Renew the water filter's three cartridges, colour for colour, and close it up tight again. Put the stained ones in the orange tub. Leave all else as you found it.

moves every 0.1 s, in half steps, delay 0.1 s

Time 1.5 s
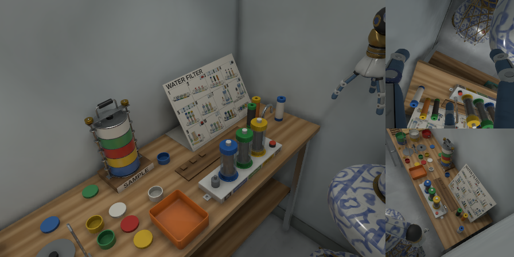C536 R634619441500600500424500436142t500418647i571541647m429541647e636526366

hold
B503502501
B511507504
B522513508
B532519511
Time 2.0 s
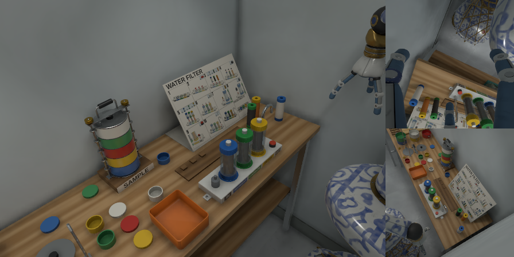C536 R630619442500600500424500435142t500418647i571541647m429541647e634526366

B538523513
B540525514
B539525514
B535522513
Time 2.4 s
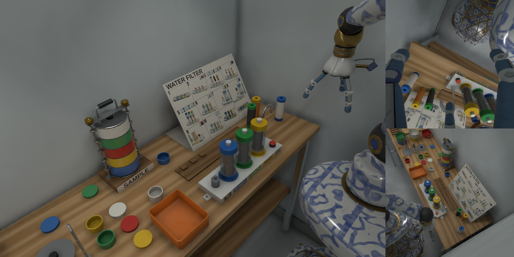C536 R608619447500600500427500432142t500418647i571541647m429541647e617526371

B528517510
B518511506
hold
hold
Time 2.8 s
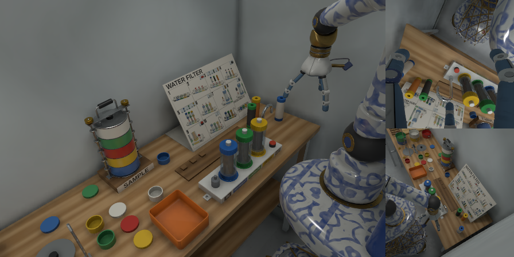C536 R594620450500600500428500430142t500418647i571541647m429541647e602526375

hold
hold
hold
hold
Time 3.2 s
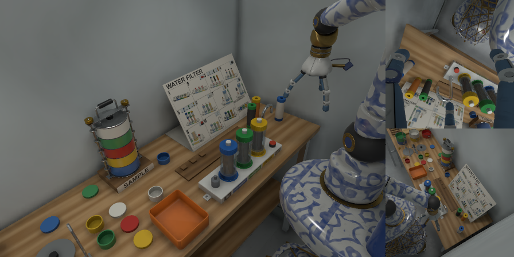C536 R595620450500600500428500430142t500418647i571541647m429541647e602526375

R497500500500504500500
R479504497500526500500t500506500i495497500m505497500
R458508492500554500500t500512500i490494500m510494500
R437510489500582500500t500511500i490494500m510494500
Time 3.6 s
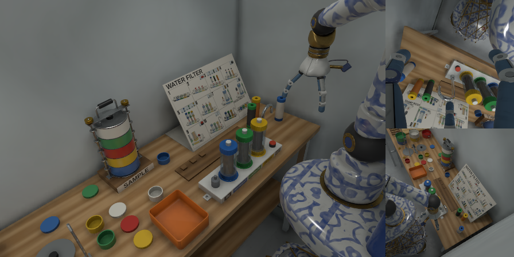C536 R592620449500600500420500440139t500422647i567539647m433539647e602526375

R423512487500600500500t500509499i491495499m509495499
R416514486500610500500t500506500i491495500m509495500
R416516486499612501500t500505500i490495500m510495500
R416516486500612503500t500506500i490494500m510494500
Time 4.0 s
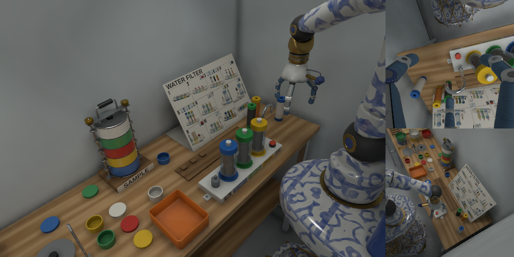C536 R575623447501600500400501510112t500434647i555532647m445532647e601526377

R416514486501612501500t500507500i490494500m510494500
R417512488500608500500t500508500i490494500m510494500
R421514489499602501500t500508500i490494500m510494500
R440512492500580503500t500508500i495497500m505497500
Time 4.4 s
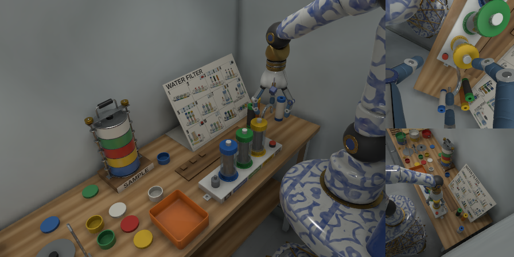C536 R557626444501600500438501578087t500443647i542525647m458524647e598526382

R460506494500554503500t500508500i496497500m504498500
R477502496500532503500t500508500i497498500m503498500
R487502499500518500500t500502500i499499500m501499500
Rt500513498i482490495m518490495
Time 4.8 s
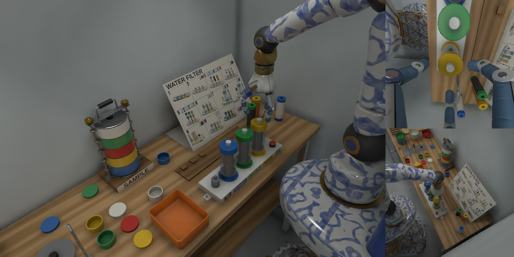C536 R550627442500600500470500595072t500453647i537521647m463521647e595527387

Rt500502500i498499500m502499500
Rt500504500i497499500m503498500
Ri507504502m493504502
R500500500500506500500t500501500
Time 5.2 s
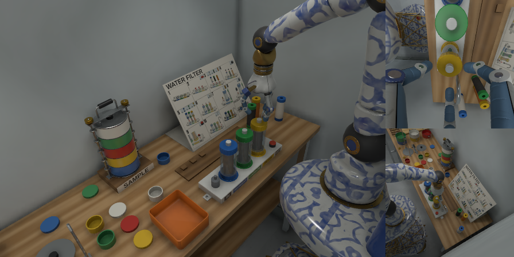C536 R549628442500600500472500596060t500458646i531518646m469518646e595527387

R500502500500540500500
R500506500500580500500i502501500
R500508500500604500500
R500508500500612500500
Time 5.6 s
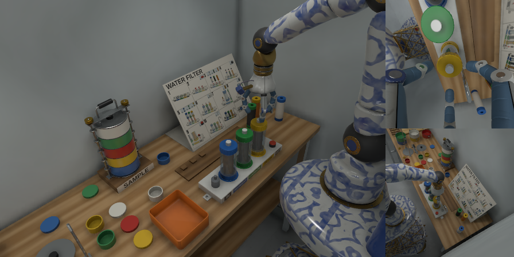C536 R549628443500600500510500599065t500459646i535520647m465520647e595527388

R501508501500618500500
R501508501500618500500
R500508500501618499500
R500508500501616499500
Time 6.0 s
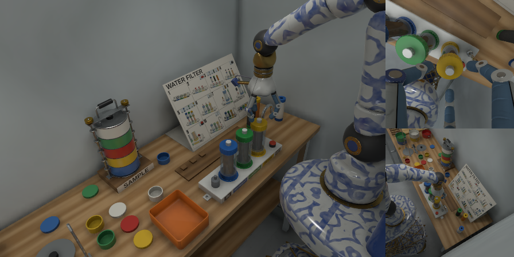C536 R549630443500600499582501557066t500459646i536520647m465520647e594527388

R501510499500616500500
R503510500500618500500
R501510501500618500500
R499508501500612500500
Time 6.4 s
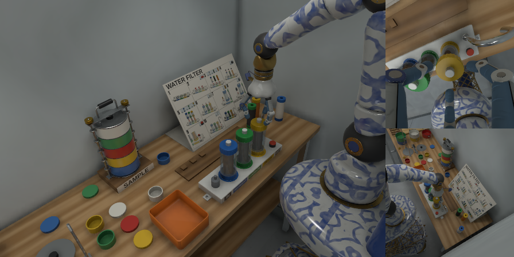C536 R550632443500600500597500474066t500459646i536520647m465520647e594527389

R500506500500574500500
R500504500501536499500
R500504500499518499500
R500506500499514499500e489500498
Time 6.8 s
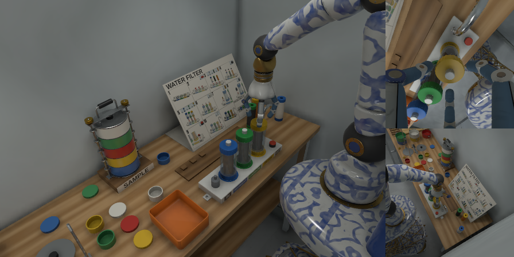C536 R550634443500600500574500433066t500459646i536520647m465520647e593527389

R501504501500512500500e479500487
R499504499500512500500e478500483
R500504500500514500500e475502483
R501502501501514499500e473502482
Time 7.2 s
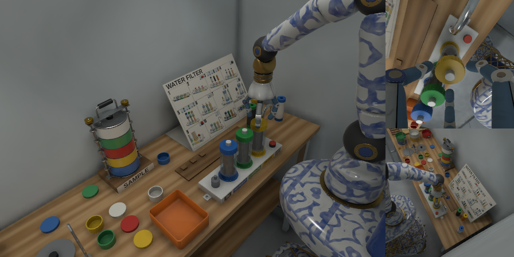C536 R550635443500600499567499426066t500459646i536520647m465520647e590528388

R500502500501512499500e475502483
R500502500500512500500e476502484
R501504501500514500500e476504484
R500504500500514500500e476504484
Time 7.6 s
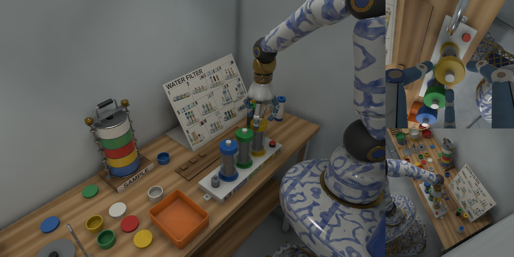C536 R550635443500600499560500420066t500459646i536520647m465520647e584528384

R500504500501514499500e478504486
R500504500501512499500e477504487
R500504500500512500500e477506487
R500506500500518500500e466510483
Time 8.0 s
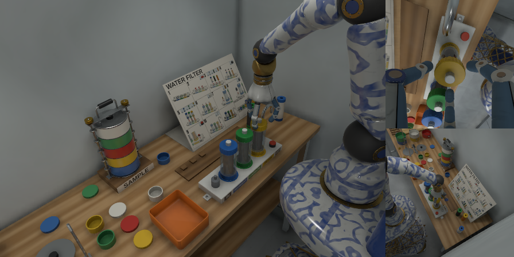C536 R550636443500600500552500414066t500459646i536520647m465520647e579529381

R501518501500536500500e433522473
R500524500500544500500e415532467
R499516501500528500500e445524478
R500504500500510500500e481510491
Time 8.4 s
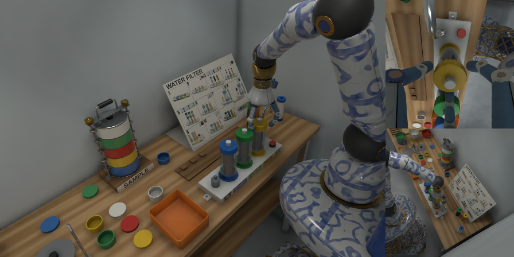C536 R550640443500600500529500404065t500459646i536520647m466521647e567534376

hold
Rm498499500
R500502500t500504500i496498500m503497500
R500504497t500509500i491495500m504497500
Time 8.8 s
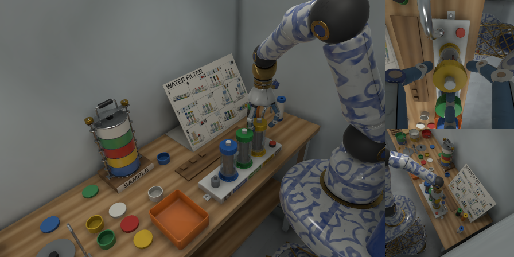C536 R550640443500600499528500404065t500459646i535520647m466521647e565535375

Rt500507500i495497500m504497500e488506492
Rt500505500i495497500m504497500
Rt500504499i495497498m504497499
Rt500524491i470483485m529483486
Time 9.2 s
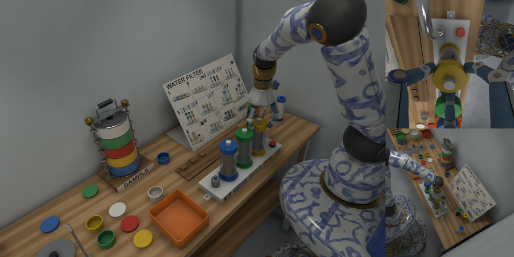C536 R550640442500600500528500404055t500465647i531518647m469519647e564535374

R500502497500490500500t500541478i453473464m546473465e496502496
R499502499500460500500t500548468i448470450m552469451e490504493
R499500499500428500500t500547469i449470451m552470452
R499500499500400500500i451468453
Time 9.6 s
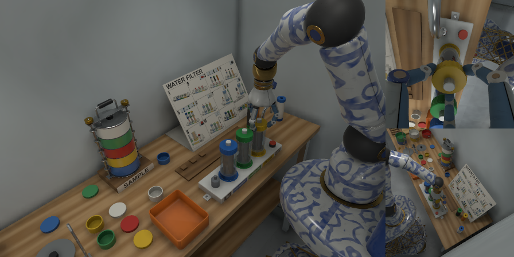C536 R550641443500600500545500411050t500467646i526518645m469516646e562536374

R498498496500384500500t500546470
R498498496500376500500
R500498497500374500500
R500498497500376500500
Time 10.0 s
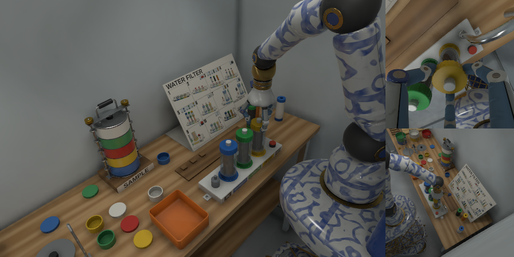C536 R550641443500600500596500473050t500467645i528517645m471518645e571532379

R500498497499376501500
R501498496499376501500
R501498496499376501500
R503498497499376501500
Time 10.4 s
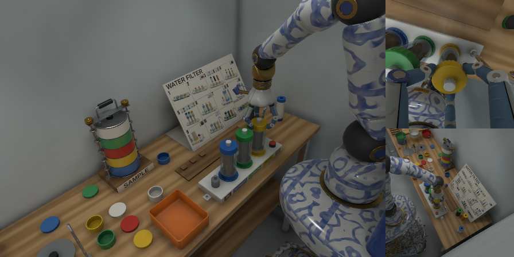C536 R549640443500600500581500559050t500467645i528517645m471518645e578530383

R501498499499378501500
R501498499499376501500
R501498499499376501500
R501498499499378501500
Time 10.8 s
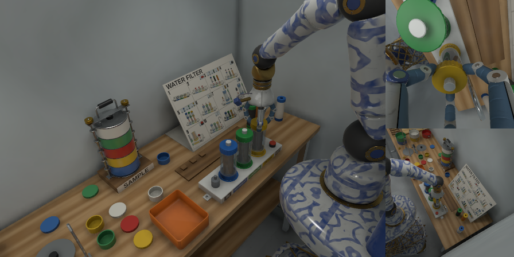C536 R549640442500600500505500600050t500467645i528517645m471518645e582529386

R501498499499378501500
R501498499500380500500
R503498500500380500500
R503498500499378501500
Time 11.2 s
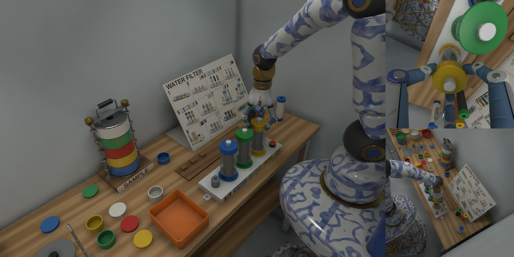C536 R549640442500600501425500566050t500467645i528517645m471518645e584529387

R500498500497378500500
R500498500500378500500
R500498500500380500500
R500498500500380500500
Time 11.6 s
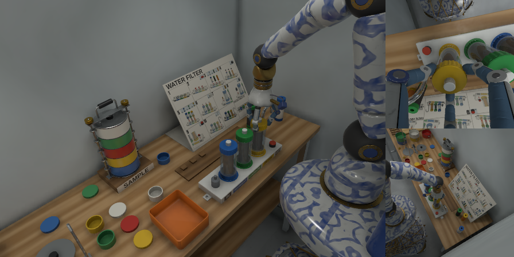C536 R550640442499600500401499483050t500467645i527517645m471518645e586528388

R500498500500378500500
R500498500500378500500
R499498499500378500500
R499498499500380500500
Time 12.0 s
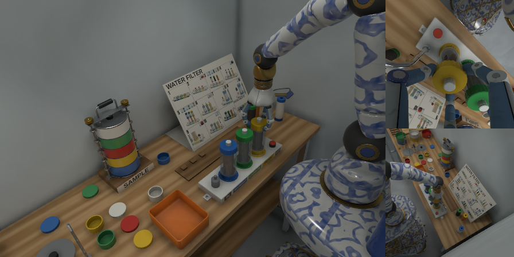C536 R550640442500600500451500413050t500467645i528516645m471518645e587528389

R499498499500382500500e497500497
R499498499500398500500
R499498499500422500500
R499498499500458500500
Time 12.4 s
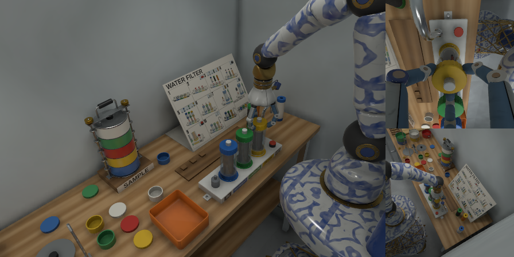C536 R550640443500600500528500404050t500467645i528516645m471518645e587528389

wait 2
Rt500543475i453471459m548471460
R499496499t500522492i474484488m526484488
Rt500499500i500500501m500500501
hold
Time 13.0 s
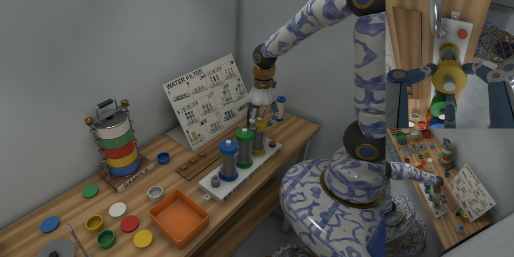C536 R550640443500600500539500408051t500466645i528516646m471518646e587528389

Rt500499500i500500499m499501500
R499500499501504501500t500499499i500501499m499501499
R500500500500532500500t500498499i502501499m497502499
R501498499500566500500t500497500i501502500
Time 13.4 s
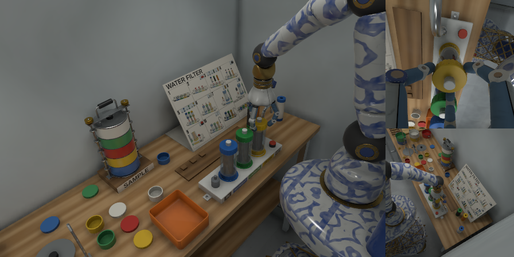C536 R550640442500600500538500408057t500463646i531517646m469519646e587528389

R500500500500594500500t500498500i501501500m498501500
R500500500500612500500t500500501i502502500
R500500500499618499500t500500501m499500501
R500500500499620499500t500499501i502501501m498500501
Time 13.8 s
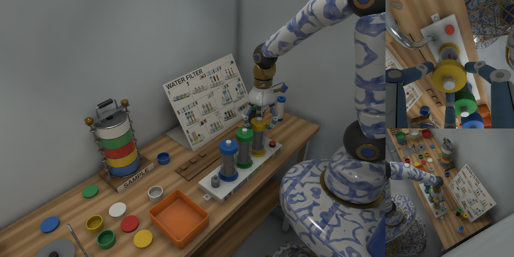C536 R550639442499600500476500403061t500461645i533519646m467520646e587528389

R500500500501622499500
R500500500501622499500t500499500i501500500
R500500500500622500500t500499500i501500500
R500500500500622500500
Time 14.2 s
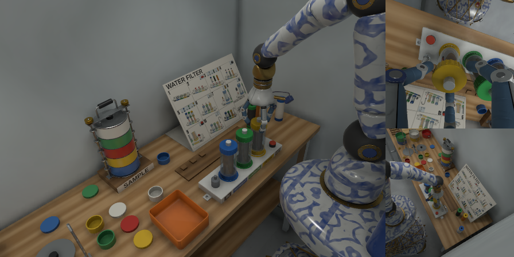C536 R550640442500600500409500458064t500460646i535520647m465520647e586528388

R500500500499620499500
R500500500499622499500e490502493
R500500500500620500500
R500500500500620500500
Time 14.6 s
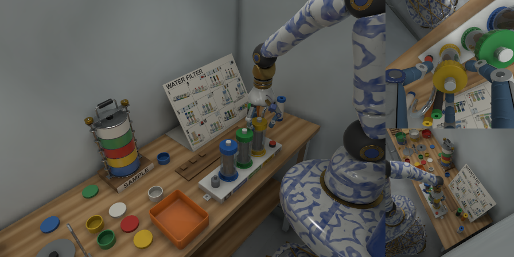C536 R550640442500600500411500545065t500459646i535519647m465520647e585529387

R501498501500622500500
R500500500500622500500
R499500499501620499500e488500492
R500500500501620499500
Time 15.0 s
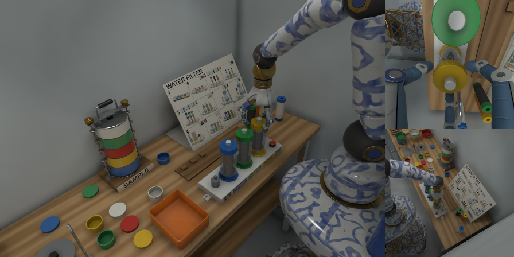C536 R550640442500600500479500598065t500459646i535520647m465520647e584529386

R500500500500622500500
R501500501500622500500
R500500500500622500500
R500500500500620500500e482504487
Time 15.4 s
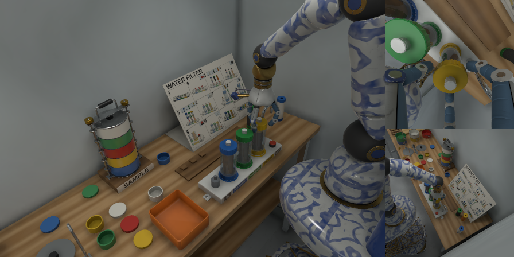C536 R550640442500600500563500578065t500459646i535520647m465520647e581529385

R500500500500622500500
R500500500501620499500
R500500500500622497500
R500500500499622499500
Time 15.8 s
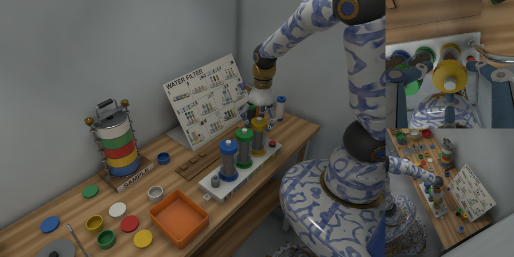C536 R550640442500600500599500489065t500459646i535520647m465520647e576530381

R500500500500622500500
R500500500500618500500e453518469
R501500499500604500500e425532457
R500500500501582499500e409546451
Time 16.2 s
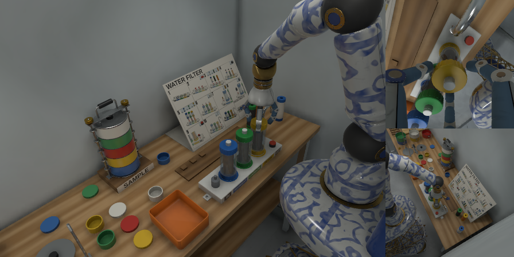C536 R550640442500600499563500422065t500459646i535520647m465520647e570533377

R499500501501548499500
Re474516490
hold
R500500500m497500500
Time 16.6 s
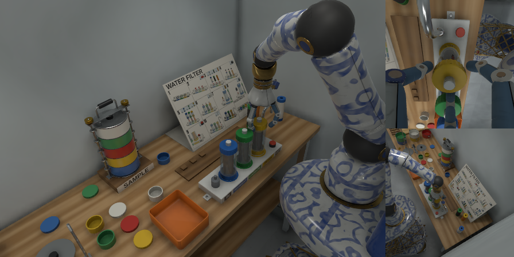C536 R550640442500600500528500404065t500459646i535520647m466521646e557539371

Rt500502500i497499500m501498500
Rt500508500i495498500m504497500e493506496
R500498500t500510500
Rt500504500i495497500m504498500e493506496
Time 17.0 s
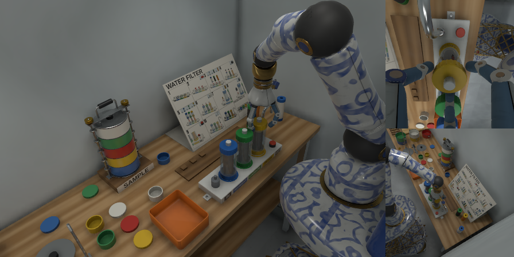C536 R550640442500600500528500404060t500462646i533519647m467519646e557539370

R501498499500494500500t500498500i500499500m501499500
R501500499500466500500t500519493i477486490m524486490e504498501
R500500500500434500500t500538481i457475471m543475471
R500498500500406500500t500549468i448470452m552471452
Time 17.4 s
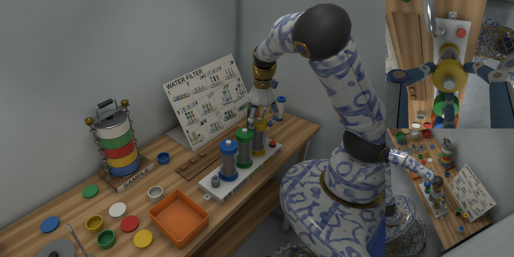C536 R550640442500600500544500410052t500465646i529517646m470516646e558539371

R501498499499388501500e567462533
R501498499499382501500t500546470
R501496499500378500500
R501496499501378501500
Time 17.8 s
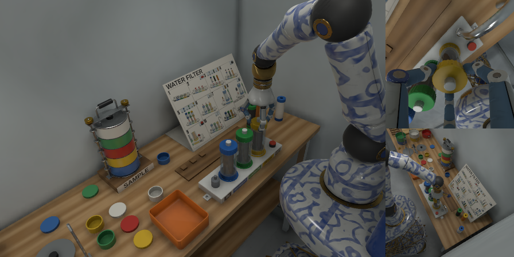C536 R550640442500600500591500460050t500467645i529517645m471516645e567534376

R501496499499380501500
R501496499499378501500
R501496499499378501500
R501496499499378501500
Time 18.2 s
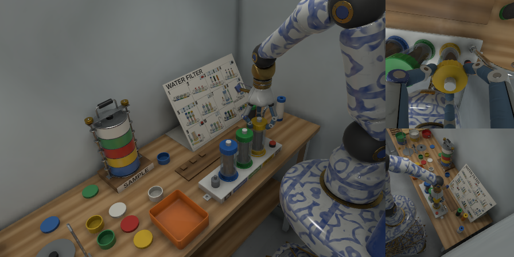C536 R549640442500600500589500546050t500468645i529517646m471516645e576530381

R501496499499380501500
R501496499499378501500
R501496499499380501500
R500496500499378501500
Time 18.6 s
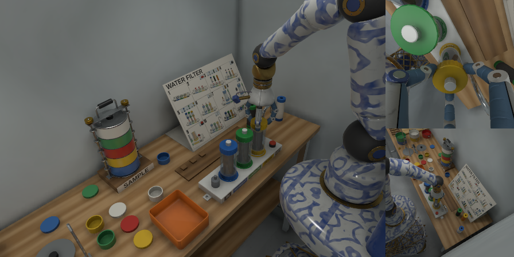C536 R550640442500600500520500598050t500468645i529517646m471517645e581529384

R500496500499380501500
R500496500500378500500
R500498500500378500500
R500498500499380499500
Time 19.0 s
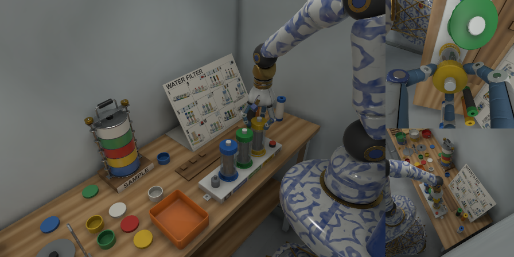C536 R550639442500600501436499577050t500468645i528518646m470516645e584529386

R500496500499378499500
R500498500497380500500
R499498499499378501500
R499498499500378500500
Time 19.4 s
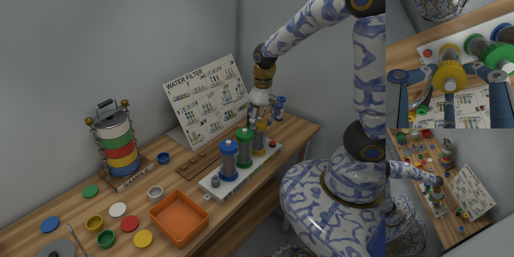C536 R550639443500600500400500498050t500468645i529518646m470516645e586528387

R500498497500378500500
R500498497500380500500e499500499
R500498497500380500500
R500498497501378499500t500545471i450469453
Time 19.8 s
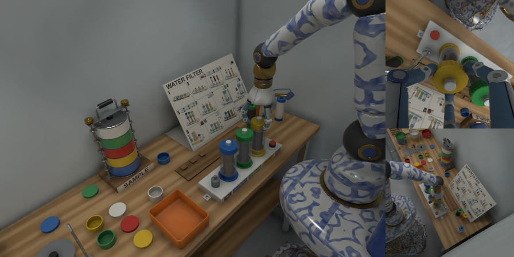C536 R550639443499600500439499421050t500467645i528517646m470516645e586528388

R500498497500380500500
R500498497500394500500
R500498497500416500500
R500498497500450500500
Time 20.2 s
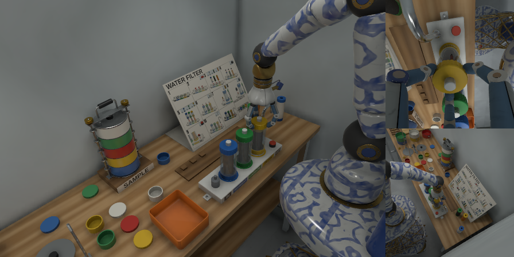C536 R550639443500600500519500402050t500467645i529517646m471516645e587528388

hold
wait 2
Rt500526489i468481483m533483483
R501496499t500499500i499500500m501500500
Ri501500500m499500500
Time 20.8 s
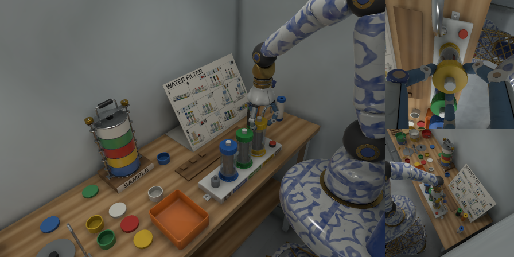C536 R550639443500600500540500408051t500467645i529517646m471516646e587528389

Rt500499500i501501500m499500500
Rt500500499m499501500
R500498500500506500500t500499500i501501500m499501500
R500498500500532500500t500498500i502502500m498502500
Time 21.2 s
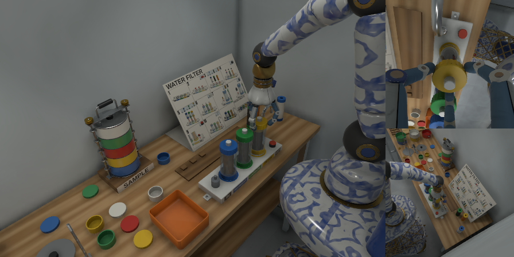C536 R550639442500600500539500408057t500463645i532518646m468518646e587528388

R500500500500566500500t500498500
R501500499500594500500i501501500m499501500
R500500500500612500500t500499500i502501500m498501500
R500500500501618499500t500499501
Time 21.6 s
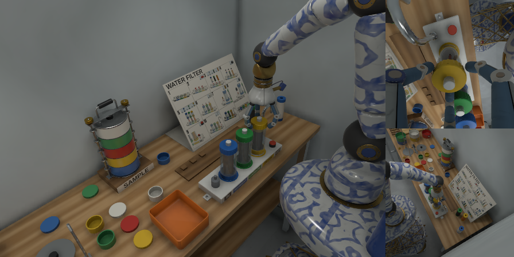C536 R550639442500600500487500401061t500461645i534519646m467519646e587528388

R500500500501622499500t500499501
R500500500500622500500t500499501m499501500
R500500500500622500500
R500500500499620499500t500499500e487502494
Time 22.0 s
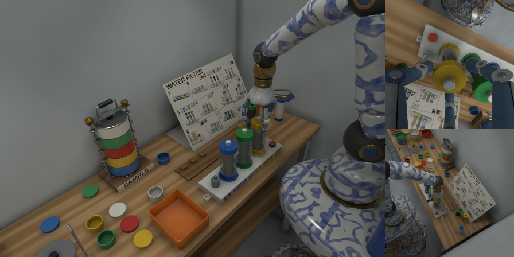C536 R550639442500600500415500448064t500460646i535520646m465520646e587528388

R500500500499620499500
R500500500500620500500
R500500500500622500500
R500498500500622500500
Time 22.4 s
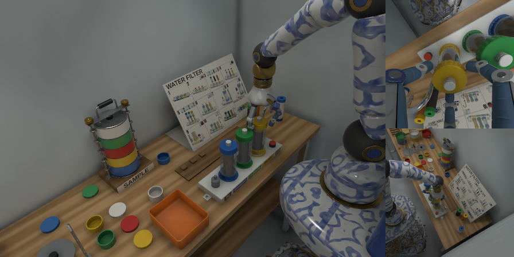C536 R550639442500600500406500534065t500459646i535520646m465520646e585529386

R500500500500622500500
R500500500500620500500
R500500500500622500500
R500500500500622500500e485502490
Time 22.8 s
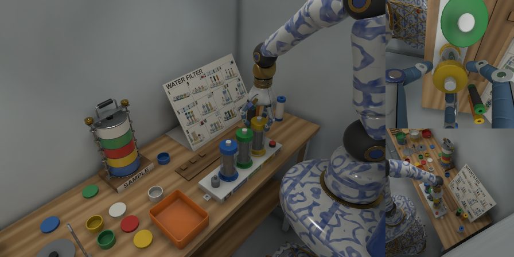C536 R550639442500600500467500595065t500459646i535520646m465520646e584529386

R500500500500620500500
R500500500499620499500
R500500500499620499500
R500500500500620500500
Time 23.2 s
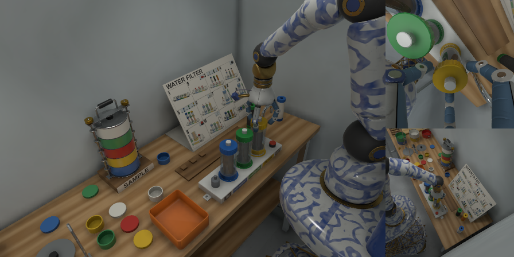C536 R550639442500600499553501585065t500459646i535520646m465520646e581529384

R500500500501622499500
R500500500501622499500
R500500500500620500500e468508479
R500500500500620500500
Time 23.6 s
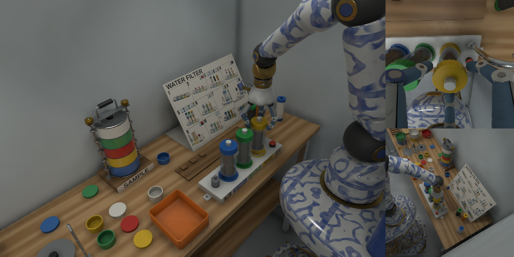C536 R550639442500600500599500512065t500459646i535520646m465520646e577530381

R500500500499622499500
R500500500499622499500
R500500500501618499500
R501500499501604499500e440532465
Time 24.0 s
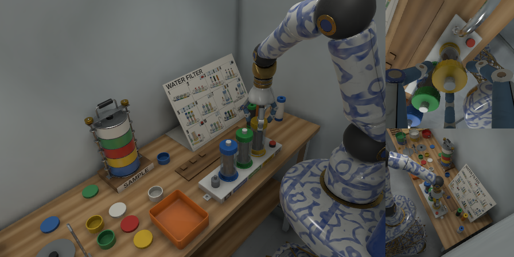C536 R550639442500600499571500430065t500459646i535520646m465520646e568533376

R500500500500584500500e424546465
R499500501500548500500
hold
Re494506497
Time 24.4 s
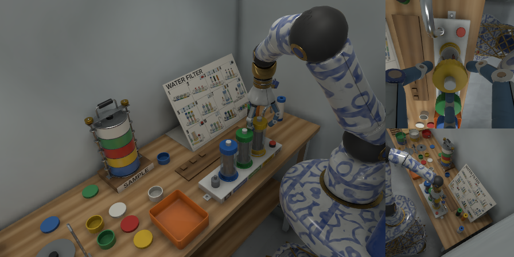C536 R549639442500600500528500404065t500459646i535520646m465520646e555541369

hold
hold
R501498501t500502500i498499500m502499500e494504497
Rt500508500i493496500m506496500e488508495
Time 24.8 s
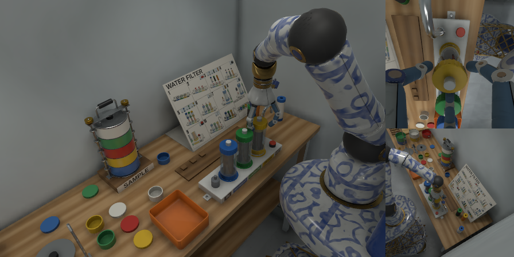C536 R550639442500600500528500404065t500459646i535520646m465520646e554541369

R500498500t500504499i495497499m505497499
R501498499500496500500t500520494i475486490m525485490
R501498499500468500500t500536483i457475472m542475473e506496503
R500498500500434500500t500546471i449470453m551471454
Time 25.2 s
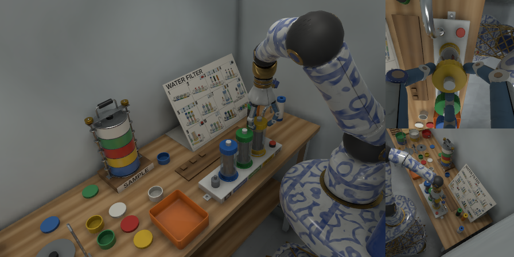C536 R550639442500600500532500405052t500465646i529517645m470516645e553542368

R500498500500406500500t500546471i450470454m551472455
R500496500500388500500e570456533
R500496500500380500500
R501496499499378501500t500544473
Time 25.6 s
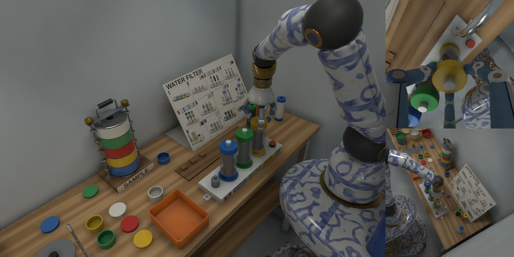C536 R550639442500600500587500450050t500467645i529518645m471516645e561537372

R501496499499380501500
R501496499500378503500
R501496499501378501500
R500496500500380500500
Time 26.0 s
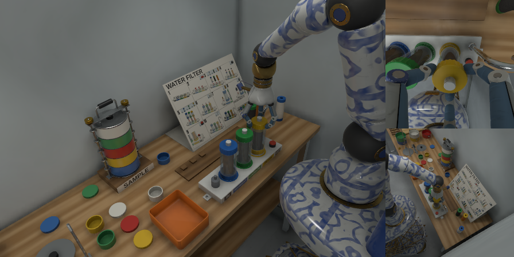C536 R550639442500600500593500536050t500467645i529518645m472516645e574531379

R500496500499378501500
R501496499499380501500
R501494499499380501500
R500494497499378501500
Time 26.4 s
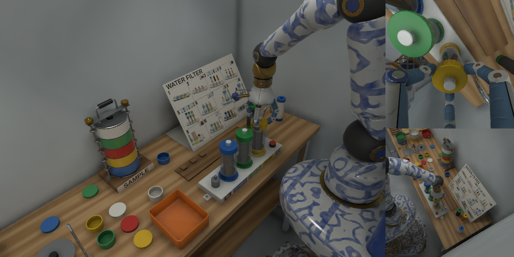C536 R550639442500600500531500595050t500467645i529518645m471516645e580529383

R501494499499378501500
R501494499500380500500
R500494497500380500500i451468454m550472455
R500494497499378501500
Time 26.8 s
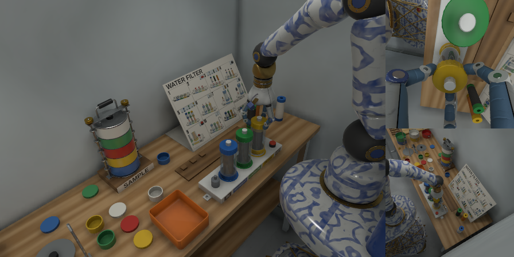C536 R550639442500600501445500583050t500467645i528518645m471516645e584528385

R501494499497378500500
R500494497500380500500
R500494497500380500500
R501494499500378500500
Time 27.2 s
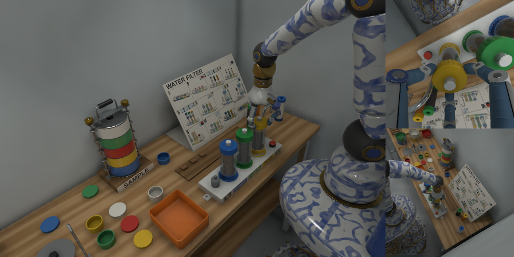C536 R550638443500600501400499509050t500467645i529517645m471516645e585528386

R501494499499378499500
R501494499500378500500
R501494499500378500500e500500497
R501494499500378500500
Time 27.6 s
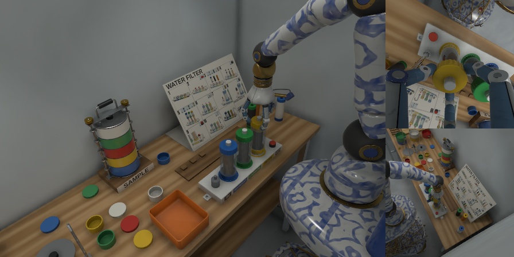C536 R550638443500600500431500428050t500467645i529517645m472516645e587528387

R500494497500380500500
R501494499500382500500
R501494499500396500500
R501492499500416500500
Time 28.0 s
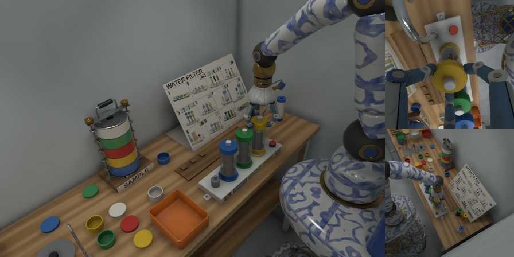C536 R550638442500600500510500401050t500467645i529517645m472516645e587528387

R500490500500450500500
R500490500
R500492500
hold
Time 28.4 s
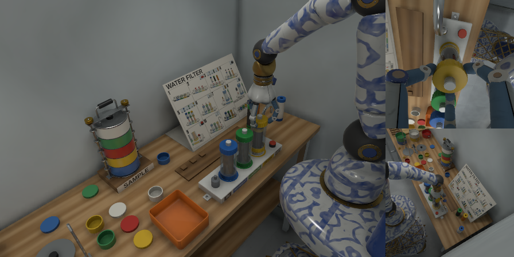C536 R550636442500600500540500408050t500467645i529517645m472517645e588528387

R500498500
hold
R500496500
R500486500
R500468500
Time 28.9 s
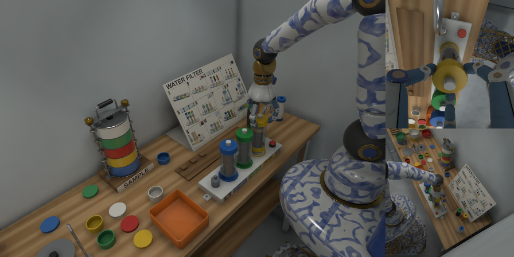C536 R550636442500600500540500408050t500467645i529517645m472517645e589528387

R500438500
R501410501
R501394501
R497390503
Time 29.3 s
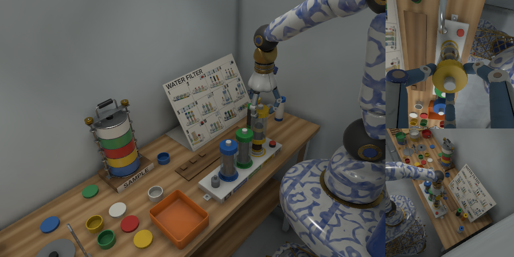C536 R550623442500600500539500408050t500467645i529517645m472517645e595527384

R485406514
R472434528499504499500
R455484548499508499500
R440532561500510500500
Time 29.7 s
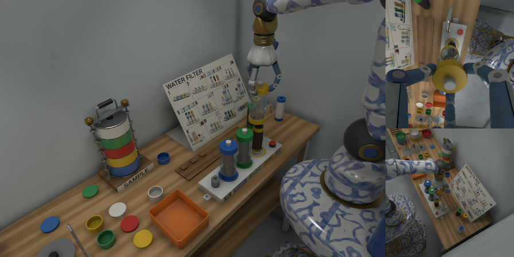C536 R547604445500600500538500408050t500467645i529517645m472517645e597526383

R441572560500510500500
R453594549500508500500i451468454m549472456
R461604540501508501500e423532541
R464606537501506501500
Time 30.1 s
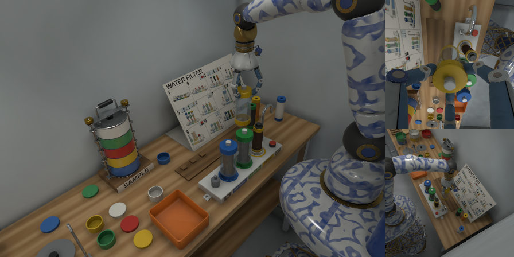C536 R536616457501600499532499405050t500467645i530517645m472517645e579531393

R465606536501506501500
R468602536501506501500
R475582528501506501500i448471453m546470457e463538545
R480558520e484526536
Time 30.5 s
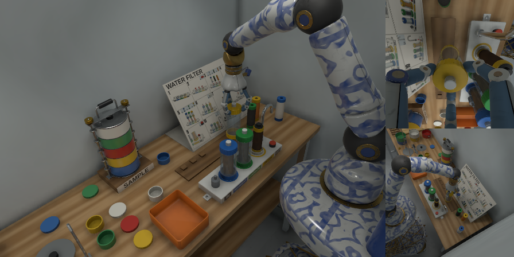C536 R528638465501600499528499404050t500466645i532515645m475518644e564540402

R489528509501502501500e497512521
R497508503
hold
Ri447471453m545469458
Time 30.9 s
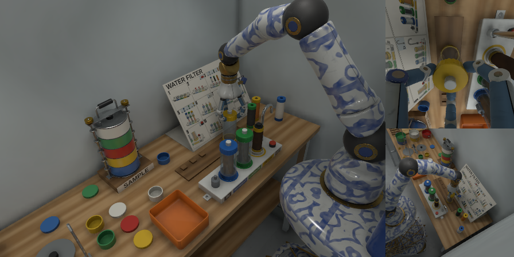C536 R525646467501600499526499403050t500467645i532515645m475518644e562543408

Rt500535482i455475469m538474472
Rt500513496i482490494m515490494
R500502500t500499500i500500501m501500500
Rt500499500i501500500m500501500
R500502500t500499500i501500500m499500500
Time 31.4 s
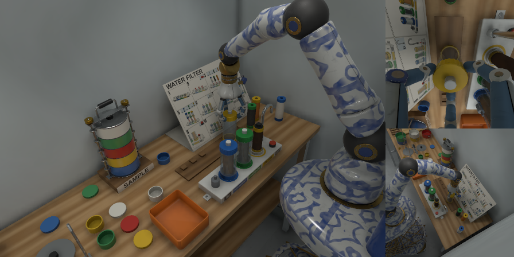C536 R525645467501600499526499403054t500465645i533517646m473519645e563543407

Rt500498500i501500500m499500500
R500498500t500496500i502501500m498501500
R500480500i502501500m498501500
R501460499500504500500t500499500
R512452487500520500500t500501500
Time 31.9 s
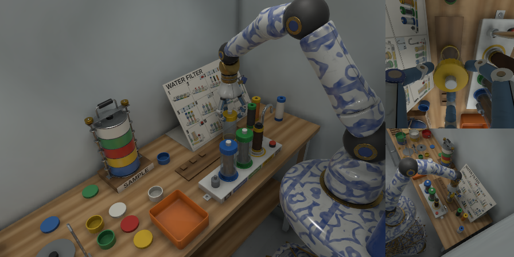C536 R525644467500600499526499403060t500461645i536518646m471520645e563543407

R527456473500542500500t500500501i500501500m497501500
R547464453500572500500t500498501i500502500m495501501
R562472437501596499500m495500501
R570482428500608497500t500498501i500502501
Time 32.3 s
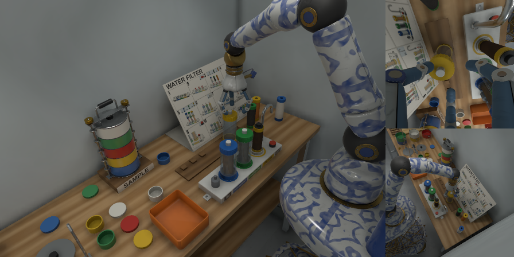C536 R531635462500600500495500400063t500460646i536519646m468521645e570536400

R568492427499608499500m498500501
R561518434499598499500
R554540446499584499500m499500500
R533546466499554499500
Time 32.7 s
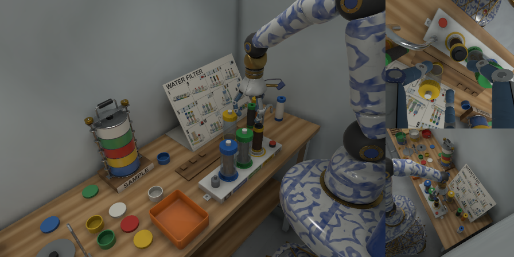C536 R545634447499600501428500431067t500458647i536521647m464521647e583529389

R516540482499526499500
R505534494499510499500e475506504
R501530499
R500518500
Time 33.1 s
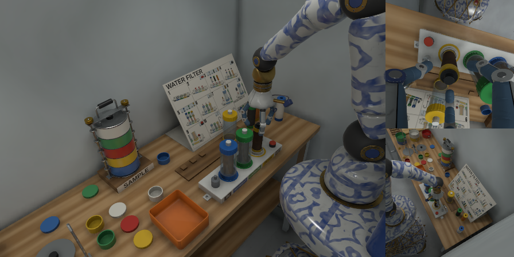C536 R550643442500600500412500453067t500458647i536521647m464521646e582529388

hold
hold
R500500500
Rt500503500i497499500m502499500
R500500503t500509500i492496500m507496500
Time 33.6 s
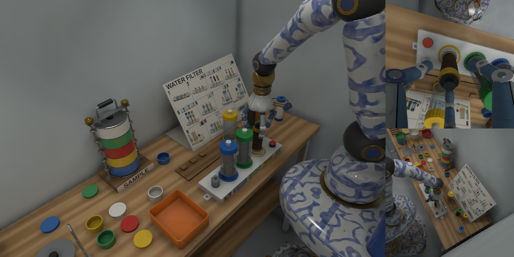C536 R550646442500600500412500453067t500458647i536521647m464521646e580530389

R499500504t500512500i489494500m510494500
Rt500513500i489494500m510494500
Rt500513500i489493500m510494500
Rt500511500i489494500m510494500
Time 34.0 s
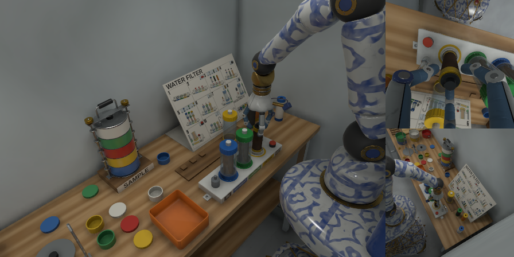C536 R549646443500600500412500453041t500473647i525515647m474515647e580530389

Rt500506500i495497500m509495500
Rt500506497i492495496m506496497
R500500500t500512493i484490490m513492492
Rt500516492i480488488m518490489
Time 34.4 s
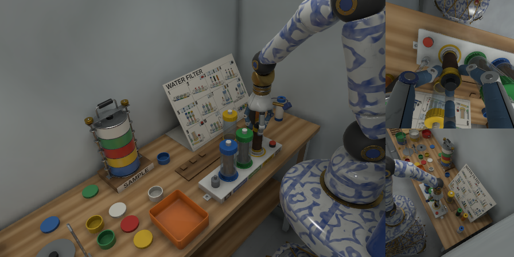C536 R550646443500600500412500453032t500477647i521512647m478512647e580530389

R500496500t500515493
R500484500i482489490
R500470500m517491491
R500458500
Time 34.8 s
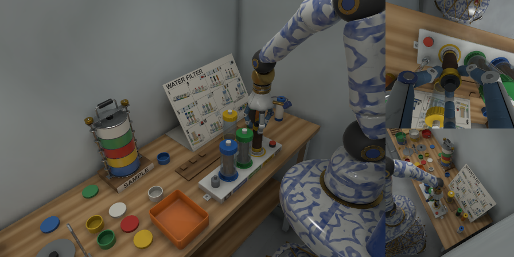C536 R549643443500600500412500453031t500478646i520512646m479512646e581530389

R500446500t500516493i481488490m519490491
R497418497t500518491i478487487m521489489
R493392493t500520490i476485485m523487487
R489380488t500521489i475485484m524486486
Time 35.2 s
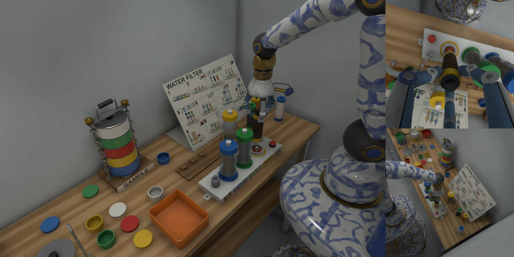C536 R549629442500600500412500453031t500478646i520512646m479512646e589528385

R479382481t500520490
R461398463
R440418441
R421450424
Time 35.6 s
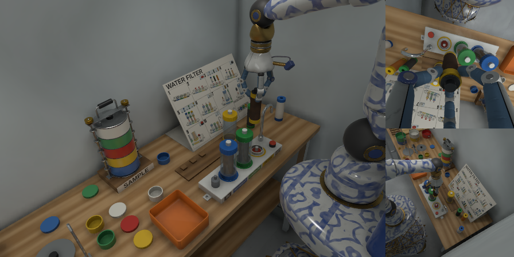C536 R543606436500600500412500453030t500478646i520512646m478512646e600526381

R412478416
R409494410
R410500409
R410506409
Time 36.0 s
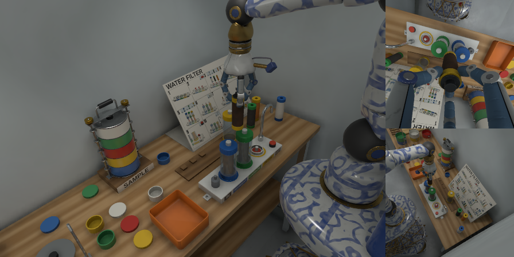C536 R525601418500600500412500453030t500478646i520512646m478512646e597526380

R410514412
R410524414
R413532414i476484485m525487486
R413536414e429518477
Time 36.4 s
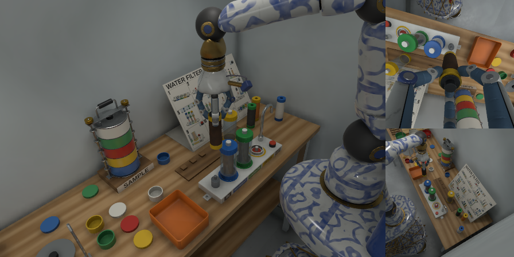C536 R506604400501600500412501453030t500478646i520512646m478512646e585528378

R413538414
R413538414
R413538417
R416536420
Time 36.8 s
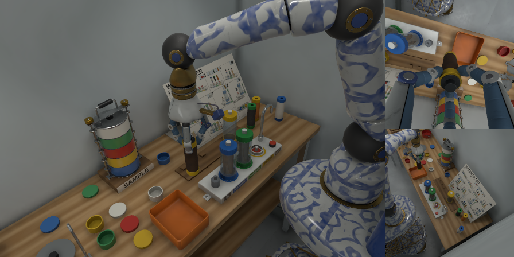C536 R488612382501600500412501453030t500478646i520512646m479512646e569533373

R424534426
R444524445
R464516465
R482508481
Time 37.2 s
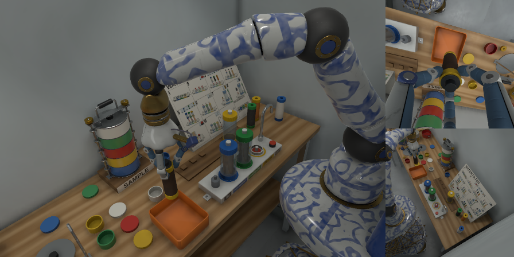C536 R474618368501600500412501453030t500478646i520512646m479512646e555541368

R490506491
R496502496
hold
hold
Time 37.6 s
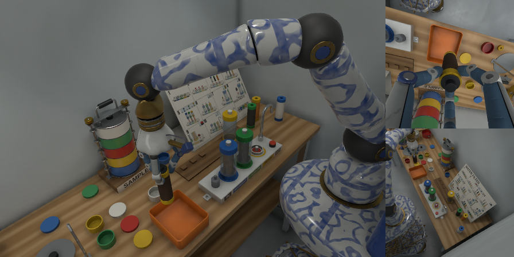C536 R472619366500600500412500453030t500478646i520512646m479512646e552543367

hold
R501518501
R500540503
R499570501
R499594501
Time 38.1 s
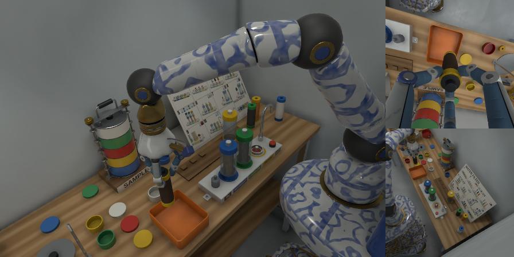C536 R472625366500600500412500453030t500478646i520512646m479512646e550544367

R500604500e475522489
R501600501e474524487
R501576501
R501552501
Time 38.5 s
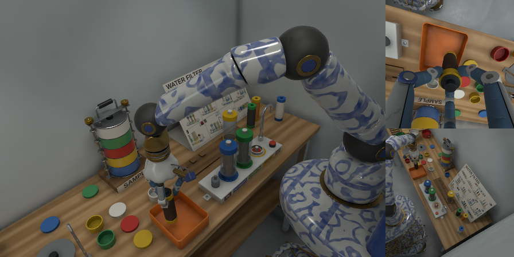C536 R472645366500600500412500453030t500478646i520512646m479512646e546548365

R501534499
R501524499
hold
hold
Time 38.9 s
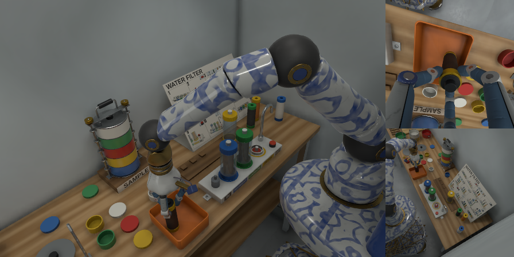C536 R472653366500600500412500453030t500478646i520512646m479512645e543551365

R499504501
hold
Rt500515493i481488490m519490491
Rt500505498i493496497m507496497
R499502501t500499500i500500501m499500500
Rt500499500i501500500m499501500
Rt500499500i501501500m499501500
R500500500t500498500i501501499m498501500
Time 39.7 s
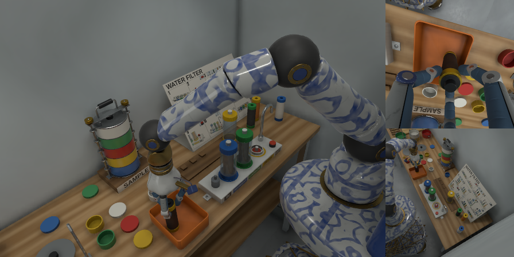C536 R472653366500600499412500453034t500476646i522513647m477513646e543551365

R500494500t500494500i504503499m495503500
R500476500t500487500i510506500m490506501
R502458504t500484500i513508500m486508501
R512452516500498500500t500485500i513507500m487507500
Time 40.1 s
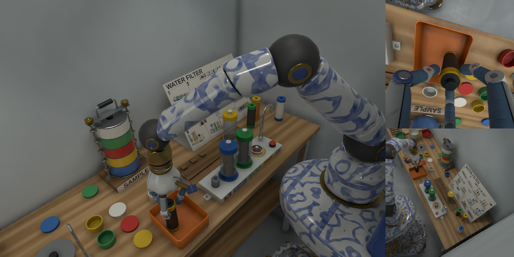C536 R472652366500600500412500453046t500469646i527516646m473516646e544550365

R523454534500496500500m492504500
R540458563500494500500
R555460589500492500500
R562466601500492500500
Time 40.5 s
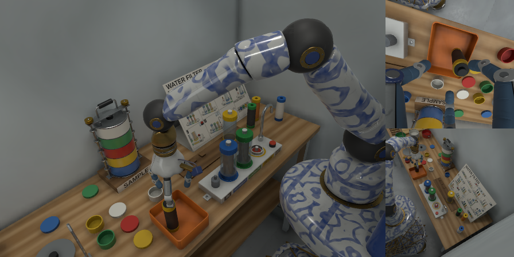C536 R476642374499600500413499450074t500455646i539522646m461523646e550544369

R565470604500492500500
R565474604501490499500
R567474605501490499500
R567476605501490499500
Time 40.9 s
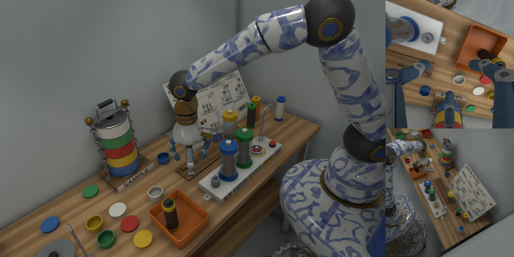C536 R492635398499600499417498444075t500454646i539522646m460523647e564535380

R566478607501492499500e532488524
R564484605501492499500
R567488605500490497500
R567494608501490499500
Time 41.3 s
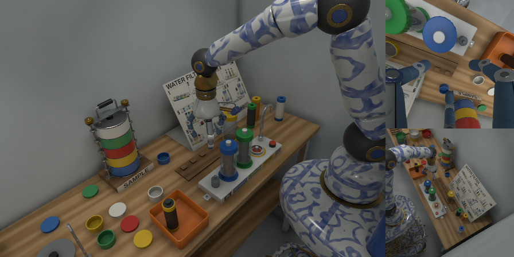C536 R504631418499600499421499439075t500454646i539522646m460523647e570533384

R566502607501492499500
R566506607501492499500
R567506608500490500500
R566506607501490501500
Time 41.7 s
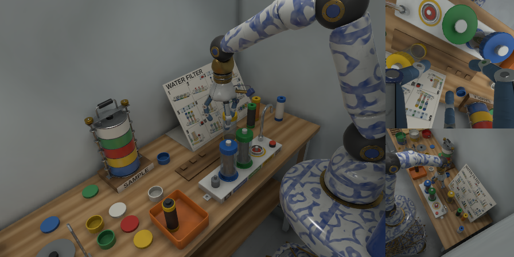C536 R519631441500600499425499434075t500454646i539522646m460523647e572533391

R567508605503490500500
R567512605501492499500e490520547
R567518605501492499500e486524555
R564524605503490500500e491528561
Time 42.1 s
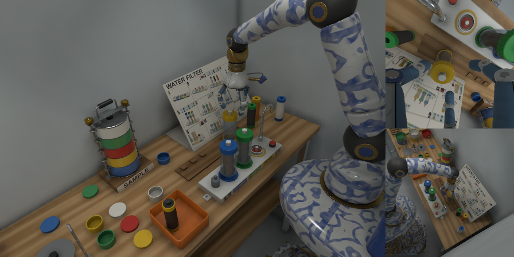C536 R533633464499600499430499429075t500454646i539522646m460523647e571536402

R564528605503490500500
R565532604503492500500
R564532603501492501500
R562532598501492501500
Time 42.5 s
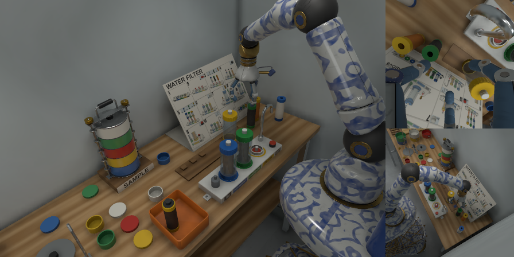C536 R547639487500600499435499424075t500454646i539522646m460523647e570543416

R555530589501492499500
R541522569503494500500
R525514541503496500500
R513506522
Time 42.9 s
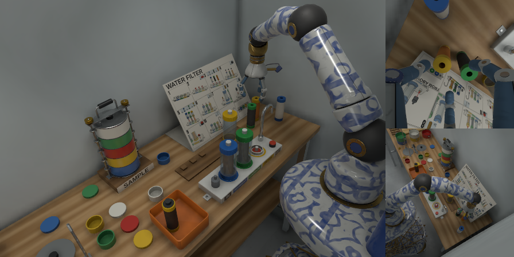C536 R558645505500600499439499420075t500454646i539522646m460523647e573553431

R505502512
hold
R500500500
hold
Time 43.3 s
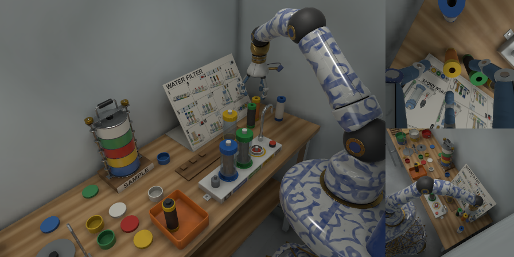C536 R560646509500600500440500420075t500454646i539522646m460523647e574555433

hold
R501516496t500503500i498499500m502499500
R501534493t500508500i493496500m507496500
R501538496t500512500i490494500m510494500e490510505
R501530499t500512500i490494500m510494500e490510505
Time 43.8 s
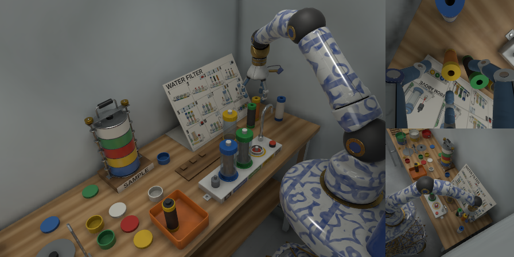C536 R560649508500600500440500420070t500458646i537521646m463521647e574556433

R500516497t500512500i490495500m511494500
Rt500512500i490495500m511494500
Rt500512500i490495500m511494500
Rt500505500i491494500m506496500
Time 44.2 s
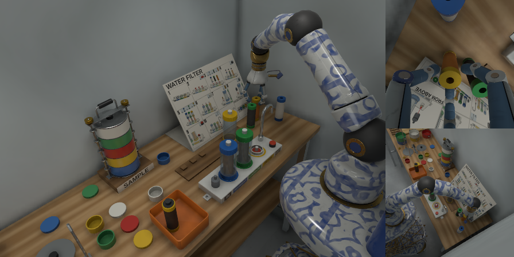C536 R560653507500600500440500420040t500474647i525515646m475514647e572557434

Rt500503498i496497498m505497497
R500498500t500511494i486492492m515491491
R500488500t500520490i478487487m524487486
R500470500t500515493i482490491m519490491
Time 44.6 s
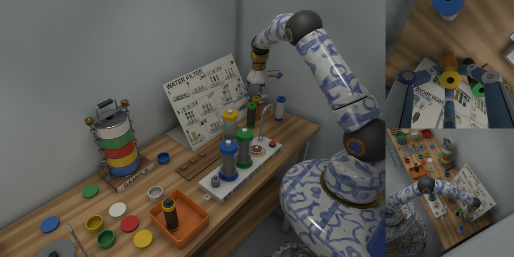C536 R560653507500600500440500420032t500477646i522512646m479512646e572557434

R501444501i483490491
R501422501
R500400500t500516493i481488490m521489489
R498386496t500518492i478486488m524487487
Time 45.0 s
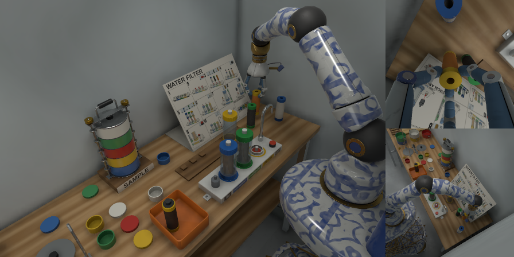C536 R560642508500600500440500420031t500478646i521513646m479512646e574553431

R498386482499502501500t500520490i476485485m526486484
R495396463499506501500m526486485
R489414434499510499500
R484430410499514499500e507446417
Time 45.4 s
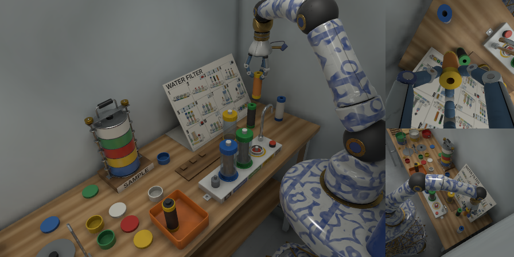C536 R560619504499600500438500421031t500478646i521512646m479512646e577546424

R483440396499514499500
R483444393497516500500
R483448393497516500500
R481454389499516499500
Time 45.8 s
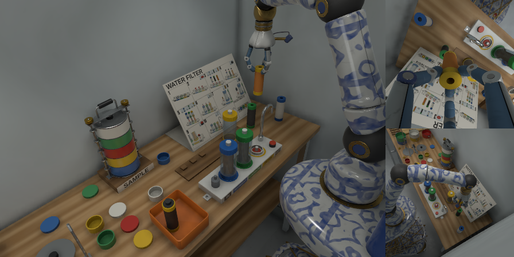C536 R557605483500600501430500428031t500478646i521512646m479512646e581534406

R479472385499518499500
R481496386497518500500
R483530393497516500500
R483560407499514499500
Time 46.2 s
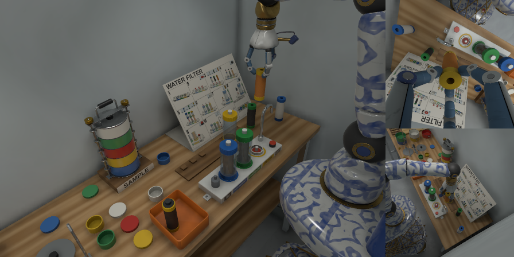C536 R553599460500600501422500438031t500478646i521512646m479512646e592528388

R488588433499510499500
R493606456497506500500
R496608475
R498596485500502500500
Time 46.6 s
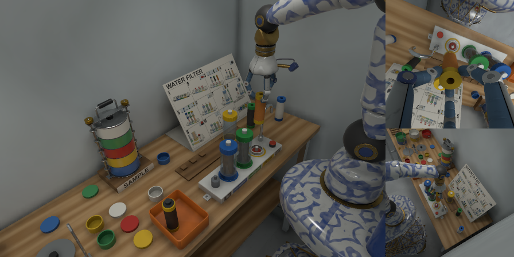C536 R550617445500600500417500444031t500478646i521512646m479512646e596527383

R500568492500502500500
R500542494
R501522496
R501510499
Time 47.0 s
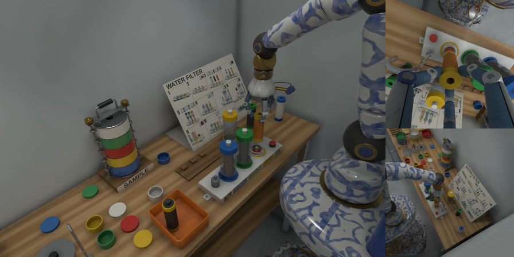C536 R550633442500600500417500445031t500478646i521512646m479512646e591527387

R500504500
hold
hold
hold
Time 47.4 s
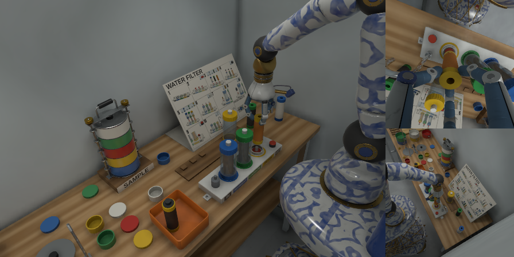C536 R550634442500600500417500445031t500478646i521512646m479512646e590528387

R500512503
R500526506499500501500
R502530504
R501526501
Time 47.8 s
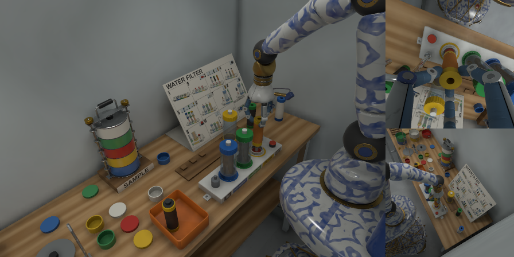C536 R550638443500600499417499445031t500478646i521512646m479512646e589528389

R500524500
R500526500
R500524500
R500520500
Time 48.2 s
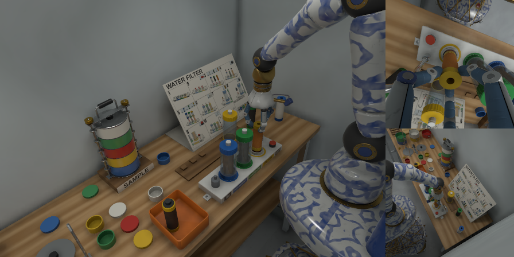C536 R550644443500600499417499445031t500478646i521512646m479512646e586529391

R500512500
hold
hold
R500500500t500510496i487492494m513492494
Rt500499500i499500500m501500500
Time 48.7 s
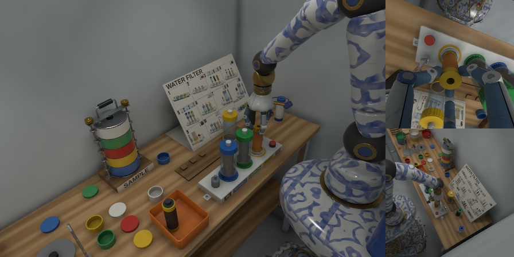C536 R550646443499600499417499445031t500478646i521512646m479512646e584530392

Ri501500500m499500500
Rt500499500i501500500m499501500
R500500500t500499500i501501500m499501500
R500496500t500498500i502501500m498501500
R500476500t500490500i508504500m492504500
R499456499t500490500i508504500m492505500
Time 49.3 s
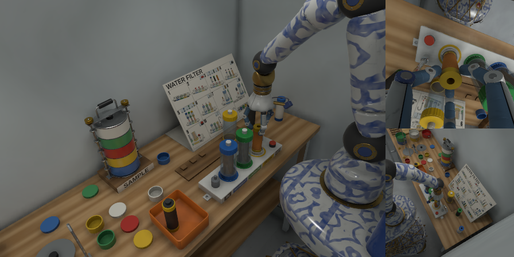C536 R550645443499600499417499445037t500475646i524514646m477513646e584530392

R487444488i505503500
R472444472
R448448451t500499500
R430454432i501500500
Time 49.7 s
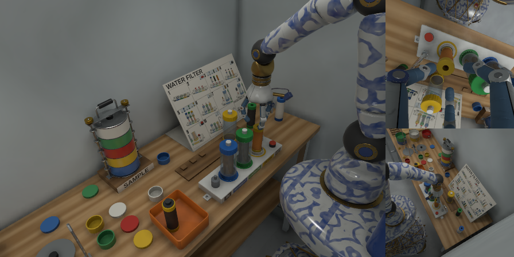C536 R547635440499600499417499445055t500465646i530518646m469518646e590528387

R416468420
R415482416
R413490414
R413496414
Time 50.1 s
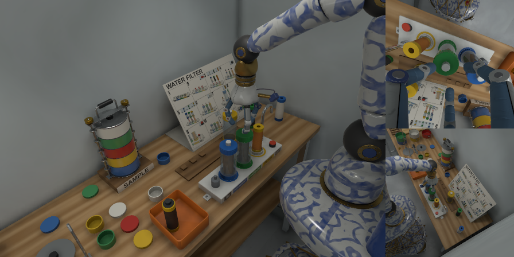C536 R530628424500600500416500445056t500465646i531518646m469518646e590527383

R413502414
R412508416500500500500
R413516417
R413524417e433520488
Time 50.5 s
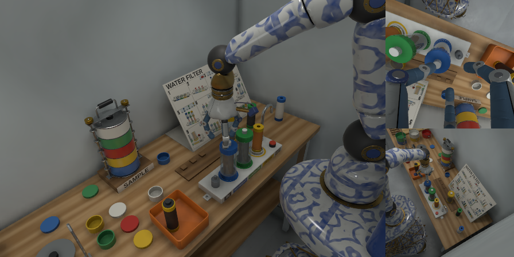C536 R512627406500600500416500445056t500465646i531518646m469518646e581529382

R415528416
R416530417
R415532418
R413532420
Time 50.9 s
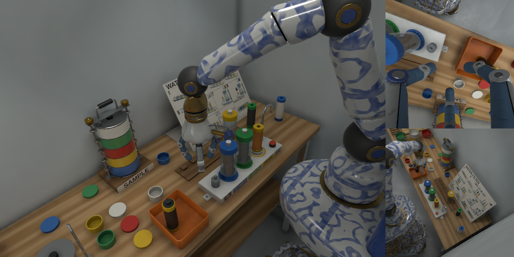C536 R493633387501600500416501445056t500465646i531518646m469518646e566534380

R419530422
R428526430
R446520449
R464514468
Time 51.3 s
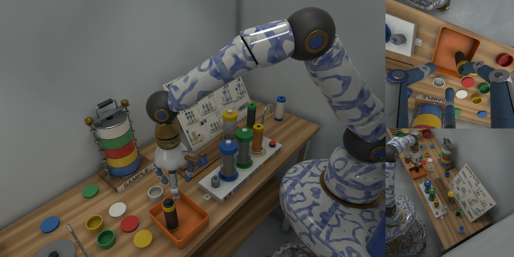C536 R475639369501600500416501445056t500465646i531518646m469518646e548545374

R482508484
R491502492
hold
hold
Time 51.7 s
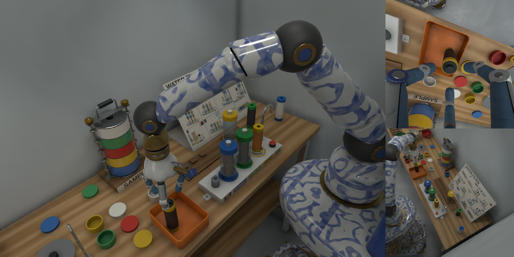C536 R471641366500600500416500445056t500465646i531518646m469518646e546547373

hold
R500514503t500502500i498499500m502499500
R502528504t500507500i493497500m507496500
R502530504t500511500i490495500m510494500
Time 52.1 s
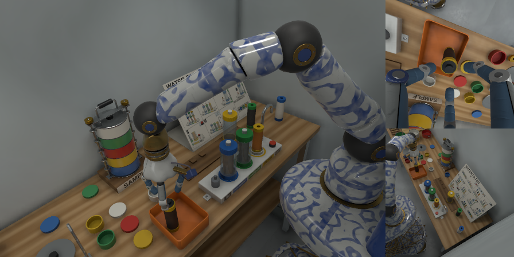C536 R471642366500600500416500445055t500465646i531517646m469518646e546547373

R501522501t500511500i490495500m510494500
R500512500t500511500i490494500m510494500
R500504500t500511500i490494500m510494500
Rt500511500i490494500m511494500
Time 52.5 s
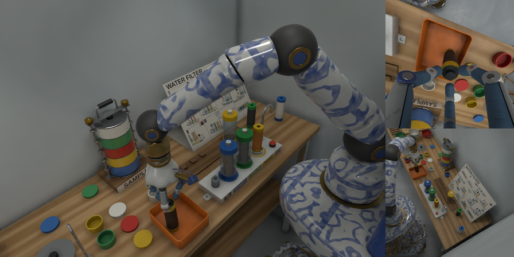C536 R471647366500600500416500445029t500478646i520512646m480512647e545549373

Rt500501500i498498499m503498499
Rt500504498i493496496m506496496
Rt500508496i488493493m511494493
R500496500t500506497i490495495m509495495
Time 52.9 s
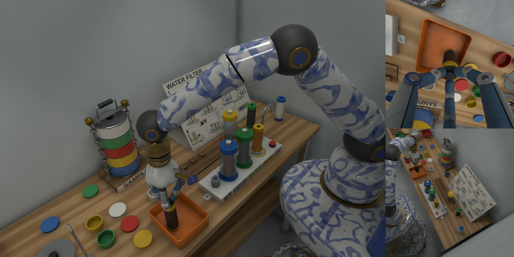C536 R471647366500600500416500445017t500484646i516509647m486508647e545549373

R500490500t500506497
R500484500
R501480501
R506464505
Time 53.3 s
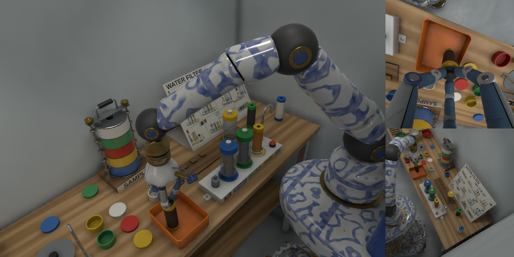C536 R471645366500600500416500445017t500485646i515509647m485508647e545548373

R515446513t500507497i489494494m511494494
R539446537t500508496i487493493m512493493
R563456564t500509495i486492492m514493492
R581466580t500508496i487493493m512493493
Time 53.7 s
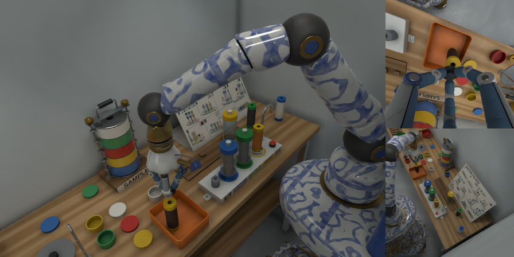C536 R475636370499600500417499445017t500485646i515509647m485508647e551543375

R588472587i486492492m513493492e576456517
R591476590t500509496
R590476588
R591476590501498499500
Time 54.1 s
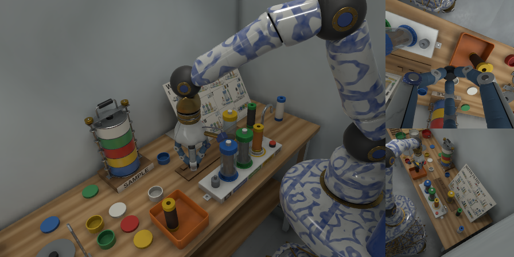C536 R493630388499600499417499445017t500485646i515509647m485508646e567533379

R591476590
R591480590
R591486590
R592492593
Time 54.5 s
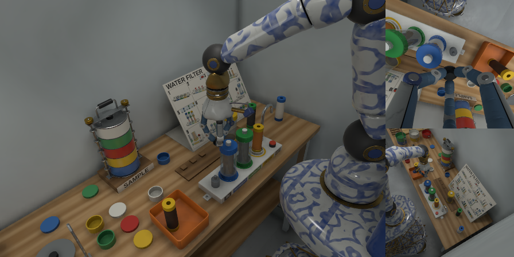C536 R512625407499600500417499444017t500485646i515509647m485508646e583528382

R592498593
R591504590
R590512588
R583530582
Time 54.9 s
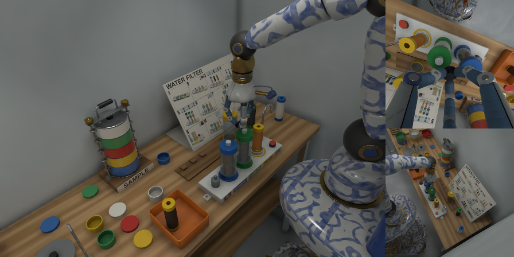C536 R532624426499600499417499444017t500485646i515509647m485508646e592527383

R572546572
R551544551501498499500
R531530531
R517518517t500507497i488493494m511494494
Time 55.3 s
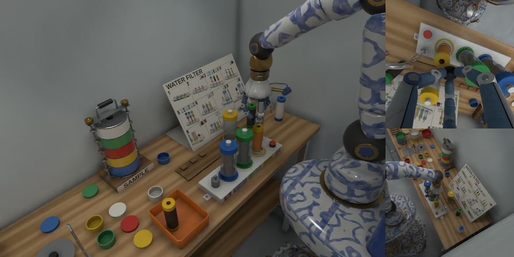C536 R547632441499600499417499444017t500485646i515509647m485508646e591527386

R508510509t500506497i490495495m509495495
hold
R501500501
hold
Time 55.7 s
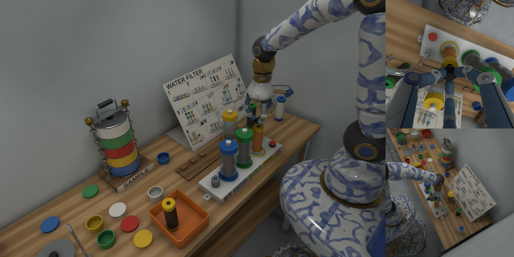C536 R549635443500600500418499443017t500485646i515509647m485508646e590528388

hold
R503508500499500501500
R506518500497502503500
R504522498497508503500
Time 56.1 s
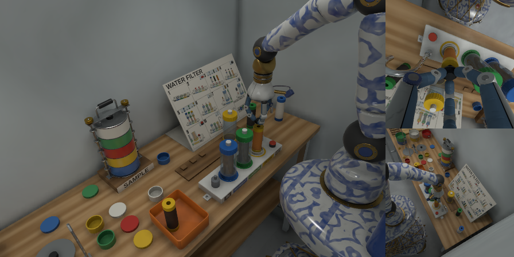C536 R549636443499600499417499444017t500485646i515509647m485508646e590528388

R501520499499516501500
R500518500500522500500
R500518500500526500500
R500518500500526500500t500507497i488493494m512494494
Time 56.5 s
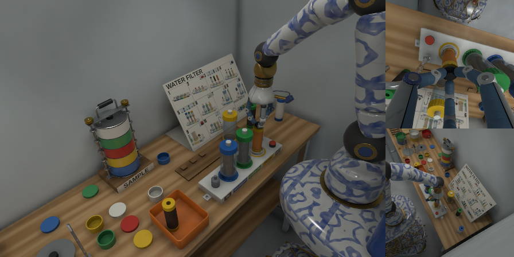C536 R550639443498600499411497454017t500485645i515509647m485508646e588528390

R500516500500520500500t500508496i487492492m513493493
R500514500500498500500i486492492m513492493
R500512500500474500500m513492493
R500512500499462499500
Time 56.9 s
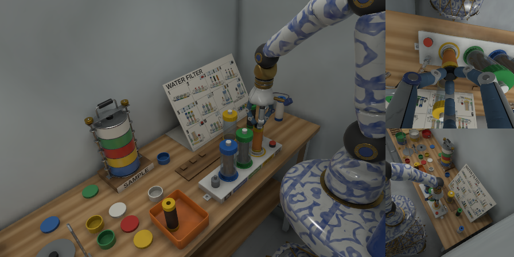C536 R550640443497600499409497459017t500485645i515509646m485508646e587528390

R500512500499462499500
R500512500501476499500
hold
hold
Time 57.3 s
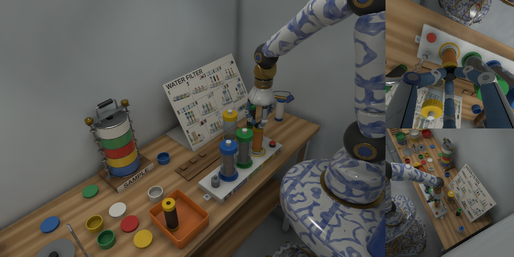C536 R550640443498600499419498441017t500485645i515509646m485508646e587528390

R500512500499498499500
hold
hold
hold
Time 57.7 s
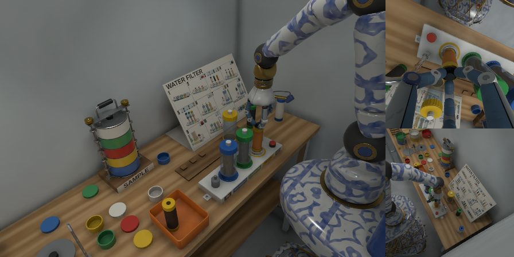C536 R550640443498600499419498441017t500485645i515509646m485508646e587528390

R500506500i487492493
R500502500t500497500i497498498m503499498
Rt500476503i518510502m483511502
Rt500462502i532518501m468520501
Rt500466500i532518500m469519500
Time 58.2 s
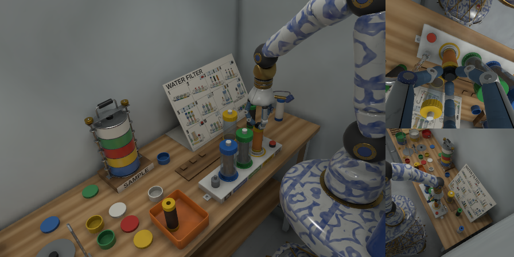C536 R550640443498600499419498441038t500471647i523513647m478513647e587529390

R500496500i519511499
R500476500m492505499
R497454503500496500500t500498500
R484446515501478501500
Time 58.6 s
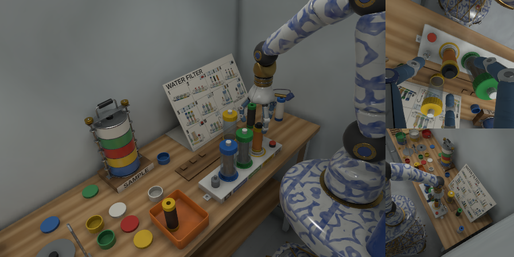C536 R550637443498600499420498441094t500444646i548527647m453528647e588528390

R469454531500456500500m499500500
R445478556501424499500
R428504572503398500500
R422520578503390500500e426538565
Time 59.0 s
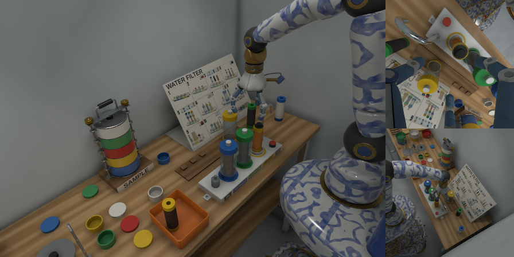C536 R541630452499600499451499413096t500444647i548528647m452528647e586529392

R428526575501396501500e433542566
R445522556501420501500
R465514536501448501500
R481506521503470503500
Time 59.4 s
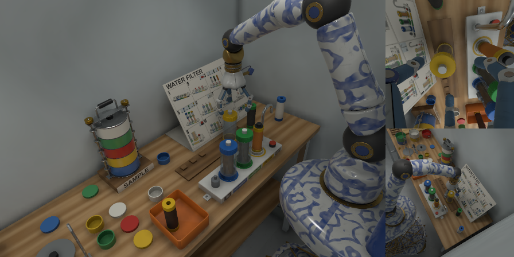C536 R528634465501600499516499401096t500444647i548528647m452528647e572537405

R489504512503484503500
hold
hold
hold
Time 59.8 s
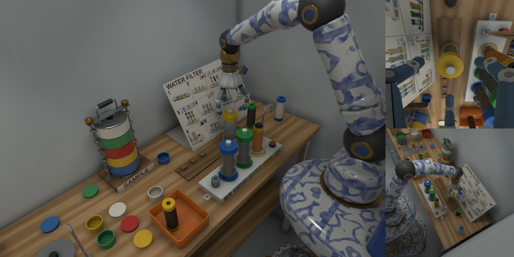C536 R526635467500600500526500403096t500444647i548528647m452528647e571539408

R499518501t500506500i495497500m505497500
R500534503t500511500i490495500m510495500
R500540503t500511500i490494500m510494500
R500536500t500511500i490494500m510494500
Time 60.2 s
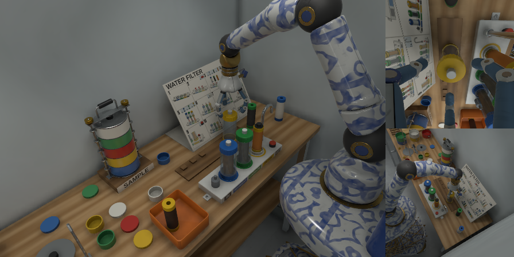C536 R526639468500600500526500403081t500452647i542524647m458524647e570540409

R501530499t500511500i490494500m510494500
R500522500t500512500i489494500m511494500
R500510500500500500500t500505499i493496499m507496499
R500504500t500520493i474485489m525485489
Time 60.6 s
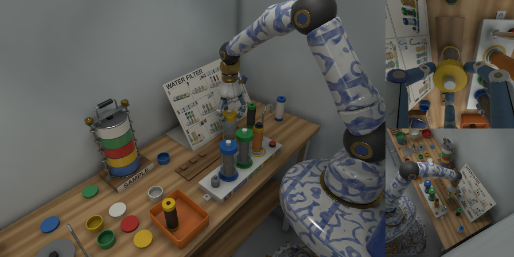C536 R526645468500600500526500403055t500465647i531518647m469518647e568542411

Rt500536481i456474469m543475470
Rt500546470i448470451m552471452
Rt500545471i449470452m551472454
R501498499t500544472
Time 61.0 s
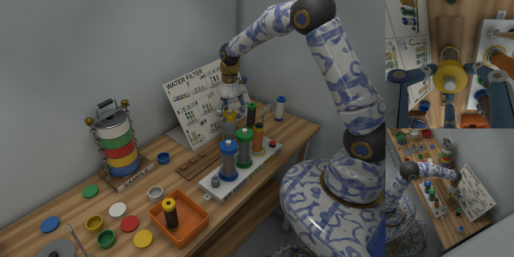C536 R526645468500600500526500403051t500468645i529518646m471517645e568542411

R500486500t500543473
R501472499m550470454
R505456494
R512440489500498500500
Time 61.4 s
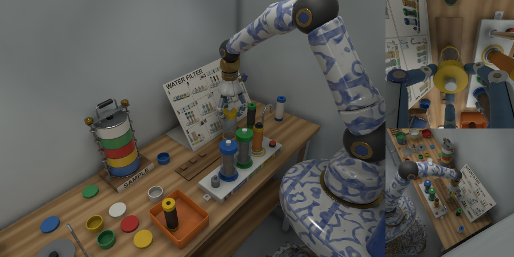C536 R526642467500600500526500403050t500468644i529518646m471517645e569541410

R523422477500494500500
R533410466500492500500
R539402460499492499500
R541400457499492499500
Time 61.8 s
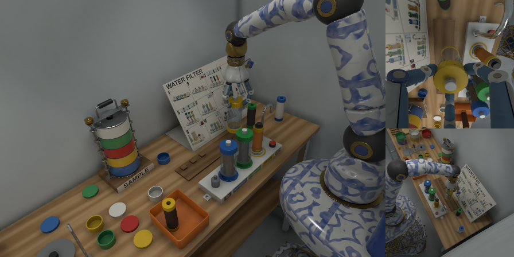C536 R531625462499600500530501405050t500468644i529518646m471517645e577535403

R544404454499492499500
R548412449499490499500
R551436446499490499500
R553462443499490499500
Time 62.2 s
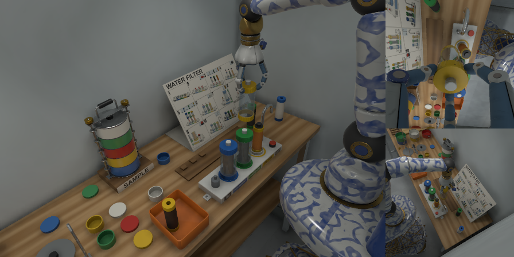C536 R541605452499600501536501407050t500468644i529518646m471517645e589528390

R543486455499492499500
R527502470499494499500
R513508485499496499500t500542474i450468452m551471454
R508506491
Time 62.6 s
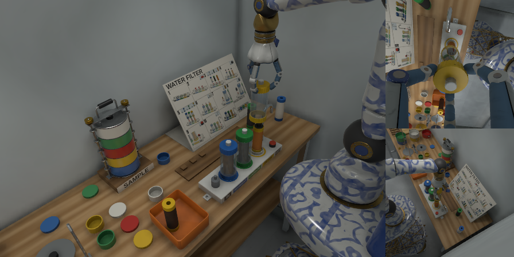C536 R549603443500600500541500409050t500468644i529518646m471517645e598526381

hold
hold
hold
R500522503
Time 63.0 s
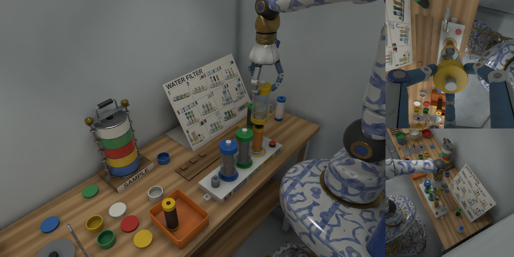C536 R549604443500600500541500409050t500468644i529518646m471517645e599526380

R499548504497500500500
R497580506
R499602501
R501606499
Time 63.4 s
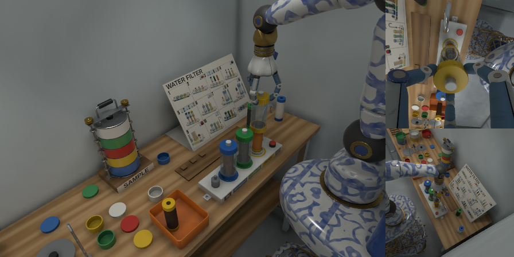C536 R549617444500600498541498409050t500468644i529518646m471517645e596526383

R501596499
R500568500
R500544500
R501528499
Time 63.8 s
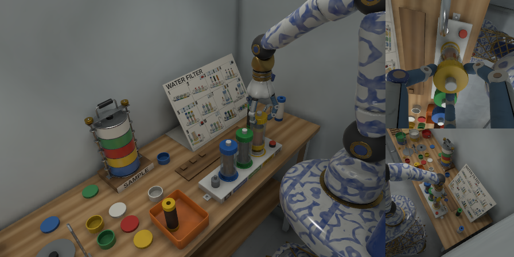C536 R549635444500600498541499409050t500468644i529518646m471517645e591528389

R501524499500506500500
R500514500501536499500
R500504500501568499500
R500502500503596500500
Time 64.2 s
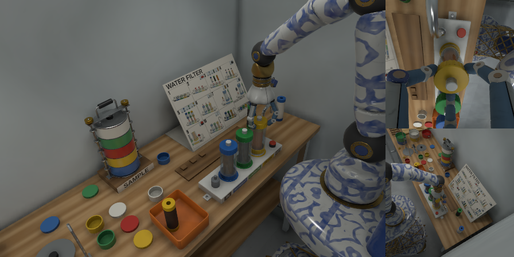C536 R549638443500600499525499403051t500469644i530518646m472518645e589528391

R500502500501614499500
R500502497500622500500t500541475i448468451m550470455
R500502497500622500500
R500502497501622499500
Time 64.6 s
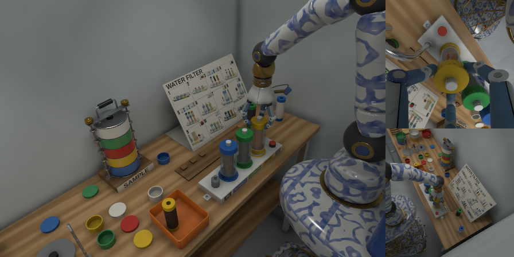C536 R550639443500600500446499416050t500468644i531517646m473518645e589528390

R499502499501622499500
R499502499500622500500
R499502499500622500500
R497502500500624500500i447470451m548470456
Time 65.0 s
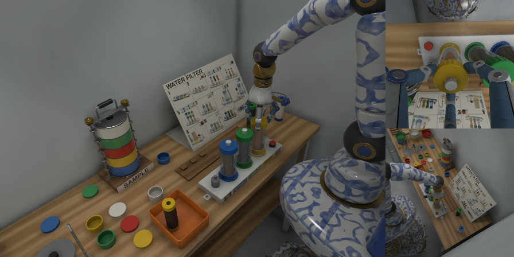C536 R550639443500600500401500489050t500468644i531517646m473518645e588528390

R496502499500624500500
R496502499500624500500e487502494
R496502502499622499500
R496502502499622499500
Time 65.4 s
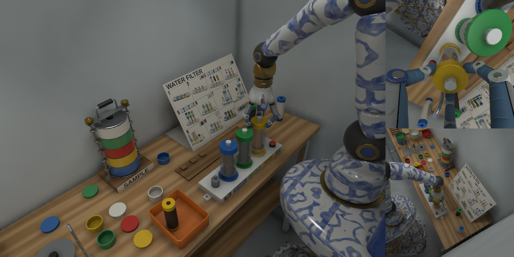C536 R550639443500600500430500571050t500467644i530517645m472517645e587528389

R496502502500622500500
R496502502501622499500
R496502502500622500500
R497502503500624500500
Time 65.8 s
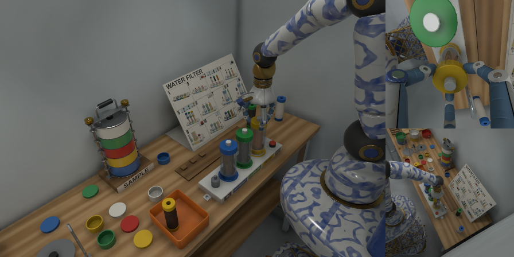C536 R550639442500600500510500599050t500467644i529517645m472516645e586528388

R497502503500624500500t500543475i449470453m550472456
R497502503500622500500
R497502503500622500500
R497502503500622500500
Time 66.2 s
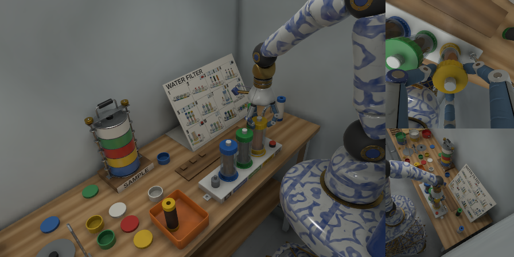C536 R550639442500600500584500554050t500467644i529517645m472516645e585528387

R499502504500622500500
R499502504500622500500
R500502503500620500500
R500502503500614500500
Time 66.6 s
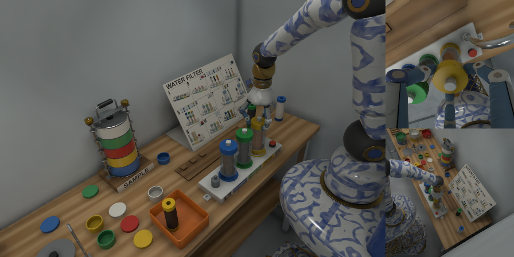C536 R549639442500600500595500468050t500467644i529517645m472517645e584529387

R500502503500606500500e480504490
R501504501499590499500e452510473
R501504501500572497500e422520455
R501504501500560497500e403534443
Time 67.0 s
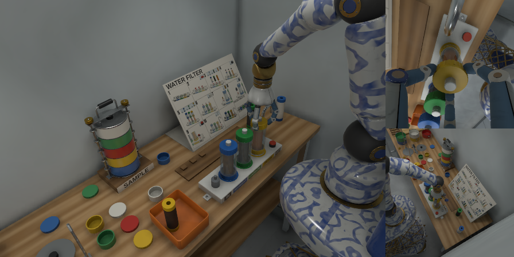C536 R549639443500600499551500414050t500467644i529517645m472517645e579529384

R500502503500546500500e415536451
R500502503500524500500
Ri449470452
hold
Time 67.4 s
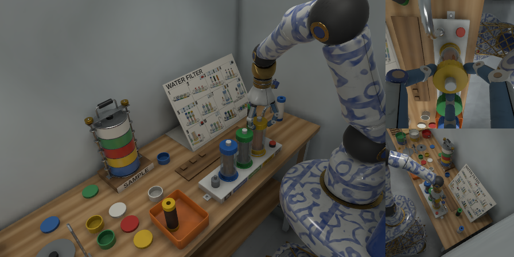C536 R549639443500600500526500404050t500468644i530517645m472517645e564535375

hold
Rt500526490i465479480m533481482e491504495
R500500500500500500500t500503499i496497499m504498499
Rt500499500i500500501m500500501e488504495
Rt500499500i500501500m499500500
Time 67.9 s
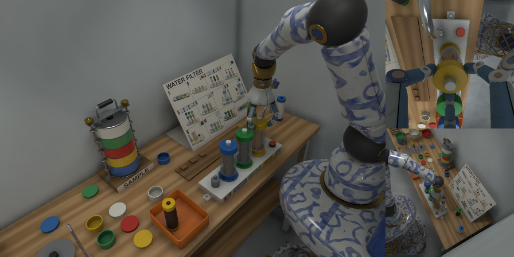C536 R549639443500600500527500404052t500467645i531518646m471517645e563536374

Rt500499500i501500500m499500500
R501500501500494500500t500498500i501500500m499501500
R501500501500464500500i501501500e491506495
R500500500500432500500
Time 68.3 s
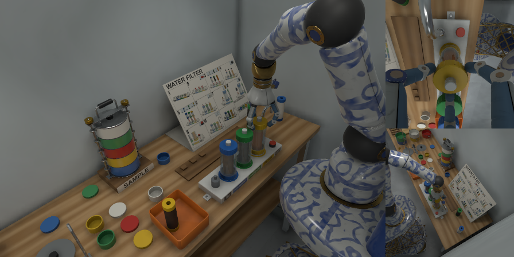C536 R549639443500600500528500404057t500464645i532519646m469519646e563536374

R499500499500404500500t500501500i501500500
R501498501499386501500t500501500i501500500m500500499
R501498501499380501500t500499500m498501500
R500500500501380501500
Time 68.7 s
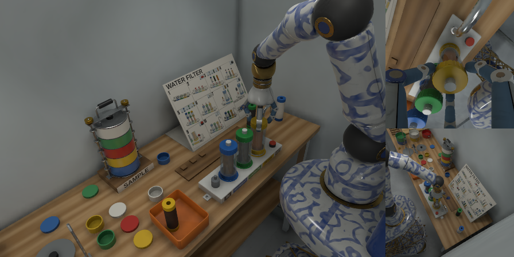C536 R550639443500600499580499441059t500464645i533519646m468519646e568533377

R499500499501380501500
R500498500500378500500t500499501i501501500
R500498500500380500500t500498501m499500500
R500500500499378501500t500497501i501501500
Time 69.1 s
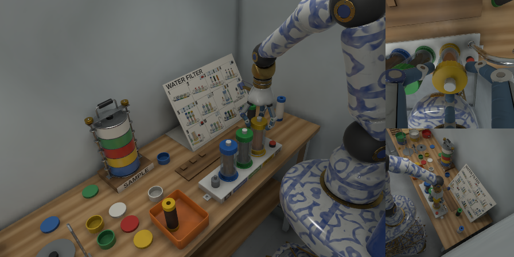C536 R549639443500600500597500525061t500462645i534520646m466520646e577530382

R501500499499380501500t500498501m498500501
R500498500499380501500i501500501
R500498500500380500500
R500500500500380500500
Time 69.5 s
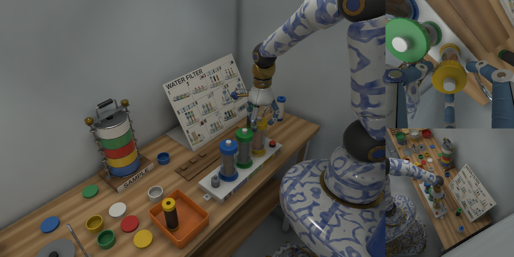C536 R549639443500600500541500591065t500460646i535520646m465520647e581529385

R501500499499378501500
R501500499499378501500
R500500500500380500500
R500500500500380500500
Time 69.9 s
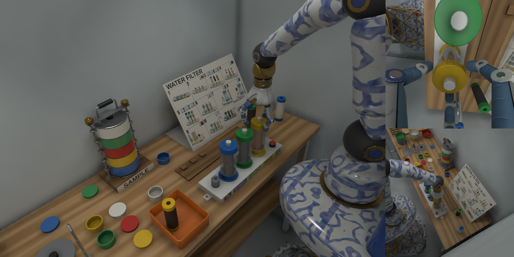C536 R550639443500600500454500589066t500460646i535520647m464520647e584529386

R500498500500378500500
R500498500499378501500
R500500500499378501500
R500500500500378500500
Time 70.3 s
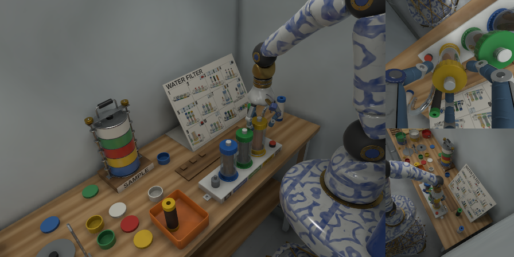C536 R550639442500600500402500521066t500460646i535520647m464520647e586528387

R500500500501378501500
R500500500501380501500
R500500500500380500500
R501500499500380500500
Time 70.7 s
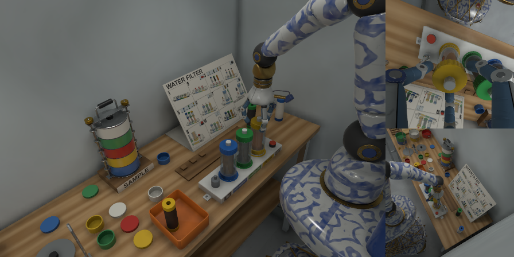C536 R550639443500600500423500436066t500460646i535520647m464520647e587528388

R501500499500378500500e499500499
R500498500500380500500
R499498499500392500500
R500500500500414500500
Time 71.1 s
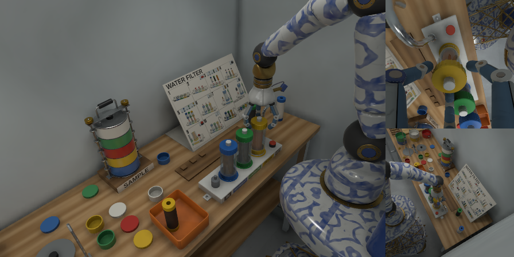C536 R550639442500600500501500400066t500460646i535520647m464520647e587528388

R501500501500448500500
hold
hold
hold
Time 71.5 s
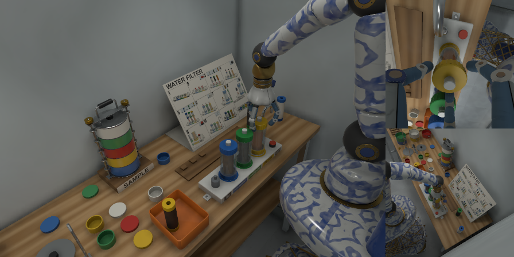C536 R550639442500600500542500409065t500460646i535520647m464520647e587528389

Rt500505500i495497500m505498500
R500502500t500510500m509495500
Rt500505500i495497500m505498500
R500500500500506500500t500499500i495497500m505497500
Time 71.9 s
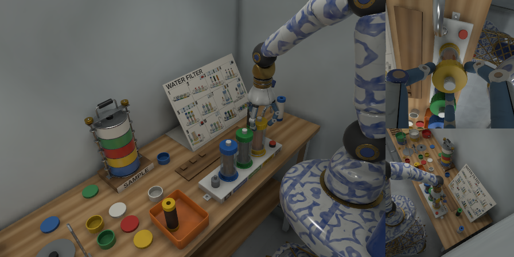C536 R550639443500600500541500409056t500465647i532518647m469518647e587528389

R501500499500534500500t500510497i487493496m513492496
R501500499500568500500t500531487i464480480m535479480
R500500500500598500500t500545474i450472458m549471458
R500500500500614500500t500548469i448471451m552470450
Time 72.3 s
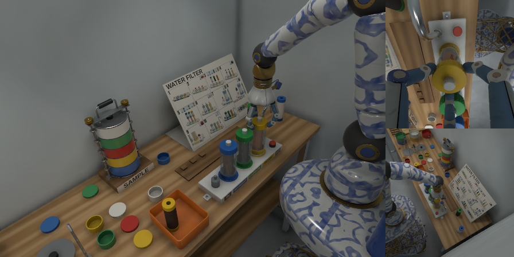C536 R550639442500600500508500400051t500466646i530516646m471517646e587528389

R500500500500620500500
R501498499500620500500t500546470
R500498497500622500500i448471452m551470452
R500498497499622499500
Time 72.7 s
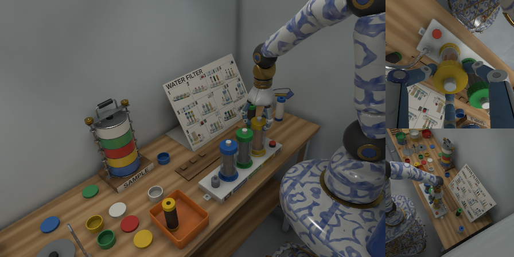C536 R550640443500600500428500430050t500467645i529516646m471517646e587528388

R499498499499622499500e490500493
R499498499500622500500
R499498499500622500500
R500498500499620499500
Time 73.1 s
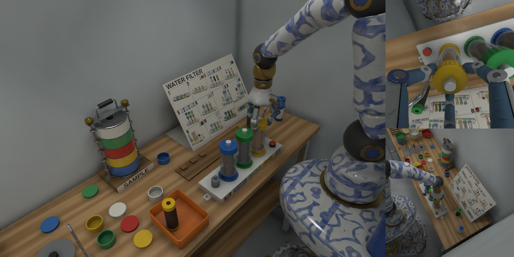C536 R550640443499600500401499512050t500468645i529516646m471517646e585528387

R499498499499622499500
R499498499501622499500
R500498500500622500500
R500498500499620499500e487502491
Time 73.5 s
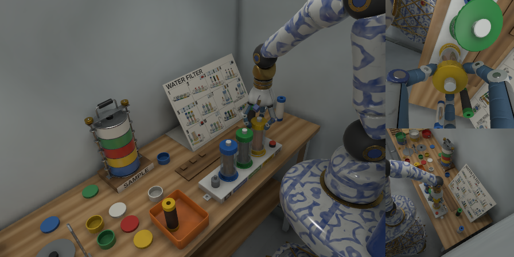C536 R550640442500600501448499585050t500468645i529516646m471517646e584529387

R500498500499620499500
R500498500500620500500
R500498500500622500500
R500498500499622499500
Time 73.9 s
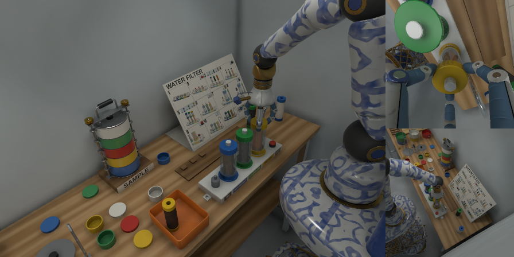C536 R550640442500600500533500595050t500468645i530516646m471517646e582529385

R500498500499622499500e481504488
R500498500500620500500
R501498499500622500500
R503498500500622500500e473506482
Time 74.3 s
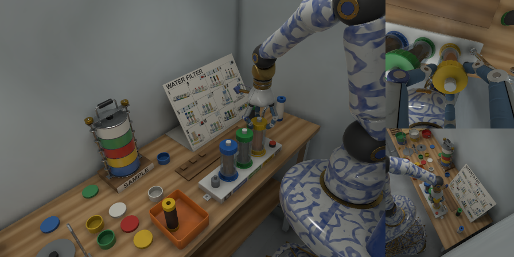C536 R549640442500600500594500534050t500468645i530516646m471517646e578530383

R501498499500622500500
R501498499500620500500
R503498500500622500500t500545472i447472452m551469452
R501498499500618500500
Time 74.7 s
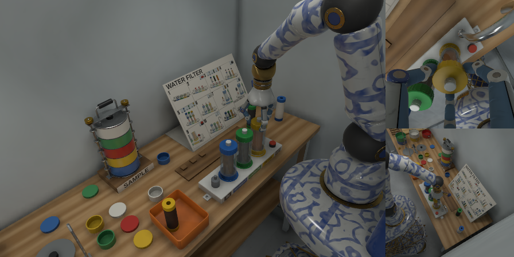C536 R549640443500600500585500447050t500467645i530516646m471517646e571532378

R501498499500608500500e429536463
R501498499500588500500e410552457
R501498499500552500500e434542468
hold
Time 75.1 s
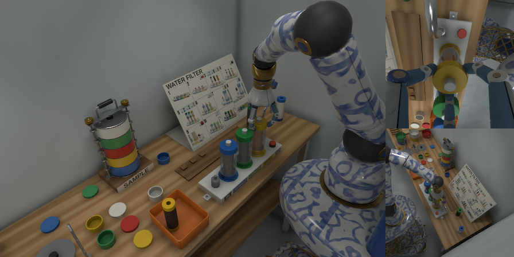C536 R550640443500600500529500404050t500468645i529517646m471517646e557539371

hold
hold
R501496499t500526489i467482482m533480482e496504496
Rt500501500i499500500m501500500e490508493
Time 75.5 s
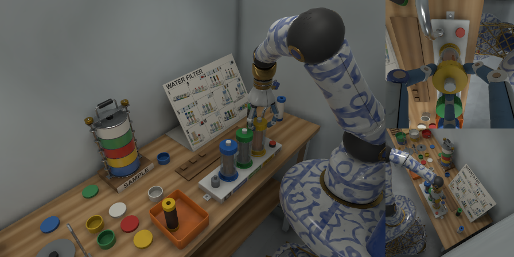C536 R550640443500600500526500404050t500467645i529517646m471516646e554541370

Rt500499500i501500500m499500500
R500496500500500500500t500499500i501501500m499501500
Rt500499500i501501500
R500498500500494500500t500499500i501501500m499501500
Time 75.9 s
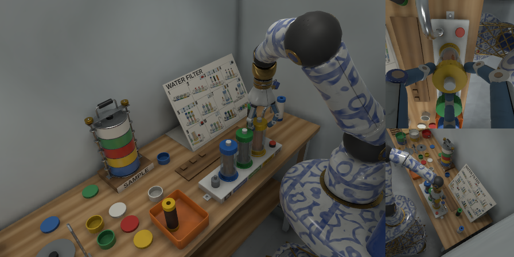C536 R550640442500600500526500403056t500464646i532518646m468518647e552543369

R501498499500464500500t500495500i504502500m496503500e507496501
R501500499500430500500t500495500
R500500500500402500500
R500500500500388500500t500499501m499501500e570456533
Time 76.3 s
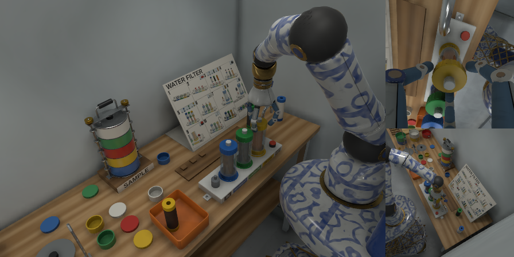C536 R550640442500600500566500425065t500459646i535520646m465520647e557539371

R500500500501382501500
R500498500500378503500
R500498500500378500500
R500500500500380500500
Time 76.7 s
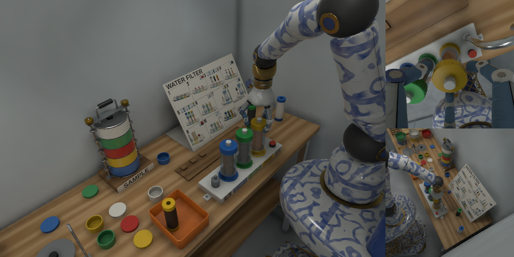C536 R550640442500600500600500493066t500459647i535520646m465521647e569533377

R500500500500380500500
R500498500499380501500
R500498500499380501500
R500500500500380500500
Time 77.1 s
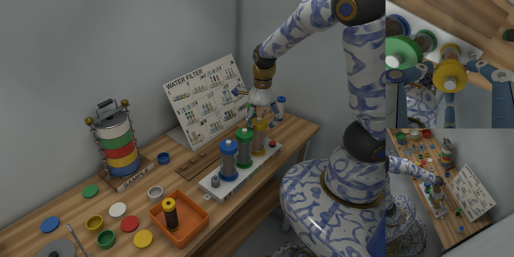C536 R550639442500600500569500573066t500459647i535520646m465521647e577530382

R500500500500378500500
R500500500499378501500
R500500500499380501500
R500500500500380500500
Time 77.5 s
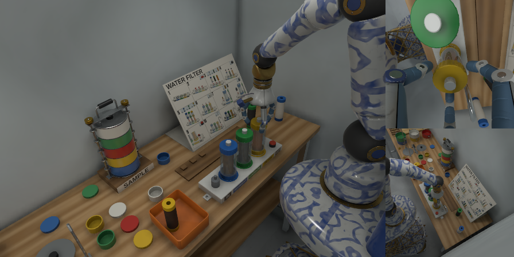C536 R550640442500600500486500599066t500459647i535520646m465521647e581529385

R500498500500380500500
R500500500500380500500
R500500500499380501500e503500503
R500500500499378501500
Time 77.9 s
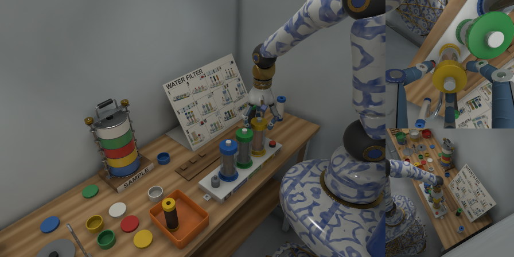C536 R550640442500600500414500551066t500459647i535520646m465521647e584529386

R500500500500378500500
R500500500501380501500
R500498500500380500500
R500500500500378500500
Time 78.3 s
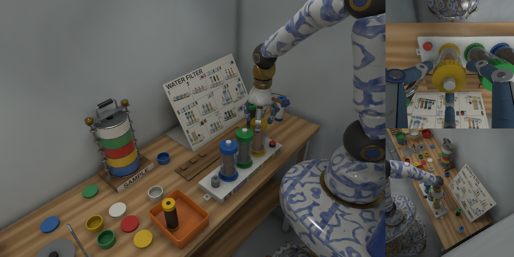C536 R550640442500600500406500466066t500459647i535520646m465521647e585529387

R500500500500378500500
R500500500500380500500
R500500500500380500500
R500500500499382501500
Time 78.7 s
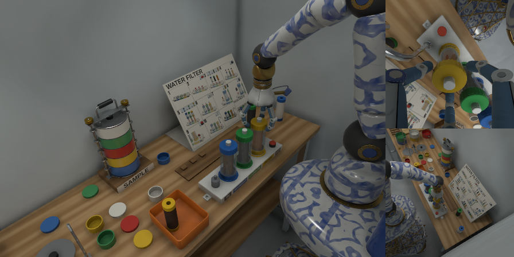C536 R550640442500600500468500405066t500459647i535520646m465521647e586528388

R501500501499394501500
R501498501501414501500
R501500499501448501500
R500500497
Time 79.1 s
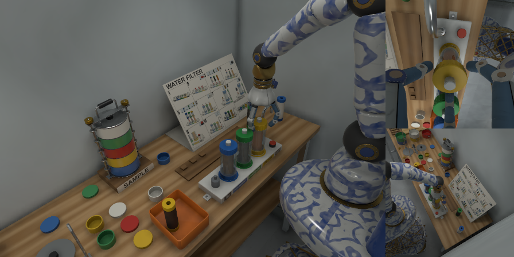C536 R550640443500600500538500407065t500459647i535520646m465520647e587528389

hold
hold
R500500500t500503500i498499500m502499500
R500502500t500509500i493496500m507496500
Rt500505499i494497499m506496499
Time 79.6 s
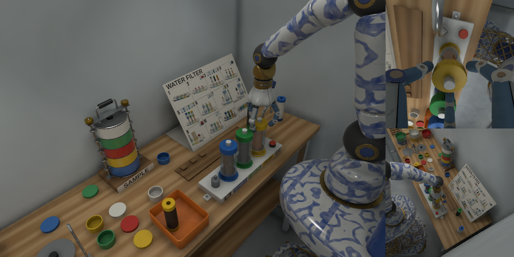C536 R550640442500600500541500409063t500461647i534520646m465520647e587528389

R500500500500506500500t500521493i474485490m526485490
R500500500499534499500t500537482i457476472m542476472
R500500500499568499500t500547470i449471454m550471454
R500498500500596500500e491500492
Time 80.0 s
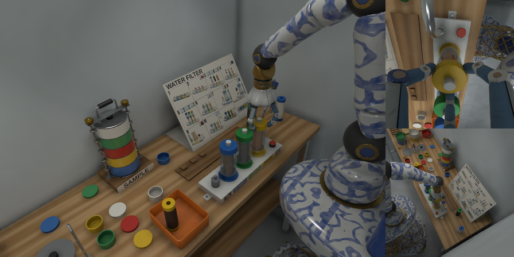C536 R550640442500600500525500403051t500466646i529516646m472517645e587528389

R501498499500612500500t500545471m548470455
R501498499500620500500t500544472
R501498499499622499500
R501498499499622499500
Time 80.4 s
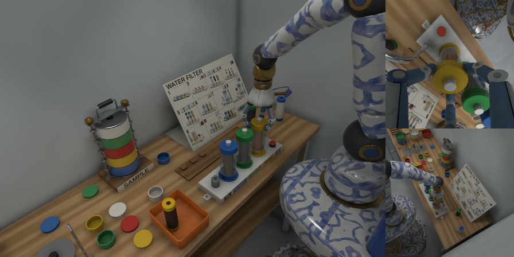C536 R550640443499600500446500416050t500467645i529517645m472518645e585529388

R500498497501622499500
R500498497501622499500
R501498499500622500500
R500498500499620499500
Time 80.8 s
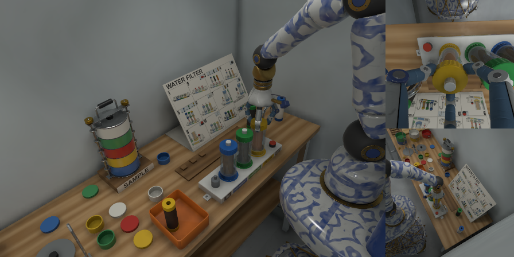C536 R550640443500600500401500489050t500467645i529517645m472518645e584529387

R499498499499622499500
R499498499500622500500e488502489
R500498497500622500500t500544473m548468456
R499498499499622499500
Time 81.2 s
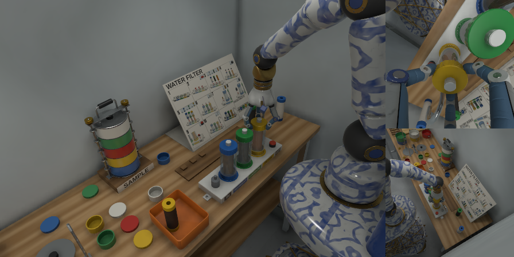C536 R550641442499600500429499571050t500467645i529517645m472518645e583529386

R500498500499622499500
R500498500500624500500
R501498499500624500500
R500498500499622499500e479504487
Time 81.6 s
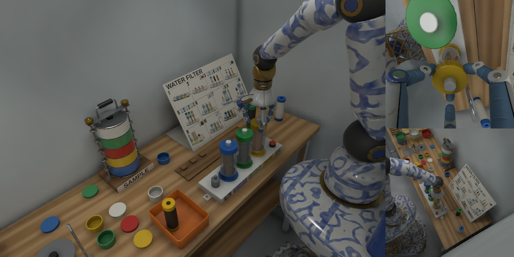C536 R550641442500600500512500599050t500467645i529517645m472518645e580529384

R500498500499620499500
R500498500500620500500e473506482
R501498499500622500500
R501498499500622500500
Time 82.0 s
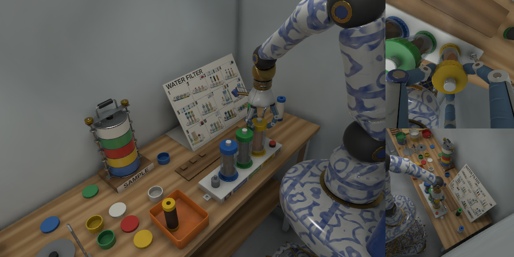C536 R550641442500600500585500553050t500467645i529517645m472517645e575531382

R501498499500620500500e457516473
R501498499500620500500
R500498500500620500500
R500498500500622500500
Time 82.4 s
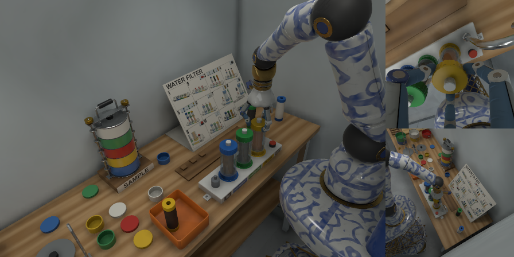C536 R550641442500600500595500468050t500467645i529517645m472517645e566534376

R500498500500620500500
R500498500500606500500
R501496501500588500500m546467456
R503496500500554500500i446477455m543463456
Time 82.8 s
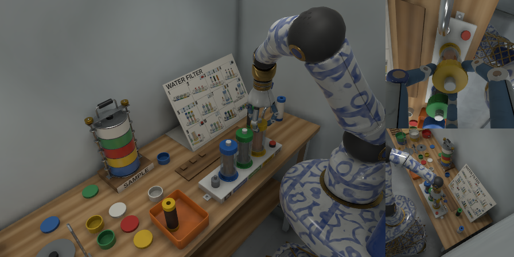C536 R549641442499600500542500409051t500467645i533510645m477523645e554541370

Ri443483456m539458456
Ri441486456m535456456
R506496503499506499500i441488456m534455456
Rm534454456
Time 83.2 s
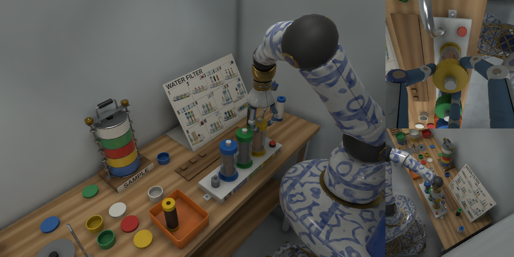C536 R549641442499600501529501404051t500467645i536506644m482526644e551544368

Ri440489456m534453455
Rt500535482i446488465m535459460
Rt500513496i478492493m518483490
R507494501t500499500i500500501m500500501
Rt500499500i500501500m499501500
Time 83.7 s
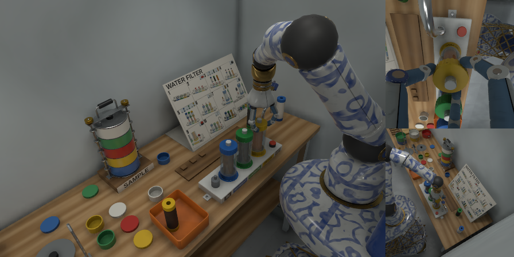C536 R549641442499600500529500404053t500466645i537506645m482526644e551544368

Rt500499500i500502500m498500500
Rt500499500i502502500m500500499
R500496500t500496500i503504500m495499499
R500480500t500495500i501508501m490498500e494506489
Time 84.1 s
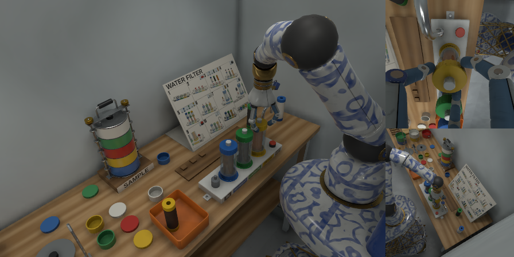C536 R550640442500600500526500403059t500463646i537508645m478529645e551544368

R499464499500498500500t500496501i499509501m489497501e489512479
R490456491500494500500t500499501i498508501m491494502e498506472
R478456480500488500500i498505501
R457466459499478499500i499503500
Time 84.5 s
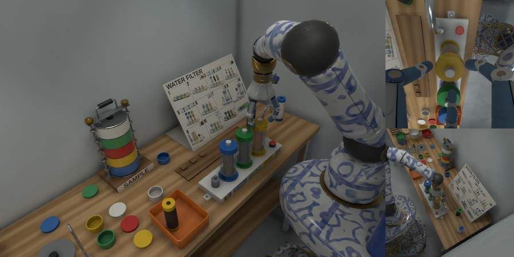C536 R548633441500600500529500404066t500459646i536518646m466524646e550545364

R437480441499470499500m499498500
R440508441500470500500i500501500
R455530454499476501500m500499500
R474540475499486501500
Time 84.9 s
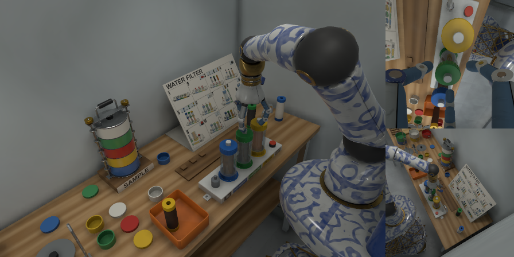C536 R537631430500600500547500412066t500459646i536520646m464521647e553545354

R488538489
R499532499
R501528501
R500516500
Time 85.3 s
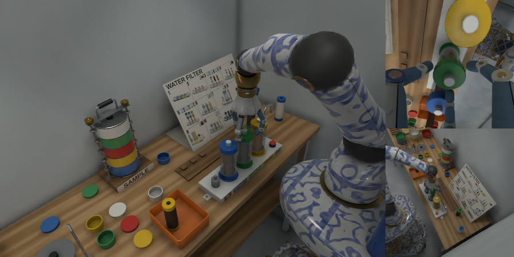C536 R534639428500600500551500414066t500459646i536520647m465521647e551547353

hold
hold
hold
Rt500503500i497499500m502498500
R500498500t500508500i493496500m507496500
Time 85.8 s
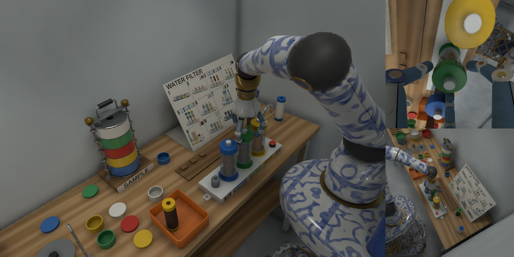C536 R534640428500600500551500414066t500459646i536520647m465521647e551547354

Rt500505499i493497499m506496499
R500498500t500521493i474485489m527485489
Rt500537482i457475471m543475471
R501498499500494500500t500546471i449471453m551471453
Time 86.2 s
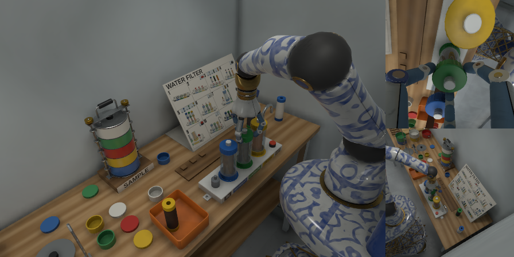C536 R534640428500600500551500414053t500465646i530517646m470517646e551547354

R501498499500466500500
R501496499500434500500i450471454m551472454
R500496497500404500500i452469456
R500496497500386500500
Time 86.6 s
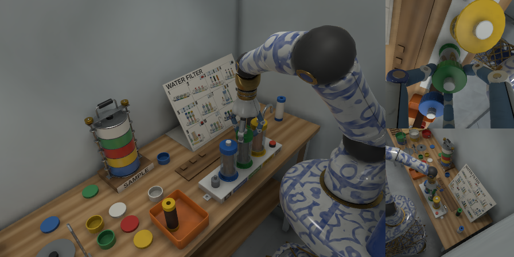C536 R534640428500600500569500428050t500467645i527518645m469514645e554544356

R500496497500378500500
R500496497500376500500
R501496496499376501500
R501496496499376501500
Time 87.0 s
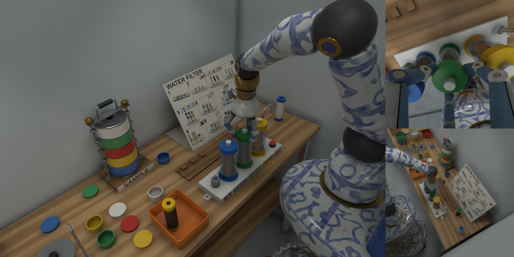C536 R534640428500600500600500505050t500467645i528517645m470516645e564536364

R503496497500376500500
R501496499500376500500
R501496499499378501500
R501496499499378501500
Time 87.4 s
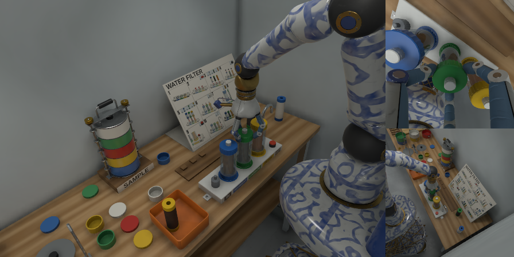C536 R534640428501600500559499581050t500467645i529517645m471516645e573531373

R501496499499378501500
R501496499499378501500
R501496499499378501500e513496512
R501496499499378501500
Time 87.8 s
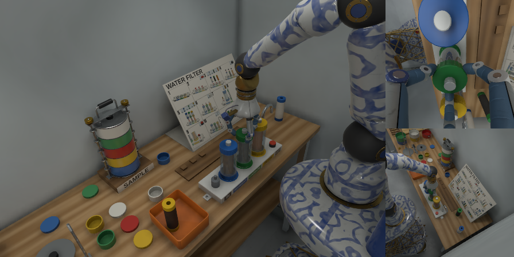C536 R534640428500600500473500596050t500468645i529517645m470516645e578529378

R501496499500378500500
R501496499500378500500t500543473i451469455m552473454
R501496499497380500500
R500496500499380499500
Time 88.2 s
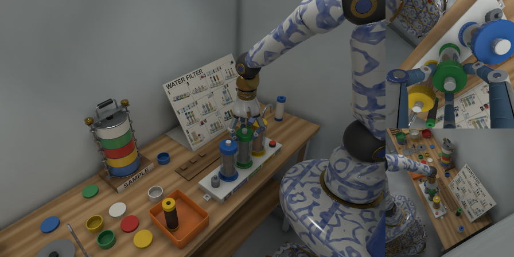C536 R534640428500600501408499539050t500467645i528517645m470516645e581529380

R500498497500378500500
R500498497500378500500
R500496497499378499500
R500496497499378499500
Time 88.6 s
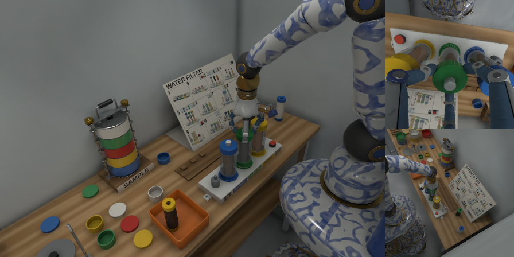C536 R534640428499600501412500453050t500467645i529517645m470516645e582529382

R500498497500378500500
R500498497500378500500
R500498497500380500500
R500498497500384500500e499500499
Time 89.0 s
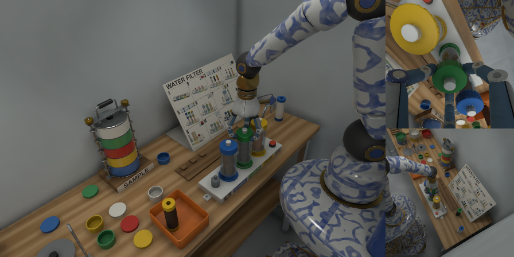C536 R534640428499600500482500402050t500467645i529516645m471516645e583528384

R500498497500396500500
R500498497500416500500
R500498497500450500500
hold
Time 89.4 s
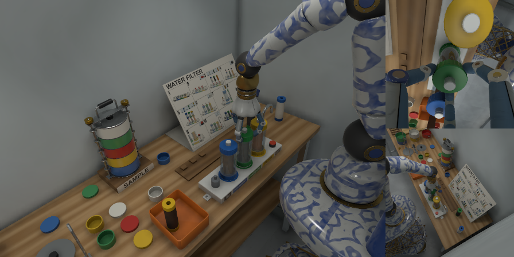C536 R534640428500600500554500416050t500467645i529516645m471517645e583528384

hold
hold
Rt500525490i469482484m532483484
R501496499t500501500i499500500m501500500
Rt500499500i500500501m499500500
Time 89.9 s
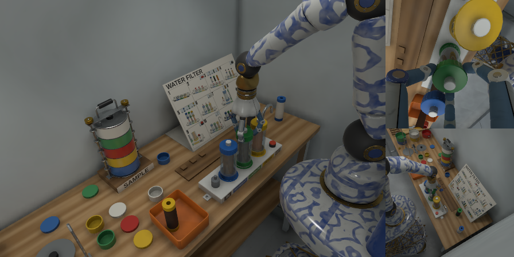C536 R534640428500600500561500421051t500466645i530516646m471517646e583528384

Rt500499500i500501500m499501500
Rt500499500i500500499m499501500
R501498499500506500500i501501500m499501500
R501498499500532500500t500498500i502501500m498502500
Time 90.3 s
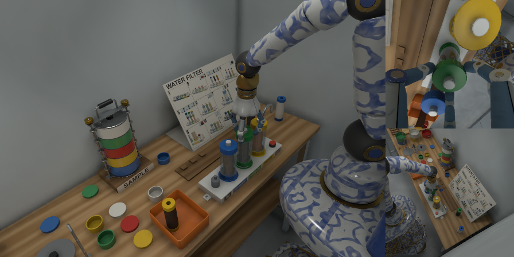C536 R534639428500600500561500420057t500463646i532517646m469518646e584528384

R500500500500566500500t500498499m499501500
R500500500500594500500
R500500500500612500500i501501500m498501500
R500500500499620499500t500500501i501502500
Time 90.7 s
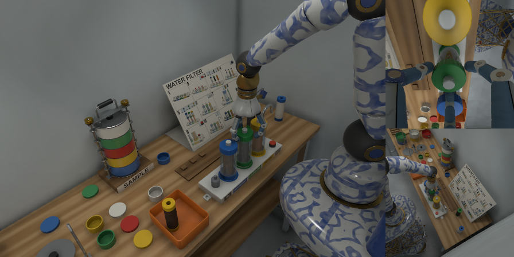C536 R534639427499600500512500401061t500461645i534518646m468519646e584528384

R500500500499622499500t500499501m498501500
R500500500501622499500t500499501
R500500500501620499500t500499501m499500501e492502491
R500500500500622500500i501501501m499500501
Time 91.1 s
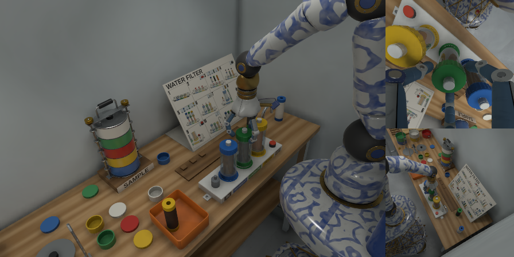C536 R534639427500600500430500428064t500460646i535520646m466520646e583528383

R500500500500622500500
R500498500500620500500
R500500500500622500500
R500500500500620500500e488502489
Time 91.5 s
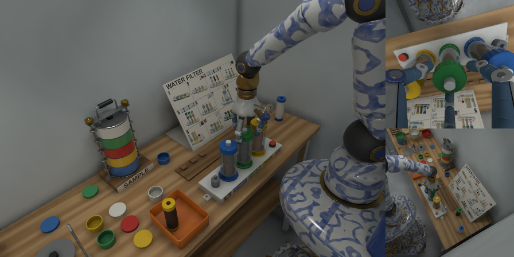C536 R534639427500600500402500521065t500459647i536520647m465520647e582529381

R500500500500620500500
R499500499500622500500
R500500500500622500500
R501500501500620500500
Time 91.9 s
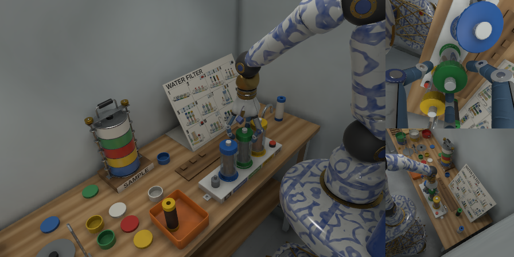C536 R534639427500600500446500584065t500459647i535520647m465520647e580529379

R500500500500620500500e483506483
R500500500500622500500
R500500500500622500500
R501500501500622500500
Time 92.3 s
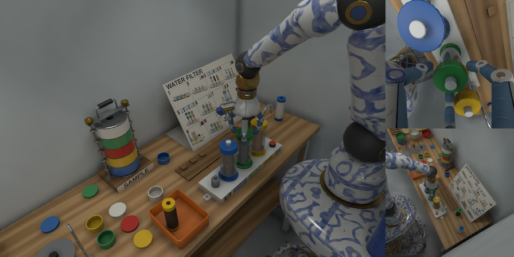C536 R534639427500600500531500595065t500459647i535520647m465520647e577530376

R500500500500622500500e470512471
R500500500500620500500
R500500500500622500500
R500500500499622499500
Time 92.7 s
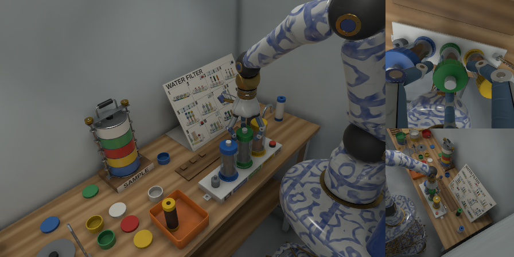C536 R534639427499600500593500536065t500459647i535520647m465520647e571532370

R500500500500620497500
R500500500501620499500
R500500500500618500500
R500500500500602500500
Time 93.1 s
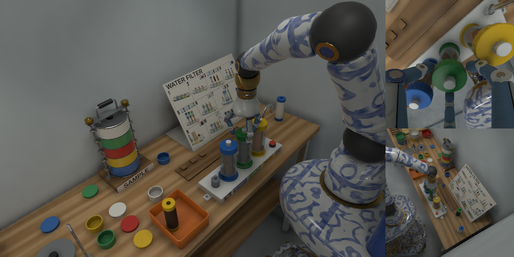C536 R534639427500600500580500440065t500459647i535520647m465520647e559540359

R499500501500584500500
R500500500500550500500
hold
hold
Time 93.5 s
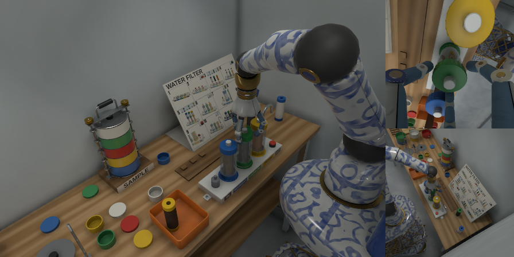C536 R534639427500600500551500414065t500459647i535520647m465520647e553545355

hold
R500498500t500503500i497498500m503499500
Rt500505500i495497500m505497500
Rt500505500
R500498500500494500500t500502500i495497500m505497500
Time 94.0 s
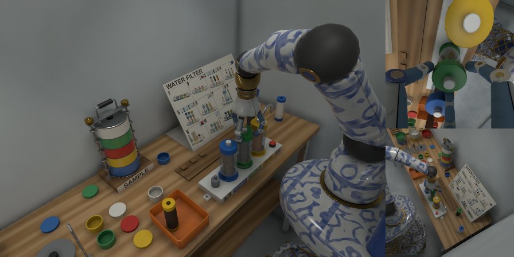C536 R534639427500600500551500414060t500462647i533519647m467519647e553544355

R500498500500468500500t500499500i495497500m505497500
R500500500500434500500t500520494i476486490m524487490
R501500501500406500500t500538482i457474470m542476471
R501500501500388500500t500549469i448469449m551471450
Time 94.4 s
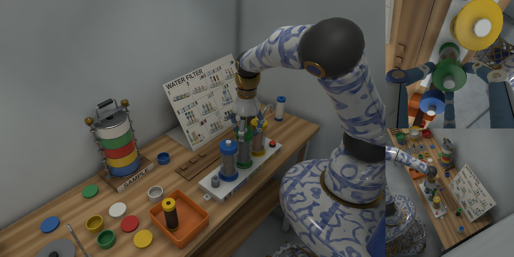C536 R534639427500600500576500435052t500465646i529518647m471516647e559540359

R500498500500380500500m551472451
R500498500500378500500t500546470i450468451m551472452
R500496500499378501500
R500496500499378501500t500545471i450467451
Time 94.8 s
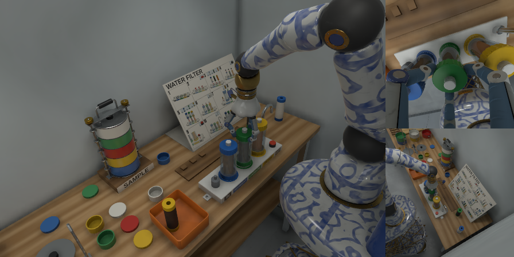C536 R534640427500600500600500505050t500467645i528519646m472516646e567534366

R500496500499380501500
R500496500499380501500
R500496500499378501500
R500496497499378501500
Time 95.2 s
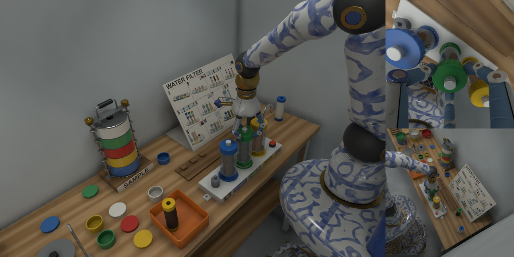C536 R534639428500600500558500581050t500467645i528519646m472516646e575530375

R500496497499380501500e516496515
R500496497499380501500
R500498497499378501500t500545472i451466451m551472452
R500498497499380501500
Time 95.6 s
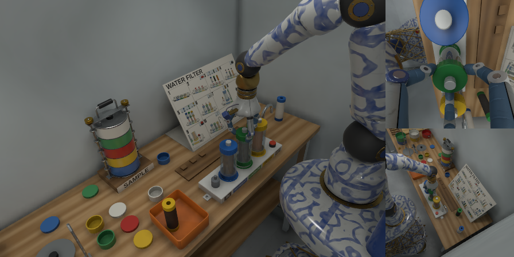C536 R534639428500600500473500596050t500467645i528519646m472516646e579529378

R500496497499378499500
R500498497499380499500
R500498497499380499500
R501498496499380501500
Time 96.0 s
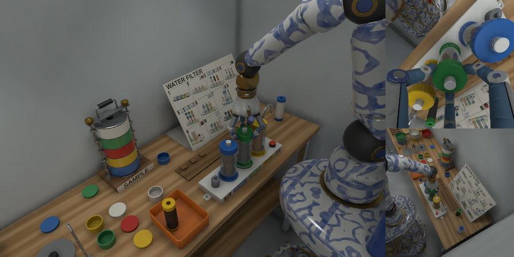C536 R534639428500600500408500539050t500467645i528519646m472516646e581529381

R501498496500378500500
R501498496499378499500
R501498496499378499500i451465451
R501498496499378499500e500500500
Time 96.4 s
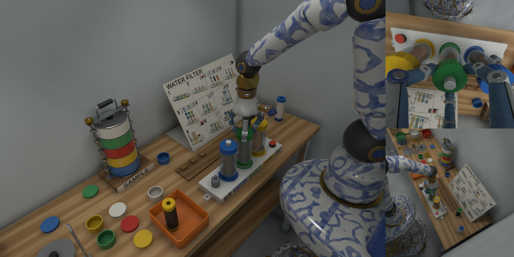C536 R534639428499600500412500453050t500467645i528518646m472516646e583529383

R503498497500378500500
R503498497500378500500
R504498498500380500500t500546471m550473453
R504498498500384500500
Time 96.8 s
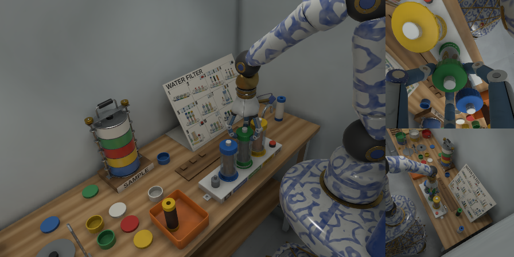C536 R534639428500600500483500402050t500466645i529517646m473516645e583528383

R503498500500398500500
R503498500500416500500
R503498500500452500500
R503498500500482500500
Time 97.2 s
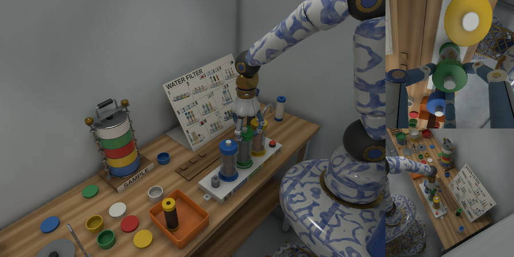C536 R534639427500600500555500416050t500466645i530517646m473516645e584528384

hold
hold
Rt500537481i456472467m542476469
R501496501t500514496i482488494m517491494
Rt500499500i500500501m500500501
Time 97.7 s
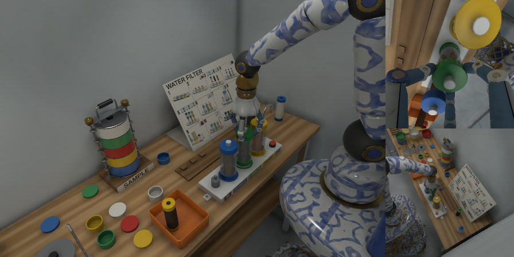C536 R534639427500600500562500421051t500466645i530517646m473516645e584528384

Rt500499500i501500500m499500500
Rt500499499i501500499m499500499
R503500500500506500500t500499499i501500499m500500499
R503500500500534500500t500497500i503501500m498501500
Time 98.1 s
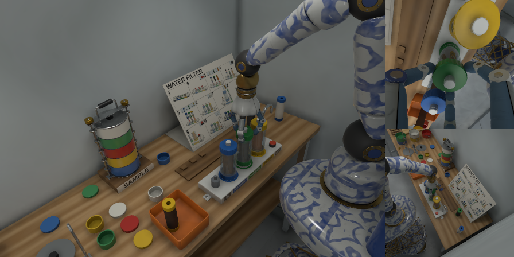C536 R534639427500600500561500421056t500463645i532518647m470518646e584528384

R500498500500566500500t500497500m498501499
R500498500500594500500i502501500
R500500500500612500500t500501500
R500500500500620500500t500501501i501501500m497502501e491500492
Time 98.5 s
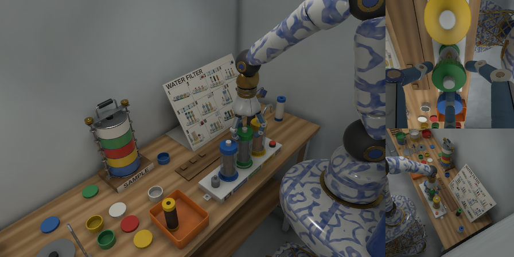C536 R534638427500600500512500401062t500460645i535519647m469519645e584528384

R500500500500622500500
R499500499500622500500
R500500500499622499500t500499500m498500500
R500500500499620499500t500499500i500501500
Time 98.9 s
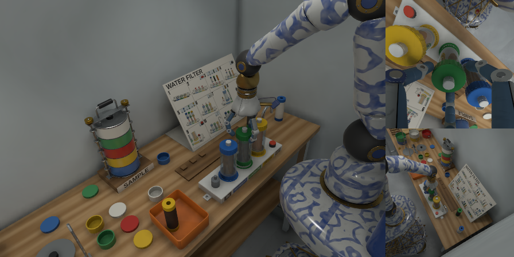C536 R534638427500600500430500428063t500461646i535520647m466521646e583528383

R500500500500622500500m499500500
R500500500500622500500
R500500500500620500500e491502489
R501500501500620500500t500499500
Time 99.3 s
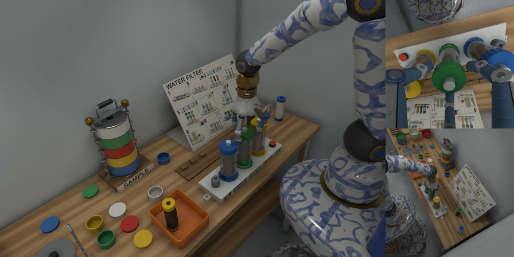C536 R534639427500600500400500510065t500460646i535520647m465520646e582528382

R500500500500622500500
R500500500499622499500
R500500500499622499500
R500498500501622499500
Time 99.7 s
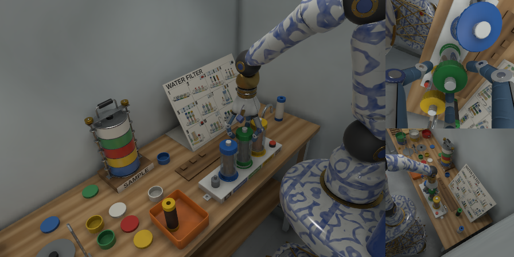C536 R534639427500600499455500589065t500459646i535520647m465520646e580529379

R500498500501620499500e488504484
R500500500500620500500
R500500500500620500500
R501500501500622500500e480506477
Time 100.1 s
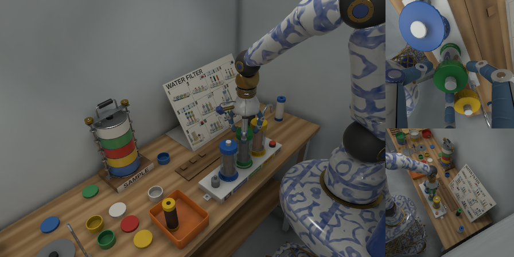C536 R534639427500600500531500595065t500459646i535520647m465520646e578530377

R500500500500620500500
R499500499501620499500
R500500500501620499500
R500500500500622500500e458520460
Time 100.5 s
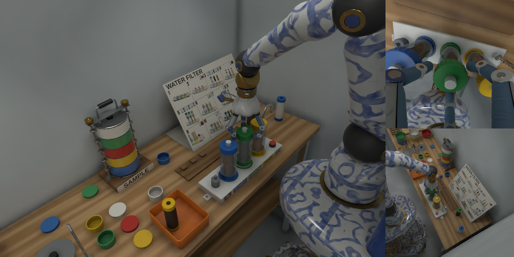C536 R534639427500600500593500536065t500459646i535520647m465520646e573531372

R500500500500622500500
R500500500501620499500
R500500500500618500500
R500500500500604500500
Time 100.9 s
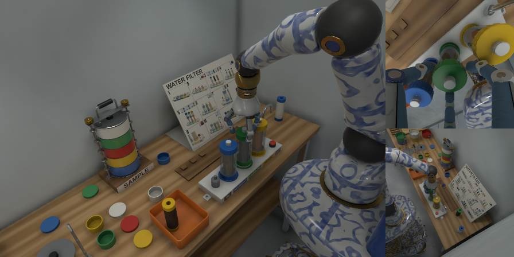C536 R534639427500600500586500449065t500459646i535520647m465520646e564536363

R501500501499582499500
R500500500499548499500
R500500500500518500500
hold
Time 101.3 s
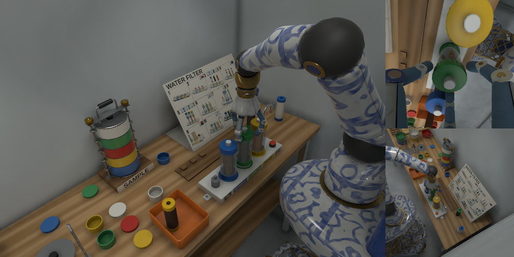C536 R534639427500600500551500414065t500459646i535520647m465520646e556543356

hold
Rt500502501i498498500m502499501
R500498500t500507501i496497500m507496501e491508495
Rt500510500i496497500m505497500e490508493
R500500500500494500500t500506500i495498500m505497500
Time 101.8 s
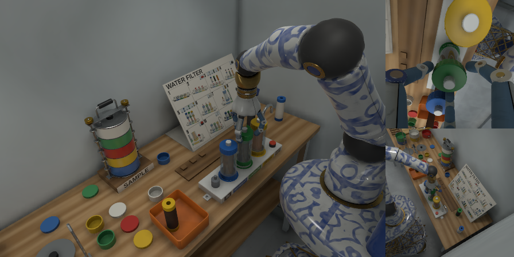C536 R534639427500600500550500414061t500462647i533519647m467519647e555543356

R501500501500466500500t500499500i495498500m501499500e506496503
R501498499500434500500t500520493i477487491m524486490
R501500499500406500500t500539481i459475472m544475470
R500500500500388500500t500550467i449469451m553470449e559454548
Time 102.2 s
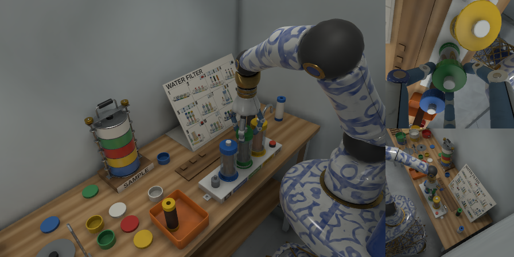C536 R534638427500600500570500429053t500464647i529518647m470517647e556542357

R500498500500380500500t500548468i450470453m551470451
R501496499499378501500t500547469
R501496499499378501500
R501496499499378501500i449470453
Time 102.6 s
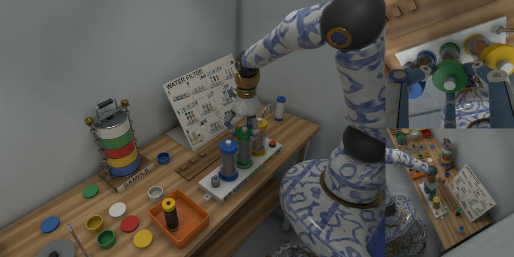C536 R534639428500600500600500505050t500467646i529517646m473518646e568534367

R500496497500380500500
R500496497500380500500
R501494499499378501500
R501494499499378501500t500546470m550467451
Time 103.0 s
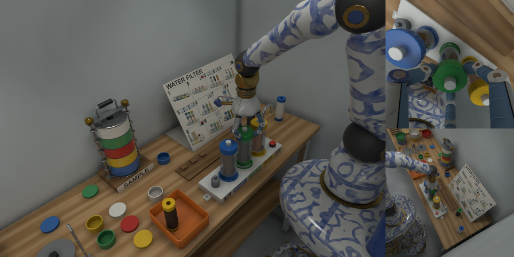C536 R534639428501600501558499581050t500467645i529517646m473518646e576530374

R501494499499380501500
R501494499497380500500
R500494497497378500500e506498508
R500494497499378501500
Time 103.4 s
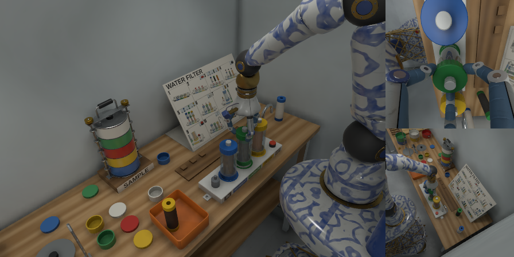C536 R534638428500600500473500596050t500467645i529517646m472518646e580529379

R500494497499378501500
R501494499499378499500
R500494497499378499500
R500494497499380499500
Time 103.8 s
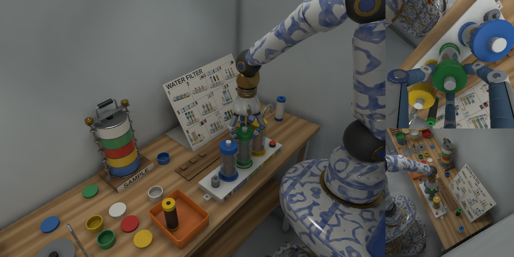C536 R534638428500600500408500539050t500467645i528518646m472518646e582529380

R501494499500380500500
R501494499500378500500
R501494499499380499500
R500494497499380499500
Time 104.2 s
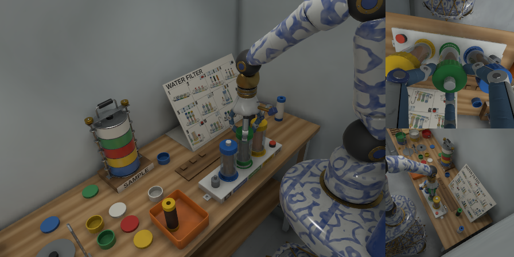C536 R534638428499600501412500452050t500467646i528517646m471517646e583528382

R500494497500380500500
R501494499500378500500
R501492499500378500500
R501492499500382500500
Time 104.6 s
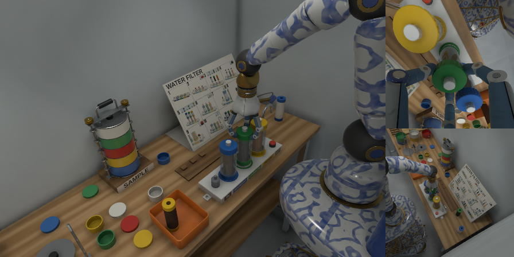C536 R534638428500600500481500402050t500466646i528517646m471517646e584528383

R501494499500396500500
R501492499500416500500
R500490500500450500500
R499490501
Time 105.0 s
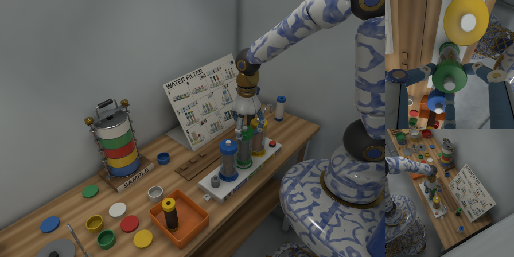C536 R534637427500600500555500416050t500466645i528517646m472517646e585528384

R500492500500498500500i451469454
hold
hold
hold
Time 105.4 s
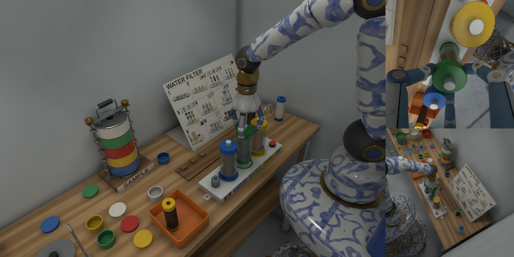C536 R534636427500600500561500421050t500466645i528517646m472517646e586528384

R500484500
R500466500
R500438500
R500412500
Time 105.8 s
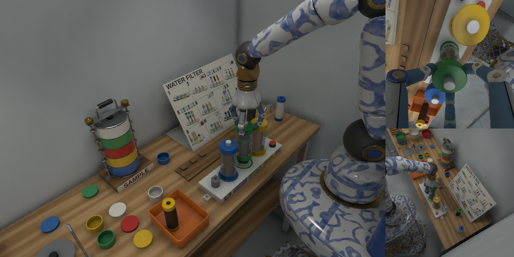C536 R534631427500600500561500421050t500466645i528517646m472517646e588527383

R500392500
R497390503
R487406515500504500500
R472432528499508499500
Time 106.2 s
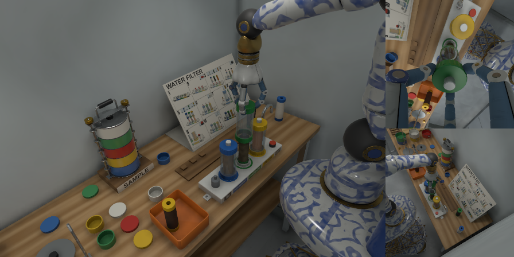C536 R534609428499600500561500421050t500466645i528517646m472517646e597526381

R453482549499512499500
R440530564499514499500e402518525
R444570560499514499500
R453594549500512500500
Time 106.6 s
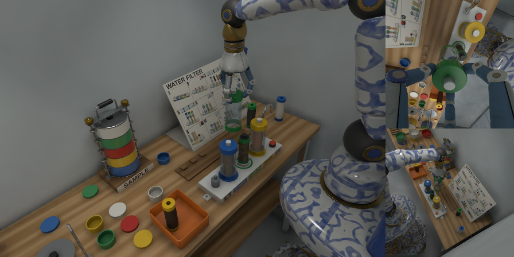C536 R524608438501600499554499416050t500466645i528516646m472517646e585528384

R464604543501512501500
R465608539501510501500m550467451
R465608539501510501500
R468604536501510501500
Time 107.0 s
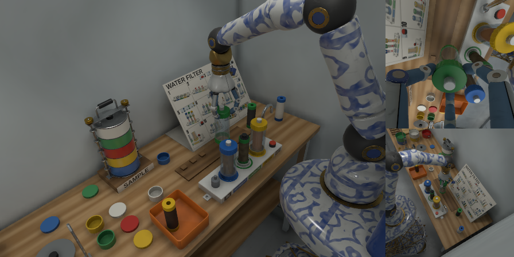C536 R515630447501600498547498412050t500466645i528516646m472517646e567535391

R475582528e461536543
R483556519501504501500e481524539
R492528512
hold
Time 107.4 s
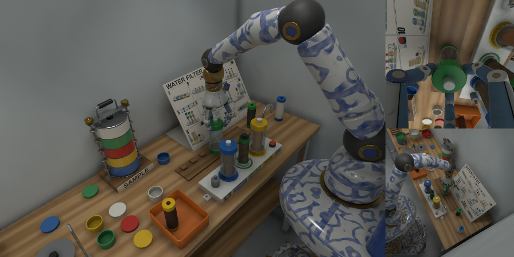C536 R511645453501600498543498410050t500466645i528516645m471516646e557543400

hold
hold
Rt500539480i459474470m543473467
R500500500t500514496i484489494m517489494
Rt500499500i500500501m500500501
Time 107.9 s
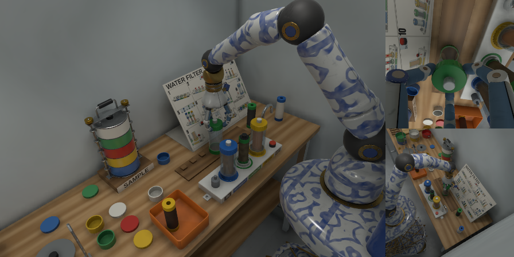C536 R510645453500600499543499410051t500466645i528516645m471516646e557543400

Rt500499500m499500500
Rt500499500i500501500m499500500
R500498500t500499499i501500499m499500499
R500482500t500495500i505502500m495502500
R503462497500502500500t500494501i506503500m494503500
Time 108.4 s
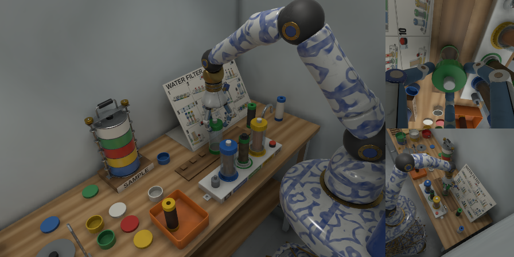C536 R510645453501600499543499410057t500462645i531518646m469518646e557543400

R511450488500510500500
R524450473500520500500t500499501m498502500
R547462451500538500500t500501500
R567474431500556500500
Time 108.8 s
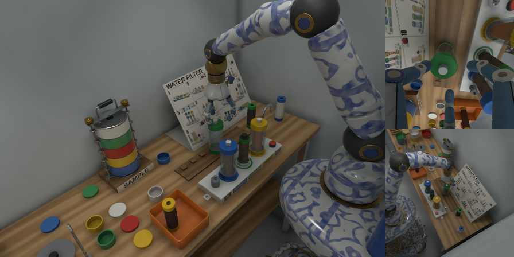C536 R514635449500600499533499406068t500457647i536521646m464521646e563539396

R578486419501564499500
R579500418500564497500
R564520431499554499500
R545538449499540499500
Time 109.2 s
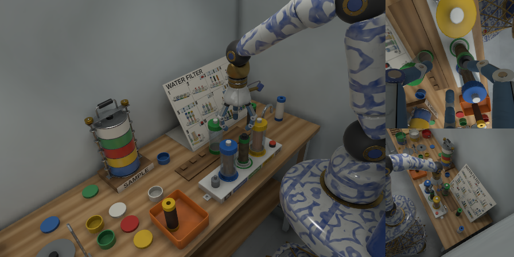C536 R530634432499600500488500401068t500458646i537521646m464521646e579530386

R524542473500522497500
R509538490
R501534499
R500530500
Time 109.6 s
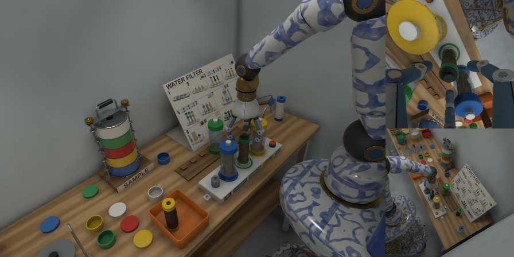C536 R534642427500600500475500403068t500458646i537521646m464521646e582529384

R500518500500500500500
R500506500
hold
hold
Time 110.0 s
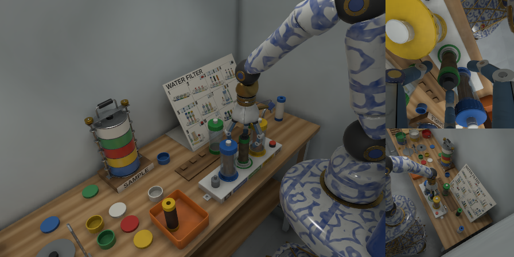C536 R534645427500600500475500403068t500458646i537521646m464521646e579530385

R500498503t500503500i498499500m502498500
Rt500508500i493496500m507496500
R500500503t500512500i490494500m510494500
Rt500512500i490494500m510494500
Rt500512500i490494500m510494500
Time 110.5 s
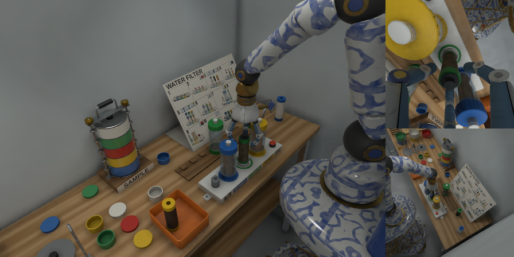C536 R534645428500600500475500403050t500468646i529517646m471517647e579530385

Rt500512500i490495500m510494500
Rt500505500i490495500m509495500
Rt500503499i496498499m505497498
Rt500511494i486492492m515491491
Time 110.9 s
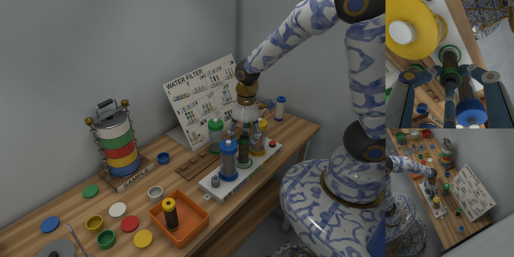C536 R534645428500600500475500403034t500476647i522513648m478513648e579530385

R500498500t500520490i477487486m524487485
R500486500t500521489i474485484m526486484
R500472500
R500460500
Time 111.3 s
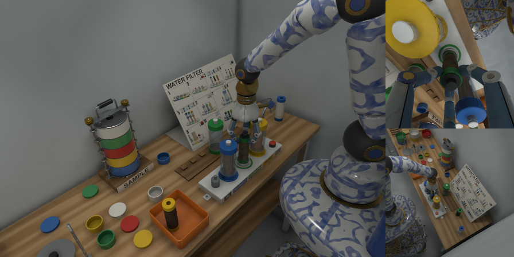C536 R534643428500600500475500403031t500478646i522512646m479511646e581529385

R500450500
R497424497
R495400493500498500500
R491386489500496500500
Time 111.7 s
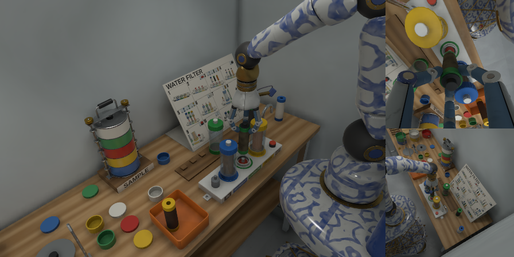C536 R534630427500600500475500403031t500478646i522512646m479511646e587527383

R486384482499494499500
R473394465499488499500
R456412444499480499500
R441444425500474500500
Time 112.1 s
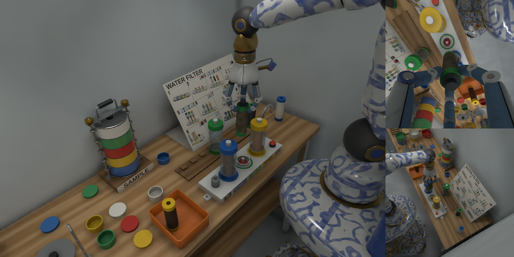C536 R530607422500600500481500402031t500478646i522512646m479511646e597526380

R428474412500470500500
R427502408499468499500t500519491m526488485
R427522408497468500500
R428534409499470501500
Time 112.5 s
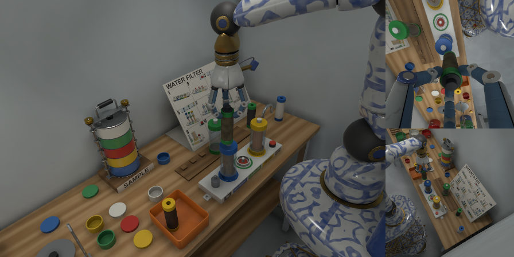C536 R515603403501600501503501400031t500478646i522512646m479512646e592526379

R431540409499470501500
R431544409499470501500e438514477
R430546410499470501500
R434542417499472501500
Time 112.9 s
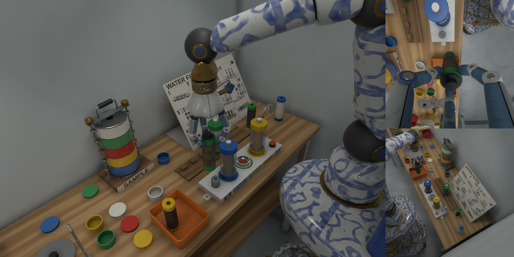C536 R500611384501600500525500403031t500478646i522512646m479512646e580529376

R442536427499474501500
R457528446499482501500
R473518465499488501500
R486508482
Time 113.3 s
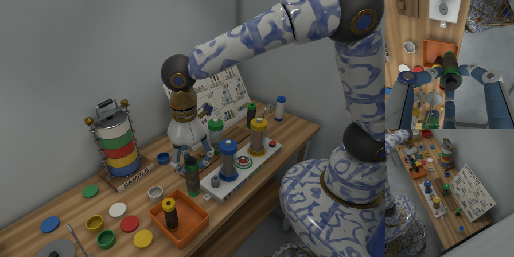C536 R489618370501600500540500409031t500478646i522512646m479512646e568533371

R494504492499498501500i473486484
hold
hold
hold
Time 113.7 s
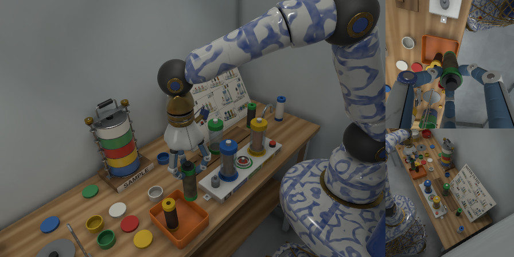C536 R488619368500600500542500409031t500479646i522512646m479512646e566534370

hold
R499518501
R500540503499500499500
R499570504498500496500
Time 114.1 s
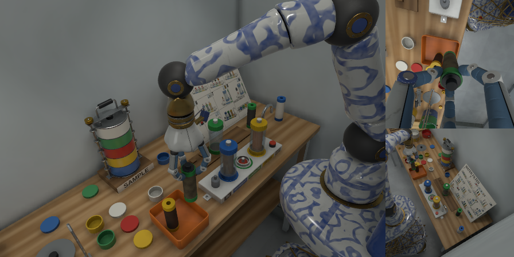C536 R488622368500600500542500409031t500479646i522512646m479512646e566534370

R499594504
R500604503
R501598501500500500500e460526491
R501576501
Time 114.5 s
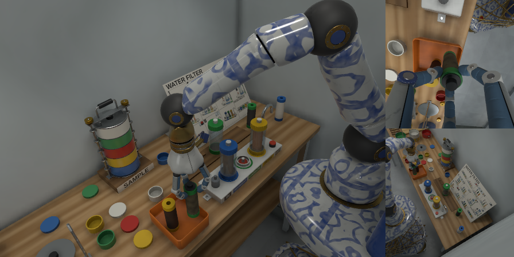C536 R488642369502600499542498409031t500479646i522512646m479512646e558538370

R500550500
R501532499
R500522500t500518491i473486483m526489485
R500512500
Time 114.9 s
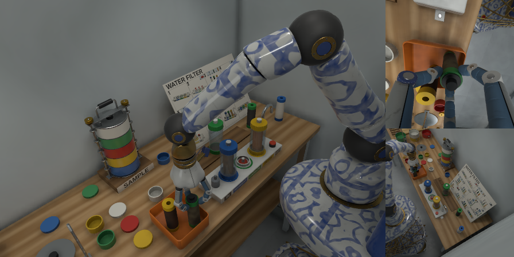C536 R488652369502600499542498409031t500479646i522512646m479512646e553542369

R501504501
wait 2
R500502500t500509496i486492493m514494494
Rt500499500i499500500m501500500
Ri501500500m499500500
Rt500499500i501500500m499500500
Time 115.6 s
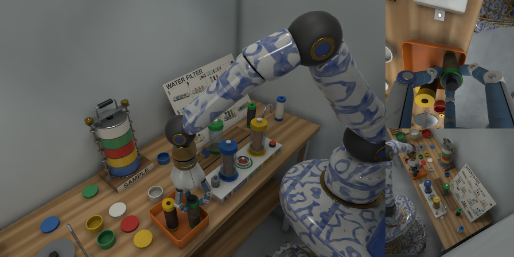C536 R488653369502600499542498409034t500477645i524513646m478513646e552543369

Rt500498500i501501500m499501500
R500496500t500497500i501501500m498501500
R501476501t500490500i507505500m492505500
R502458504t500485501i512507500m488507500
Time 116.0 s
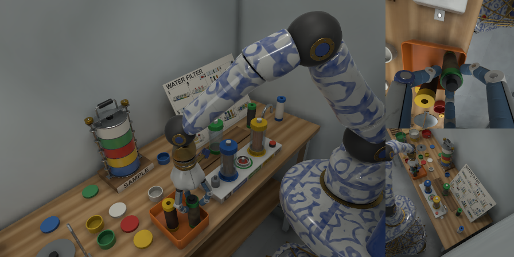C536 R488653369502600499542498409039t500474646i525514646m476514646e552543369

R509450516500502500500t500482501i514508500m485508500
R518448534500504500500i509505500m490506500
R533448565500510500500
R548452591500514500500
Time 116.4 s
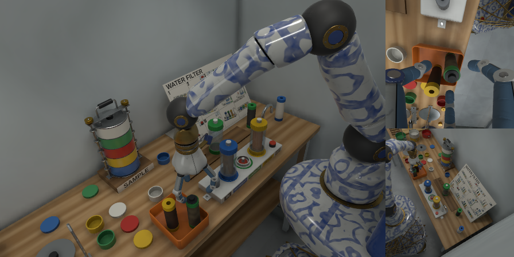C536 R490642374502600499540498408073t500456647i538522646m462522646e558538371

R555458603501518499500t500499500
R556462606501518499500
R556466609501518499500
R559468611501518499500e536486519
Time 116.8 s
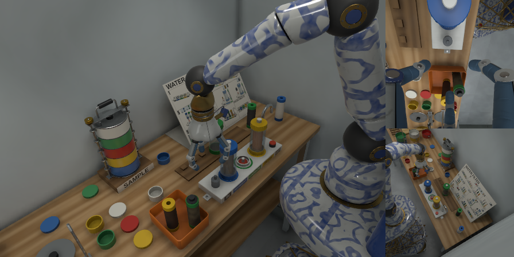C536 R502633396501600499528499404075t500454647i539522646m461523646e569533378

R559474611501518499500e528490517
R559484611501518499500e520494520
R557498613501518501500e510500525
R557506613501518501500
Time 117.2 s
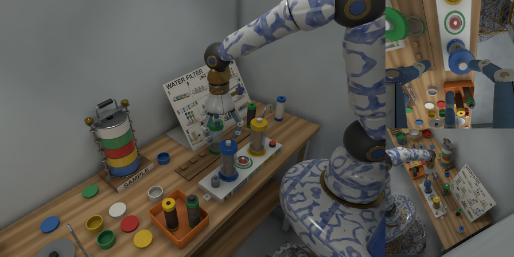C536 R514629420501600499515499401075t500454647i539522646m461523646e576530382

R560508613501518499500
R557508613501518499500
R557510613503518500500
R559512611503518500500
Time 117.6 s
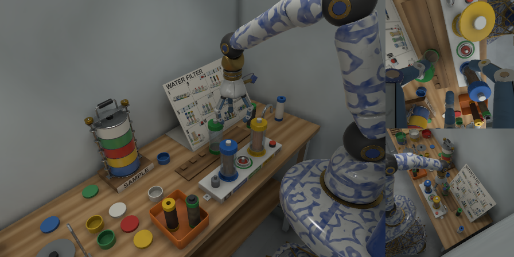C536 R527630444501600498501498400075t500454647i539522646m461523646e575532389

R559516611503518500500
R559522611501518501500e473526554
R557528610501518501500
R556534606503518500500
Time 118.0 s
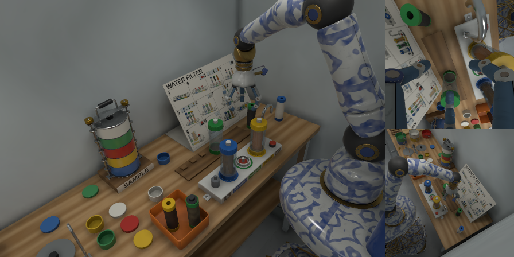C536 R540634468500600499488499401075t500454647i539522646m461523646e571536400

R552542600503518500500
R548544591501516501500
R534536568501510501500
R521524543503506500500
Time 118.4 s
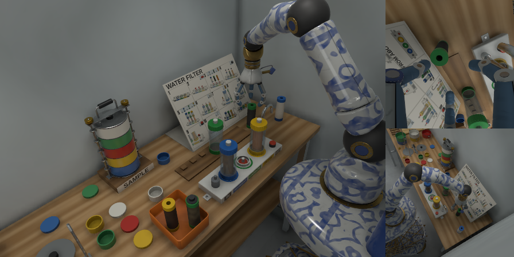C536 R550643489500600499476499403075t500454647i539522646m461523646e567545416

R511512523503504500500
R505506512
hold
hold
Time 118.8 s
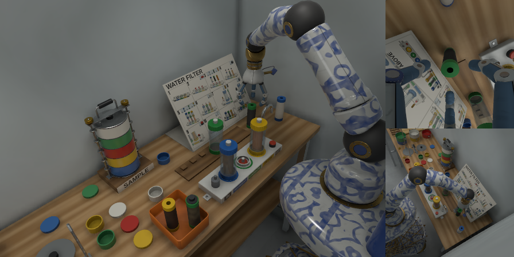C536 R553646494500600500474500403075t500454647i539522646m461523646e567549421

hold
hold
R500518500t500503500i498499500m502499500
R501534499t500508500i493496500m507496500
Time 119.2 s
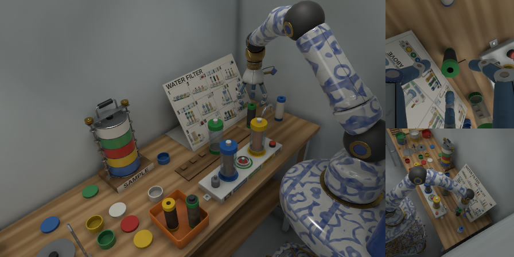C536 R553646494500600500474500403075t500454647i539522646m461523646e567549421

R500536500t500512500i490494500m510494500
R500530500t500512500i490494500m510494500e488512508
R503518500t500512500i490494500m510494500e490508502
Rt500512500i490494500m510494500
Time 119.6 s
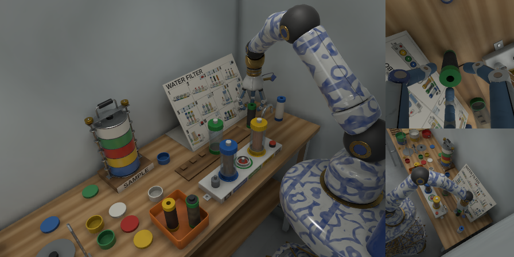C536 R553653494500600500474500403050t500468647i529517646m471517646e565551423

Rt500512500i490494500m510494500
R500498500t500505500i491495500m509495500
Ri499499499m501499499
R500498500t500509495i489494494m510494494
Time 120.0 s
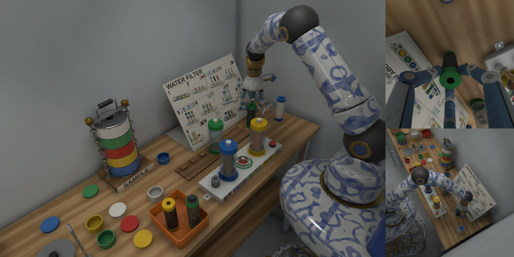C536 R553653494500600500474500403033t500476648i522512648m478513648e565551423

R500488500t500518491i479489488m520489488
R499472499t500522489i473485484m526485485
R497452489
R493434475
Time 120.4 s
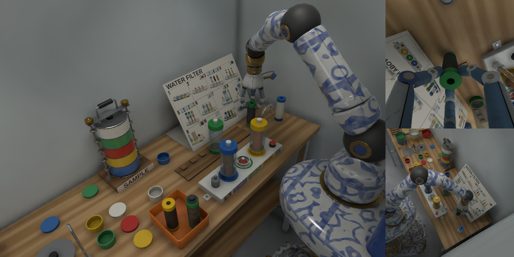C536 R553649493500600500474500403031t500478646i521512646m479512646e565550422

R489422452
R481414435
R477414423
R477414418
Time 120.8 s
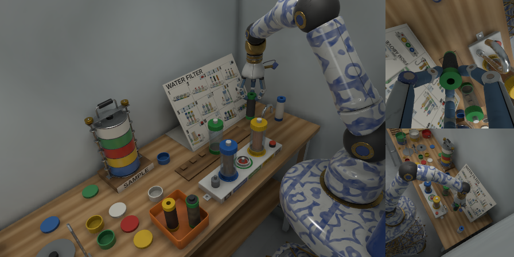C536 R550633482500600501474501403030t500478646i521512646m479512646e570541411

R477414418
R477414418
R475418416
R475424411
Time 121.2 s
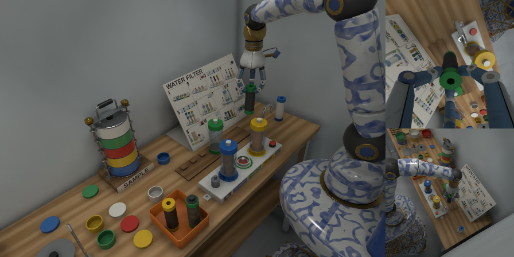C536 R545615465499600501474501403030t500478646i521512646m479512646e579532396

R473440404
R470462395
R468496391
R472530397
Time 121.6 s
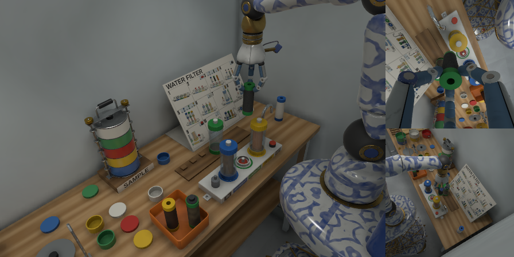C536 R539604444499600501474501403030t500478646i521512646m479512646e591527385

R477566421
R484594448
R491602471
R496594483
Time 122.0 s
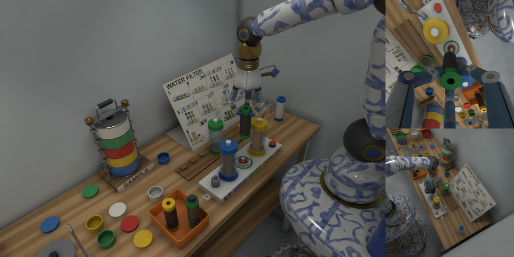C536 R535622429500600500474500403030t500478646i521512646m479512646e593527382

R498570490
R500542494
R500522497
R500510500500500500500
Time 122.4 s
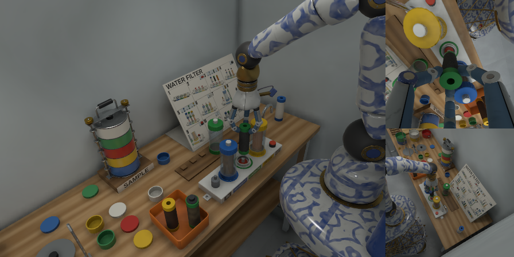C536 R534633427500600500474500403030t500478646i521512646m479512646e588527383

R500504500
hold
hold
hold
R500512506i475484485
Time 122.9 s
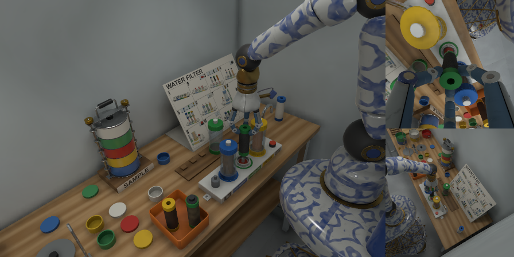C536 R534634427500600500474500403030t500478646i521512646m479512646e587528384

R500526508497500500500
R500532508
R500528506e476506503
R501526501
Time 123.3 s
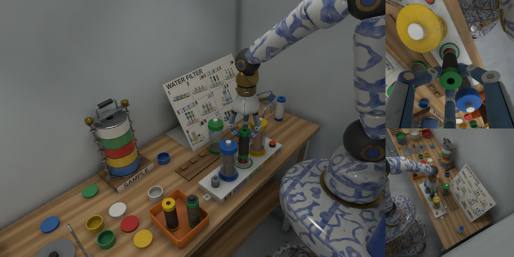C536 R534639428500600499474499403030t500478646i521512646m480512646e584528385

R500524500
R500524500
R500522500
R501512499
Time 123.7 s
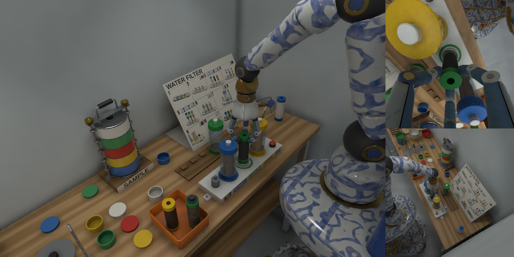C536 R534644429500600499474499403030t500478646i521512646m480512646e579530386

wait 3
Rt500511495i486492493m513492494
Rt500499500i499500500m501500500
R500500500i501500500m499500500
Rt500499500i501500500m499501500
Rt500499500i501501500m499501500
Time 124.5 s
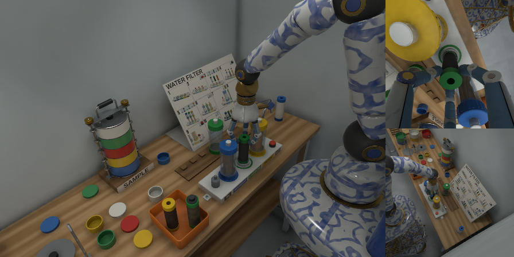C536 R534646428500600499474499403035t500476646i523513646m478514646e579530386

R500496500t500498500i502501500m498501500
R500476500t500490500i507505500m492504500
R497452497t500489500i508505500m491504500
R485430478500498500500i505503500m494503500
R466422457500494500500
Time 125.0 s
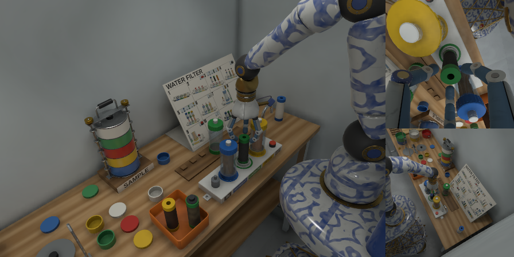C536 R534639428500600499474499403052t500466646i530517647m470517646e585528384

R447438431500490500500
R431464412499490499500
R424486402500488500500
R425502401500488500500
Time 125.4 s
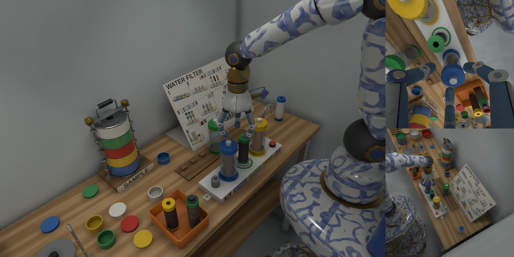C536 R524628415500600499480499402055t500464646i531517647m469518646e587527381

R425516401499488501500
R425530401499488501500
R425536404500486500500
R425540404500488500500e430526470
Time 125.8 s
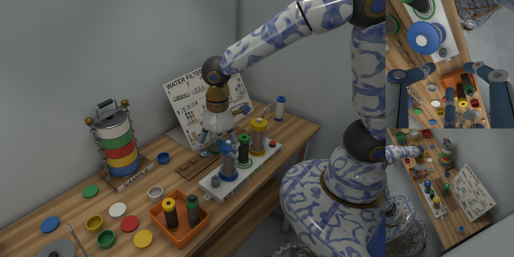C536 R508631394500600500488500401055t500464646i531517647m469518646e578530378

R430540408499488501500
R437536417499490501500
R453526439499492501500
R468518461
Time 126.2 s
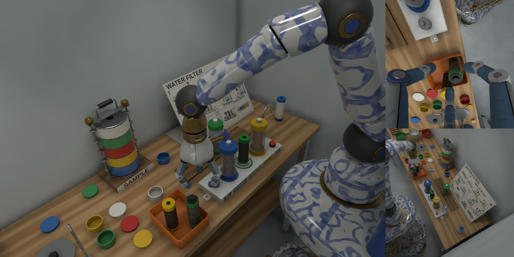C536 R493639374501600500497500400055t500464646i531517647m469518646e563536372

R483510477500498503500
R491504489500498503500
hold
hold
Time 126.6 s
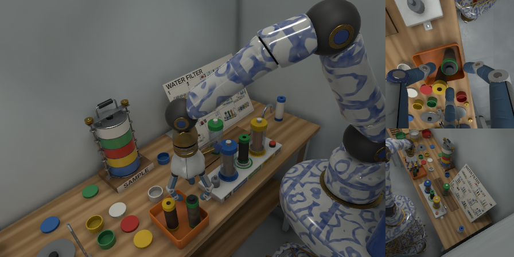C536 R488641368500600501500501400055t500464646i531517647m469518646e559538370

hold
R499514501t500502500i497499500m502499500
R497526503t500508500i493496500m507496500
R499528501t500512500i490494500m510494500
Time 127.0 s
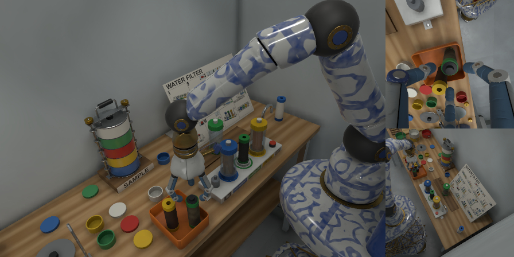C536 R488643368500600500500500400052t500466646i529517647m470517646e559538370

R500522500t500512500i490494500m510494500
Rt500512500i489494500m510494500
Rt500512500i489494500m510494500
R501500501t500510500i490495500m510494500
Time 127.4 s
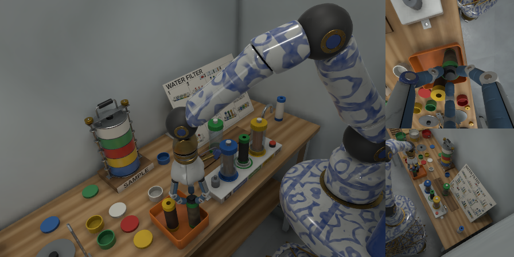C536 R488647368500600500500500400023t500481647i517510647m482510647e556540369

Rt500503499i495497498m504498499
Rt500505496i491494494m507496495
Rt500509494i486492491m512493492
R500496500i486492491m513493492
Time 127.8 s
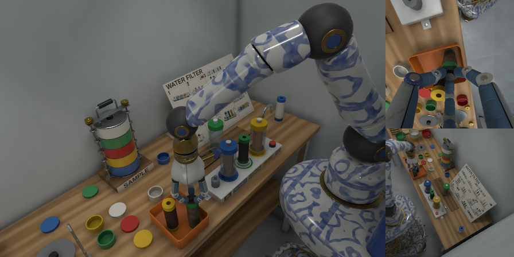C536 R488647368500600500500500400017t500485646i515508647m485508647e557540370

R500490500t500508496i487493493m511494494
R500486500t500506497i490494494m509495495
R500482500
R502468504
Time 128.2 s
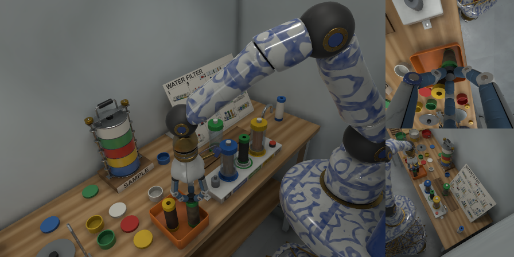C536 R488645368500600500500500400017t500485646i515508647m485508647e557539370

R508454512t500507497i489494494
R527446535500502500500t500508496i488493493m510494494
R549448560499506499500t500509496i486492492m512493493
R563458580499506499500t500508496i488493493m510494494
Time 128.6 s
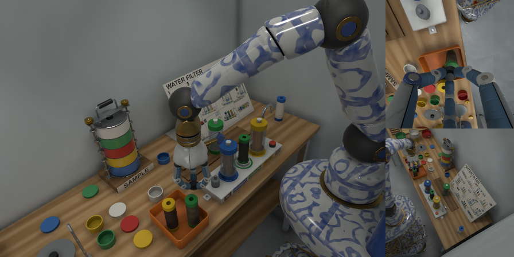C536 R492635373499600500499500400017t500485646i515508647m485508646e563536372

R569466591500506500500t500509496i486492492m512493493
R573472595501508499500
R575472594501508499500
R573474595501506499500
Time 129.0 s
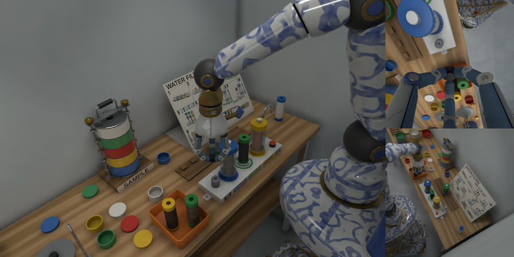C536 R507628393499600500493500400017t500485646i515508647m485508646e577530377

R575478596501506499500
R573490595500508497500
R573508592501508499500
R566530583501506499500
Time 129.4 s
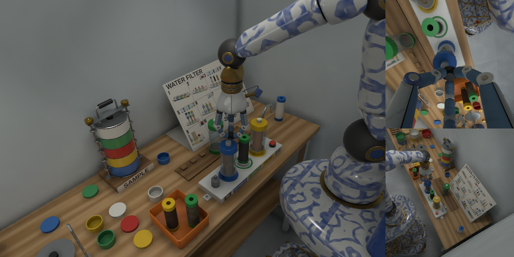C536 R522625413499600499488499401017t500485646i515508647m485508646e588527380

R555544571501506499500
R538540550
R523528531
R512516516t500508496i488493493m510494494
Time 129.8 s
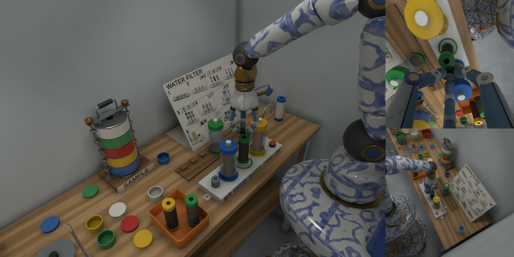C536 R533633426500600499485499401017t500485646i515508647m485508646e588528383

R506508508t500506497i490494494m508495495
R504502504500502500500
R501500501
hold
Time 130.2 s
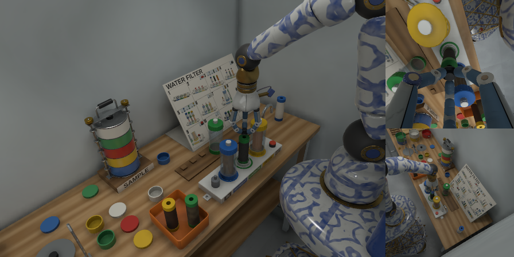C536 R534634428500600500484500401017t500485646i515508647m485508646e587528384

hold
R500508500499500501500
R501518501496502502500
R500522503497508500500e479504503
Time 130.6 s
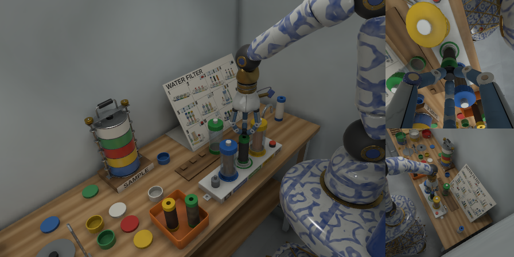C536 R534636428499600499484499401017t500485646i515508647m485508646e587528384

R500520500499514499500
R500518497500522500500
R501520499500526500500
R500518500500526500500t500508497i488493494m511494495
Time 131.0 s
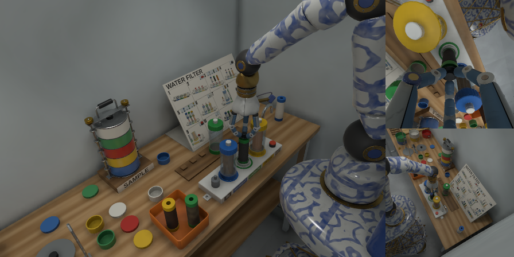C536 R534639428499600498472498404017t500485646i515508646m485508646e583529385

R500516500500520500500t500509496i486493493m512493494
R501514499500496500500i485492493m512493494
R500514500499472499500
R500514500499462499500
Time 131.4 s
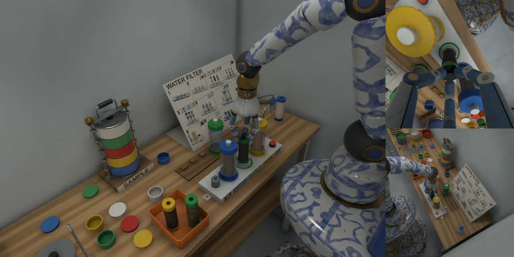C536 R534640428499600498467498406017t500485645i515509646m485508646e583529385

R500512500500464500500t500509496
R500512500500476500500
hold
hold
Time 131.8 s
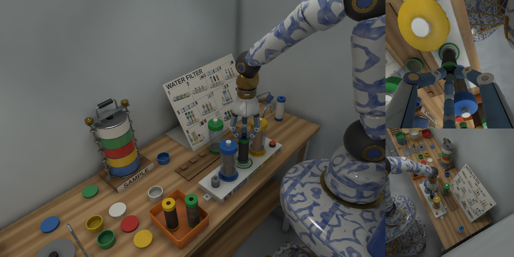C536 R534640428499600498487498401017t500485645i514510646m484508646e583529385

R500506500i488491493
R500502500t500497500i498497498m503500498
Rt500476503i519509502m483511502
Rt500461502i533518501m469519501
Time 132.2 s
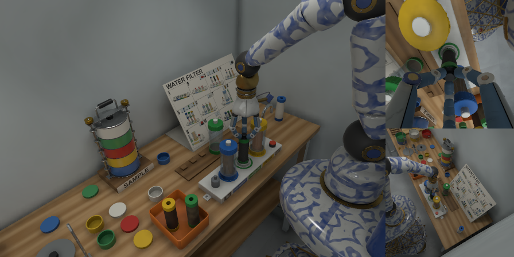C536 R534640428500600498487498401018t500483645i515509646m484508646e583529385

R500500500t500465500i533519500m470518501
R500494500i520512499
R500478500t500494499
R497462503500498500500i502501499
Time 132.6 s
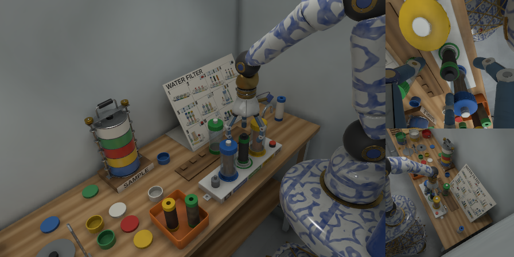C536 R534639428500600498487498401093t500444647i547527647m454527647e583529385

R487462512500490500500
R470474527500480500500
R448490553500466500500
R428502575501452501500
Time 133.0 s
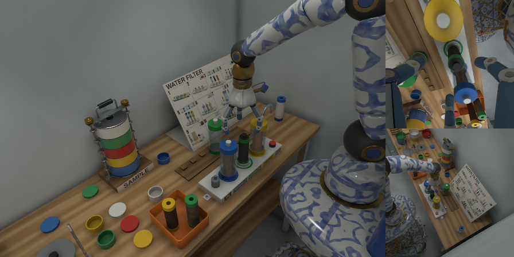C536 R530633432500600498498498400095t500444647i548528646m452528647e583529385

R421510582504448501500
R425510575504450501500e423542544
R444508557501460501500
R464506537501474501500
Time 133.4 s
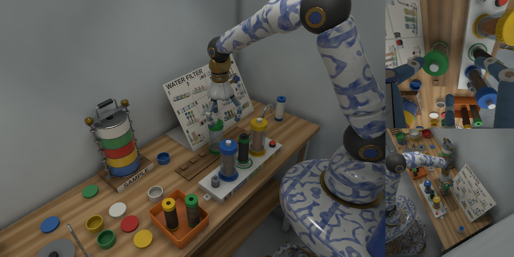C536 R514634448501600499534499406095t500444647i548528646m452528647e567536395

R483502522503486503500
R491502510
R496500504501498501500
R499500501
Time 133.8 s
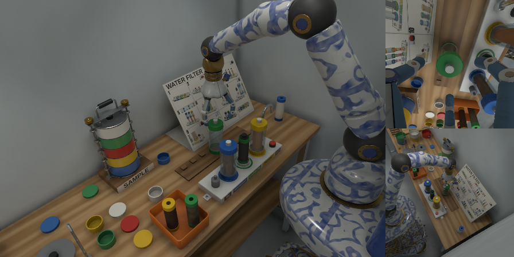C536 R510635452500600500542500409095t500444647i548528646m452528647e562540398

hold
hold
R501518501t500506500i495497500m504498500
R502534504t500512500i490494500m509495500
R502540504t500512500i489494500m510494500
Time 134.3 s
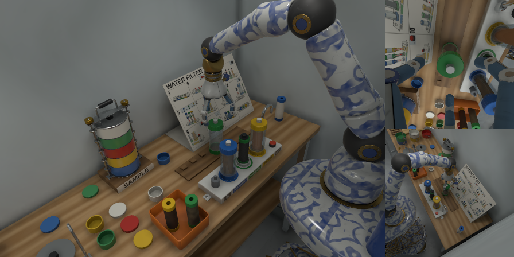C536 R510637452500600500543500410089t500448647i546526646m454527647e561541399

R501538501t500511500i489494500m510494500
R501530499t500512500i490494500m510494500
R500522500t500512500i490494500m511494500
R500512500t500506499i493496499m508496498
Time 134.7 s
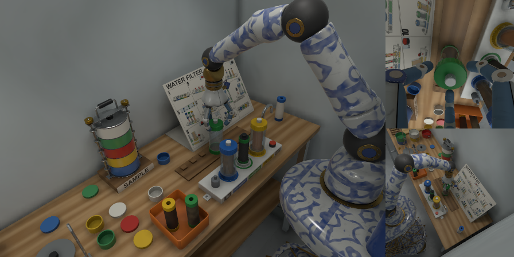C536 R510644453500600500543500410063t500461647i534520646m465520647e559542401

Rt500521492i473485488m527485488
Rt500537480i455474468m544474468
Rt500546469i448470452m552470452
Rt500545470i449470453m551470453
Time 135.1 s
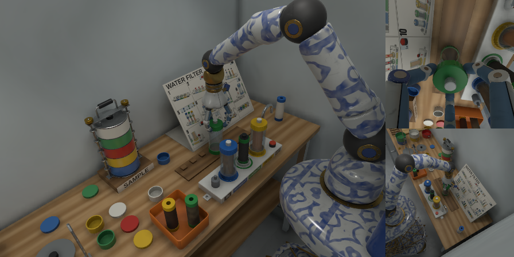C536 R510646453500600500543500410051t500467646i529517646m470518646e559543401

R500496500t500544472i450470454
R500486500t500542473
R500472500
R505456497500498500500
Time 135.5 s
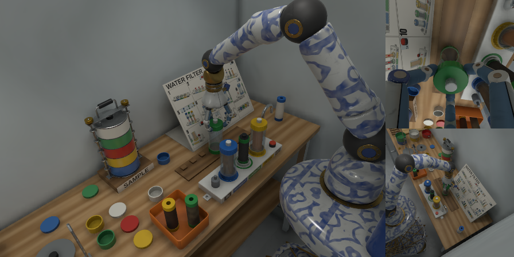C536 R510645453500600500543500410051t500469645i529518645m470519646e559542401

R512442489500496500500
R524422476500494500500
R532406464500492500500
R537398458500490500500
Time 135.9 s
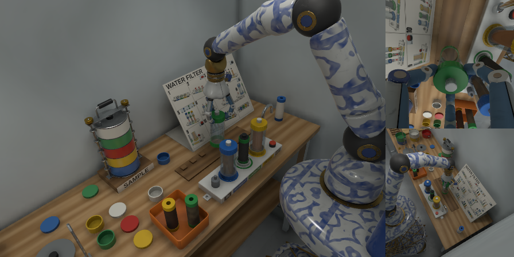C536 R513633450500600500545500411051t500469645i529518645m470519646e566537397

R540400458499488499500
R543404455499486499500
R548412449499486499500
R553436443499486499500
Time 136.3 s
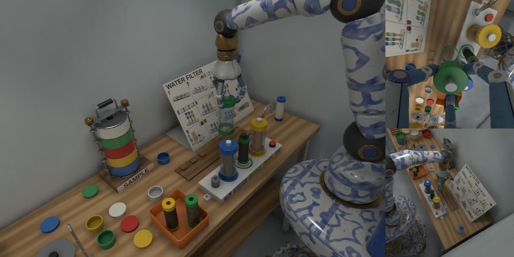C536 R521612441499600501552501415051t500469645i529518645m470519646e581530388

R555464442499484499500
R543488455499486499500
R528502472499492499500
R515508484499496499500
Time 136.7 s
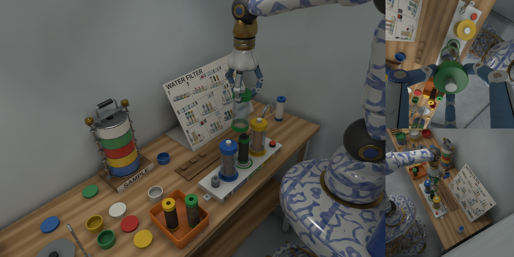C536 R532602430499600501561501421050t500469645i529518645m470519646e596526381

R508506491
hold
hold
hold
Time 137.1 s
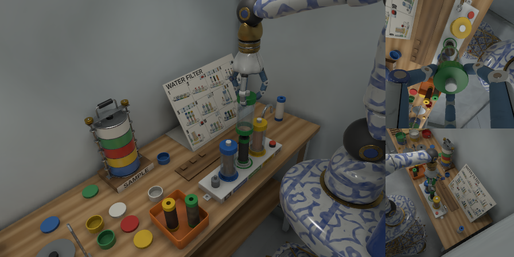C536 R534604428499600500562500422050t500469645i529518645m470519646e598526380

R499522501497500497500
R496548504
R496580504
R499602501501500499500i450470453m550468453
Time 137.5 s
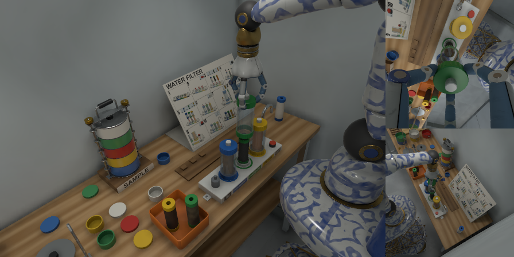C536 R534609428501600499562498422050t500469645i529518645m470519646e596526381

R501608499
R500598500500500500500
R501570499
R501544499
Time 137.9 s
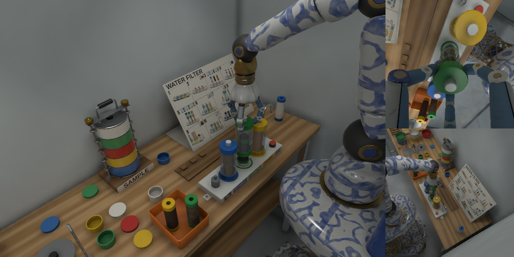C536 R534630429502600499562498422050t500469645i528518645m470518646e587528385

R500528500
R500524500500506500500
R501514499500534500500e488502495
R501504499503568500500
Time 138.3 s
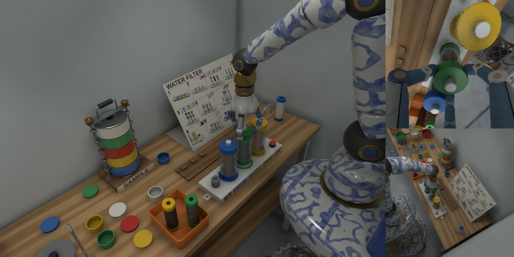C536 R534639428502600498561498421050t500469645i528518645m470518645e583529387

R499504499503598500500
R500504497503614500500
R498504496503620500500
R498504496501622499500
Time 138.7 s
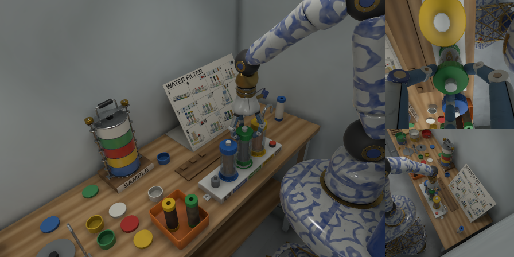C536 R534639428500600499501499400050t500469644i529517645m471518645e584529385

R499502499500624500500m549468455
R499502499500624500500
R497504500501624499500
R497504500501624499500
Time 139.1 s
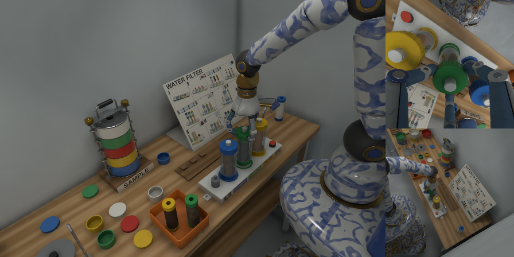C536 R534639428500600500423500436050t500468645i529517645m470517645e584528384

R497502500500622500500
R497502500500622500500i450471455
R497504500500624500500e487502491
R499502501499624499500
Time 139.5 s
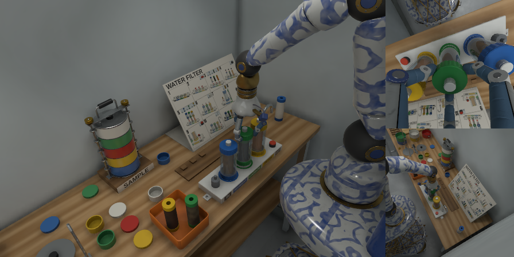C536 R534639428500600500405500531050t500467645i528516645m470517645e583529383

R499502501499622499500
R499504501500624500500
R499502501500622500500
R499502501499622499500
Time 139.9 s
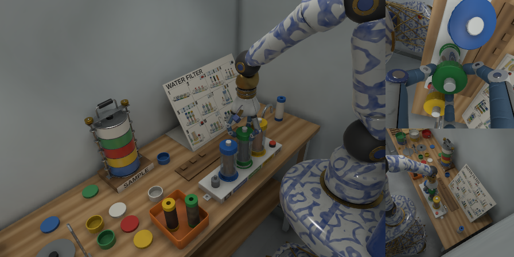C536 R534639428500600500454500589050t500467645i528516645m470516645e581529382

R499504501499622499500
R500502500500624500500e488504487
R500502500500622500500
R500502500500622500500
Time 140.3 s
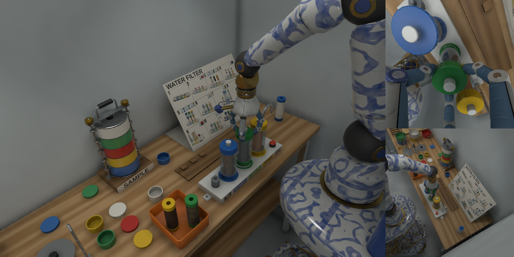C536 R534639428500600500541500591050t500467645i528516645m470516645e580529380

R500502500499624499500
R500502500499622499500
R500502500500624500500
R500502500500622500500e476508473
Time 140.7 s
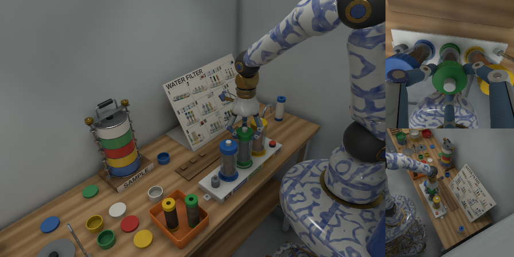C536 R534639428500600500599500514050t500467645i528517644m470517645e576530376

R499504499500622500500
R499504499500620497500e457518459
R501504499499608499500e433532440
R499504499500590500500e419546428
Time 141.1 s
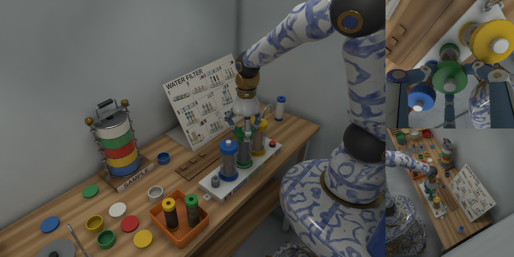C536 R534639428500600500581500441050t500467645i528516645m470517645e571532371

R499502499500552500500
R499502499500520500500
Re491508492
hold
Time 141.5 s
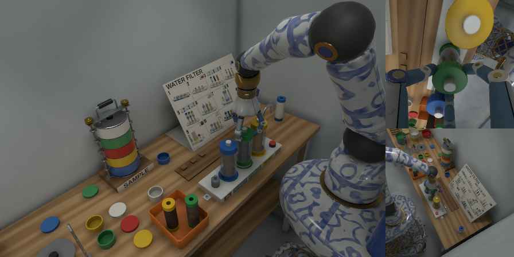C536 R534639428500600500550500413050t500467645i528517645m470517645e561538362

hold
Rt500535483i459475471m543475471
Rt500513496i483490494m517490494e490508493
R499500499t500499500i500500501m500500501
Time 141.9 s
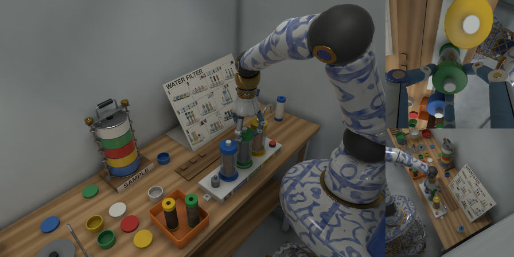C536 R534639428500600500549500413051t500467645i528517645m470517645e560539361

Rt500499500i501500500m499500500
Rt500499500i500501500m499500500
R497502500500494500500t500499500i500501500m499500500
R499502499500464500500t500498500i501501500m499501500e504496504
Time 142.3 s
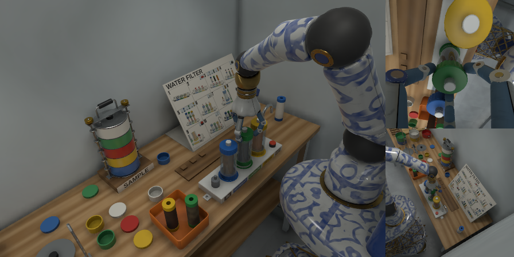C536 R534639428500600500549500413056t500464645i531518645m468518646e559540360

R500500500500430500500m498501500
R500498500500404500500m499501500
R500498500500388500500t500501500e554464545
R500500500499380501500t500501500
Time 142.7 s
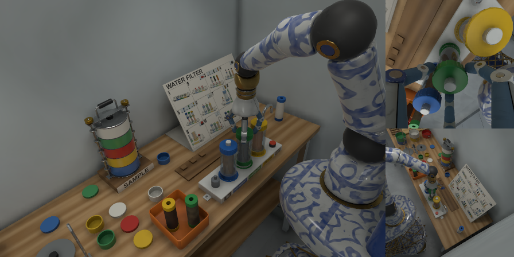C536 R534640428500600500582500443059t500463645i532519646m466519646e563537363

R500498500499378501500
R500498500500380503500
R500498500501380501500t500499500i501500500
R500500500500380500500t500498500i502500500m499500500
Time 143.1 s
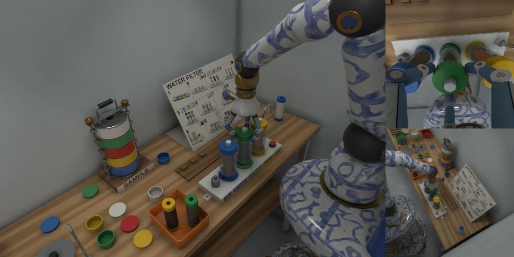C536 R534639428500600500596500528059t500463645i532519646m466519646e573531373

R500500500500380500500i502501500m499501500
R500498500499380501500t500498501i502501501
R501498499499378501500t500498501m499501501
R500500500500380500500t500498501i501501501
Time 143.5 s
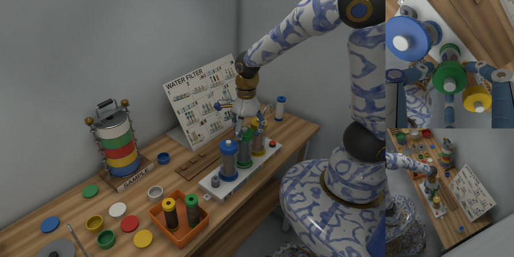C536 R534639428500600500538500592062t500461645i534520646m466519646e578529378

R500500500500380500500
R500498500500378500500i501500500
R500498500500378500500
R500500500500380500500
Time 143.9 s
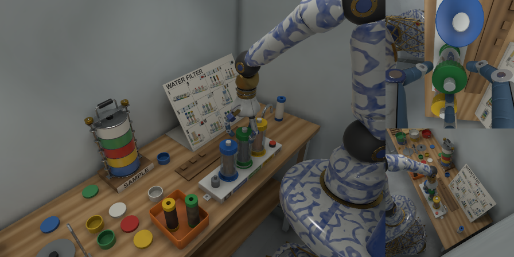C536 R534639428500600500451500587065t500459646i535520647m465520647e581529381

R500500500500380500500
R500500500500380500500e501500501
R500500500499378501500
R500500500500378500500
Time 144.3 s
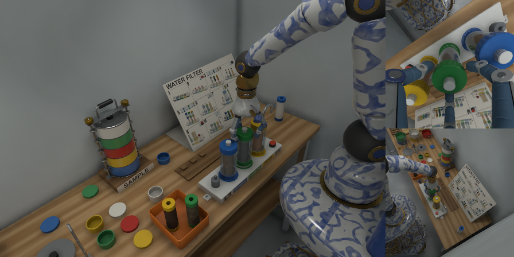C536 R534639428500600500402500518065t500459646i535520646m465520647e582529382

R500498500500380500500
R501498499500380500500
R500500500500380500500
R500500500500380500500
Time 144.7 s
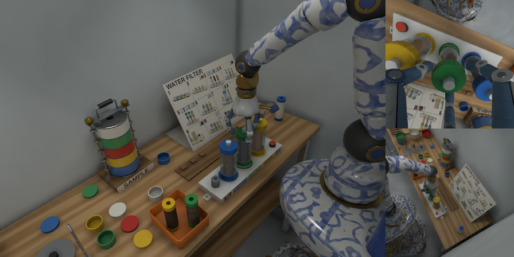C536 R534639427500600500425500434065t500459646i535520646m465520647e583528383

R500500500500378500500
R500498500500378500500
R500498500500382500500
R500500500500392500500
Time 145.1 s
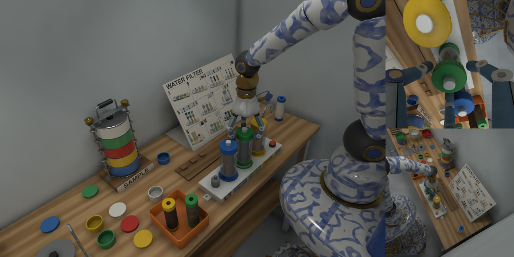C536 R534639427500600500504500400065t500459646i536520646m465520647e584528384

R501500499499412501500
R501500499499448501500
hold
hold
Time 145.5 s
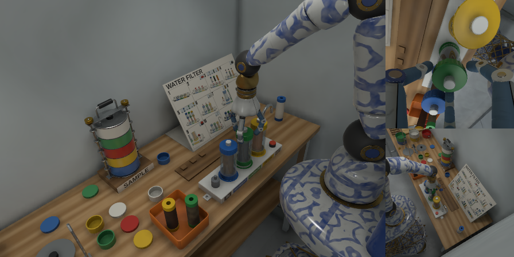C536 R534639427500600500562500421065t500459646i536520646m465520647e585528385

hold
R501500501500500500500t500505500i495498500m505498500
Rt500510500i491495500
R500502500t500504500i496498500m505498500
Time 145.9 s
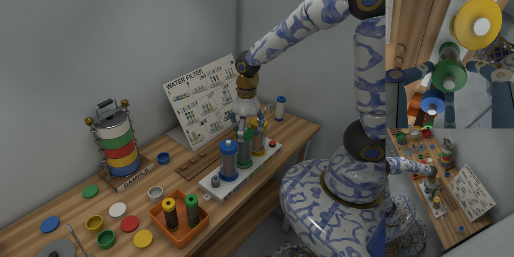C536 R534639427500600500563500422060t500462646i533519646m467519647e585528385

R500502500500506500500t500499500i501500500m504497500
R500500500500536500500t500501500i499499500m501499500
R500500500500570500500t500522493i474485489m523486490
R500500500501596499500t500540481i455474470m542475471e492500491
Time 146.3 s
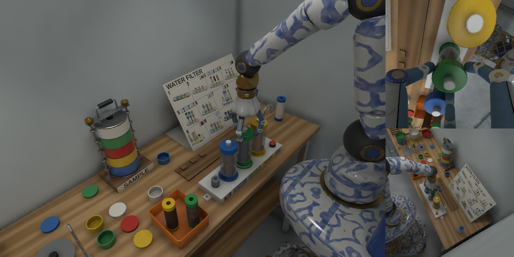C536 R534639427500600500548500412055t500463647i531518647m471518647e584528385

R500500500501612499500t500549468i447470451m551469451
R499500499500620500500
R500498500500620500500i449471452
R501498499500622500500t500547470
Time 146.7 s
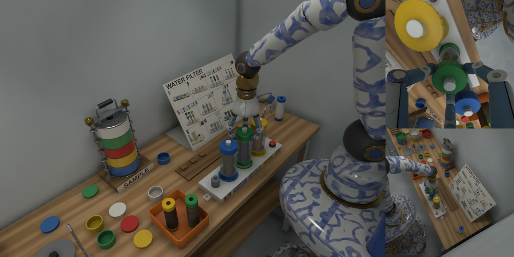C536 R534640428500600500469500405050t500466646i529516646m473518646e583528384

R500498497500624500500
R501498499500622500500
R500498497499620499500
R500498497499620499500
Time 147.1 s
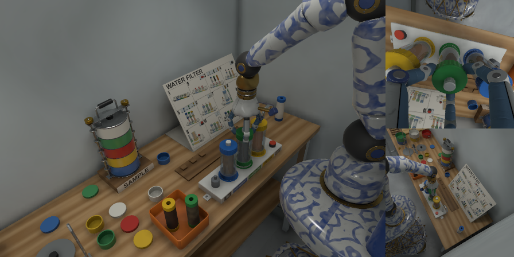C536 R534640428500600500406500465050t500466646i528517646m472518646e583528383

R500498497500622500500e491502489
R500498497500622500500
R500498497499622499500
R500498497499622499500
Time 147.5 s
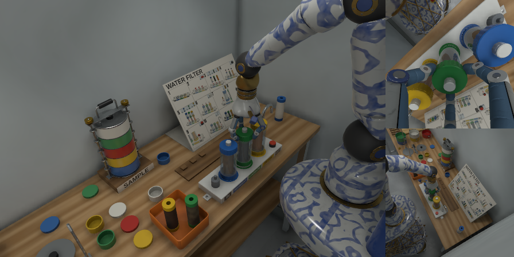C536 R534640428500600500414500551050t500467645i528517646m472518646e581529381

R500498497500622500500
R500498497500622500500
R500498497499622499500e488504487
R500498497499622499500i450469453m549467452
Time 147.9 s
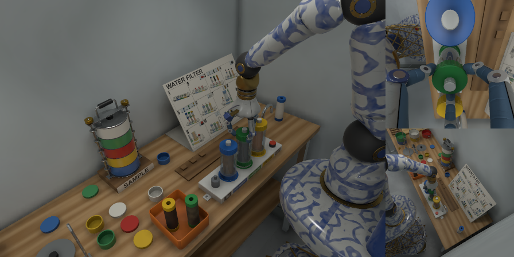C536 R534640428500600500487500599050t500467645i528517646m472518646e580529380

R500498497500620500500
R500498497500620500500
R500498497500622500500e480506477
R499498499500622500500
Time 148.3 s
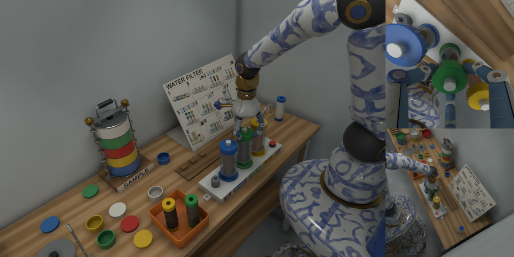C536 R534640428500600500569500573050t500467645i529517646m472518646e577530377

R499498499500622500500
R499498499500620500500
R500498497500620500500
R499498499500622500500e458522457
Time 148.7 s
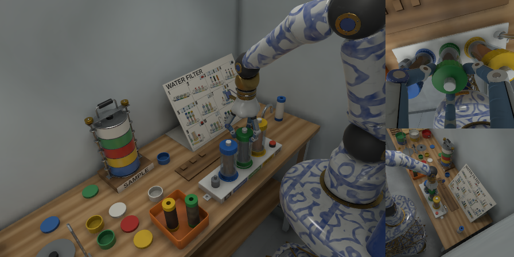C536 R534640428500600500600500492050t500466645i529516646m473518646e571532371

R499498499500618500500
R499498499500608500500e446534452
R500498500500590500500e435548444
R500498500500552500500
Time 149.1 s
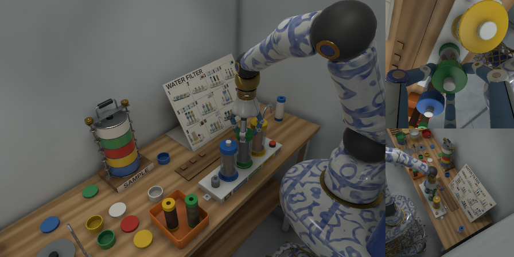C536 R534640427500600500562500422050t500466645i529516646m473517646e562538362

R499496499500518500500e481518483
R500496500i448471453m548467453
hold
Rt500538480i456476469m541471468
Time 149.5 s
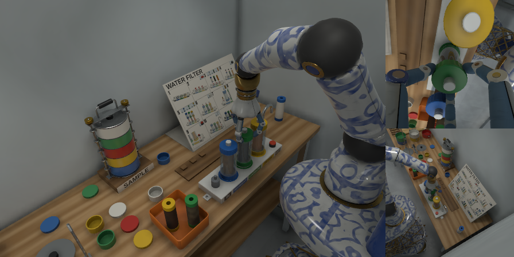C536 R534640427500600500549500413050t500466645i529516646m473517646e555543357

Rt500514496i483490494m517488494e497504495
Rt500499500i500499500m501500500
R500496500t500499500i501500500m500501500e494506495
Rt500499500i501500500m499501500
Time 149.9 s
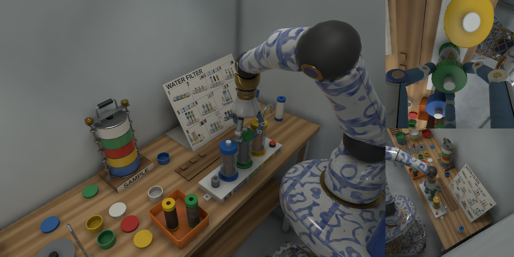C536 R534640427500600500550500413055t500463646i531517646m471518646e554544356

Rt500499500i501500500
R500498500500494500500t500497499i502501499m498501499
R500498500500464500500t500497499i502501499m497501499e506494503
R500500500500430500500t500499500
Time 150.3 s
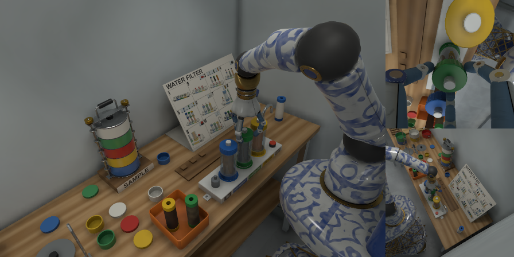C536 R534640427500600500553500415059t500461645i533518646m469519646e554544356

R500500500500404500500i502501500m497501500
R501500501500388500500e561454546
R500498500500380503500t500500501i501501501m498501501
R500498500500380503500t500499501i501501501
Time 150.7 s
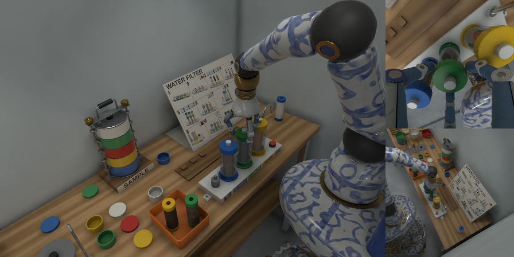C536 R534640427500600500596500473063t500460646i534519646m467520646e562538362

R500500500500380500500m499500501
R500500500500380500500t500499500i500501500m499500500
R500498500500378500500
R500498500500378500500
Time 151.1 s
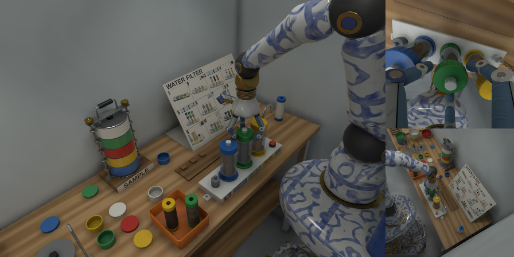C536 R534640427500600500581500558065t500459647i535520647m465521647e572532372

R500500500499380501500
R500500500499380501500
R500498500500378500500
R500500500500378500500e509496511
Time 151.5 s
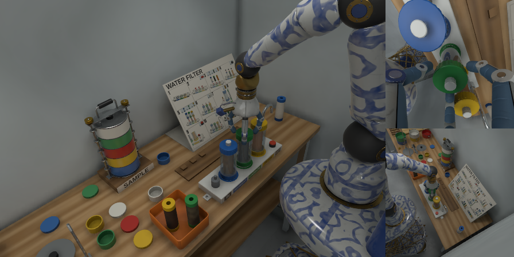C536 R534640427500600500505500600066t500459646i535520646m465521646e578530377

R500500500499380501500
R500500500499380501500
R501500501500380500500
R500500500500380500500
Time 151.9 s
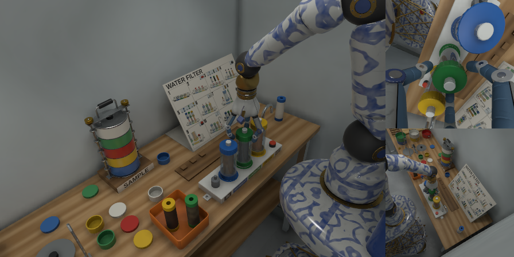C536 R534640427500600500426500567066t500459646i535520646m465521646e580529380

R500500500500380500500
R500500500500380500500
R501500499500378500500i502500500
R500498500500378500500
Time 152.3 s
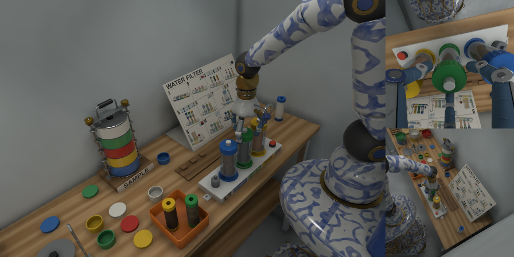C536 R534640427500600500401500484065t500459646i535520646m465521646e582529382

R500498500500378500500e500500500
R500500500500378500500
R499500499500380500500
R500500500499380501500
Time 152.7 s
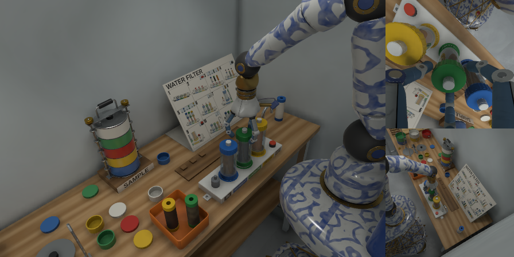C536 R534640427500600500450500413066t500459646i535521646m465521646e582529383

R500500500499378501500
R500500500500380500500
R500500500501394501500
R501500499500412500500
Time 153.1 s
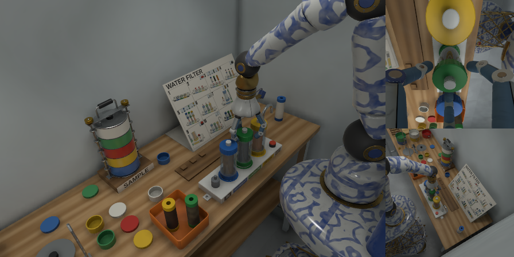C536 R534640428500600500535500406065t500459646i535521646m465519646e583528384

R500500500500448500500
R500500500
hold
R501498501500500500500
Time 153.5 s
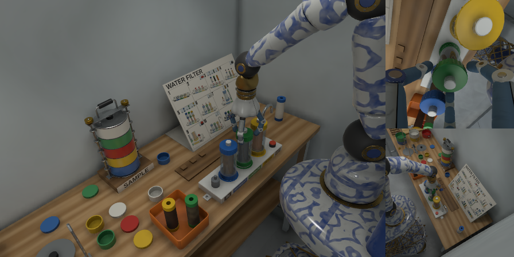C536 R534640427500600500563500422066t500459646i535521646m465521646e584528385

hold
R500500500
Rt500503500i498499500m502499500
R500502500t500508500i493496500m507496500
Rt500504499i495496499m506497499
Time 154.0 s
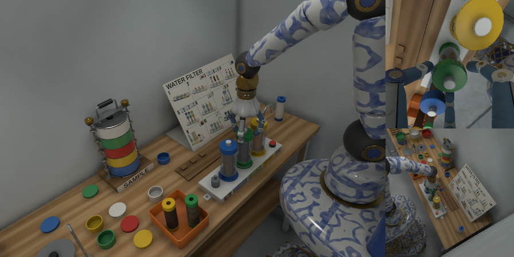C536 R534640427500600500563500422063t500461647i534520646m466520646e584528385

Rt500521493i475485490m526485490
R500500500500506500500t500537482i457475472m542475472
R500500500500536500500t500546471i449470454m550471454
R500498500500570500500m549471455
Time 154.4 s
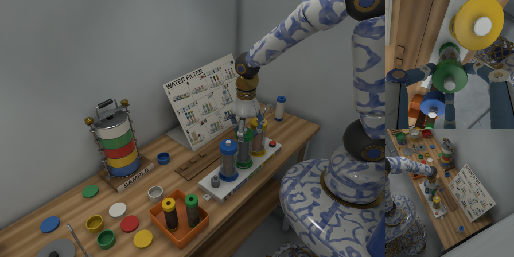C536 R534640427500600500559500419051t500466645i529518645m473516645e583529385

R501498499500598500500
R501498499500612500500t500544473
R501498499500618500500e494500489
R501498499500622500500
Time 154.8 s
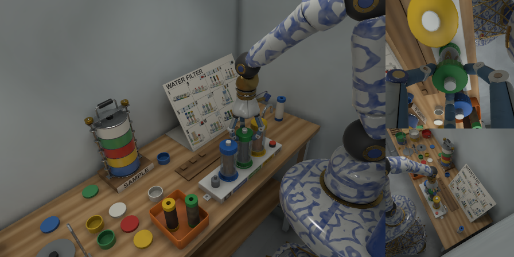C536 R534640428500600500490500401050t500467645i529518645m473516645e583529385

R503498497499622499500
R503498497499622499500
R501498496500622497500
R501498496501620499500
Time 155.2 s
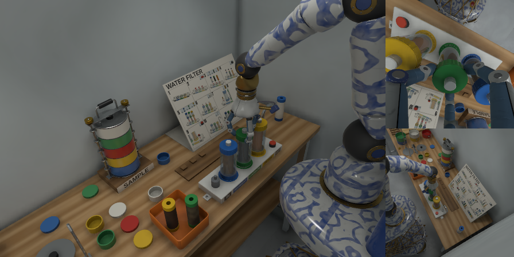C536 R534640428500600500416500446050t500467645i529518645m472516645e582529383

R501498496500622500500
R501498496499622499500i451468456m549472456
R500498497499622499500e488502487
R498498496500620500500
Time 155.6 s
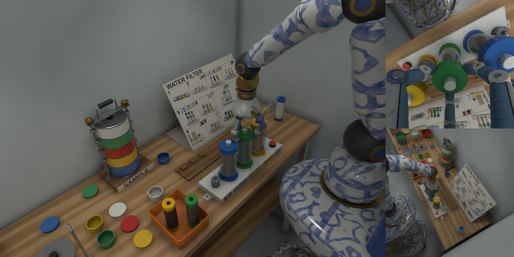C536 R534640428500600500405500531050t500467645i529518645m473516645e581529382

R500498494500620500500
R498498496499622499500
R498498496499622499500
R498498496500620500500e485504481
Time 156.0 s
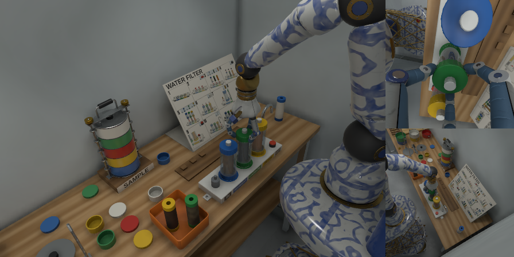C536 R534641428500600500465500594050t500467645i529518645m473517645e578529379

R498498496500622500500
R497498497499622501500
R497498497499622501500
R497498497500620500500e471512469
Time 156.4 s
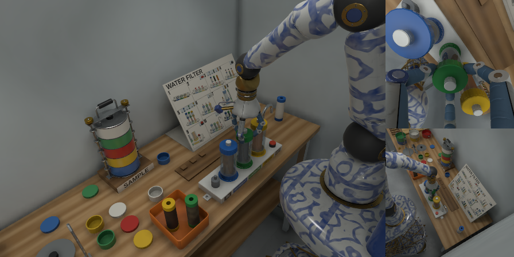C536 R534641428500600500550500586050t500467645i529518645m473517645e575530375

R499498499500622500500
R497498500500624500500
R497498500500622500500
R497498500500620500500
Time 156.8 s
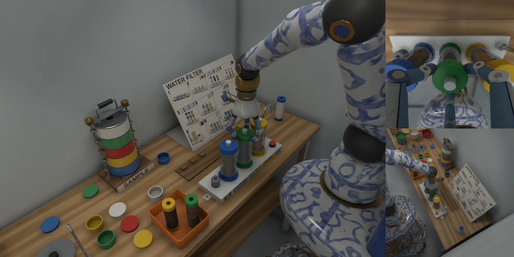C536 R534641427500600500599500514050t500467645i529518645m473517645e568533368

R500498500500620500500
R500498500500620500500i450470454
R500498503499608501500
R501498501500590500500
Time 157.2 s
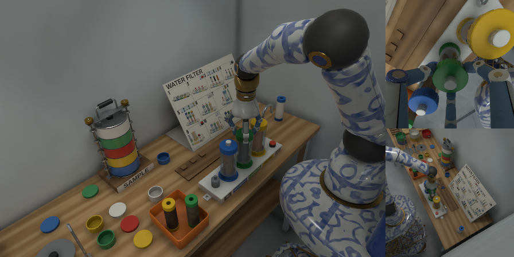C536 R534641427500600500575500434050t500466645i532516645m475518645e558540359

R503498503500554500500i447472454m544468457
R507498504500522500500i444476454m540465458
Ri440479454m535463460
hold
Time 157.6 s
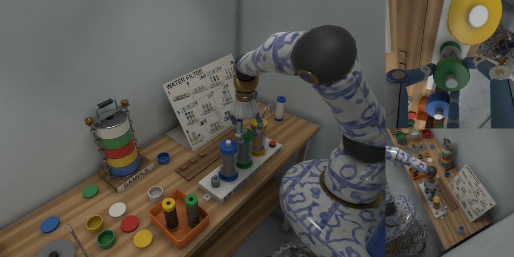C536 R533641427500600500551500414051t500467645i538511645m482522644e553545355

R509496505t500535482i447479465m533468469
Rt500513496i480492495m512489494
Rt500499500i500500501m500500501
R510496507t500499500i501501500m499500500
Rt500499500i502501500m500500499
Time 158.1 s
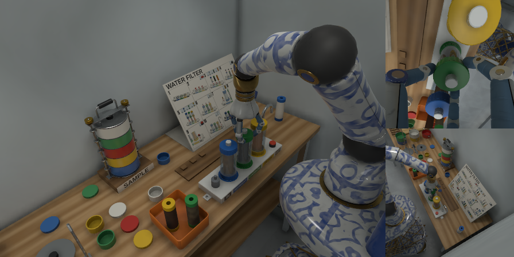C536 R533641427500600500551500414054t500465645i538511646m480523645e553545355

Rt500499500i503501500m502499499
R501496501t500497500i503501500m502499498
R501480501i501500500
R500462500t500499500i499499500m503499498e509498487
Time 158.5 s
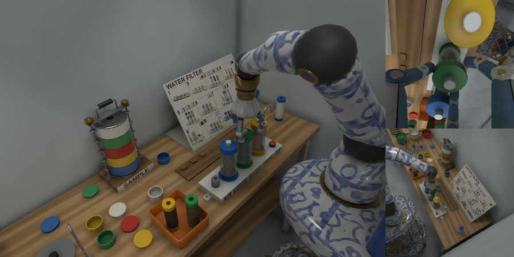C536 R534640427500600500549500413060t500462645i540512646m476525646e553545355

R492456491500494500500t500501500e504506474
R479460479500490500500t500501500i498501500m499499500e498514466
R455468457500480500500t500499501i497505501m490499502e503512460
R439480443500472500500t500498501i497507501m488498502
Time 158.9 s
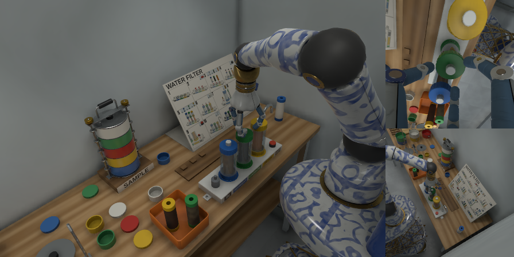C536 R532632425500600500552500415058t500462645i539512646m478524644e554546350

R440506444499472499500t500498501i498506501m490498502
R454530456497478500500
R473538476499488501500t500499500i499502500m497499500
R491536489m498499500
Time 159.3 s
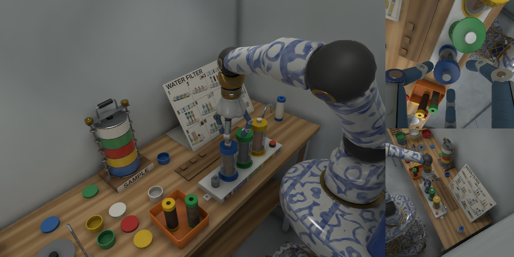C536 R520632414501600500567500426065t500460646i536519647m466521646e555548344

R497532497500498500500
R500528500
R500516500
hold
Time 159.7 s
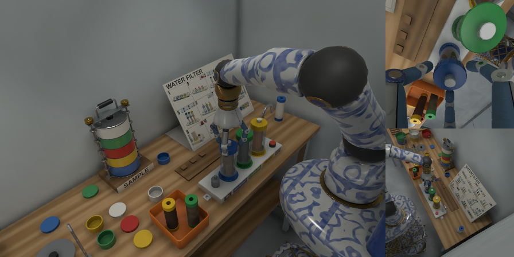C536 R519640413501600500569499428066t500459646i536520647m465520646e552550344

hold
R501498501t500502500i497499500m502499500
R503498500t500508500i492496500m507496500
R503498500t500505499i494497499m506496499
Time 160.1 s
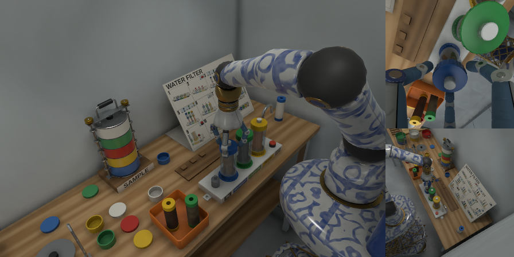C536 R519640413500600500569500428063t500460646i534519647m466520646e552550344

Rt500521493i474485489m526485489
Rt500537482i458476471m542476472
R500498500500494500500t500547471i449471453m551471454
R500498500499468501500i450471454m550471455
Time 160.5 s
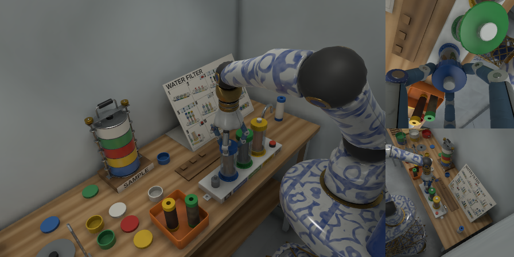C536 R519640413500600500569500428051t500465645i528517645m471517645e552550344

R500496500499434501500i451470455
R501496499500404500500i453468456
R500496497501386501500i455467457m553475455
R500496497499376501500
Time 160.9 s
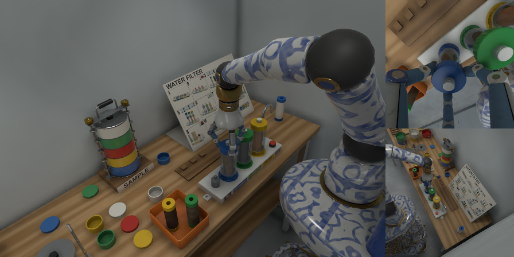C536 R519640413500600500596500472050t500466645i525519645m469514645e556545348

R500496497499376501500i456466456m553475455
R500496497500376500500
R501496496500376500500
R501496499499376501500
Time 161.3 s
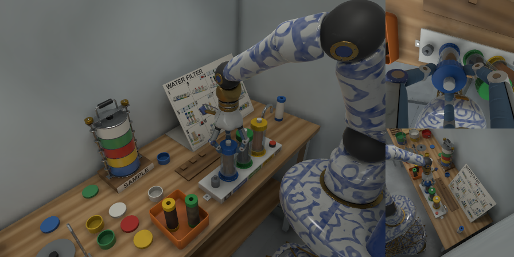C536 R519640413501600500582499558050t500466645i527518645m471516645e564537359

R501496499499378501500e529482539
R501496499499378501500
R501496499499378501500
R501496499499378501500
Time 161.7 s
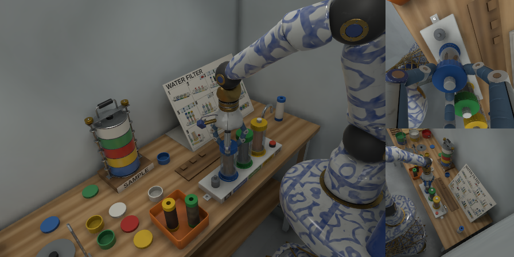C536 R519640413500600500505500600050t500466645i528518645m472516645e570533367

R501496499500378500500
R501496499500378500500t500544473i452467455m550473456e511494518
R501496499497378500500
R501496499499380499500
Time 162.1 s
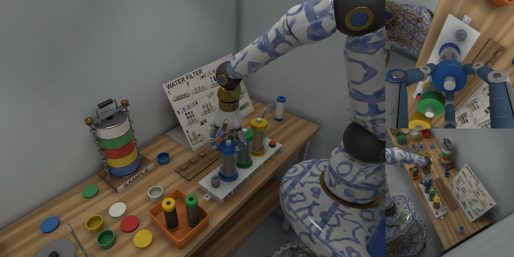C536 R519640413500600501426499567050t500466645i528518645m472517645e573531373

R501496499500380500500
R503498497500378500500
R503498497499378499500
R501498499499380499500
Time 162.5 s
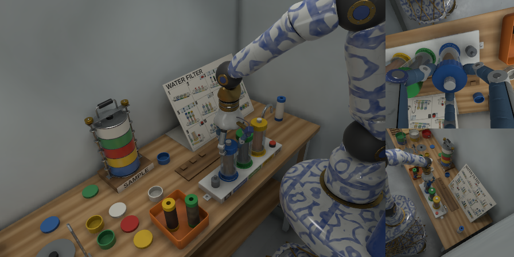C536 R519640413499600501401500484050t500466645i528518645m472517645e575530377

R501498499500380500500
R503498497500378500500e504500504
R503498500500378500500
R501498499500378500500
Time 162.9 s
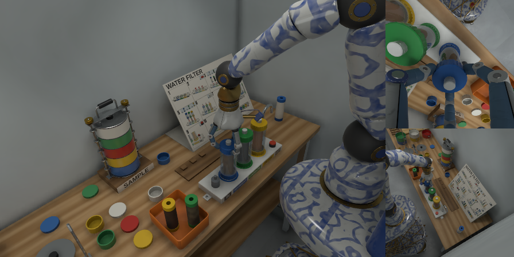C536 R519640413499600500451500413050t500466645i528517645m472516645e576530379

R503498500500380500500
R503498500500380500500
R501498499500382500500i453466455
R503498500500394500500
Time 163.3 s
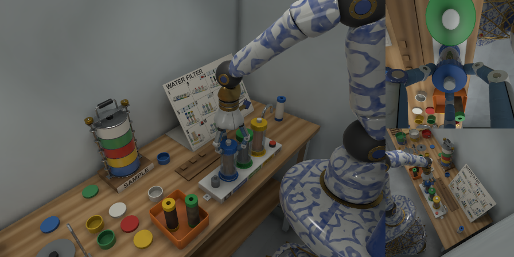C536 R519640413500600500536500407050t500466645i528517645m472516645e577530381

R503498500500414500500
R501498501500452500500
R501498501500482500500
hold
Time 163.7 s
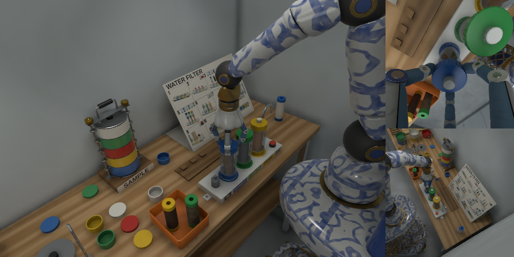C536 R519640413500600500577500437050t500465645i529516645m473516645e578530382

hold
Rt500537482i458474470m541478471
R501496501t500514496i484489494m516491494
Rt500499500i500500501m500500501
Rt500499500i501500500m499500500
Rt500499500
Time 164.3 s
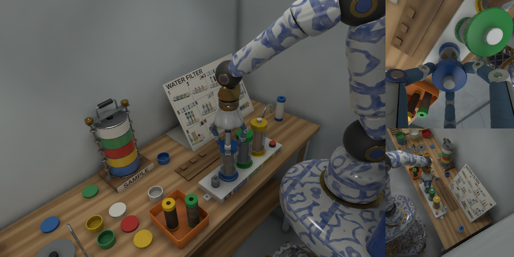C536 R519639413500600500578500437055t500463645i531517646m471517646e578530382

R500500500500506500500t500499499i501500499m500501499
R500500500500534500500t500498500i502501500m499501500
R500498500500566500500t500498500m499501500
R501498501500594500500t500499500e495500488
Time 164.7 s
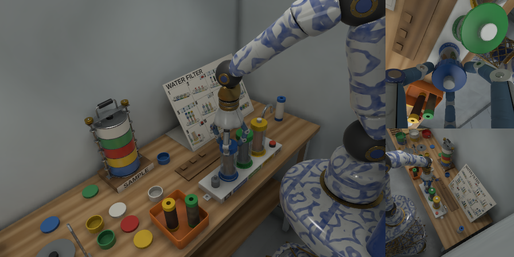C536 R519639413500600500566500425059t500461645i532518646m469519646e578530382

R500500500500612500500t500502500
R499500499500620500500
R500500500501622499500
R500500500500622497500t500499500i501501500m499500500
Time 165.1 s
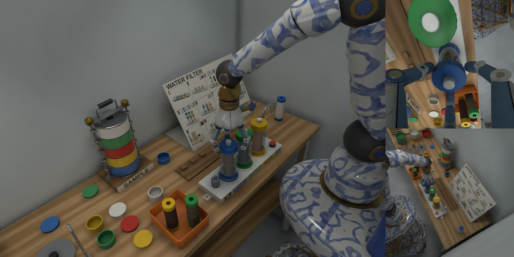C536 R519639413499600500490500400059t500462645i533518646m469519646e577530380

R500500500500620500500t500499500
R501500501500622500500m499500500
R501500501500622500500i501501500m498501500
R500500500500620500500e491504484
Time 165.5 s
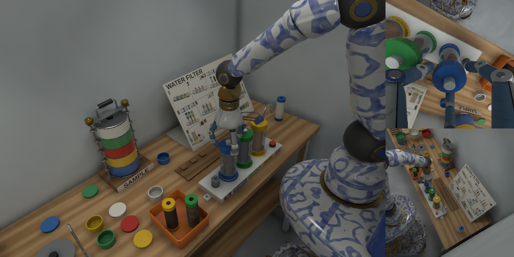C536 R519639413500600500416500445061t500461645i534519646m467520646e577530379

R500500500500622500500
R500500500500620500500t500499501m499500500
R500500500500620500500t500498501i501501500m499500500
R500500500500620500500i501501501m498500501
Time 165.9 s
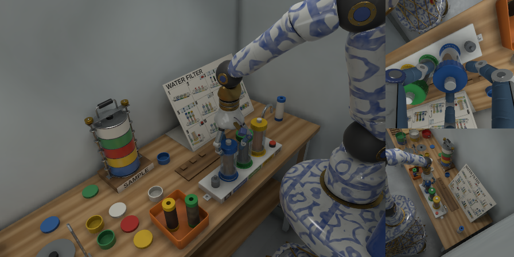C536 R519639413500600500405500531063t500461646i534519646m466520646e575530376

R500500500500622500500e489504479
R500500500500622500500
R500500500500620500500
R500498500500622500500
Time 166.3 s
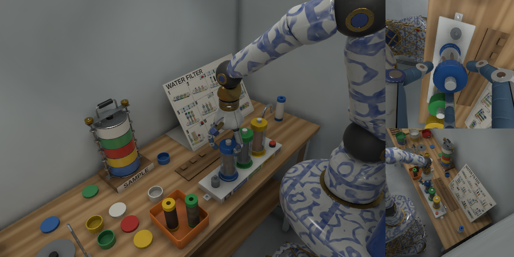C536 R519639413500600500464500593066t500460646i536520647m464520647e573531372

R501500501500622500500e481510470
R500500500500622500500
R500500500500620500500
R500500500500622500500
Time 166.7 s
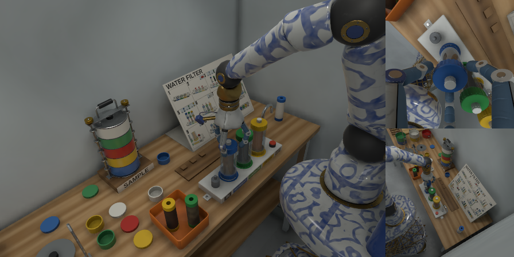C536 R519639413500600500551500586065t500460646i536520647m465520647e569533366

R500500500499620499500e469524454
R500500500500620500500
R500500500501620499500
R501500501501622499500
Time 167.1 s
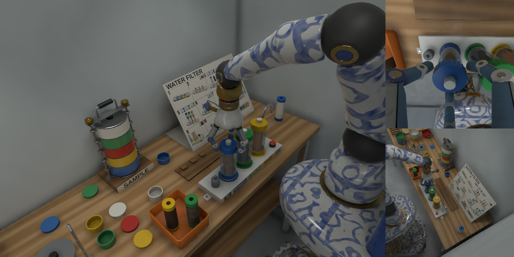C536 R519639413500600500599500515065t500460646i535520647m465520647e564538357

R500500500500618500500
R500500500500602500500
R500500500500582500500
R500502500499548499500
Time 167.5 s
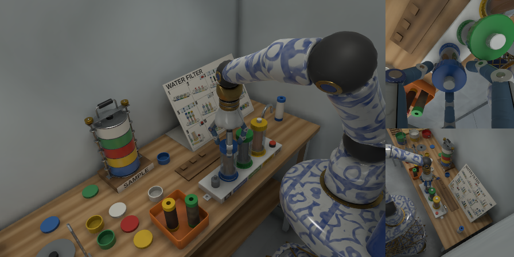C536 R519639413500600500579500439065t500460646i535520647m465520647e556546347

R501500501499518499500
hold
R500500500
Rt500502501i497498500m503499500
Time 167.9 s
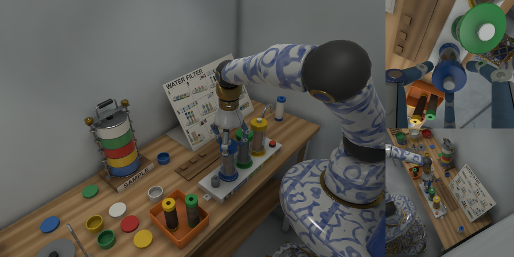C536 R519639413500600500569500428065t500460646i535520647m465520647e554548345

Rt500508501i495497500m505498500
R500498500t500505500
Rt500506500i495497500m505497500
R501498499500494500500t500501500i498499500m505497500
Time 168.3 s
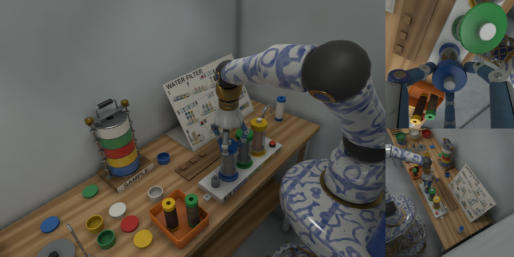C536 R519639413500600500569500428056t500464647i531518647m468519647e554548345

R501498499500466500500t500511497i487493496m513493496
R500498500500434500500t500531486i465480480m535480480
R501498501500406500500t500546472i450471458m549472459
R501498499499388501500t500546471i450471455m550471456
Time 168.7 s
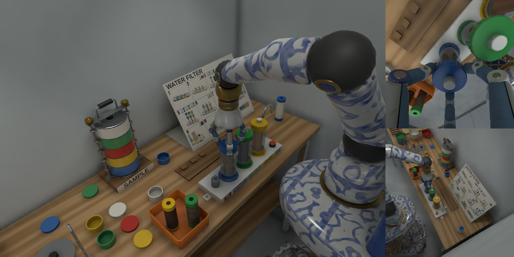C536 R519639413501600500589499454051t500466646i529517646m471517646e556545348

R501496499499380501500
R501496499499380501500m549470456
R501496499501380501500t500545471i450470455m550469454e535472542
R503496500500378503500t500546470i450470453m550469453
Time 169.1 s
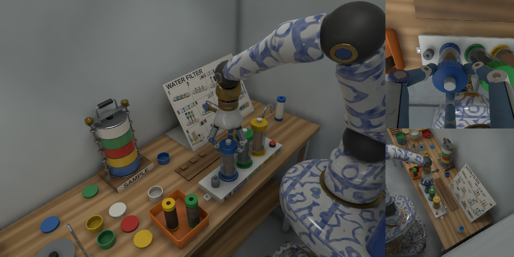C536 R519640413500600500592500539051t500467646i528517646m471518646e564537358

R503496500499378501500
R503496500500378500500i449469452m551469452
R501496499500380500500
R501496499499378501500e517490529
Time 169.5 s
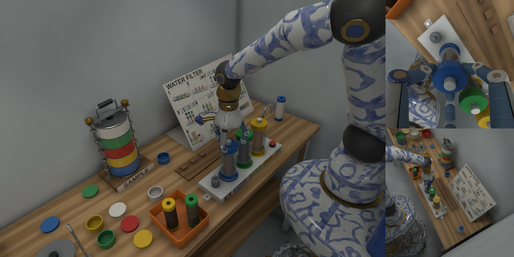C536 R519639413500600501527499596050t500467646i529517646m472518646e570533366

R503496500497378500500
R503496500499378501500
R501496499499378501500
R501496499500380500500
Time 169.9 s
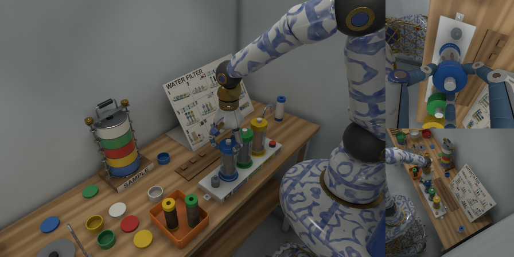C536 R519639413499600500442499581050t500468646i528517646m472518646e573531372

R500496500499380499500
R500496500499380499500
R501496499499378499500e505498510
R501496499500378500500
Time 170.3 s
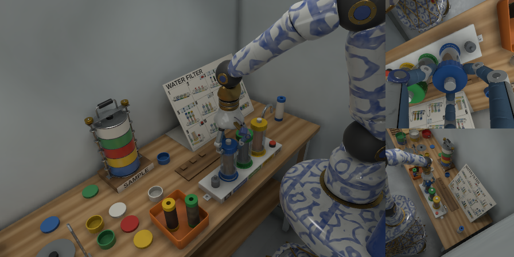C536 R519639413500600500400500506050t500467646i528517646m471518646e575530376

R501496499500378500500
R501496499499380499500
R501496499499378499500i450469452m551468451
R501496499500378500500
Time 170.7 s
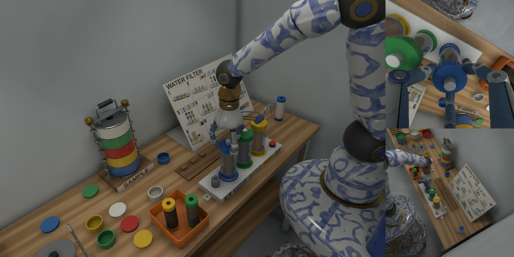C536 R519639413500600500433500426050t500467646i528517646m471518646e577530379

R501496499500380500500
R501498499500378500500
R501496499500378500500e501500501
R501496499500382500500
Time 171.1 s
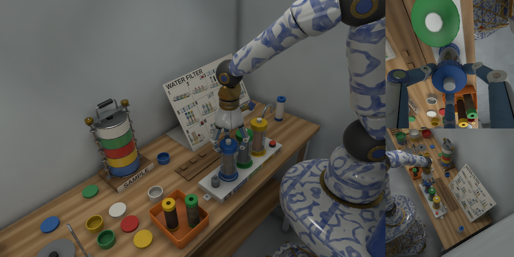C536 R519639413499600500516500401050t500467646i528517645m471517646e578530381

R501498499500396500500
R500498500500416500500
R501496499500450500500
hold
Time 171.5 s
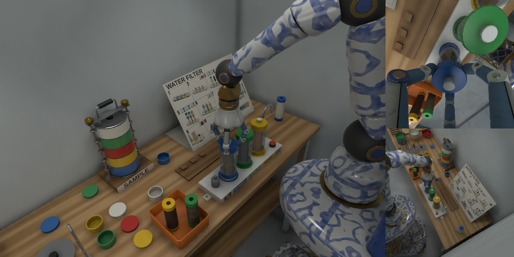C536 R519639413500600500576500435050t500466646i528516645m471517646e578530382

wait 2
Rt500527489i469481483m532480483
Rt500501500i499500500m501500500
R501496499t500499500i501500500m499500500
Rt500499500i501501500m499501500
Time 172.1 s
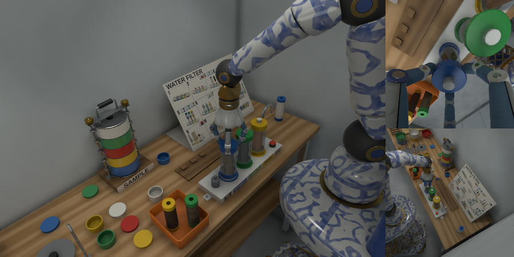C536 R519639413500600499578500437054t500464646i530517646m470517646e578530382

Rt500499500m499501500
R500498500500506500500i501501500m499501500
R500498500500532500500t500496500i504503500m496502500
R500500500501566499500t500495500i505504500
R500500500501594499500t500497500i504502500
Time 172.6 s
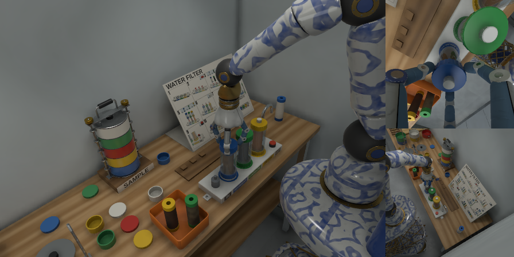C536 R519638413500600499571500430059t500461646i532518646m468519647e578529382

R500500500500612500500i502501500
R500500500500620500500t500501500
R500500500500622500500
R500500500501620499500e494502486
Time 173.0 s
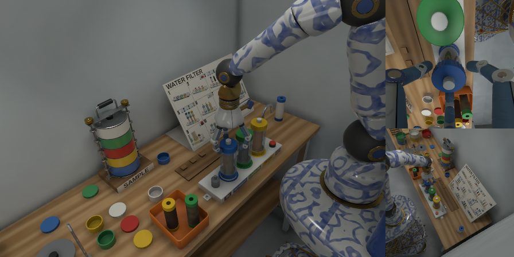C536 R519639413500600500502500400066t500458646i536521646m465520647e578530381

R500500500500622500500
R500498500500622500500
R501500501500622500500
R500500500500620500500
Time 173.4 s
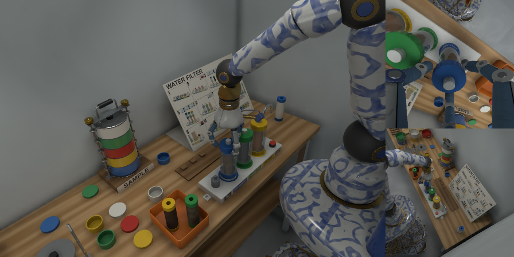C536 R519638413500600500416500445066t500459646i536521646m465520647e577530378

R500500500499620499500e489502485
R500500500499622499500
R500500500500622500500
R500500500501622499500
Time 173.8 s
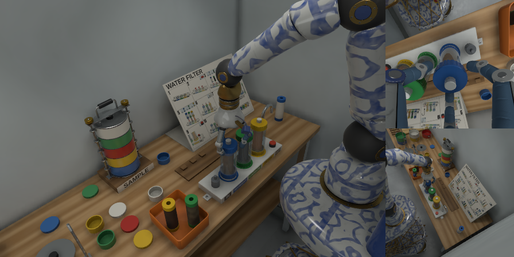C536 R519639413500600500402500520066t500459646i536521646m465520647e575530376

R500498500500622500500
R500500500500620500500e489506479
R501500501500622500500
R500500500501620499500
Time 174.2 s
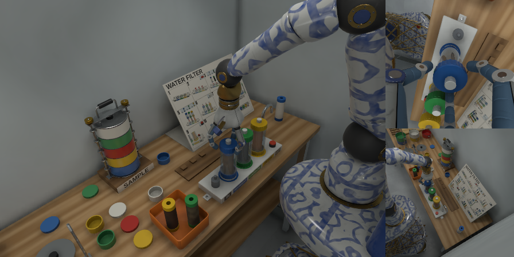C536 R519639413500600500454500589066t500459646i536521646m465520647e574531373

R500500500500620500500
R500500500500622500500e481510467
R500500500500620500500
R500500500501620499500
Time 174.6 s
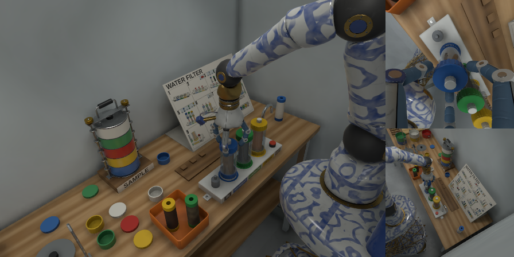C536 R519639413500600500541500591066t500459646i536521646m465520647e571533367

R500500500501620499500
R500500500500620500500e468526452
R500500500500620500500
R500500500500620500500
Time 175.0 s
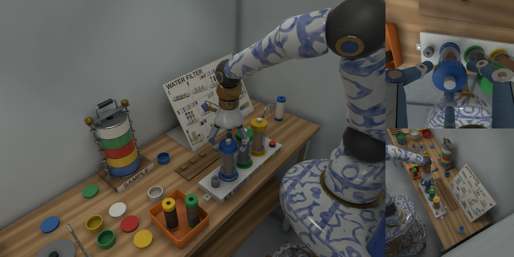C536 R519639413500600500597500526066t500459646i536521646m465520647e565537358

R500500500500618500500
R500500500500604500500
R500500500500584500500
R501500501500548500500
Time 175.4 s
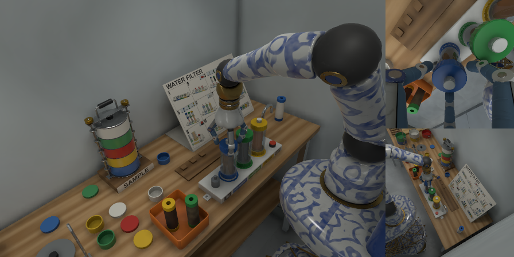C536 R519639413499600500583500445066t500459646i536521646m465520647e558544348

R501500501499518499500
hold
hold
Rt500502500i498499500m502499500
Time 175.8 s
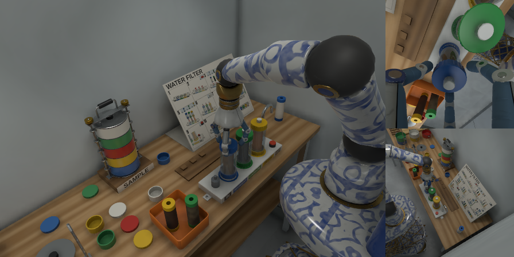C536 R519639413500600499569500428066t500459646i536521646m465520647e555547346

R500498500t500508500i493496500m507496500
Rt500504499i495497499m506497499
R500498500500494500500t500521494i475485491m526485490
R500498500500466500500t500537482i458476472m543475471
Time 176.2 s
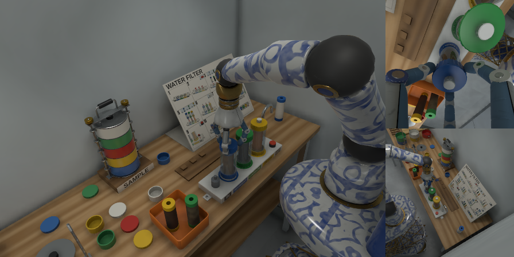C536 R519639413500600499570500429053t500465646i530517646m470517646e555546346

R500498500500434500500t500547471i449470454m552471453
R500498500501406501500
R501496499501388501500t500544472i450471455
R503496500500378500500
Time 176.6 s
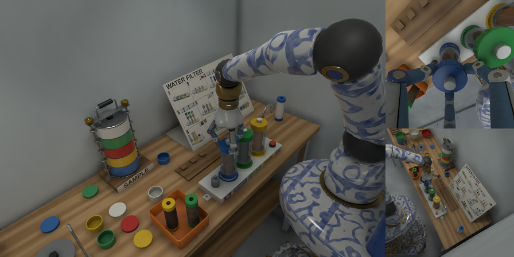C536 R519639413500600500596500473051t500467645i529517645m471516645e559542351

R503496500500378500500
R501496499499380501500
R503496500499380501500
R503496500499380501500
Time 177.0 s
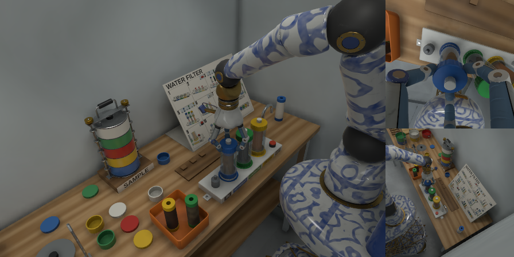C536 R519639413500600500581500559050t500467645i529517645m471517645e567535361

R501496499499380501500e525486533
R501494499499380501500
R501494499499380501500
R501494499499378501500
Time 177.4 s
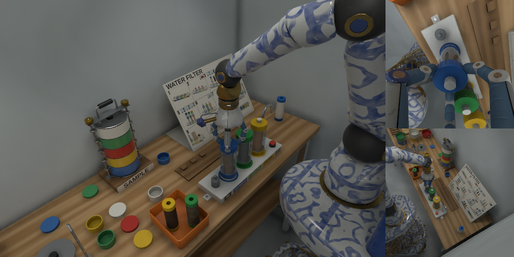C536 R519638413500600500505500600050t500468645i529517645m471517645e572532369

R501494499499380501500
R501494499499378499500
R500494500499378499500e506496514
R500494500497378500500
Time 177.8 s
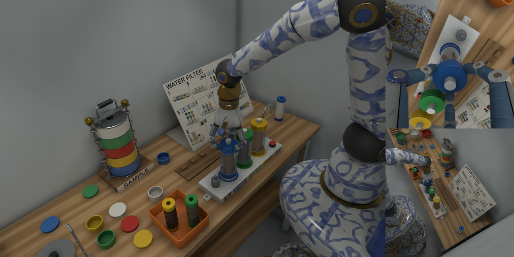C536 R519638413500600501425500566050t500468645i529517645m471517645e575531374

R501494499497380500500
R501494499500378500500
R501494499500378500500
R501494499499378499500
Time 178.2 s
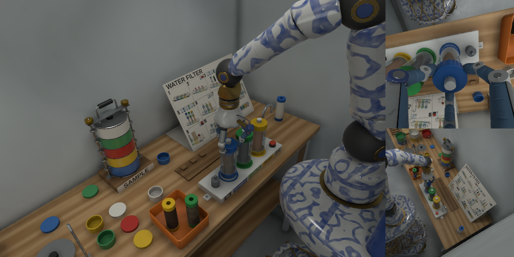C536 R519638413499600501401499483050t500467645i529517645m471516645e577530377

R501494499499380499500
R501494499500378500500e503500503
R501494499500380500500
R501494499501380499500
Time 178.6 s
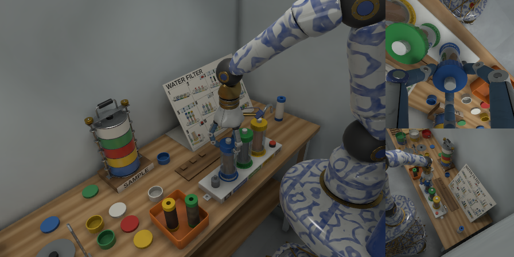C536 R519638413499600500451499413050t500467645i529517645m471516645e578530379

R501494499500378500500
R501494499500378500500
R501492499500380500500
R503492497500394500500
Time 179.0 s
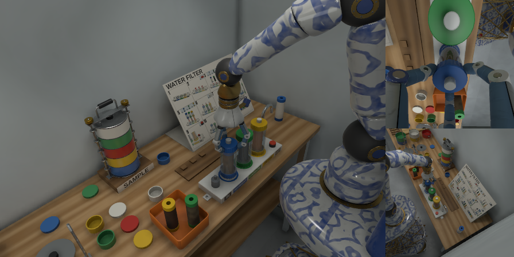C536 R519638413500600500537500407050t500467645i529517645m471516645e578530381

R503492497501416501500
R501490499501452501500
R499490501500482500500
hold
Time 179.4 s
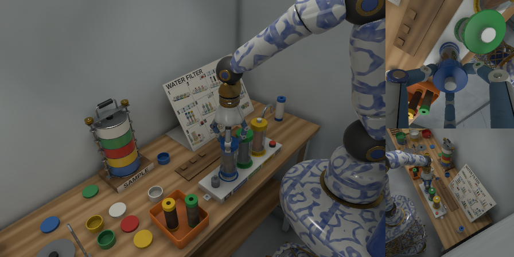C536 R519636413499600500578500437050t500468644i529517645m471517645e580529382

R500496500
Rt500542474m551471453
hold
R500496500
R500484500
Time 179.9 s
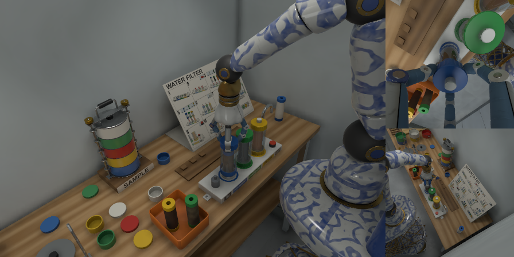C536 R519636413500600500578500437050t500468645i529517645m471517645e580529382

R500466500
R500434500
R500404500
R501386501
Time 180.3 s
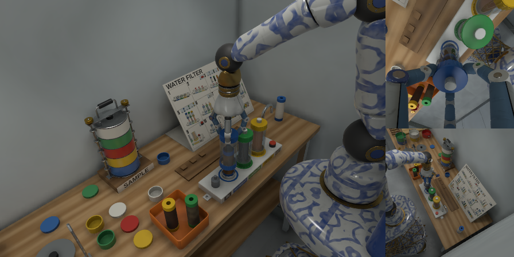C536 R519625413499600500578500437050t500468645i529517645m471517645e584528381

R499384507499502499500
R493408526499510499500i449471454
R486440552500516497500
R481486582499526499500
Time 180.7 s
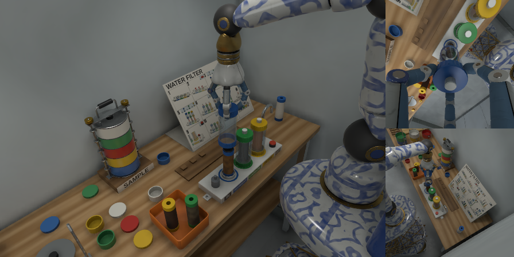C536 R518604416499600500575500434050t500468645i529517645m471517645e591527380

R474526598499532499500e425518524
R478566590499528499500
R483592570500522500500
R486606560501520501500
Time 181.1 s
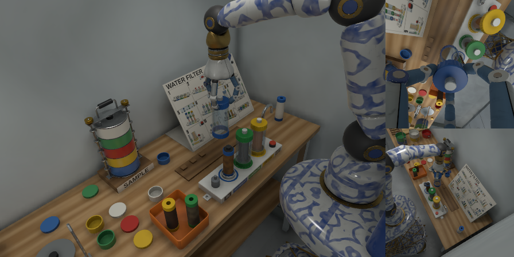C536 R513612435501600498560498420050t500468645i529517645m471517645e577530385

R488610556503518500500
R487610553501518499500
R489606552500518500500
R491586543501514501500
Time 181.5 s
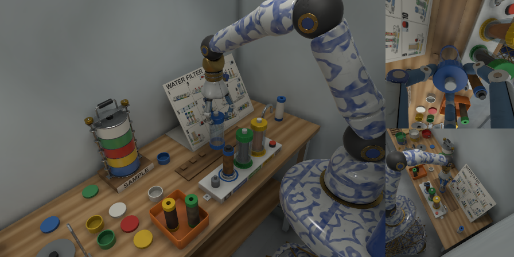C536 R511635447502600498549497413050t500468645i529517645m471517645e563538393

R495560530501508501500e479524535
R496530513501504501500e496510523
hold
R500502500
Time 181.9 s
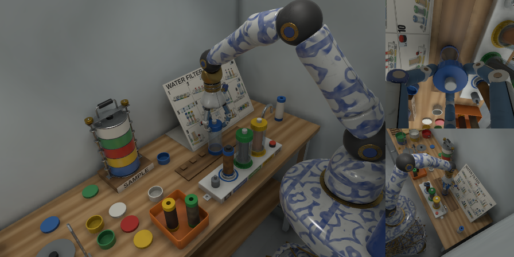C536 R509645452501600498544498410050t500468644i529517645m471517645e557544400

R500502500
Rt500534484i456476470m543475469
Rt500512496i482490494m518490494
R500500500t500499500i500500501m500500501
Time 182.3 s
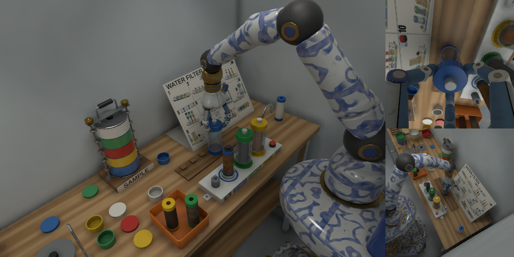C536 R509645452501600498544498410051t500468645i529518645m471517646e557543400

Rt500499500i501500500m500501500
Rt500499500i501501500m500501500
Rt500499500i501501500m499501500
R500498497t500496500i503502500m496502500
R501478499t500494501i504502500m495503500
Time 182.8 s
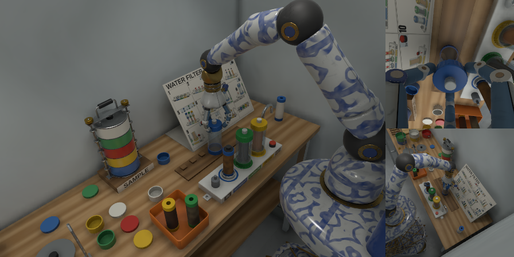C536 R509645452501600498544498410057t500464645i532519646m468519646e557543401

R501458496
R505448483m498501500
R509448460t500499501
R517458427500500500500
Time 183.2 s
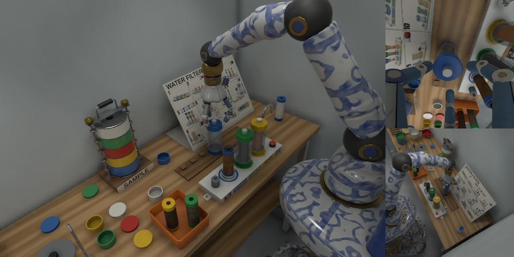C536 R510637449501600498544498410067t500459646i536521646m464521646e560541398

R525470399501500501500
R529484386
R528498385i501500501
R524524398
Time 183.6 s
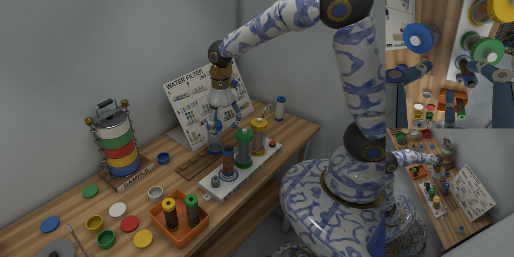C536 R515632428499600500544500410067t500458647i536521646m464521646e572532388

R521544417501500499500
R513548447
R506540476
R502536491
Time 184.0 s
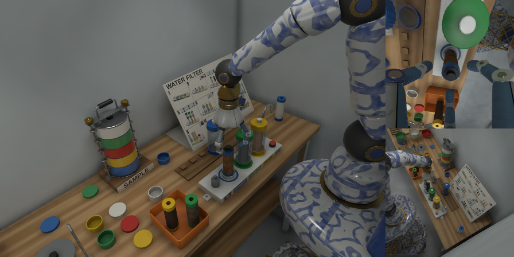C536 R519640413500600501544501410068t500458647i537521647m464521646e578530382

R501532499
R500518500
hold
hold
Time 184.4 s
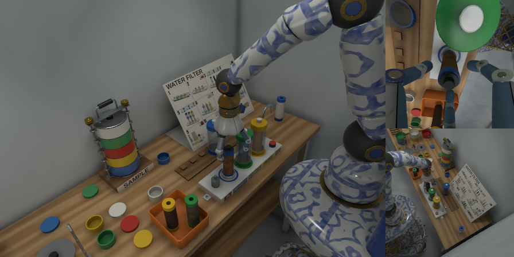C536 R519645413500600500544500410068t500458647i537521647m464521646e575531383

R500500503t500503500i497499500m502498500
R499500504t500509500i492496500m507496500
Rt500512500i489494500m510494500
Rt500512500i489494500m510494500
Rt500512500i489493500m510494500
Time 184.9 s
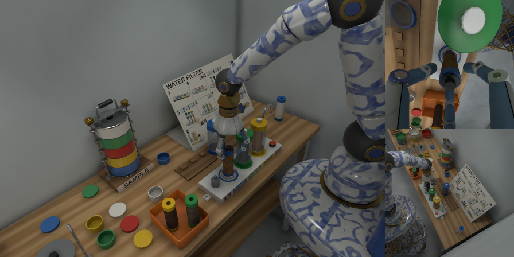C536 R519645413500600500544500410049t500469647i528517647m472517646e574531383

Rt500512500i489493500m510494500
Rt500506500i495497500m509495500
Rt500504498i494497497m505497498
Rt500512494i483490491m515491492
R500498500t500520489i474485484m524486485
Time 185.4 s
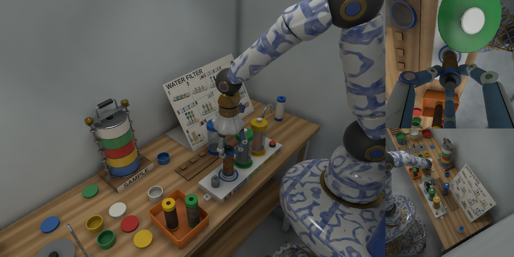C536 R519645413500600500544500410033t500477648i522512648m478513648e574531383

R500486500t500522489i473484483m526485484
R500470500
R500456500
R493446496500502500500
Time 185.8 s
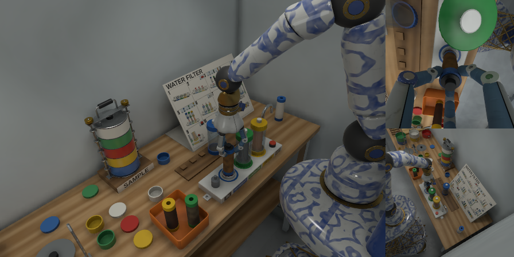C536 R519642413500600500544500410030t500478646i520512647m479512646e576530383

R469440478500506500500
R440438459500510500500
R418452445499514499500e465510482
R403466435499516499500
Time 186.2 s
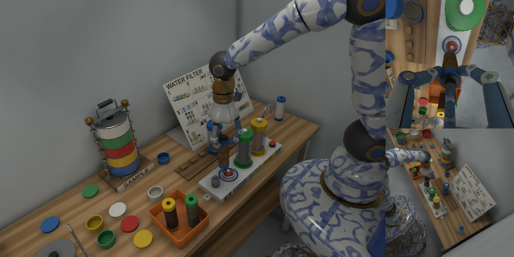C536 R513630409500600500540501408030t500478646i520512647m479512646e579529381

R397474429500516500500
R397474429499516501500
R401474430499518501500
R409476437499516501500
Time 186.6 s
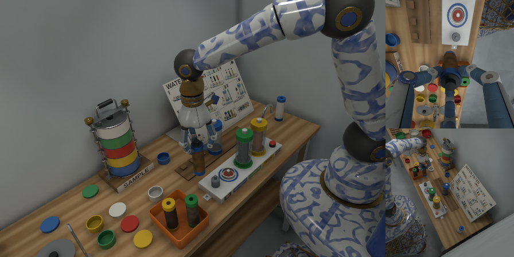C536 R491623394501600500528500404030t500478646i520512647m479512646e566534377

R432482453500512503500
R457488470
R476492484499504501500
R488496492
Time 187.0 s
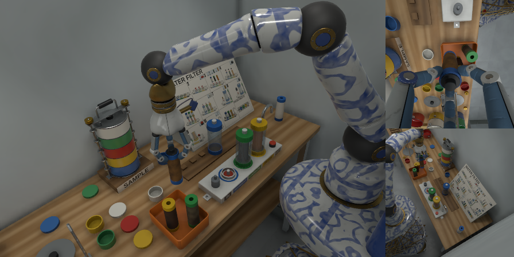C536 R476620384500600500520500402030t500478646i520512647m479512646e555540374

hold
hold
hold
hold
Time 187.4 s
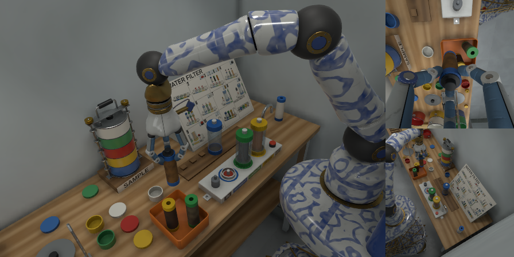C536 R475619382500600500519500402030t500478646i520512647m479512646e554541374

R500518503e495504493
R502540504
R502570504
R502594507497500500500
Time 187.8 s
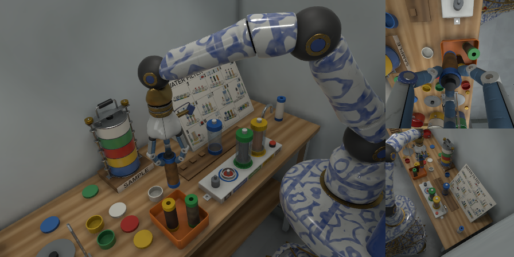C536 R475623383500600500519500402030t500478646i520512647m479512646e553542373

R502604504
R501598501
R501574499
R501550501
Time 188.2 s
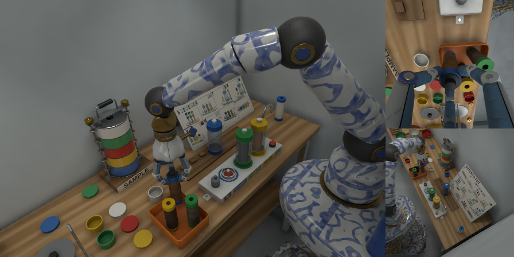C536 R475644384500600498519498402030t500478646i520512647m479512646e547546374

R501532501
R500524500
hold
hold
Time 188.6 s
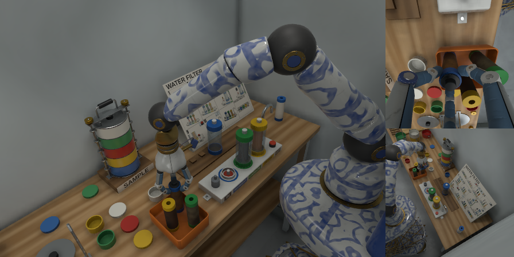C536 R475653384500600498519498402030t500478646i520512646m479512646e544549374

R500506500
hold
Rt500515493i480488489m520488489
R500504500t500505498i493496497m507496497
R500502500t500499500i501500500m500500501
Rt500499500i501500500m499500500
Rt500498500i501501500m499501500
Rt500498500i501501500m498501500
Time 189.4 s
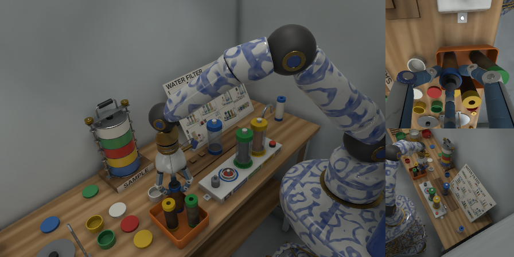C536 R475653384500600498519499402034t500476646i522513647m478513647e544549374

R501496501t500494500i504503500m495503500e500500492
R501478501t500489500i509505500m491505500
R503458503t500485500i513507500m487507500
R512448513501506499500t500484500i513507500m487507500
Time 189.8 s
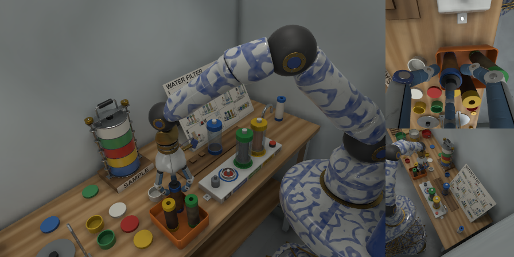C536 R475651384500600498519498402046t500470646i527516647m473516647e545548373

R527450530501514499500
R551454554503526500500
R572458578503536500500
R583466587501540499500
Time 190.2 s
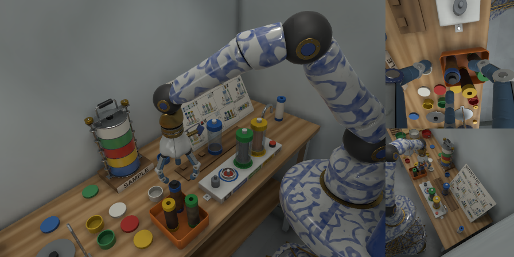C536 R481641390500600500508500400074t500454646i539522647m461523647e552542375

R586474593501542499500
R586476593503544500500
R586476593503544500500e550476513
R587476591503544500500
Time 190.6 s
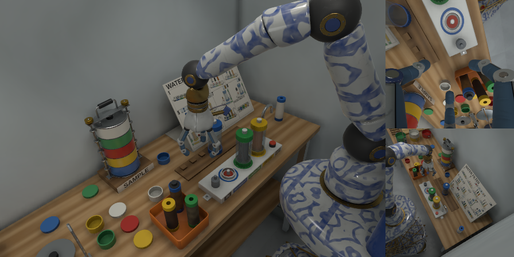C536 R498635409499600501478501402076t500454646i539523647m460523647e565535380

R587478591504542498500
R587478594504542498500
R586478593503542500500
R586482593503544500500
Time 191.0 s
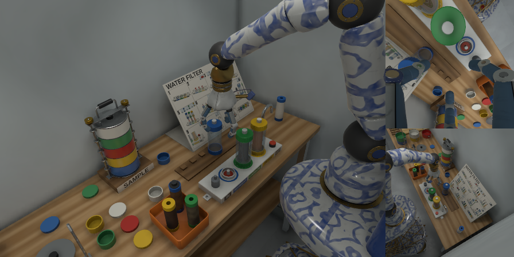C536 R517630429499600503449502414076t500454646i539523647m460523647e575531383

R586488593503544500500
R587492594503544500500
R587494594504544501500
R586496593504542501500e493506523
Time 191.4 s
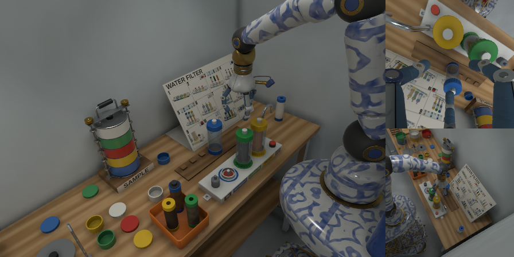C536 R536627449499600504424502435076t500454646i539523647m460523647e580530387

R586496593503542503500e483510528
R586496596503544503500
R587500594503544503500
R586512593504542501500
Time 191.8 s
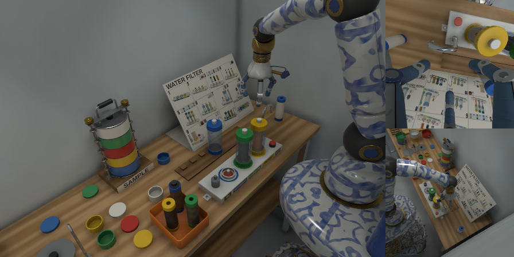C536 R554626469499600506407501463076t500454646i539523647m460523647e578532394

R583526590504540501500
R580544585503540503500
R577556582503538503500
R571560577504536504500e486548579
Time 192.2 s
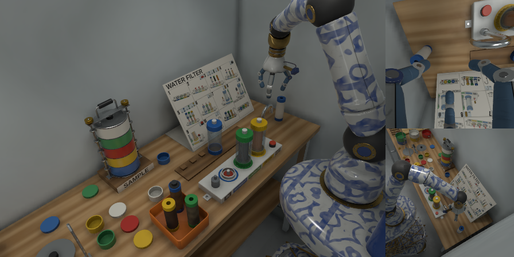C536 R572631488499600508400500493076t500454646i539523647m460523647e574538408

R565558571504532504500
R548544551503524503500
R532528534503516500500
R514514518503508500500
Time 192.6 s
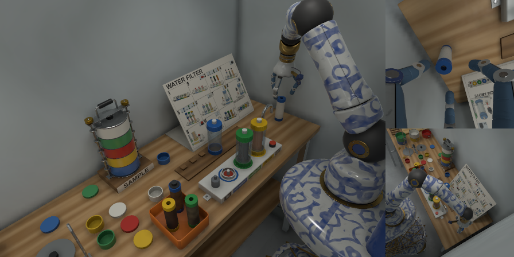C536 R586643503498600509401497516076t500454646i539523647m460523647e572548424

R506508508501504501500
hold
hold
hold
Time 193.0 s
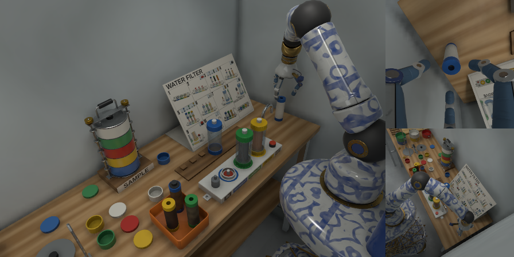C536 R588645506498599510402496520076t500454646i539523647m460523647e573550427

R500500500
R500504500t500503500i497498500m503499500
R500520497t500508500i493496500m507496500
R500536494t500512500i489494500m511494500
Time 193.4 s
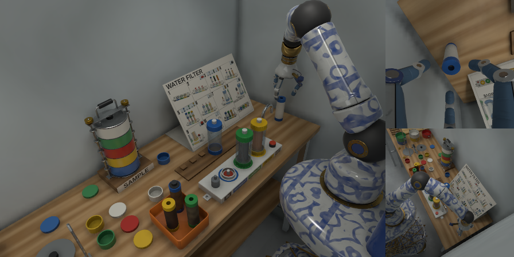C536 R588645505498599510402496520075t500454647i539522647m460523647e573550427

R498540496t500512500i489494500m511494500
R500532497t500512500i489493500m511493500
R500518500t500512500i489493500m511493500
Rt500512500i489494500m511493500
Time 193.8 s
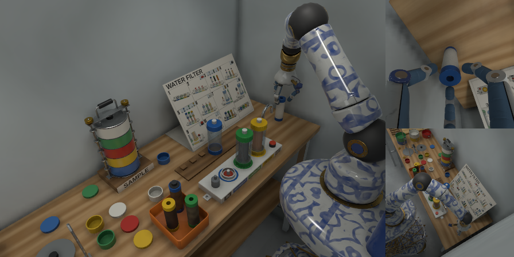C536 R588653505498599510402496520046t500469647i527515647m473516647e572552429

Rt500503499i495497498m505497498
Rt500508496i488493493m511494494
Rt500513493i481489489m518490490
R500496500t500515493m518490490
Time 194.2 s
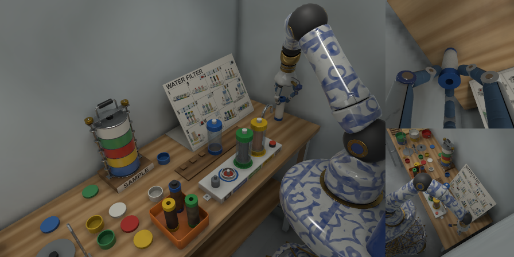C536 R588654505498599510402496520033t500475647i521512647m479512647e572552429

R501484499t500514494
R500468497m517490491
R491444489
R480422477t500514493i480489489m518489490e494466452
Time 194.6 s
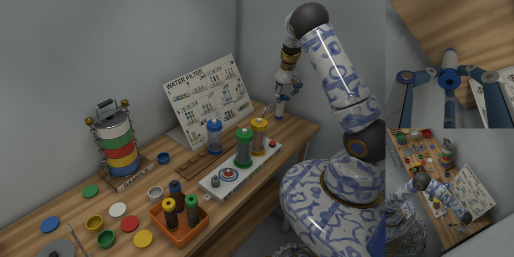C536 R588650505498599510402496520031t500476646i521511646m480512646e573551428

R469408459t500517492i478487487m521488488
R459402444t500519491i475486485m523487486
R454398437t500520491i474485485m524486486
R452398436
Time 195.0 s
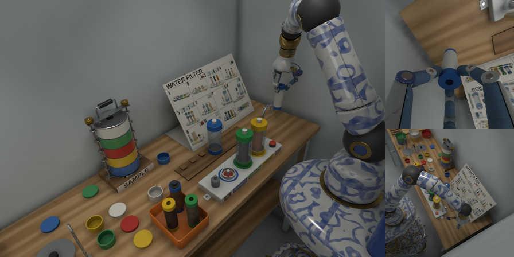C536 R580629495498599511402496520031t500476646i520511646m480512646e574538409

R452400436
R451400435
R446410428496500499500
R439424421
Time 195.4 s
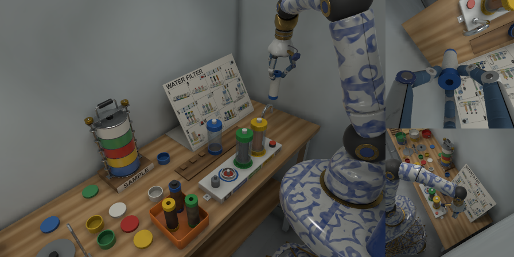C536 R572611483498599511402496520031t500476646i520511646m480512646e580532397

R433454410
R425478401
R423494397
R422502395
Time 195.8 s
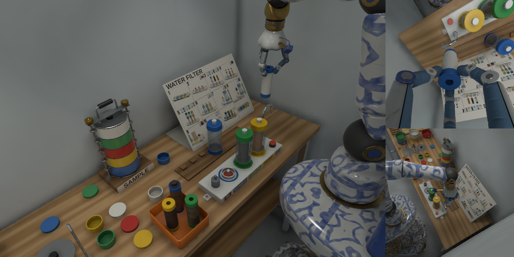C536 R558600465499599510402497520031t500476646i520511646m480512646e593527385

R422504395497500500500
R421504397
R422506398
R423508397497500500500
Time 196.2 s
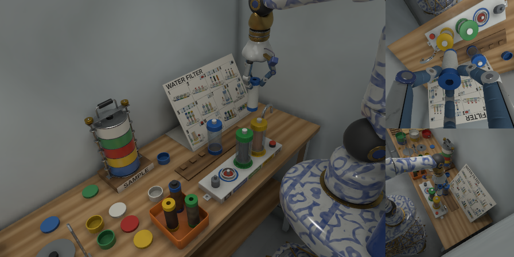C536 R541600443499600510402497520031t500477646i520511646m480512646e601526382

R425518398
R428534403
R442566424
R460596446
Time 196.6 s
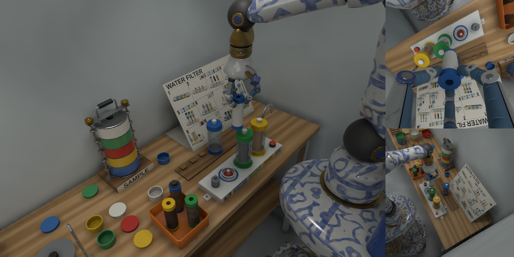C536 R526604421499600509402498520031t500477646i520511646m480512646e597526380

R477610469
R488608484e444508490
R494584492
R497554495
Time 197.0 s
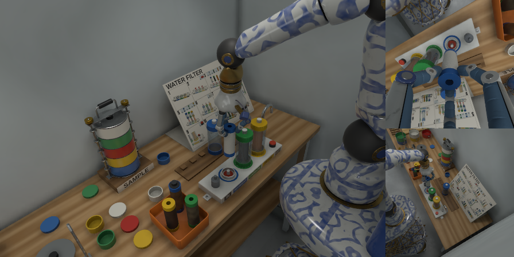C536 R519626413500600508402498520031t500477646i520511646m480512646e586527378

R500530497
R500514500
R500506500
hold
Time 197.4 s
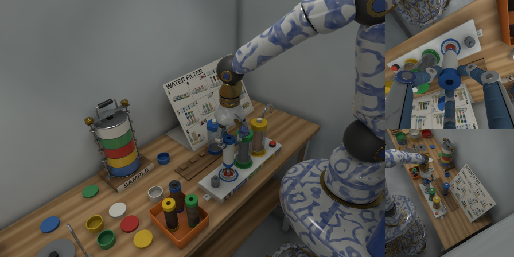C536 R519634413499600508402497520031t500477646i520511646m480512646e582528377

Ri474486484m523485486
hold
R500500500
R499512501
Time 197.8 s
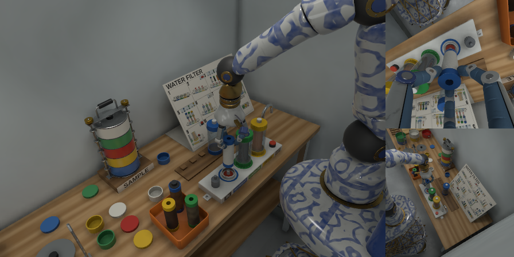C536 R519635413499600508402497520031t500476646i520511646m480511646e582528377

R500526503499500499500
R500532503
R500528500
R501526499
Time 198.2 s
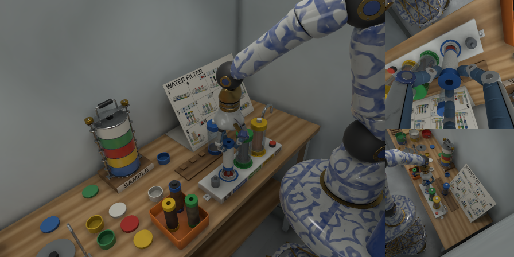C536 R519640413500600508402498520031t500476646i520511646m480511646e577530377

R501526501
R501524501
R500520500
R500512500
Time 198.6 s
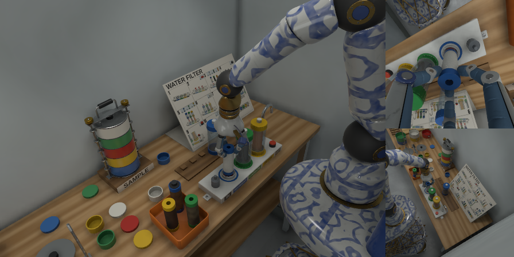C536 R519645413500600508402498520031t500476646i520511646m480511646e574531377

Rt500520490i475485485m523486487
hold
hold
Rt500515493i481488489m518489491
R500498500t500505498i493496497m506496498
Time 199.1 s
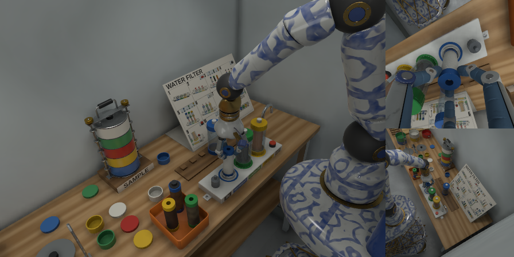C536 R519646413499600508402498520031t500477645i520511646m480511646e573531377

Rt500499500i501500500m499500500
Rt500499500i501501500
Rt500499500i501501500m499501500
R500496500t500498500i501501500m499501500
R500480500t500494500i505503500m495503500
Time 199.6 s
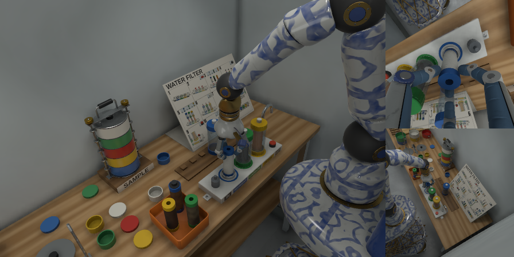C536 R519646413499600508402498520035t500474646i522512646m478512646e573531377

R499462499t500490500i508505500m492505500
R488458492t500493500
R472462480
R446476465497500500500
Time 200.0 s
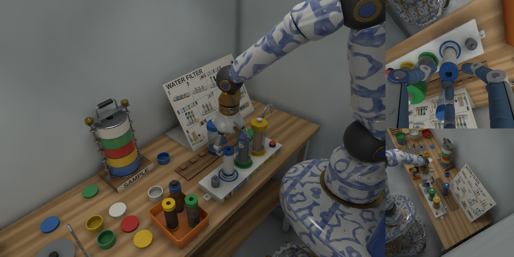C536 R518640412499600508402498520052t500465646i529516647m471516646e577530377

R422490449496500499500i501501500
R409502440496500499500e433526475
R406508437494500500500e430532473
R407510436493500502500
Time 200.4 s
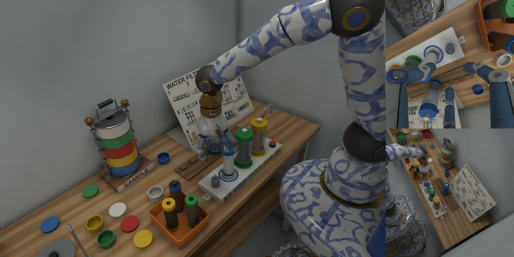C536 R503637402500600506402499520055t500465646i531518647m469517646e568533374

R406512437
R412512443496500502500
R424512450496500502500
R446510465496500502500
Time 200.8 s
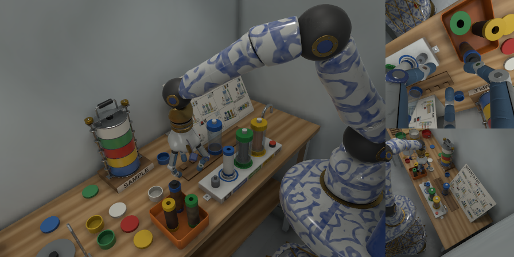C536 R482639387501600502402500520055t500465646i531518647m469517646e551543368

R468508479
R482506490
R491502495499500501500
R496500499
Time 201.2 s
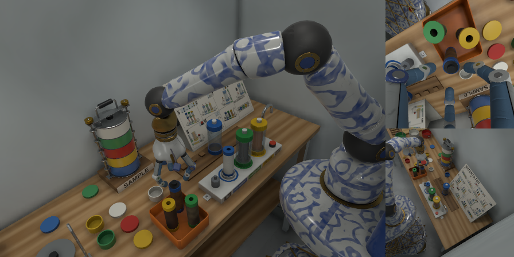C536 R475641383500600501402500520055t500465646i531518647m469517646e548546367

hold
hold
R501514501t500501500i498499500m502499500
R503526503t500507500i493496500m507496500
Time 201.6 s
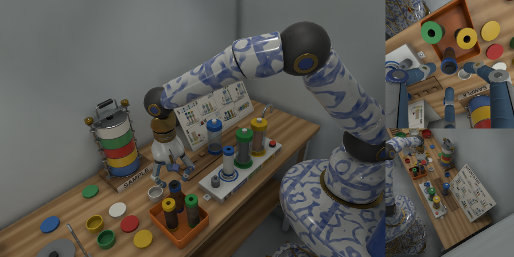C536 R474641383500600500402500520055t500465646i531518647m469517646e548546367

R503528503t500511500i490494500m510495500
R504522501t500511500i490494500m510495500
Rt500511500i490494500m510494500
R500502500t500511501i489494500m510494500
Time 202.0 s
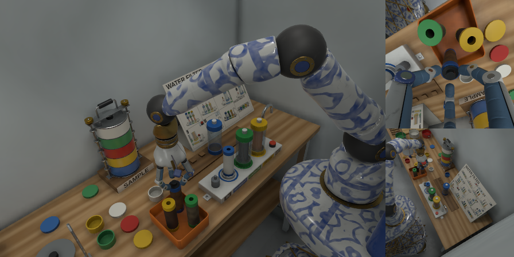C536 R475647383500600500402500520032t500476646i521512647m479512646e546548368

Rt500511501i490494500m510494500
R500500500t500502499i496498498m503498498
Rt500505496i491495495m508495495
Rt500509495i486492492m513492492
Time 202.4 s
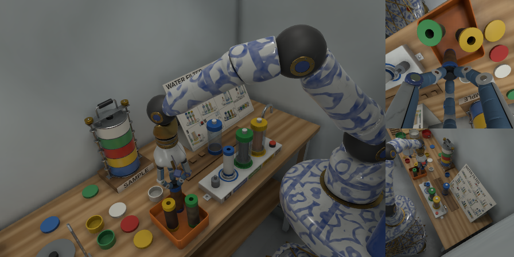C536 R475647383500600500402500520017t500484647i515508647m485508647e546548368

R500496500t500510495i485492492m515492492
R500490500
R500486500
R501482501
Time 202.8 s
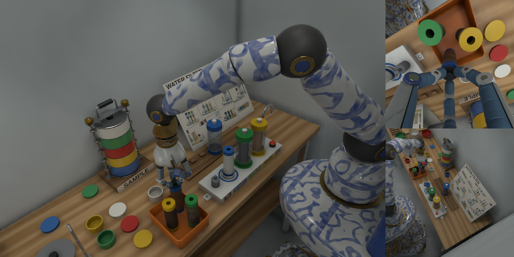C536 R475646383500600500402500520017t500485646i515508647m485508647e546547368

R503468503
R512456508
R537458525500496500500
R565466545500494500500e552460514
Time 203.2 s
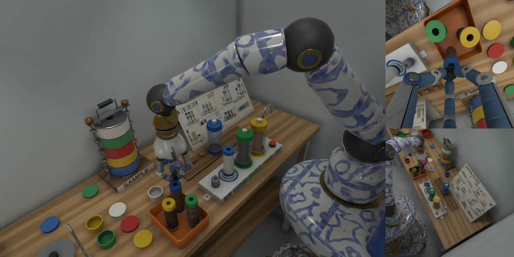C536 R477638385500600500402500520017t500485646i515508647m485508647e549545368

R585480558500494500500e562458518
R597490565499494499500e567460525
R600496568500494497500
R600498571501494499500
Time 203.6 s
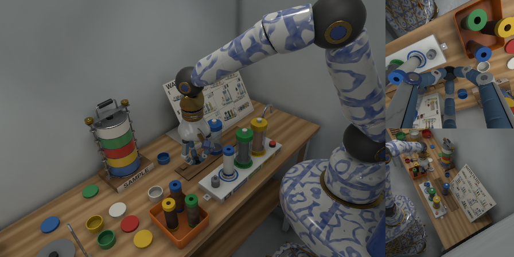C536 R495635397499600499401499516017t500485646i515508647m485508647e562536372

R594498566501494499500
R585498558500494497500
R563498543500494497500
R541500529
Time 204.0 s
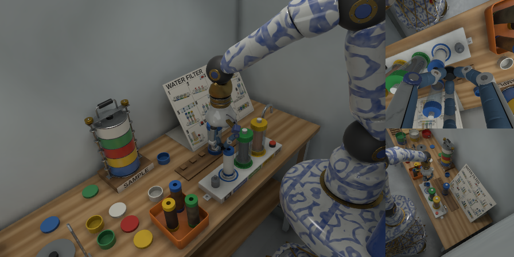C536 R514634410500600499401500511017t500485646i515508647m485508647e575530378

R521500516
R510500509
hold
hold
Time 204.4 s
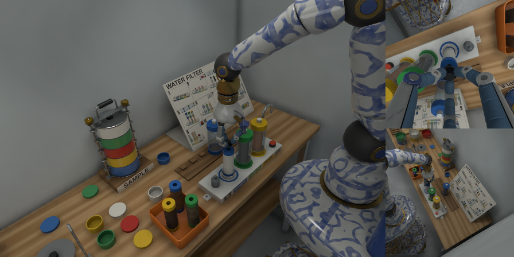C536 R519634413500600500401500510017t500485646i515508647m485508647e579529379

hold
R503508497500500503500
R505516497500500506500
R505518497502508504500
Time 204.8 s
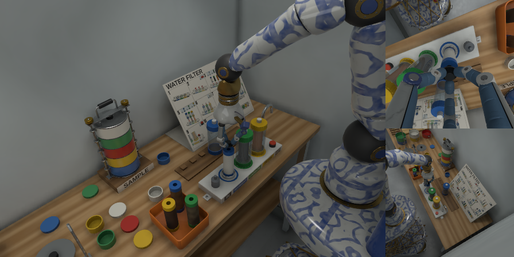C536 R519636413498600500401498510017t500485646i515508647m485508647e579529379

R501518499500516500500
R500520500500522500500
R500518500500526500500
R500516500500526500500
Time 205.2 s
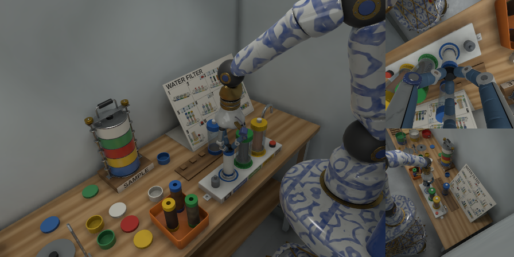C536 R519639413498600501403498522017t500485646i515508647m485508647e578530379

R500516500500520500500
R500514500500496500500
R501512499499472499500
R501512501499462499500
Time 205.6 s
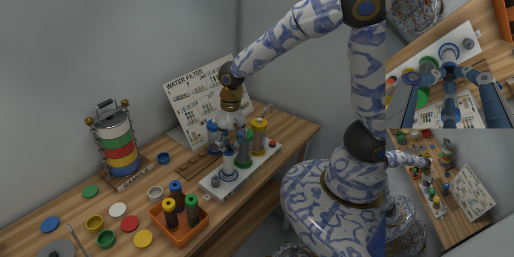C536 R519640413497600501404497527017t500485646i514508647m485508647e577530379

R501512501501464499500
R501512499501476499500
hold
hold
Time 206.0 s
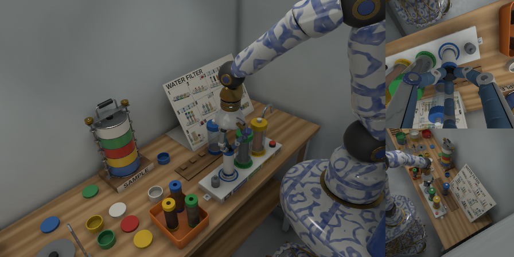C536 R519640413497600501400497507017t500485646i514508647m484508647e578530380

R501506501t500509496i486492492m515493492
R501502501t500498499i497498497m504499497
R501500501t500476502i518510501m483511501
Rt500462501i532519500m469519500
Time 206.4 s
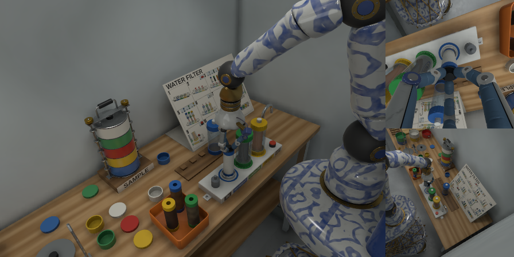C536 R519640413497600500400497506018t500483645i515508646m485508646e578530380

Rt500466501i532519501m469519501
R500496500t500481499
R500480503500494500500
R498462509500486500500
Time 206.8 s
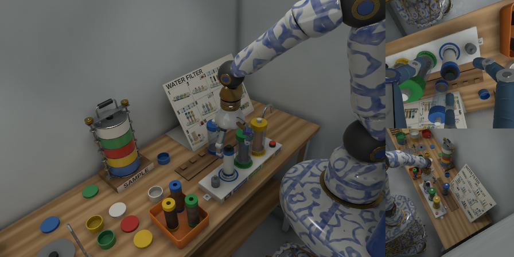C536 R519639413498600500400498506093t500445647i547527647m454527647e578530380

R494454522500468500500
R491458535500446500500
R484468550501422499500
R482482562501404499500
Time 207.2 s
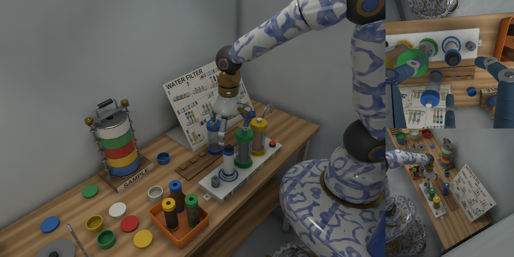C536 R518630419498600500403498476096t500444647i548528647m452528647e581529381

R481498569501394499500e457514521
R483510570503390500500
R483516570503390500500
R483518570501390501500
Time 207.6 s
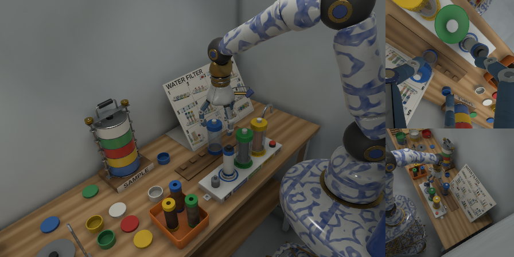C536 R514630433499600500448499415096t500444647i548528647m452528647e572532386

R483516568501392501500
R484516563501398501500
R489512552500418500500
R491508537500442500500
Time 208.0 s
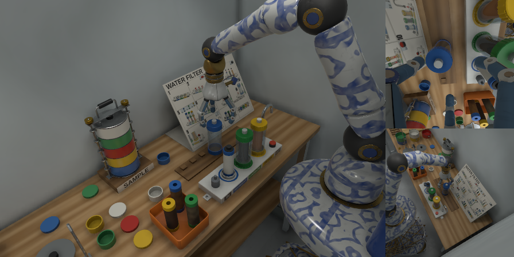C536 R510634448500600499527499404096t500444647i548528647m452528647e565538398

R494504522501464501500
R498502511501482501500
R499502504501492501500
hold
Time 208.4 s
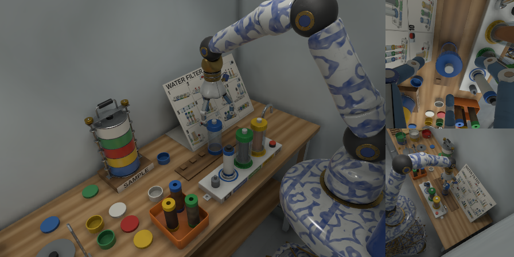C536 R509635451500600499543499410096t500444647i548528647m452528647e564539401

hold
hold
R500516503t500506500i496497500m504497500e489506498
R500534503t500512500i491495500m509494500
R499540501t500512500i490494500m510494500
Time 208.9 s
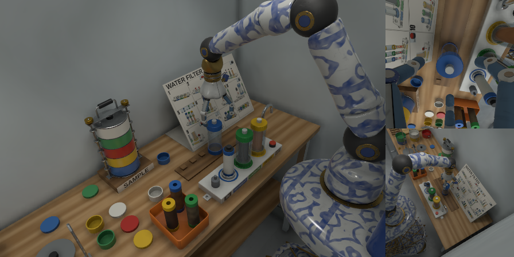C536 R509636452500600500544500410094t500445647i548528647m453528647e563540401

R501536501t500511500i490494500m510494500
R501530501t500511500i490494500m511494500
R500522500t500512500i489494500m511494500
R500512500t500505499i493496498m507496498
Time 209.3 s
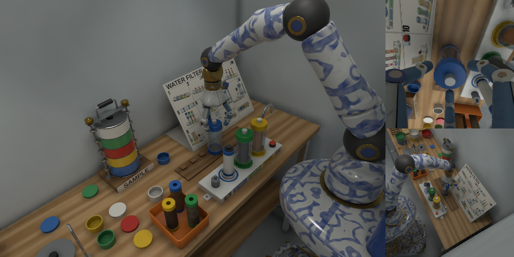C536 R509644452500600500544500410065t500461647i536521647m465520647e560542402

Rt500521493i474485489m526485489
Rt500537481i456474470m544475470
Rt500547469i448470452m552470452
Rt500545470
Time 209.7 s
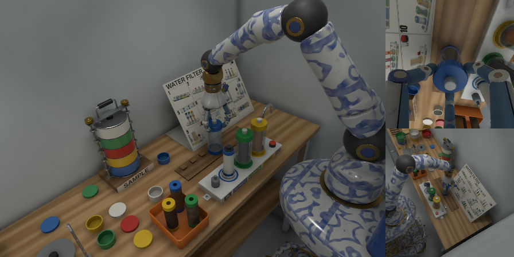C536 R509645452500600500544500410051t500467646i530517646m471517646e560542402

R500496500t500544471i448470453
R500486500t500543472
R501472499
R502452491500498500500
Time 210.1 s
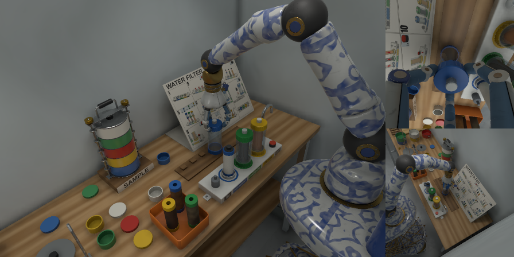C536 R509644452500600500544500410050t500469645i530518646m471517646e560542402

R505436480500494500500
R509416463500488500500
R513402447500482500500
R515396438500478500500
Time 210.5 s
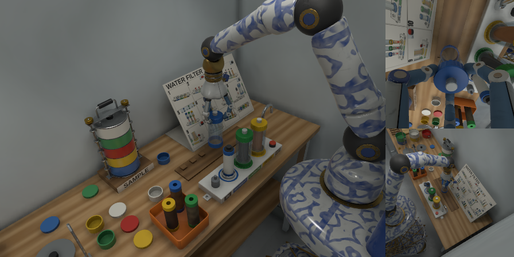C536 R510631448500600500548500412050t500469645i530518646m471517646e567537398

R515398435499478499500
R519404431499478499500
R520412424499474499500
R522440412499470499500
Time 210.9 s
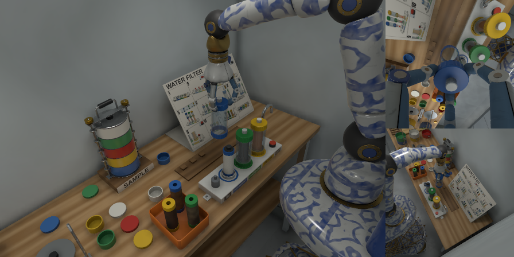C536 R514610434499600500561501421050t500469645i530518646m471517646e580530388

R522474410499470499500
R516496428499476499500
R512506454499484499500
R506508476499492499500t500542473m552471452
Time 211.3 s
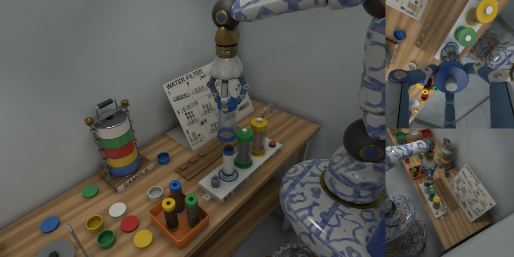C536 R518602417499600501576501434050t500469645i530518646m471517646e591527381

R504506487499496499500
hold
hold
hold
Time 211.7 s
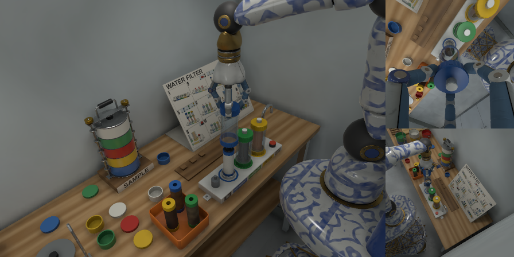C536 R519604413500600500578500438050t500469645i530518646m471518646e592527380

R496520502499500499500
R493546505496500496500
R493580505
R499604501
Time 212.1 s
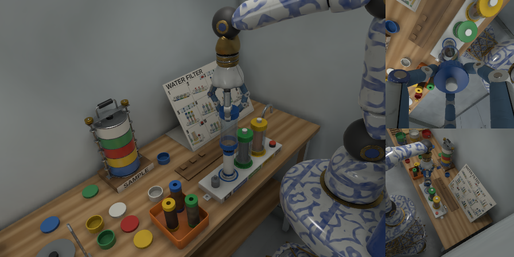C536 R518610414502600498578497438050t500469645i530518646m471518646e587527382

R501608499
R501596499
R501570501
R501542501
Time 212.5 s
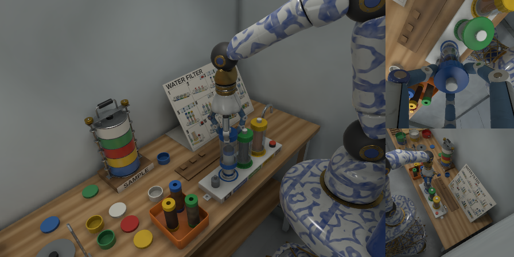C536 R518630414503600498578497438050t500470645i530518646m471518646e581529385

R500528500i447470452
R501524499500506500500
R501514499503534500500e491502492
R501504499504568501500
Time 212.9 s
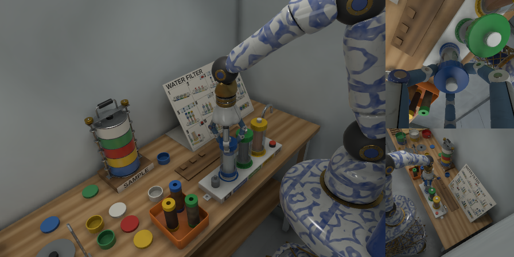C536 R518639414502600498575497434050t500470644i530519645m471518646e578530385

R503502500504598501500
R503502500503614500500
R503502497503620500500
R503502497503622500500
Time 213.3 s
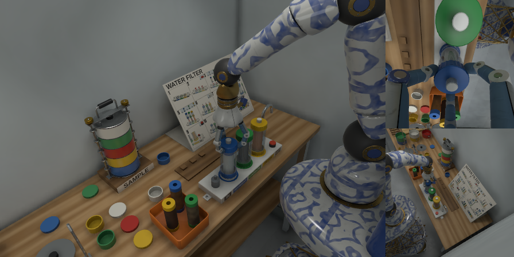C536 R518639414501600499524499403050t500470644i530518645m471518645e578530384

R503502497503622500500
R500502497501622499500
R500502497501622499500
R499502499501622499500
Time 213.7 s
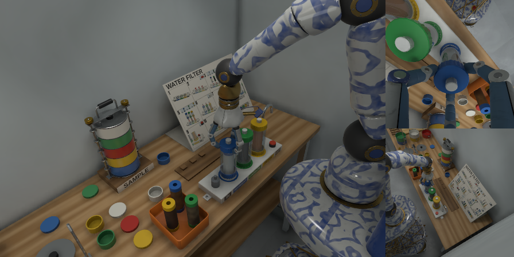C536 R519639414500600499439499420050t500469644i530518645m472518645e578530383

R499502499501622499500e491502486
R497502497501624499500
R496502499501622499500
R497502500501622499500t500543474i446472452
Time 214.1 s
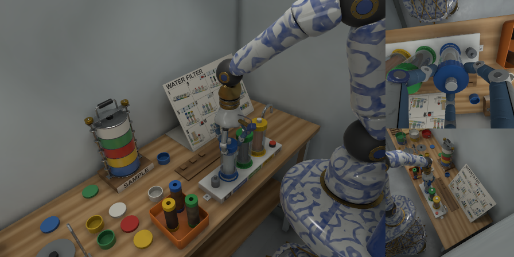C536 R519639413499600500400499498050t500469644i531517645m472518645e578530380

R496502502499622499500
R496502502499622499500
R497502503500622497500
R497502503501622499500
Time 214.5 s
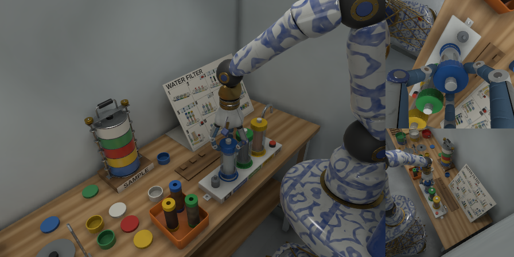C536 R519639413499600500435500576050t500468645i530517645m472517645e577530379

R497502503500624500500e488504484
R499502504500622500500
R499502504499622499500
R499502504499624499500
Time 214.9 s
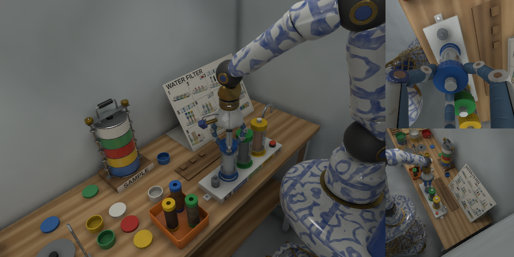C536 R519639413500600500519500598050t500468645i530517645m471517645e575530376

R500502506500622500500
R500502506500622500500i447472453
R502502504500622500500e483508474
R502502504499622499500
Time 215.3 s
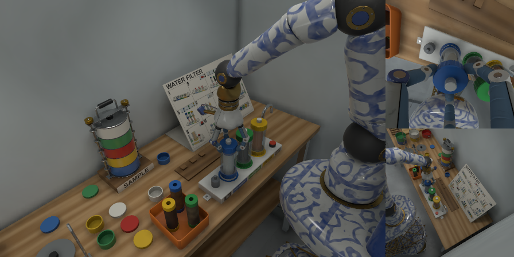C536 R519639413500600500589500547050t500468645i529518645m471516645e573531373

R503502503500622500500
R503502503500620500500
R503502503500608500500e464524447
R503502503499590499500e449538428
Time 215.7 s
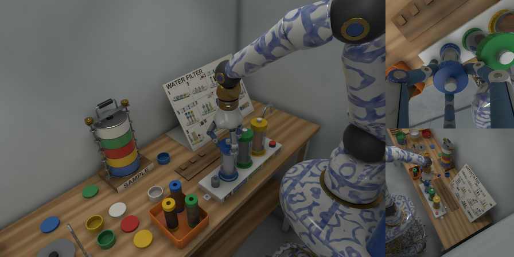C536 R518639413500600500592500461050t500469645i529518645m470517645e569533367

R503502500500552500500
hold
R501502501500504500500
hold
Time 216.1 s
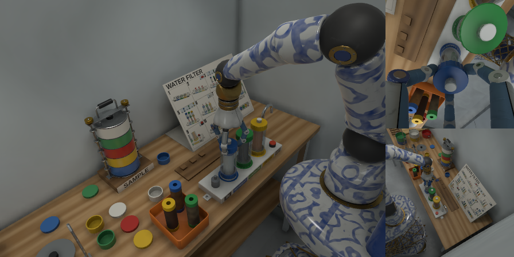C536 R519639413499600500568500427050t500469645i529518645m470516645e563538357

Rt500534483i456475470m545477469
R503500500t500512496i482490494m518491494e494506489
Rt500499500i500500501m500500501e492508485
Rt500499500i501500500m499500500
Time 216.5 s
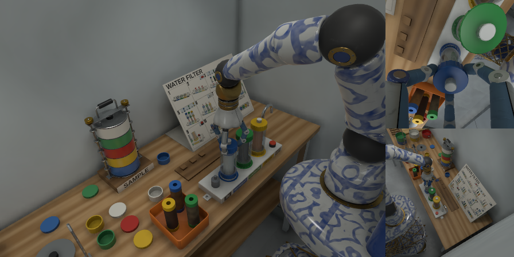C536 R519639413500600500567500426051t500468645i529518645m470517645e562539356

Rt500499500i501501500
Rt500499500i501501500m500501500
R500500500500494500500t500498500i502502500m499501500
R500500500500464500500t500498500m499502500
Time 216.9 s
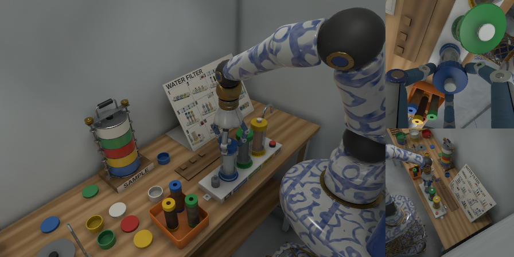C536 R519639413500600500568500427057t500465645i531520646m467518646e562539355

R500500500500430500500i501501500
R501498501500402500500t500499500i501500500m499501500
R500498500500386500500t500498500i502500500
R500498500500380500500t500497501
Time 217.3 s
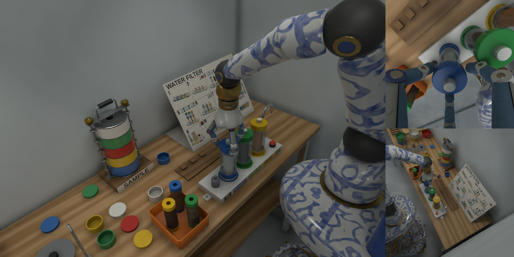C536 R519639413500600500596500474061t500463645i533521646m466519646e565536360

R501498499500380500500t500497501m499501500
R501500499499380501500i501500501m499501501
R500500500499378501500i501500501
R500500500499378501500t500499500
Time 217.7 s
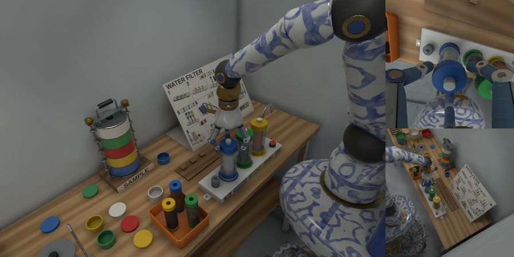C536 R519639413500600500581500559065t500460646i535521646m465520646e571532369

R500498500499380501500
R500498500500378500500
R500498500500378500500e508496512
R501500499499380501500
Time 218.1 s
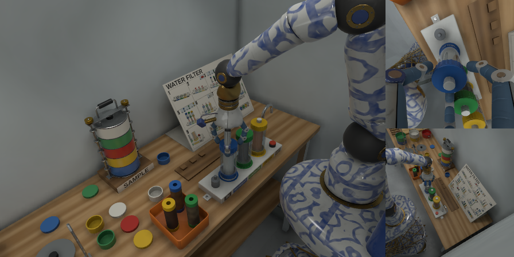C536 R519639413500600500505500600066t500459646i535521647m465520647e574531374

R501500499499380501500
R500500500500380500500
R500500500500380500500
R500500500500380500500
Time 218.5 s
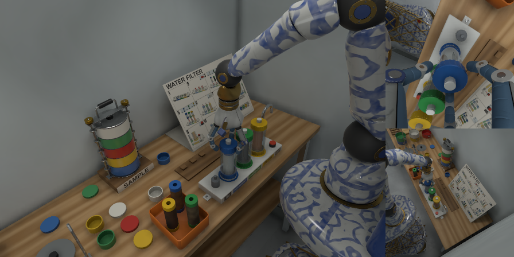C536 R519639413500600500425500567066t500459646i535521647m465520647e576530377

R500498500500378500500
R500498500500380500500
R500500500500380500500
R500500500499380501500e500500503
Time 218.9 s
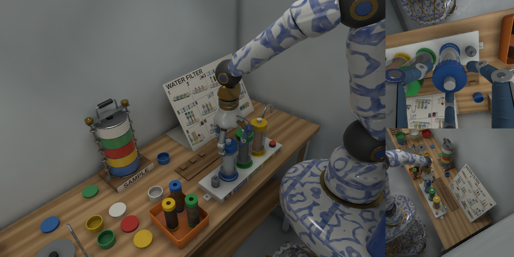C536 R519639413500600500401500484066t500459646i535521647m465520647e577530380

R500500500500378500500
R501500499500378500500
R500498500500380500500
R500498500500380500500
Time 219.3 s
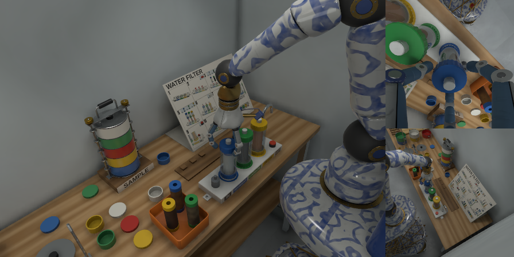C536 R519639413500600500451500413066t500459646i535521647m465520647e578530381

R500500500500378500500
R501500499500378500500
R500498500500382500500
R500498500499394501500
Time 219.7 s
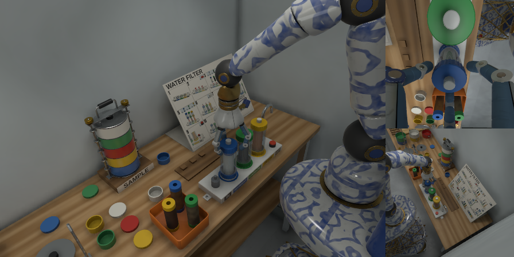C536 R519639413500600500537500407066t500459646i535521647m465520647e578530383

R500500500499412501500
R500500500500448500500
hold
R500500500500498500500
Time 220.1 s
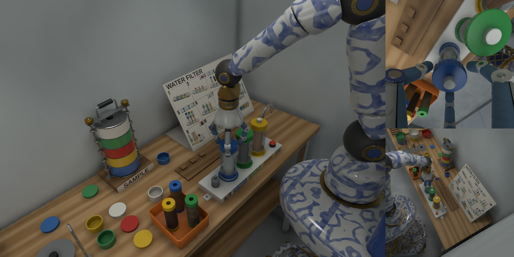C536 R519639413500600500579500438066t500459646i535521647m465520647e579529384

hold
Rt500502501i498498500m503498500
Rt500507501i493495500m508496500
R500502500t500510500i496497500m505497500
Rt500506500i495497500m505497500
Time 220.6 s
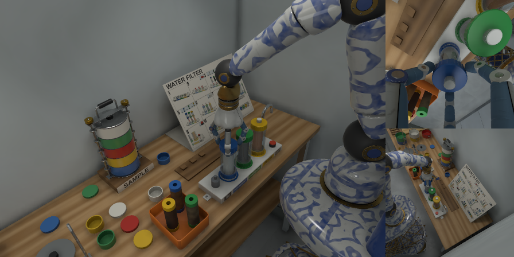C536 R519639413500600500579500438057t500463647i532518647m469518647e579529384

R501500499500506500500t500510497i488493496m511493496
R501500499500534500500t500529488i465479481m534480481
R501500499500568500500t500544474i450471459m549472459
R501500499500596500500t500548468i447470451m551470451
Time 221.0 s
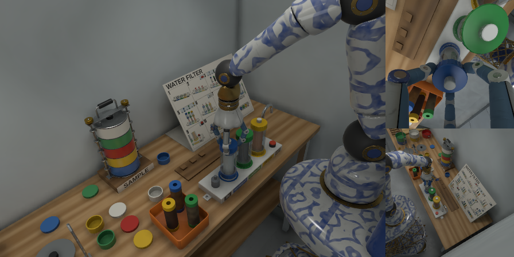C536 R519639413500600500567500426052t500466647i530516646m472517646e579530384

R501500499500614500500m550469452e495502488
R501498499499622499500t500546470i448471452m549469453
R501498499499622499500t500546470m550468452
R501498499500620500500
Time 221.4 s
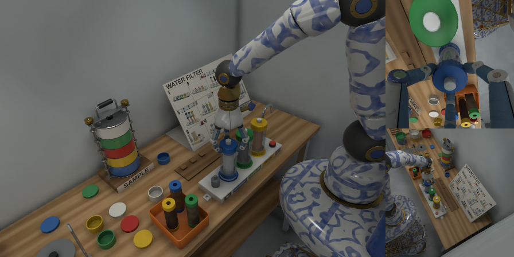C536 R519639413500600500491500400050t500466646i529516646m473518646e578530382

R501498499501622499500
R501498499499622499500
R500498497499622499500
R500498497500622500500
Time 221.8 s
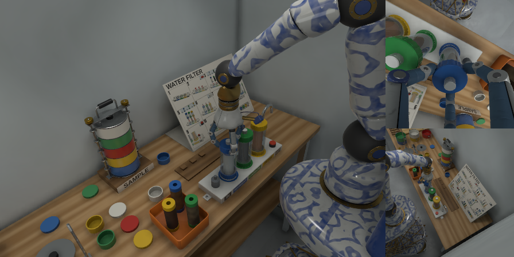C536 R519639413500600500411500455050t500467646i529517646m472517646e577530380

R500498497500622500500e493500483
R500498497500622500500
R500498497499620499500
R500498497499622499500
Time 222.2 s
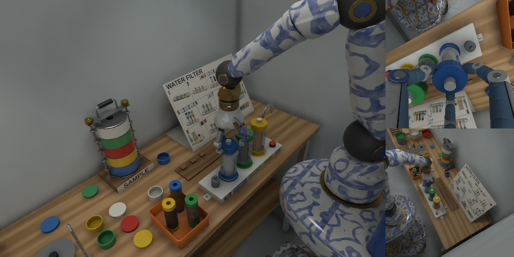C536 R519640413500600500409500541050t500467646i529517646m472518646e576530378

R500498497499622499500
R500498497500620500500
R500498497500620500500
R500498497500622500500e490504481
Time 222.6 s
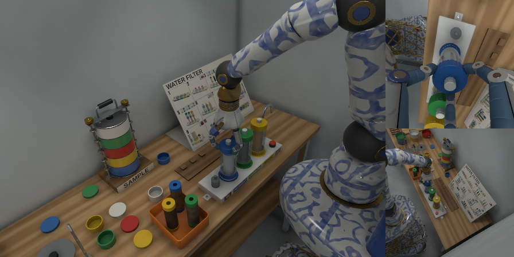C536 R519640413500600500464500593050t500467646i529517646m472518646e575530376

R499498499499622499500
R499498499500622500500
R500498500500622500500
R500498500500620500500
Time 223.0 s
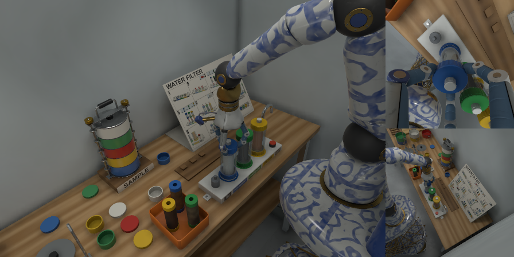C536 R519640413500600500550500586050t500467646i529517646m472518646e573531372

R500498500500620500500e484510470
R500498500500622500500i448471452m549467452
R500498500500622500500
R501498499500622500500
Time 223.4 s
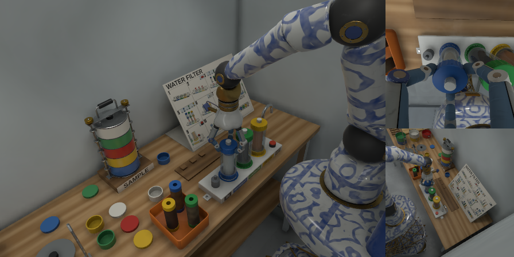C536 R519640413500600500600500504050t500467646i529517646m472517646e568534365

R501498499500618500500
R501498499500608500500e466528448
R501498499500588500500e454542435
R500498500501552499500
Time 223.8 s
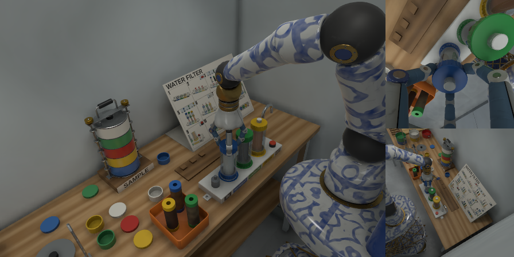C536 R519640413500600499578500438050t500466646i529517645m472517646e563538357

hold
hold
hold
hold
R501496499t500538481i456476469m543473468e498504490
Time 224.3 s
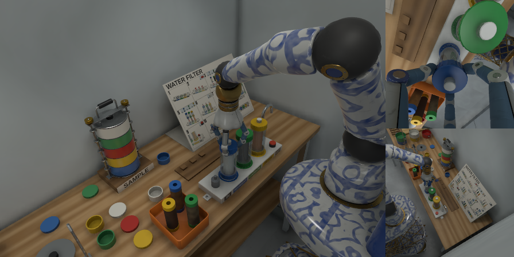C536 R519640413500600500568500427050t500466645i529517645m472517646e559542352

Rt500514496i482490494m517489494e494508486
Rt500499500i500500501m500500501
R500496500t500499500i501500500m499500500
Rt500499499i501501499m499501499
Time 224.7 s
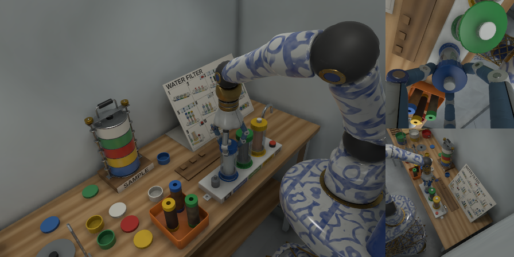C536 R519640413500600500568500427053t500464646i530517647m471517647e558543350

R500498500501494501500t500499499i501501499m499501499e501502496
R500498500501466501500t500497500i503502500m496502500e506496503
R501498499500432500500t500495500i504502500m496503500
R500500500500404500500t500497501
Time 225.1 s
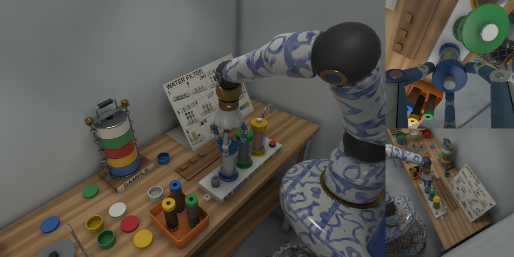C536 R519639413500600500575500434059t500462646i532519646m468519646e559543350

R500500500499386501500m498501500
R501500501499380501500
R501500501500380500500
R500498500500380500500
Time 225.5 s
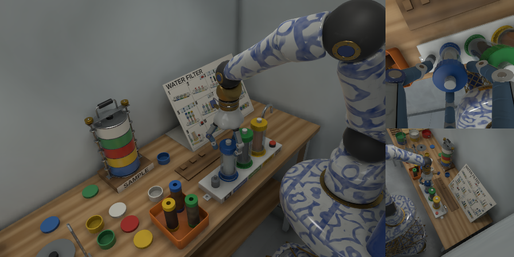C536 R519640413500600500600500507066t500459646i535521646m465521646e565536360

R499498499500380500500
R500498500500380500500
R500500500499380501500
R500500500499378501500
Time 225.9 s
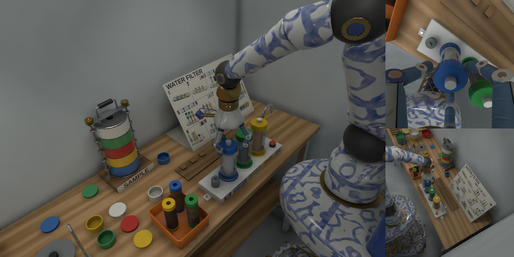C536 R519639413500600500558500582066t500459646i535521646m465521646e571532368

R501500501500378500500
R500500500500378500500
R500498500499380501500
R500498500499380501500
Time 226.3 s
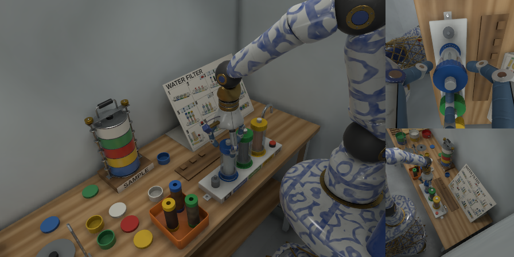C536 R519640413500600500471500596066t500459646i535521646m465520646e574531374

R500500500500378500500e505500510
R500500500500378500500
R500500500500380500500
R501500501500378500500
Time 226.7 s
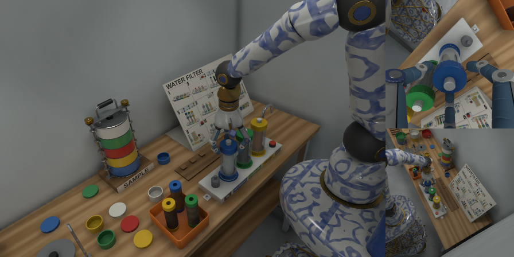C536 R519639413500600500408500538066t500459646i535521646m465520646e575530377

R500500500500378500500
R500500500500380500500
R500498500500380500500
R500498500500380500500
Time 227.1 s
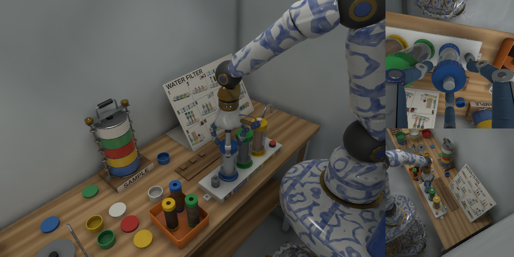C536 R519640413500600500413500451066t500459646i535521646m465520646e577530380

R500500500500380500500e500500503
R500500500500380500500
R501500499500380500500
R501500501500380500500
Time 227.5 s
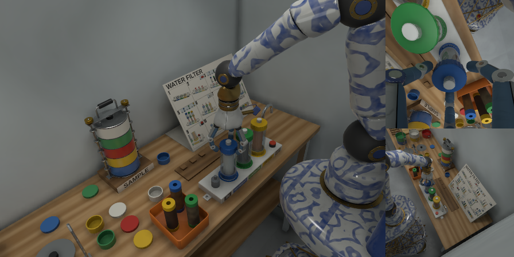C536 R519639413500600500483500401066t500459646i535521646m465520646e577530381

R500500500500380500500
R500500500500392500500
R500500500499412501500
R500500500499450501500
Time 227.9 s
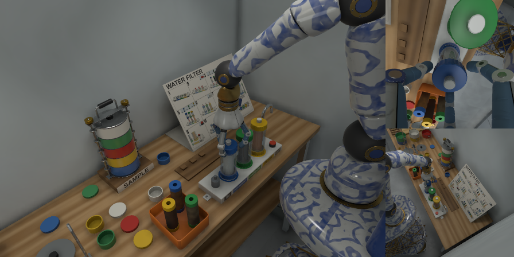C536 R519640413500600500563500422066t500459646i535521646m465520646e578530383

R500498500500482500500
hold
hold
R501502501t500503500i498499500m502499500
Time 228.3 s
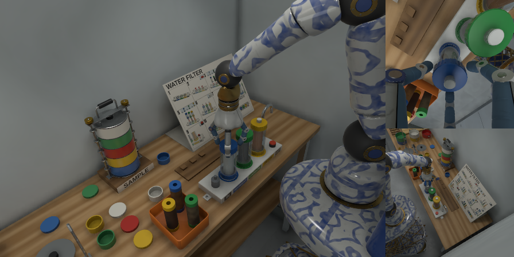C536 R519639413500600500579500439066t500459646i535521646m465520646e578530383

Rt500508500i493496500m507496500
R500502500t500504499i495497499m505497499
R500500500500506500500t500521493i475485490m525485490
R500500500500534500500t500536483i458475473m542476473
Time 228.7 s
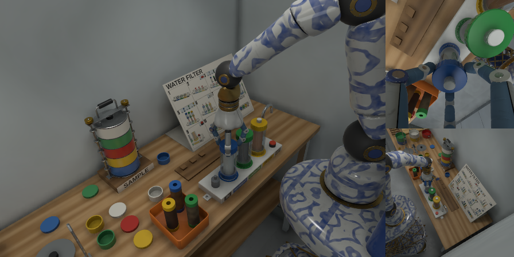C536 R519640413500600500578500438055t500464646i531518646m470517646e578530383

R500500500500568500500t500546471i449470454m550471455
R500498500500598500500m549471456
R500498500500614500500i450471455e495500488
R501498499500620500500t500544472
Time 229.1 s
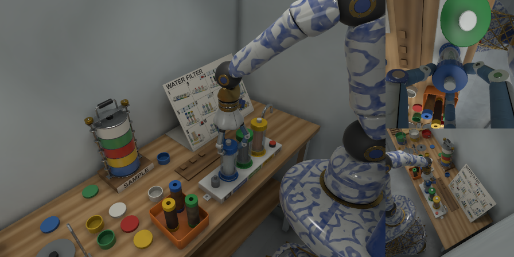C536 R519640413500600500534500406050t500467645i529517645m473517645e578530383

R501498499500620500500t500544473
R501498499500622500500
R503498497501622499500
R503498497499622499500
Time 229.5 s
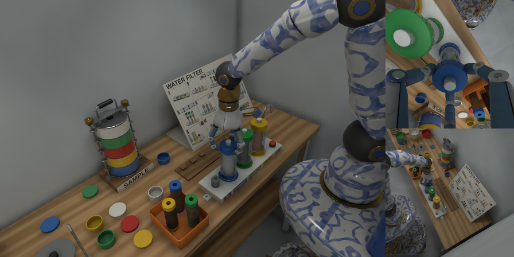C536 R519640413499600500449500414050t500467645i529518645m472516645e577530381

R501498499499622499500
R503498497500622500500e493502483
R501498496501622499500
R501498496500620500500
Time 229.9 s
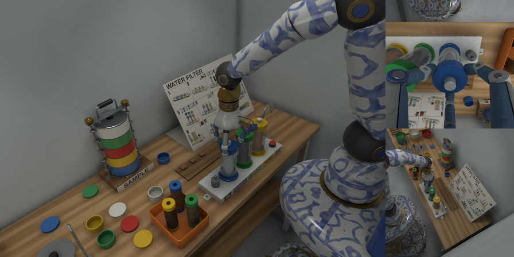C536 R519640413500600500400500498050t500467645i528518645m472516645e575530378

R500498497499620499500
R500498497499622499500
R500498497500622500500
R500498497500622500500e493502481
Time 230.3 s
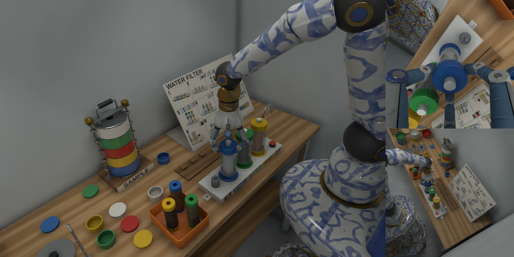C536 R519640413500600500427500569050t500467645i529518645m472516645e574531376

R500498497499620499500i451469455
R500498497499620499500
R500498497500622500500
R500498497500622500500e487508472
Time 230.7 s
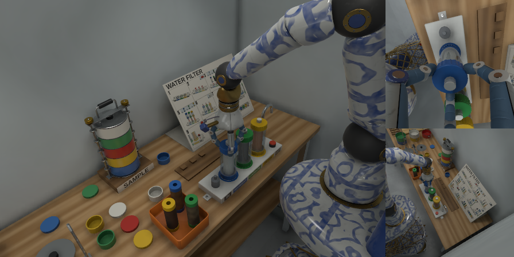C536 R519641413500600500508500600050t500467645i529517645m473517645e572532372

R499498499500622500500
R499498499500622500500
R499498499500622500500
R499498499500622500500e474518458
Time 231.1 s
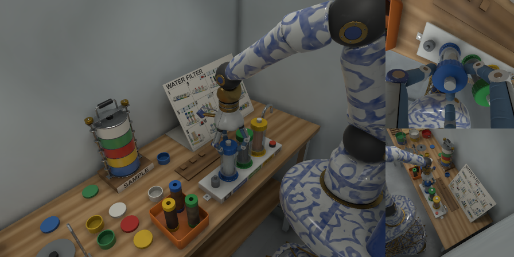C536 R519641413500600500583500556050t500467645i529517645m473517645e569534366

R500498500500622500500
R500498500500622500500
R500498500500620500500
R501498501500606500500
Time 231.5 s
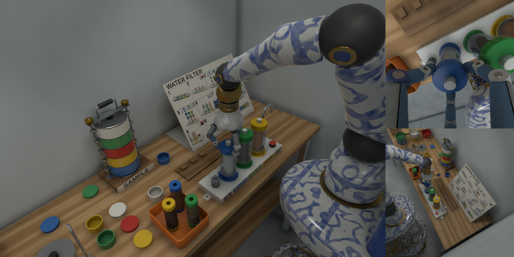C536 R519641412500600500596500471050t500466645i533514645m476519645e563538357

R502498504500590500500i446474455m542467459e465536458
R503498505500556500500
Ri441482454m535460460
Ri440485454m533457460
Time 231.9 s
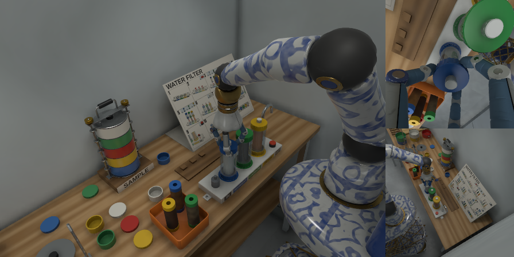C536 R518641412500600500569501428051t500467645i537506644m484526643e557544348

R504496504i440486455m533456459
Ri440487455m533455459e494508495
Ri440488455m532454458e479526479
Ri440488455m532453457e464546462
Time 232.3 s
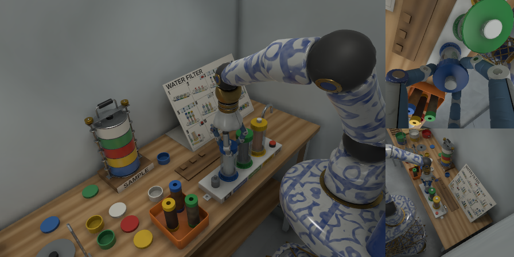C536 R518641412500600500570500428051t500467645i536507644m483526644e555547346

Rt501544472i439489455m532452456e455558457
Re454568459
Rt501544472i439490455m532450455e453574463
Rt501544473i439491455e453578469
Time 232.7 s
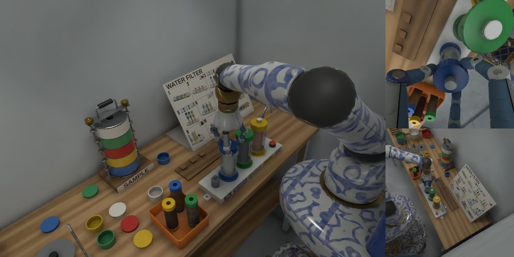C536 R518641412500600500570500428051t500467644i535507644m482526644e548556340

R504496504t501529487i449488469m533462466e461568478
R504494504t500505499i487497498m509490497e478538491
Rt500499500i501500500m500501500e493512499
Rt500499500i501501500m499501500
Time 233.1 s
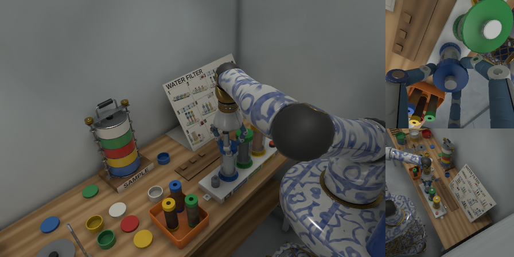C536 R518641412500600500570500428053t500466645i536507645m482527645e541569334

Rt500499499m499500499
Rt500499500i502502500m499499500
R503490500500496500500t500494500i503507500m491501500
R503466500500484500500t500491501i501509501m485497501
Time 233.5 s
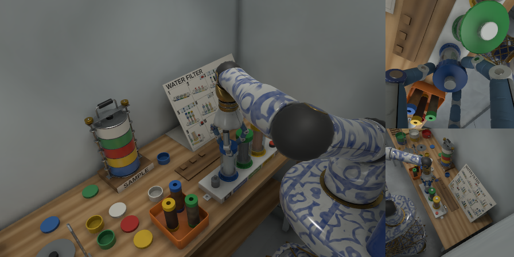C536 R519640413500600500569500427058t500463645i538509645m478529645e541569335

R505440494500466500500t500493501i500509501m486496501
R520418480500438500500t500498501i499507501m492495501
R533404466500414500500t500501501m497496501
R545398452499400499500
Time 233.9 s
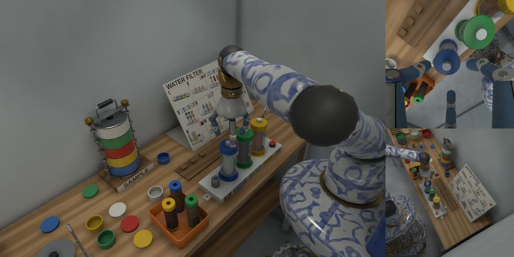C536 R521626410499600500589501454070t500456646i538519646m464524646e548561334

R545404452499402499500
R537426461499422499500i500501500
R525452474499446499500
R512478487500474497500
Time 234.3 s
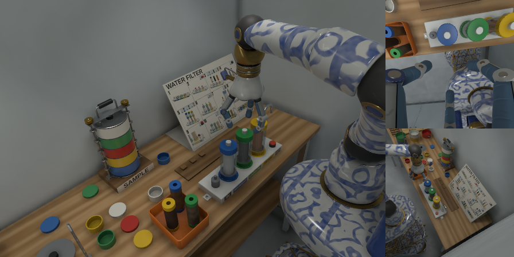C536 R530608401499600500599501515070t500457647i537521646m463522647e569548330

R504494496500492497500
hold
hold
hold
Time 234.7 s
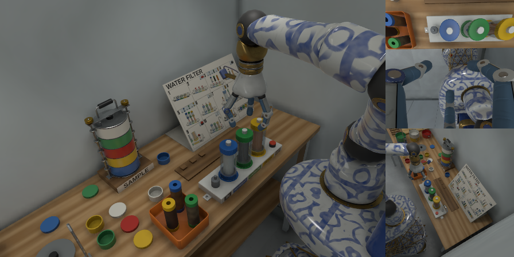C536 R531606400500600500597500523070t500457647i537521646m463522647e572546330

hold
hold
hold
hold
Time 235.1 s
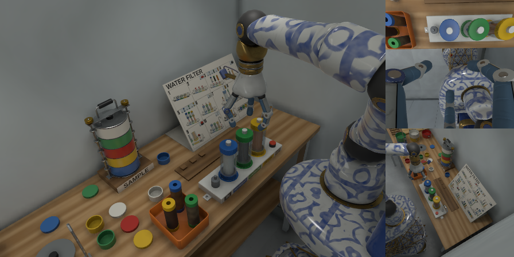C536 R531606400500600500597500523070t500457647i537521646m463522647e572546330

hold
hold
hold
hold
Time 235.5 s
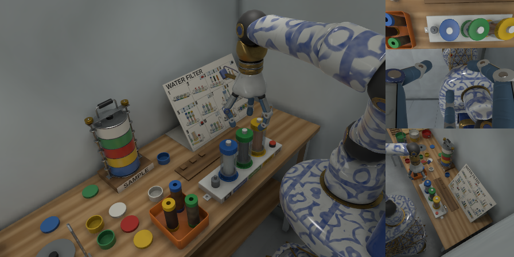C536 R531606400500600500597500523070t500457647i537521646m463522647e572546330

done
